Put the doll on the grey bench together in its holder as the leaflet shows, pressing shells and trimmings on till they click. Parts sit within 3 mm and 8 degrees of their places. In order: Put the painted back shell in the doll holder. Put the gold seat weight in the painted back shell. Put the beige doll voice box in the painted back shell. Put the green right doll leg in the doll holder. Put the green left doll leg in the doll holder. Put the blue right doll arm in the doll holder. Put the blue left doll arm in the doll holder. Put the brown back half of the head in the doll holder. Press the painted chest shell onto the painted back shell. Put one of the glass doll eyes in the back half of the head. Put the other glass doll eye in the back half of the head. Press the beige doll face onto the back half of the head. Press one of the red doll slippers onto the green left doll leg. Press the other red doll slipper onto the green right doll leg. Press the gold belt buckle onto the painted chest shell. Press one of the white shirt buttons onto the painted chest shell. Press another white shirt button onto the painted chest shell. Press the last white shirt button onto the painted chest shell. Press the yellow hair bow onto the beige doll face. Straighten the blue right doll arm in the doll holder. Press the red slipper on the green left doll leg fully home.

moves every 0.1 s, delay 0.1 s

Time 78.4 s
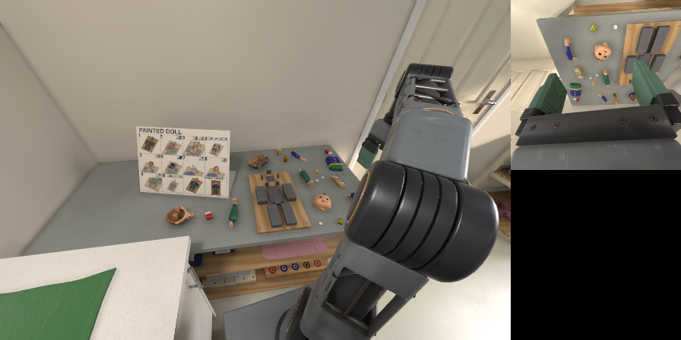C540 R583578347500600500404500473094e538541276 E485540

hold
R500497500
R500490500e500491500
R500482500e500482500
R500477500e500478500
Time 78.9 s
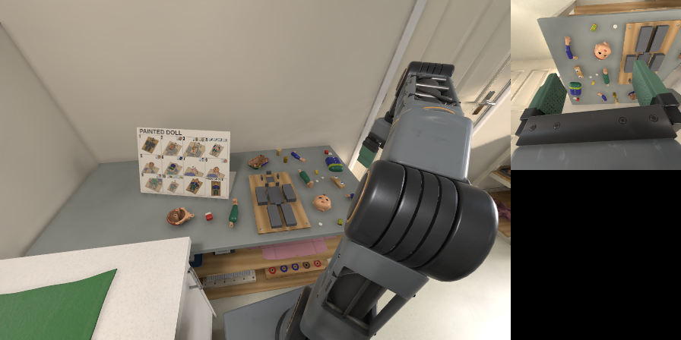C540 R583577347500600500404500473094e538542276 E485540

R500476500e500480501
R500477500e500480501
R500481500e500480500
R500487500e499480499
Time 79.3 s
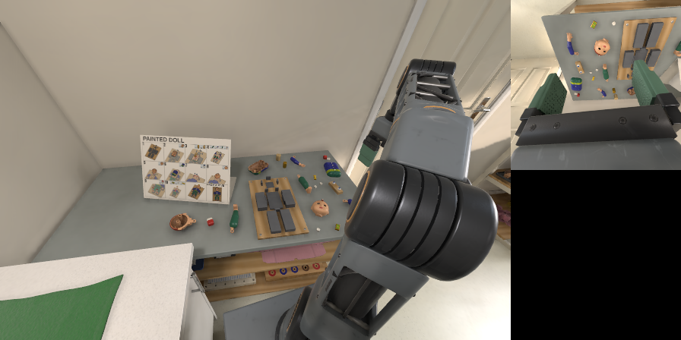C540 R583576347500600500404500473094e538542277 E485540

R500494500e499487499
hold
hold
hold
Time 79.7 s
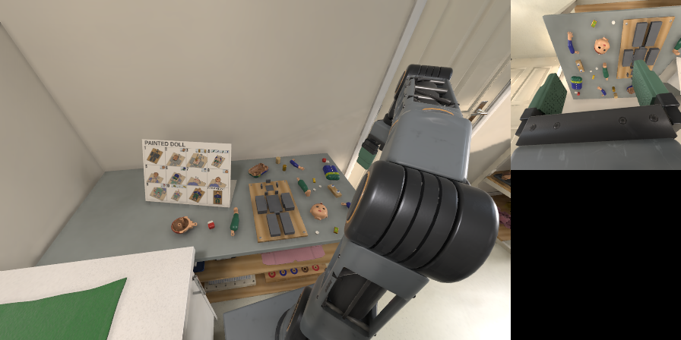C540 R583578347500600500404500473094e538540276 E485540

hold
B499500501
B493500505
B483500513
B472499523
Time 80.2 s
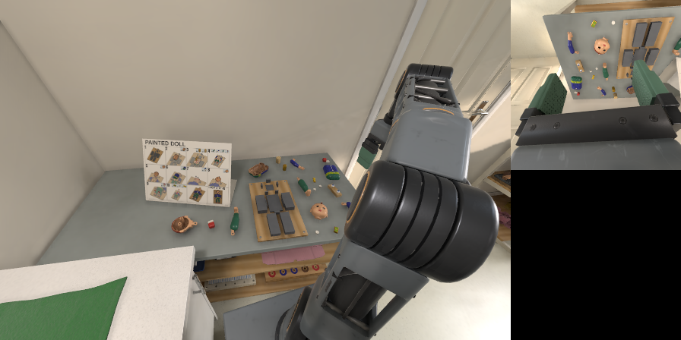C540 R583578347500600500404500473094e538541276 E485540

B462499532
B453498538
R500500499 B445498542
B440497547
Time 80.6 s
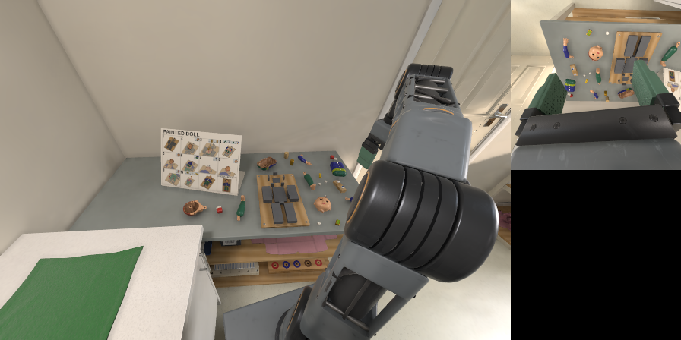C540 R583578347500600500404500473094e538541276 E485540

B436497550
R500499500 B435497551
B436497548
B438497548
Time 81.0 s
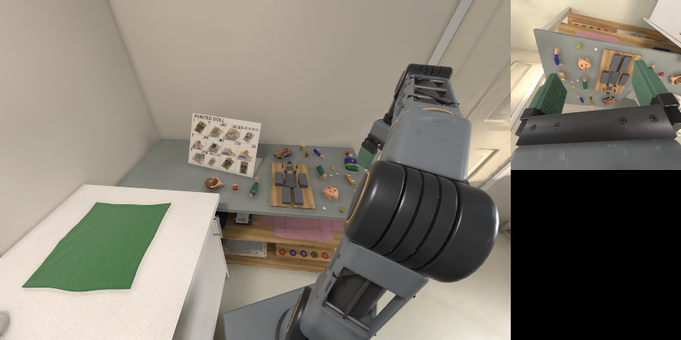C540 R582577347500600500404500473094e538541277 E485540

B444498544
B450498538
B458499532
B468499525
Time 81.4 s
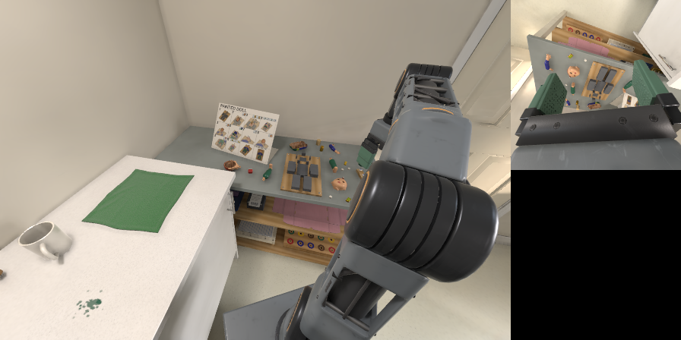C540 R582577347500600500404500473094e538541276 E485540

B478499517
R501501501 B490500508
B497500496
B497500484
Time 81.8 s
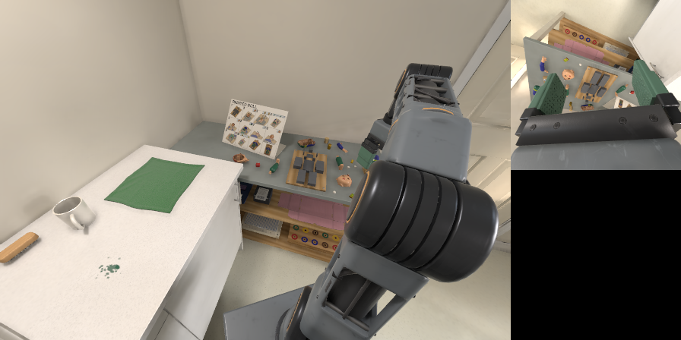C540 R583577347500600500404500473094e538541277 E485540

B493500470
R501499498 B489500457
B486500446
B484501437
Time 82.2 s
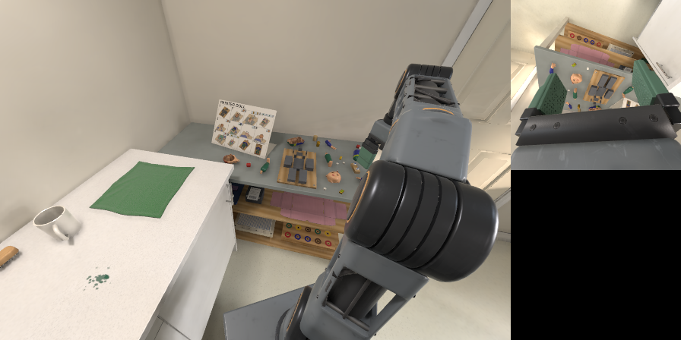C540 R583578347500600500404500473094e538541276 E485540

B482501430
B481501426
R501500499 B481501426
B481501429
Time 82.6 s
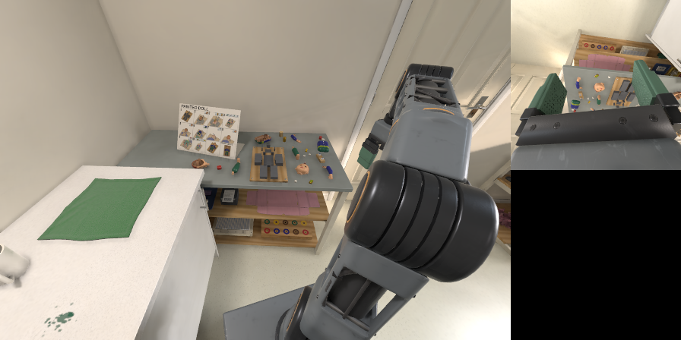C540 R583578347500600500404500473094e538541276 E485540

B482501434
R499499500 B485501441
B488500452
B491500465
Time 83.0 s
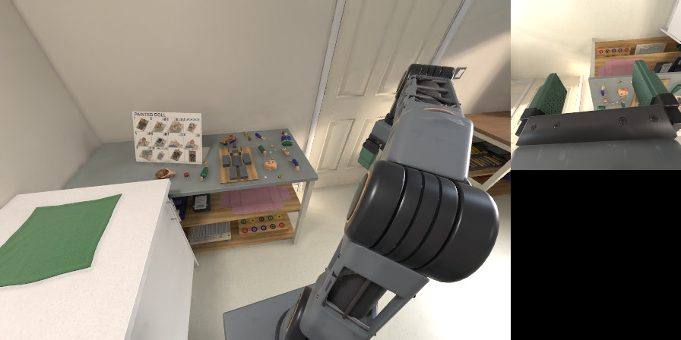C540 R583578347500600500404500473094e538541277 E485540

B494500479
R499500501 B498500492
B505500499
B515500502
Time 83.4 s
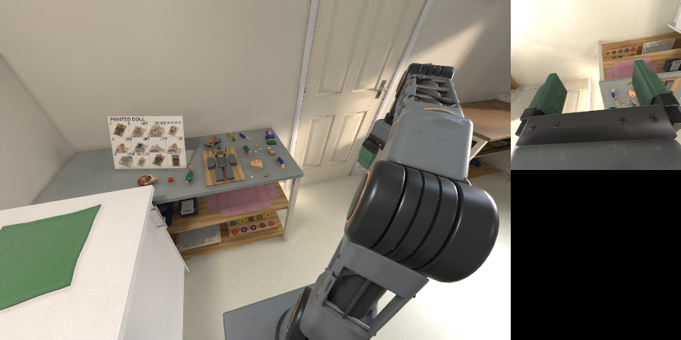C540 R583577347500600500404500473094e538541277 E485540

R499501502 B525500502
B534500503
B543500503
B550500502
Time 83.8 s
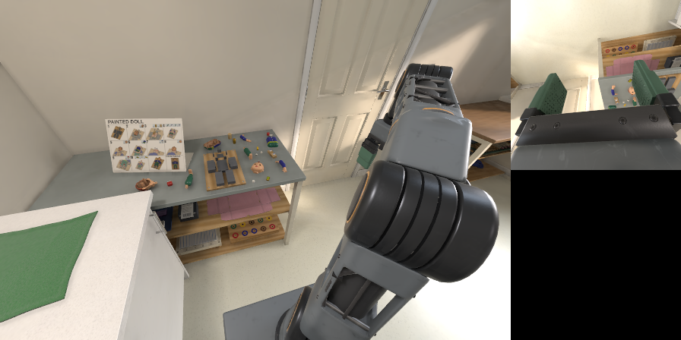C540 R582578347500600500404500473094e538541277 E485540

B556500502
B562500501
R500500501 B564500501
B567500501
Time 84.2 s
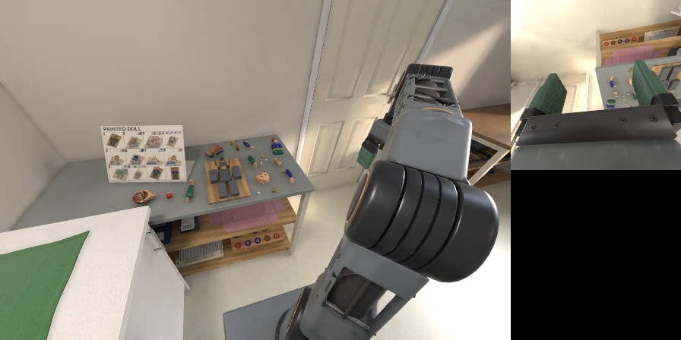C540 R582578347500600500404500473094e538541276 E485540

B567500501
B566500500
B563500500
B558500500
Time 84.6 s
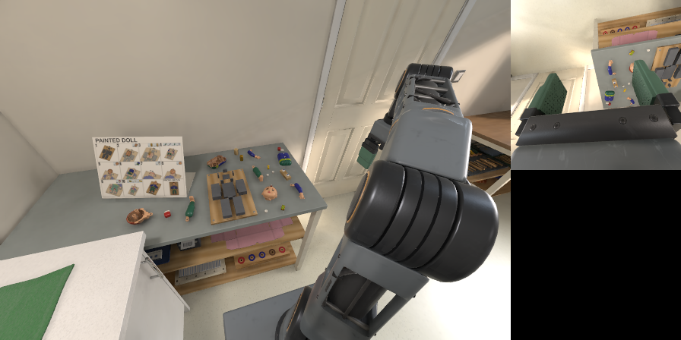C540 R583578347500600500404500473094e538541276 E485540

B554500500
B546500500
B538500501
B529500501
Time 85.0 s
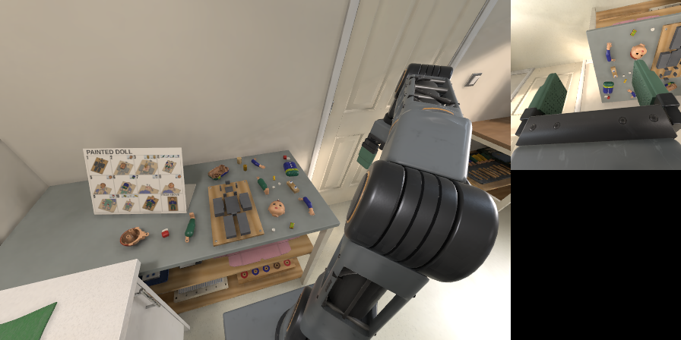C540 R583578347500600500404500473094e538541276 E485540

B520500500
B510500500
hold
hold
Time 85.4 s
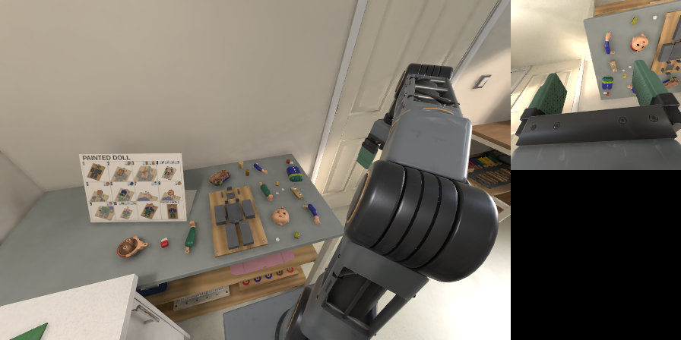C540 R583578347500600500404500473094e538541276 E485540

hold
hold
B500500500 E503501
E521509
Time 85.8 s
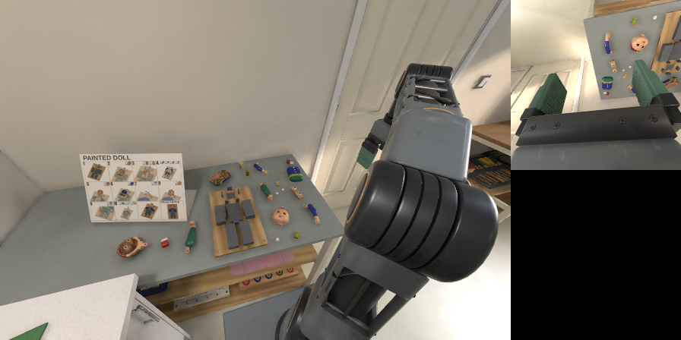C540 R583578347500600500404500473094e538541276 E485540

E551522
E582535
E600543
E599543
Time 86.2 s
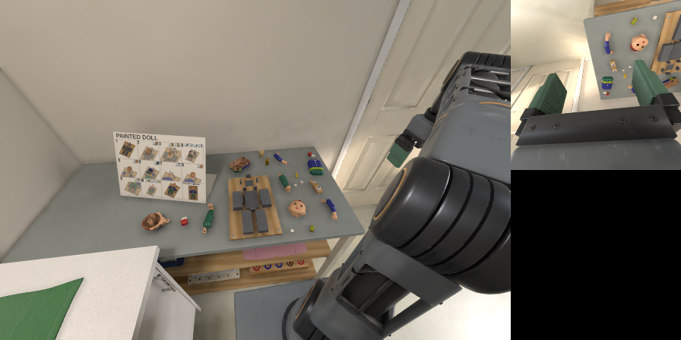C544 R603576331500600500400500491094e546539269 E495544

E577533
hold
hold
hold
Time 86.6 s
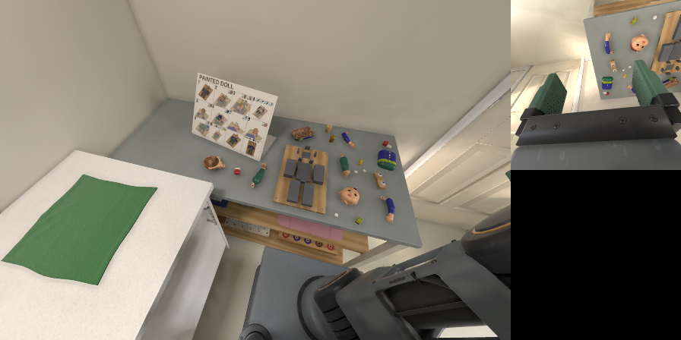C553 R633572290500600500404500526094e559535252 E516553

hold
hold
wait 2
B503500500
B513500499
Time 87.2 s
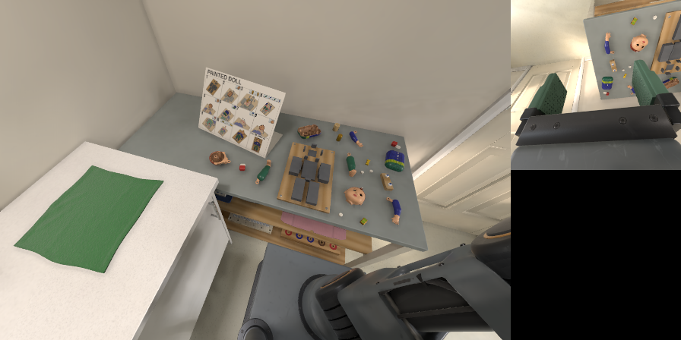C554 R635572287500600500404500528094e559535251 E517554

B529500497
B542500496
B549500495
B548500495
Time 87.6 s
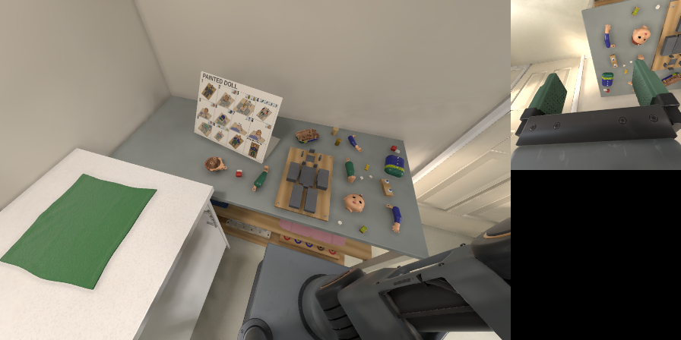C554 R635572287500600500404500529094e559535251 E517554

B540500495
B527500497
B511500499
hold
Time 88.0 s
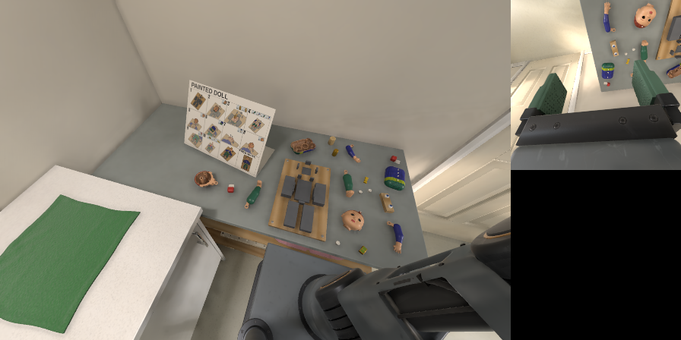C554 R634572287500600500404500528094e559535250 E517554

hold
hold
hold
hold
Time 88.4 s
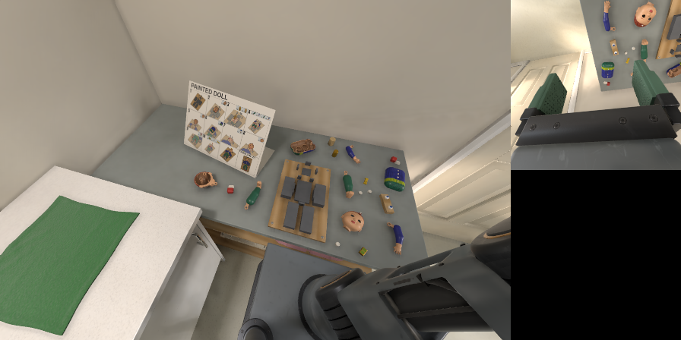C554 R635572287500600500404500528094e559535251 E517554

R498499507500501500500
R496500515499503501500
R493508525499505501500
R490517534499506501500
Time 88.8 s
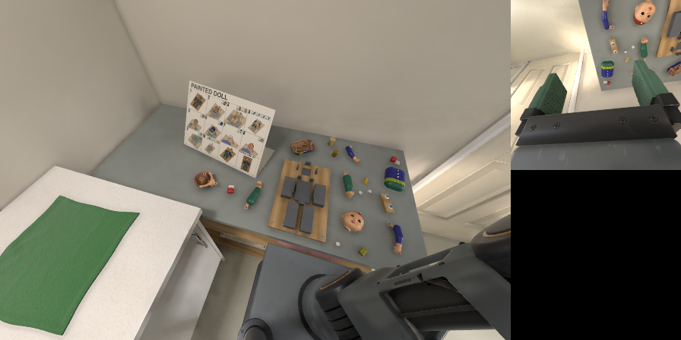C554 R634572290500600500405500531094e560535252 E517554

R484524542498507501500
R479529547497509501500
R475531549497510501500
R473531549498510501500
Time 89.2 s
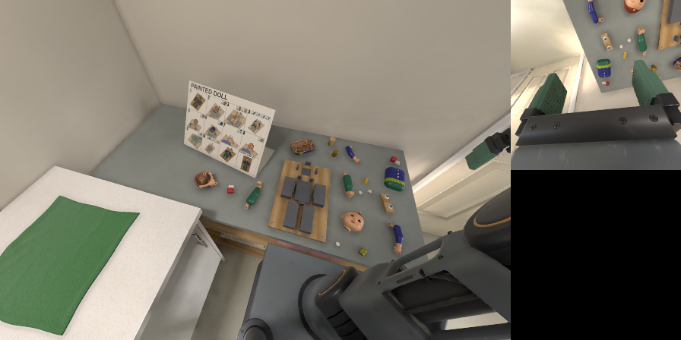C554 R627582308498600496409500541094e562536257 E517554

R472531548499509501500
R472531548499509500500
R471531549498510500500
R471530548499510500500
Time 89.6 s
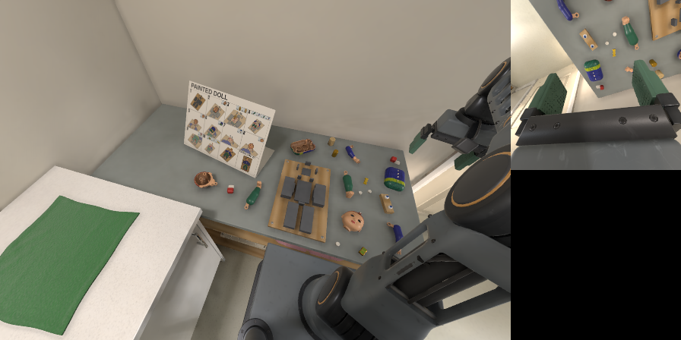C554 R614596329496600493416501554094e564539266 E517554

R471531548500510500500
R471531547500510500500
R470532548499511500500
R469533547500511500500
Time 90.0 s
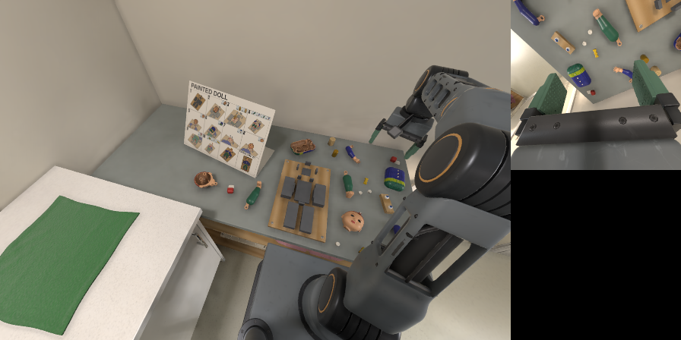C554 R601609350496600492425502566094e565544280 E517554

R469533545501510499500
R469533543501510498500
R468534543501510497500
R467535543502510496500
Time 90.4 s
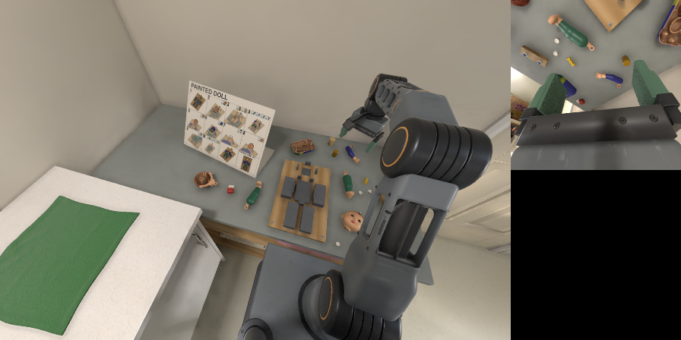C554 R587623369496600491437504578094e564554295 E517554

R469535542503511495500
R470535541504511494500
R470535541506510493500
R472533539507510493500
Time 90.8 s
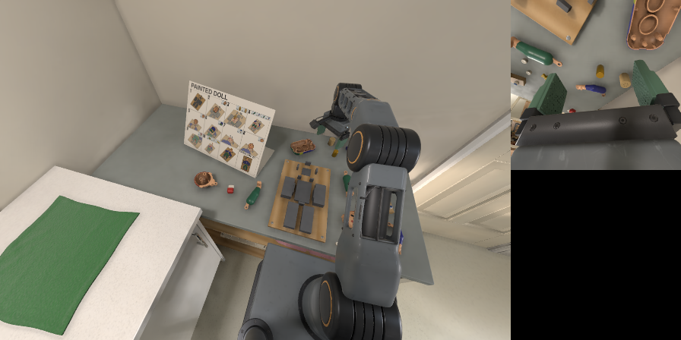C554 R573639388502600495451506587094e558569310 E517554

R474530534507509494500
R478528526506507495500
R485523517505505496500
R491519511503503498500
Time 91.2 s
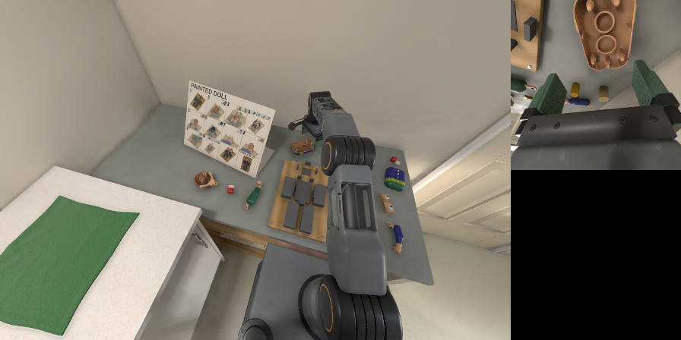C554 R561653402511599502463502593094e552585318 E517554

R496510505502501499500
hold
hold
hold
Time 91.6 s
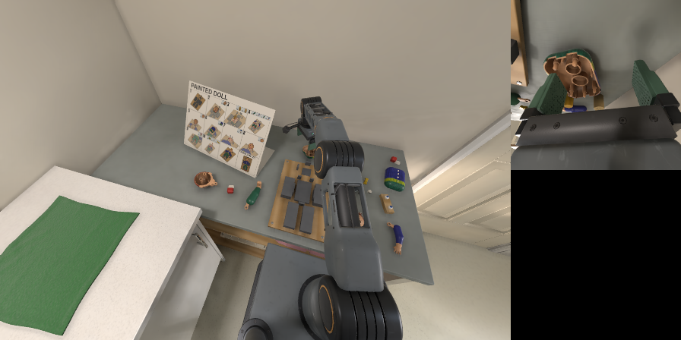C554 R558658405514599505466500594094e550589320 E517554

hold
R500500500
R502497499500500501500
R506492496499500502500
R516491491498498505500
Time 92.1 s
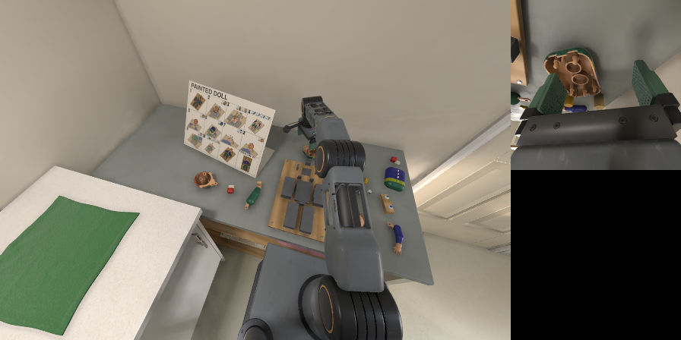C554 R559657405513599505466500594094e550589320 E517554

R526496485496497509500
R527502485496497509500
R518509490498498506500
R507510495499499502500
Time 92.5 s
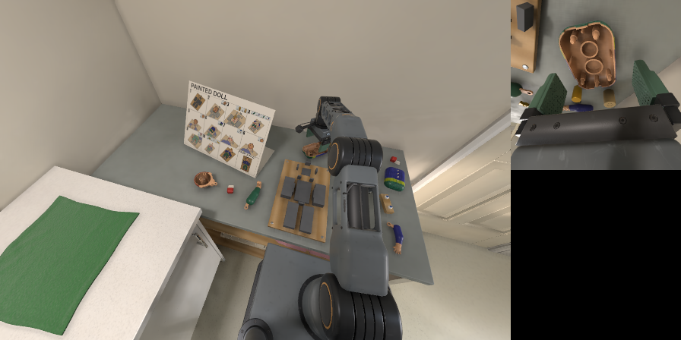C554 R569656399501600501462500593094e557585318 E517554

R502505499
R501501500
hold
hold
R499510500500500501500
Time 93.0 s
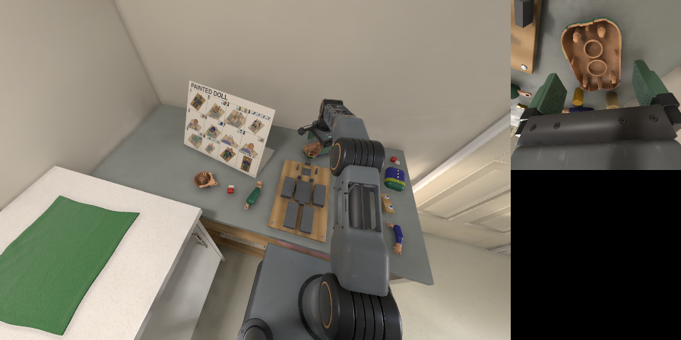C554 R570658398501600500462500592094e558585318 E517554

R499519500
R500519500
R500513500
hold
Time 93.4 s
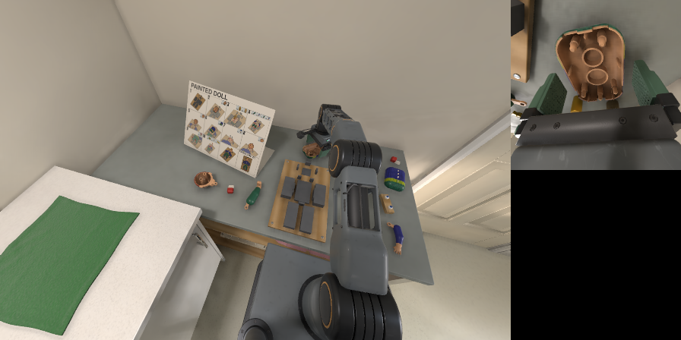C554 R570664398500600500462500592094e559588319 E517554

R500502500
R500500500500500500460
R500500500500500500460
R500500500500500500460
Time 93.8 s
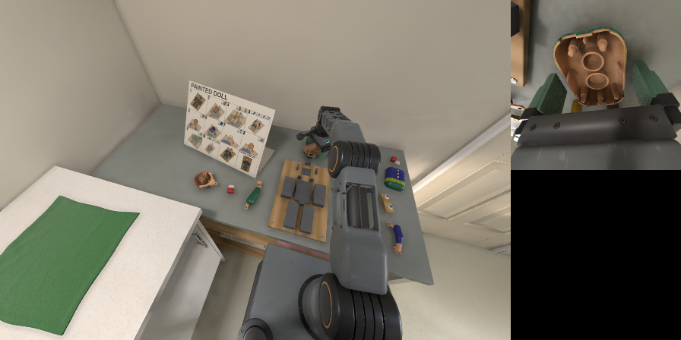C554 R570666398500600500462500592094e559589319 E517554

R500500500500500500460
R500500500500500500460
R500500500500500500490
R500500500500500500490
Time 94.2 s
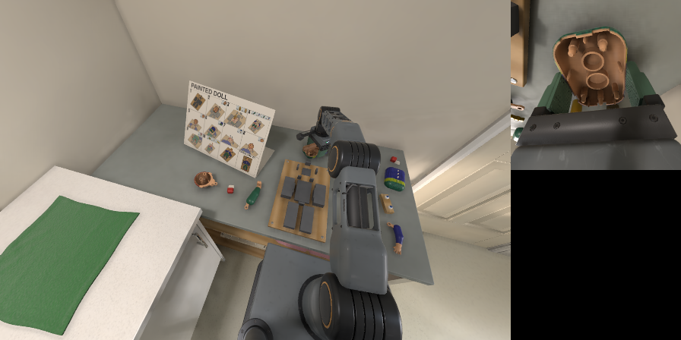C554 R570666398500600500462500592075e559589319 E517554

R500500500500500500490
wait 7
R500487499
R498473496500499500500
R494461485500493500500
R489456472500487500500
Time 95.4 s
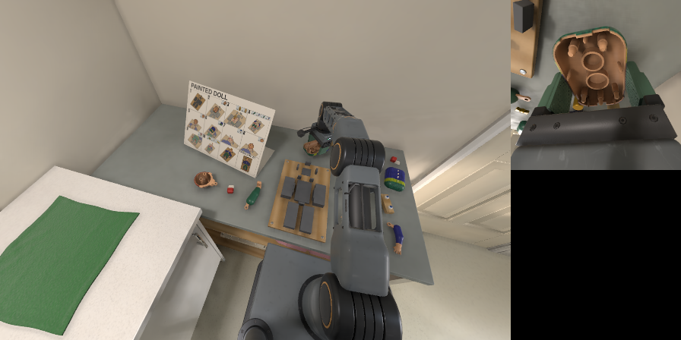C554 R569659397500600500460500592075e558585318 E517554

R483460460500482500500
R480471451499478500500
R478484445498475500500
R477493443499474500500
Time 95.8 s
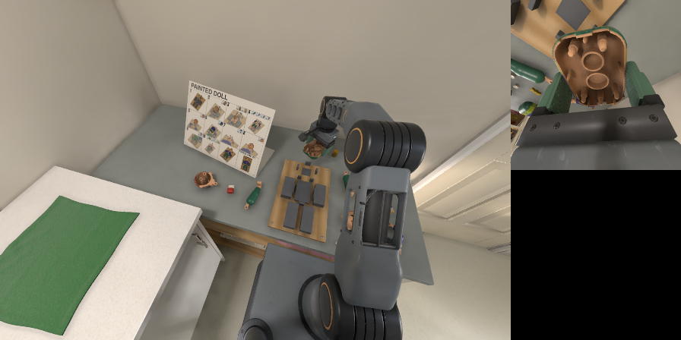C554 R562643378500600501435500576075e554561304 E517554

R475499442499474500500
R476503442499474500500
R478512446499476500500
R481520452499479500500
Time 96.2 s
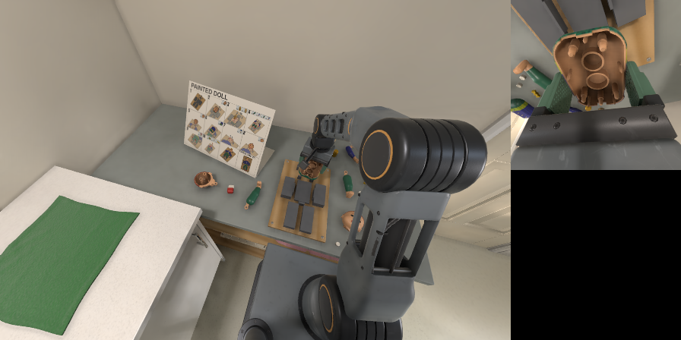C554 R552644353501600500411500545075e549545286 E517554

R488525471499486500500
R495525488
R499516497
R500505500
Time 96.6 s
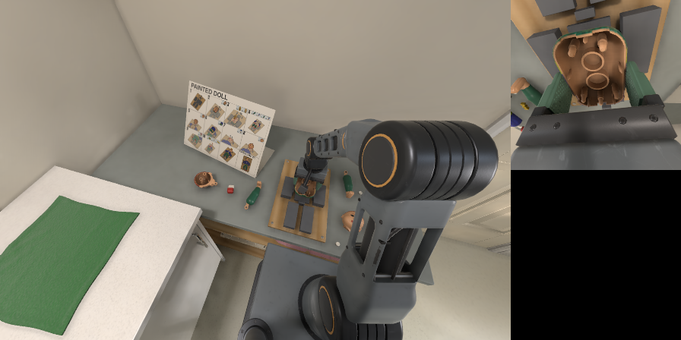C554 R547654342501600499405501530075e547543282 E517554

hold
R500500500
R500501500
R500506500499499500500
R500511500499498500500
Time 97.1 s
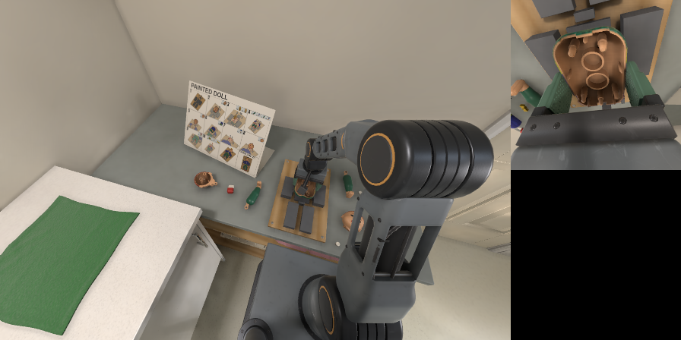C554 R547655342501600500405501530075e547544283 E517554

R500512500
R500511500
R500509500
R500507500
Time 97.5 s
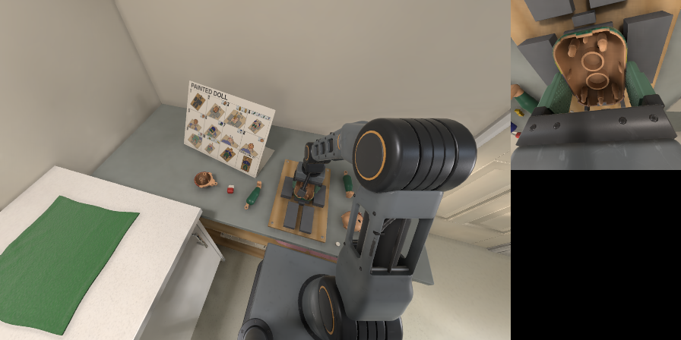C554 R547660342501600499404501528075e547546287 E517554

hold
hold
R501502501
hold
R501502501500500500510
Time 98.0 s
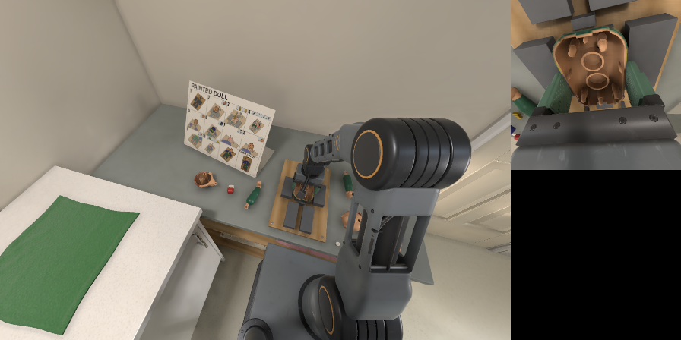C554 R547661342500600499404501528075e547546288 E517554

R500501501
R500500501
hold
hold
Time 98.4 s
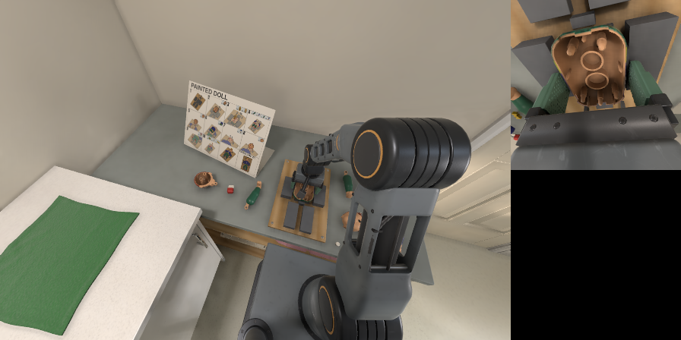C554 R547661342500600499404501528085e547546288 E517554

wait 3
R501487501
R504474504
R516470517500499500500
R529474533500498500460
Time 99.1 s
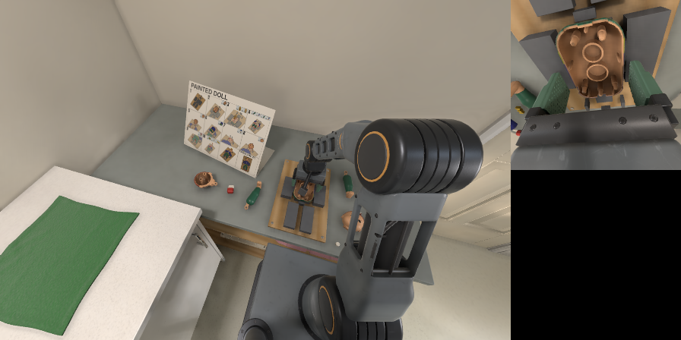C554 R548655343501600499404501528085e548544284 E517554

R537484543500497500460
R541493546500497500460
R542500547500497500460
R543504548500497500460
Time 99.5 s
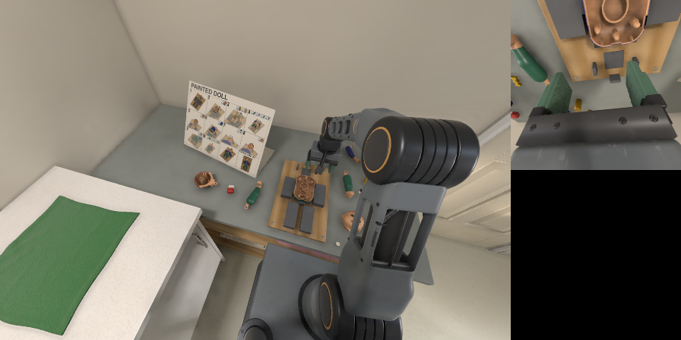C554 R563647360500600499403500524073e554549292 E517554

R542508547500497500500
R542511547501497500500
R539514544501497499500
R536516541501497499500
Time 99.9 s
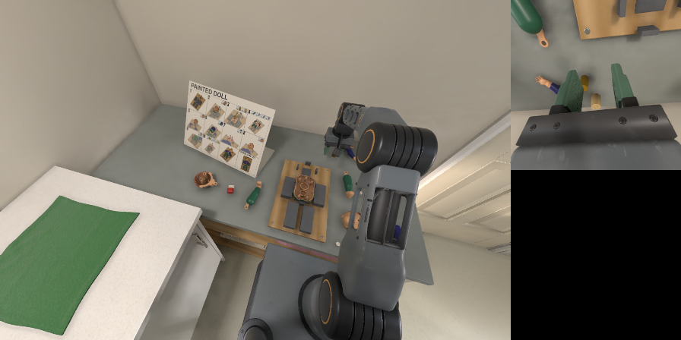C554 R582650381500600499402500519037e563566306 E517554

R526520530
R515524517501499500500
R506518508
hold
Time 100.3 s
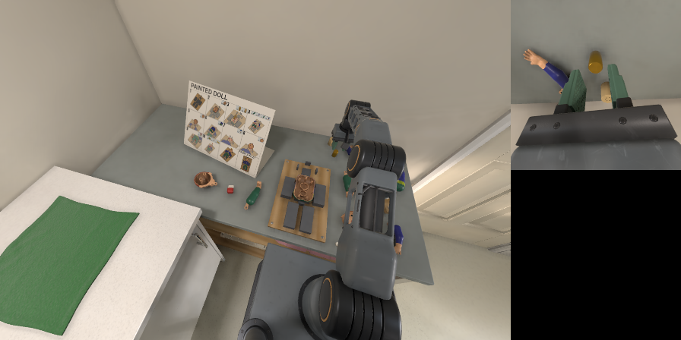C554 R593658394500600499401500516033e569588316 E517554

hold
hold
hold
hold
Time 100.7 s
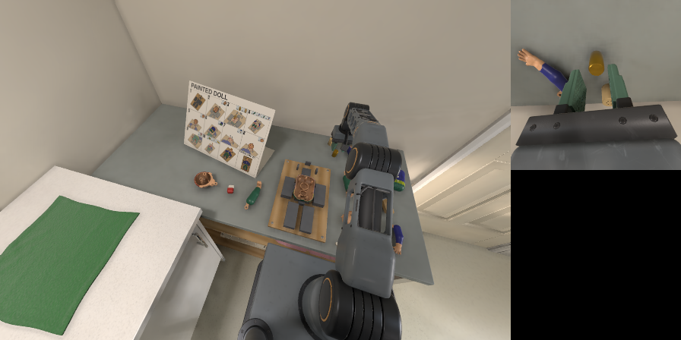C554 R594660395500600500401500516033e570589317 E517554

R499508501
R498515501
R499515501
R500511500
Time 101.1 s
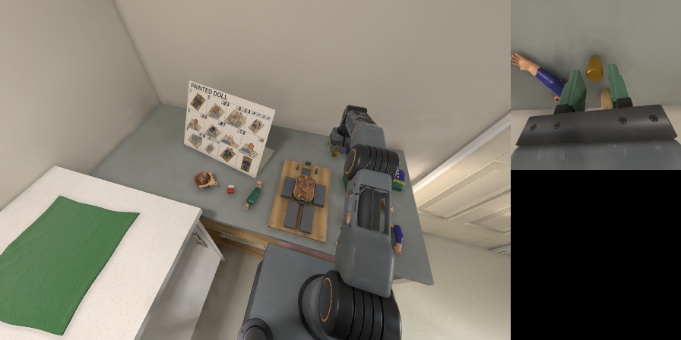C554 R593664395500600500401500516033e570591317 E517554

R500506500
hold
hold
R500500500500500500467
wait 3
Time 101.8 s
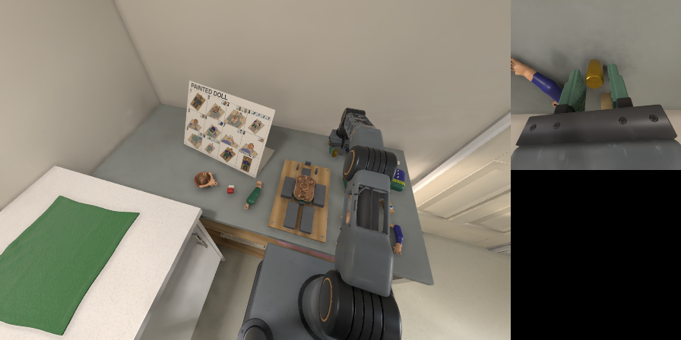C554 R593666395500600500401500516033e570593318 E517554

hold
hold
hold
hold
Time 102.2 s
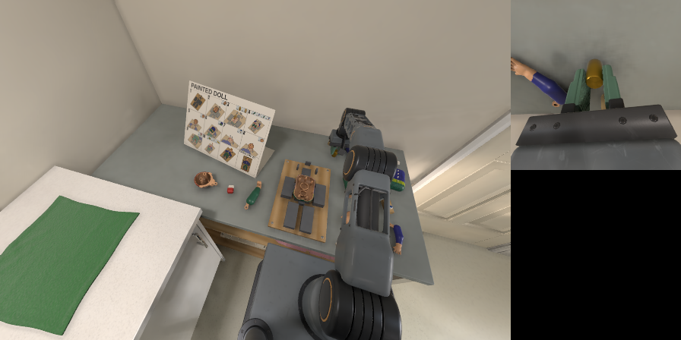C554 R593666395500600500401500516021e570593318 E517554

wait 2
R497487497
R493474492500501500500
R483468480500502500500
R472470467500502500500
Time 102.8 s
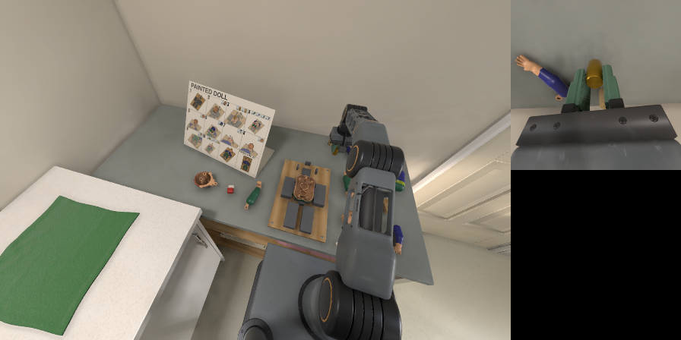C554 R591659393500600500402500517021e569586316 E517554

R465471459500502500500
R462474454499503500500
R461478452499503500500
R460481451500503500500
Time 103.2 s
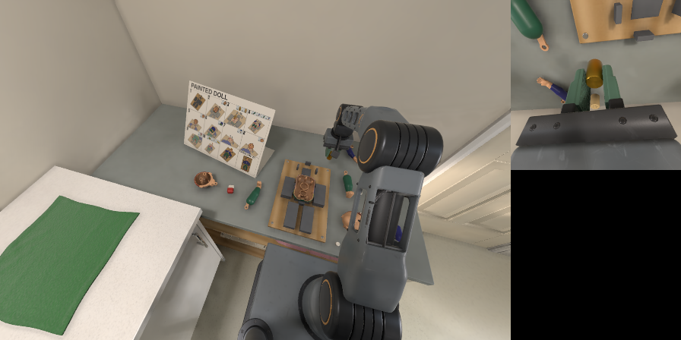C554 R575648374501600500402501521021e561561303 E517554

R458486450500503500500
R458492450499503500500
R459500451499503501500
R460507453500503501500
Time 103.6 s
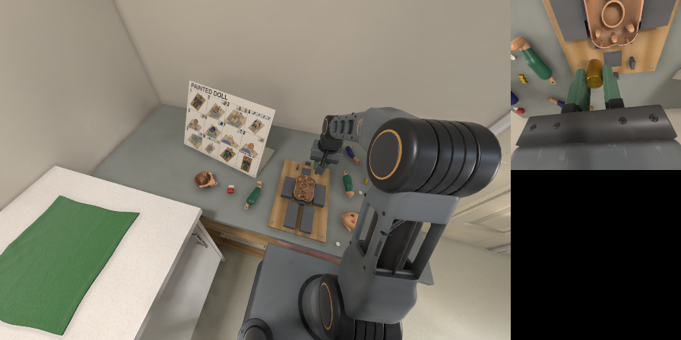C554 R557643352501600501403501526021e552545285 E517554

R470515465
R484521481
R494517492
R498506498
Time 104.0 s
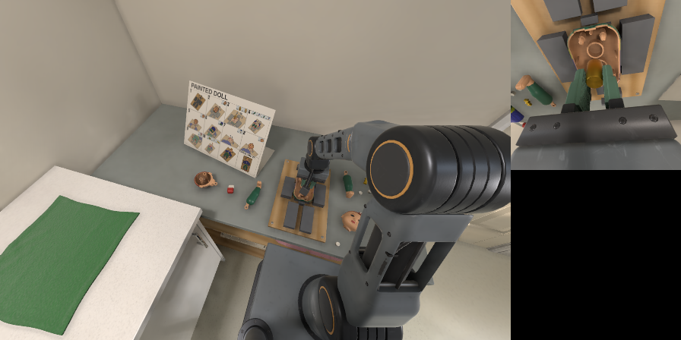C554 R547650339501600501404500528021e547541277 E517554

hold
R500500500
hold
R500506500
R500514500500501500500
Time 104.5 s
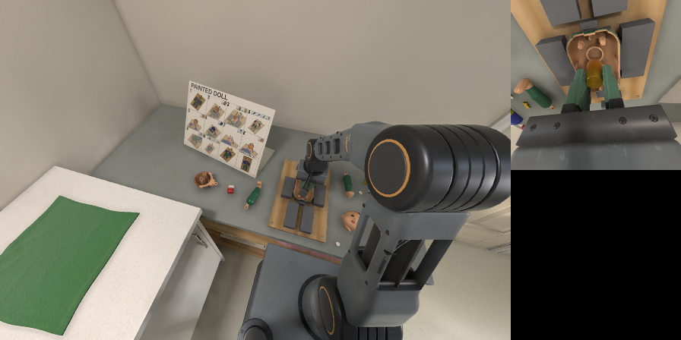C554 R546651339500600501404500528021e547541278 E517554

R500518500
R500517499
R500514499
R500510500
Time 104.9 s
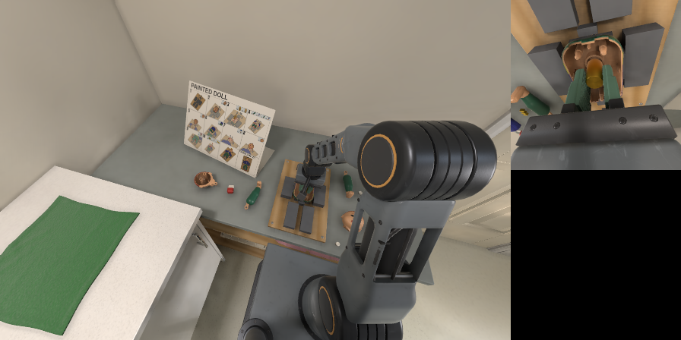C554 R546658338500600501404500528021e547544283 E517554

R500505500
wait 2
R500501500500500500510
hold
R500500500
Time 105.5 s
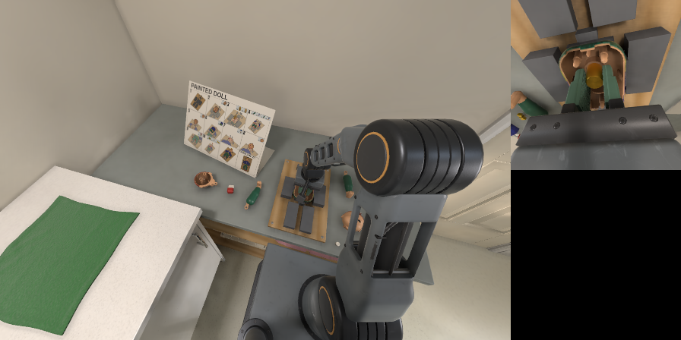C554 R546661339500600501404500528021e547545285 E517554

hold
hold
hold
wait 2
R500488501500499500500
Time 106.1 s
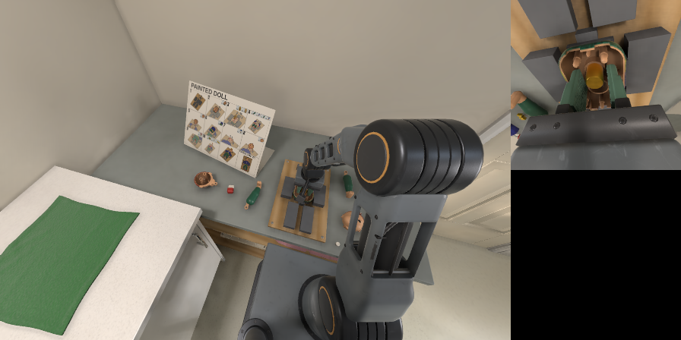C554 R546661338500600501404500528031e547545285 E517554

R502476503499497500500
R509470513496486500500
R517473526493475501515
R522483533491469501500
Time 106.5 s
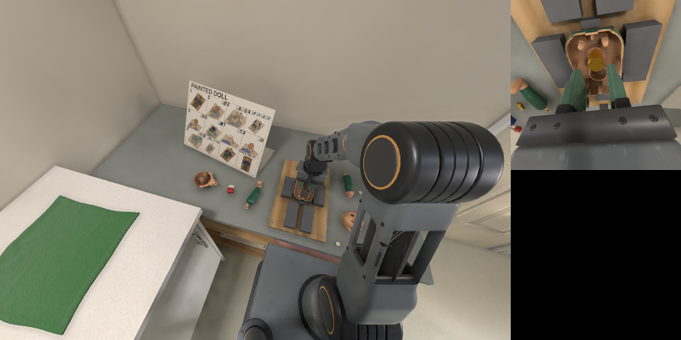C554 R548652341501600499402501519031e548543282 E517554

R525491535490465500500
R525496535490465498500
R525497535491465497500
R525497536492465496500
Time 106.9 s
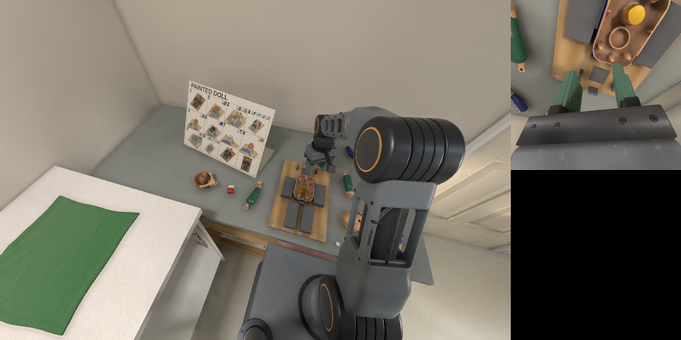C554 R558646356505599485405500469046e551550293 E517554

R526498536493465494500
R527500537494465493500
R526501537494465493500
R526502537495465492500
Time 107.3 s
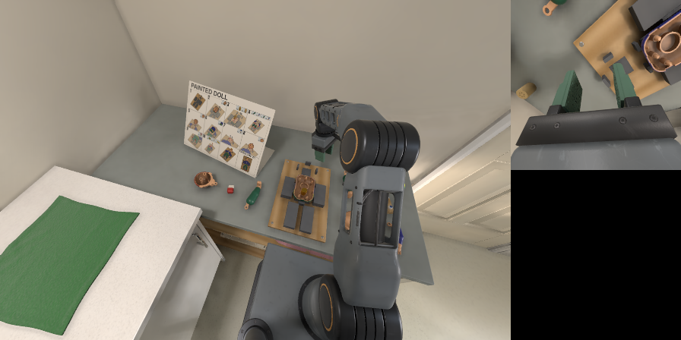C554 R570645372522596481435500424046e553563305 E517554

R526502539497465491500
R525503539499465491500
R526504540499464490500
R526505541500464490500
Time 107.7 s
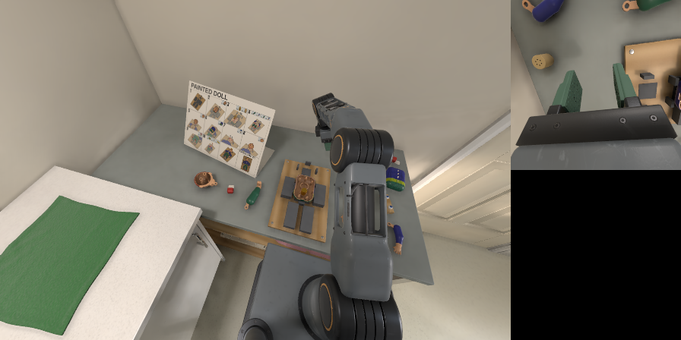C554 R581646389541591492483499401046e554574313 E517554

R524506541502465491500
R523508540504465491500
R521511539504467492500
R516516529504475494500
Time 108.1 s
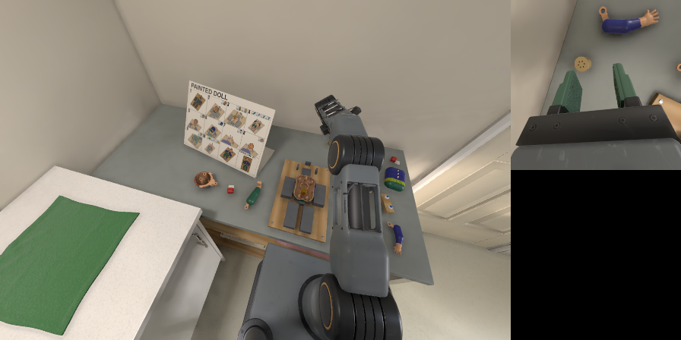C554 R592649407551584518535499407046e557583317 E517554

R508519517503485497500
R503512508502493499500
hold
hold
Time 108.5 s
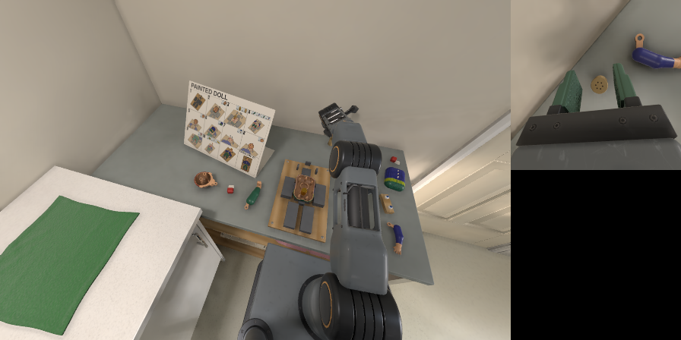C554 R596656415549580534558499419046e559589319 E517554

hold
hold
hold
R499508498
R498516497
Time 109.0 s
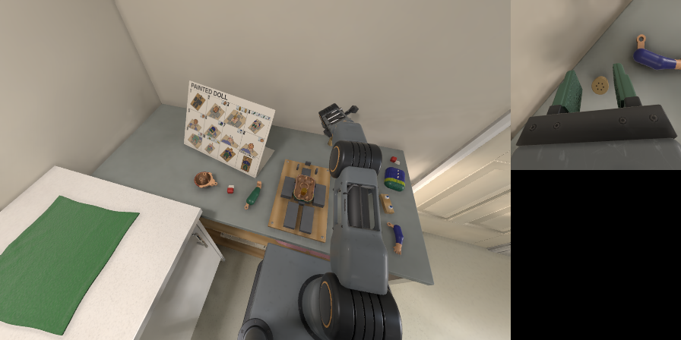C554 R596656416549580534558499419046e559589319 E517554

R499516498
R500511499
R500506500
hold
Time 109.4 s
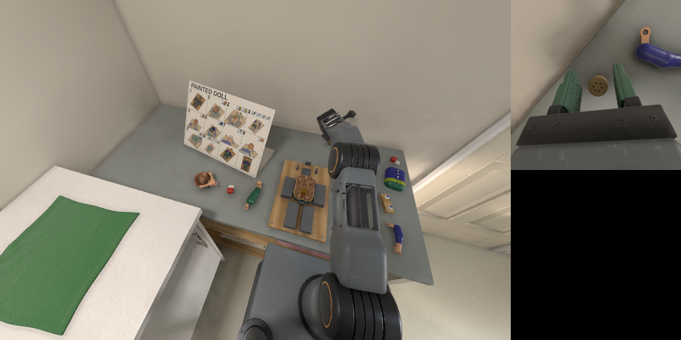C554 R596662415549580535558499419046e559591319 E517554

hold
R500500499501500500460
R500500500501500500460
R500499500500500500460
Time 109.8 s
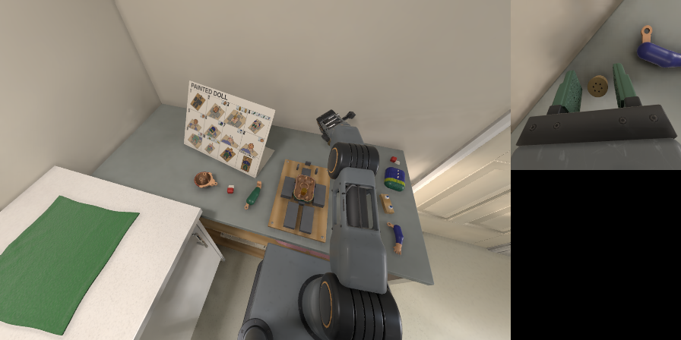C554 R596662415549580535558500419046e559591320 E517554

R500500500
R500500500500500500463
hold
hold
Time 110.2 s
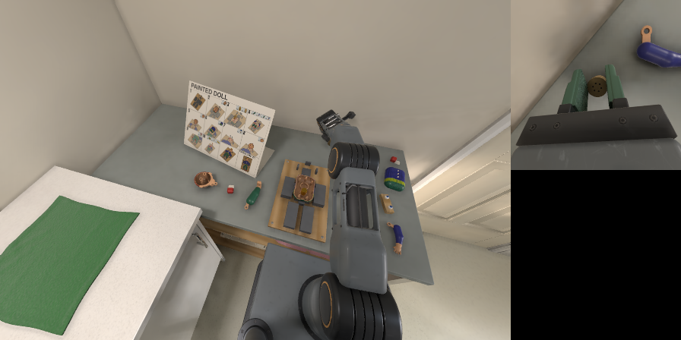C554 R596662415549580535558500419027e559591320 E517554

hold
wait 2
R498489497500499500500
R495477492500498500500
R485470478500496500500
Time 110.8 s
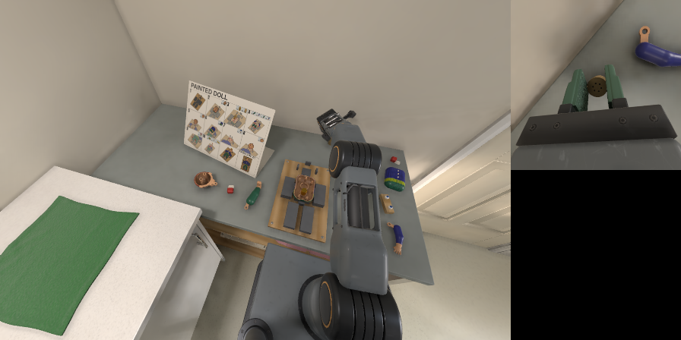C554 R595659414549580536559500419026e559589319 E517554

R475472464500494500500
R469475456500493500500
R467480453499492500500
R467483452499492500500
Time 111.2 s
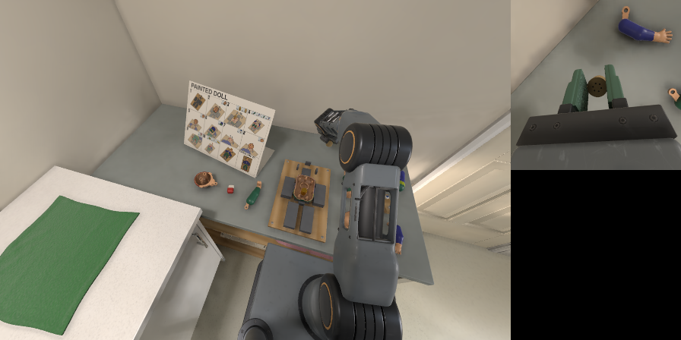C554 R584647398545579541567500425026e555566308 E517554

R466485452499492500500
R466487451499492500500
R466489451499491501500
R465492450500491501500
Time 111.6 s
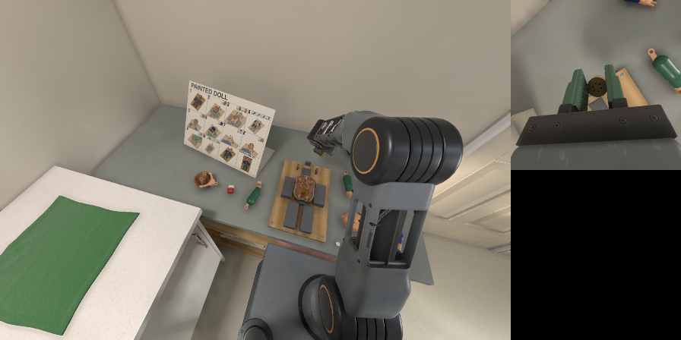C554 R569641376540580546576500435026e549548291 E517554

R465496450500492500500
R465503451499492500500
R468510455499492500500
R479517470500494500500
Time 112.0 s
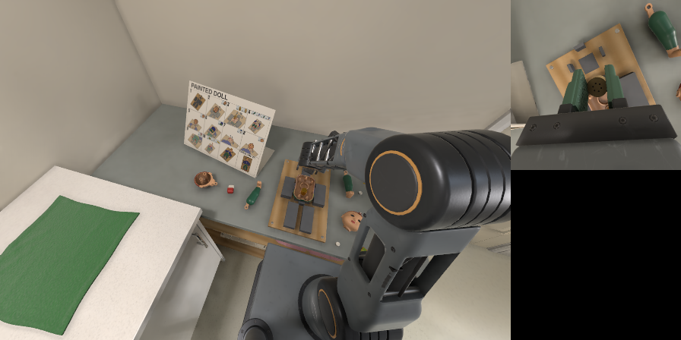C554 R554640354533580551584500445026e545539273 E517554

R489520485
R496515495499499501500
R499505498
hold
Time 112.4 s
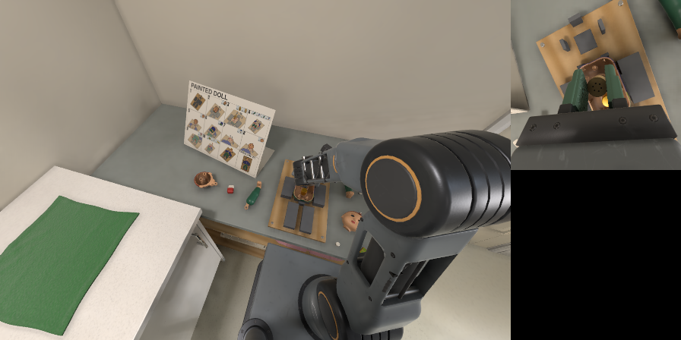C554 R550647348531580551586500449026e543539272 E517554

R500500500
R500502501
R500508500
R501514499499500500500
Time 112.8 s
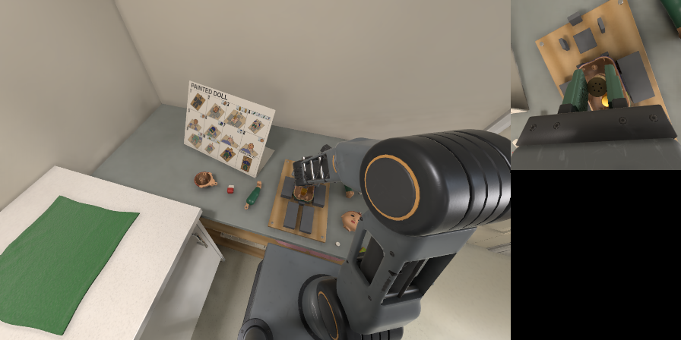C554 R550647348531580551586500449026e543539272 E517554

R501517499
R500517500
R500514500
R500509500
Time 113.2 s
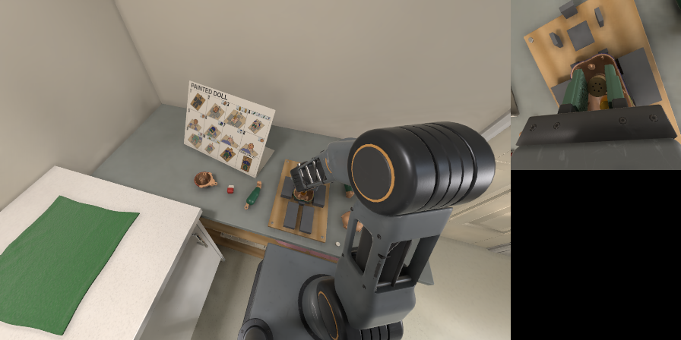C554 R550655347531581550586499449026e542541278 E517554

R500504500
hold
hold
R500501500
R500502500
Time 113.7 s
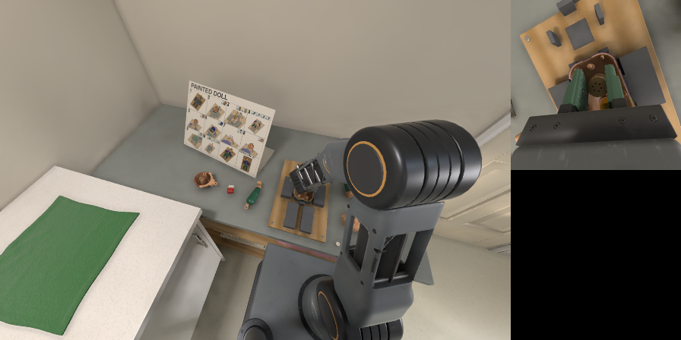C554 R550656347531581551586500449026e541543280 E517554

hold
hold
R500501500500500500511
hold
hold
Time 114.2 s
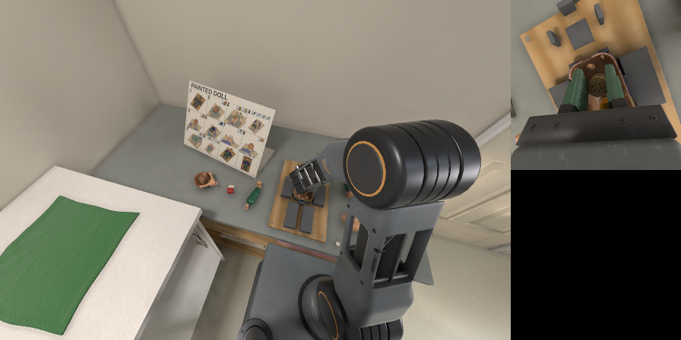C554 R550656347531580551586500448026e541543281 E517554

hold
hold
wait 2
R499487500
R496476499499500501500
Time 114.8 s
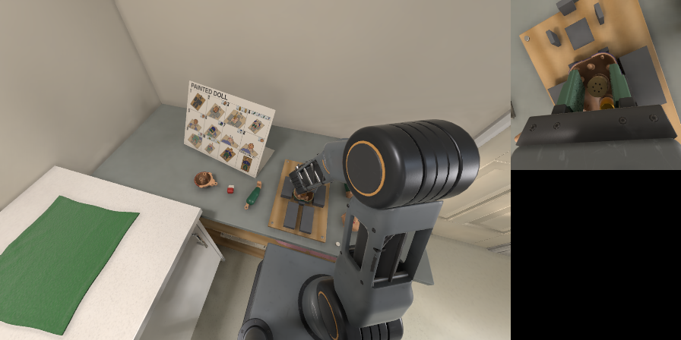C554 R550656347531581551586499449037e541543281 E517554

R482475496496500503500
R467479495492500504500
R455487493489499506514
R445498491487498508500
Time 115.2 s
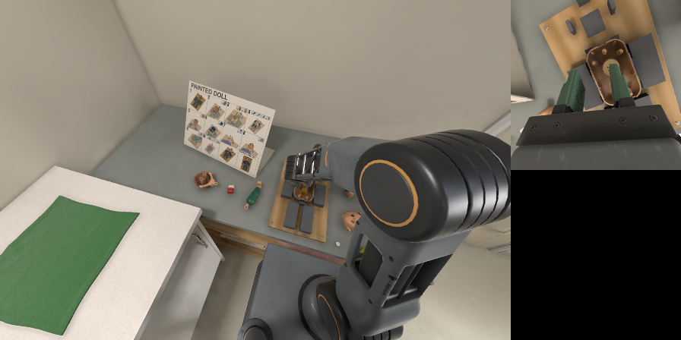C554 R539646346527586544586500449037e541539271 E517554

R439507490486498509500
R437513489485499509500
R439518489485499508500
R442522490486498508500
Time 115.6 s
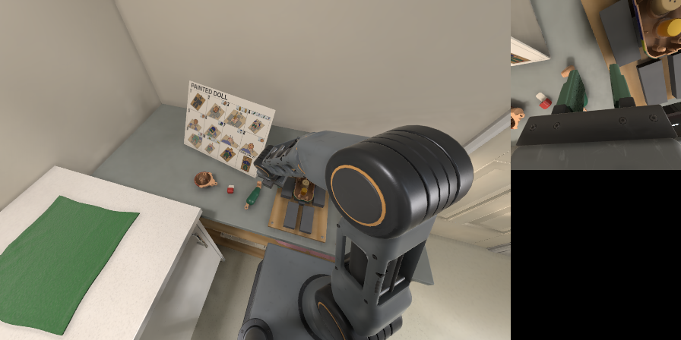C554 R513649341515595526587500450037e534541274 E517554

R453525491489498507500
R474526494493499504500
R490520498497500502500
R497510500
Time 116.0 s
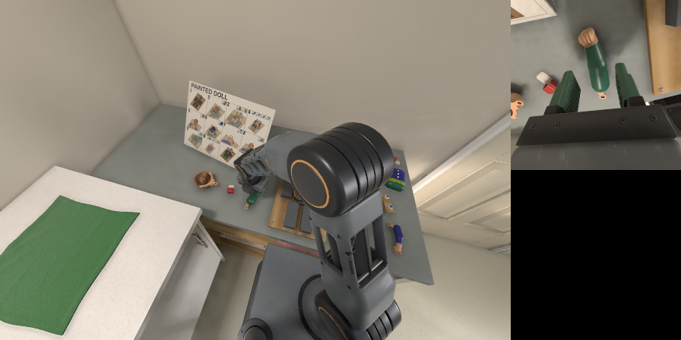C554 R497659338508599512588499452051e524547282 E517554

hold
hold
hold
R501507497
R501514495500499500500
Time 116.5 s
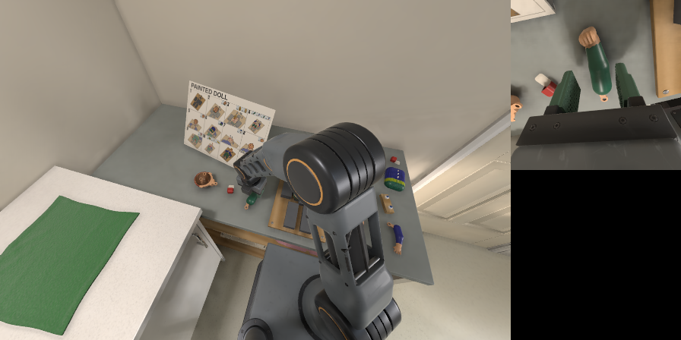C554 R496661338507599512588500452051e523548284 E517554

R500517496
R500516498
R500513499
R500510500
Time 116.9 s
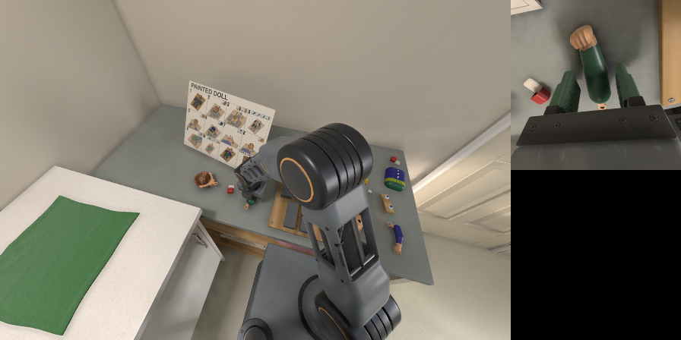C554 R497667336507599512588500453051e521551286 E517554

hold
hold
R501500500500500501460
R501500500500500501460
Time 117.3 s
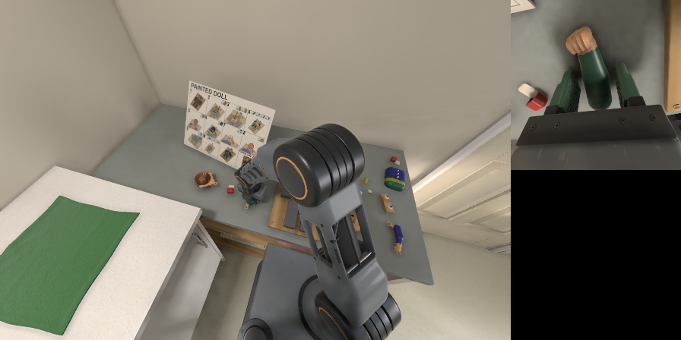C554 R497670336507599512588500453051e520552288 E517554

R500500500500500500460
hold
hold
R500500500500500500460
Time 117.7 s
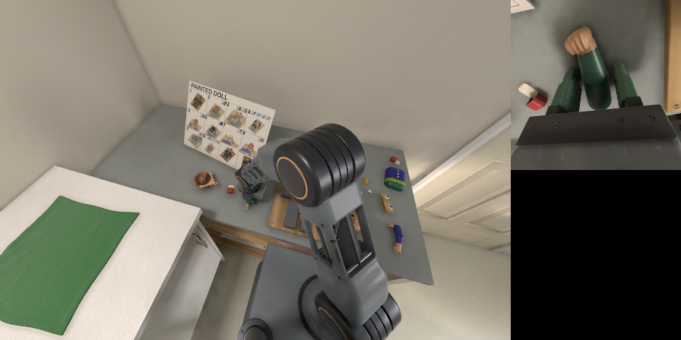C554 R497670336506599512588500453043e521552288 E517554

R500500500500500500466
hold
hold
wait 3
R502486499500504500500
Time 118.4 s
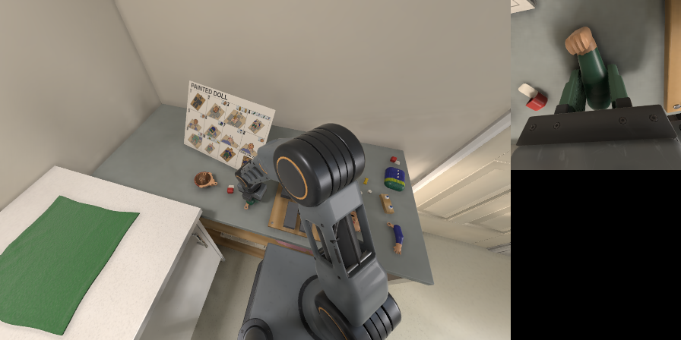C554 R497670336507599512588500453032e520552288 E517554

R504473498500509500500
R510468496500521500500
R515470494499533500500
R516475492499538500500
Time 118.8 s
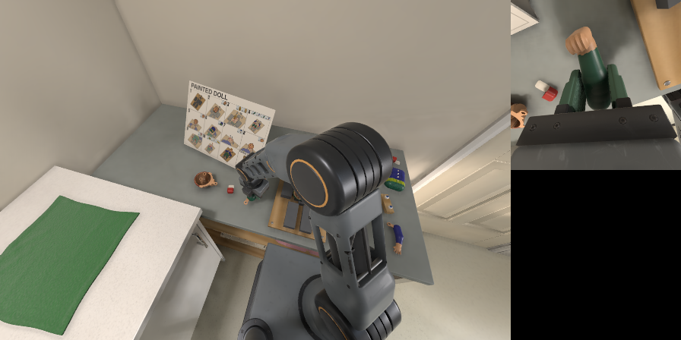C554 R500659335509599511575500433032e524547283 E517554

R517480491500539499500
R517485492500539499500
R516488492500539500500
R516491492500539500500
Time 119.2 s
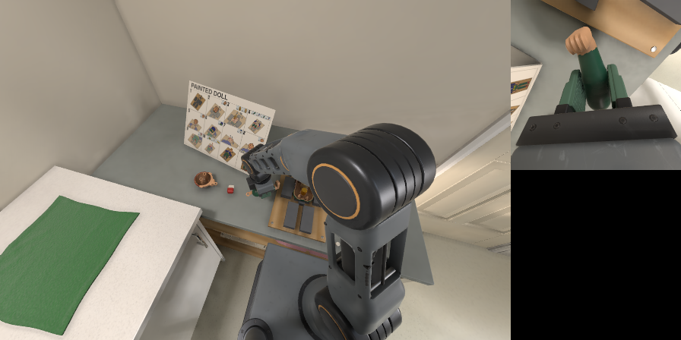C554 R507651332513599503524500403032e529543277 E517554

R516494492500539500500
R516495492500539500500
R516496492500538500500
R516498492500538500500
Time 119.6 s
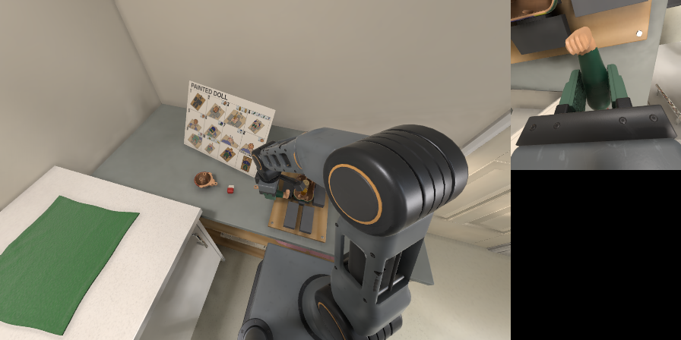C554 R514648328513599496465500406032e533541274 E517554

R515499492500539500500
R515499492500539500500
R515499492500538500500
R515501492500538500500
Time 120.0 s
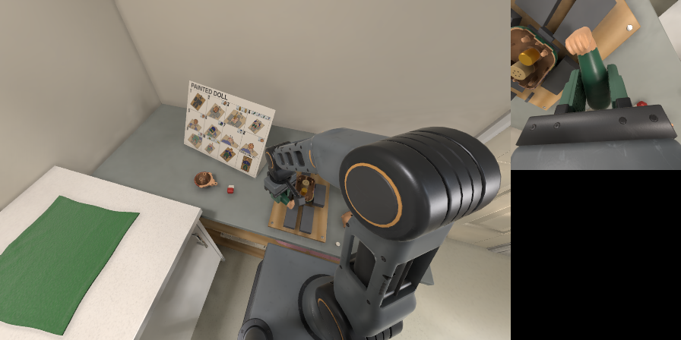C554 R521647325508599489418500442032e537539272 E517554

R515502492500539499500
R515502493500538499500
R515503493500538500500
R515507493500539500500
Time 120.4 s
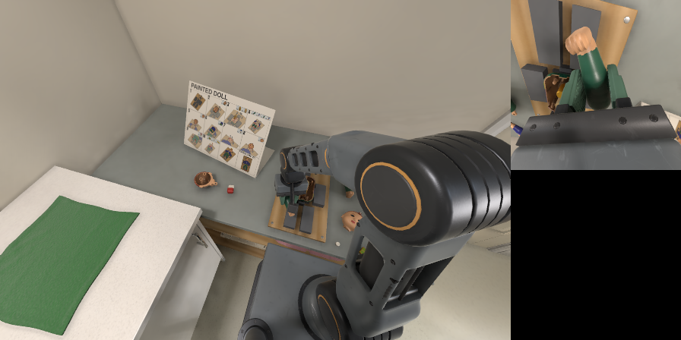C554 R528648321501599487400501498032e541538271 E517554

R514512494500536500500
R510520495500526500500
R506523497500514500500
R502515499500506499500
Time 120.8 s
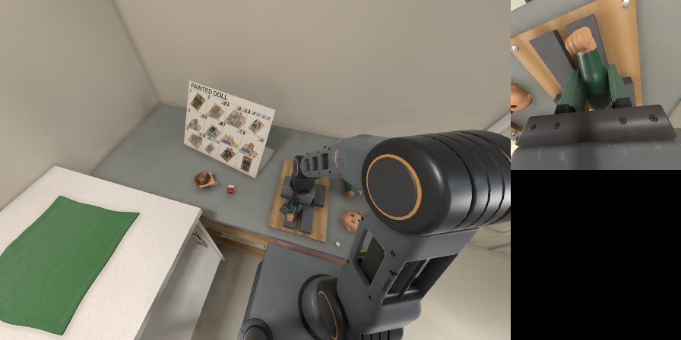C554 R533655319495599488410500543032e543539272 E517554

hold
R500500499
hold
R500501500
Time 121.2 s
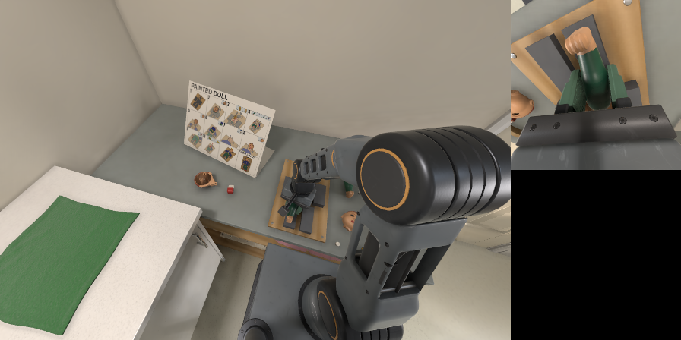C554 R533658318495599488411501546032e543540275 E517554

R500506500500500501500
R500511499499500501500
R501511499
R500508500
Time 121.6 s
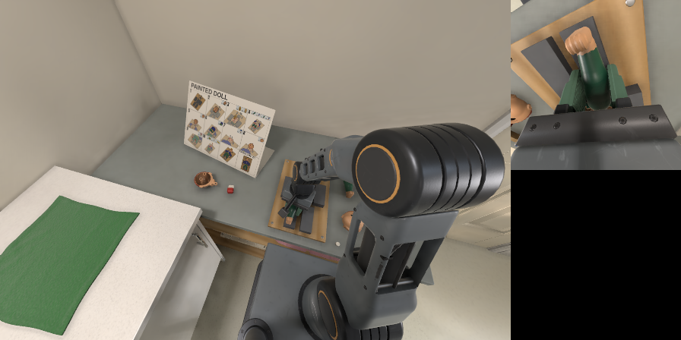C554 R533661318494599487411501546032e543541277 E517554

R500504500
hold
R500501500
hold
R500501500500500500510
hold
R500500500
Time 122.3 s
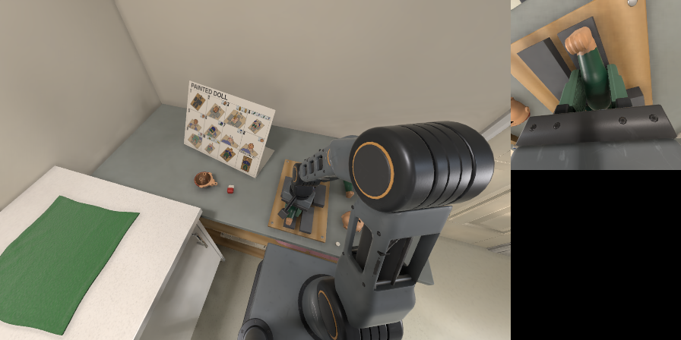C554 R533662318494599487411501546032e543542279 E517554

hold
hold
hold
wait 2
R500489500
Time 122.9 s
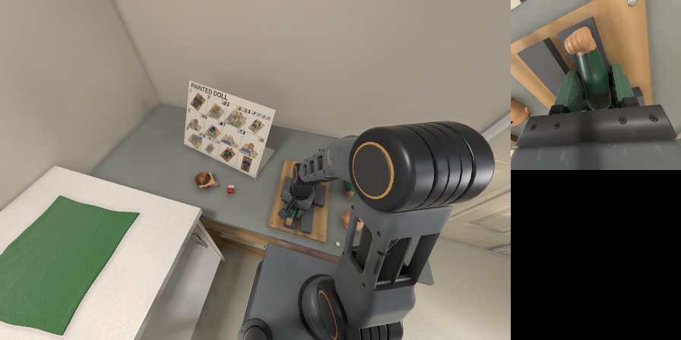C554 R533662318494599487411501546042e543542279 E517554

R502476501
R511466505500499500500
R522462510501497500503
R537472517502494499500
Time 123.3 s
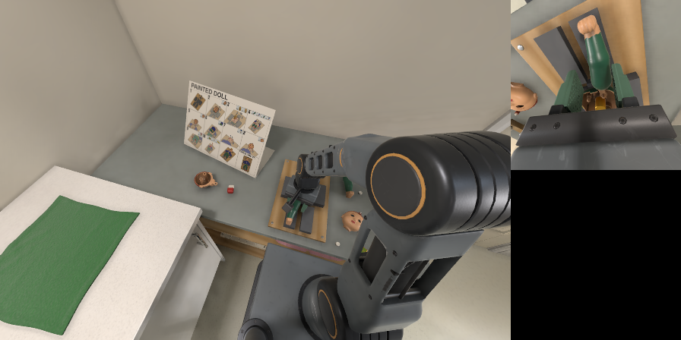C554 R536651320494599487411500545042e544539272 E517554

R548487522503492499500
R553497525503491499500
R554502525503491498500
R555506525503490498500
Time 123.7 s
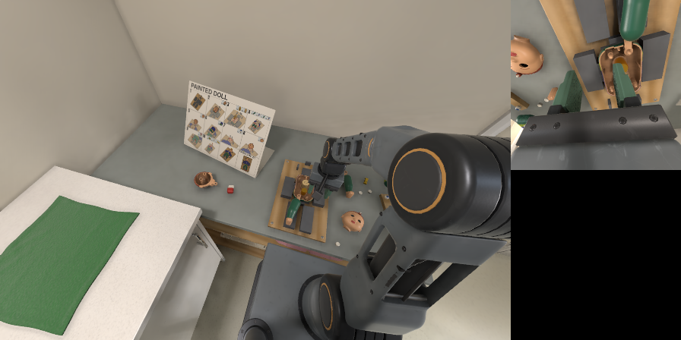C554 R557645329496600491406499534045e550538271 E517554

R554509525503490498500
R554512525504491499500
R553515524504491499500
R550519523504492499500
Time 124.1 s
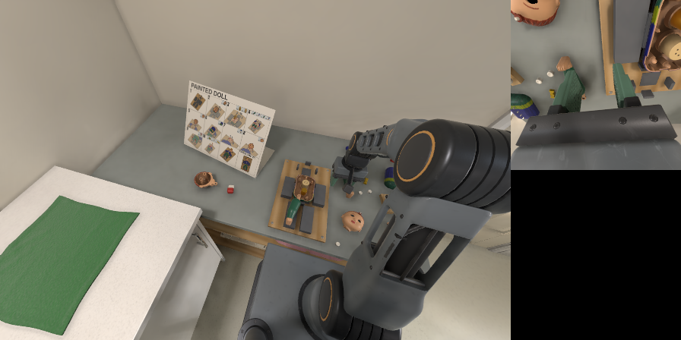C554 R580649340498600496402499520045e559543281 E517554

R545523521503493499500
R531525514502495499500
R515523507502497499500
R505513503
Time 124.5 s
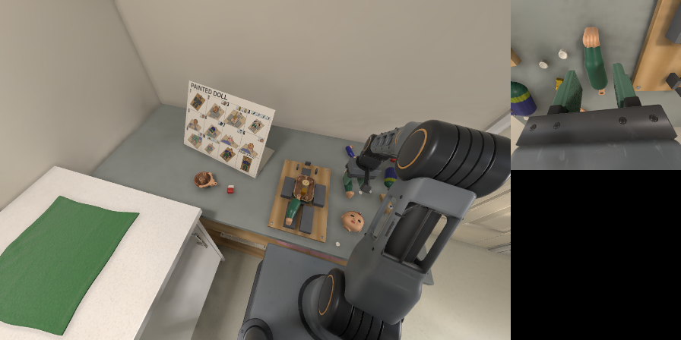C554 R596659348499600499401499511045e569552290 E517554

hold
R500501500
hold
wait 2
R499507501
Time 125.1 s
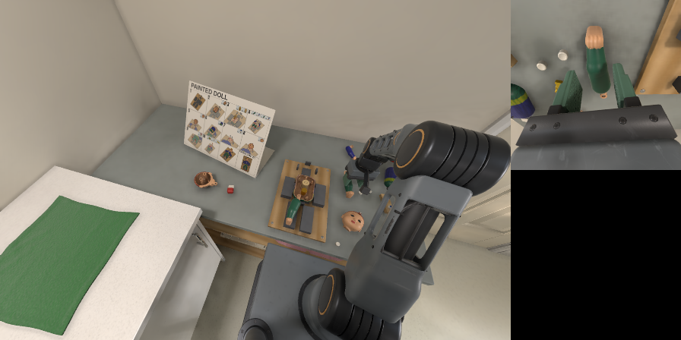C554 R597661348500600500401500511045e570554292 E517554

R499514503
R499517503
R499516501
R500512500
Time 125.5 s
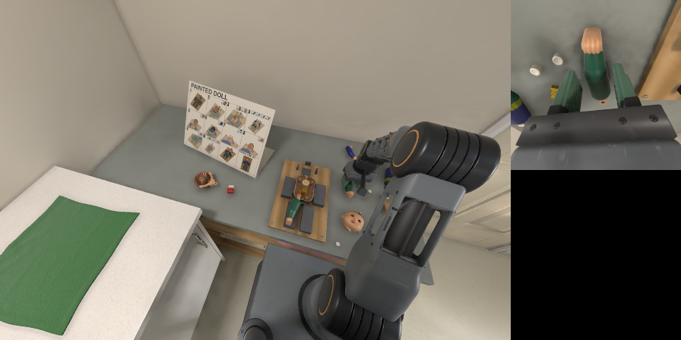C554 R597666349500600500401500511045e571557295 E517554

R500509500
R500505500
hold
hold
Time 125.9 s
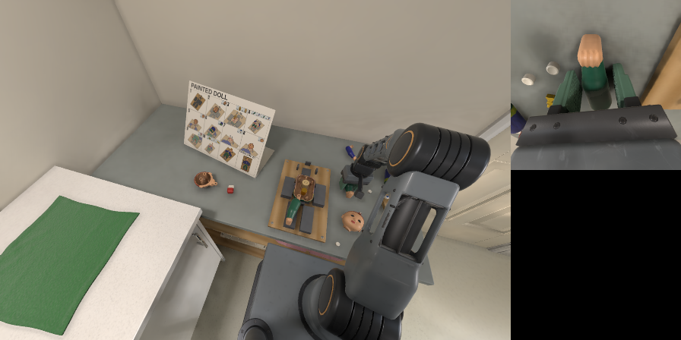C554 R596671349500600500401500511045e572559297 E517554

R500499500500500500460
R500499500500500500460
R500500500500500500460
R500500500500500500460
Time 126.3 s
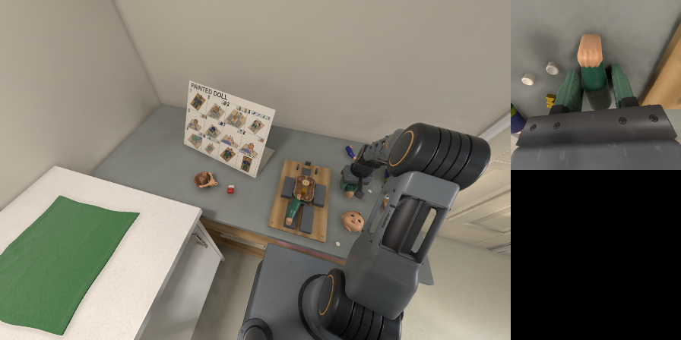C554 R596670349500600500401500511037e572559297 E517554

R500500500500500500467
hold
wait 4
R498489498
R494477496
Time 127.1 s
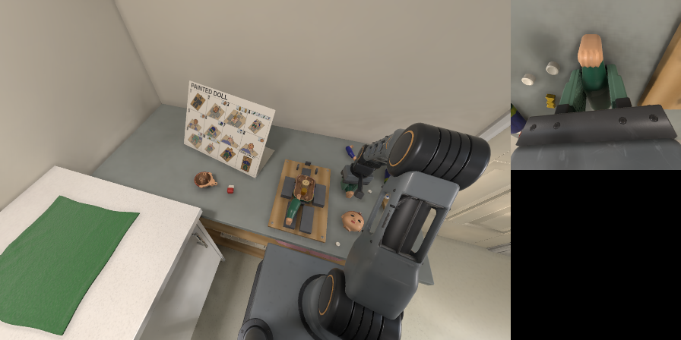C554 R596670349500600500401500511031e572559296 E517554

R482468487
R469466478
R460471472
R456477469500500500500
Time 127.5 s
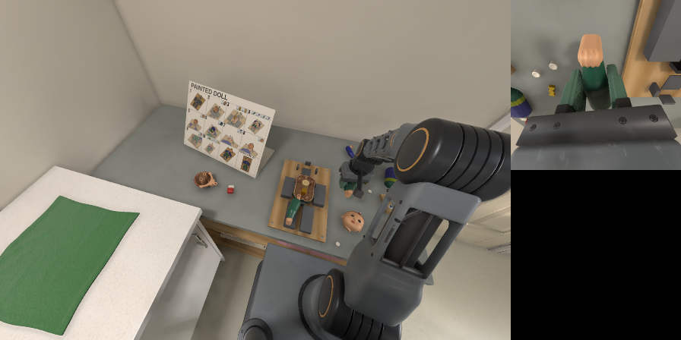C554 R586656342500600501401500511031e565549287 E517554

R453482467
R451485465500500500500
R451490465
R452496466
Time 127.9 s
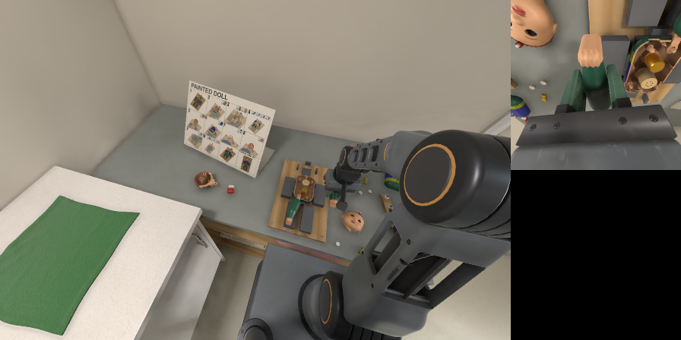C554 R566649327501600502401501511031e554539271 E517554

R455507468500500501500
R461518472
R476523483
R490524493500499500500
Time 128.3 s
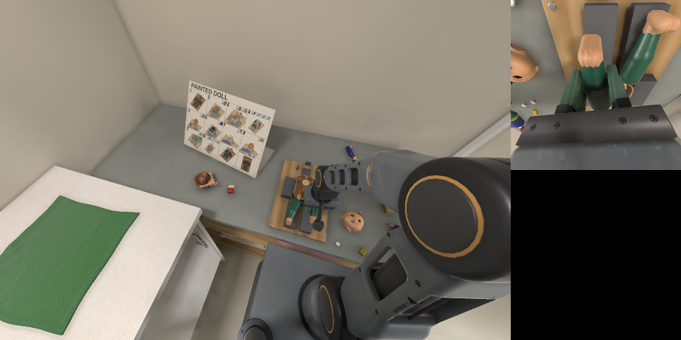C554 R548653314501600502401501511031e548536262 E517554

R498515498
hold
R500500500
hold
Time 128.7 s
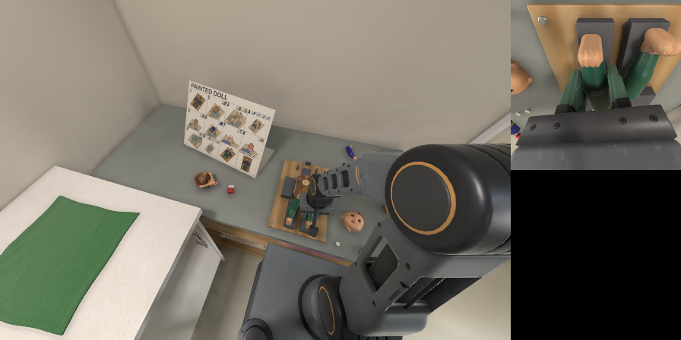C554 R547658313501600502400501510031e547537267 E517554

R500501500
R500506500
R499512500501500501500
R499512500
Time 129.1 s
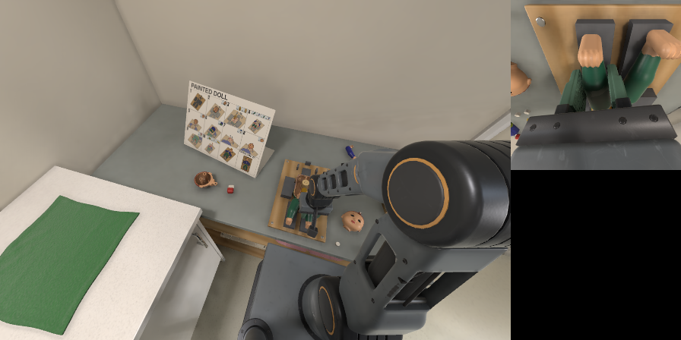C554 R547660313501600502400501510031e547537268 E517554

R500508499
R500504500
hold
hold
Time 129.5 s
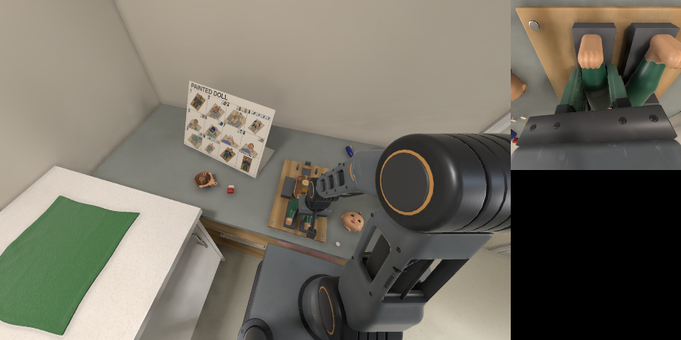C554 R546663313500600502400500510031e547539272 E517554

R500501500500501500511
hold
hold
hold
R500500500
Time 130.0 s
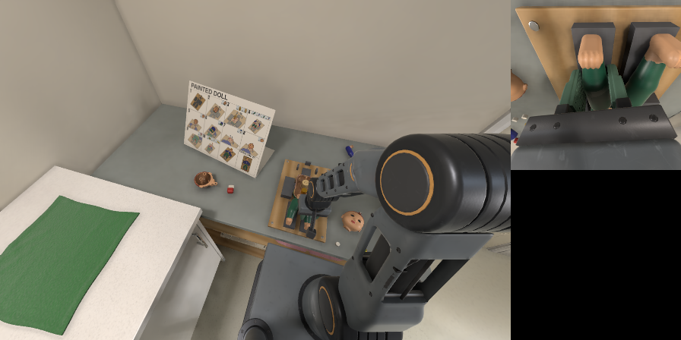C554 R546663313500600502401500511036e547539272 E517554

hold
hold
hold
R500488500
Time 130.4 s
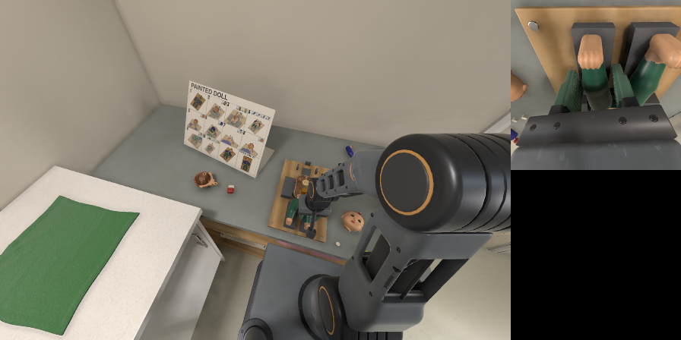C554 R546663313500600502401500511042e547539272 E517554

R502475502500499500500
R511465511501497500500
R521463523501495500497
R531473534501493500500
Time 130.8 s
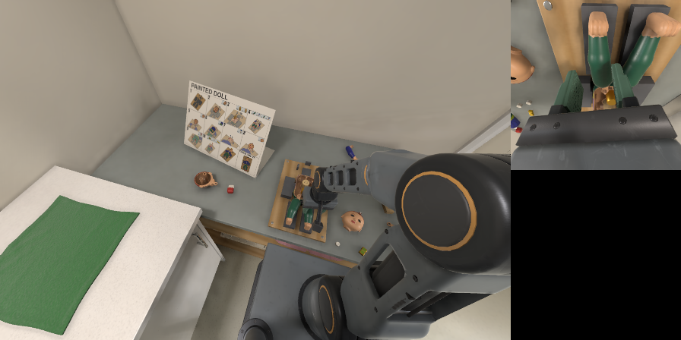C554 R550651317500600503400500507042e548536263 E517554

R538486543502491499500
R542495547502489499500
R542499546502489499500
R543502546502489500500
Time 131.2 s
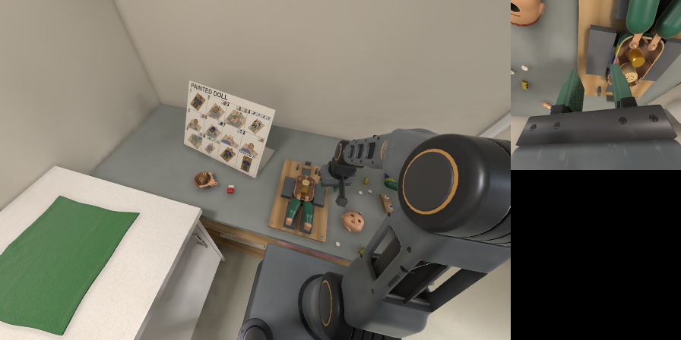C554 R566645335499600505400500493039e552538269 E517554

R542504546502490500500
R541506546503490500500
R541507546503489500500
R541509546502490500500
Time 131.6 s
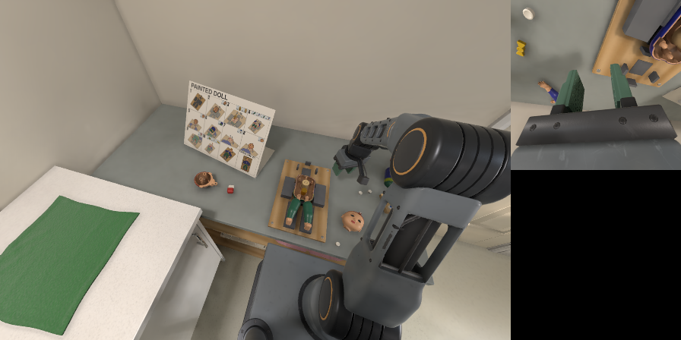C554 R584647355497600508403499477039e561546285 E517554

R542511546502490500500
R542513546503489500500
R540513545503490500500
R537515541502491500500
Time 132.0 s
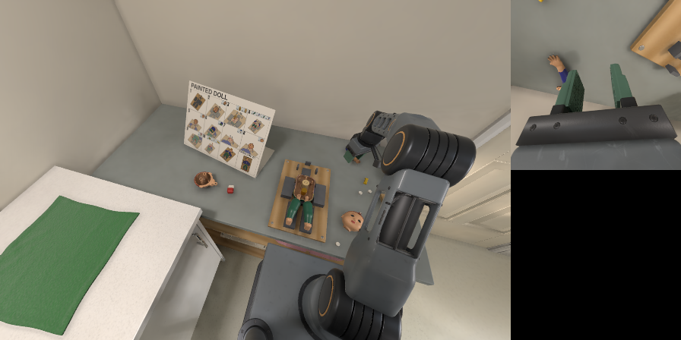C554 R602651376495599510408499462039e572562300 E517554

R533517537502492500500
R525520529502493500500
R516523518501496500500
R508518509501498500500
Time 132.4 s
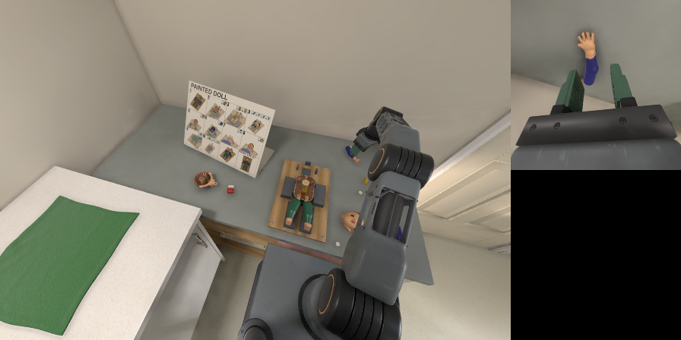C554 R614659390493599511412499452039e581585310 E517554

R503509503
hold
hold
hold
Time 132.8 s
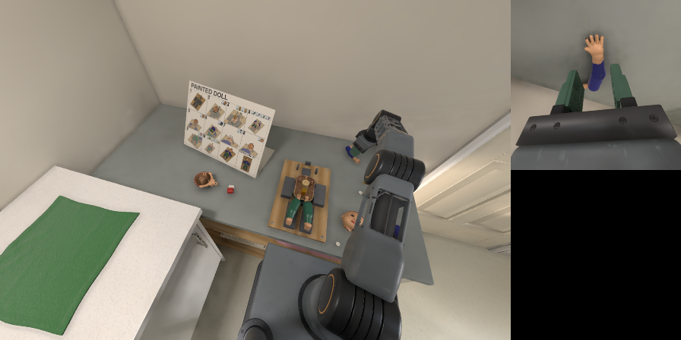C554 R616662391493599512413500451039e582592312 E517554

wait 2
R500500501
hold
R500500501
hold
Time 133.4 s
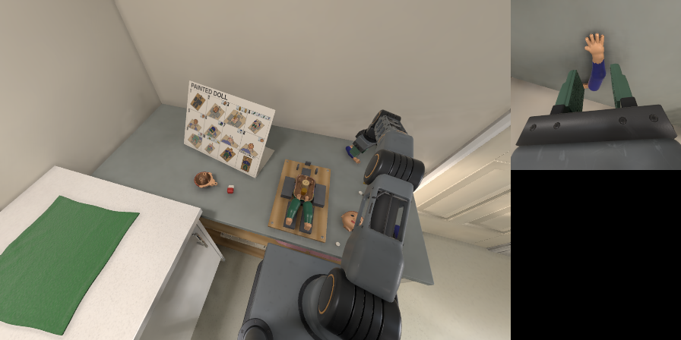C554 R616662392493599512413500451039e582592312 E517554

hold
R498509500
R497517500500501500500
R497517500
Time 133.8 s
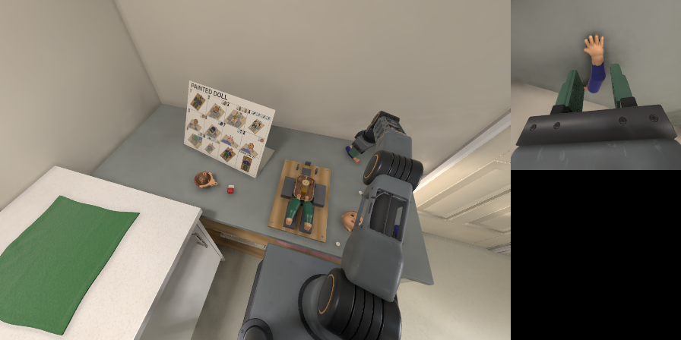C554 R615665392493599512413500451039e582593313 E517554

R499512500
R500506500
hold
hold
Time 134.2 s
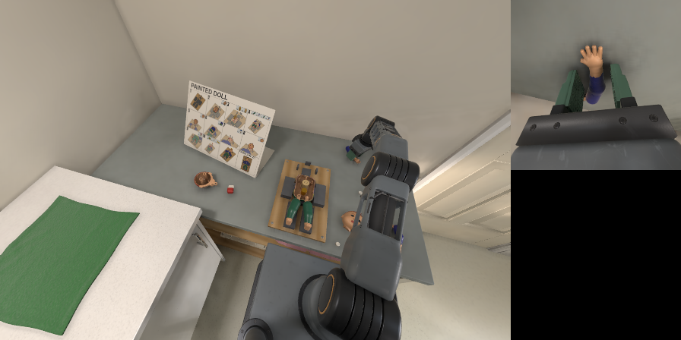C554 R615669392493599512412500452039e582595313 E517554

R500500500500500500460
hold
hold
hold
hold
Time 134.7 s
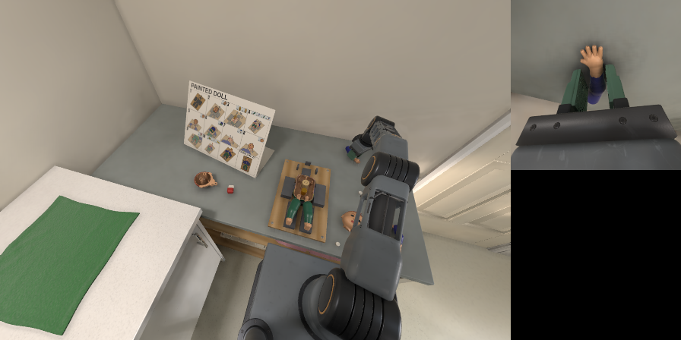C554 R615669392493599512412500452025e582595313 E517554

hold
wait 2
R497488498500501500500
R491476495500503500500
R476470487500507500500
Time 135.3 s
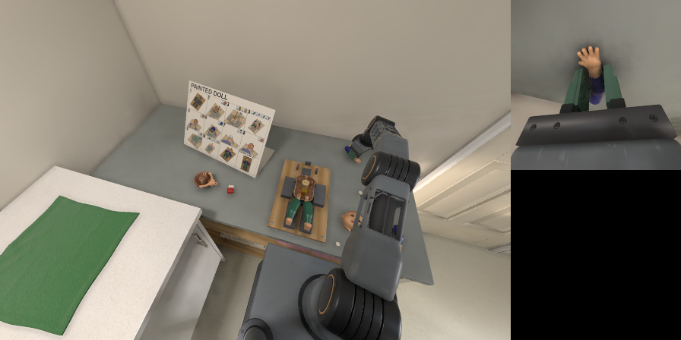C554 R614668391493599512412500452023e582593313 E517554

R463472479500510500500
R453474474500513500500
R449478471499515500500
R448481471499515500500
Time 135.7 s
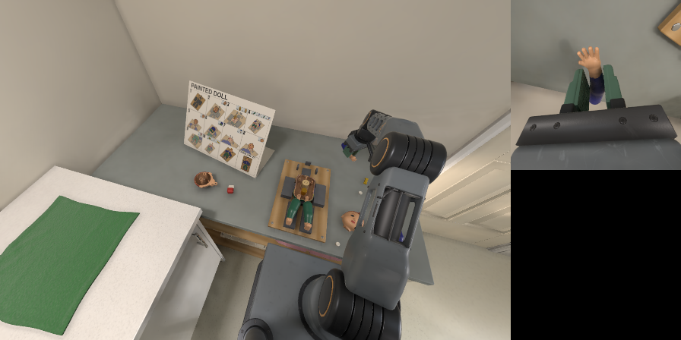C554 R600655383496599514406501466023e573569306 E517554

R447482470500515500500
R446484470500516501500
R446486470499516501500
R444489469499516500500
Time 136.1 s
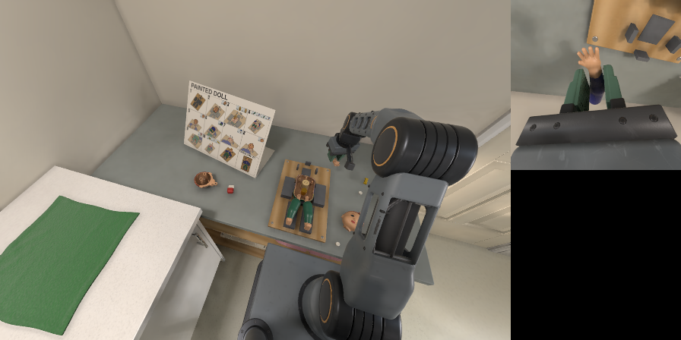C554 R577647370499599515401501489023e560552294 E517554

R444492469499516500500
R445496470500516501500
R445502470500516501500
R446511470500516500500
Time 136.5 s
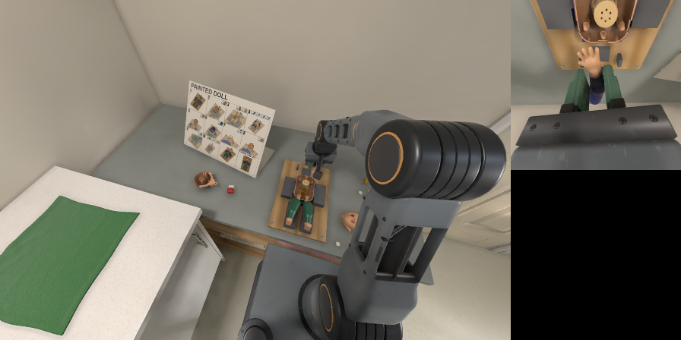C554 R552644356502599514401500513023e549543281 E517554

R450519473500515500500
R464525480499510501500
R481526490499505501500
R493518497
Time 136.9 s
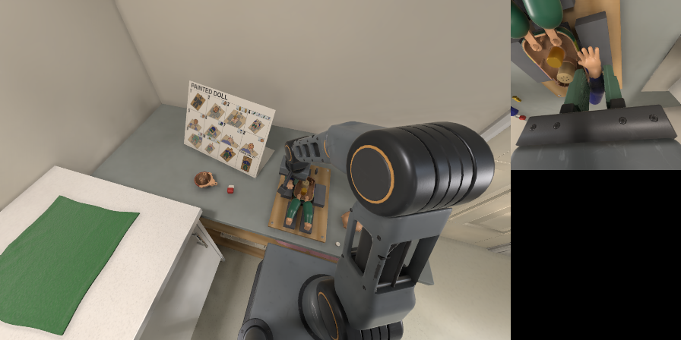C554 R532651344505599513406501533023e541542279 E517554

hold
hold
hold
R501507500500501500500
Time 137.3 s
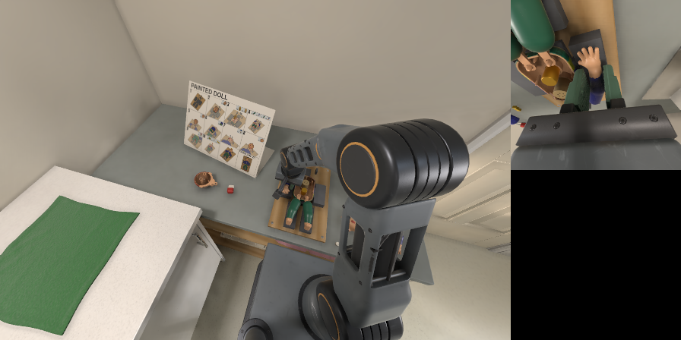C554 R530656343505599513406500535023e540543281 E517554

R502513500500502500500
R501513500
R500508500
R500507500
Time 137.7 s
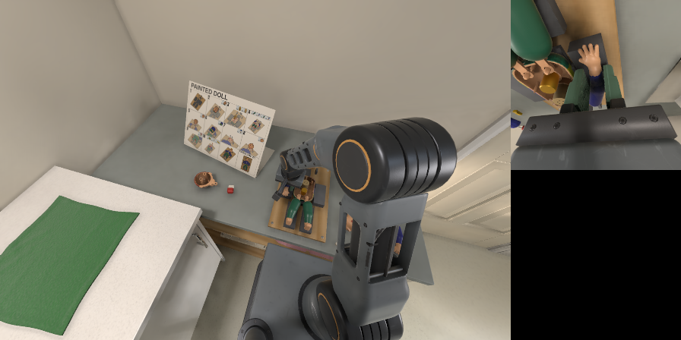C554 R530659343506599513407500537023e539545284 E517554

hold
hold
R500501500500500500510
R500500500500500500508
hold
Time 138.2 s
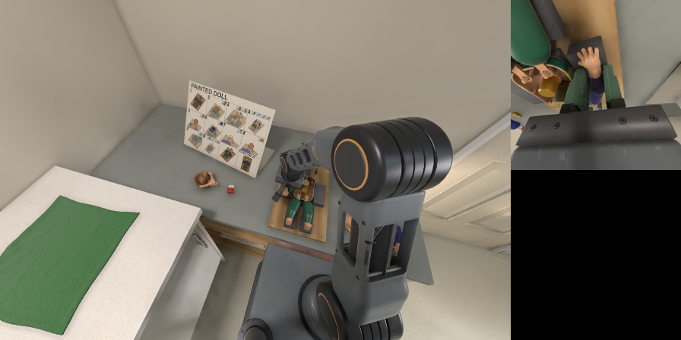C554 R530660343505599513407500537023e539545284 E517554

hold
hold
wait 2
R501488500
R505475498
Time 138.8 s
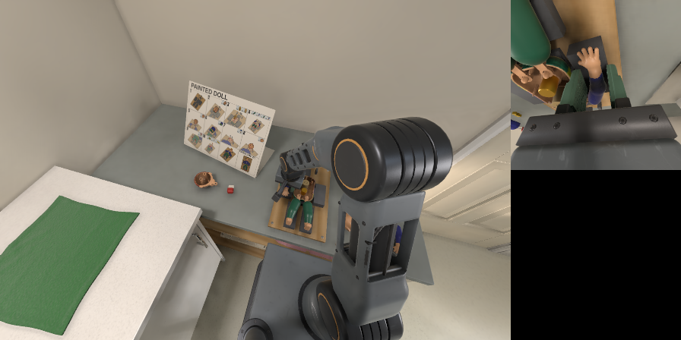C554 R530660343505599513407500537031e539545284 E517554

R519469490499501500500
R535470481498502500509
R547478474498503501500
R553488471498503501500
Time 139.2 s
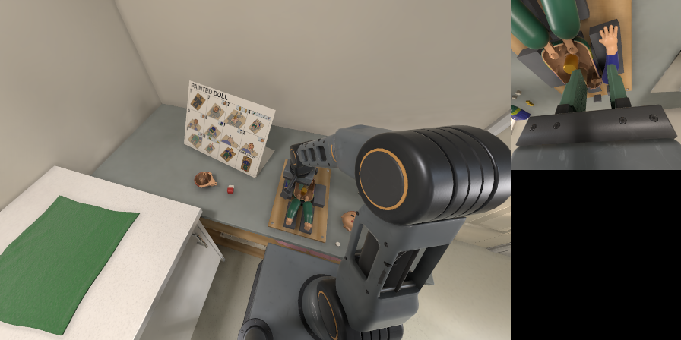C554 R539648339505599512408500538031e544539273 E517554

R554495470498503501500
R555498469497504501500
R555500469497504500500
R554502470498503500500
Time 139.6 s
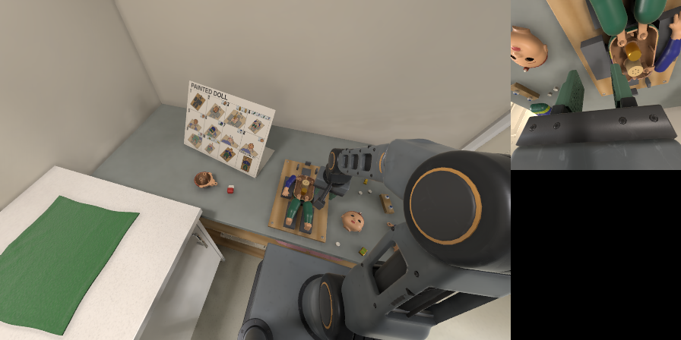C554 R562645326503600509410499543040e550536262 E517554

R555505469498503500500
R555507469497503500500
R555510470497503500500
R555511470498504501500
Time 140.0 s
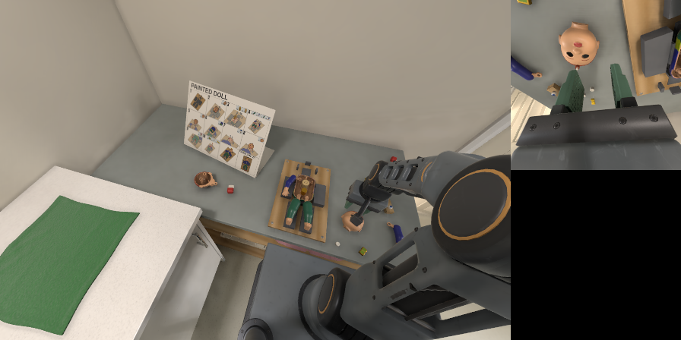C554 R586646313502600505412499547040e555536259 E517554

R554512471498504501500
R553514471497503500500
R552518471497503500500
R547521474498503500500
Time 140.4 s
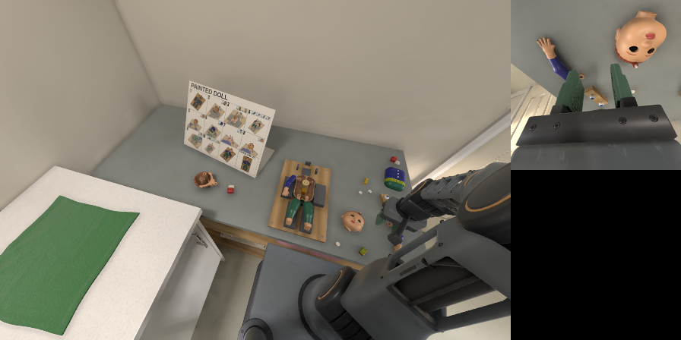C554 R609652300500600502414499551040e567538262 E517554

R534524481
R518523490499501499500
R507514496
R502505499
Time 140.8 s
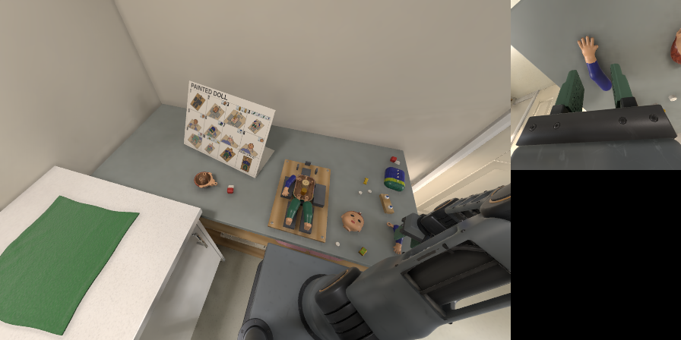C554 R624661292500600501416499554040e580544265 E517554

hold
hold
R501509502500499500500
R501518502
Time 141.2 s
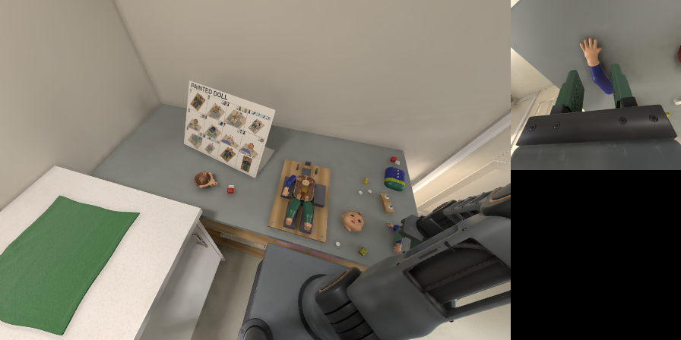C554 R624662291500600500416500554040e581544265 E517554

R501518502
R500512501
R500507500
hold
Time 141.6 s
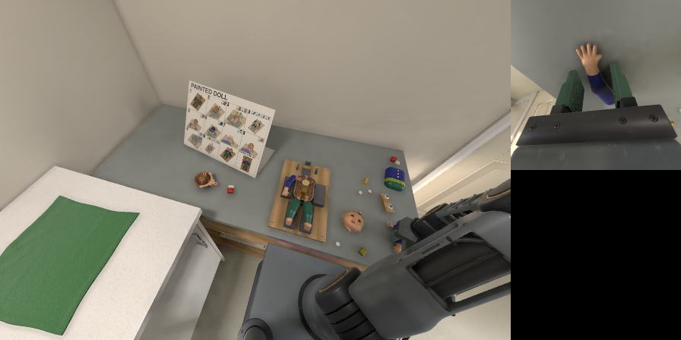C554 R625669292500600500415500553040e586548268 E517554

hold
R500499500499500500460
hold
hold
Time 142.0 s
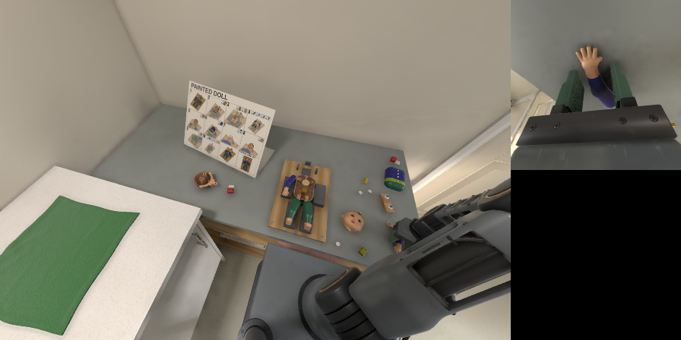C554 R625670292500600500415500553040e586548268 E517554

hold
hold
hold
hold
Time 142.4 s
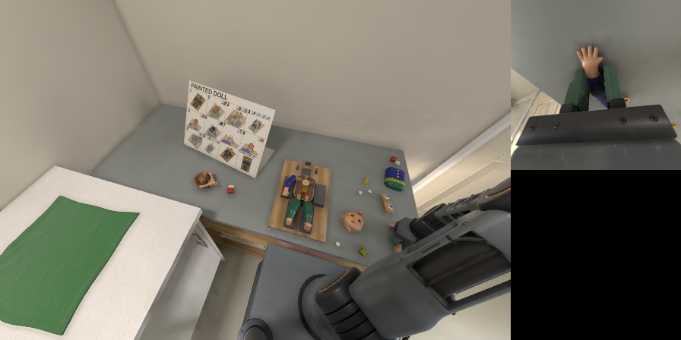C554 R625670292500600499415500553023e586548268 E517554

hold
R498489501
R494477504500499500500
R482468512500497500500
R469466521500495500500
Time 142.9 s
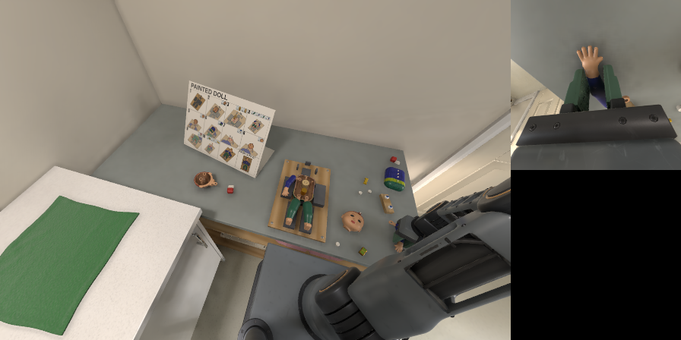C554 R624665293500600499415501553023e582546267 E517554

R460470526500494500500
R456475529500494501500
R453480532500494501500
R452485533500493501500
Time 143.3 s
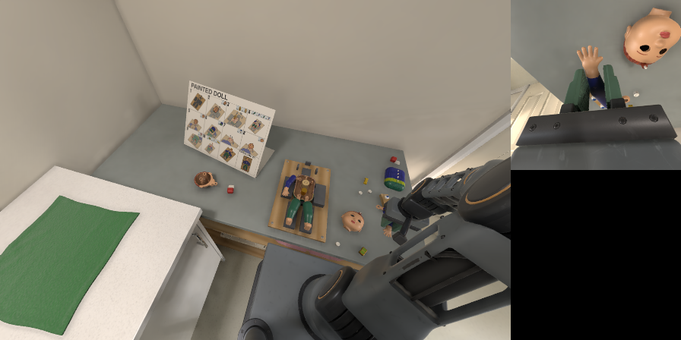C554 R607651303501600499411501546023e567539264 E517554

R451490533500493501500
R451495533500493501500
R450499533501493501500
R450503533501493501500
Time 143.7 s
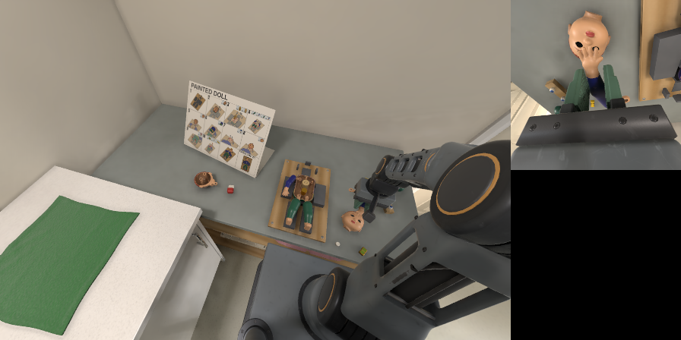C554 R586646318501600498407501536023e558537265 E517554

R452510532500493501500
R457516529500494501500
R471522519500496500500
R488522508
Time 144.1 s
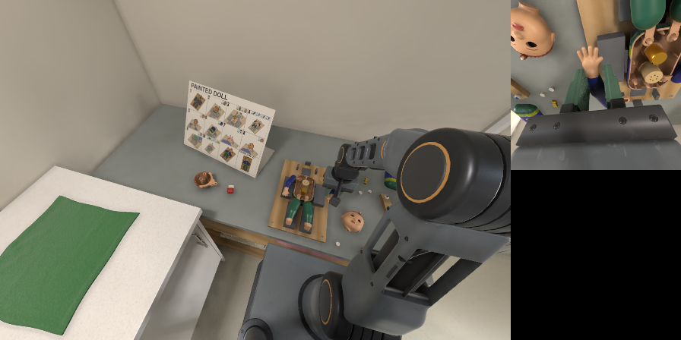C554 R565650331501600498404501526023e553540274 E517554

R497514503
hold
hold
R500500500
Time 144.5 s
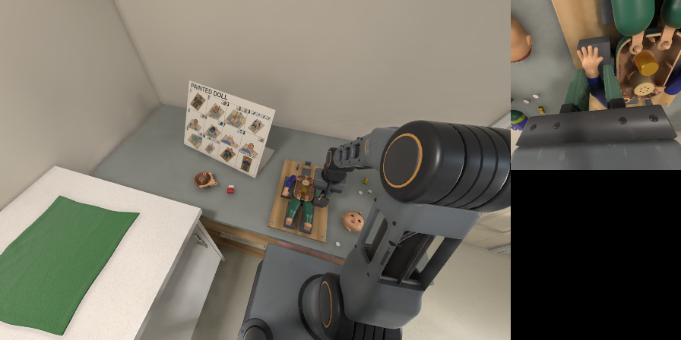C554 R562656333501600499403501525023e553542279 E517554

R500501501
R500506501501499500500
R500511501
R500511500
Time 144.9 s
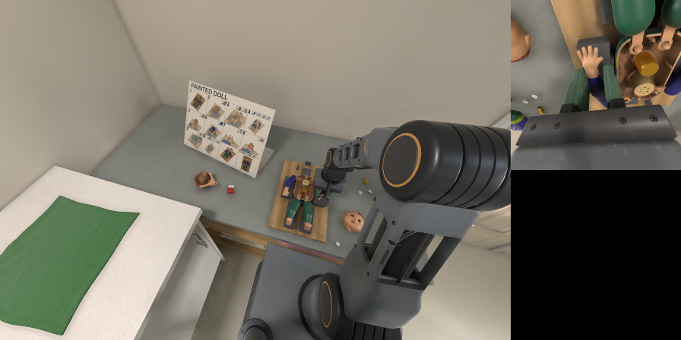C554 R562657333501600499403501525023e553542280 E517554

R500508500
R500504500
hold
hold
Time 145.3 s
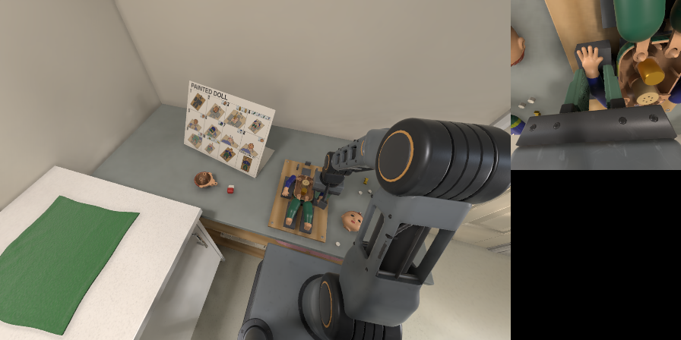C554 R562661334501600500403501524023e553544283 E517554

R500501500500500500510
R500501500500500500508
hold
R500500500
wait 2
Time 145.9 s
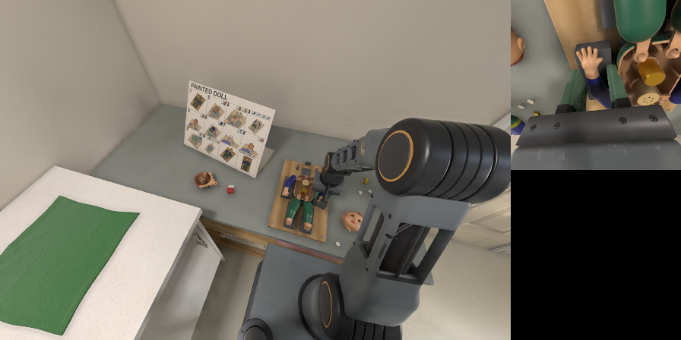C554 R562661333501600500403501524031e553544283 E517554

hold
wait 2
R500488500
R496476501500499500500
R480469504500493500500
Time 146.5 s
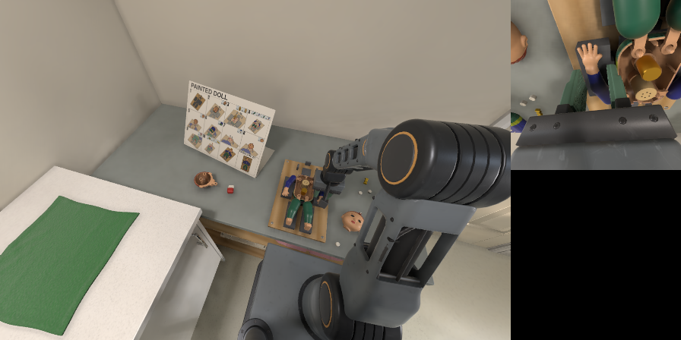C554 R562657333501600500403501524031e553543281 E517554

R462470508500487500540
R448479510500483500540
R443490510500481500540
R441495511500480500540
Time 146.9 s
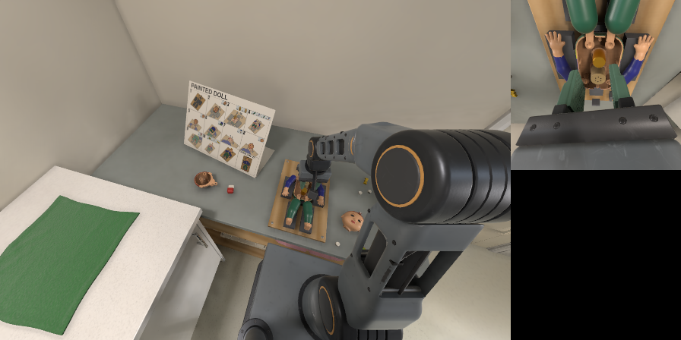C554 R544647337501600500400501504041e547539274 E517554

R439496511500479501540
R439498511500479501538
R439499512500479501500
R440500512499479501500
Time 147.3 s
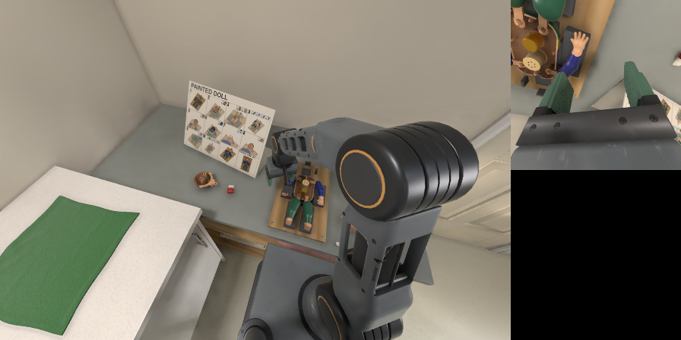C554 R517645342501600501404501472077e538542278 E517554

R439501511500479501500
R439503511500480501500
R440504511500480501500
R439505512500479501500
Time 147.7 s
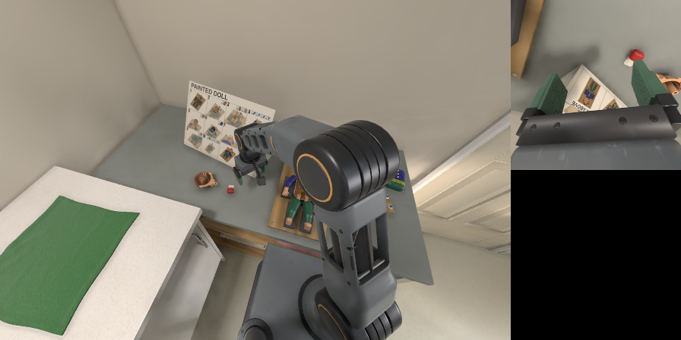C554 R490645346501600500417501444092e527547284 E517554

R439506511500479500500
R440507511500479500500
R440508512500479501500
R442512511500480501500
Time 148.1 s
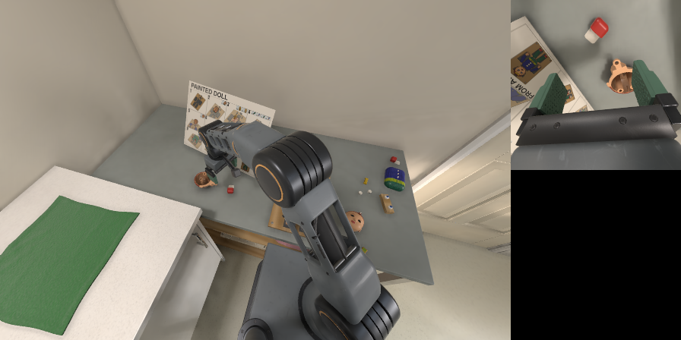C554 R464647351501600500440501420092e513559291 E517554

R446516510500482501500
R461521507500487501500
R480522504500493501500
R493513502
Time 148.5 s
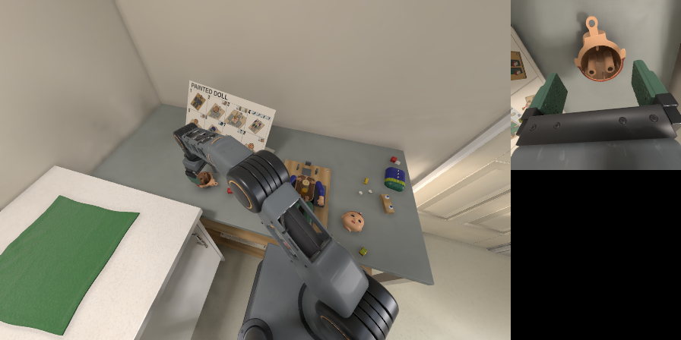C554 R444655354501600500459500409092e500576296 E517554

R498505501
hold
hold
R500511498501499500500
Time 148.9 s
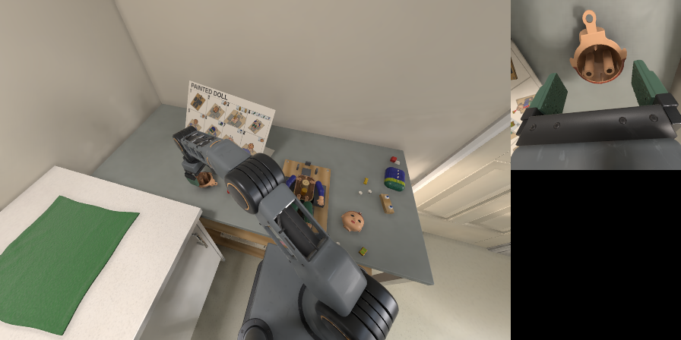C554 R443657355500600500460500408092e498579297 E517554

R500520495
R500520496
R500514499
R500508500
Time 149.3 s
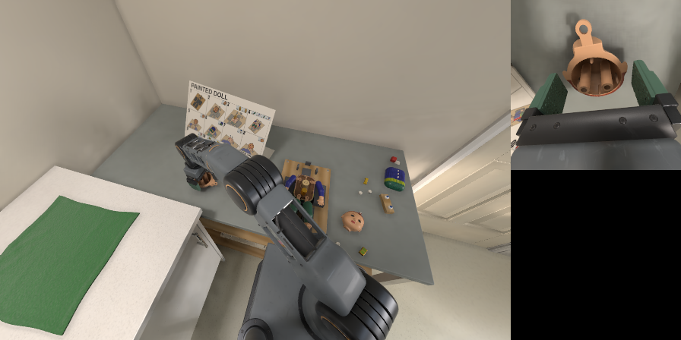C554 R443664354500600501461501408092e497581297 E517554

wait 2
R501500500500500500460
R500500500500500500460
R500499500500500500460
hold
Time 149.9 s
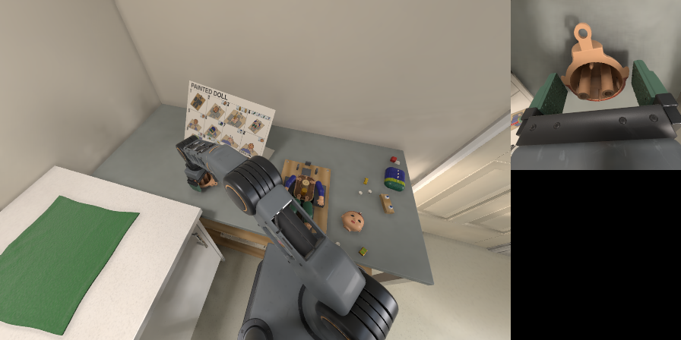C554 R443665354500600501461501408092e497582297 E517554

hold
R500500500500500500460
R500500500500500500490
R500500500500500500490
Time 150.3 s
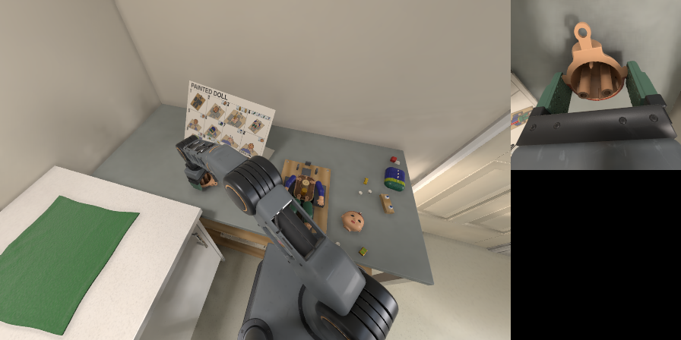C554 R443665353500600501461501408076e497582297 E517554

R500500500500500500490
R500500500500500500490
R501500500500500500490
hold
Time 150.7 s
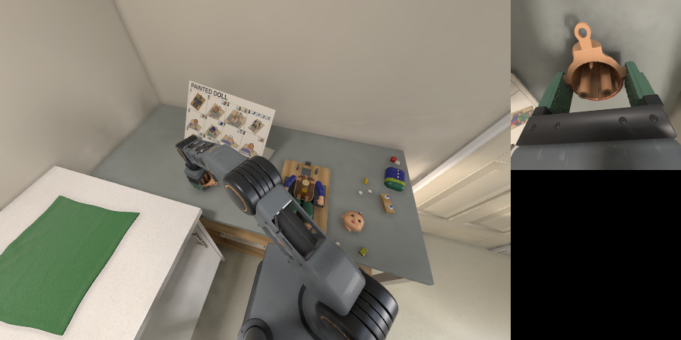C554 R443665354500600501461501408074e497582297 E517554

R500500500
hold
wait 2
R503488500
R508475501500503500500
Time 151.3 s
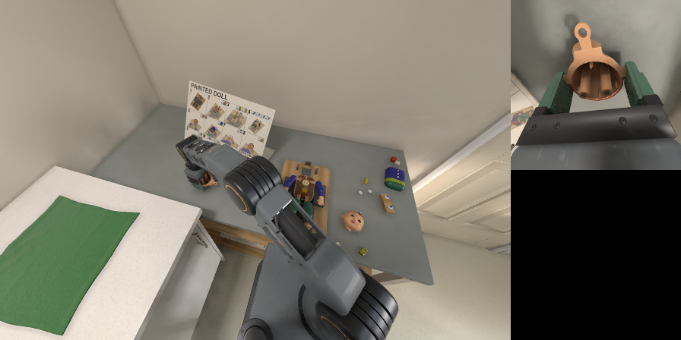C554 R443665354500600501461501408073e497582297 E517554

R523466503500509500500
R539464505499514500500
R550465506499518500500
R555470506500521500500
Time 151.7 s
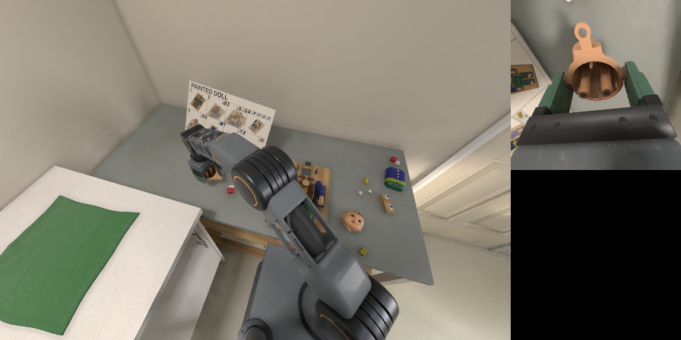C554 R453652355500600501450500413073e504570295 E517554

R556473506500521499500
R557475506500521499500
R558477507500522500500
R560479507500523500500
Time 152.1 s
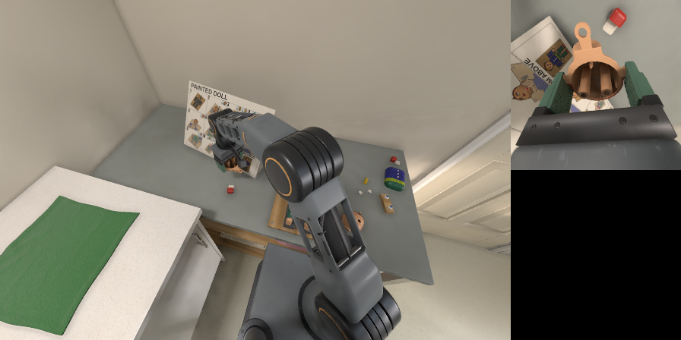C554 R477640358500600501426501433073e518556292 E517554

R560484507500522499500
R561490507500523499500
R562498507500523500500
R562505508500523500500
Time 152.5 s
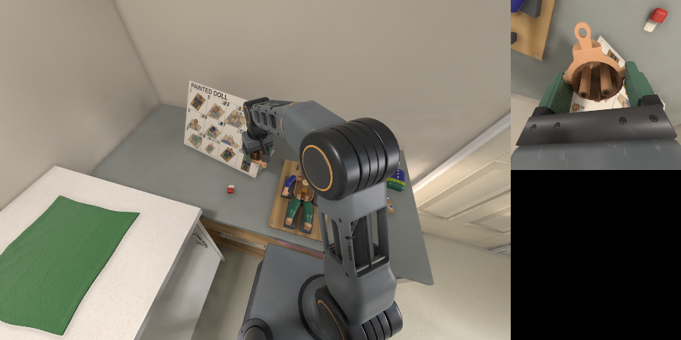C554 R503633361500600501407501462073e531549288 E517554

R561511508500523499500
R560515507500523499500
R559519506500522500500
R557523507500521500500
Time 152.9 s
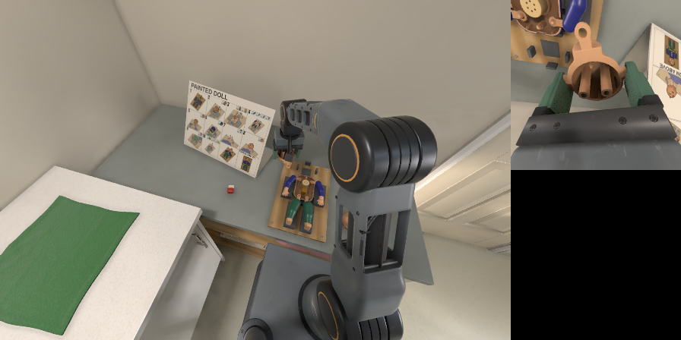C554 R530637364500600501400500497073e541548289 E517554

R551531506500519499500
R542537505500516499500
R525535503500509499500
R509528501500503500500
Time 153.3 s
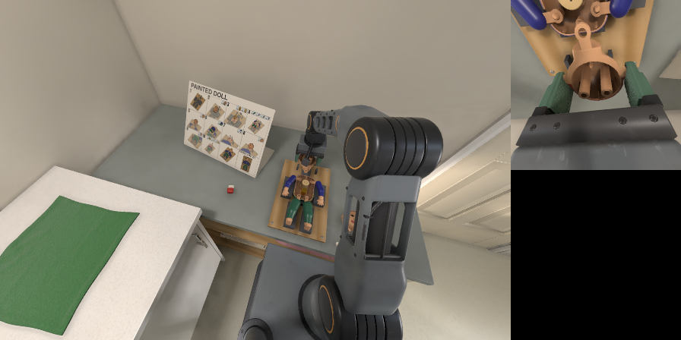C554 R553650367501600500403501526073e550553296 E517554

R501516500
hold
R500500500
hold
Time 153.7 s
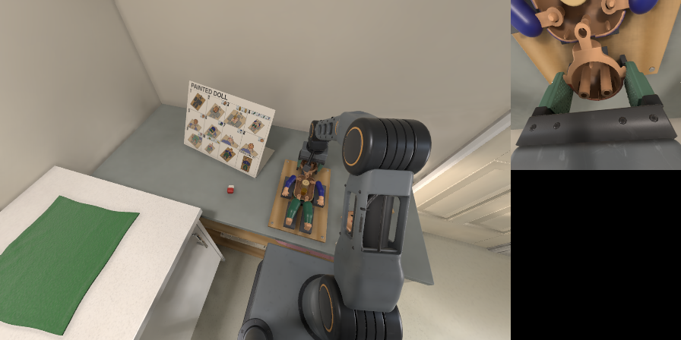C554 R555658367501600500404501528073e551556300 E517554

R500501500
R500506500
R499510500
R499511500500500499500
R500508500
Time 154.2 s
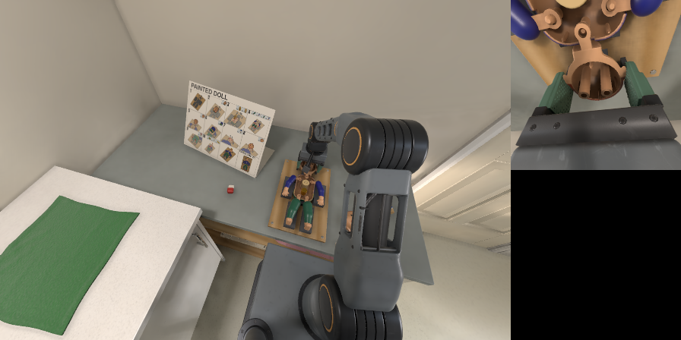C554 R555660367501600500404501528073e551557301 E517554

R500504500
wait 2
R500501500500500500511
R500500500
hold
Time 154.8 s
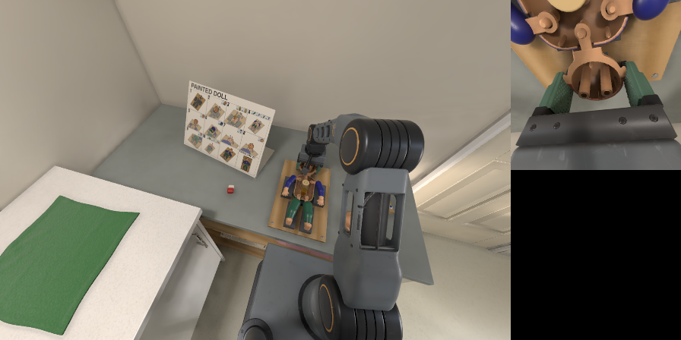C554 R555662367501600500404501528073e551558302 E517554

hold
hold
hold
hold
R500486500
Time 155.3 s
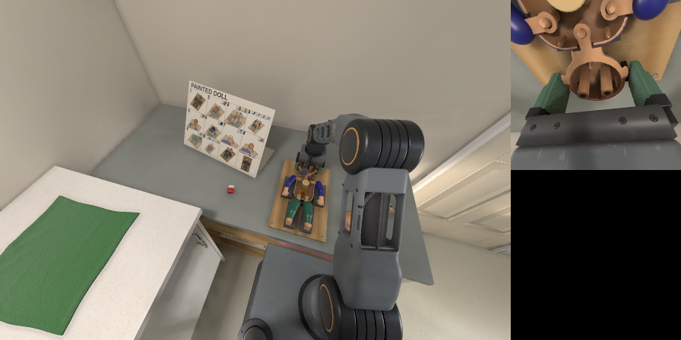C554 R555662367501600500404501528084e551558302 E517554

R503472500
R518464498501501500500
R536463497501502500503
R551474495502503500500
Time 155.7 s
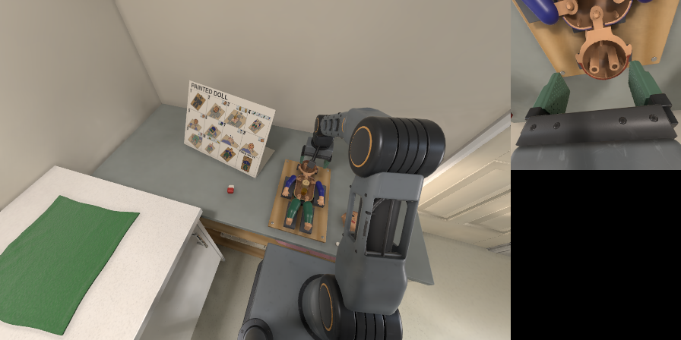C554 R560649367501600501404501529084e552554297 E517554

R560487494502503499500
R563496494502503499500
R564499494502503499500
R564502493502503499500
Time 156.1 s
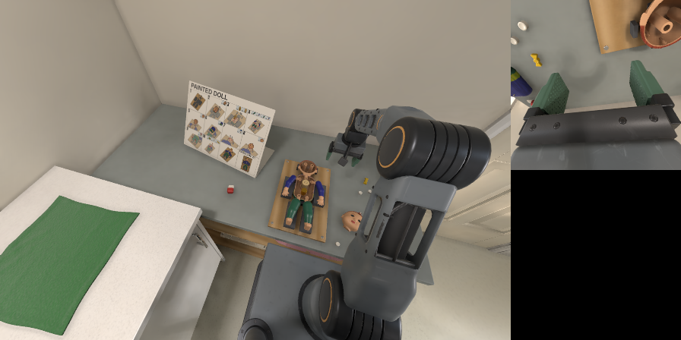C554 R586644364502600504406500534087e561551292 E517554

R563504493503503499500
R564507494503503499500
R564509494502503498500
R563511494502503498500
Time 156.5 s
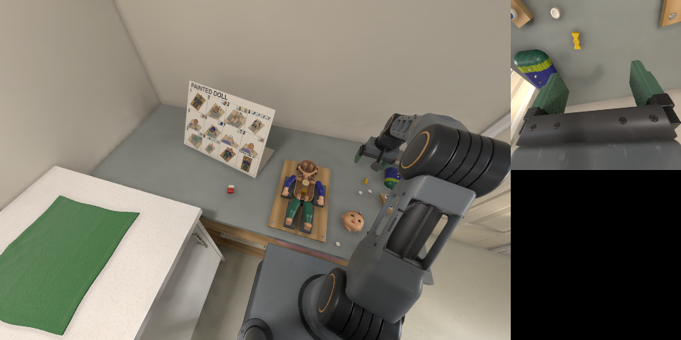C554 R615646361503600508408500538087e574556292 E517554

R564512493503504498500
R562515494503503499500
R557518495502503499500
R541522496
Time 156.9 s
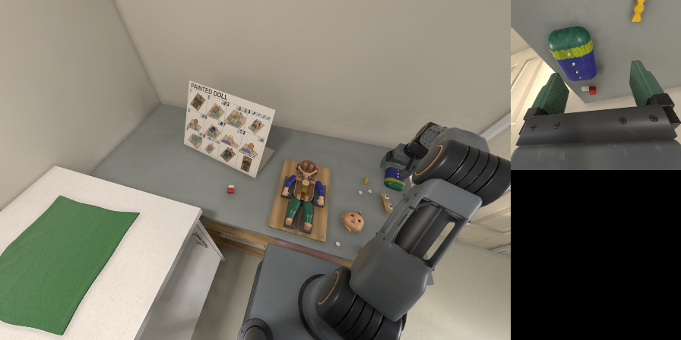C554 R642652359505599511409500542087e588566294 E517554

R522522498501501499500
R509514500
hold
hold
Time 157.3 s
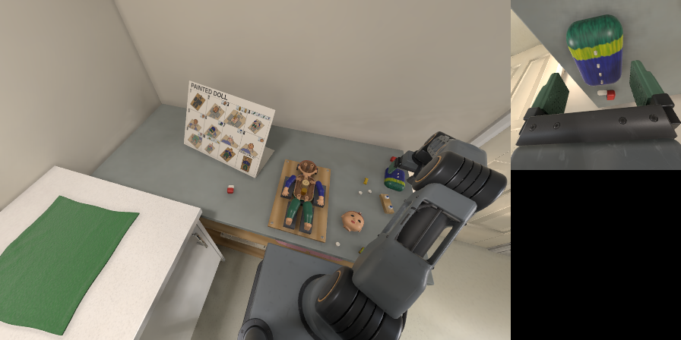C554 R651659358506599512410500544087e595576295 E517554

hold
R498508502
R497515503500500499500
R498519503
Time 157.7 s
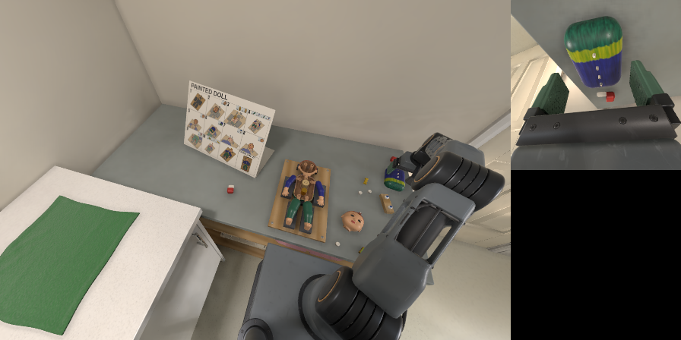C554 R651661358506599512410500544087e595576295 E517554

R499518501
R500515501
R500510500
R500505500
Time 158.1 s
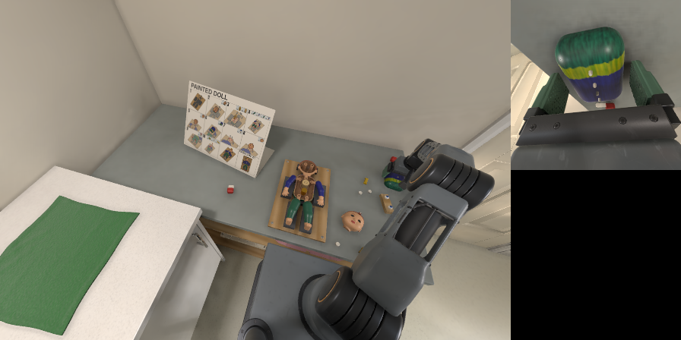C554 R650668359507599512410501544087e596580297 E517554

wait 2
R500500500500500500460
R500500500500500500460
R500500500500500500460
hold
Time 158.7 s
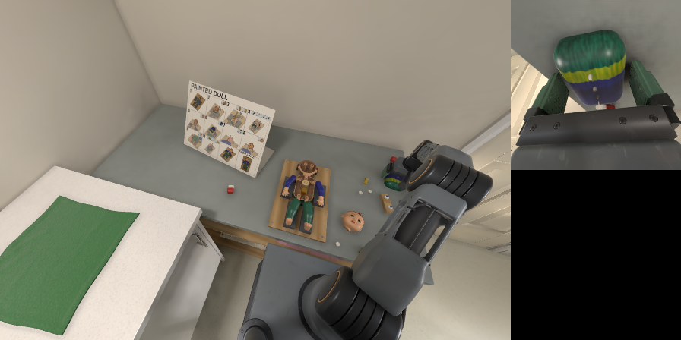C554 R650669359507599512410501544083e596581297 E517554

R500500500500500500460
R500500500500500500490
R500500500500500500490
R500500500500500500490
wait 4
R497489499
R490477498
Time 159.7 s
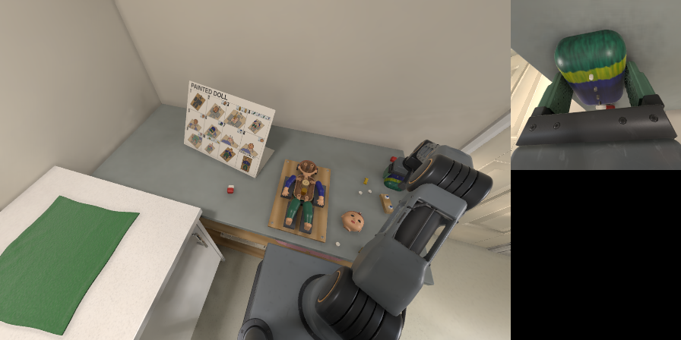C554 R650669359507599512410501544074e596581297 E517554

R475471496500499500500
R459471494500498500500
R449473492500497500500
R445478491500497500500
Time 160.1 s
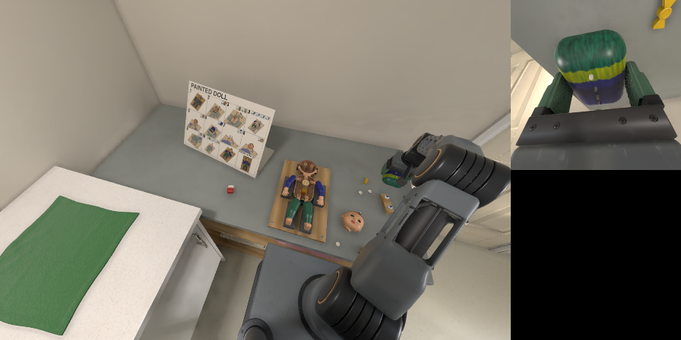C554 R640658357507599513410501543074e589567294 E517554

R443482491500497501500
R442484491
R442486491499498500500
R442489491499497500500
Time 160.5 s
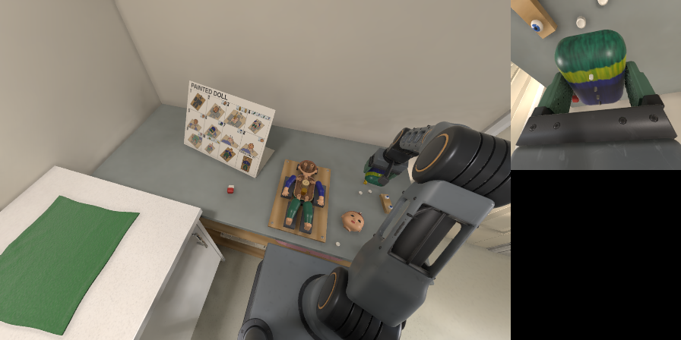C554 R615649353507599514408501539074e574552287 E517554

R441491490500497501500
R441492490500497501500
R440494491500497500500
R440497491500497500500
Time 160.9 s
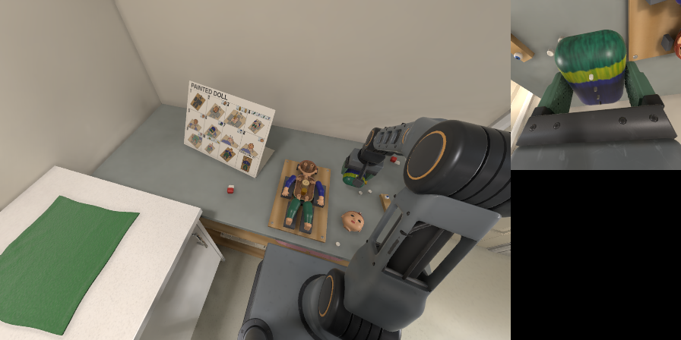C554 R590645348507599514406501535074e561543280 E517554

R440500490500497501500
R441503490500497501500
R442508491
R447513492500498500500
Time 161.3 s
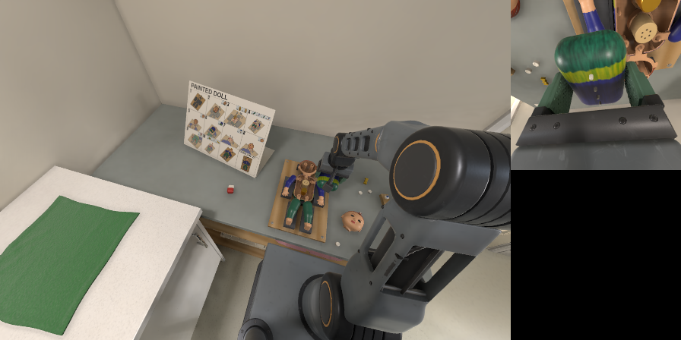C554 R564644344506599514405502531074e551539274 E517554

R463518494
R481520497500499501500
R493513500
R498504500
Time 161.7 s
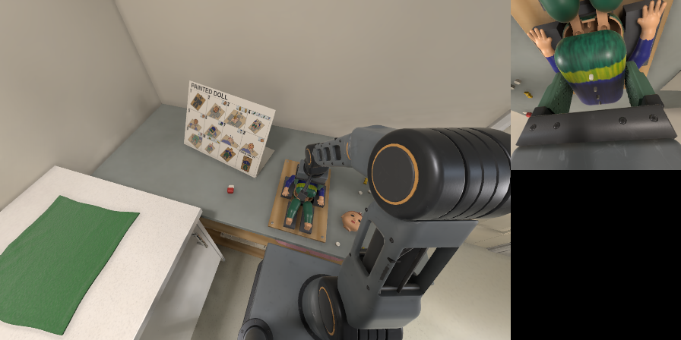C554 R548651341506599514404502529074e546540276 E517554

hold
hold
R500506500499499500500
R501511500
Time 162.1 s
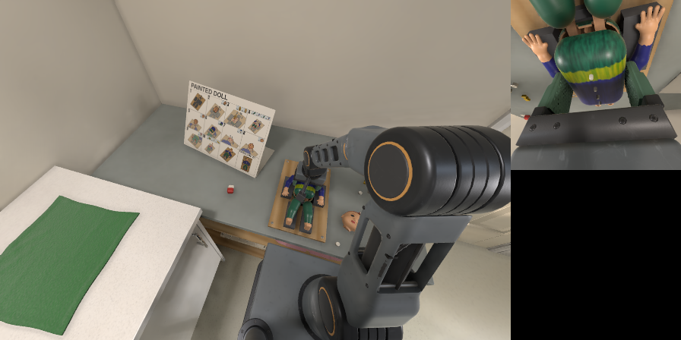C554 R547653341506599514404501529074e546541277 E517554

R501511500499500500500
R500507500
R500503500
R500502500
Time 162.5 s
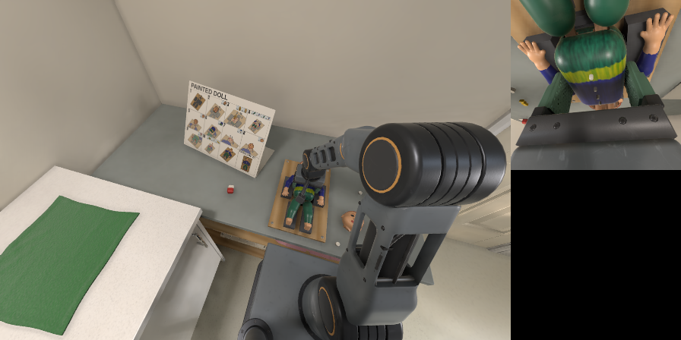C554 R547657341505599513404501528074e546542280 E517554

hold
hold
R500505500
R500508500
R500512500
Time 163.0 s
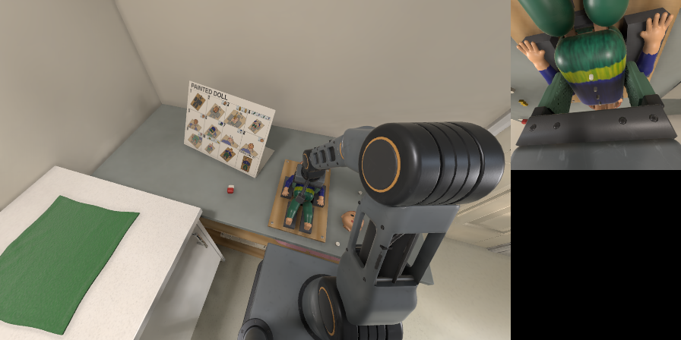C554 R547657341505599513404501528074e546542281 E517554

R500514500
hold
R500513500
hold
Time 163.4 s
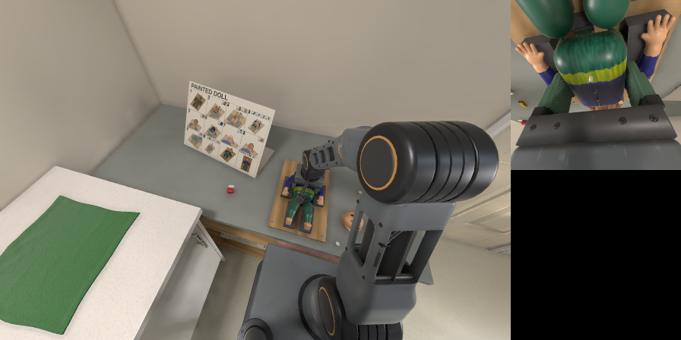C554 R547658342505599513404502528075e546543282 E517554

hold
R500513500
R500514500
R500514500
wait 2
R500510500
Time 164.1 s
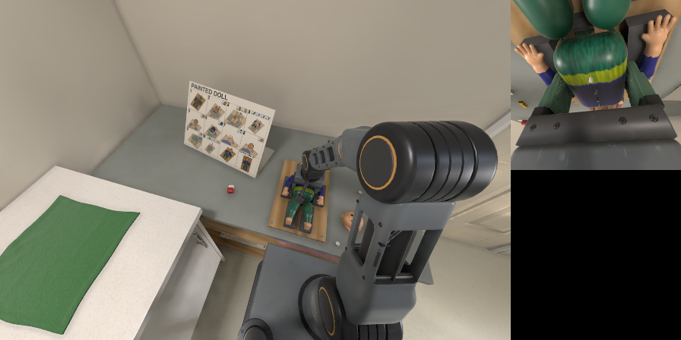C554 R547658342505599513404501528074e546543282 E517554

R500506500
R500503500
R500501500
hold
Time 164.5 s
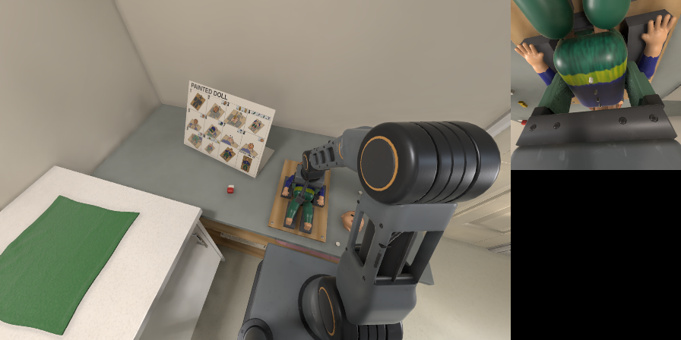C554 R547658341505599513404502528074e546543281 E517554

R500501501500500500510
hold
hold
hold
hold
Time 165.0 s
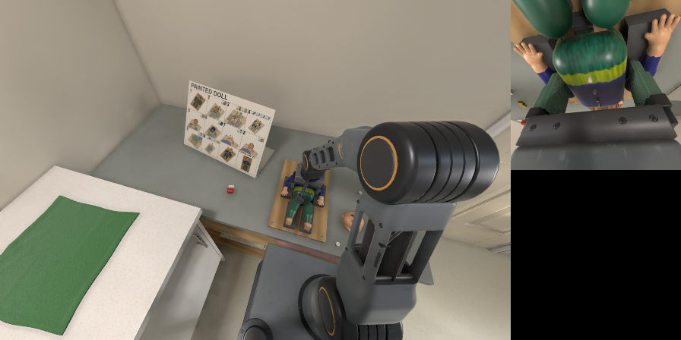C554 R547658341505599513404501528084e546543281 E517554

hold
hold
hold
R501501499
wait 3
R500486500
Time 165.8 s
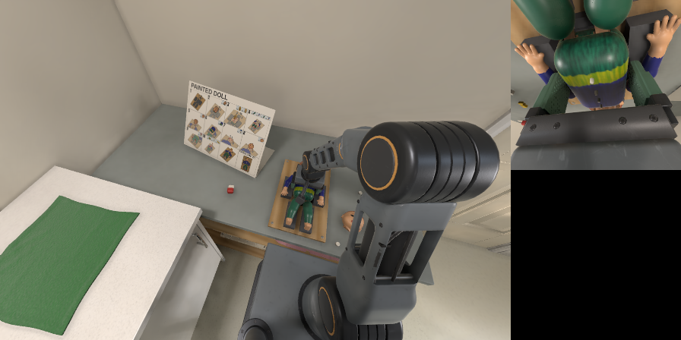C554 R547658341505599513404501528084e546543281 E517554

R503472500
R517464496498500501500
R535463493496501501460
R551475489495502502460
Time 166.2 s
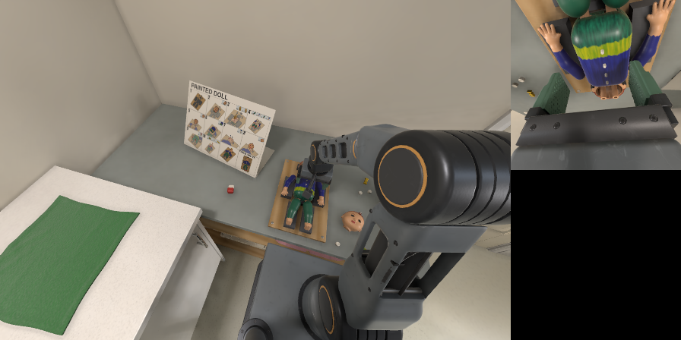C554 R553646340505599511404501529084e548539274 E517554

R561491486494502502460
R565502485494502502500
R565507485494502502460
R565511485494501501460
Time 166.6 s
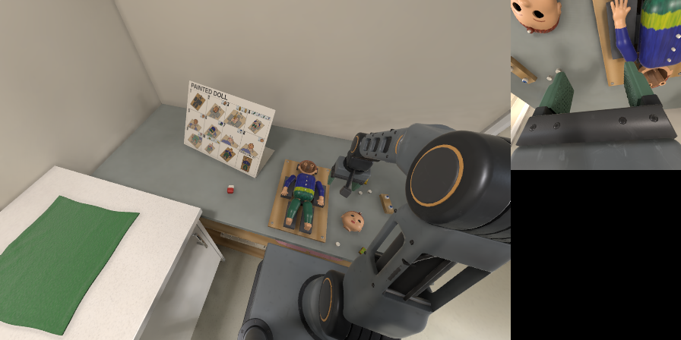C554 R579642334501600503405500531068e555538270 E517554

R564514485493501501464
R564516484493502502500
R564518485494502502500
R561521486494502501500
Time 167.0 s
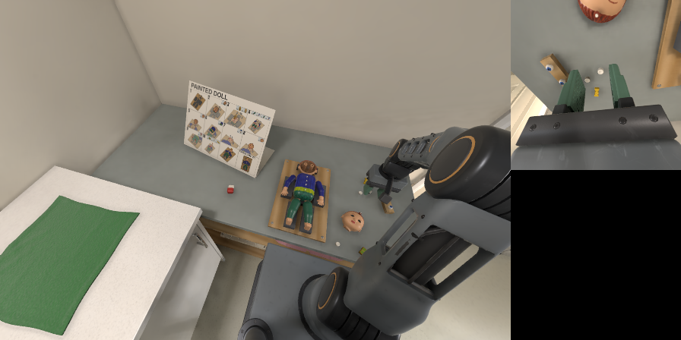C554 R606648328497600494406500533032e568544276 E517554

R557525486494502501500
R541527490496501501500
R523525494
R509516498
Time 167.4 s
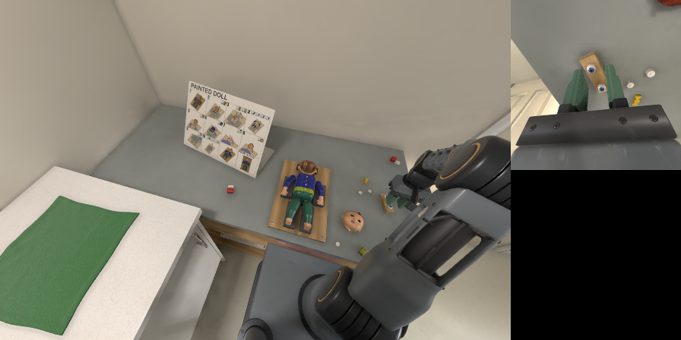C554 R627658323495599487406500535027e583554282 E517554

hold
hold
hold
R500507500499501500500
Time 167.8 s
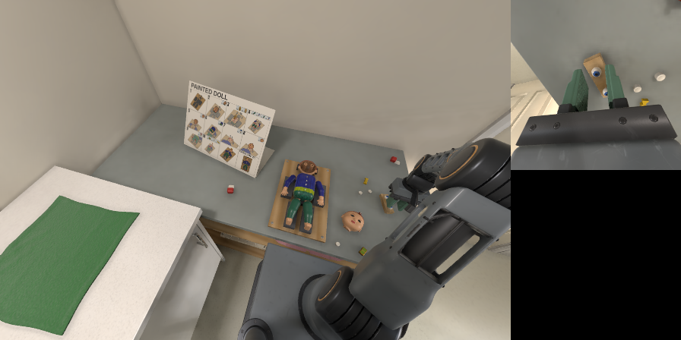C554 R628661323495599487406500535027e586556284 E517554

R500513500
R501513500
R500509500
R500505500
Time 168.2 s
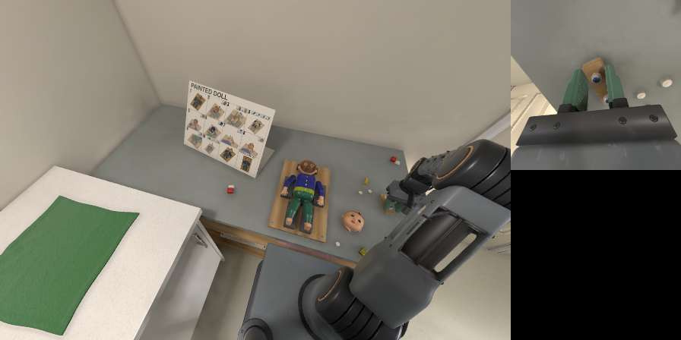C554 R629665323495599486407500536027e587558285 E517554

hold
hold
R500500500500500500473
hold
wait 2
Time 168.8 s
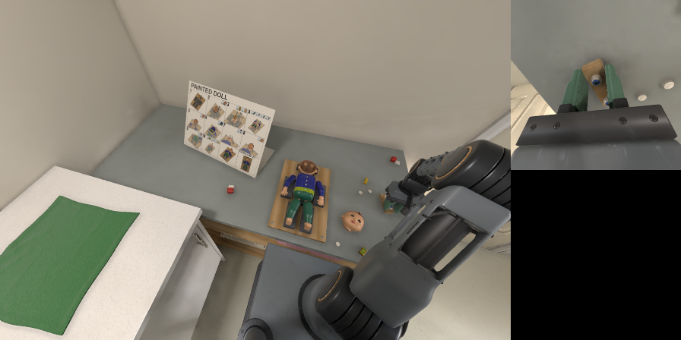C554 R629666323495599486407500536027e588559286 E517554

hold
hold
hold
hold
R499487501
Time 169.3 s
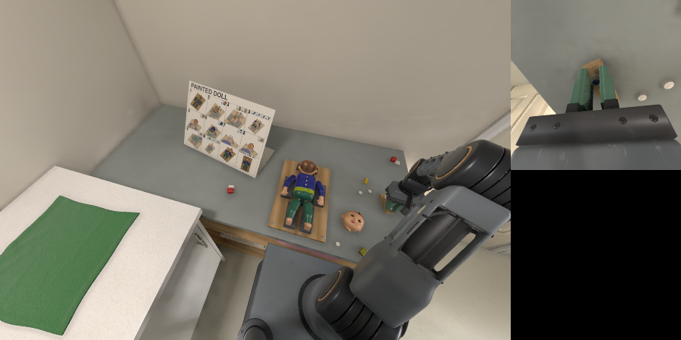C554 R628666323495599486407500536013e588559286 E517554

R495474503
R481467511
R466467520500499500500
R455472527500498500500
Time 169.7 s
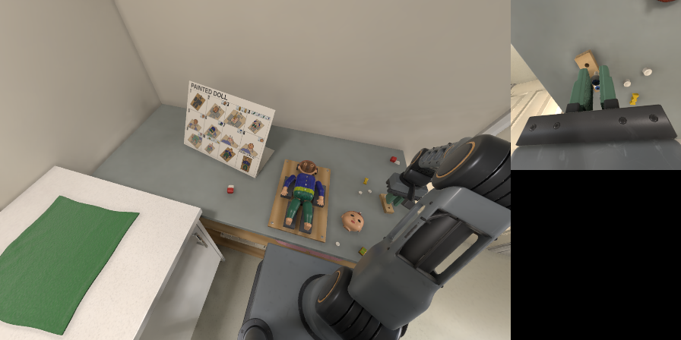C554 R623655327496599486407501536013e583554284 E517554

R450479530
R448485532500499501500
R448487532500498501500
R447488531
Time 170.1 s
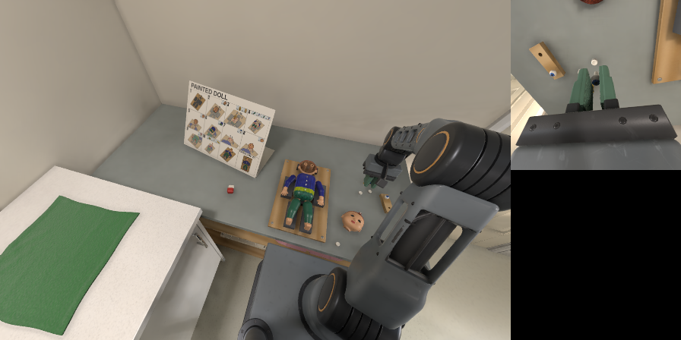C554 R601646340496599486406501533013e571549285 E517554

R446490532500499500500
R446493533500498500500
R446497533500498501500
R447502532500499501500
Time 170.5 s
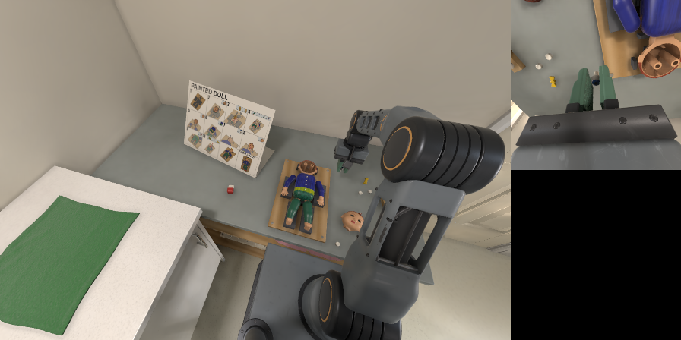C554 R577642354497599486405501531013e561549289 E517554

R451508529500499501500
R464515521
R481520511
R494514505
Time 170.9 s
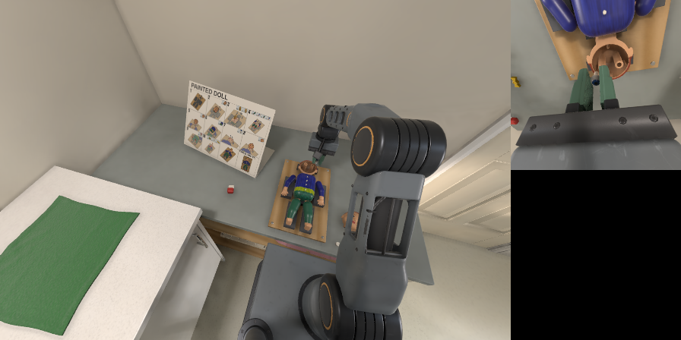C554 R559646364496599485405501530013e554554297 E517554

R499505502501499500500
R500500500
R500499499500500500500
R500501500
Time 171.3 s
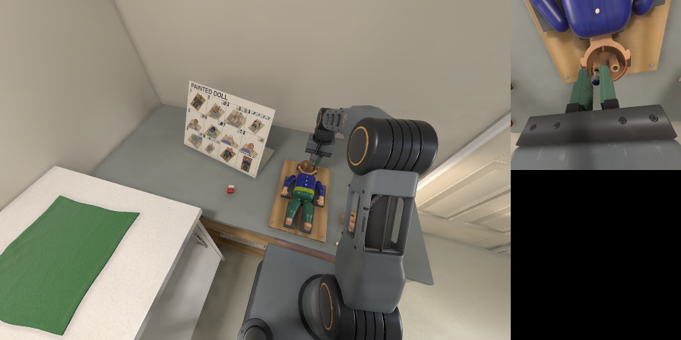C554 R558649365496599486404501529013e553556299 E517554

R500507500
R500512500500499501500
R500511500
R500508500
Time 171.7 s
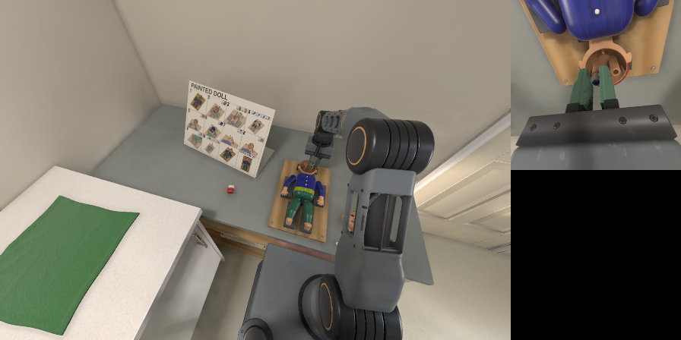C554 R558652365496599486404500528013e553557300 E517554

R500505500
hold
hold
R500501500500500500511
R500500500
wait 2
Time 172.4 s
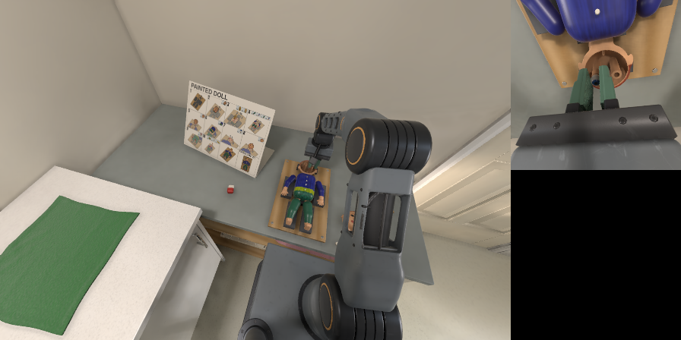C554 R558653365495599486404500529013e553558301 E517554

hold
hold
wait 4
R500499500
hold
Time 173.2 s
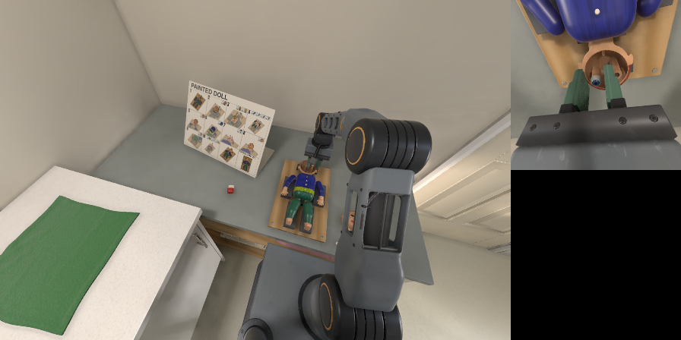C554 R558653365495599486404500528024e553558301 E517554

hold
hold
R501488500
R505477498500498500500
R520473491500494500500
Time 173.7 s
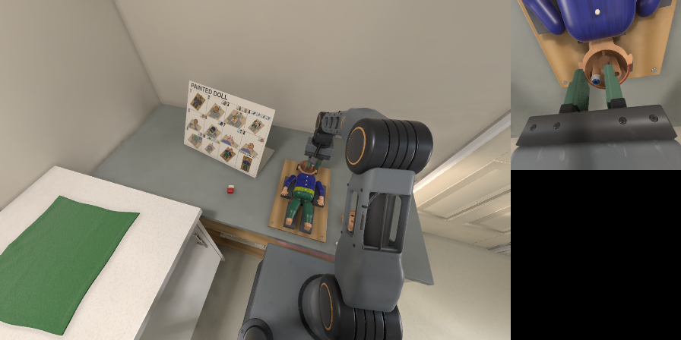C554 R558651365495599486404500528024e553557300 E517554

R537475485500490500509
R550485480500487500500
R554496477500485500500
R555503477500484500500
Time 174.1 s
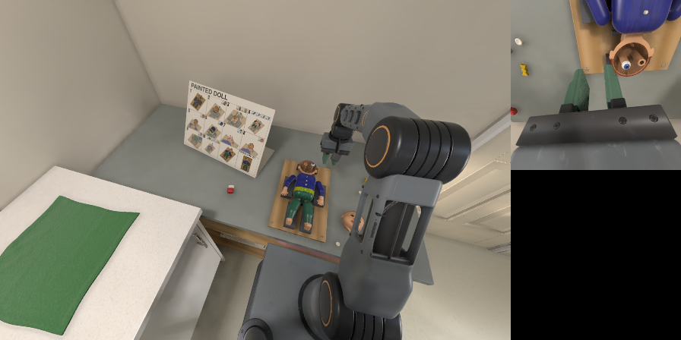C554 R573641359497599486401499514024e558552294 E517554

R555507477500484499500
R556511477499485499500
R555513478500485499500
R554515478500485500500
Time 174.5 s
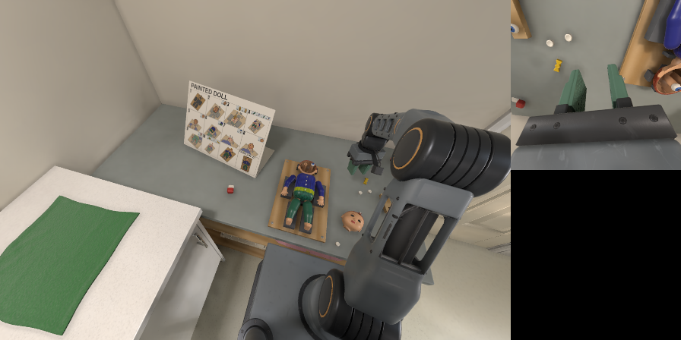C554 R597644349501599485400500491033e567551290 E517554

R554517477500485500500
R552521479500485499500
R547524481500487499500
R531525487500491499500
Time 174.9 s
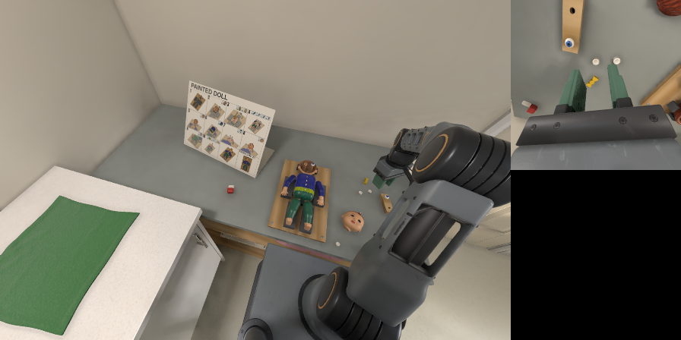C554 R621652339504599486405499468033e578555288 E517554

R515523494
R504514498500499500500
R501505500
hold
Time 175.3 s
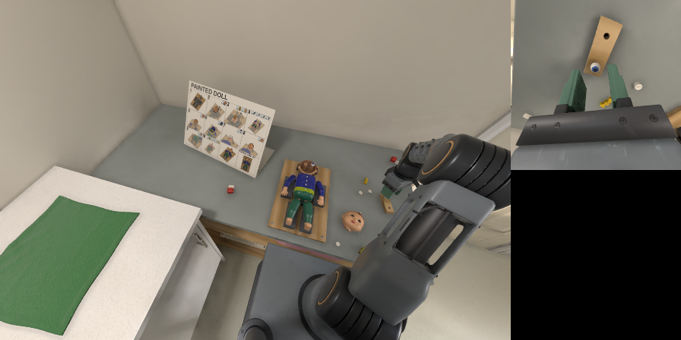C554 R629660335505599487408499460033e584560290 E517554

hold
R500506500500499499500
R500513500
R500514500
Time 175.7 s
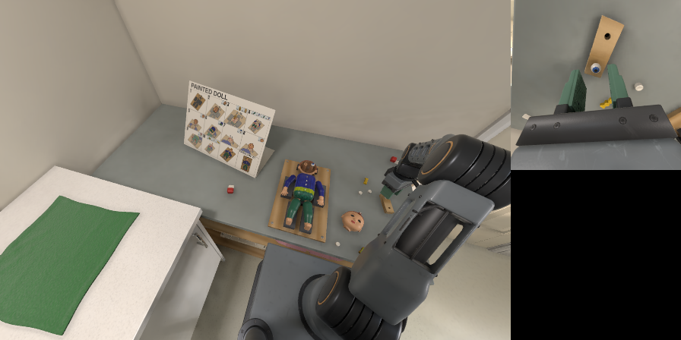C554 R629661336506599487409500460033e585560290 E517554

R500510500
R500505500
hold
hold
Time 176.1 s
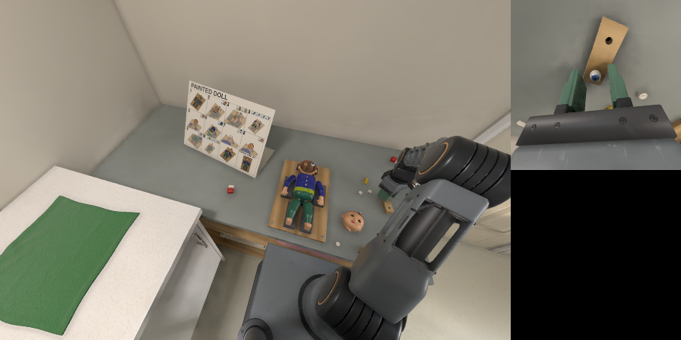C554 R629666336506599487409500459033e586562292 E517554

R500500499500500500467
hold
hold
hold
hold
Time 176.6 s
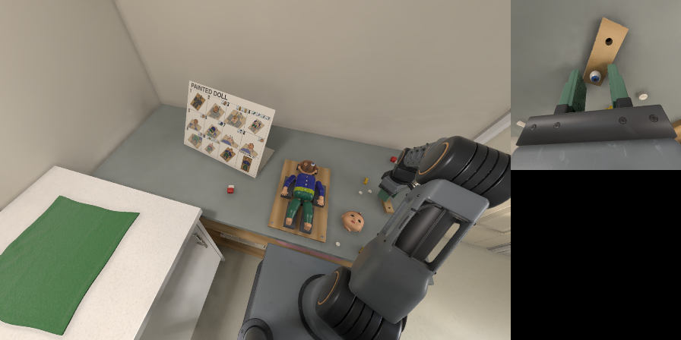C554 R629666335506599487409500459030e586562291 E517554

hold
hold
hold
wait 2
R499488501
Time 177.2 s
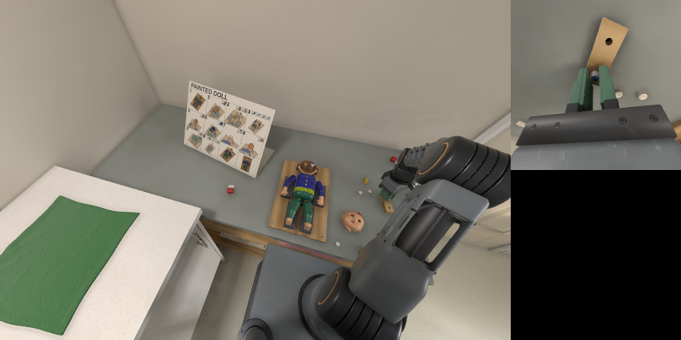C554 R629666335506599487409500459013e586562291 E517554

R496475502500499500500
R483467507500494500500
R469464513500490500500
R458469518500487500500
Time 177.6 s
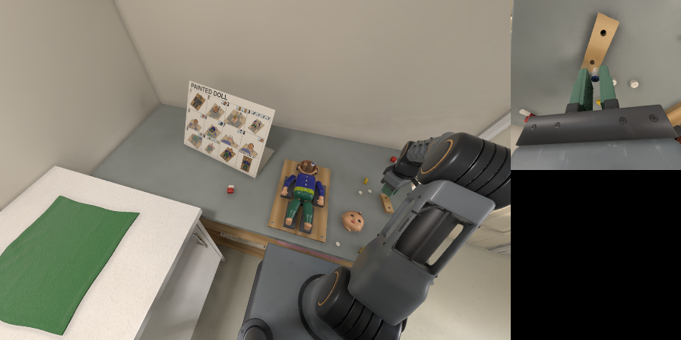C554 R626657337507599487410500456013e581557289 E517554

R451477520500484500500
R448482521499483501500
R447483522500484501500
R447484522500484500500
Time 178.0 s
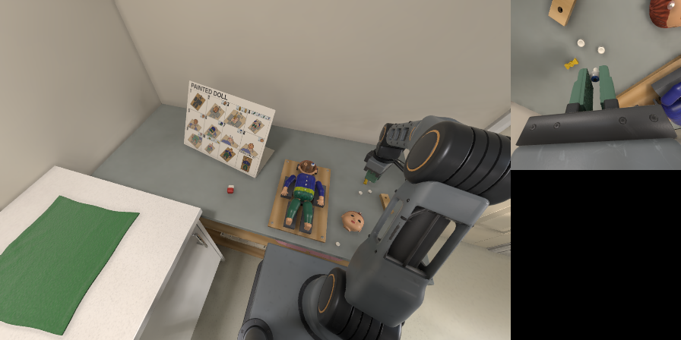C554 R605645345510599489423500436013e569550287 E517554

R446486522500483500500
R445489523500482501500
R446491523500483501500
R446495523500483500500
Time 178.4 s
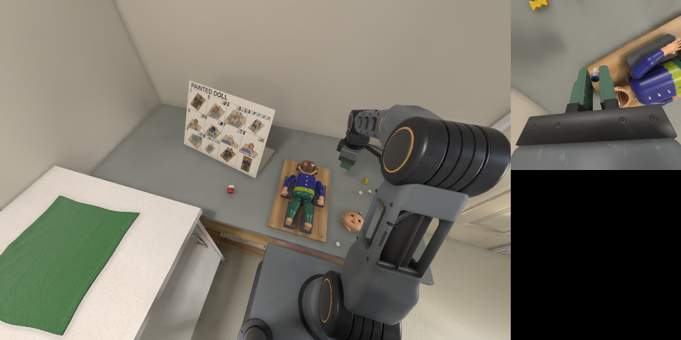C554 R582639355513599492442501419013e558547288 E517554

R446500523500483500500
R449510522500484501500
R456519518500486501500
R473524511500491500500
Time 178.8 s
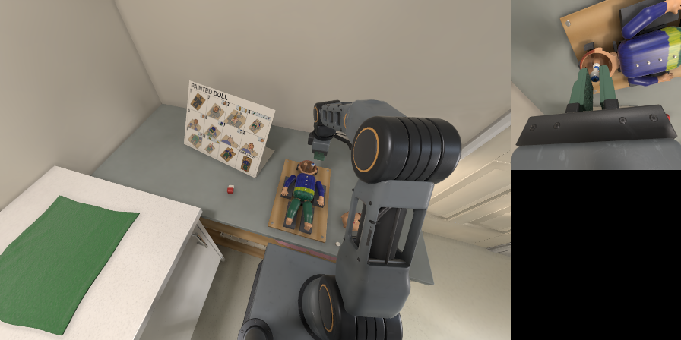C554 R558639365514599495464500407013e549550293 E517554

R490524505
R498516501
hold
hold
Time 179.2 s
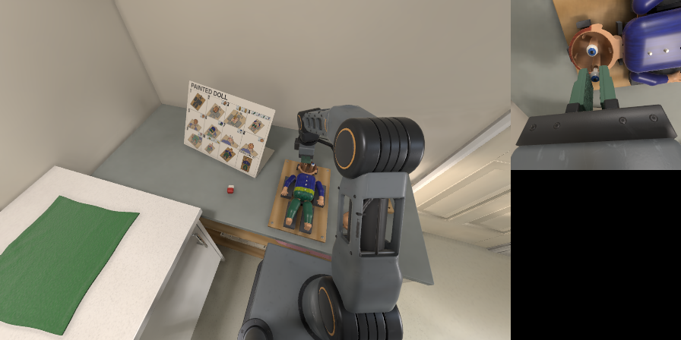C554 R550649367515599496472500404013e546554298 E517554

hold
R501507500500500501500
R501512500
R500512501
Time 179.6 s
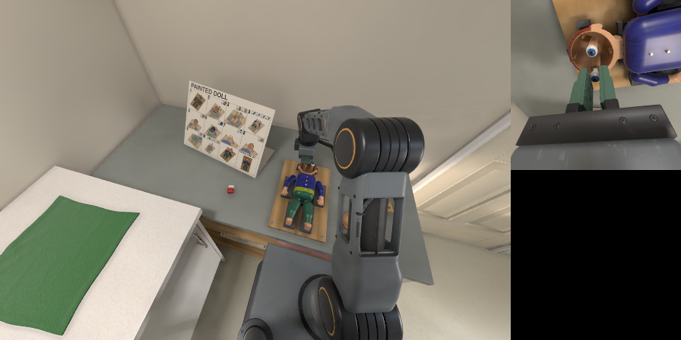C554 R550650367514599496472500404013e546555298 E517554

R500509500
hold
hold
R500501500
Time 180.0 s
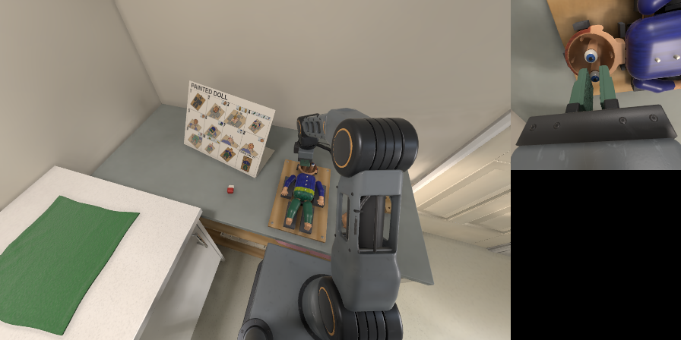C554 R550653367514599496472500404013e546556300 E517554

hold
R500501500500500500511
hold
hold
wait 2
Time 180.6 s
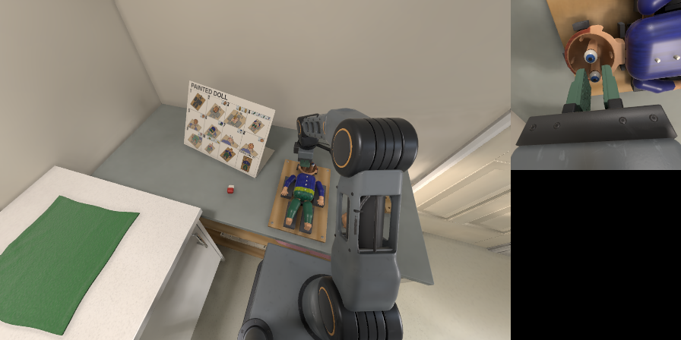C554 R550654367514599496472500404023e546556300 E517554

hold
R501486499500501501500
R503473496500504501500
R511469484501517501500
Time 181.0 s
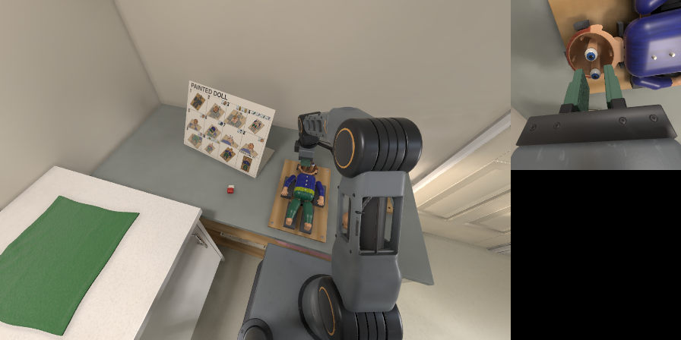C554 R551650367513599496471500404024e546555299 E517554

R519474472501530501540
R524483466501535502540
R525491464501537502540
R524497464501538502540
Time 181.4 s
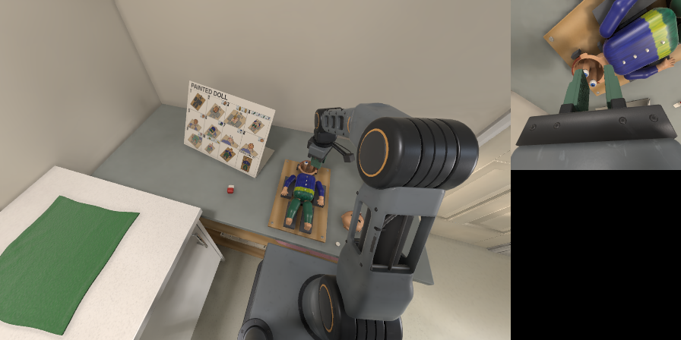C554 R559640355508599493432500426024e550547288 E517554

R524500464502539501540
R525502465502538501540
R525505465502537501540
R525509465502537500540
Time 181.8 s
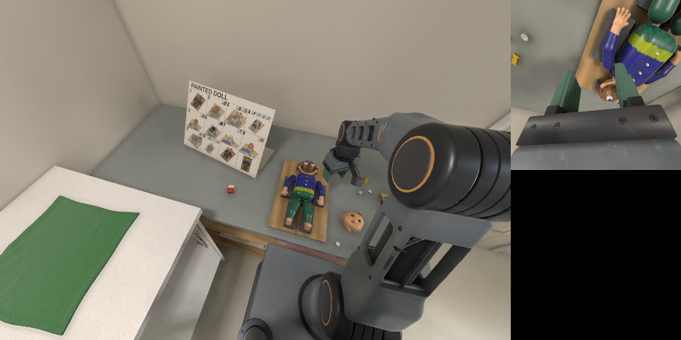C554 R570640339502600494403500477054e554541277 E517554

R524511465502538500534
R524513466502538500500
R525516466502537499500
R525519466501537498500
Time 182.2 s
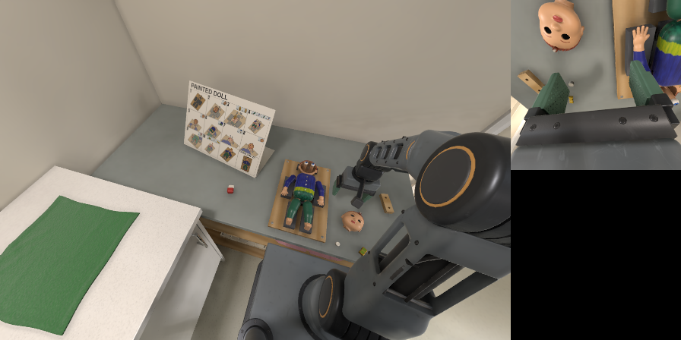C554 R581646324498600497406499535090e557538269 E517554

R524522467501535498500
R517525476501525499500
R509525487501514499500
R503516495
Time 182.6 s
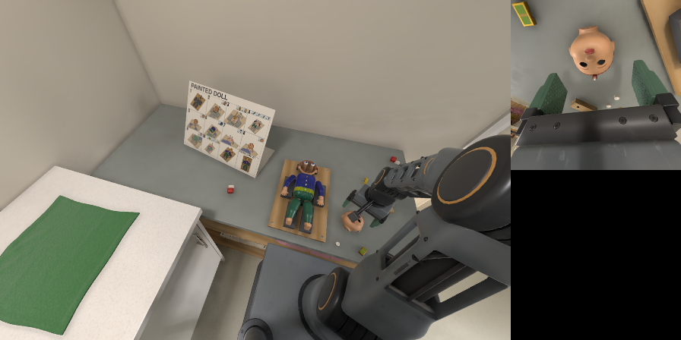C554 R590656312499600500431499572093e561538267 E517554

R501505499
R500500500500500500500
hold
R500501500
R500509500
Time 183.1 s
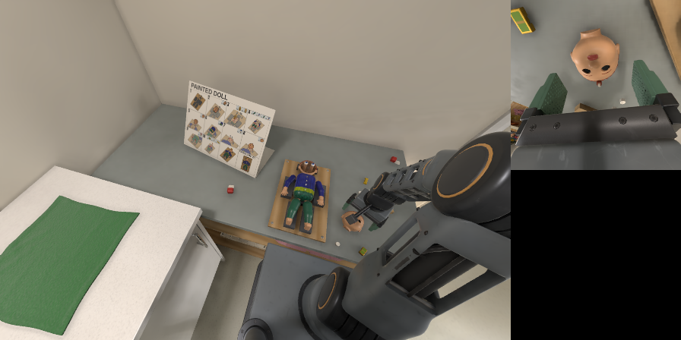C554 R590658311500600500433500574093e563540269 E517554

R500518501
R500522501
R500522500
R500517500
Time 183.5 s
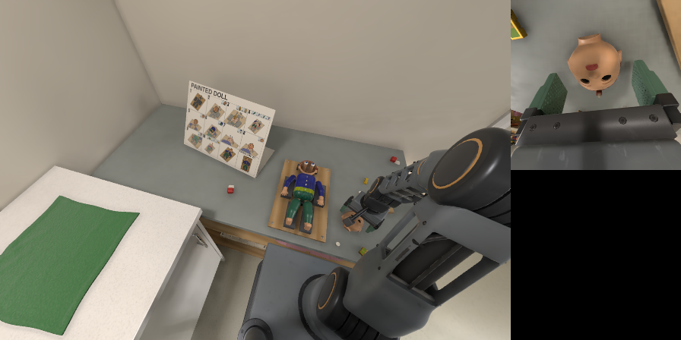C554 R590665311500600500433500574093e567542274 E517554

R500512500
R500506500
hold
R500500500499500500500
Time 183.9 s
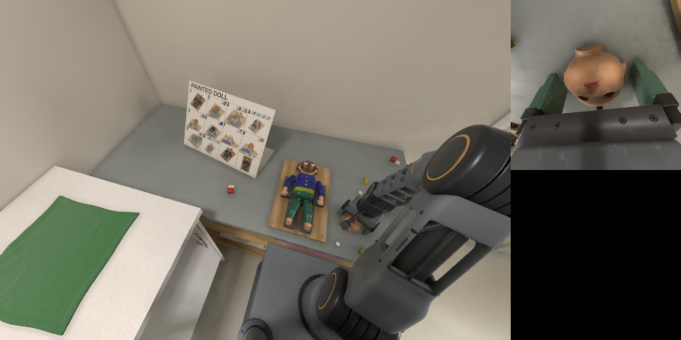C554 R590671311500600500433500574093e570545279 E517554

R500500500499500500460
R500500500500500500460
R500499500500499500460
hold
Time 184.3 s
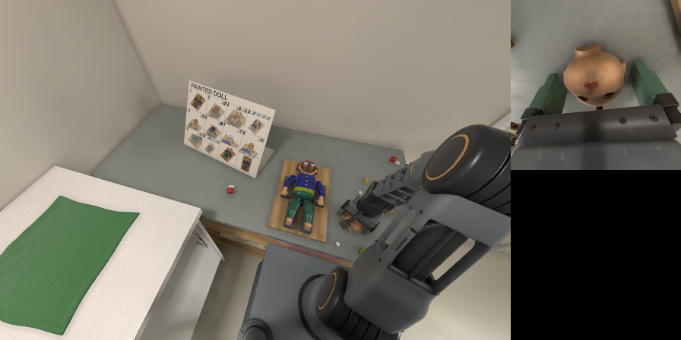C554 R590671311500600499433500574093e570545279 E517554

R500500500500500500500
R500500500500500500460
R500500500500500500490
R500500500500500500490
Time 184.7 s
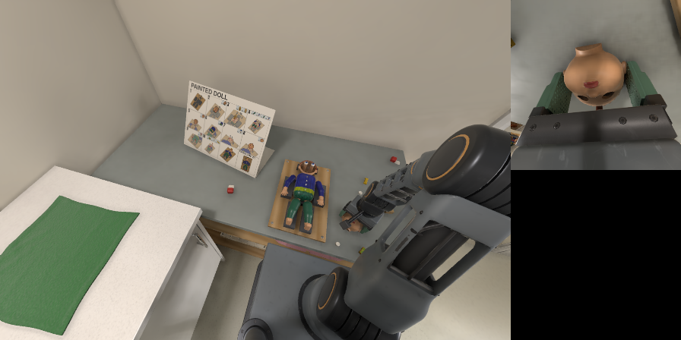C554 R590670311500600499432500574077e569545279 E517554

R500500500500500500490
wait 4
R499487502
R496473507500499500500
R488462518500495500500
R481457531500491500500
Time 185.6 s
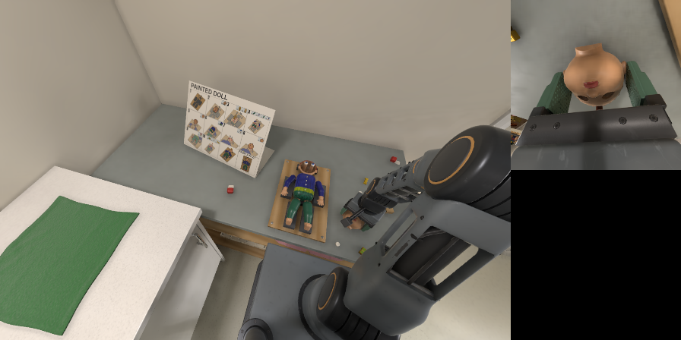C554 R590665312500600499432500573077e566542275 E517554

R475460541500489500500
R471465546500487501500
R469473549499486501500
R467479552499485501500
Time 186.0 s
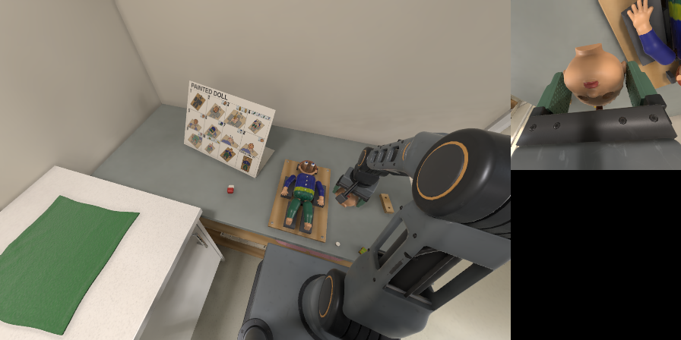C554 R579647329500600499421501561077e557539272 E517554

R465487555500485501500
R465494556500485501500
R466504554500485501500
R469514548500486501500
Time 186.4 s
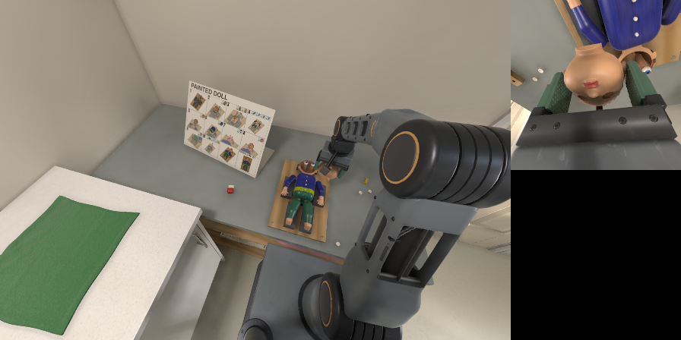C554 R564641352500600498409501542077e553544283 E517554

R479522532501490500500
R490525516501495500500
R497517505
hold
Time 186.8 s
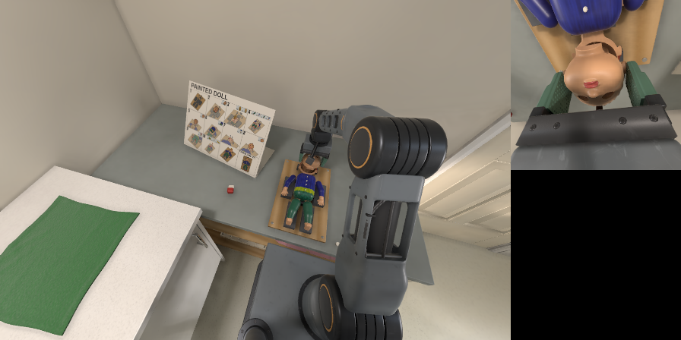C554 R555649366500600498404501528077e551553296 E517554

R500501500
hold
R500502500
R500507499500501500500
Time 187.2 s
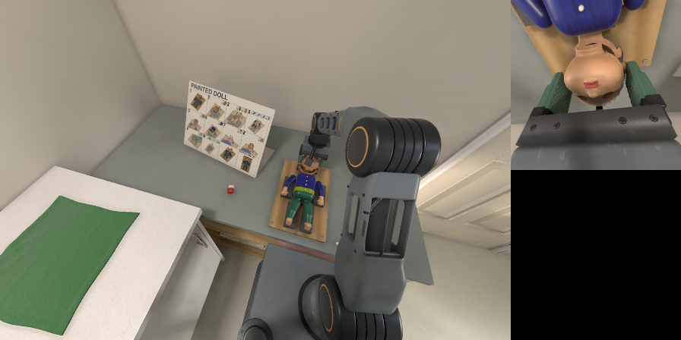C554 R555650367500600498404500528077e551554297 E517554

R500513499501502500500
R500515500501502500500
R500514500
R500511500
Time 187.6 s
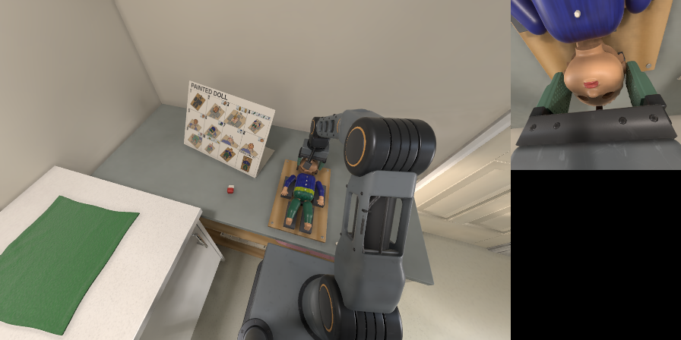C554 R555655367500600499404500530077e551555299 E517554

R500508499
hold
R500502500
hold
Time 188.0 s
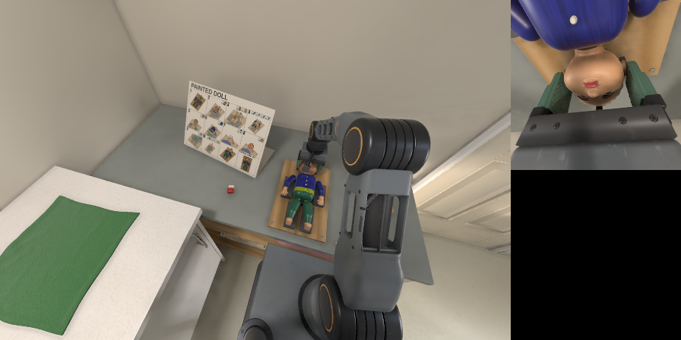C554 R555658367500600499405500530077e551557300 E517554

hold
R500504500
R500506500
R500509500
R500510500
hold
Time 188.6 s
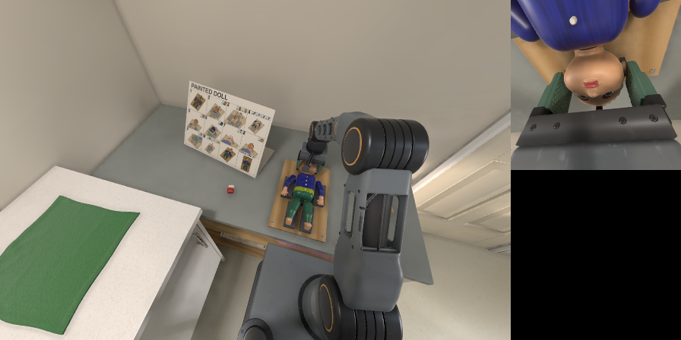C554 R555659367500600499405500530077e551557301 E517554

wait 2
R500507500
R500505500
R500503500
R500501500
R499501500500499500500
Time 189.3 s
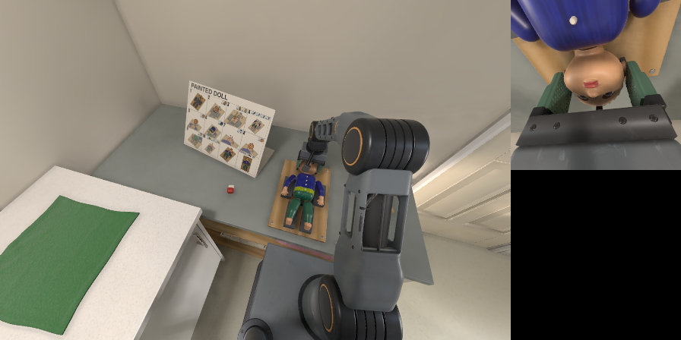C554 R555659367500600499405500530077e551557300 E517554

R499501501500498500511
R499501501500498500500
hold
hold
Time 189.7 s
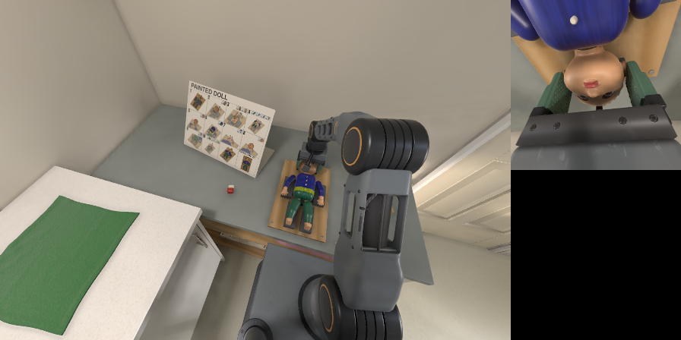C554 R554659367500600499404501528077e551557300 E517554

R500500500
hold
hold
hold
R500486500
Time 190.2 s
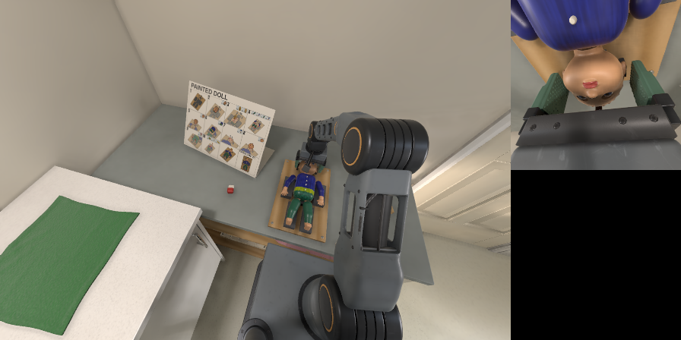C554 R554659367500600499404500528088e551557300 E517554

R502471501
R514460503503501499500
R528458506505503498460
R545469509507504498460
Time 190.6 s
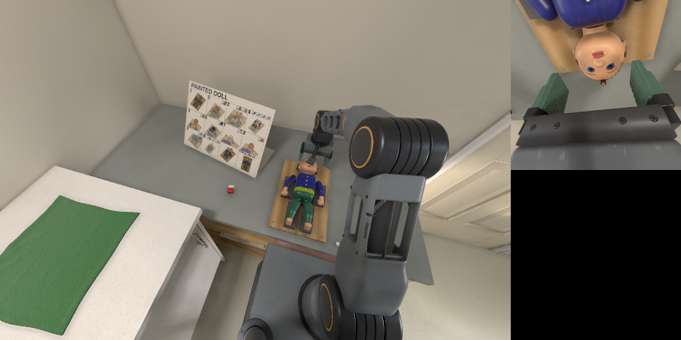C554 R559645368501600502404500529088e551552296 E517554

R559485512509505497460
R565496513510506496500
R565501512510506495460
R566504513511506495461
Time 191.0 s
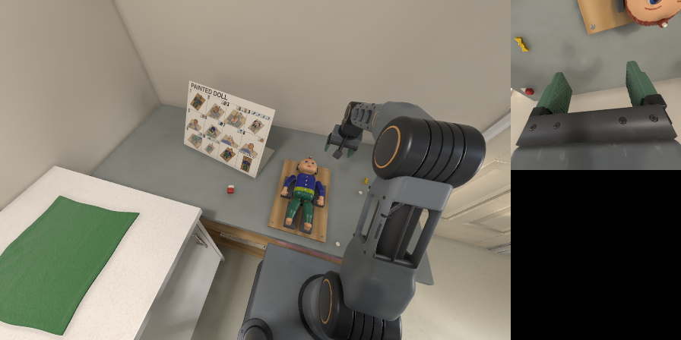C554 R584639373506599515407500537073e560551292 E517554

R565507513511506495500
R566509513510507495500
R564511513510506495500
R565513513510506494500
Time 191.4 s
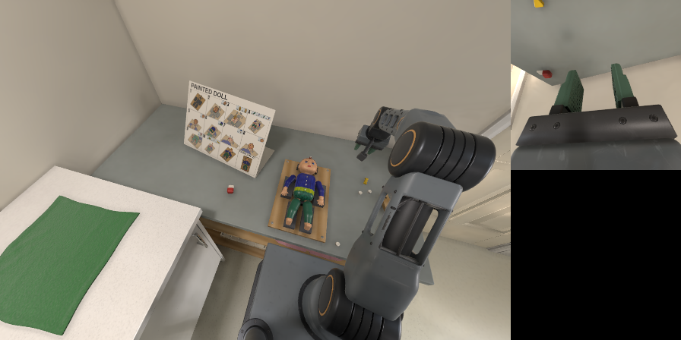C554 R613642379515595529411500545038e571557295 E517554

R565514512510506494500
R565515512510506494500
R564516512510506493500
R562519512510506493500
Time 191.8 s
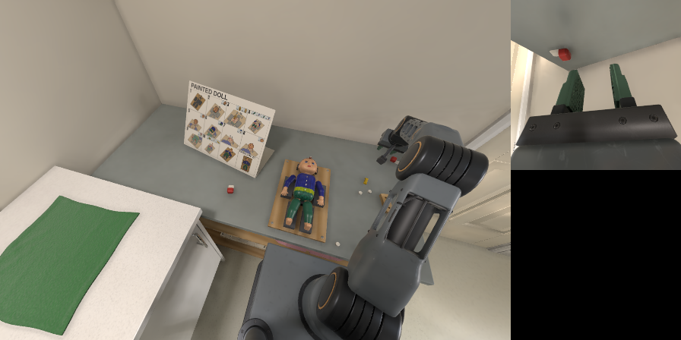C554 R642648384526588541415500553038e583569299 E517554

R556522511509505494500
R540525508506504496500
R521524504503503497500
R508515502502501498500
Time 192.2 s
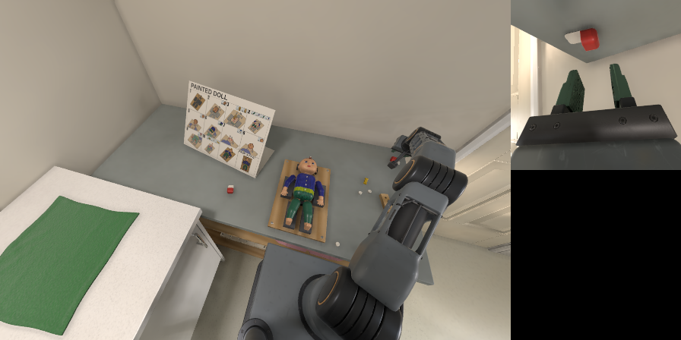C554 R663657388535581547419500559038e594587302 E517554

R502506501
hold
hold
hold
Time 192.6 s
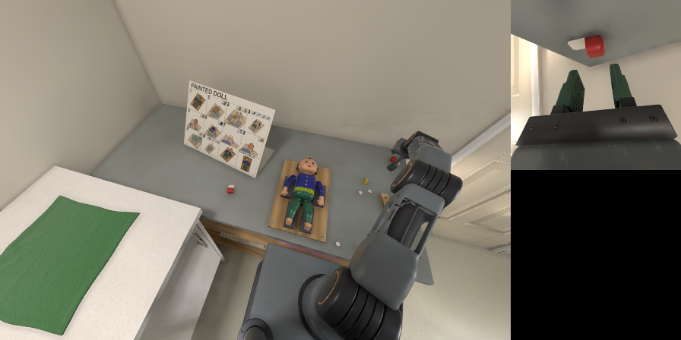C554 R664660388536580548419500559038e596591303 E517554

hold
R497509501500498500500
R495517502500496500500
R496518502
R499512501500499500500
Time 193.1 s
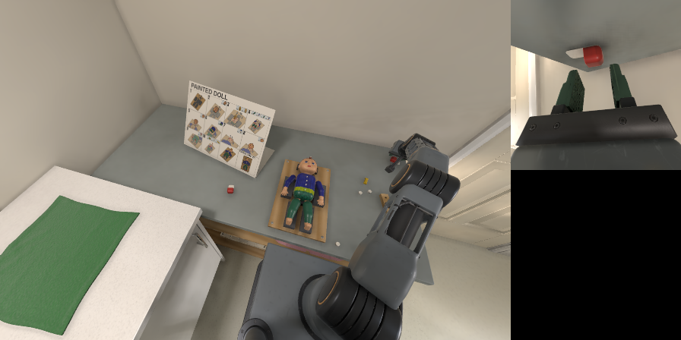C554 R663664389534580549418500557038e596593303 E517554

hold
R500501499
hold
R500500500500500500461
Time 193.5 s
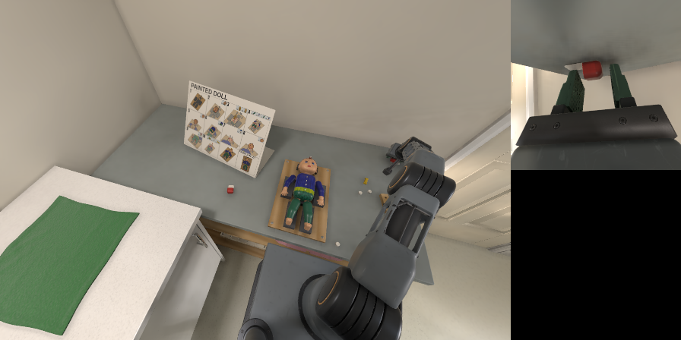C554 R662667389534580549417500556038e596595304 E517554

hold
hold
hold
hold
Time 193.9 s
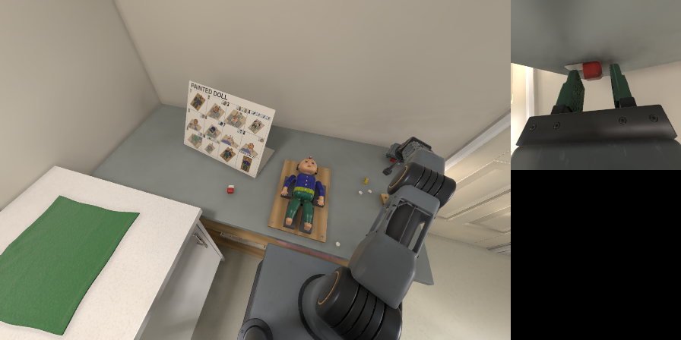C554 R662667389534580549417500556038e596595304 E517554

hold
hold
hold
hold
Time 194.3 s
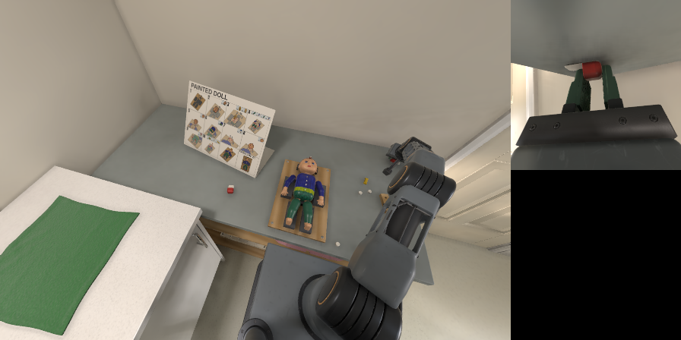C554 R662667389534580549417500556019e596595304 E517554

hold
R499490498
R496481494500498500500
R487479481500492500500
R478483467499486501500
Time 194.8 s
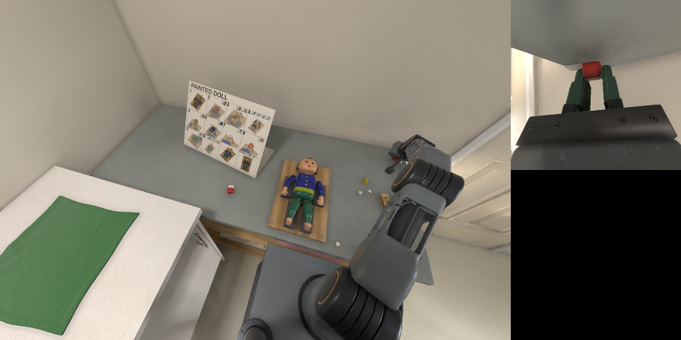C554 R661662387533580551416500554019e596590303 E517554

R472488457499483501500
R470495454499481501500
R470502455499481500500
R473507458499483500500
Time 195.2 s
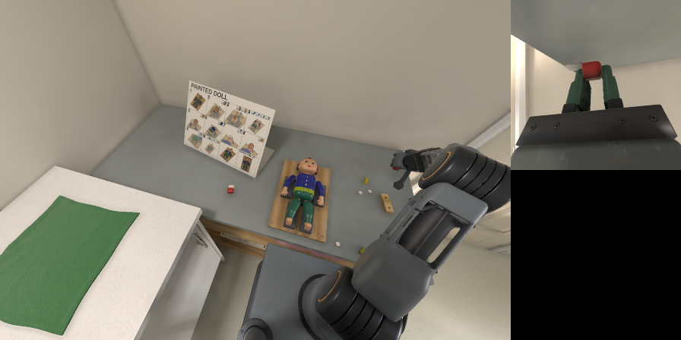C554 R649658368519581556405501531019e593569292 E517554

R482514473499489501500
R491519488500494501500
R497514496
hold
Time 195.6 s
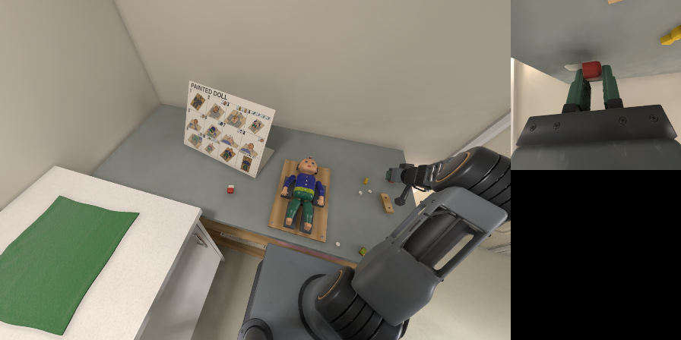C554 R642664358510581558401500517019e593564287 E517554

hold
hold
R500505501499500499500
R500510501498500499500
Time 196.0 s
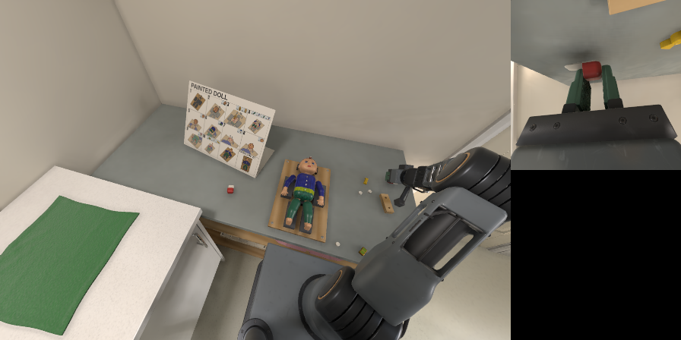C554 R642664358510581557401501517019e593565287 E517554

R500510501
R500506500
R500503500
hold
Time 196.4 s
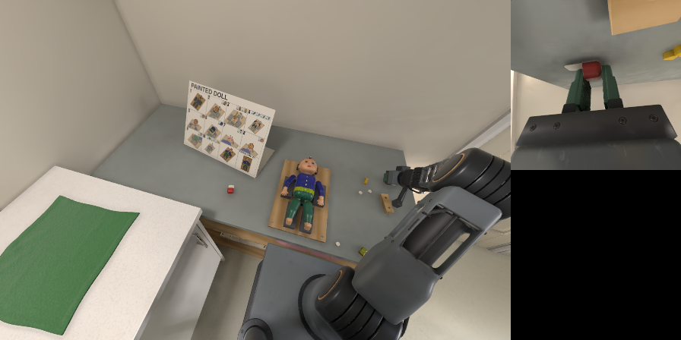C554 R642667358511582557401502517019e594567289 E517554

hold
R500502500499500500511
R500501500
R500500500
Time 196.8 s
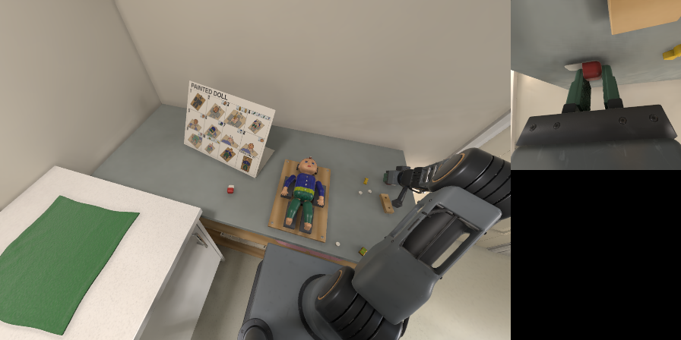C554 R642667358511582556401502517019e594567289 E517554

hold
hold
hold
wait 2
R500488498
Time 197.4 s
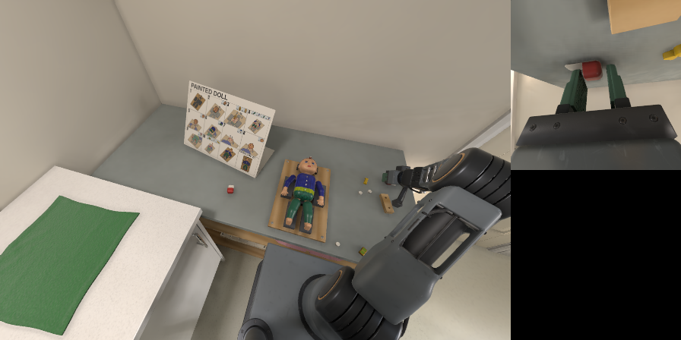C554 R642667358511582556401502517030e594567289 E517554

R500476493498502500500
R500473473492509502500
R499479452486517504508
R499487439483522506500
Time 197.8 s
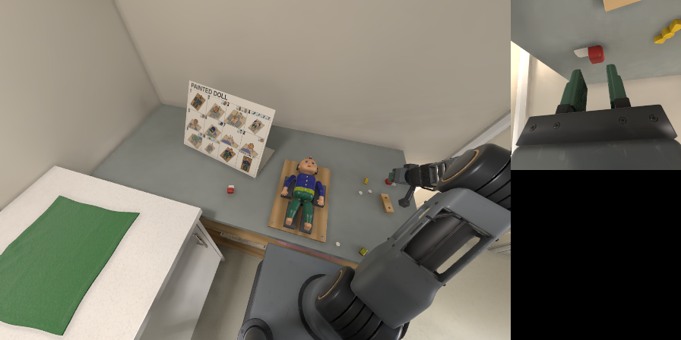C554 R642658350514587548403501526030e590560284 E517554

R498495436483524508500
R498498439485529509500
R497498446487533509500
R498498466492536506500
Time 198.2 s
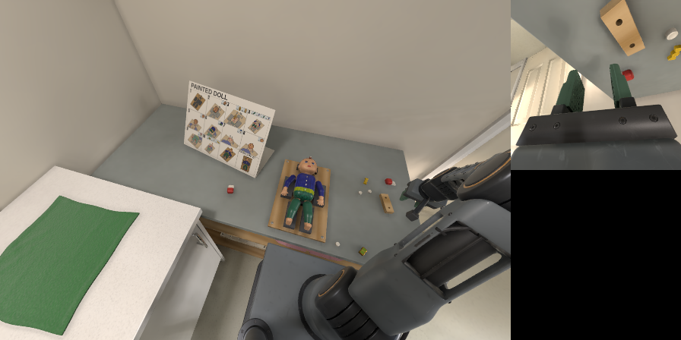C554 R641655323517596521421500561038e585550275 E517554

R500499487498536501500
R500500508502533495500
R501500523504529490500
R502501532504525487500
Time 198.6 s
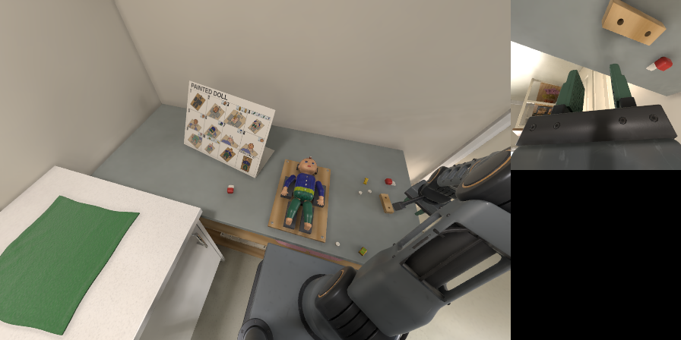C554 R641654321526596510461501592038e582548274 E517554

R503501536503521486500
R504500539503519484500
R504501544502519482500
R504503551501520478500
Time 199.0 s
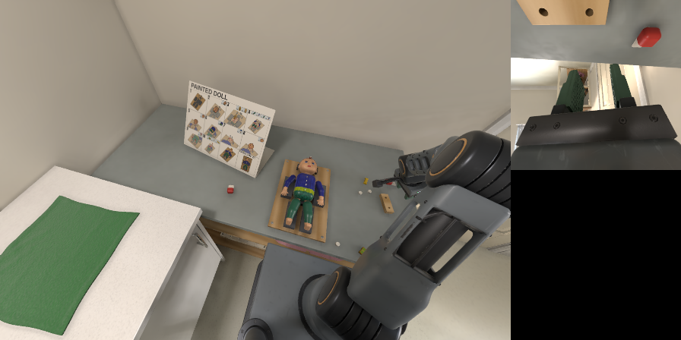C554 R643655337548587502492502600038e580553285 E517554

R504508547501518479500
R502514531500512486500
R501513514500506493500
R500507505
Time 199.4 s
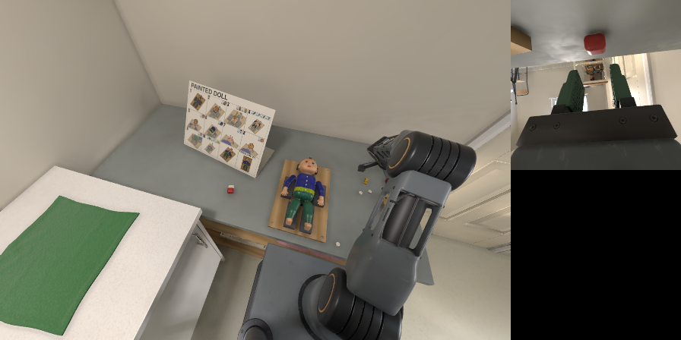C554 R644659354567573489515501599038e579568301 E517554

hold
hold
hold
hold
R503510499500497500500
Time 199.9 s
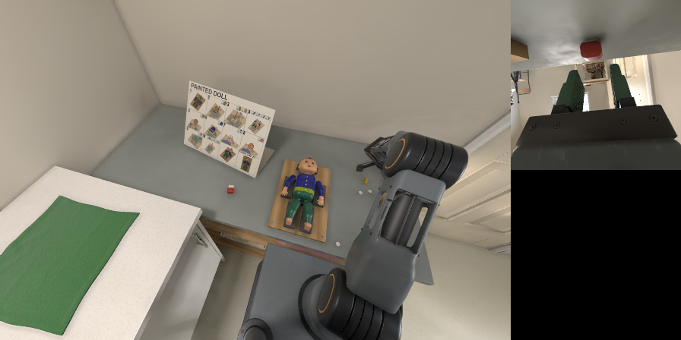C554 R644660355568572489515500599038e579570303 E517554

R505518498500495500500
R503518499
R500513500
R500507500
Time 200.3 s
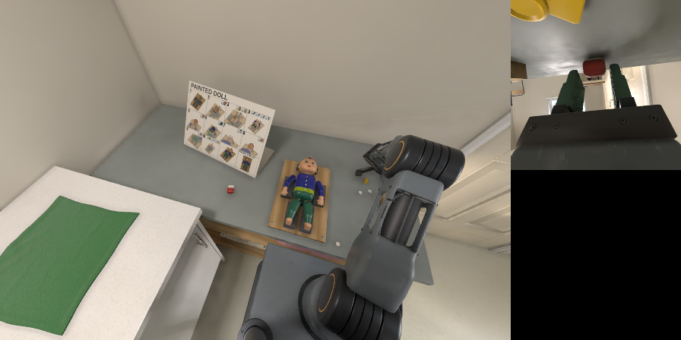C554 R645667354569572492511500599038e580572304 E517554

hold
hold
R499499500500499500462
hold
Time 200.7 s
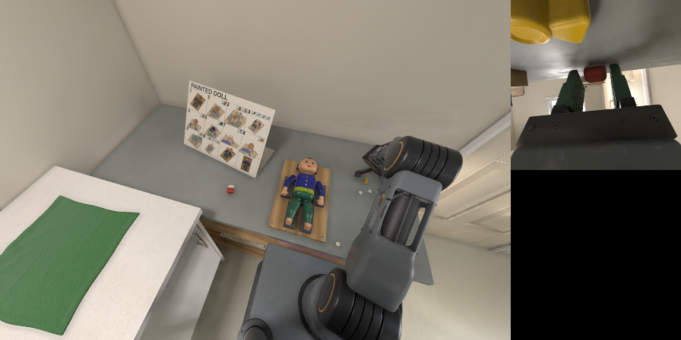C554 R645668354569572492511500599038e581574304 E517554

R500500500
hold
hold
hold
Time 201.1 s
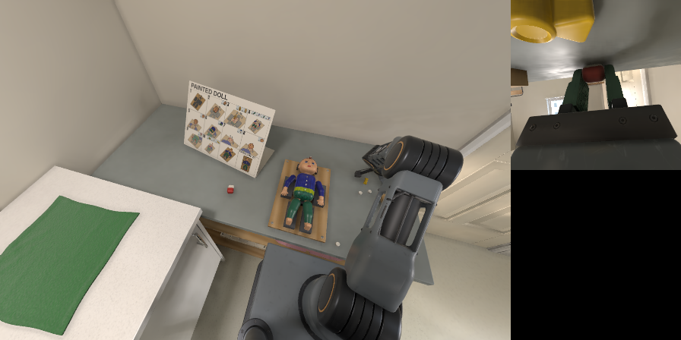C554 R645668354569572493510500599025e581573304 E517554

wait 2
R497489499500499502500
R490477497500497505500
R474471489500491511500
R459471482500485518500
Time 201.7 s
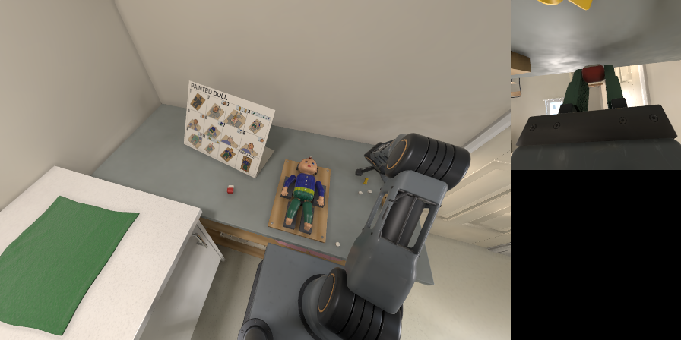C554 R643663354566575494508501600025e579569302 E517554

R449474478499481523500
R444480476497480525500
R441483474494479525500
R441485473492478525500
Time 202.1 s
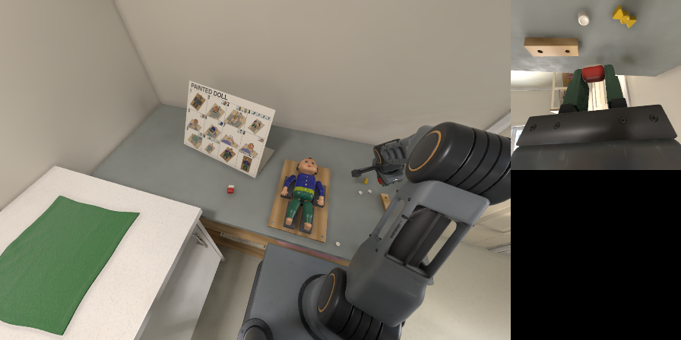C554 R622652344540591507481501598025e571549286 E517554

R441486472490478525500
R440487471489478525500
R439489470486478524500
R440490470484478523500
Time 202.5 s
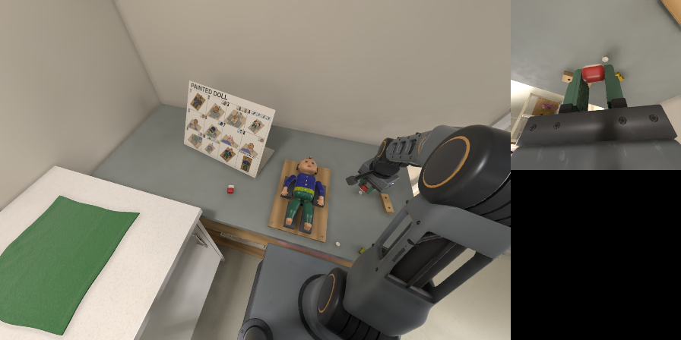C554 R596645332504600501450501586025e563541274 E517554

R440491469482477521500
R441492468481477519500
R441493467479477518500
R442495467477478516500
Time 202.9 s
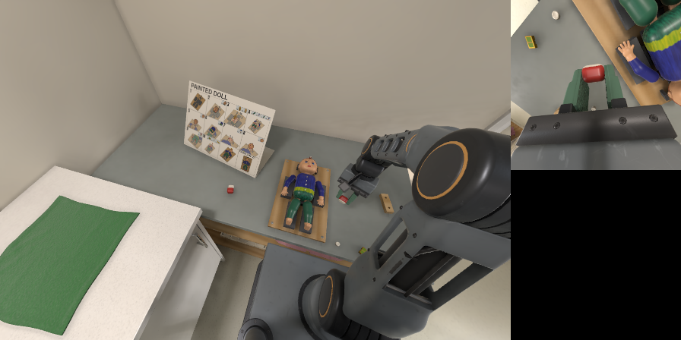C554 R570641318479594473423502564025e557539272 E517554

R447504469477479513500
R453513472479481511500
R470520482486488507500
R487523491493495503500
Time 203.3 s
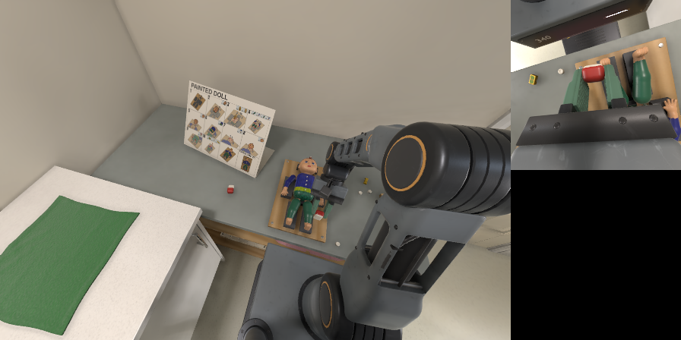C554 R547642304477575438407501536025e552542280 E517554

R497516497
hold
hold
hold
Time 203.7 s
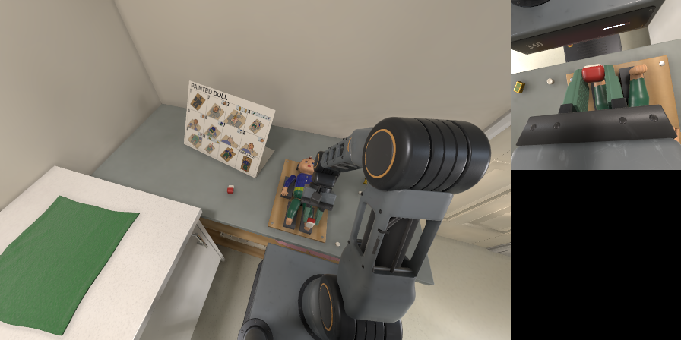C554 R544649302478570432405501532025e551546286 E517554

R501507500499498500500
R501515499499497500500
R500517500
R500515500
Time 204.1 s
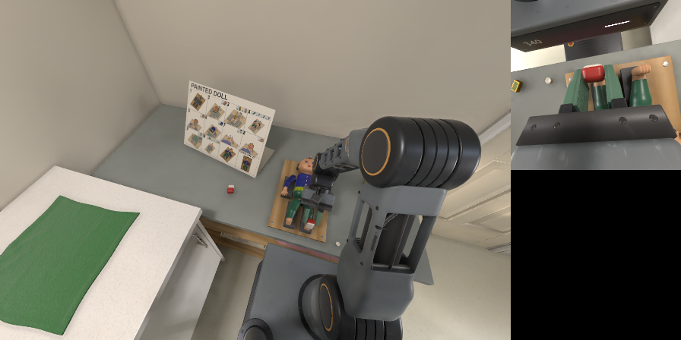C554 R544652302479569431404501529025e551547289 E517554

R500512500
R500509500
R500505500
hold
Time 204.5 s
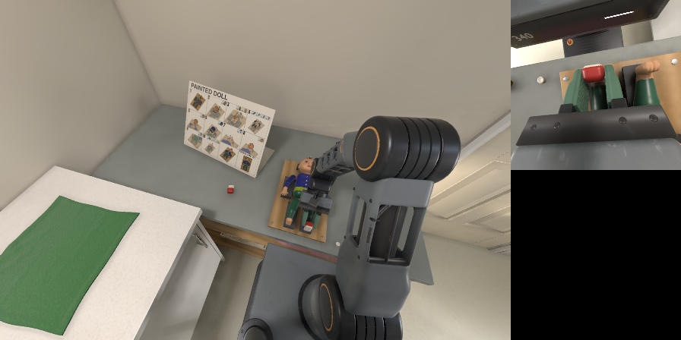C554 R544658302480569431404501529025e551550293 E517554

hold
R501502500
R501503500
R500504500
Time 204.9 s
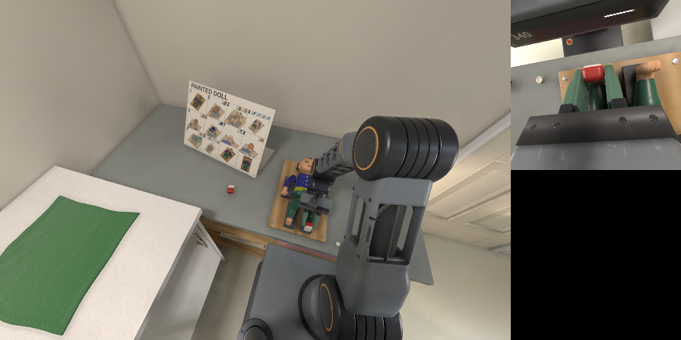C554 R544658302480570431404501529025e551551293 E517554

R500505500
R500504500500500499500
R500504500
hold
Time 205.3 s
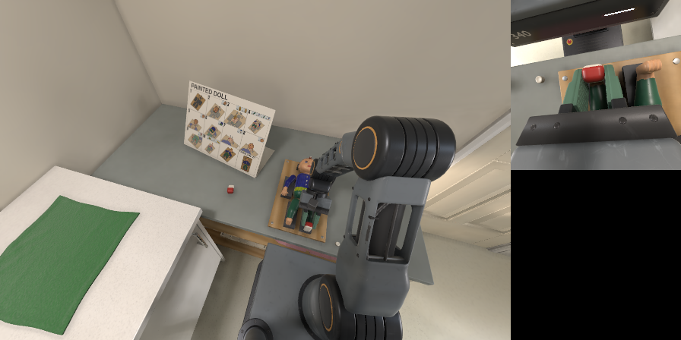C554 R544658302480569431404501529025e551551294 E517554

hold
R500503500
R500501500
hold
R500500500
R502500500500499500500
R503500500500498500510
hold
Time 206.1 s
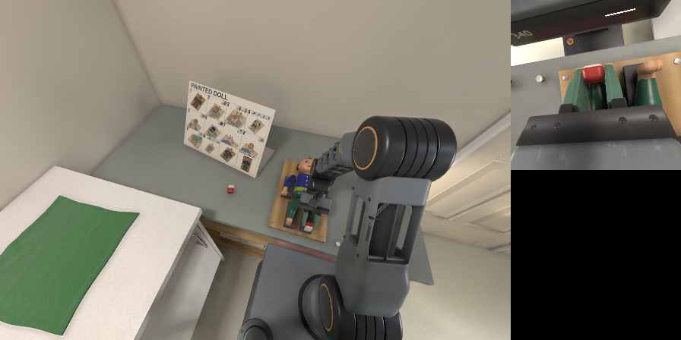C554 R544658302481569431404501528025e551551294 E517554

hold
hold
R500500500
hold
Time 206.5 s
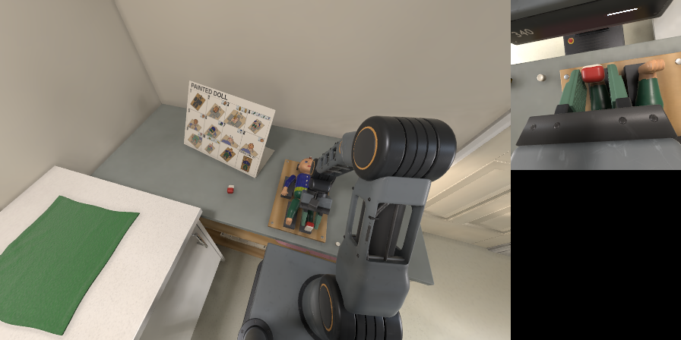C554 R545658302481569430404501527035e551551294 E517554

hold
hold
R500486500
R498472501501499499500
R487464507508498498500
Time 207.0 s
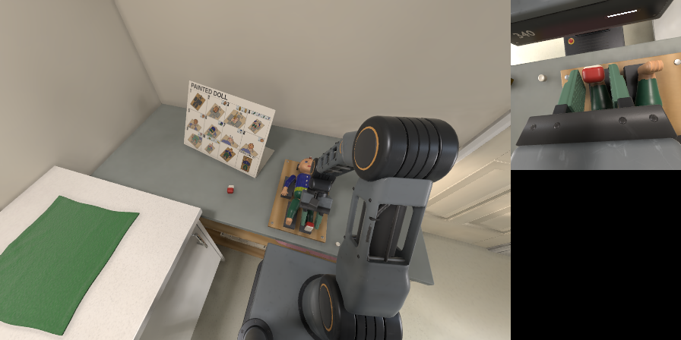C554 R545656302481569430404501527035e551549292 E517554

R473464516516497496509
R458478525526496494500
R447496531532495493500
R443506535535494493500
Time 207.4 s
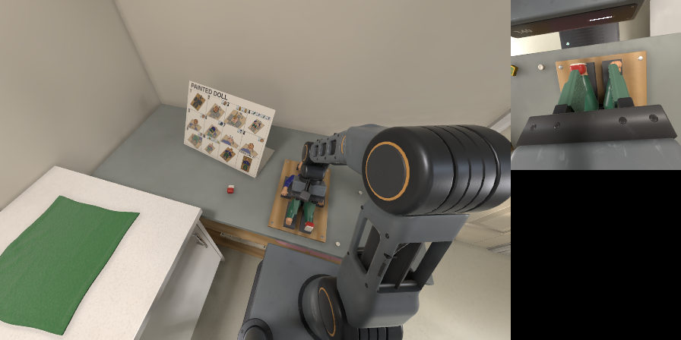C554 R534643309489585449403501523035e544540275 E517554

R443508536536494493500
R443509536536494494500
R443510536535494496500
R450510531531494498500
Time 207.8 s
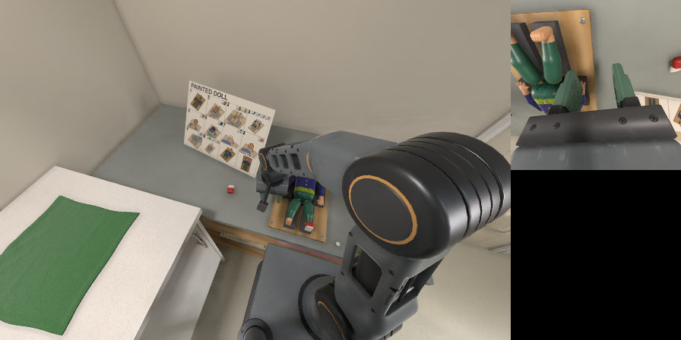C554 R509646324502600499401502514044e535538269 E517554

R458510524526495499500
R461510522524495499500
R463511522523496499500
R465512521521496500500
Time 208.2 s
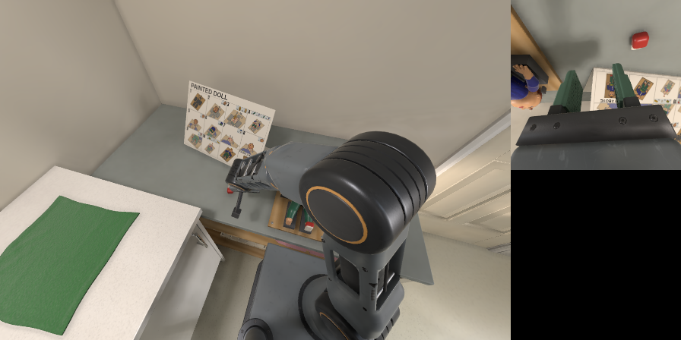C554 R489650336504592539400501507044e525542272 E517554

R465513520521496500500
R472517515517496500500
R480522511512497501500
R490517506507499501500
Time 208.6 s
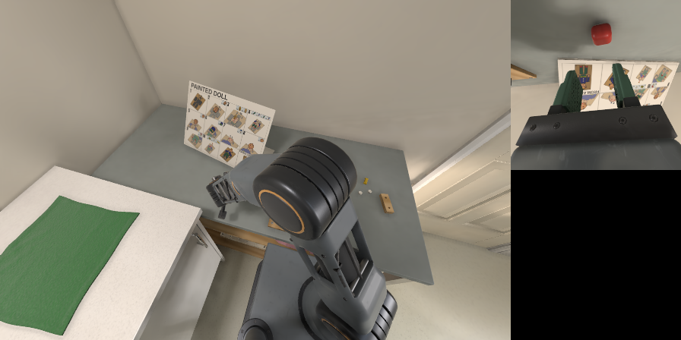C554 R475656343502577564400501501044e512550277 E517554

R497509502
hold
hold
hold
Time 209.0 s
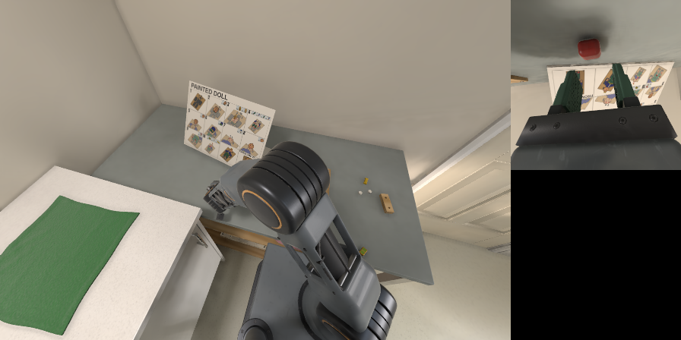C554 R472660345500573568400500500044e508554280 E517554

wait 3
R501500500
hold
hold
R500510499
R501518498501501499500
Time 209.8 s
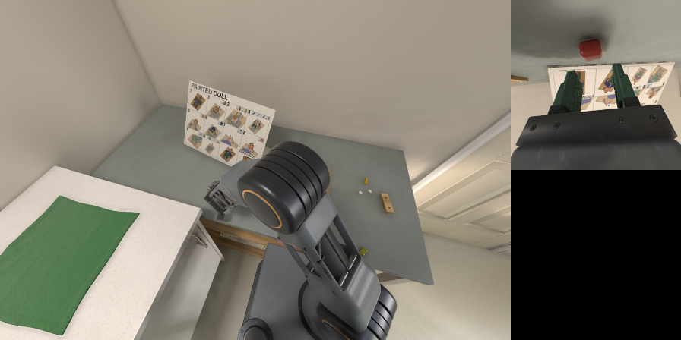C554 R472661345500573568400500501044e508554280 E517554

R501517498
R500513499
hold
R500502500
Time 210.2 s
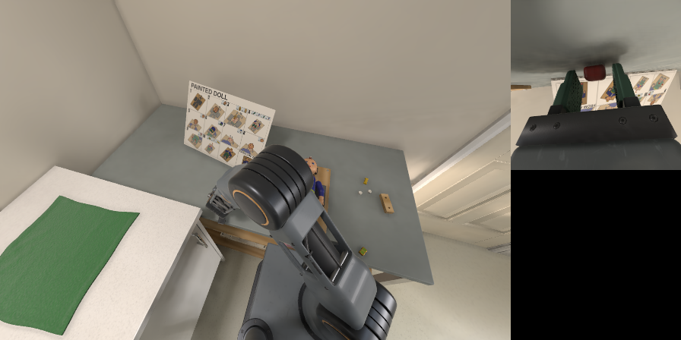C554 R472668344502572569400501501044e504558282 E517554

hold
R500500500500500500460
R500500500500500500460
R500500500500500500460
hold
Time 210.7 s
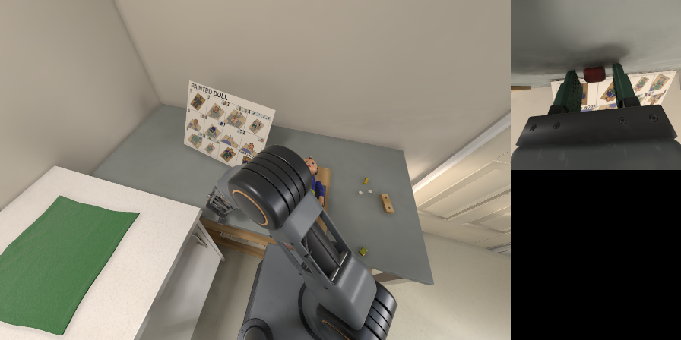C554 R472668344502572569400501501043e504558282 E517554

R500500500500500500461
hold
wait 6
R500499500
hold
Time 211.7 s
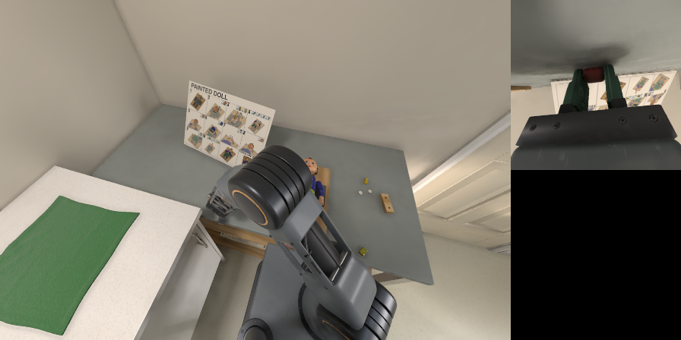C554 R472668344502572569400501501025e504559282 E517554

hold
hold
R502489499498500500500
R505478497496501500500
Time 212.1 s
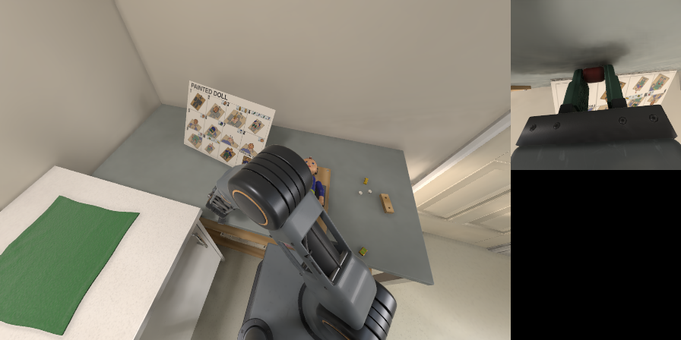C554 R472667344502573569400501501025e504558282 E517554

R514474492490502500500
R522476487484503501500
R525478484481504501500
R526483483479504501500
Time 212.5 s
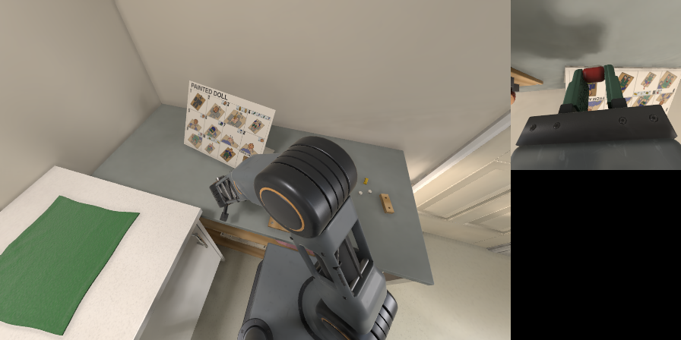C554 R479656340503583555400500505025e514549277 E517554

R527486483478504501500
R528487483478504502500
R533486478475505503500
R540483473469506504500
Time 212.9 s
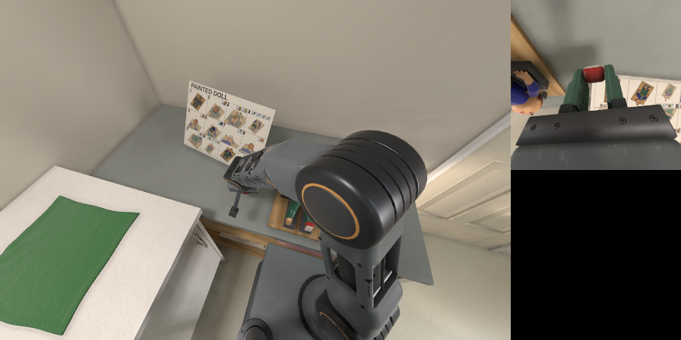C554 R491649333503597526401501511025e525542273 E517554

R543481470465506505500
R543482470464506506500
R543485470464507507500
R543488470464507508500
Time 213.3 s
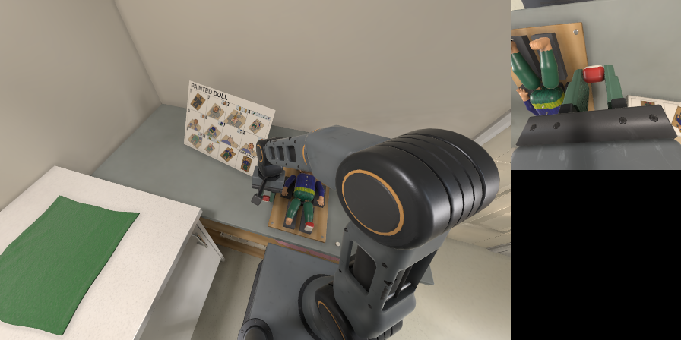C554 R510642320495597476402500520025e536539271 E517554

R541499472466506508500
R537512475470505508500
R525521483479503505500
R511524492490501502500
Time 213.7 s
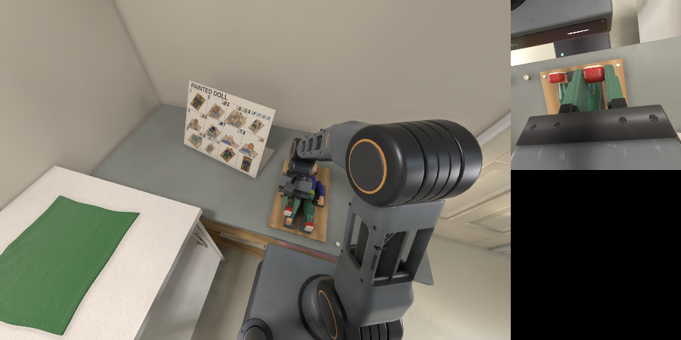C554 R527643309480574436404500529025e542543281 E517554

R503518497
hold
R501501500
hold
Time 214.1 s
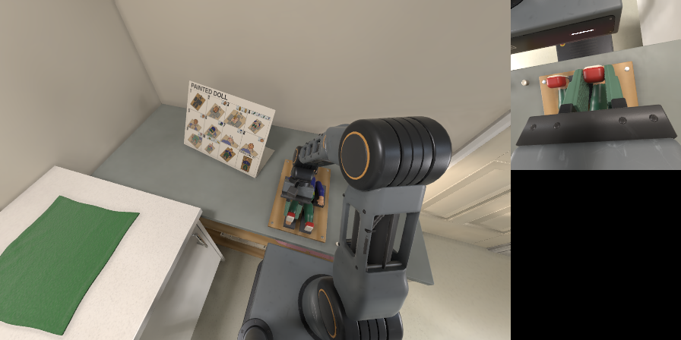C554 R528649307480571433404500529025e543547289 E517554

R500501500
R500505500
R500512499
R500515499500500499500
R500515500
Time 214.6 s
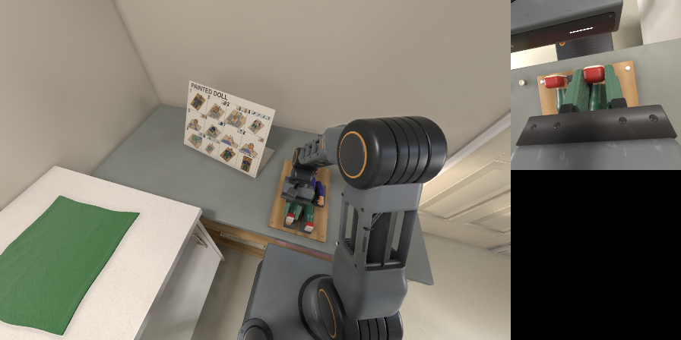C554 R528652307480571432404500529025e543548290 E517554

R500512500
R500509500
R500505500
hold
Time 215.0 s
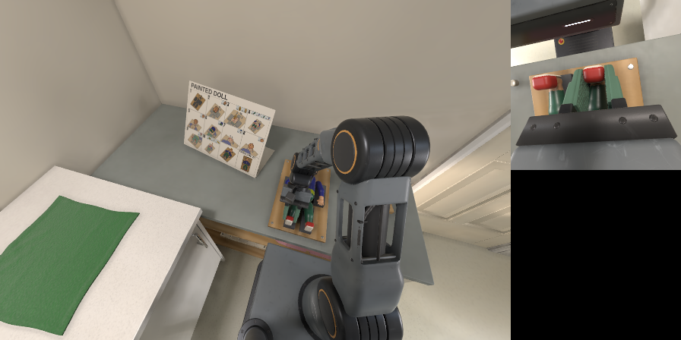C554 R528657307480571432404501529025e543551294 E517554

hold
R500502500
R500504500
R500505500
R500506500
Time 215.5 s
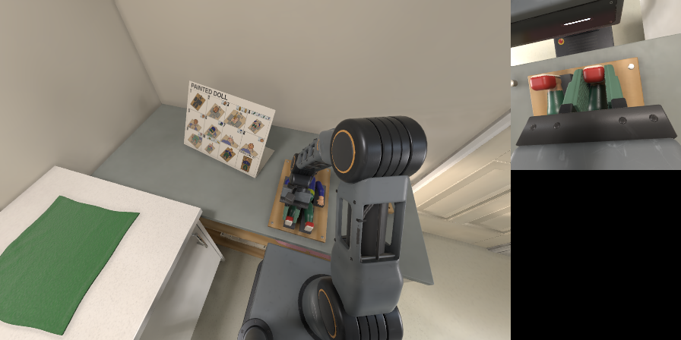C554 R528658307480571432404501529025e543552295 E517554

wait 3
R500504500
R500503500
R500501500501500500500
hold
R501500499501499500500
R502500499501498500510
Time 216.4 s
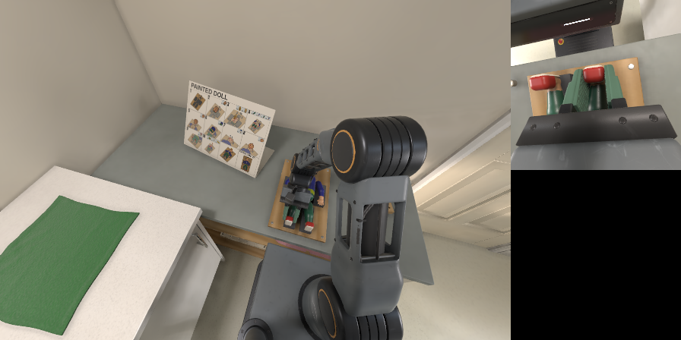C554 R528658307480571432404501529025e543552295 E517554

R502500499
hold
hold
hold
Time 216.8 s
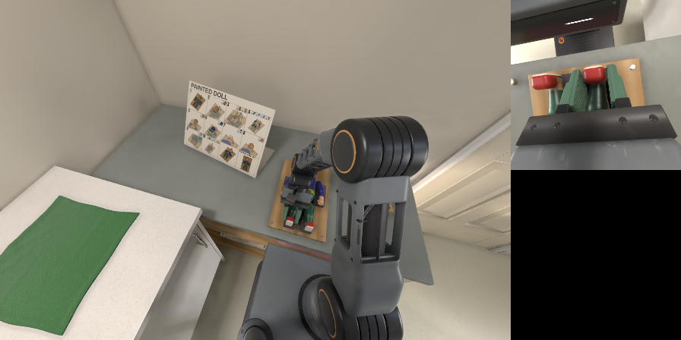C554 R529658307481571432404501528035e543551294 E517554

hold
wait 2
R500489500
R502476500500499500500
R509464496500496500500
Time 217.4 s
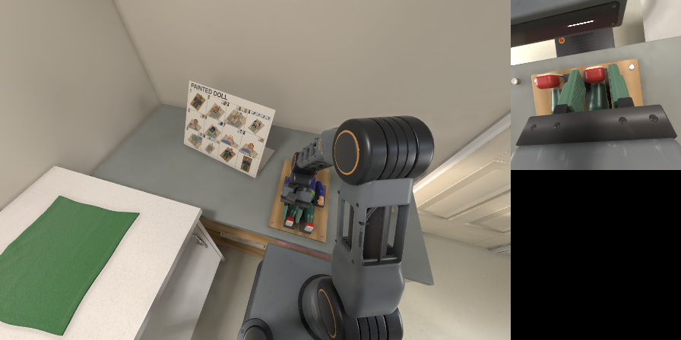C554 R529654307481572433404501528035e543550293 E517554

R519458491499491500509
R536469484499484500500
R550484479500479500500
R557494477500476500500
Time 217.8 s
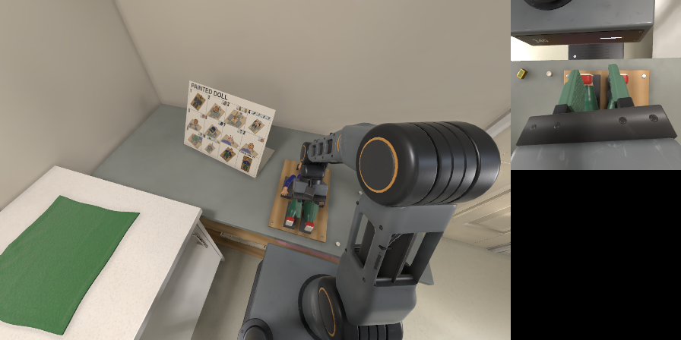C554 R541640302494572431400501510035e546542281 E517554

R557500476499475500500
R557508477499474499500
R555516478500475499500
R553521479500476500500
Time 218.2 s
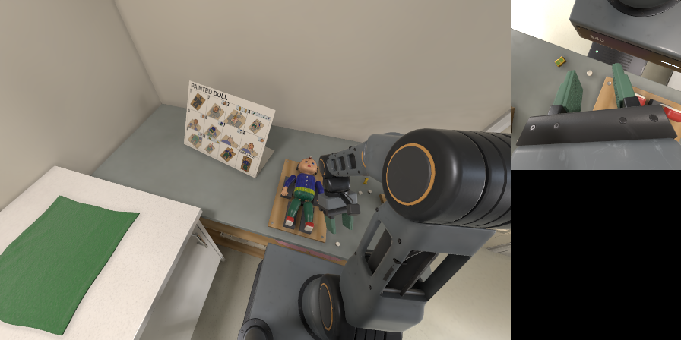C554 R565641292519572433404500473044e550539273 E517554

R552525480500477500500
R549529482500478499500
R543532484500480499500
R527530489500487500500
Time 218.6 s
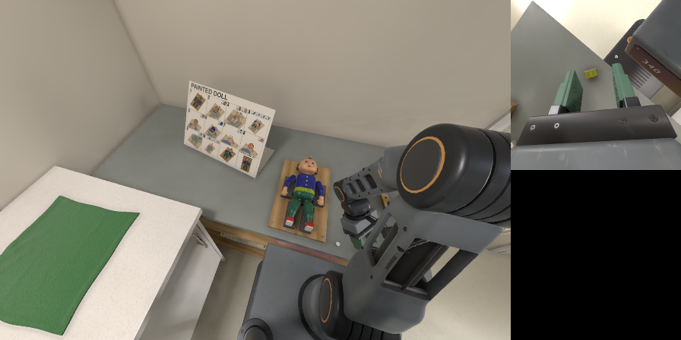C554 R587653284539572443417500444044e556541275 E517554

R512525494500493500500
R504514498500497500500
hold
hold
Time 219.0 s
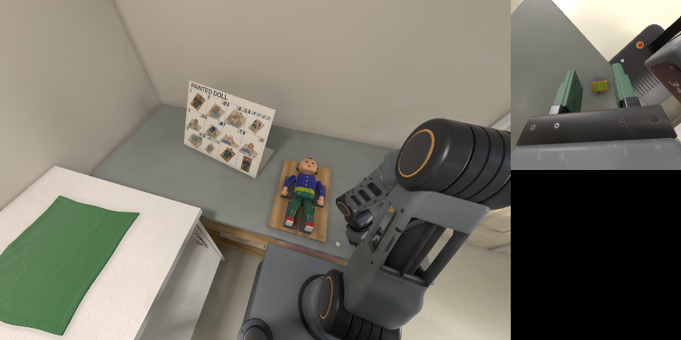C554 R593661281544572446423500436044e561545283 E517554

hold
R500507500500499500500
R500514500
R500514501
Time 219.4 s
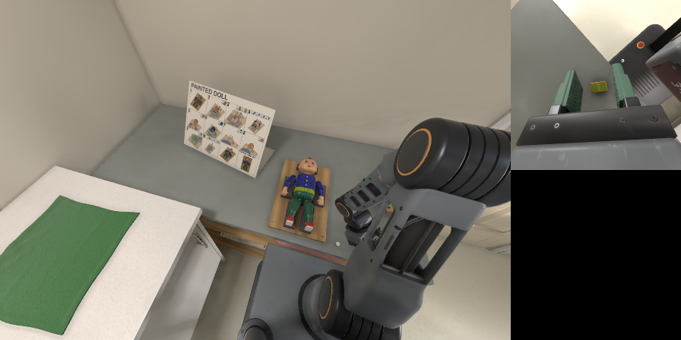C554 R593663281545572447424500436044e562546284 E517554

R500510500
R500505500
hold
hold
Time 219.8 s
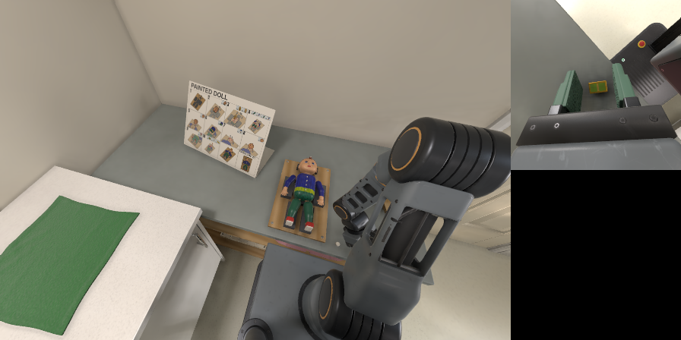C554 R593667281545572447424500435044e563549288 E517554

R500500500500500500460
R500500500500500500460
R500500500500500500460
hold
R500500500500500500464
hold
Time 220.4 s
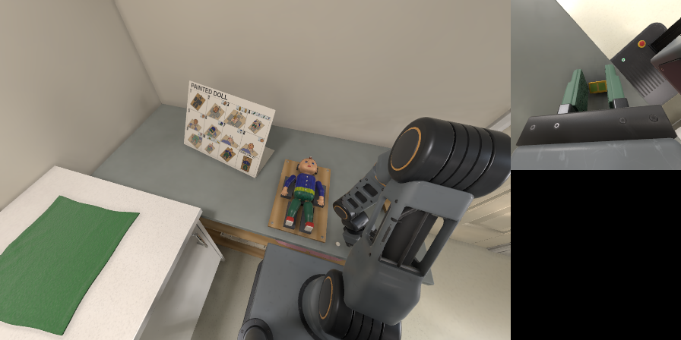C554 R593667281545572447424500435025e563549288 E517554

hold
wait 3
R498488502500501500500
R494475506500503500500
R482468518500510500500
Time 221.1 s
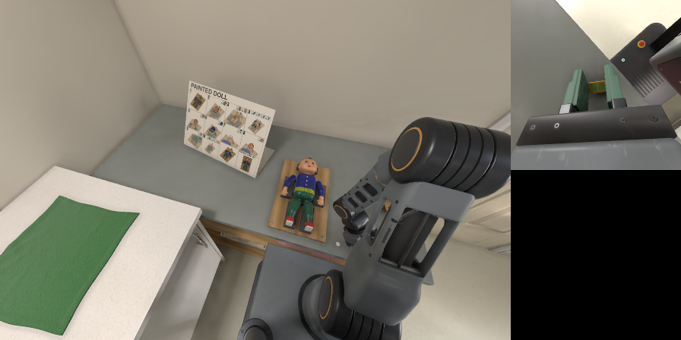C554 R592665282544572446423500436025e562548286 E517554

R471467530500518500500
R464470537499522500500
R460473541499524500500
R458476543500525500500
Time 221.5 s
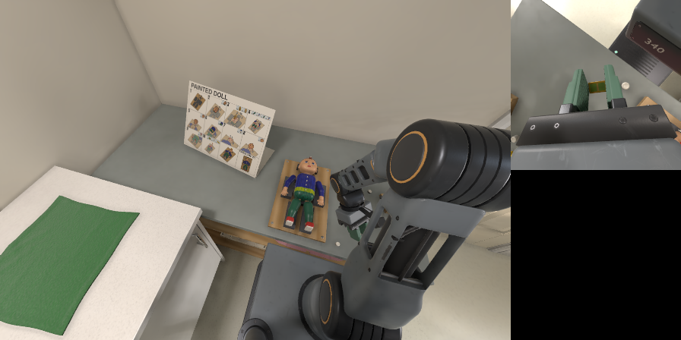C554 R581651293532572438411501455025e556543281 E517554

R457478544500525501500
R457482544500526501500
R457486545500526500500
R456493546499526500500
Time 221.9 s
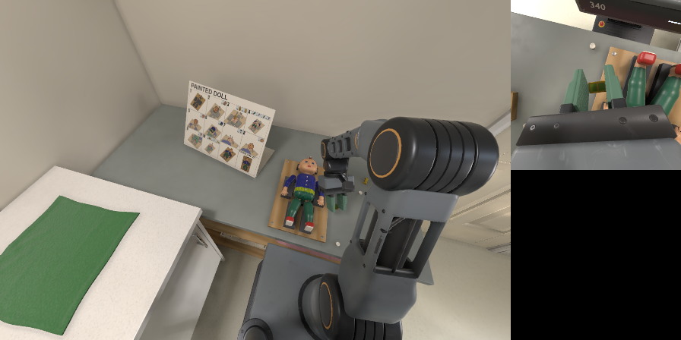C554 R562641313507572431400501491025e552546287 E517554

R459502543499524501500
R472513530500517501500
R485519516501510500500
R494514506
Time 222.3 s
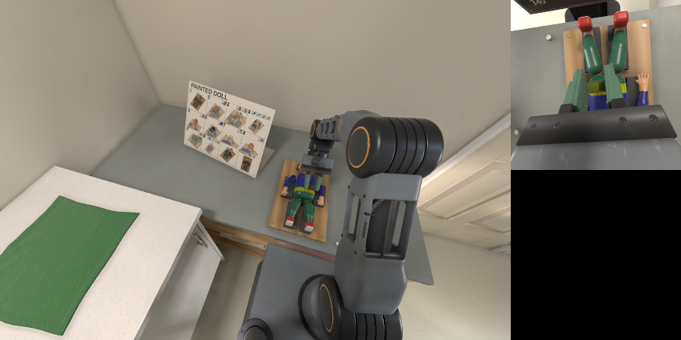C554 R546641330484571431403501523025e550554297 E517554

R499505502
hold
hold
R501505500499500501500
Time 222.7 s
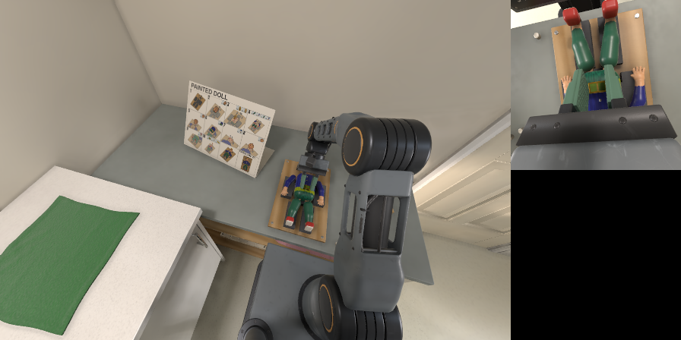C554 R544645332481572433404501527025e550556299 E517554

R501509500
R501509500
R500506500
hold
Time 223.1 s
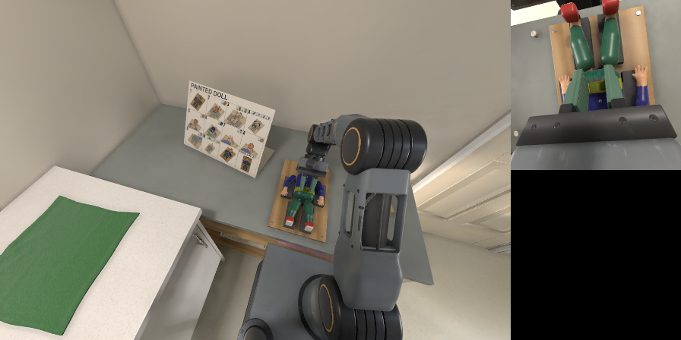C554 R545648331481571432404500527025e551558301 E517554

R500503500
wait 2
R500505500
R500508500
R500510500
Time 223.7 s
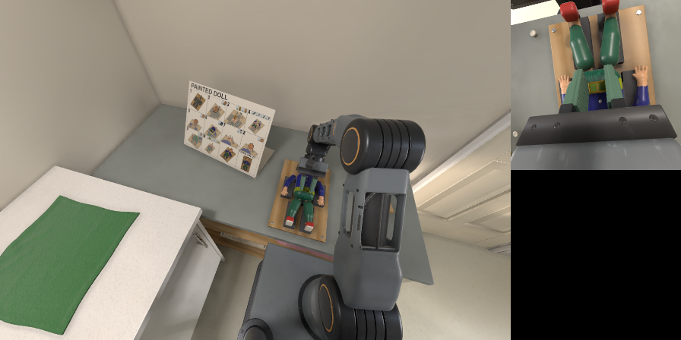C554 R545648332481571432404500527025e551558302 E517554

R500511500
hold
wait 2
R500508500
R500505500
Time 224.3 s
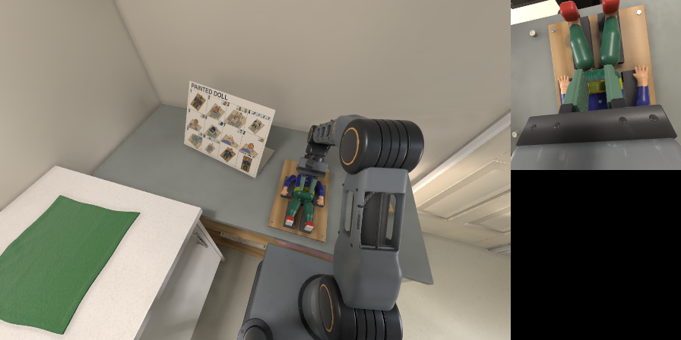C554 R545648332481571432404500527025e551558302 E517554

R500502500
R500501500500500500510
R500500500
hold
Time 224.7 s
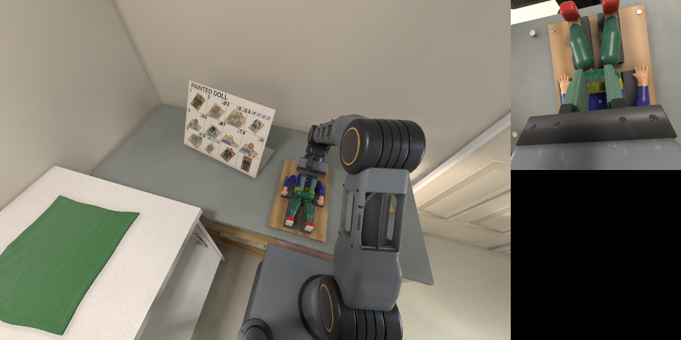C554 R545648332481571432404500527025e551558302 E517554

hold
hold
hold
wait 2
R502489500501500500500
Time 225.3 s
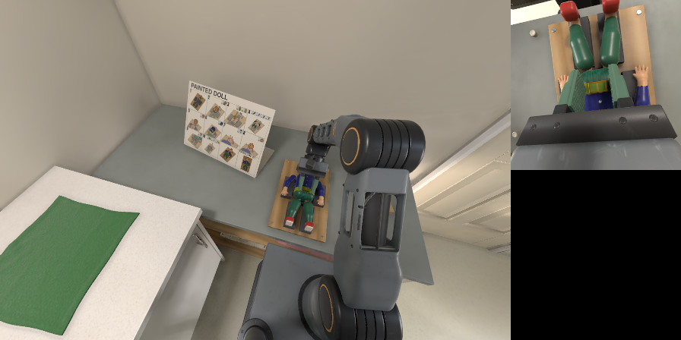C554 R545648332481571432404500527035e551558301 E517554

R507478501503500499500
R525477504509499497500
R544484508514498496491
R555496510518497495500
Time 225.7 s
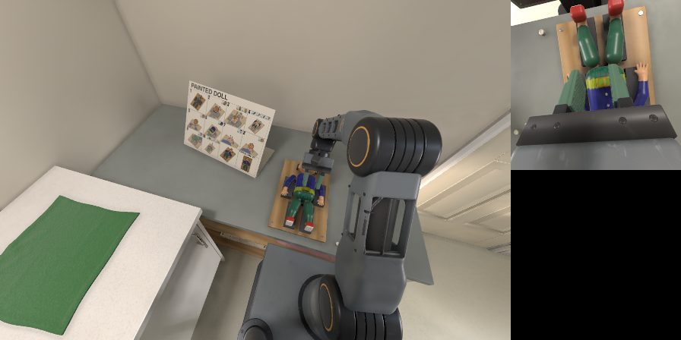C554 R550641333483576437404500527035e553553296 E517554

R559509511520496495500
R559518512520496495500
R560522512520497495500
R557524511520497495500
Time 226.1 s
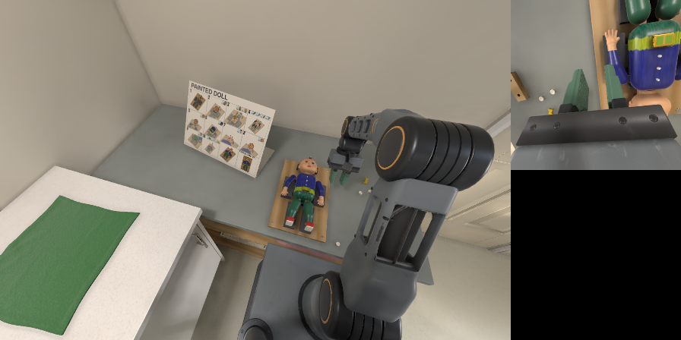C554 R575644338490591460402499522026e561550290 E517554

R555526511520497495500
R553530511519497496500
R548533510517497496500
R532530507512498497500
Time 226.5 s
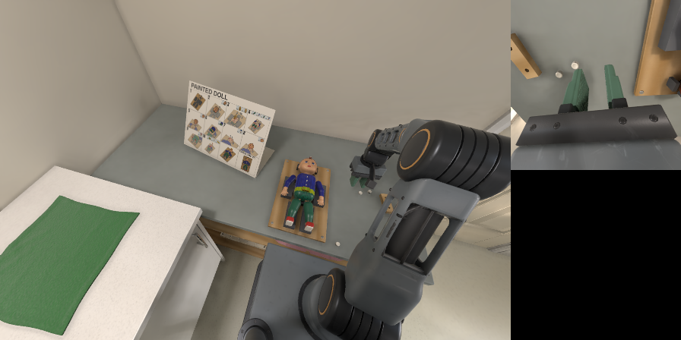C554 R599655343497599488402499518026e571552290 E517554

R515525503506499498500
R505515501
hold
R500501500
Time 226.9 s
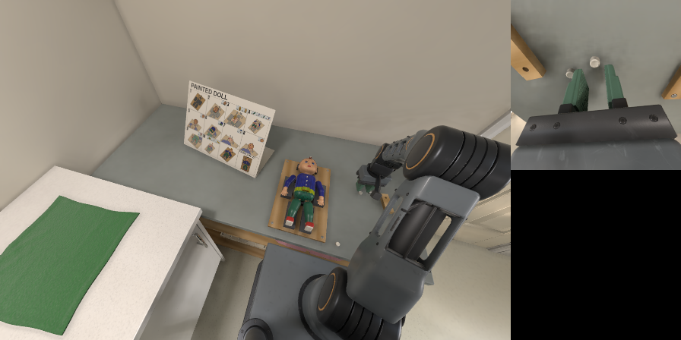C554 R608665344500600499401500516026e576557292 E517554

hold
hold
hold
R499506500501500500500
R499512499
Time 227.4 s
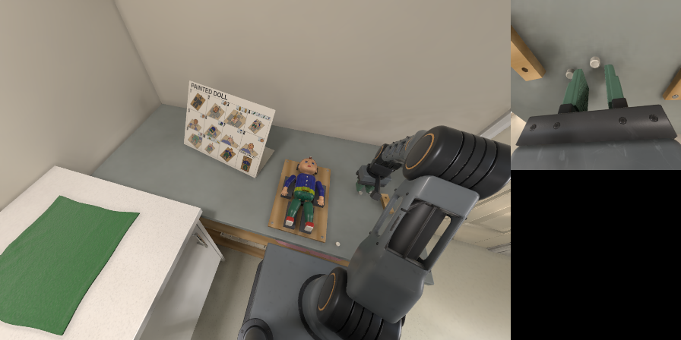C554 R608666345500600500401500516026e576557292 E517554

R499513499
R499510500
hold
R500501500
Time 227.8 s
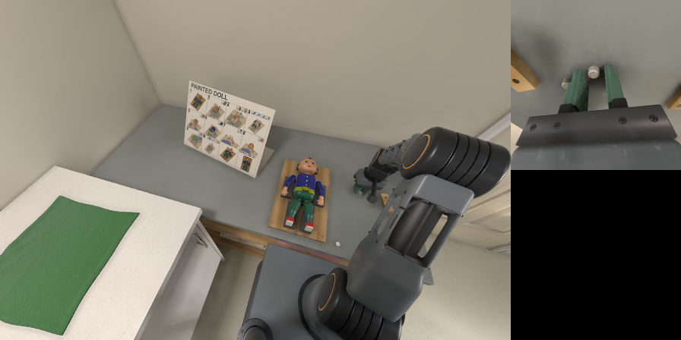C554 R608671344500600500401500516026e577559294 E517554

R500500500500500500474
hold
hold
hold
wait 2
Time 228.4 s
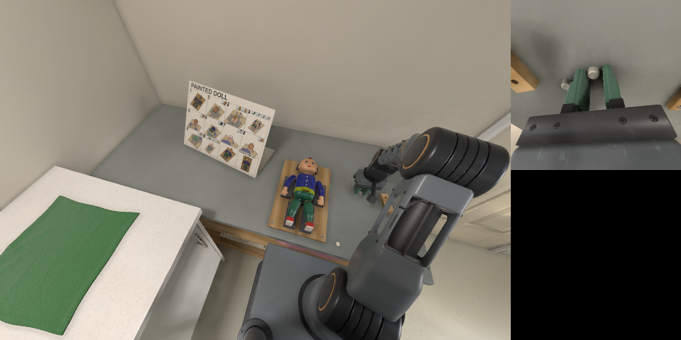C554 R608671344500600500401500516017e578559294 E517554

hold
hold
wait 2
R498489500
R494477500
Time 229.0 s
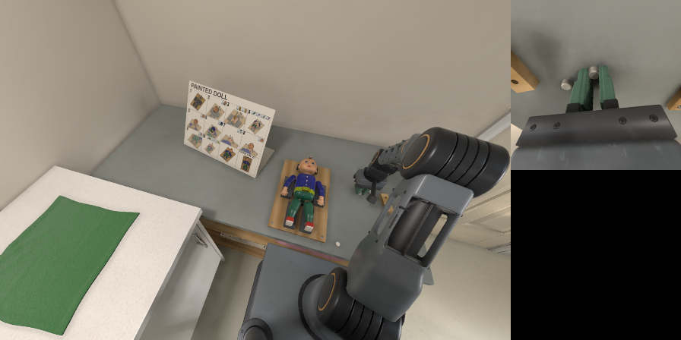C554 R607670344500600500401500516012e577559294 E517554

R479469499500501500500
R464467499500502501500
R454468499500503500500
R449471499500503500500
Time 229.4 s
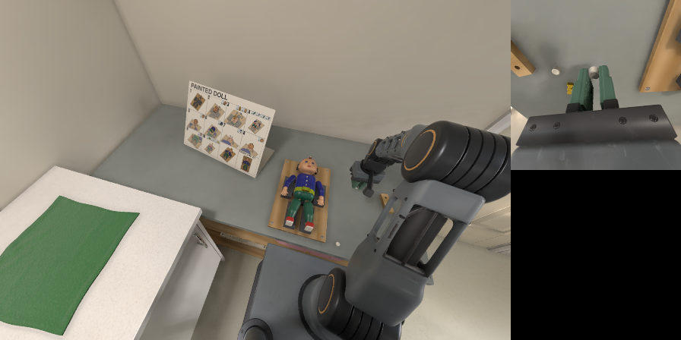C554 R596657344500600501402500518012e570551288 E517554

R447474500500503501500
R446477499499503501500
R444481499499503501500
R443484499500503500500
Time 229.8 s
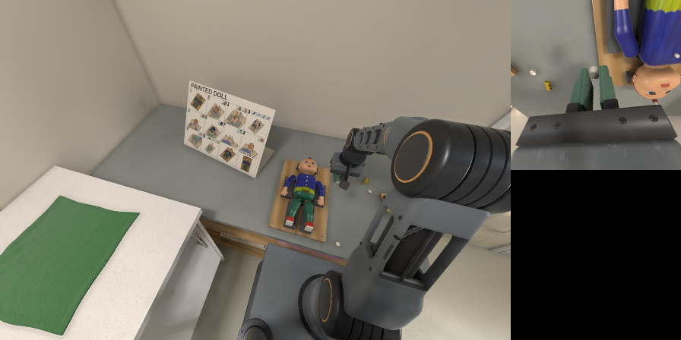C554 R573646343500600500403500523012e558543280 E517554

R444493499500503500500
R449503499500503501500
R465513500500502501500
R483519500
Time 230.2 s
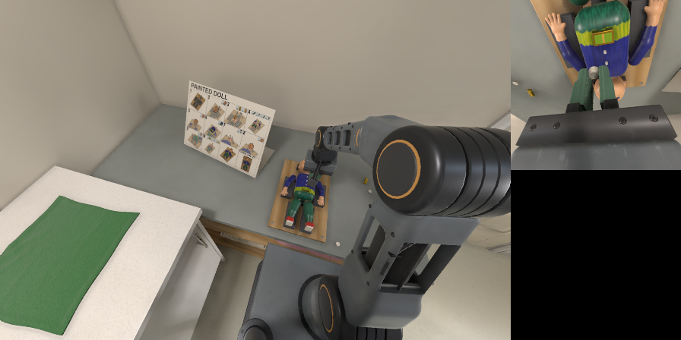C554 R550644343501600500404500527012e549540276 E517554

R495513500
hold
R500500500
hold
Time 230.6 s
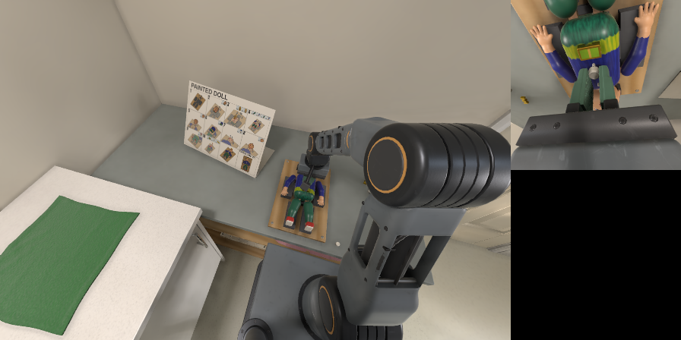C554 R548648343500600500404500527012e547542280 E517554

hold
hold
R500504499
R500508499
R500508500
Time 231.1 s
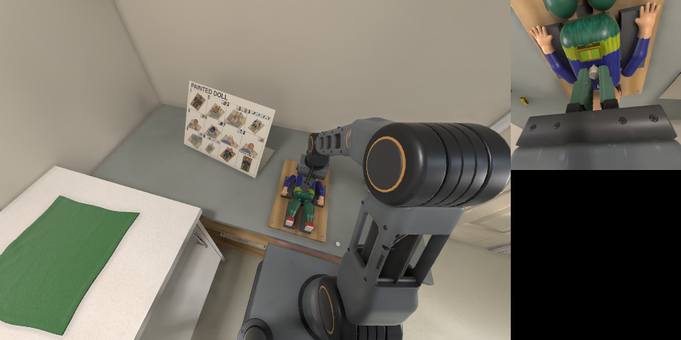C554 R548650342500600500404500527012e547542280 E517554

R500506500
R500503500500499500500
R500501500
hold
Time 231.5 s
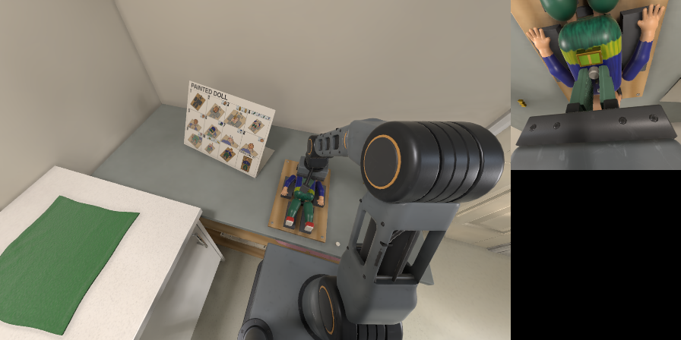C554 R548651343500600500404500527012e547543281 E517554

hold
R500503500
R500505500
R500506500
R500507500
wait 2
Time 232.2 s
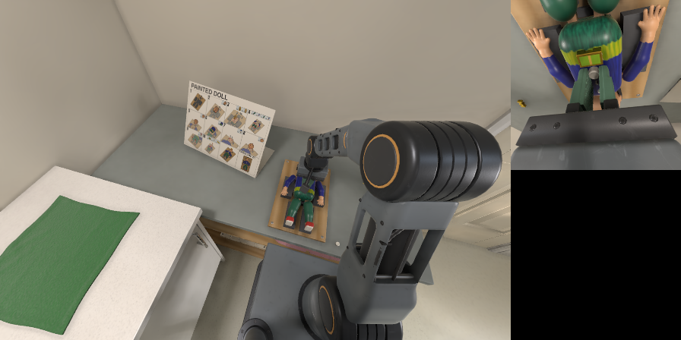C554 R548652343500600500404500526012e547543282 E517554

hold
R500505500
R500503500
R500501500
R500500500500500500510
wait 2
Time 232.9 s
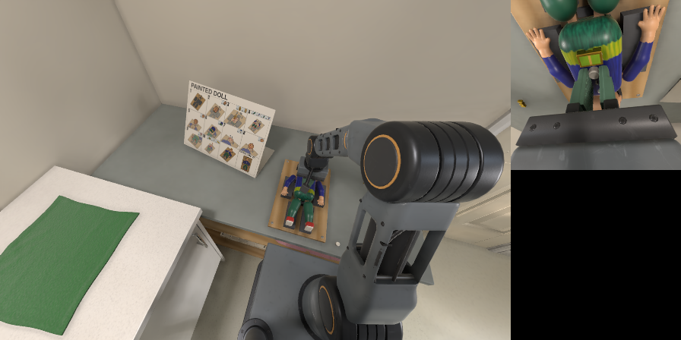C554 R548652342500600500404500527012e547543281 E517554

hold
hold
hold
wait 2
R501489499
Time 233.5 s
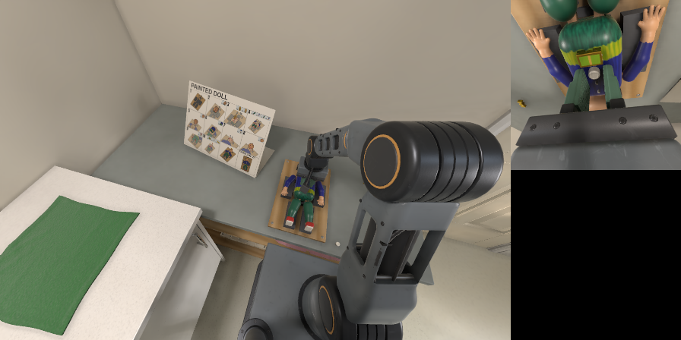C554 R548652342500600500404500526022e547543282 E517554

R502477496499501500500
R507472481494502502500
R514474465488503504503
R519484452484504505500
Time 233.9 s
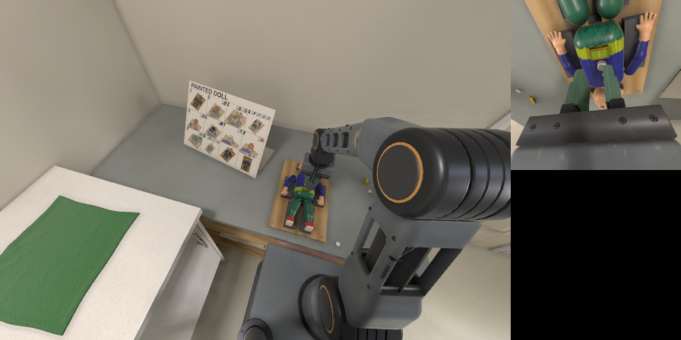C554 R550642337498600494404500528022e548540275 E517554

R520498446483504505500
R521509444482504506500
R521516445482504506500
R520522447482504506500
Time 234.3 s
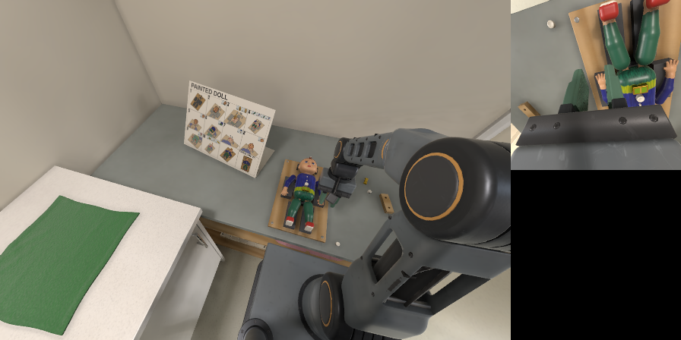C554 R559642314488595470406500534025e551537268 E517554

R519525448483504506500
R518529452485504506500
R515532458487503506500
R510530474491501504500
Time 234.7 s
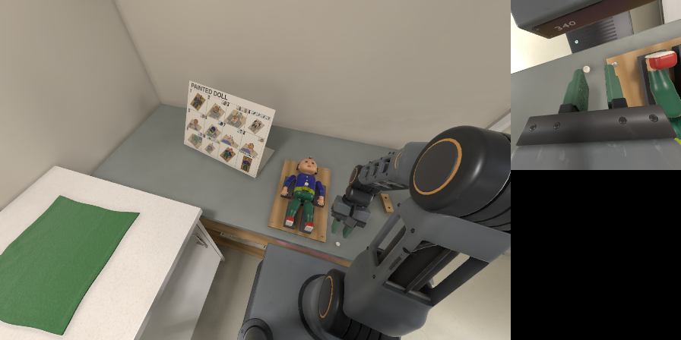C554 R567654292477584450409499540025e559540273 E517554

R504524488496500501500
R501514495
hold
R500501500
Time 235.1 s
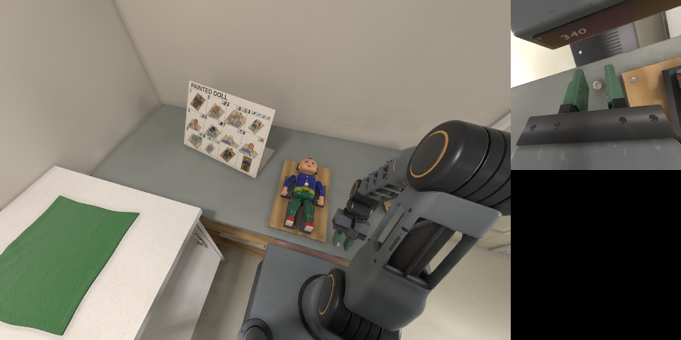C554 R569662287475580445409500541025e565545282 E517554

hold
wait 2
R502506500
R503512500
R502513500499501500500
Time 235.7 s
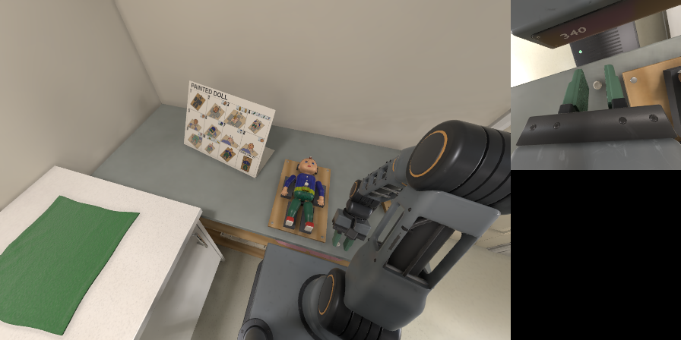C554 R569663287476580445409500541025e566546283 E517554

R500510500
R500505500500500500500
hold
hold
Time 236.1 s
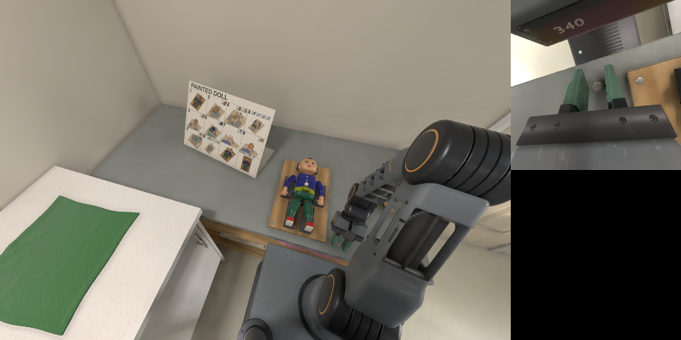C554 R569667287475580445409500541025e568549286 E517554

R500500500500500500474
hold
hold
hold
hold
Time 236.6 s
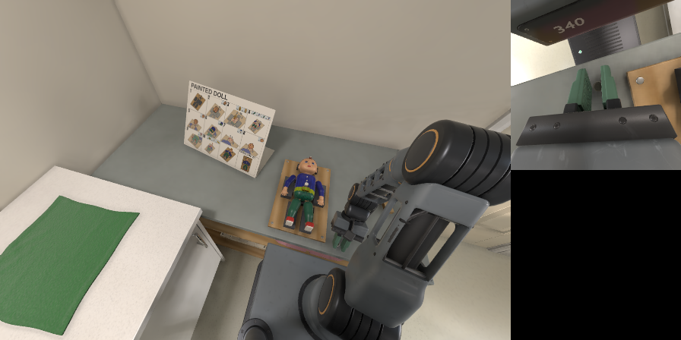C554 R569667287475580445409500541013e568549286 E517554

hold
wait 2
R499489502
R497477506
R492468518500498500500
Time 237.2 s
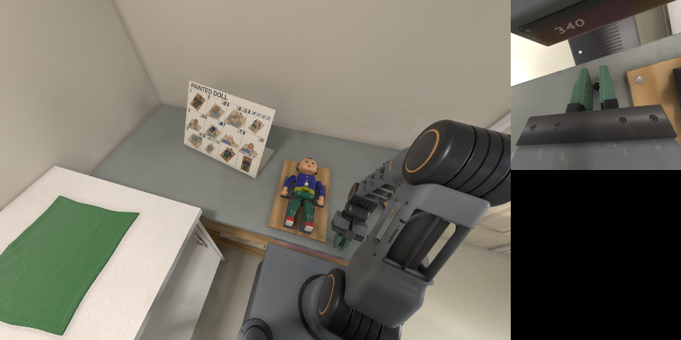C554 R569666287475580445409500541012e567548285 E517554

R488464532500497500500
R484465541500497500500
R482468545500497500500
R481471548500496501500
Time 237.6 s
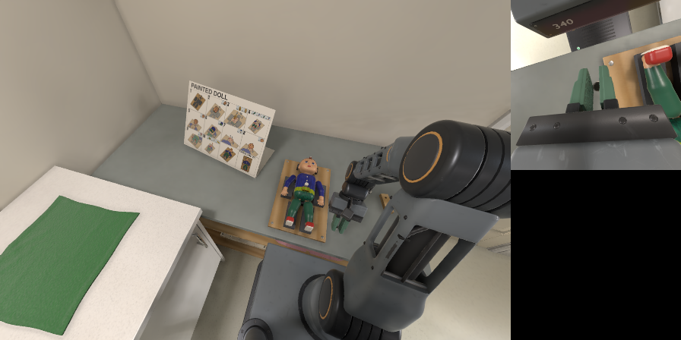C554 R564651300478580444407501538012e559543279 E517554

R481474550499496501500
R480479551500496500500
R479486552500496500500
R479498552500496501500
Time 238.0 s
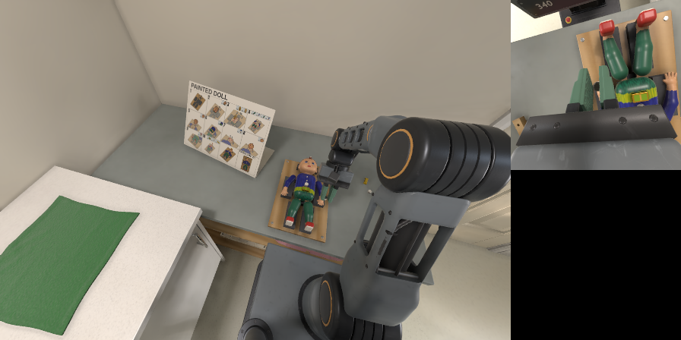C554 R556639321481580443405501532012e554545285 E517554

R481511548500497501500
R487519532500498500500
R494522514
R498515504
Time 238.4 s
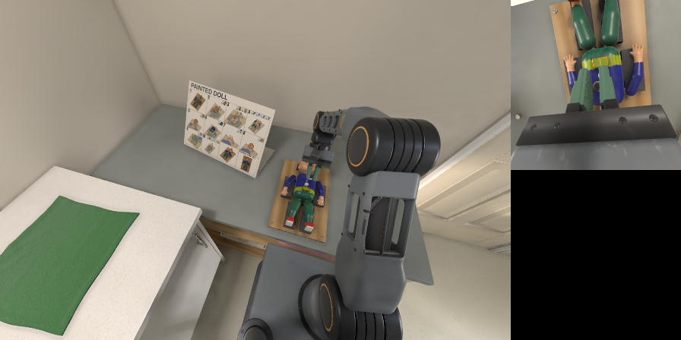C554 R548642340484579441404501528012e552555299 E517554

hold
hold
hold
R500504500500499500500
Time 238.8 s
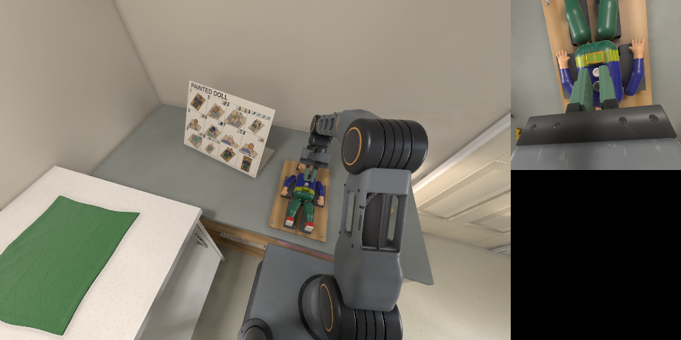C554 R548646341484580442404500527012e551558301 E517554

R500508500501499500500
R500508500
R500506500
hold
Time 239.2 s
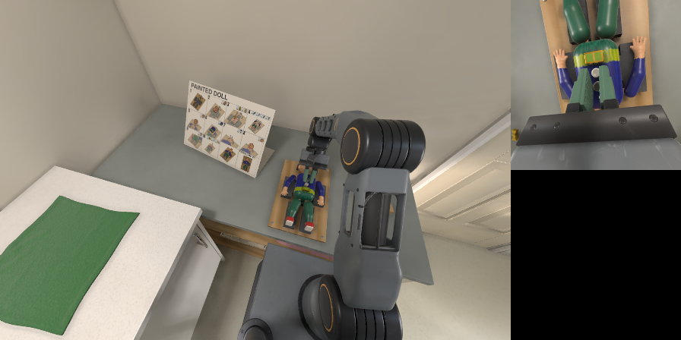C554 R547648341484580442404500527012e551558302 E517554

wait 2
R500503500
R500505500
R501507500
R501508500
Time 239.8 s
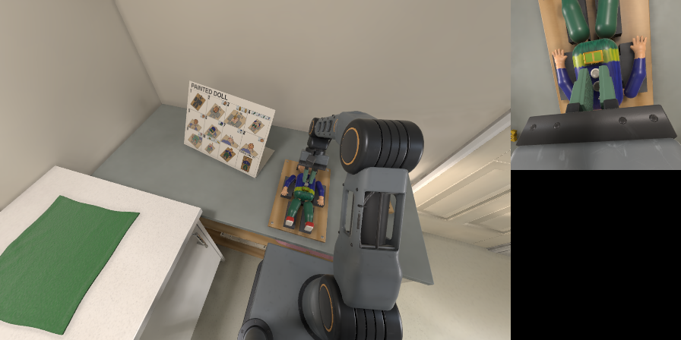C554 R547649342484580442404500527012e551559303 E517554

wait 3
R500506500
R500504500
R501502500
R501501500500500500510
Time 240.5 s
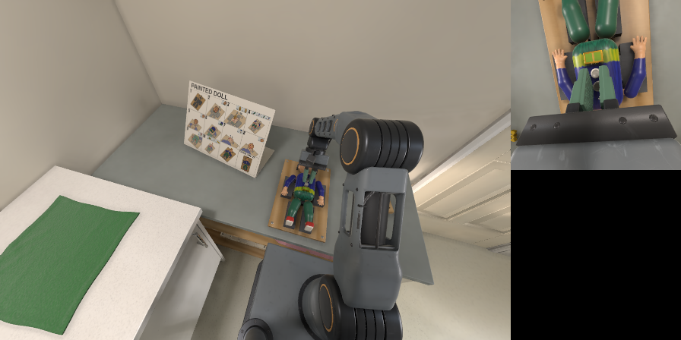C554 R547649342484580442404500527012e551559302 E517554

hold
hold
hold
hold
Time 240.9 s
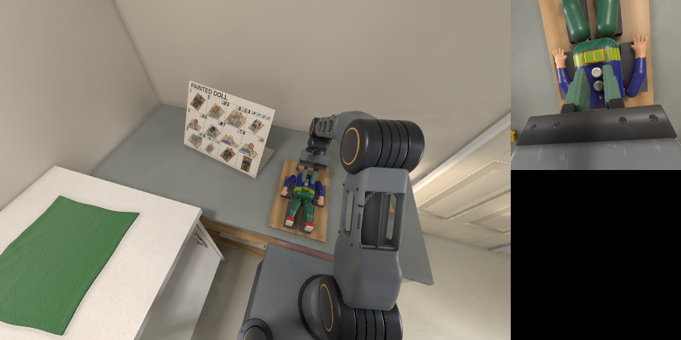C554 R547649341484580442404500527022e551559302 E517554

hold
R500499500
hold
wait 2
R500492500
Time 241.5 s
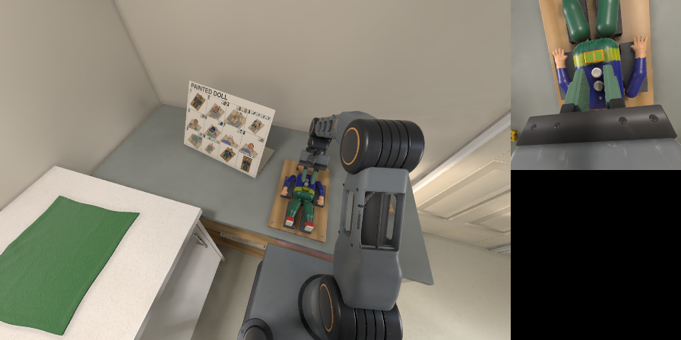C554 R547649341484580442404500527022e551559302 E517554

R500484500502500499500
R499486499511501497500
R499493497518501495477
R499499497516501495500
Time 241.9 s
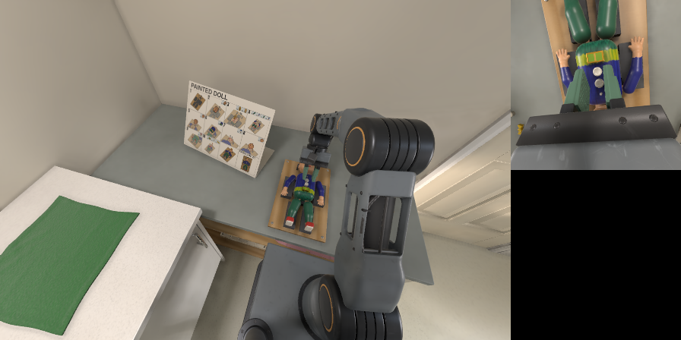C554 R547644341485585449404500527022e551554297 E517554

R500504499510501497500
R500504501505500499500
hold
R500499500500500500500
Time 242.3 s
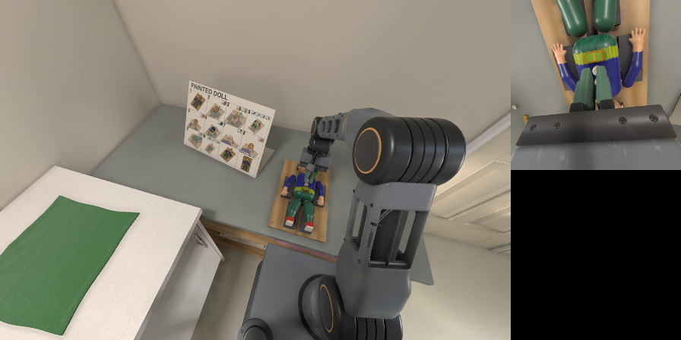C554 R547645341489593464404500528002e549548290 E517554

hold
hold
hold
R500506499
R499512498
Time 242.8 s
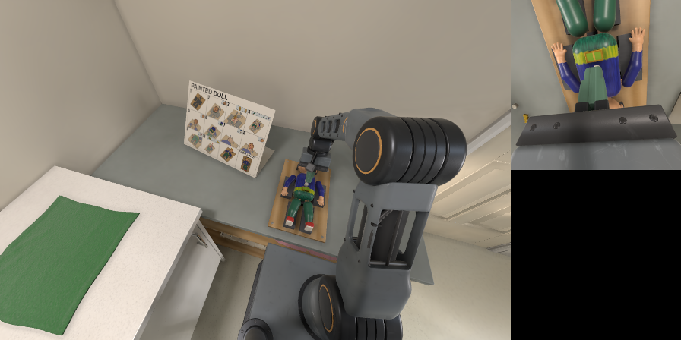C554 R547644341489593464404500528000e549548290 E517554

R499512499
R500509500
R500507500
R500509500
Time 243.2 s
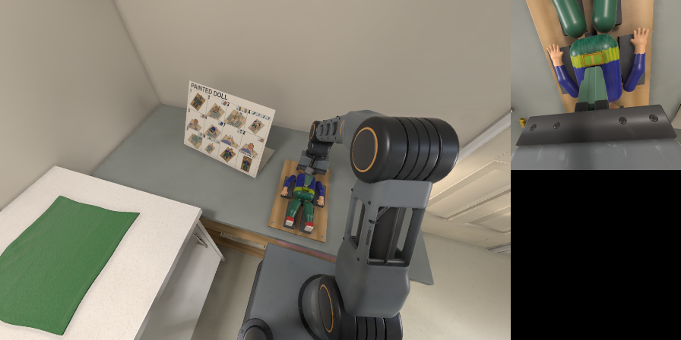C554 R547648340489593464404500528000e550550292 E517554

R500510500
hold
hold
R500501500
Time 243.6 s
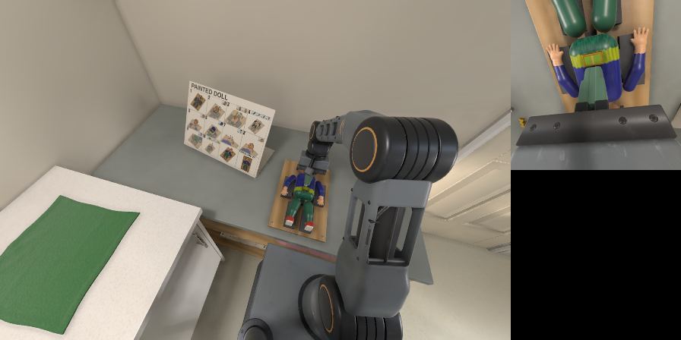C554 R547649341489593465404500528000e550550293 E517554

R500493500
R500486500
R500482499499500500540
R500489500
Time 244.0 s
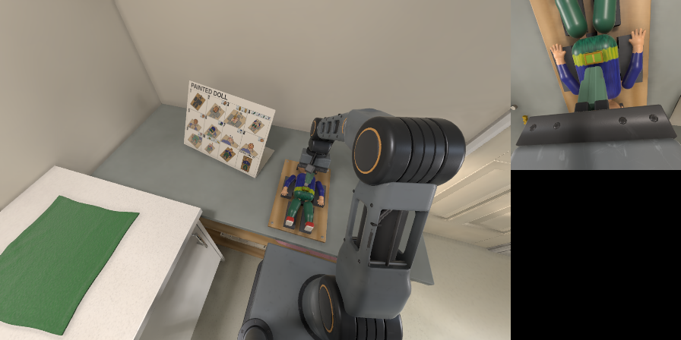C554 R547644340489593464404500528000e549548291 E517554

R500496500500500500500
R500500500
hold
hold
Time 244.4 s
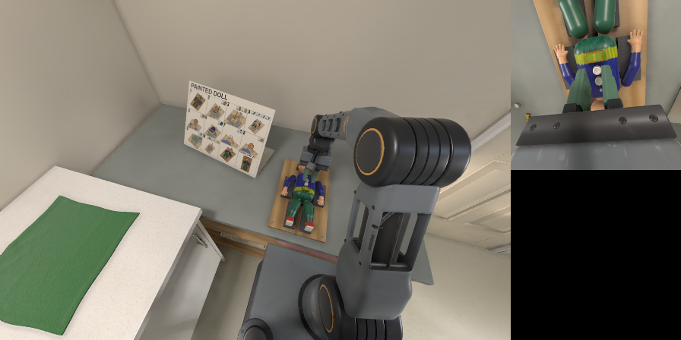C554 R547643340489593464404500528023e549547289 E517554

hold
hold
hold
hold
R508492501501500500500
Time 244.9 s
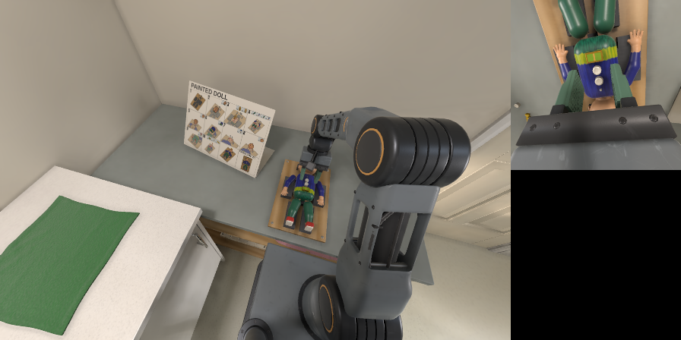C554 R547643340489593464404500528040e549548289 E517554

R519486501503499499500
R538493502506498498500
R553504503508497498486
R561511505508497498500
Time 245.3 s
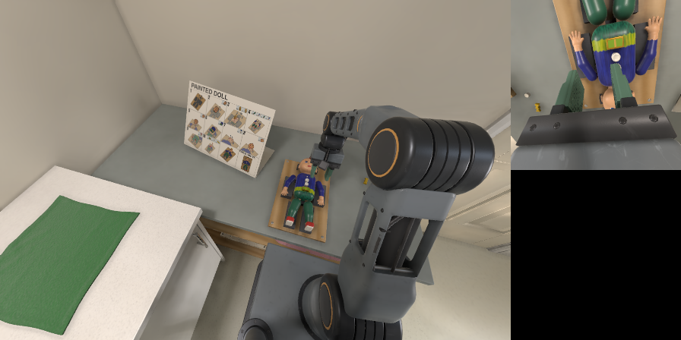C554 R559640341492595470403500526040e552546287 E517554

R562514504509497497500
R561518504509497497500
R560519504509497497500
R560522505509497497500
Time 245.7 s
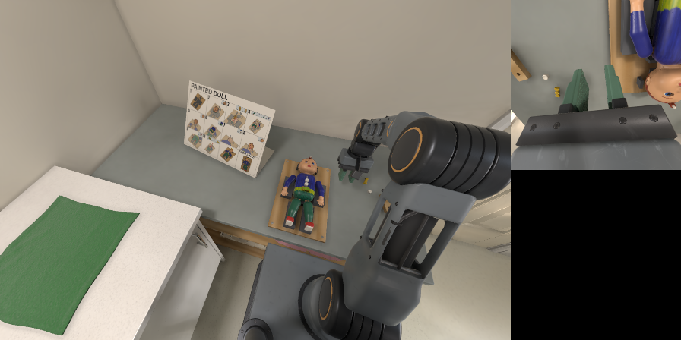C554 R586646343495598482402499522026e562548287 E517554

R559523504510497498500
R557526504509497498500
R552528504508497497500
R535528503506498498500
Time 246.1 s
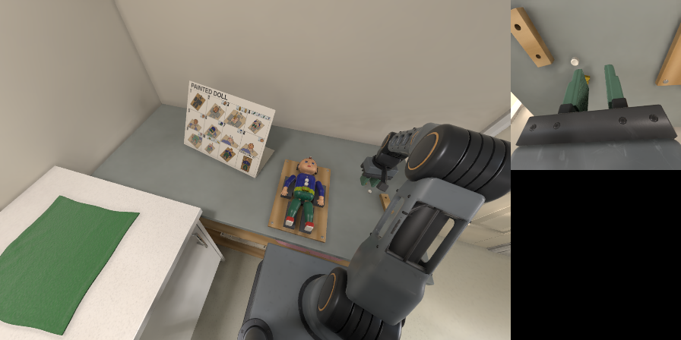C554 R611657345499600495402499517026e575554290 E517554

R518525501
R507514501502500499500
R502505501501500499500
hold
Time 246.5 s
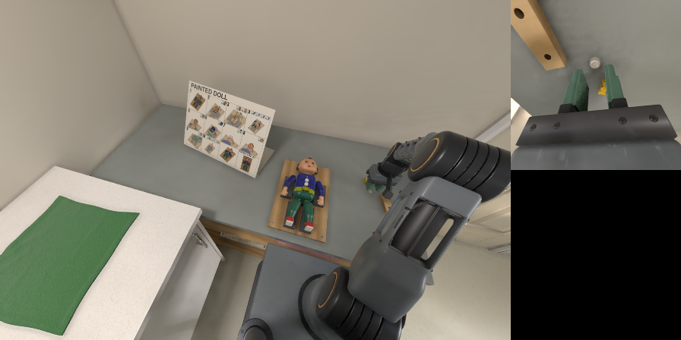C554 R619665346500600500401500516026e581561293 E517554

hold
R499507500
R499513501
R500513501
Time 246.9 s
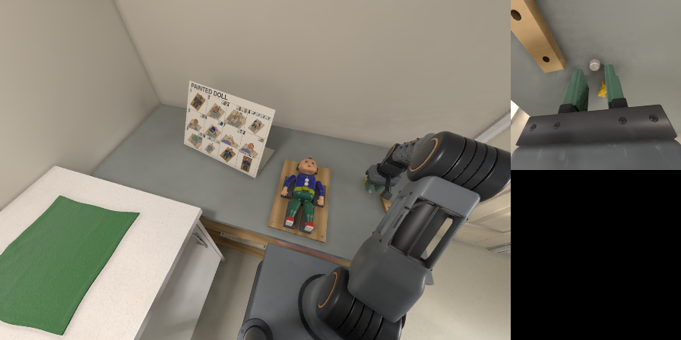C554 R618667346500600500401500516026e582561293 E517554

R500509500
R500505499
R500502500
hold
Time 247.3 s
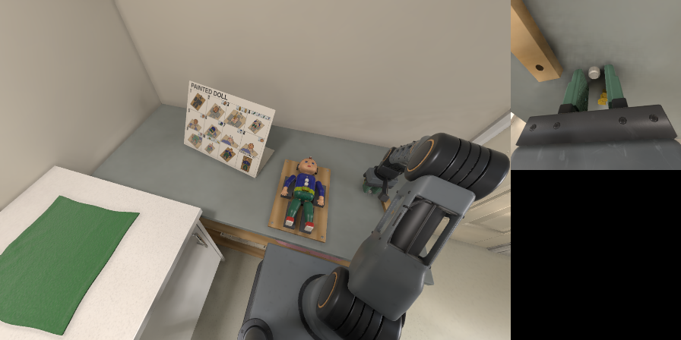C554 R618671346500600500401500516026e583563295 E517554

R500500500500500500474
hold
hold
hold
hold
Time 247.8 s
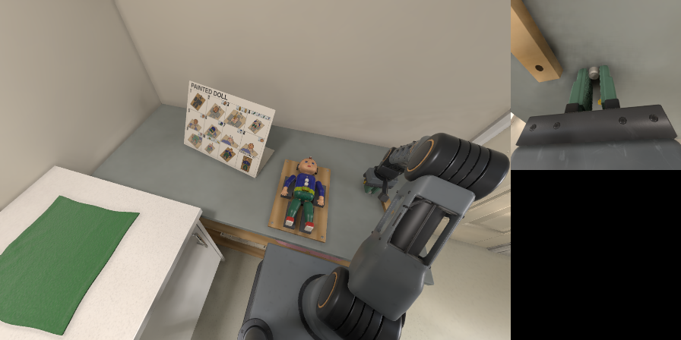C554 R618671346500600500401500516013e583563295 E517554

hold
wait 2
R497487501
R492473501
R476465502500501500500
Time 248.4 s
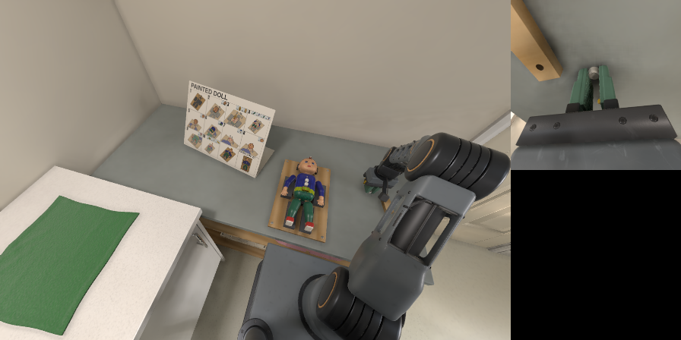C554 R618669346500600500401500516013e582562294 E517554

R460464504500502500500
R448467505500502500500
R443472505500502501500
R441475506499503501500
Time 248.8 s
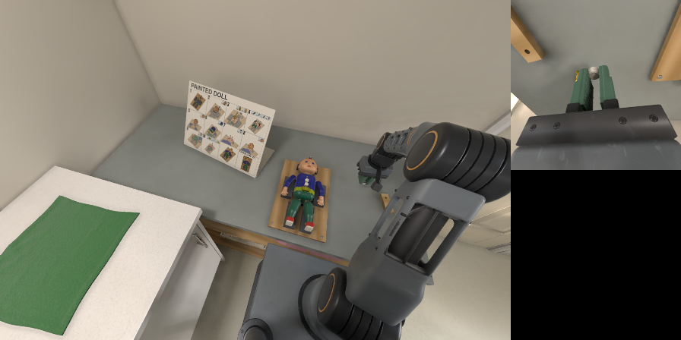C554 R602654347501600500402501518013e571551288 E517554

R439477506499503501500
R438481506500503501500
R437486505500503501500
R437495506500503500500
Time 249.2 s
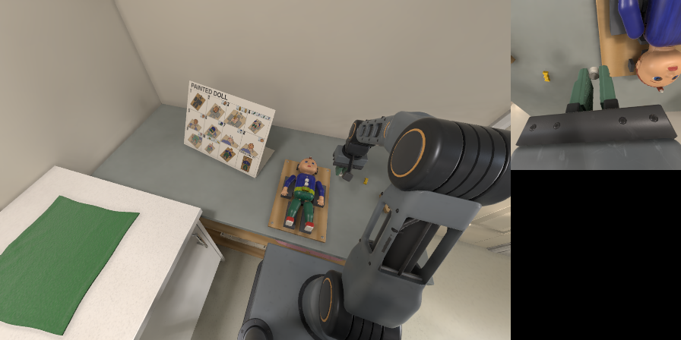C554 R576643350500600500403500523013e558545283 E517554

R442505506499503500500
R460515504
R480521502
R493516501
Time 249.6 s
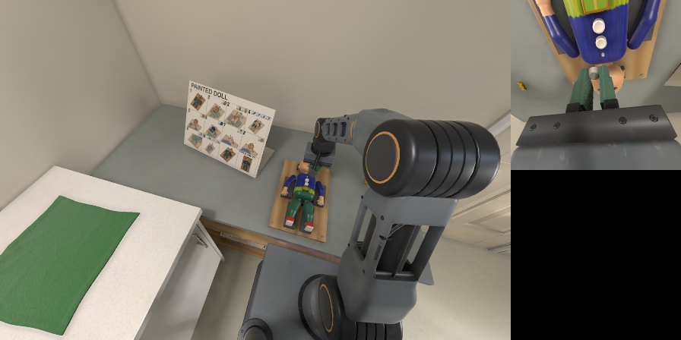C554 R552645352501600499404501526013e549544284 E517554

hold
hold
hold
R500504499501500501500
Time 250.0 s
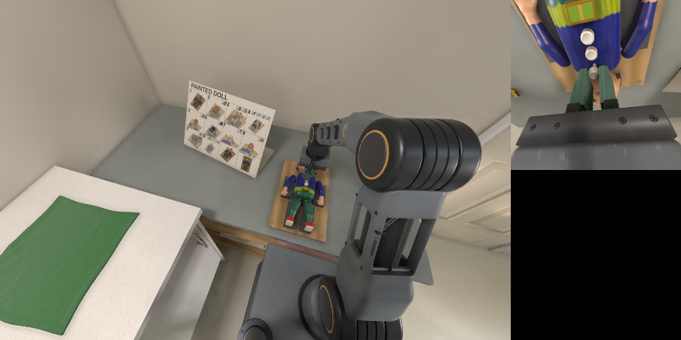C554 R550649352500600499404501526013e548546286 E517554

R499507499
R499507499
R500506500
hold
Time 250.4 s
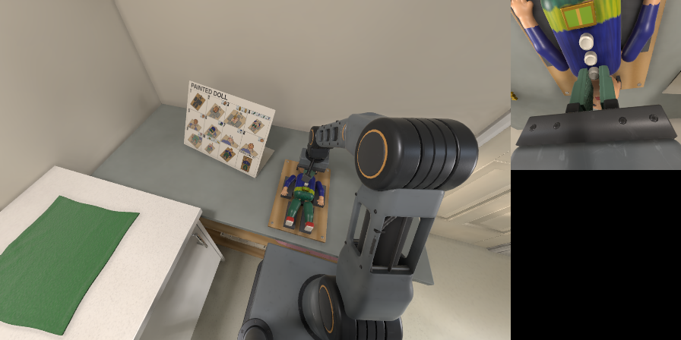C554 R550651352499600500404500526013e549546287 E517554

R500501500
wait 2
R500502500
R500504500
R500505500
R500506500
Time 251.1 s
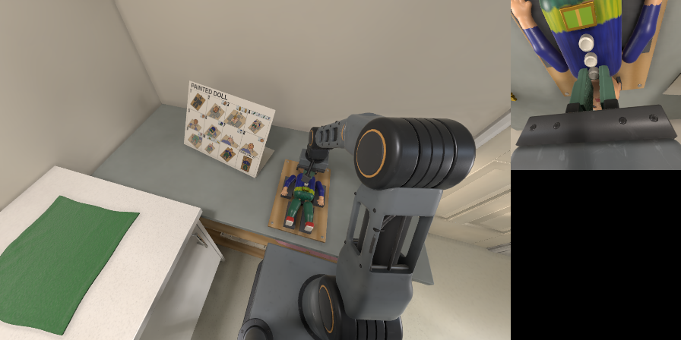C554 R550652352499600500404500526013e549547288 E517554

R500506500
hold
hold
R500504500
R500503500
R500501500
R500500500500500500510
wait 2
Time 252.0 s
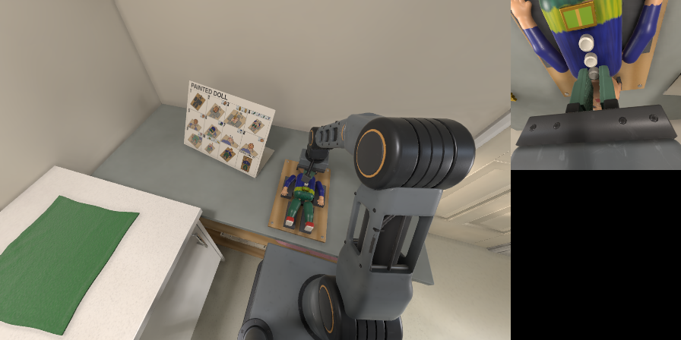C554 R550652352500600500404500526013e549547288 E517554

hold
hold
hold
R503487500500499500500
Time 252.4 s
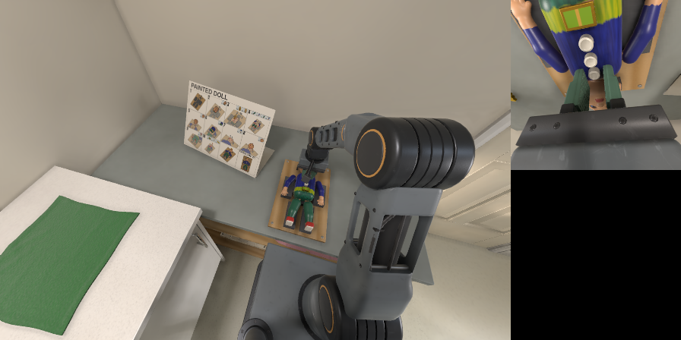C554 R550652352499600500404500526023e549547288 E517554

R508475500500496500500
R527473501500486500500
R547478503500475500521
R560490504500468500500
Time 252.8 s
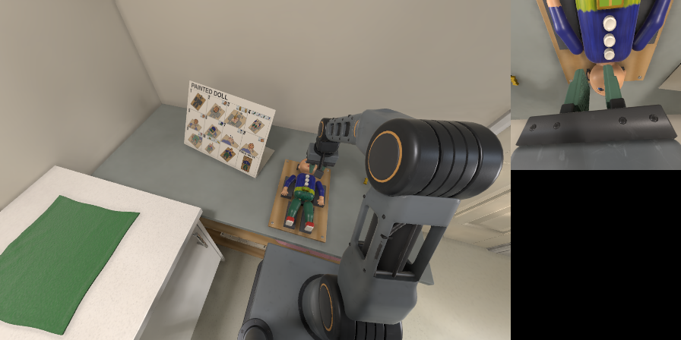C554 R559642352500600500401500511023e551544284 E517554

R562504504500467500500
R563514505500466500500
R562519504500466499500
R560523503501467499500
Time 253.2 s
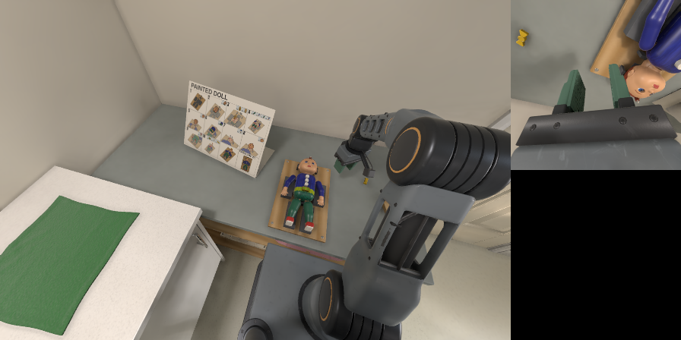C554 R586645354499600500408499461041e561547287 E517554

R559526504501468500500
R558530504500470500500
R552533503500472499500
R535532502501480499500
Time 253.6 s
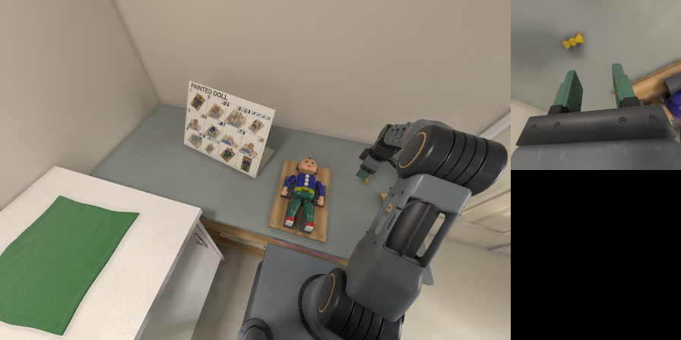C554 R611656356499600500436499423044e575558294 E517554

R518527501501490499500
R506516501
hold
hold
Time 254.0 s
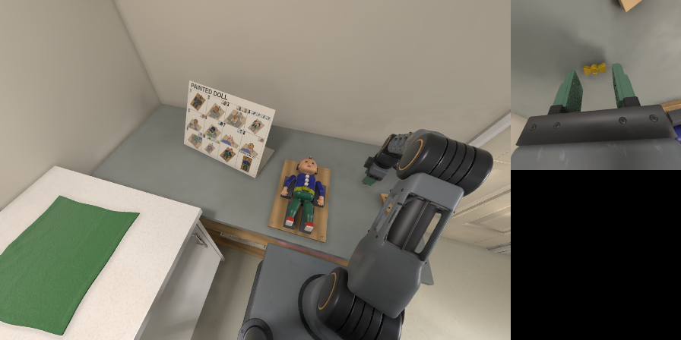C554 R618666356499600500447500415044e582566298 E517554

hold
hold
R500507500
R501513500499501500500
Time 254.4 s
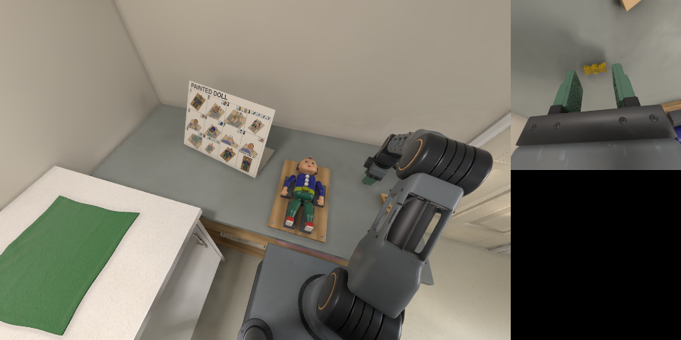C554 R618666356500600500447500415044e582566298 E517554

R501513500
R500509501
R500505500
R500502500
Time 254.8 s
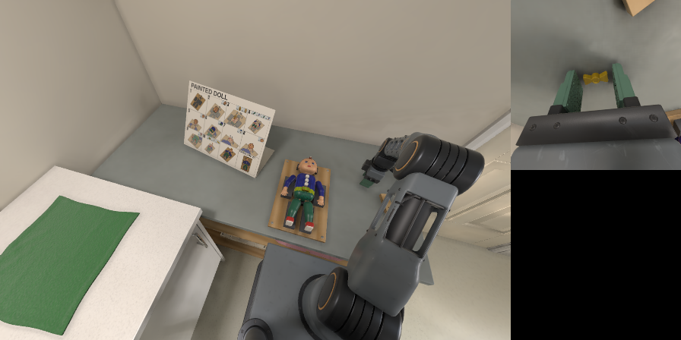C554 R618671357500600499446499416044e583569300 E517554

hold
R500500500500501500460
R500500500500501500460
R500500500500500500460
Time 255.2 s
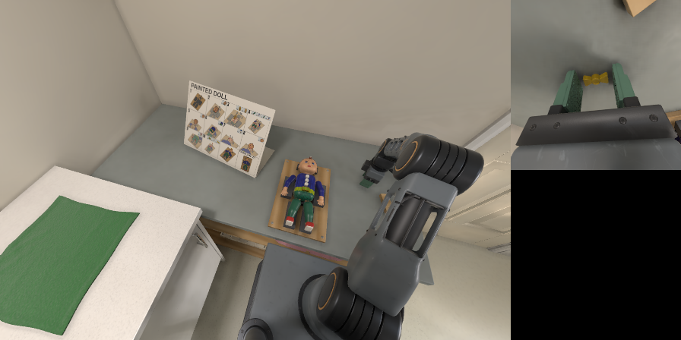C554 R619671356500600499446499416044e583569300 E517554

R500500500500499500460
hold
hold
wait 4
R497488501500502500500
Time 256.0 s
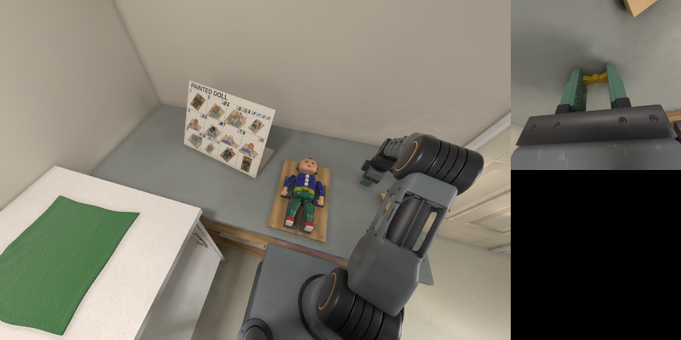C554 R619671356500600499446499416031e583569300 E517554

R492475502500505500500
R478466506500513500500
R463465510500522500500
R453467513500527500500
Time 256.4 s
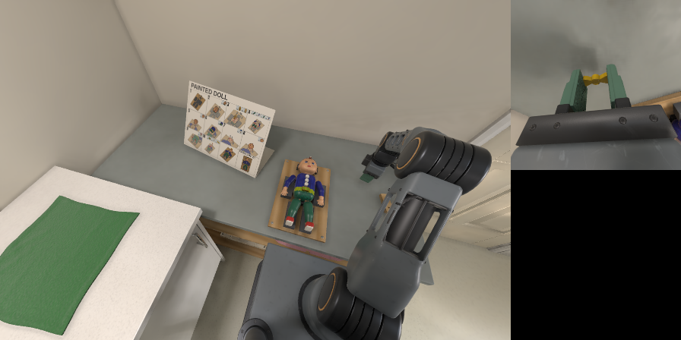C554 R614662358500600500438500422031e579564298 E517554

R449470514500530500500
R447473515500531500500
R446475515500532500500
R445478515499533501500
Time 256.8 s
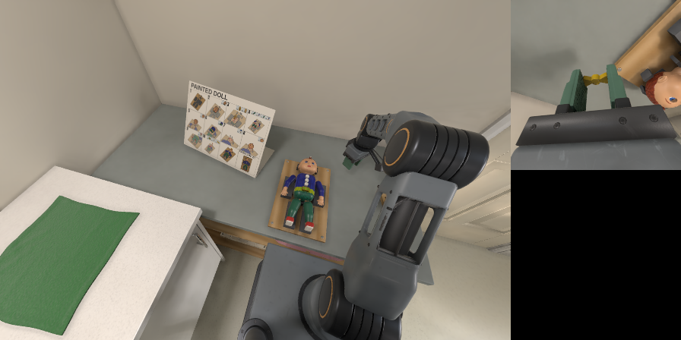C554 R592648364501600500410501457031e566555295 E517554

R444483515500533501500
R444492516500533500500
R446501515500532500500
R463513510500522501500
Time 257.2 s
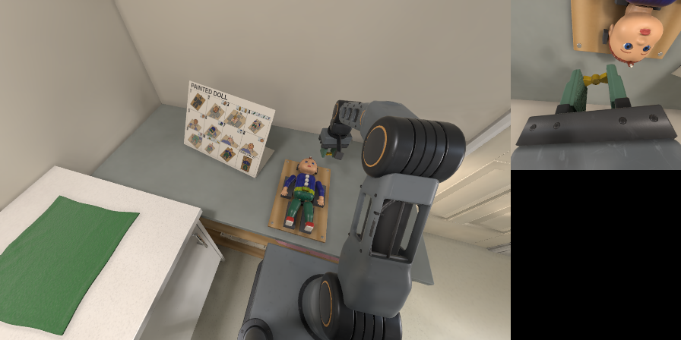C554 R567641370501600500400501506031e555553296 E517554

R482519505501511501500
R494514502
R498505500500501500500
hold
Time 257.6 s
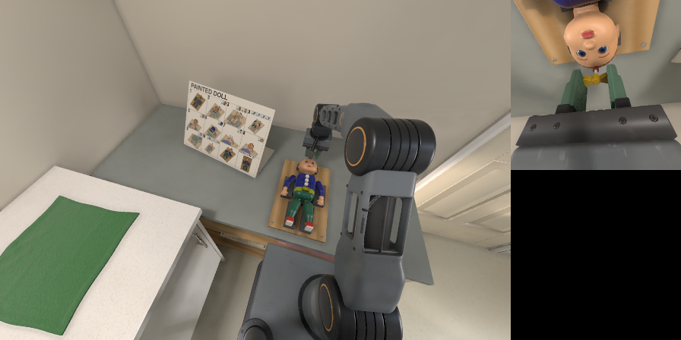C554 R556646373500600500404500527031e551556299 E517554

R501500500
hold
R501503500500501500500
R500507500
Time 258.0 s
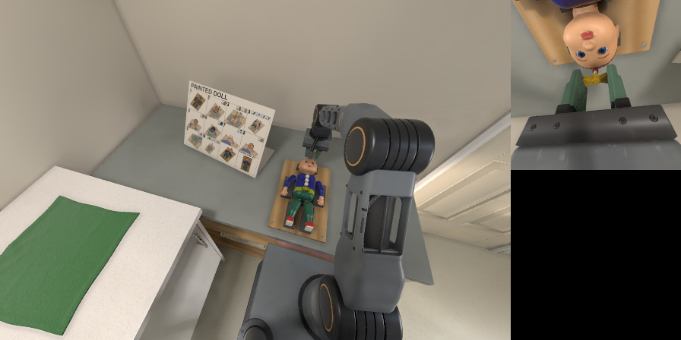C554 R556647373500600500404500528031e551556299 E517554

R500508500
R500506500
hold
hold
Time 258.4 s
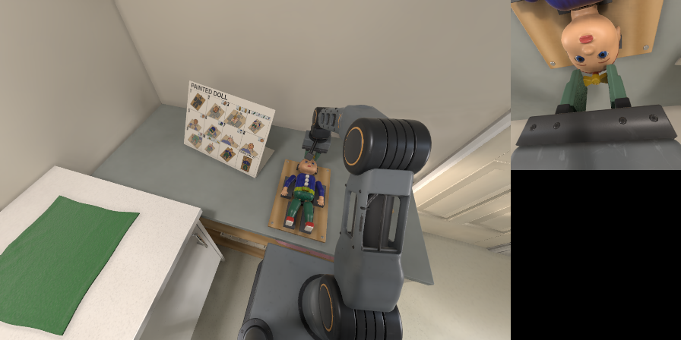C554 R556649373500600500404500528031e551557300 E517554

R500503500
R500506500
R500508499
R500510499
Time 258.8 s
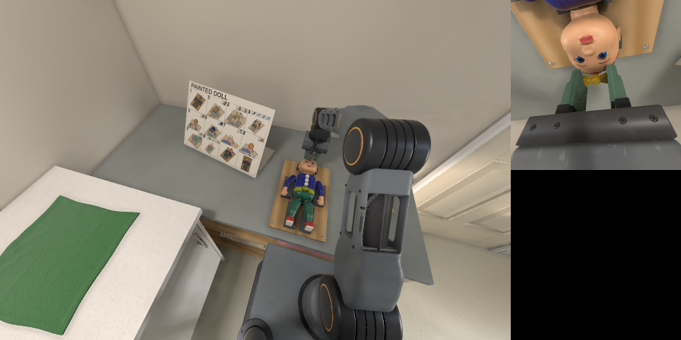C554 R556650373500600500404500528031e551557301 E517554

hold
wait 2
R500506499
R500504499
R500502499
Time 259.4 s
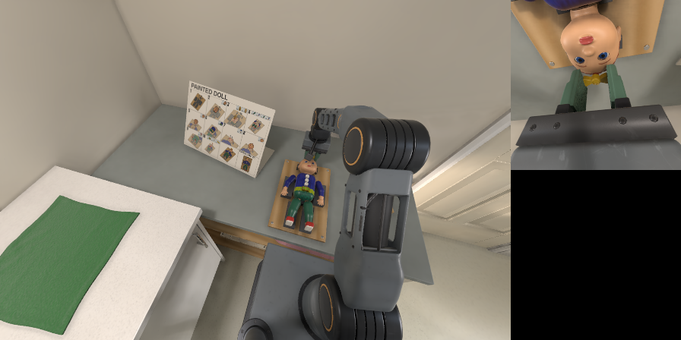C554 R556650373500600500404500528031e551557301 E517554

R500500499499500500510
hold
hold
hold
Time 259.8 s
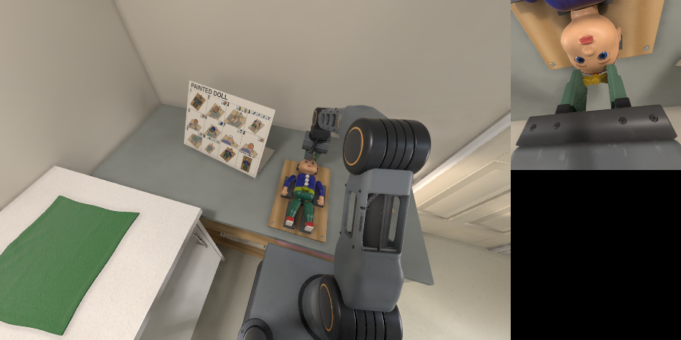C554 R556650373500600499404500528031e551557300 E517554

hold
hold
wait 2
R500488499501499500500
R501477497502496500500
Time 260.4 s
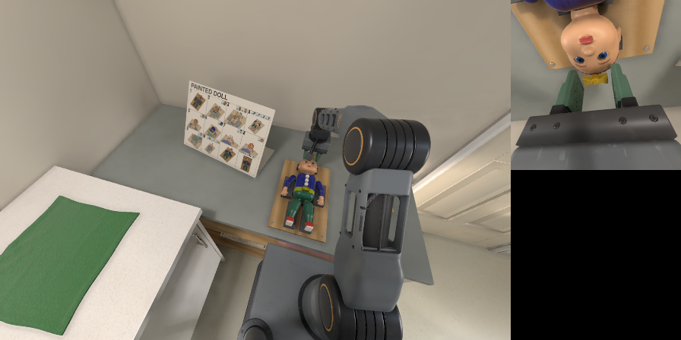C554 R556650373500600499404500528041e551557300 E517554

R505471489506486499500
R508472481510475499540
R509476477512469500540
R509482476513468501540
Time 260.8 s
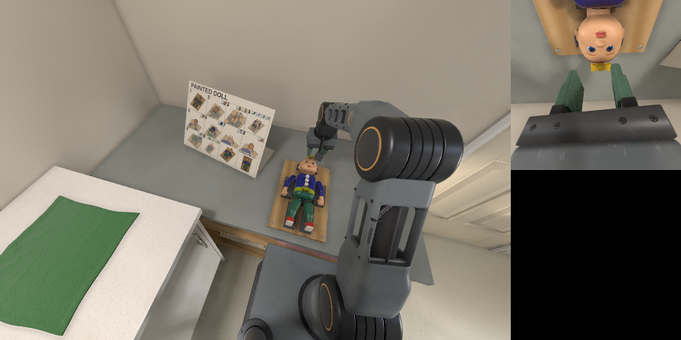C554 R558639368500600509400499508041e552548290 E517554

R508486476513467502540
R507487475512467503540
R507489475511467505535
R507490474511467507500
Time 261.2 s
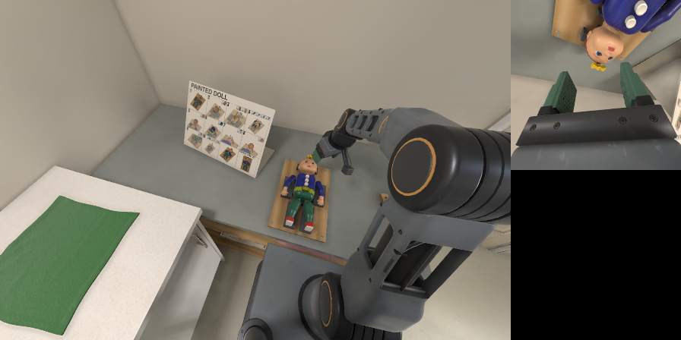C554 R562632358488596525409500459067e553540274 E517554

R506491474510467509500
R506493473509467510500
R506496473507468510500
R505499474506470510500
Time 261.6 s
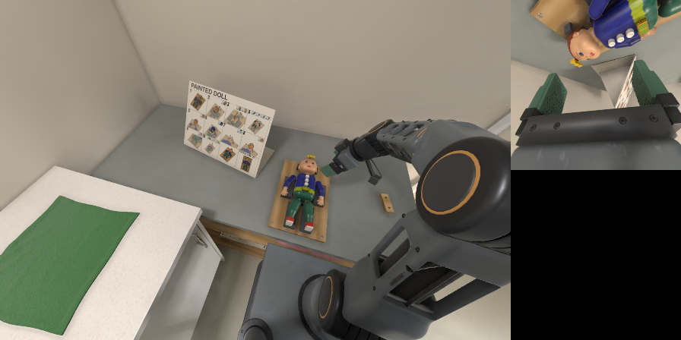C554 R565628346462588528440499420093e556537266 E517554

R504507481504477508500
R503515489502486505500
R501512495
hold
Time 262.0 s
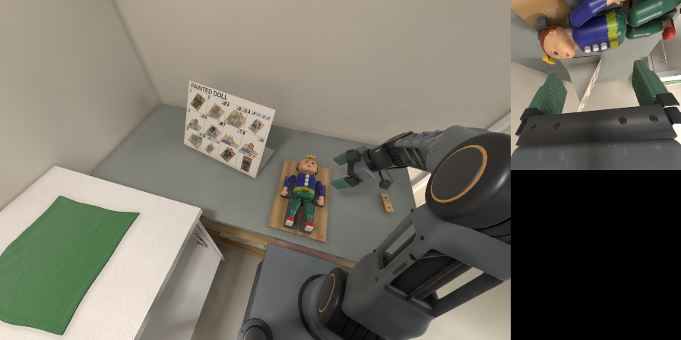C554 R567630337444581518470500405093e561539269 E517554

hold
hold
R496492501499495498500
R491486501498489495500
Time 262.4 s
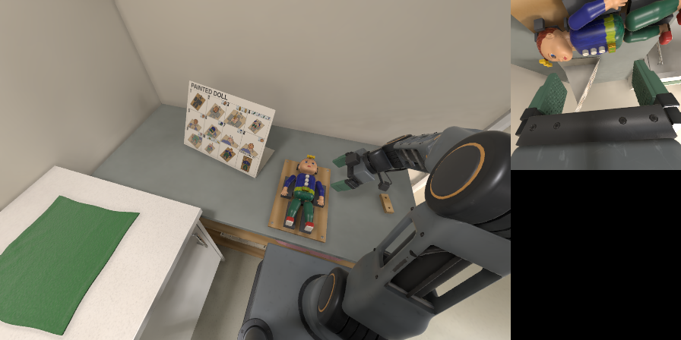C554 R567631337444581517471500404093e561539270 E517554

R483491501498480490500
R477501501499472486460
R474506503500469485460
R474508503502468484460
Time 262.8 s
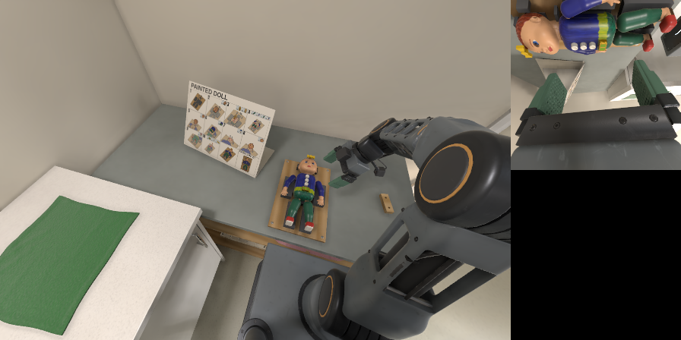C554 R560628337454589500500500400093e557539270 E517554

R474510504505468484500
R474510505506469486460
R474511505508469486460
R474513506510468487468
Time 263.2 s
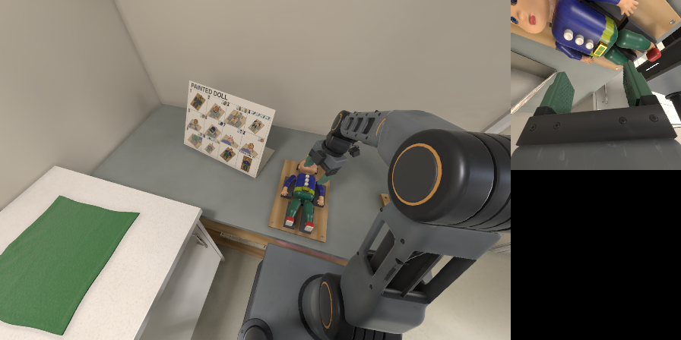C554 R548632339480597489548500412066e550539273 E517554

R473514506511468489500
R473517507512468490500
R474525507513471492500
R478533506512476495500
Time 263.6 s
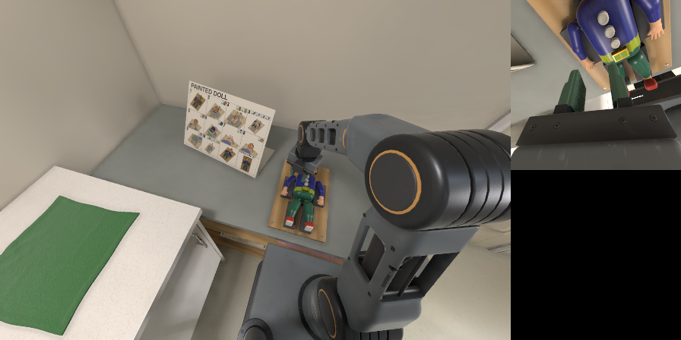C554 R536639342501600501584500446034e544539273 E517554

R487534504507485497500
R496528501
R500516500
hold
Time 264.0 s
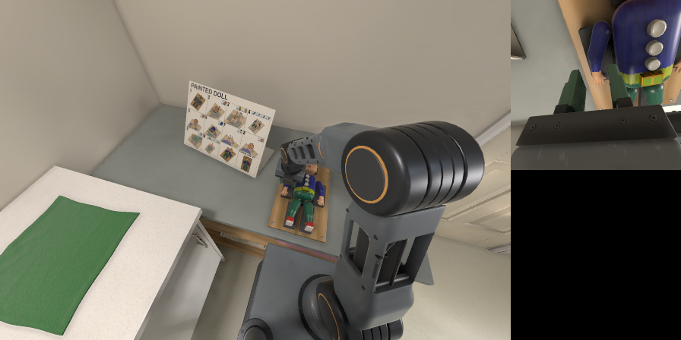C554 R530652343505599512595499468034e540542279 E517554

hold
hold
R501508499
R501516499
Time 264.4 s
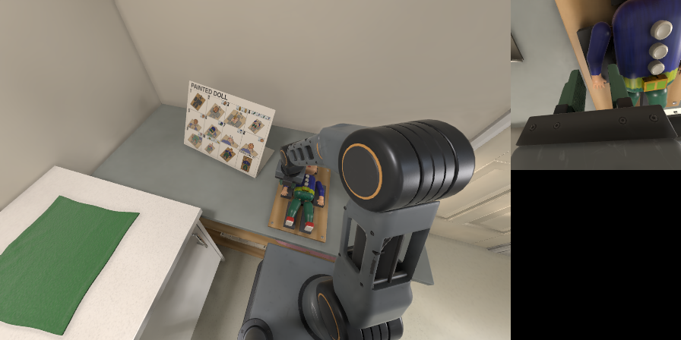C554 R530654343505599513594500467034e540543280 E517554

R500516500
R500511500
R500505500
hold
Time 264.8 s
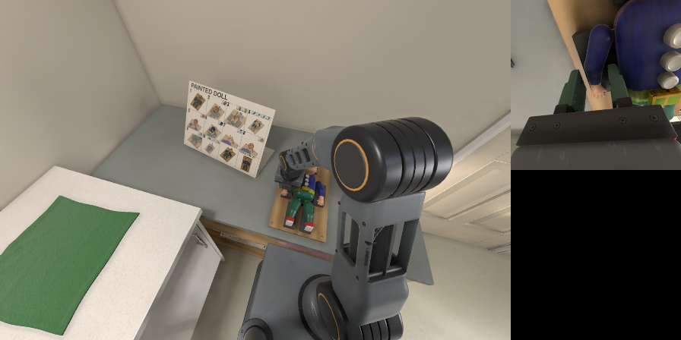C554 R530660343505599513594500467034e539545284 E517554

hold
R500500500500500501466
hold
hold
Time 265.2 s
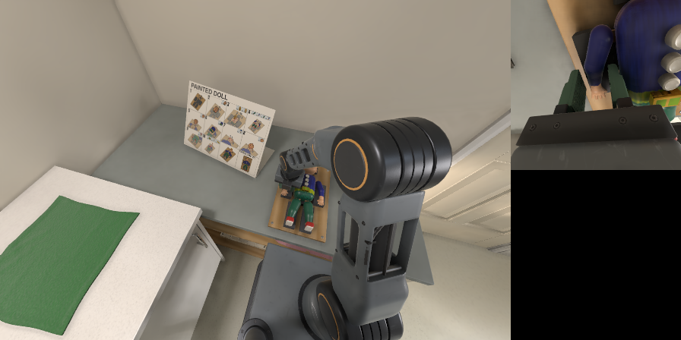C554 R530660343504599513594500467034e539545285 E517554

hold
hold
hold
hold
R500500500501498500500
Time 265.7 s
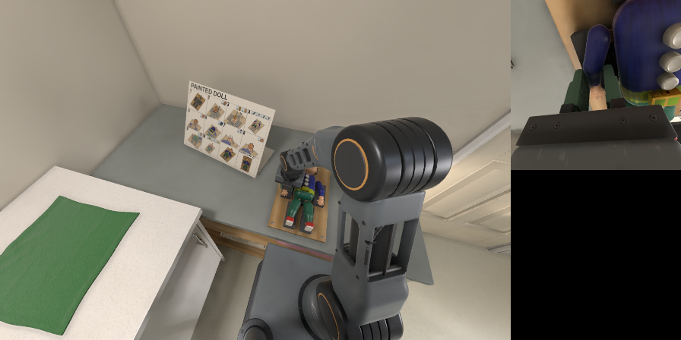C554 R530660343504599512594500466023e539545285 E517554

R500500500501497500500
R500500500500497500500
R500500500500497499500
R500500500500497500500
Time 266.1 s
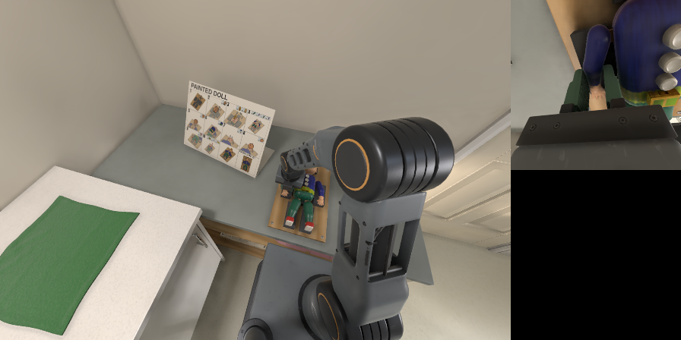C554 R530660343504599513595500469023e539545284 E517554

R500500500501497500500
R500500500501497500500
R500500499500497500500
hold
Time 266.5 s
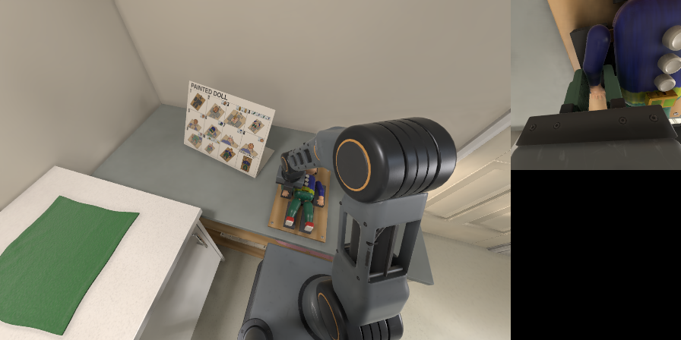C554 R530660342504599513596500472023e539545284 E517554

R500500500500498500510
R499500501500499500508
R499500501
hold
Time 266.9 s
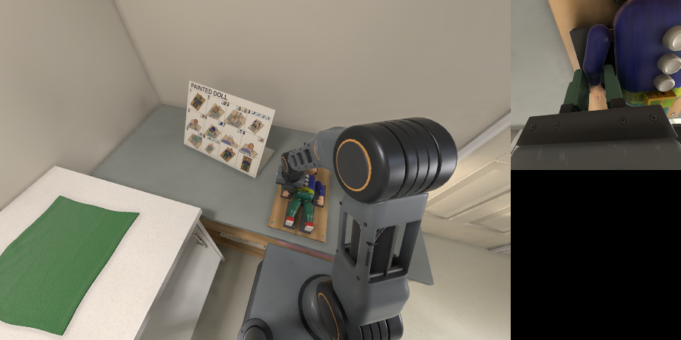C554 R530660342503599513596500473028e539545284 E517554

hold
hold
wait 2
R500488500
R501475500
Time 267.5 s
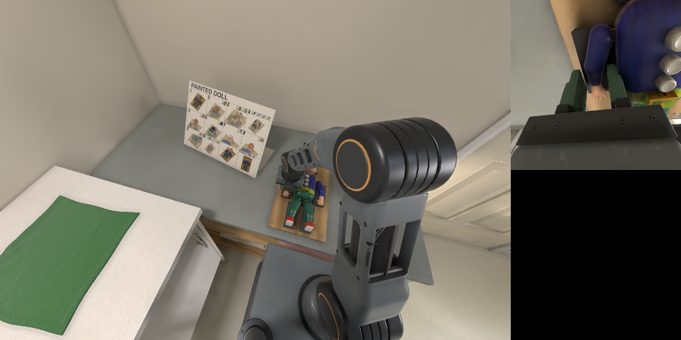C554 R530660342503599513596500474031e539545284 E517554

R504461499499504501500
R509453498496510501540
R517460496491519503540
R523473494488527506540
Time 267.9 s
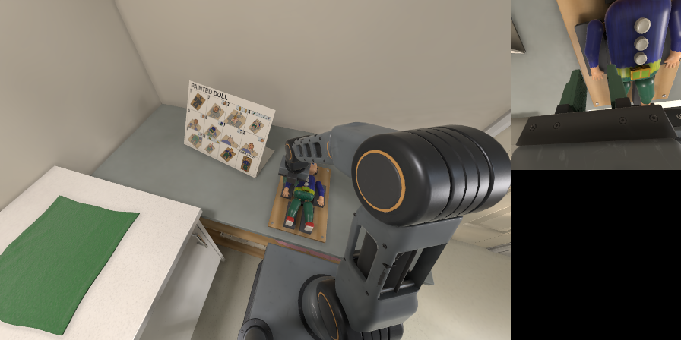C554 R532644342503599510594500467031e542539274 E517554

R526482494487531509540
R526486494487532510540
R525488495488532511540
R524488495490532512540
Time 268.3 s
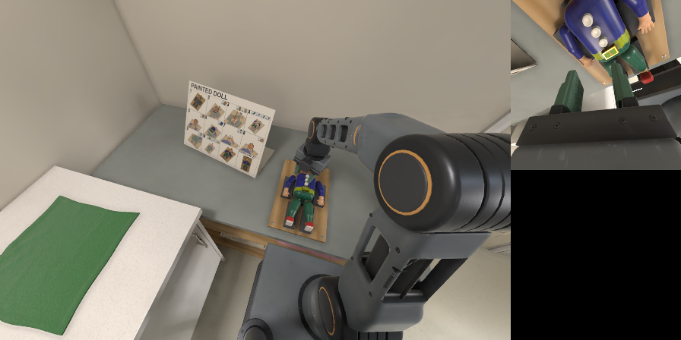C554 R543635339491599493571501429046e547539272 E517554

R524488495492531513538
R524490496494531513500
R524492498496531514500
R524492498498531515500
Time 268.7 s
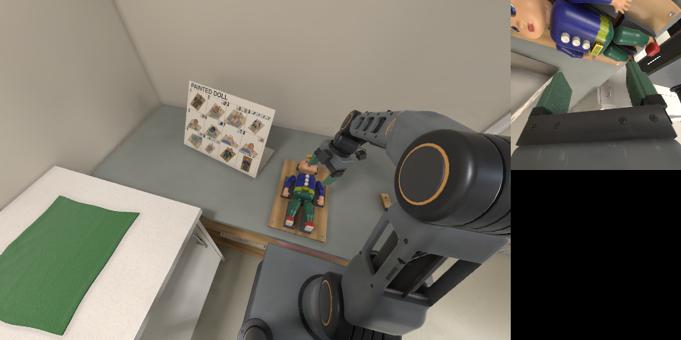C554 R554630337467594490529500404082e554539272 E517554

R524495498499530515500
R523499499500528514500
R517507500501521510500
R509514500501512505500
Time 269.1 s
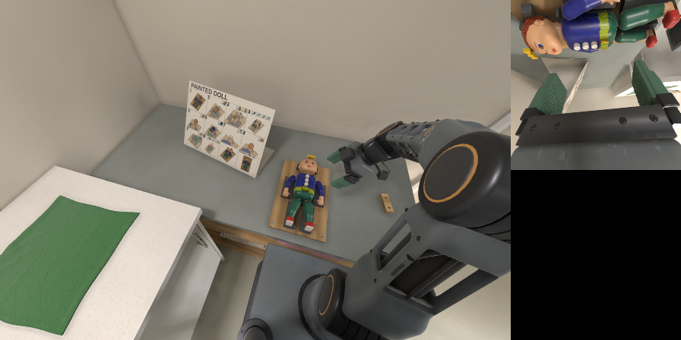C554 R564628337446584509482500402093e559539269 E517554

R504511500501505502500
hold
hold
hold
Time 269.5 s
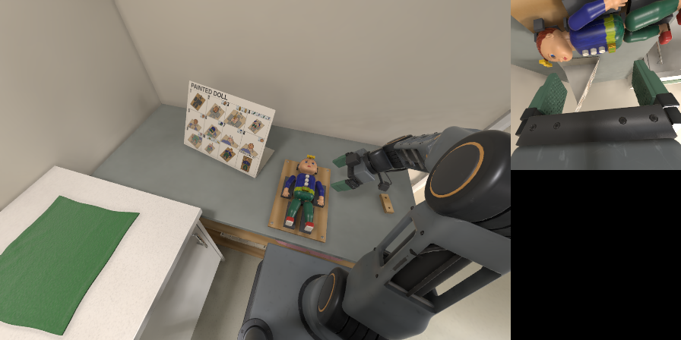C554 R567632337443581517471500404093e562540270 E517554

R497492495498502494500
R494486488496505488500
R487494477492509479500
R484506469487512471460
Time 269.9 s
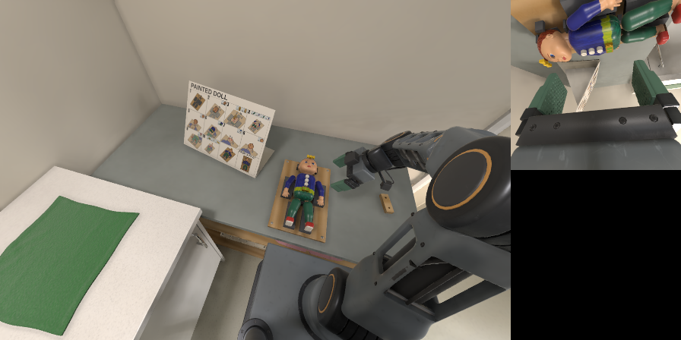C554 R565628334451586516468500405093e558537265 E517554

R482510466485513469460
R483511465484514469460
R483513464482514470460
R482514463480515470460
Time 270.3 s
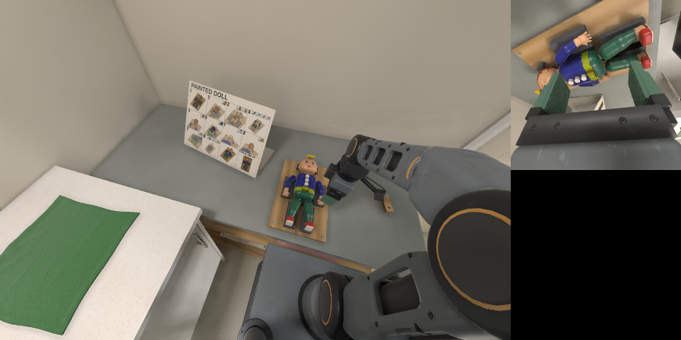C554 R558632320496600501450499414079e548534251 E517554

R482516463478515471460
R482518463477514473460
R486522472482511481460
R492524483489507489460
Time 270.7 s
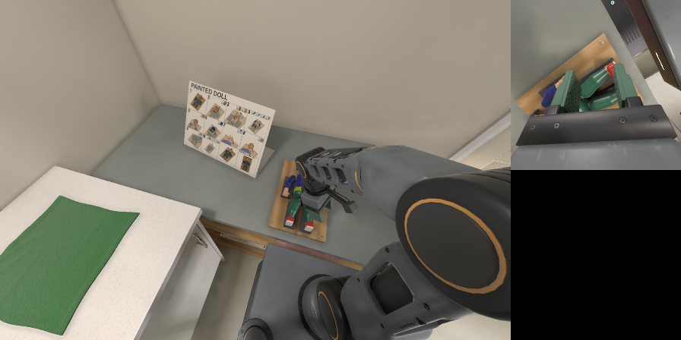C554 R550639303535588468432500426043e544535260 E517554

R497516492494504496466
R499506497
hold
R500500500500500500500
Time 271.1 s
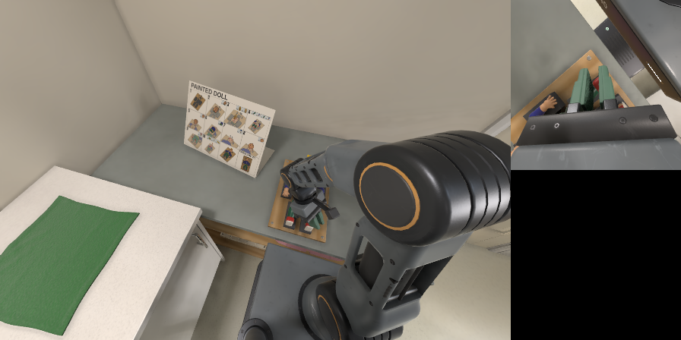C554 R548646299541580457428500431007e540538271 E517554

hold
hold
R499505499
R499510499499500500500
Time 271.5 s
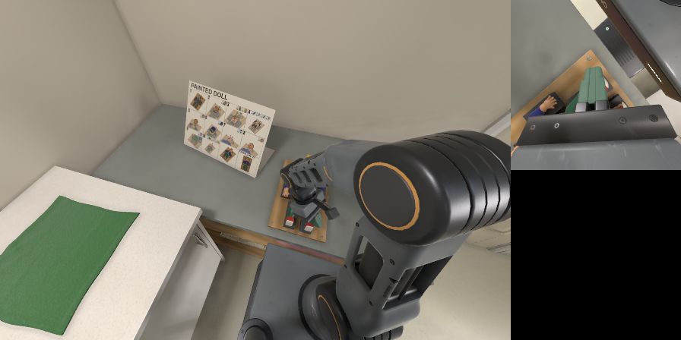C554 R548646299541580457428500431000e540538271 E517554

R499511500
R499508501
R500507500
R500507500
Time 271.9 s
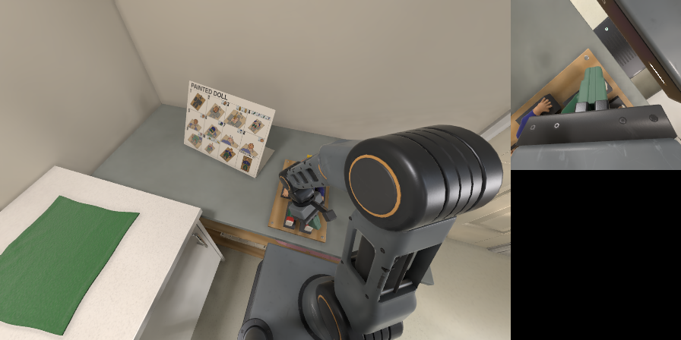C554 R547650298542579456428499431000e539540275 E517554

R500508500
hold
hold
R501499500
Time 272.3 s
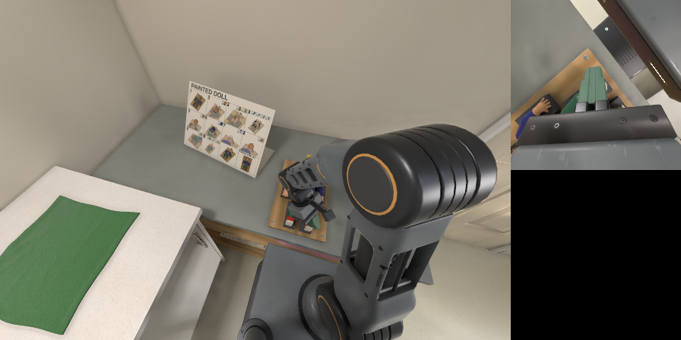C554 R547650299542579456428500431000e539540276 E517554

R501491500
R501484499
R500482500500500500540
R500489501
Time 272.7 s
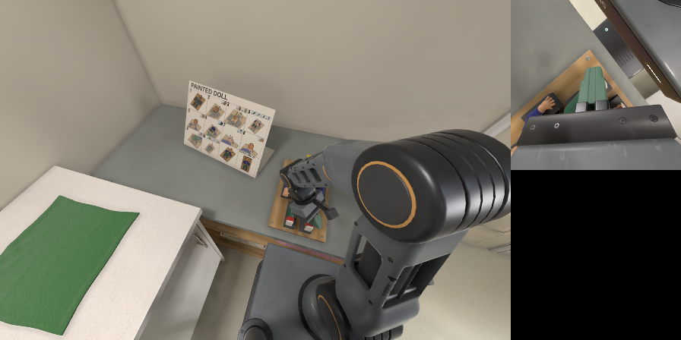C554 R547645298541580456428500431000e540539271 E517554

hold
hold
hold
hold
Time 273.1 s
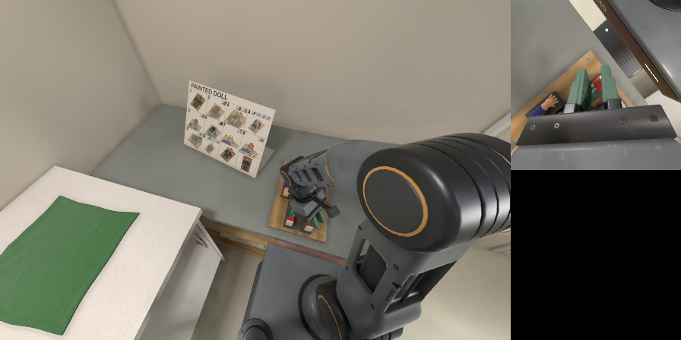C554 R547644299541580456428499431022e541538269 E517554

hold
hold
hold
hold
R502491503504497504500
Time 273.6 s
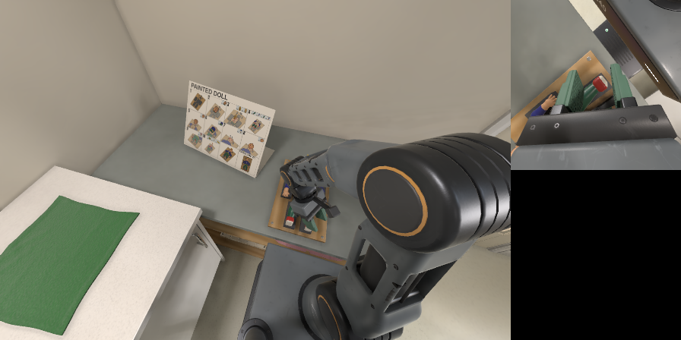C554 R547644299541580456428499431040e541538269 E517554

R505484506509495509500
R510485510515491517500
R512490516520488523540
R513492517521486527540
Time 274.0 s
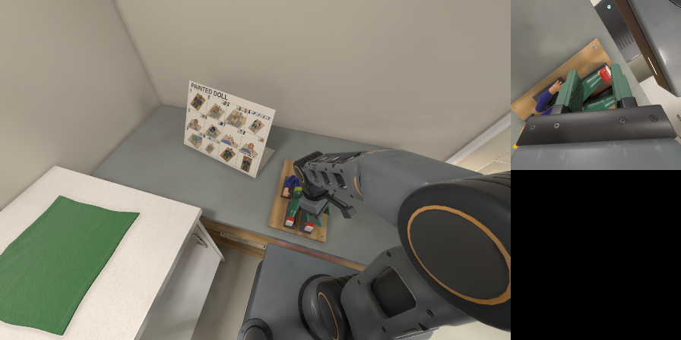C554 R550638302528593474436498424040e545535257 E517554

R512492516520486529540
R511493515518487528540
R510493515516487527540
R510494514515487528537
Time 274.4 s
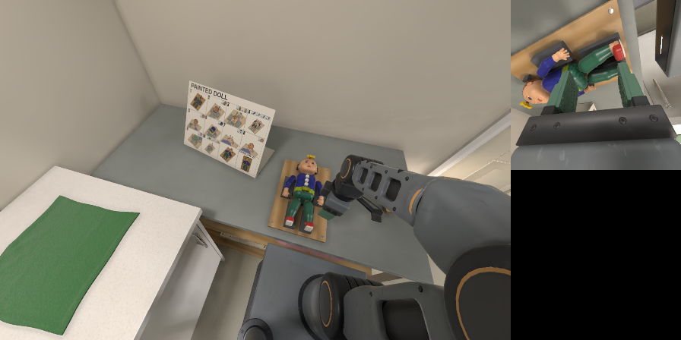C554 R555635309488599504452498412061e546534242 E517554

R511494514514486530500
R509500512512488525500
R506509508508492517500
R502510504504496510500
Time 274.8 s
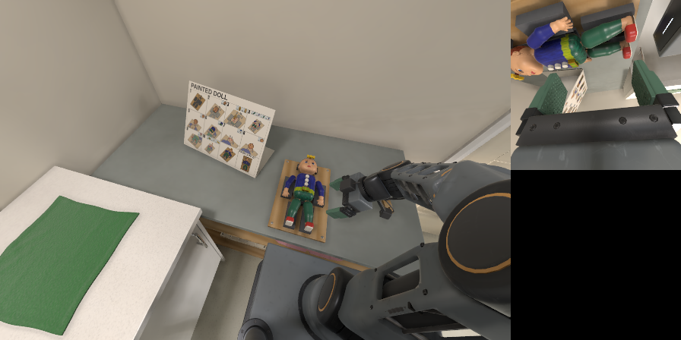C554 R559634315449584516469499405094e551534252 E517554

hold
R500501500
R500500499
hold
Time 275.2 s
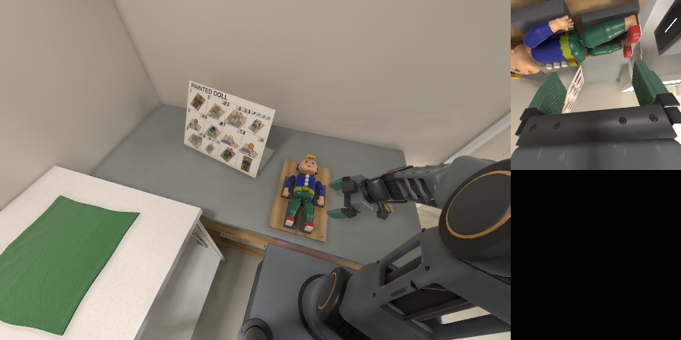C554 R560636315444581517471500404094e556535258 E517554

hold
hold
hold
hold
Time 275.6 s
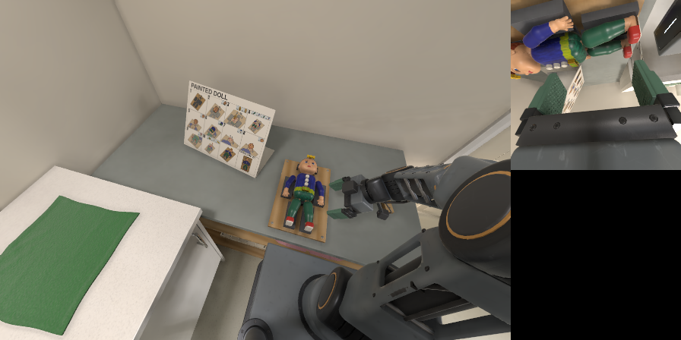C554 R560636315444581517471500404094e555535257 E517554

hold
hold
hold
hold
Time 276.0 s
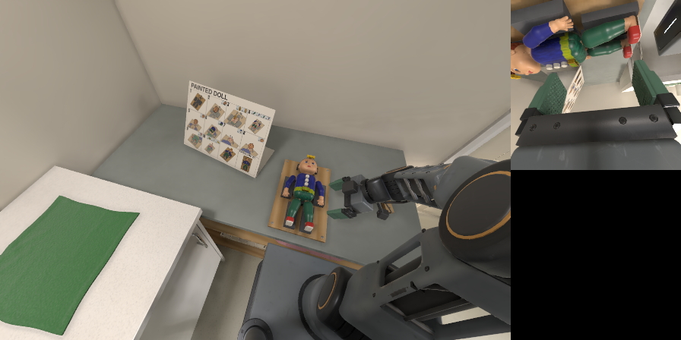C554 R560636315444581517471500404094e555535257 E517554

done
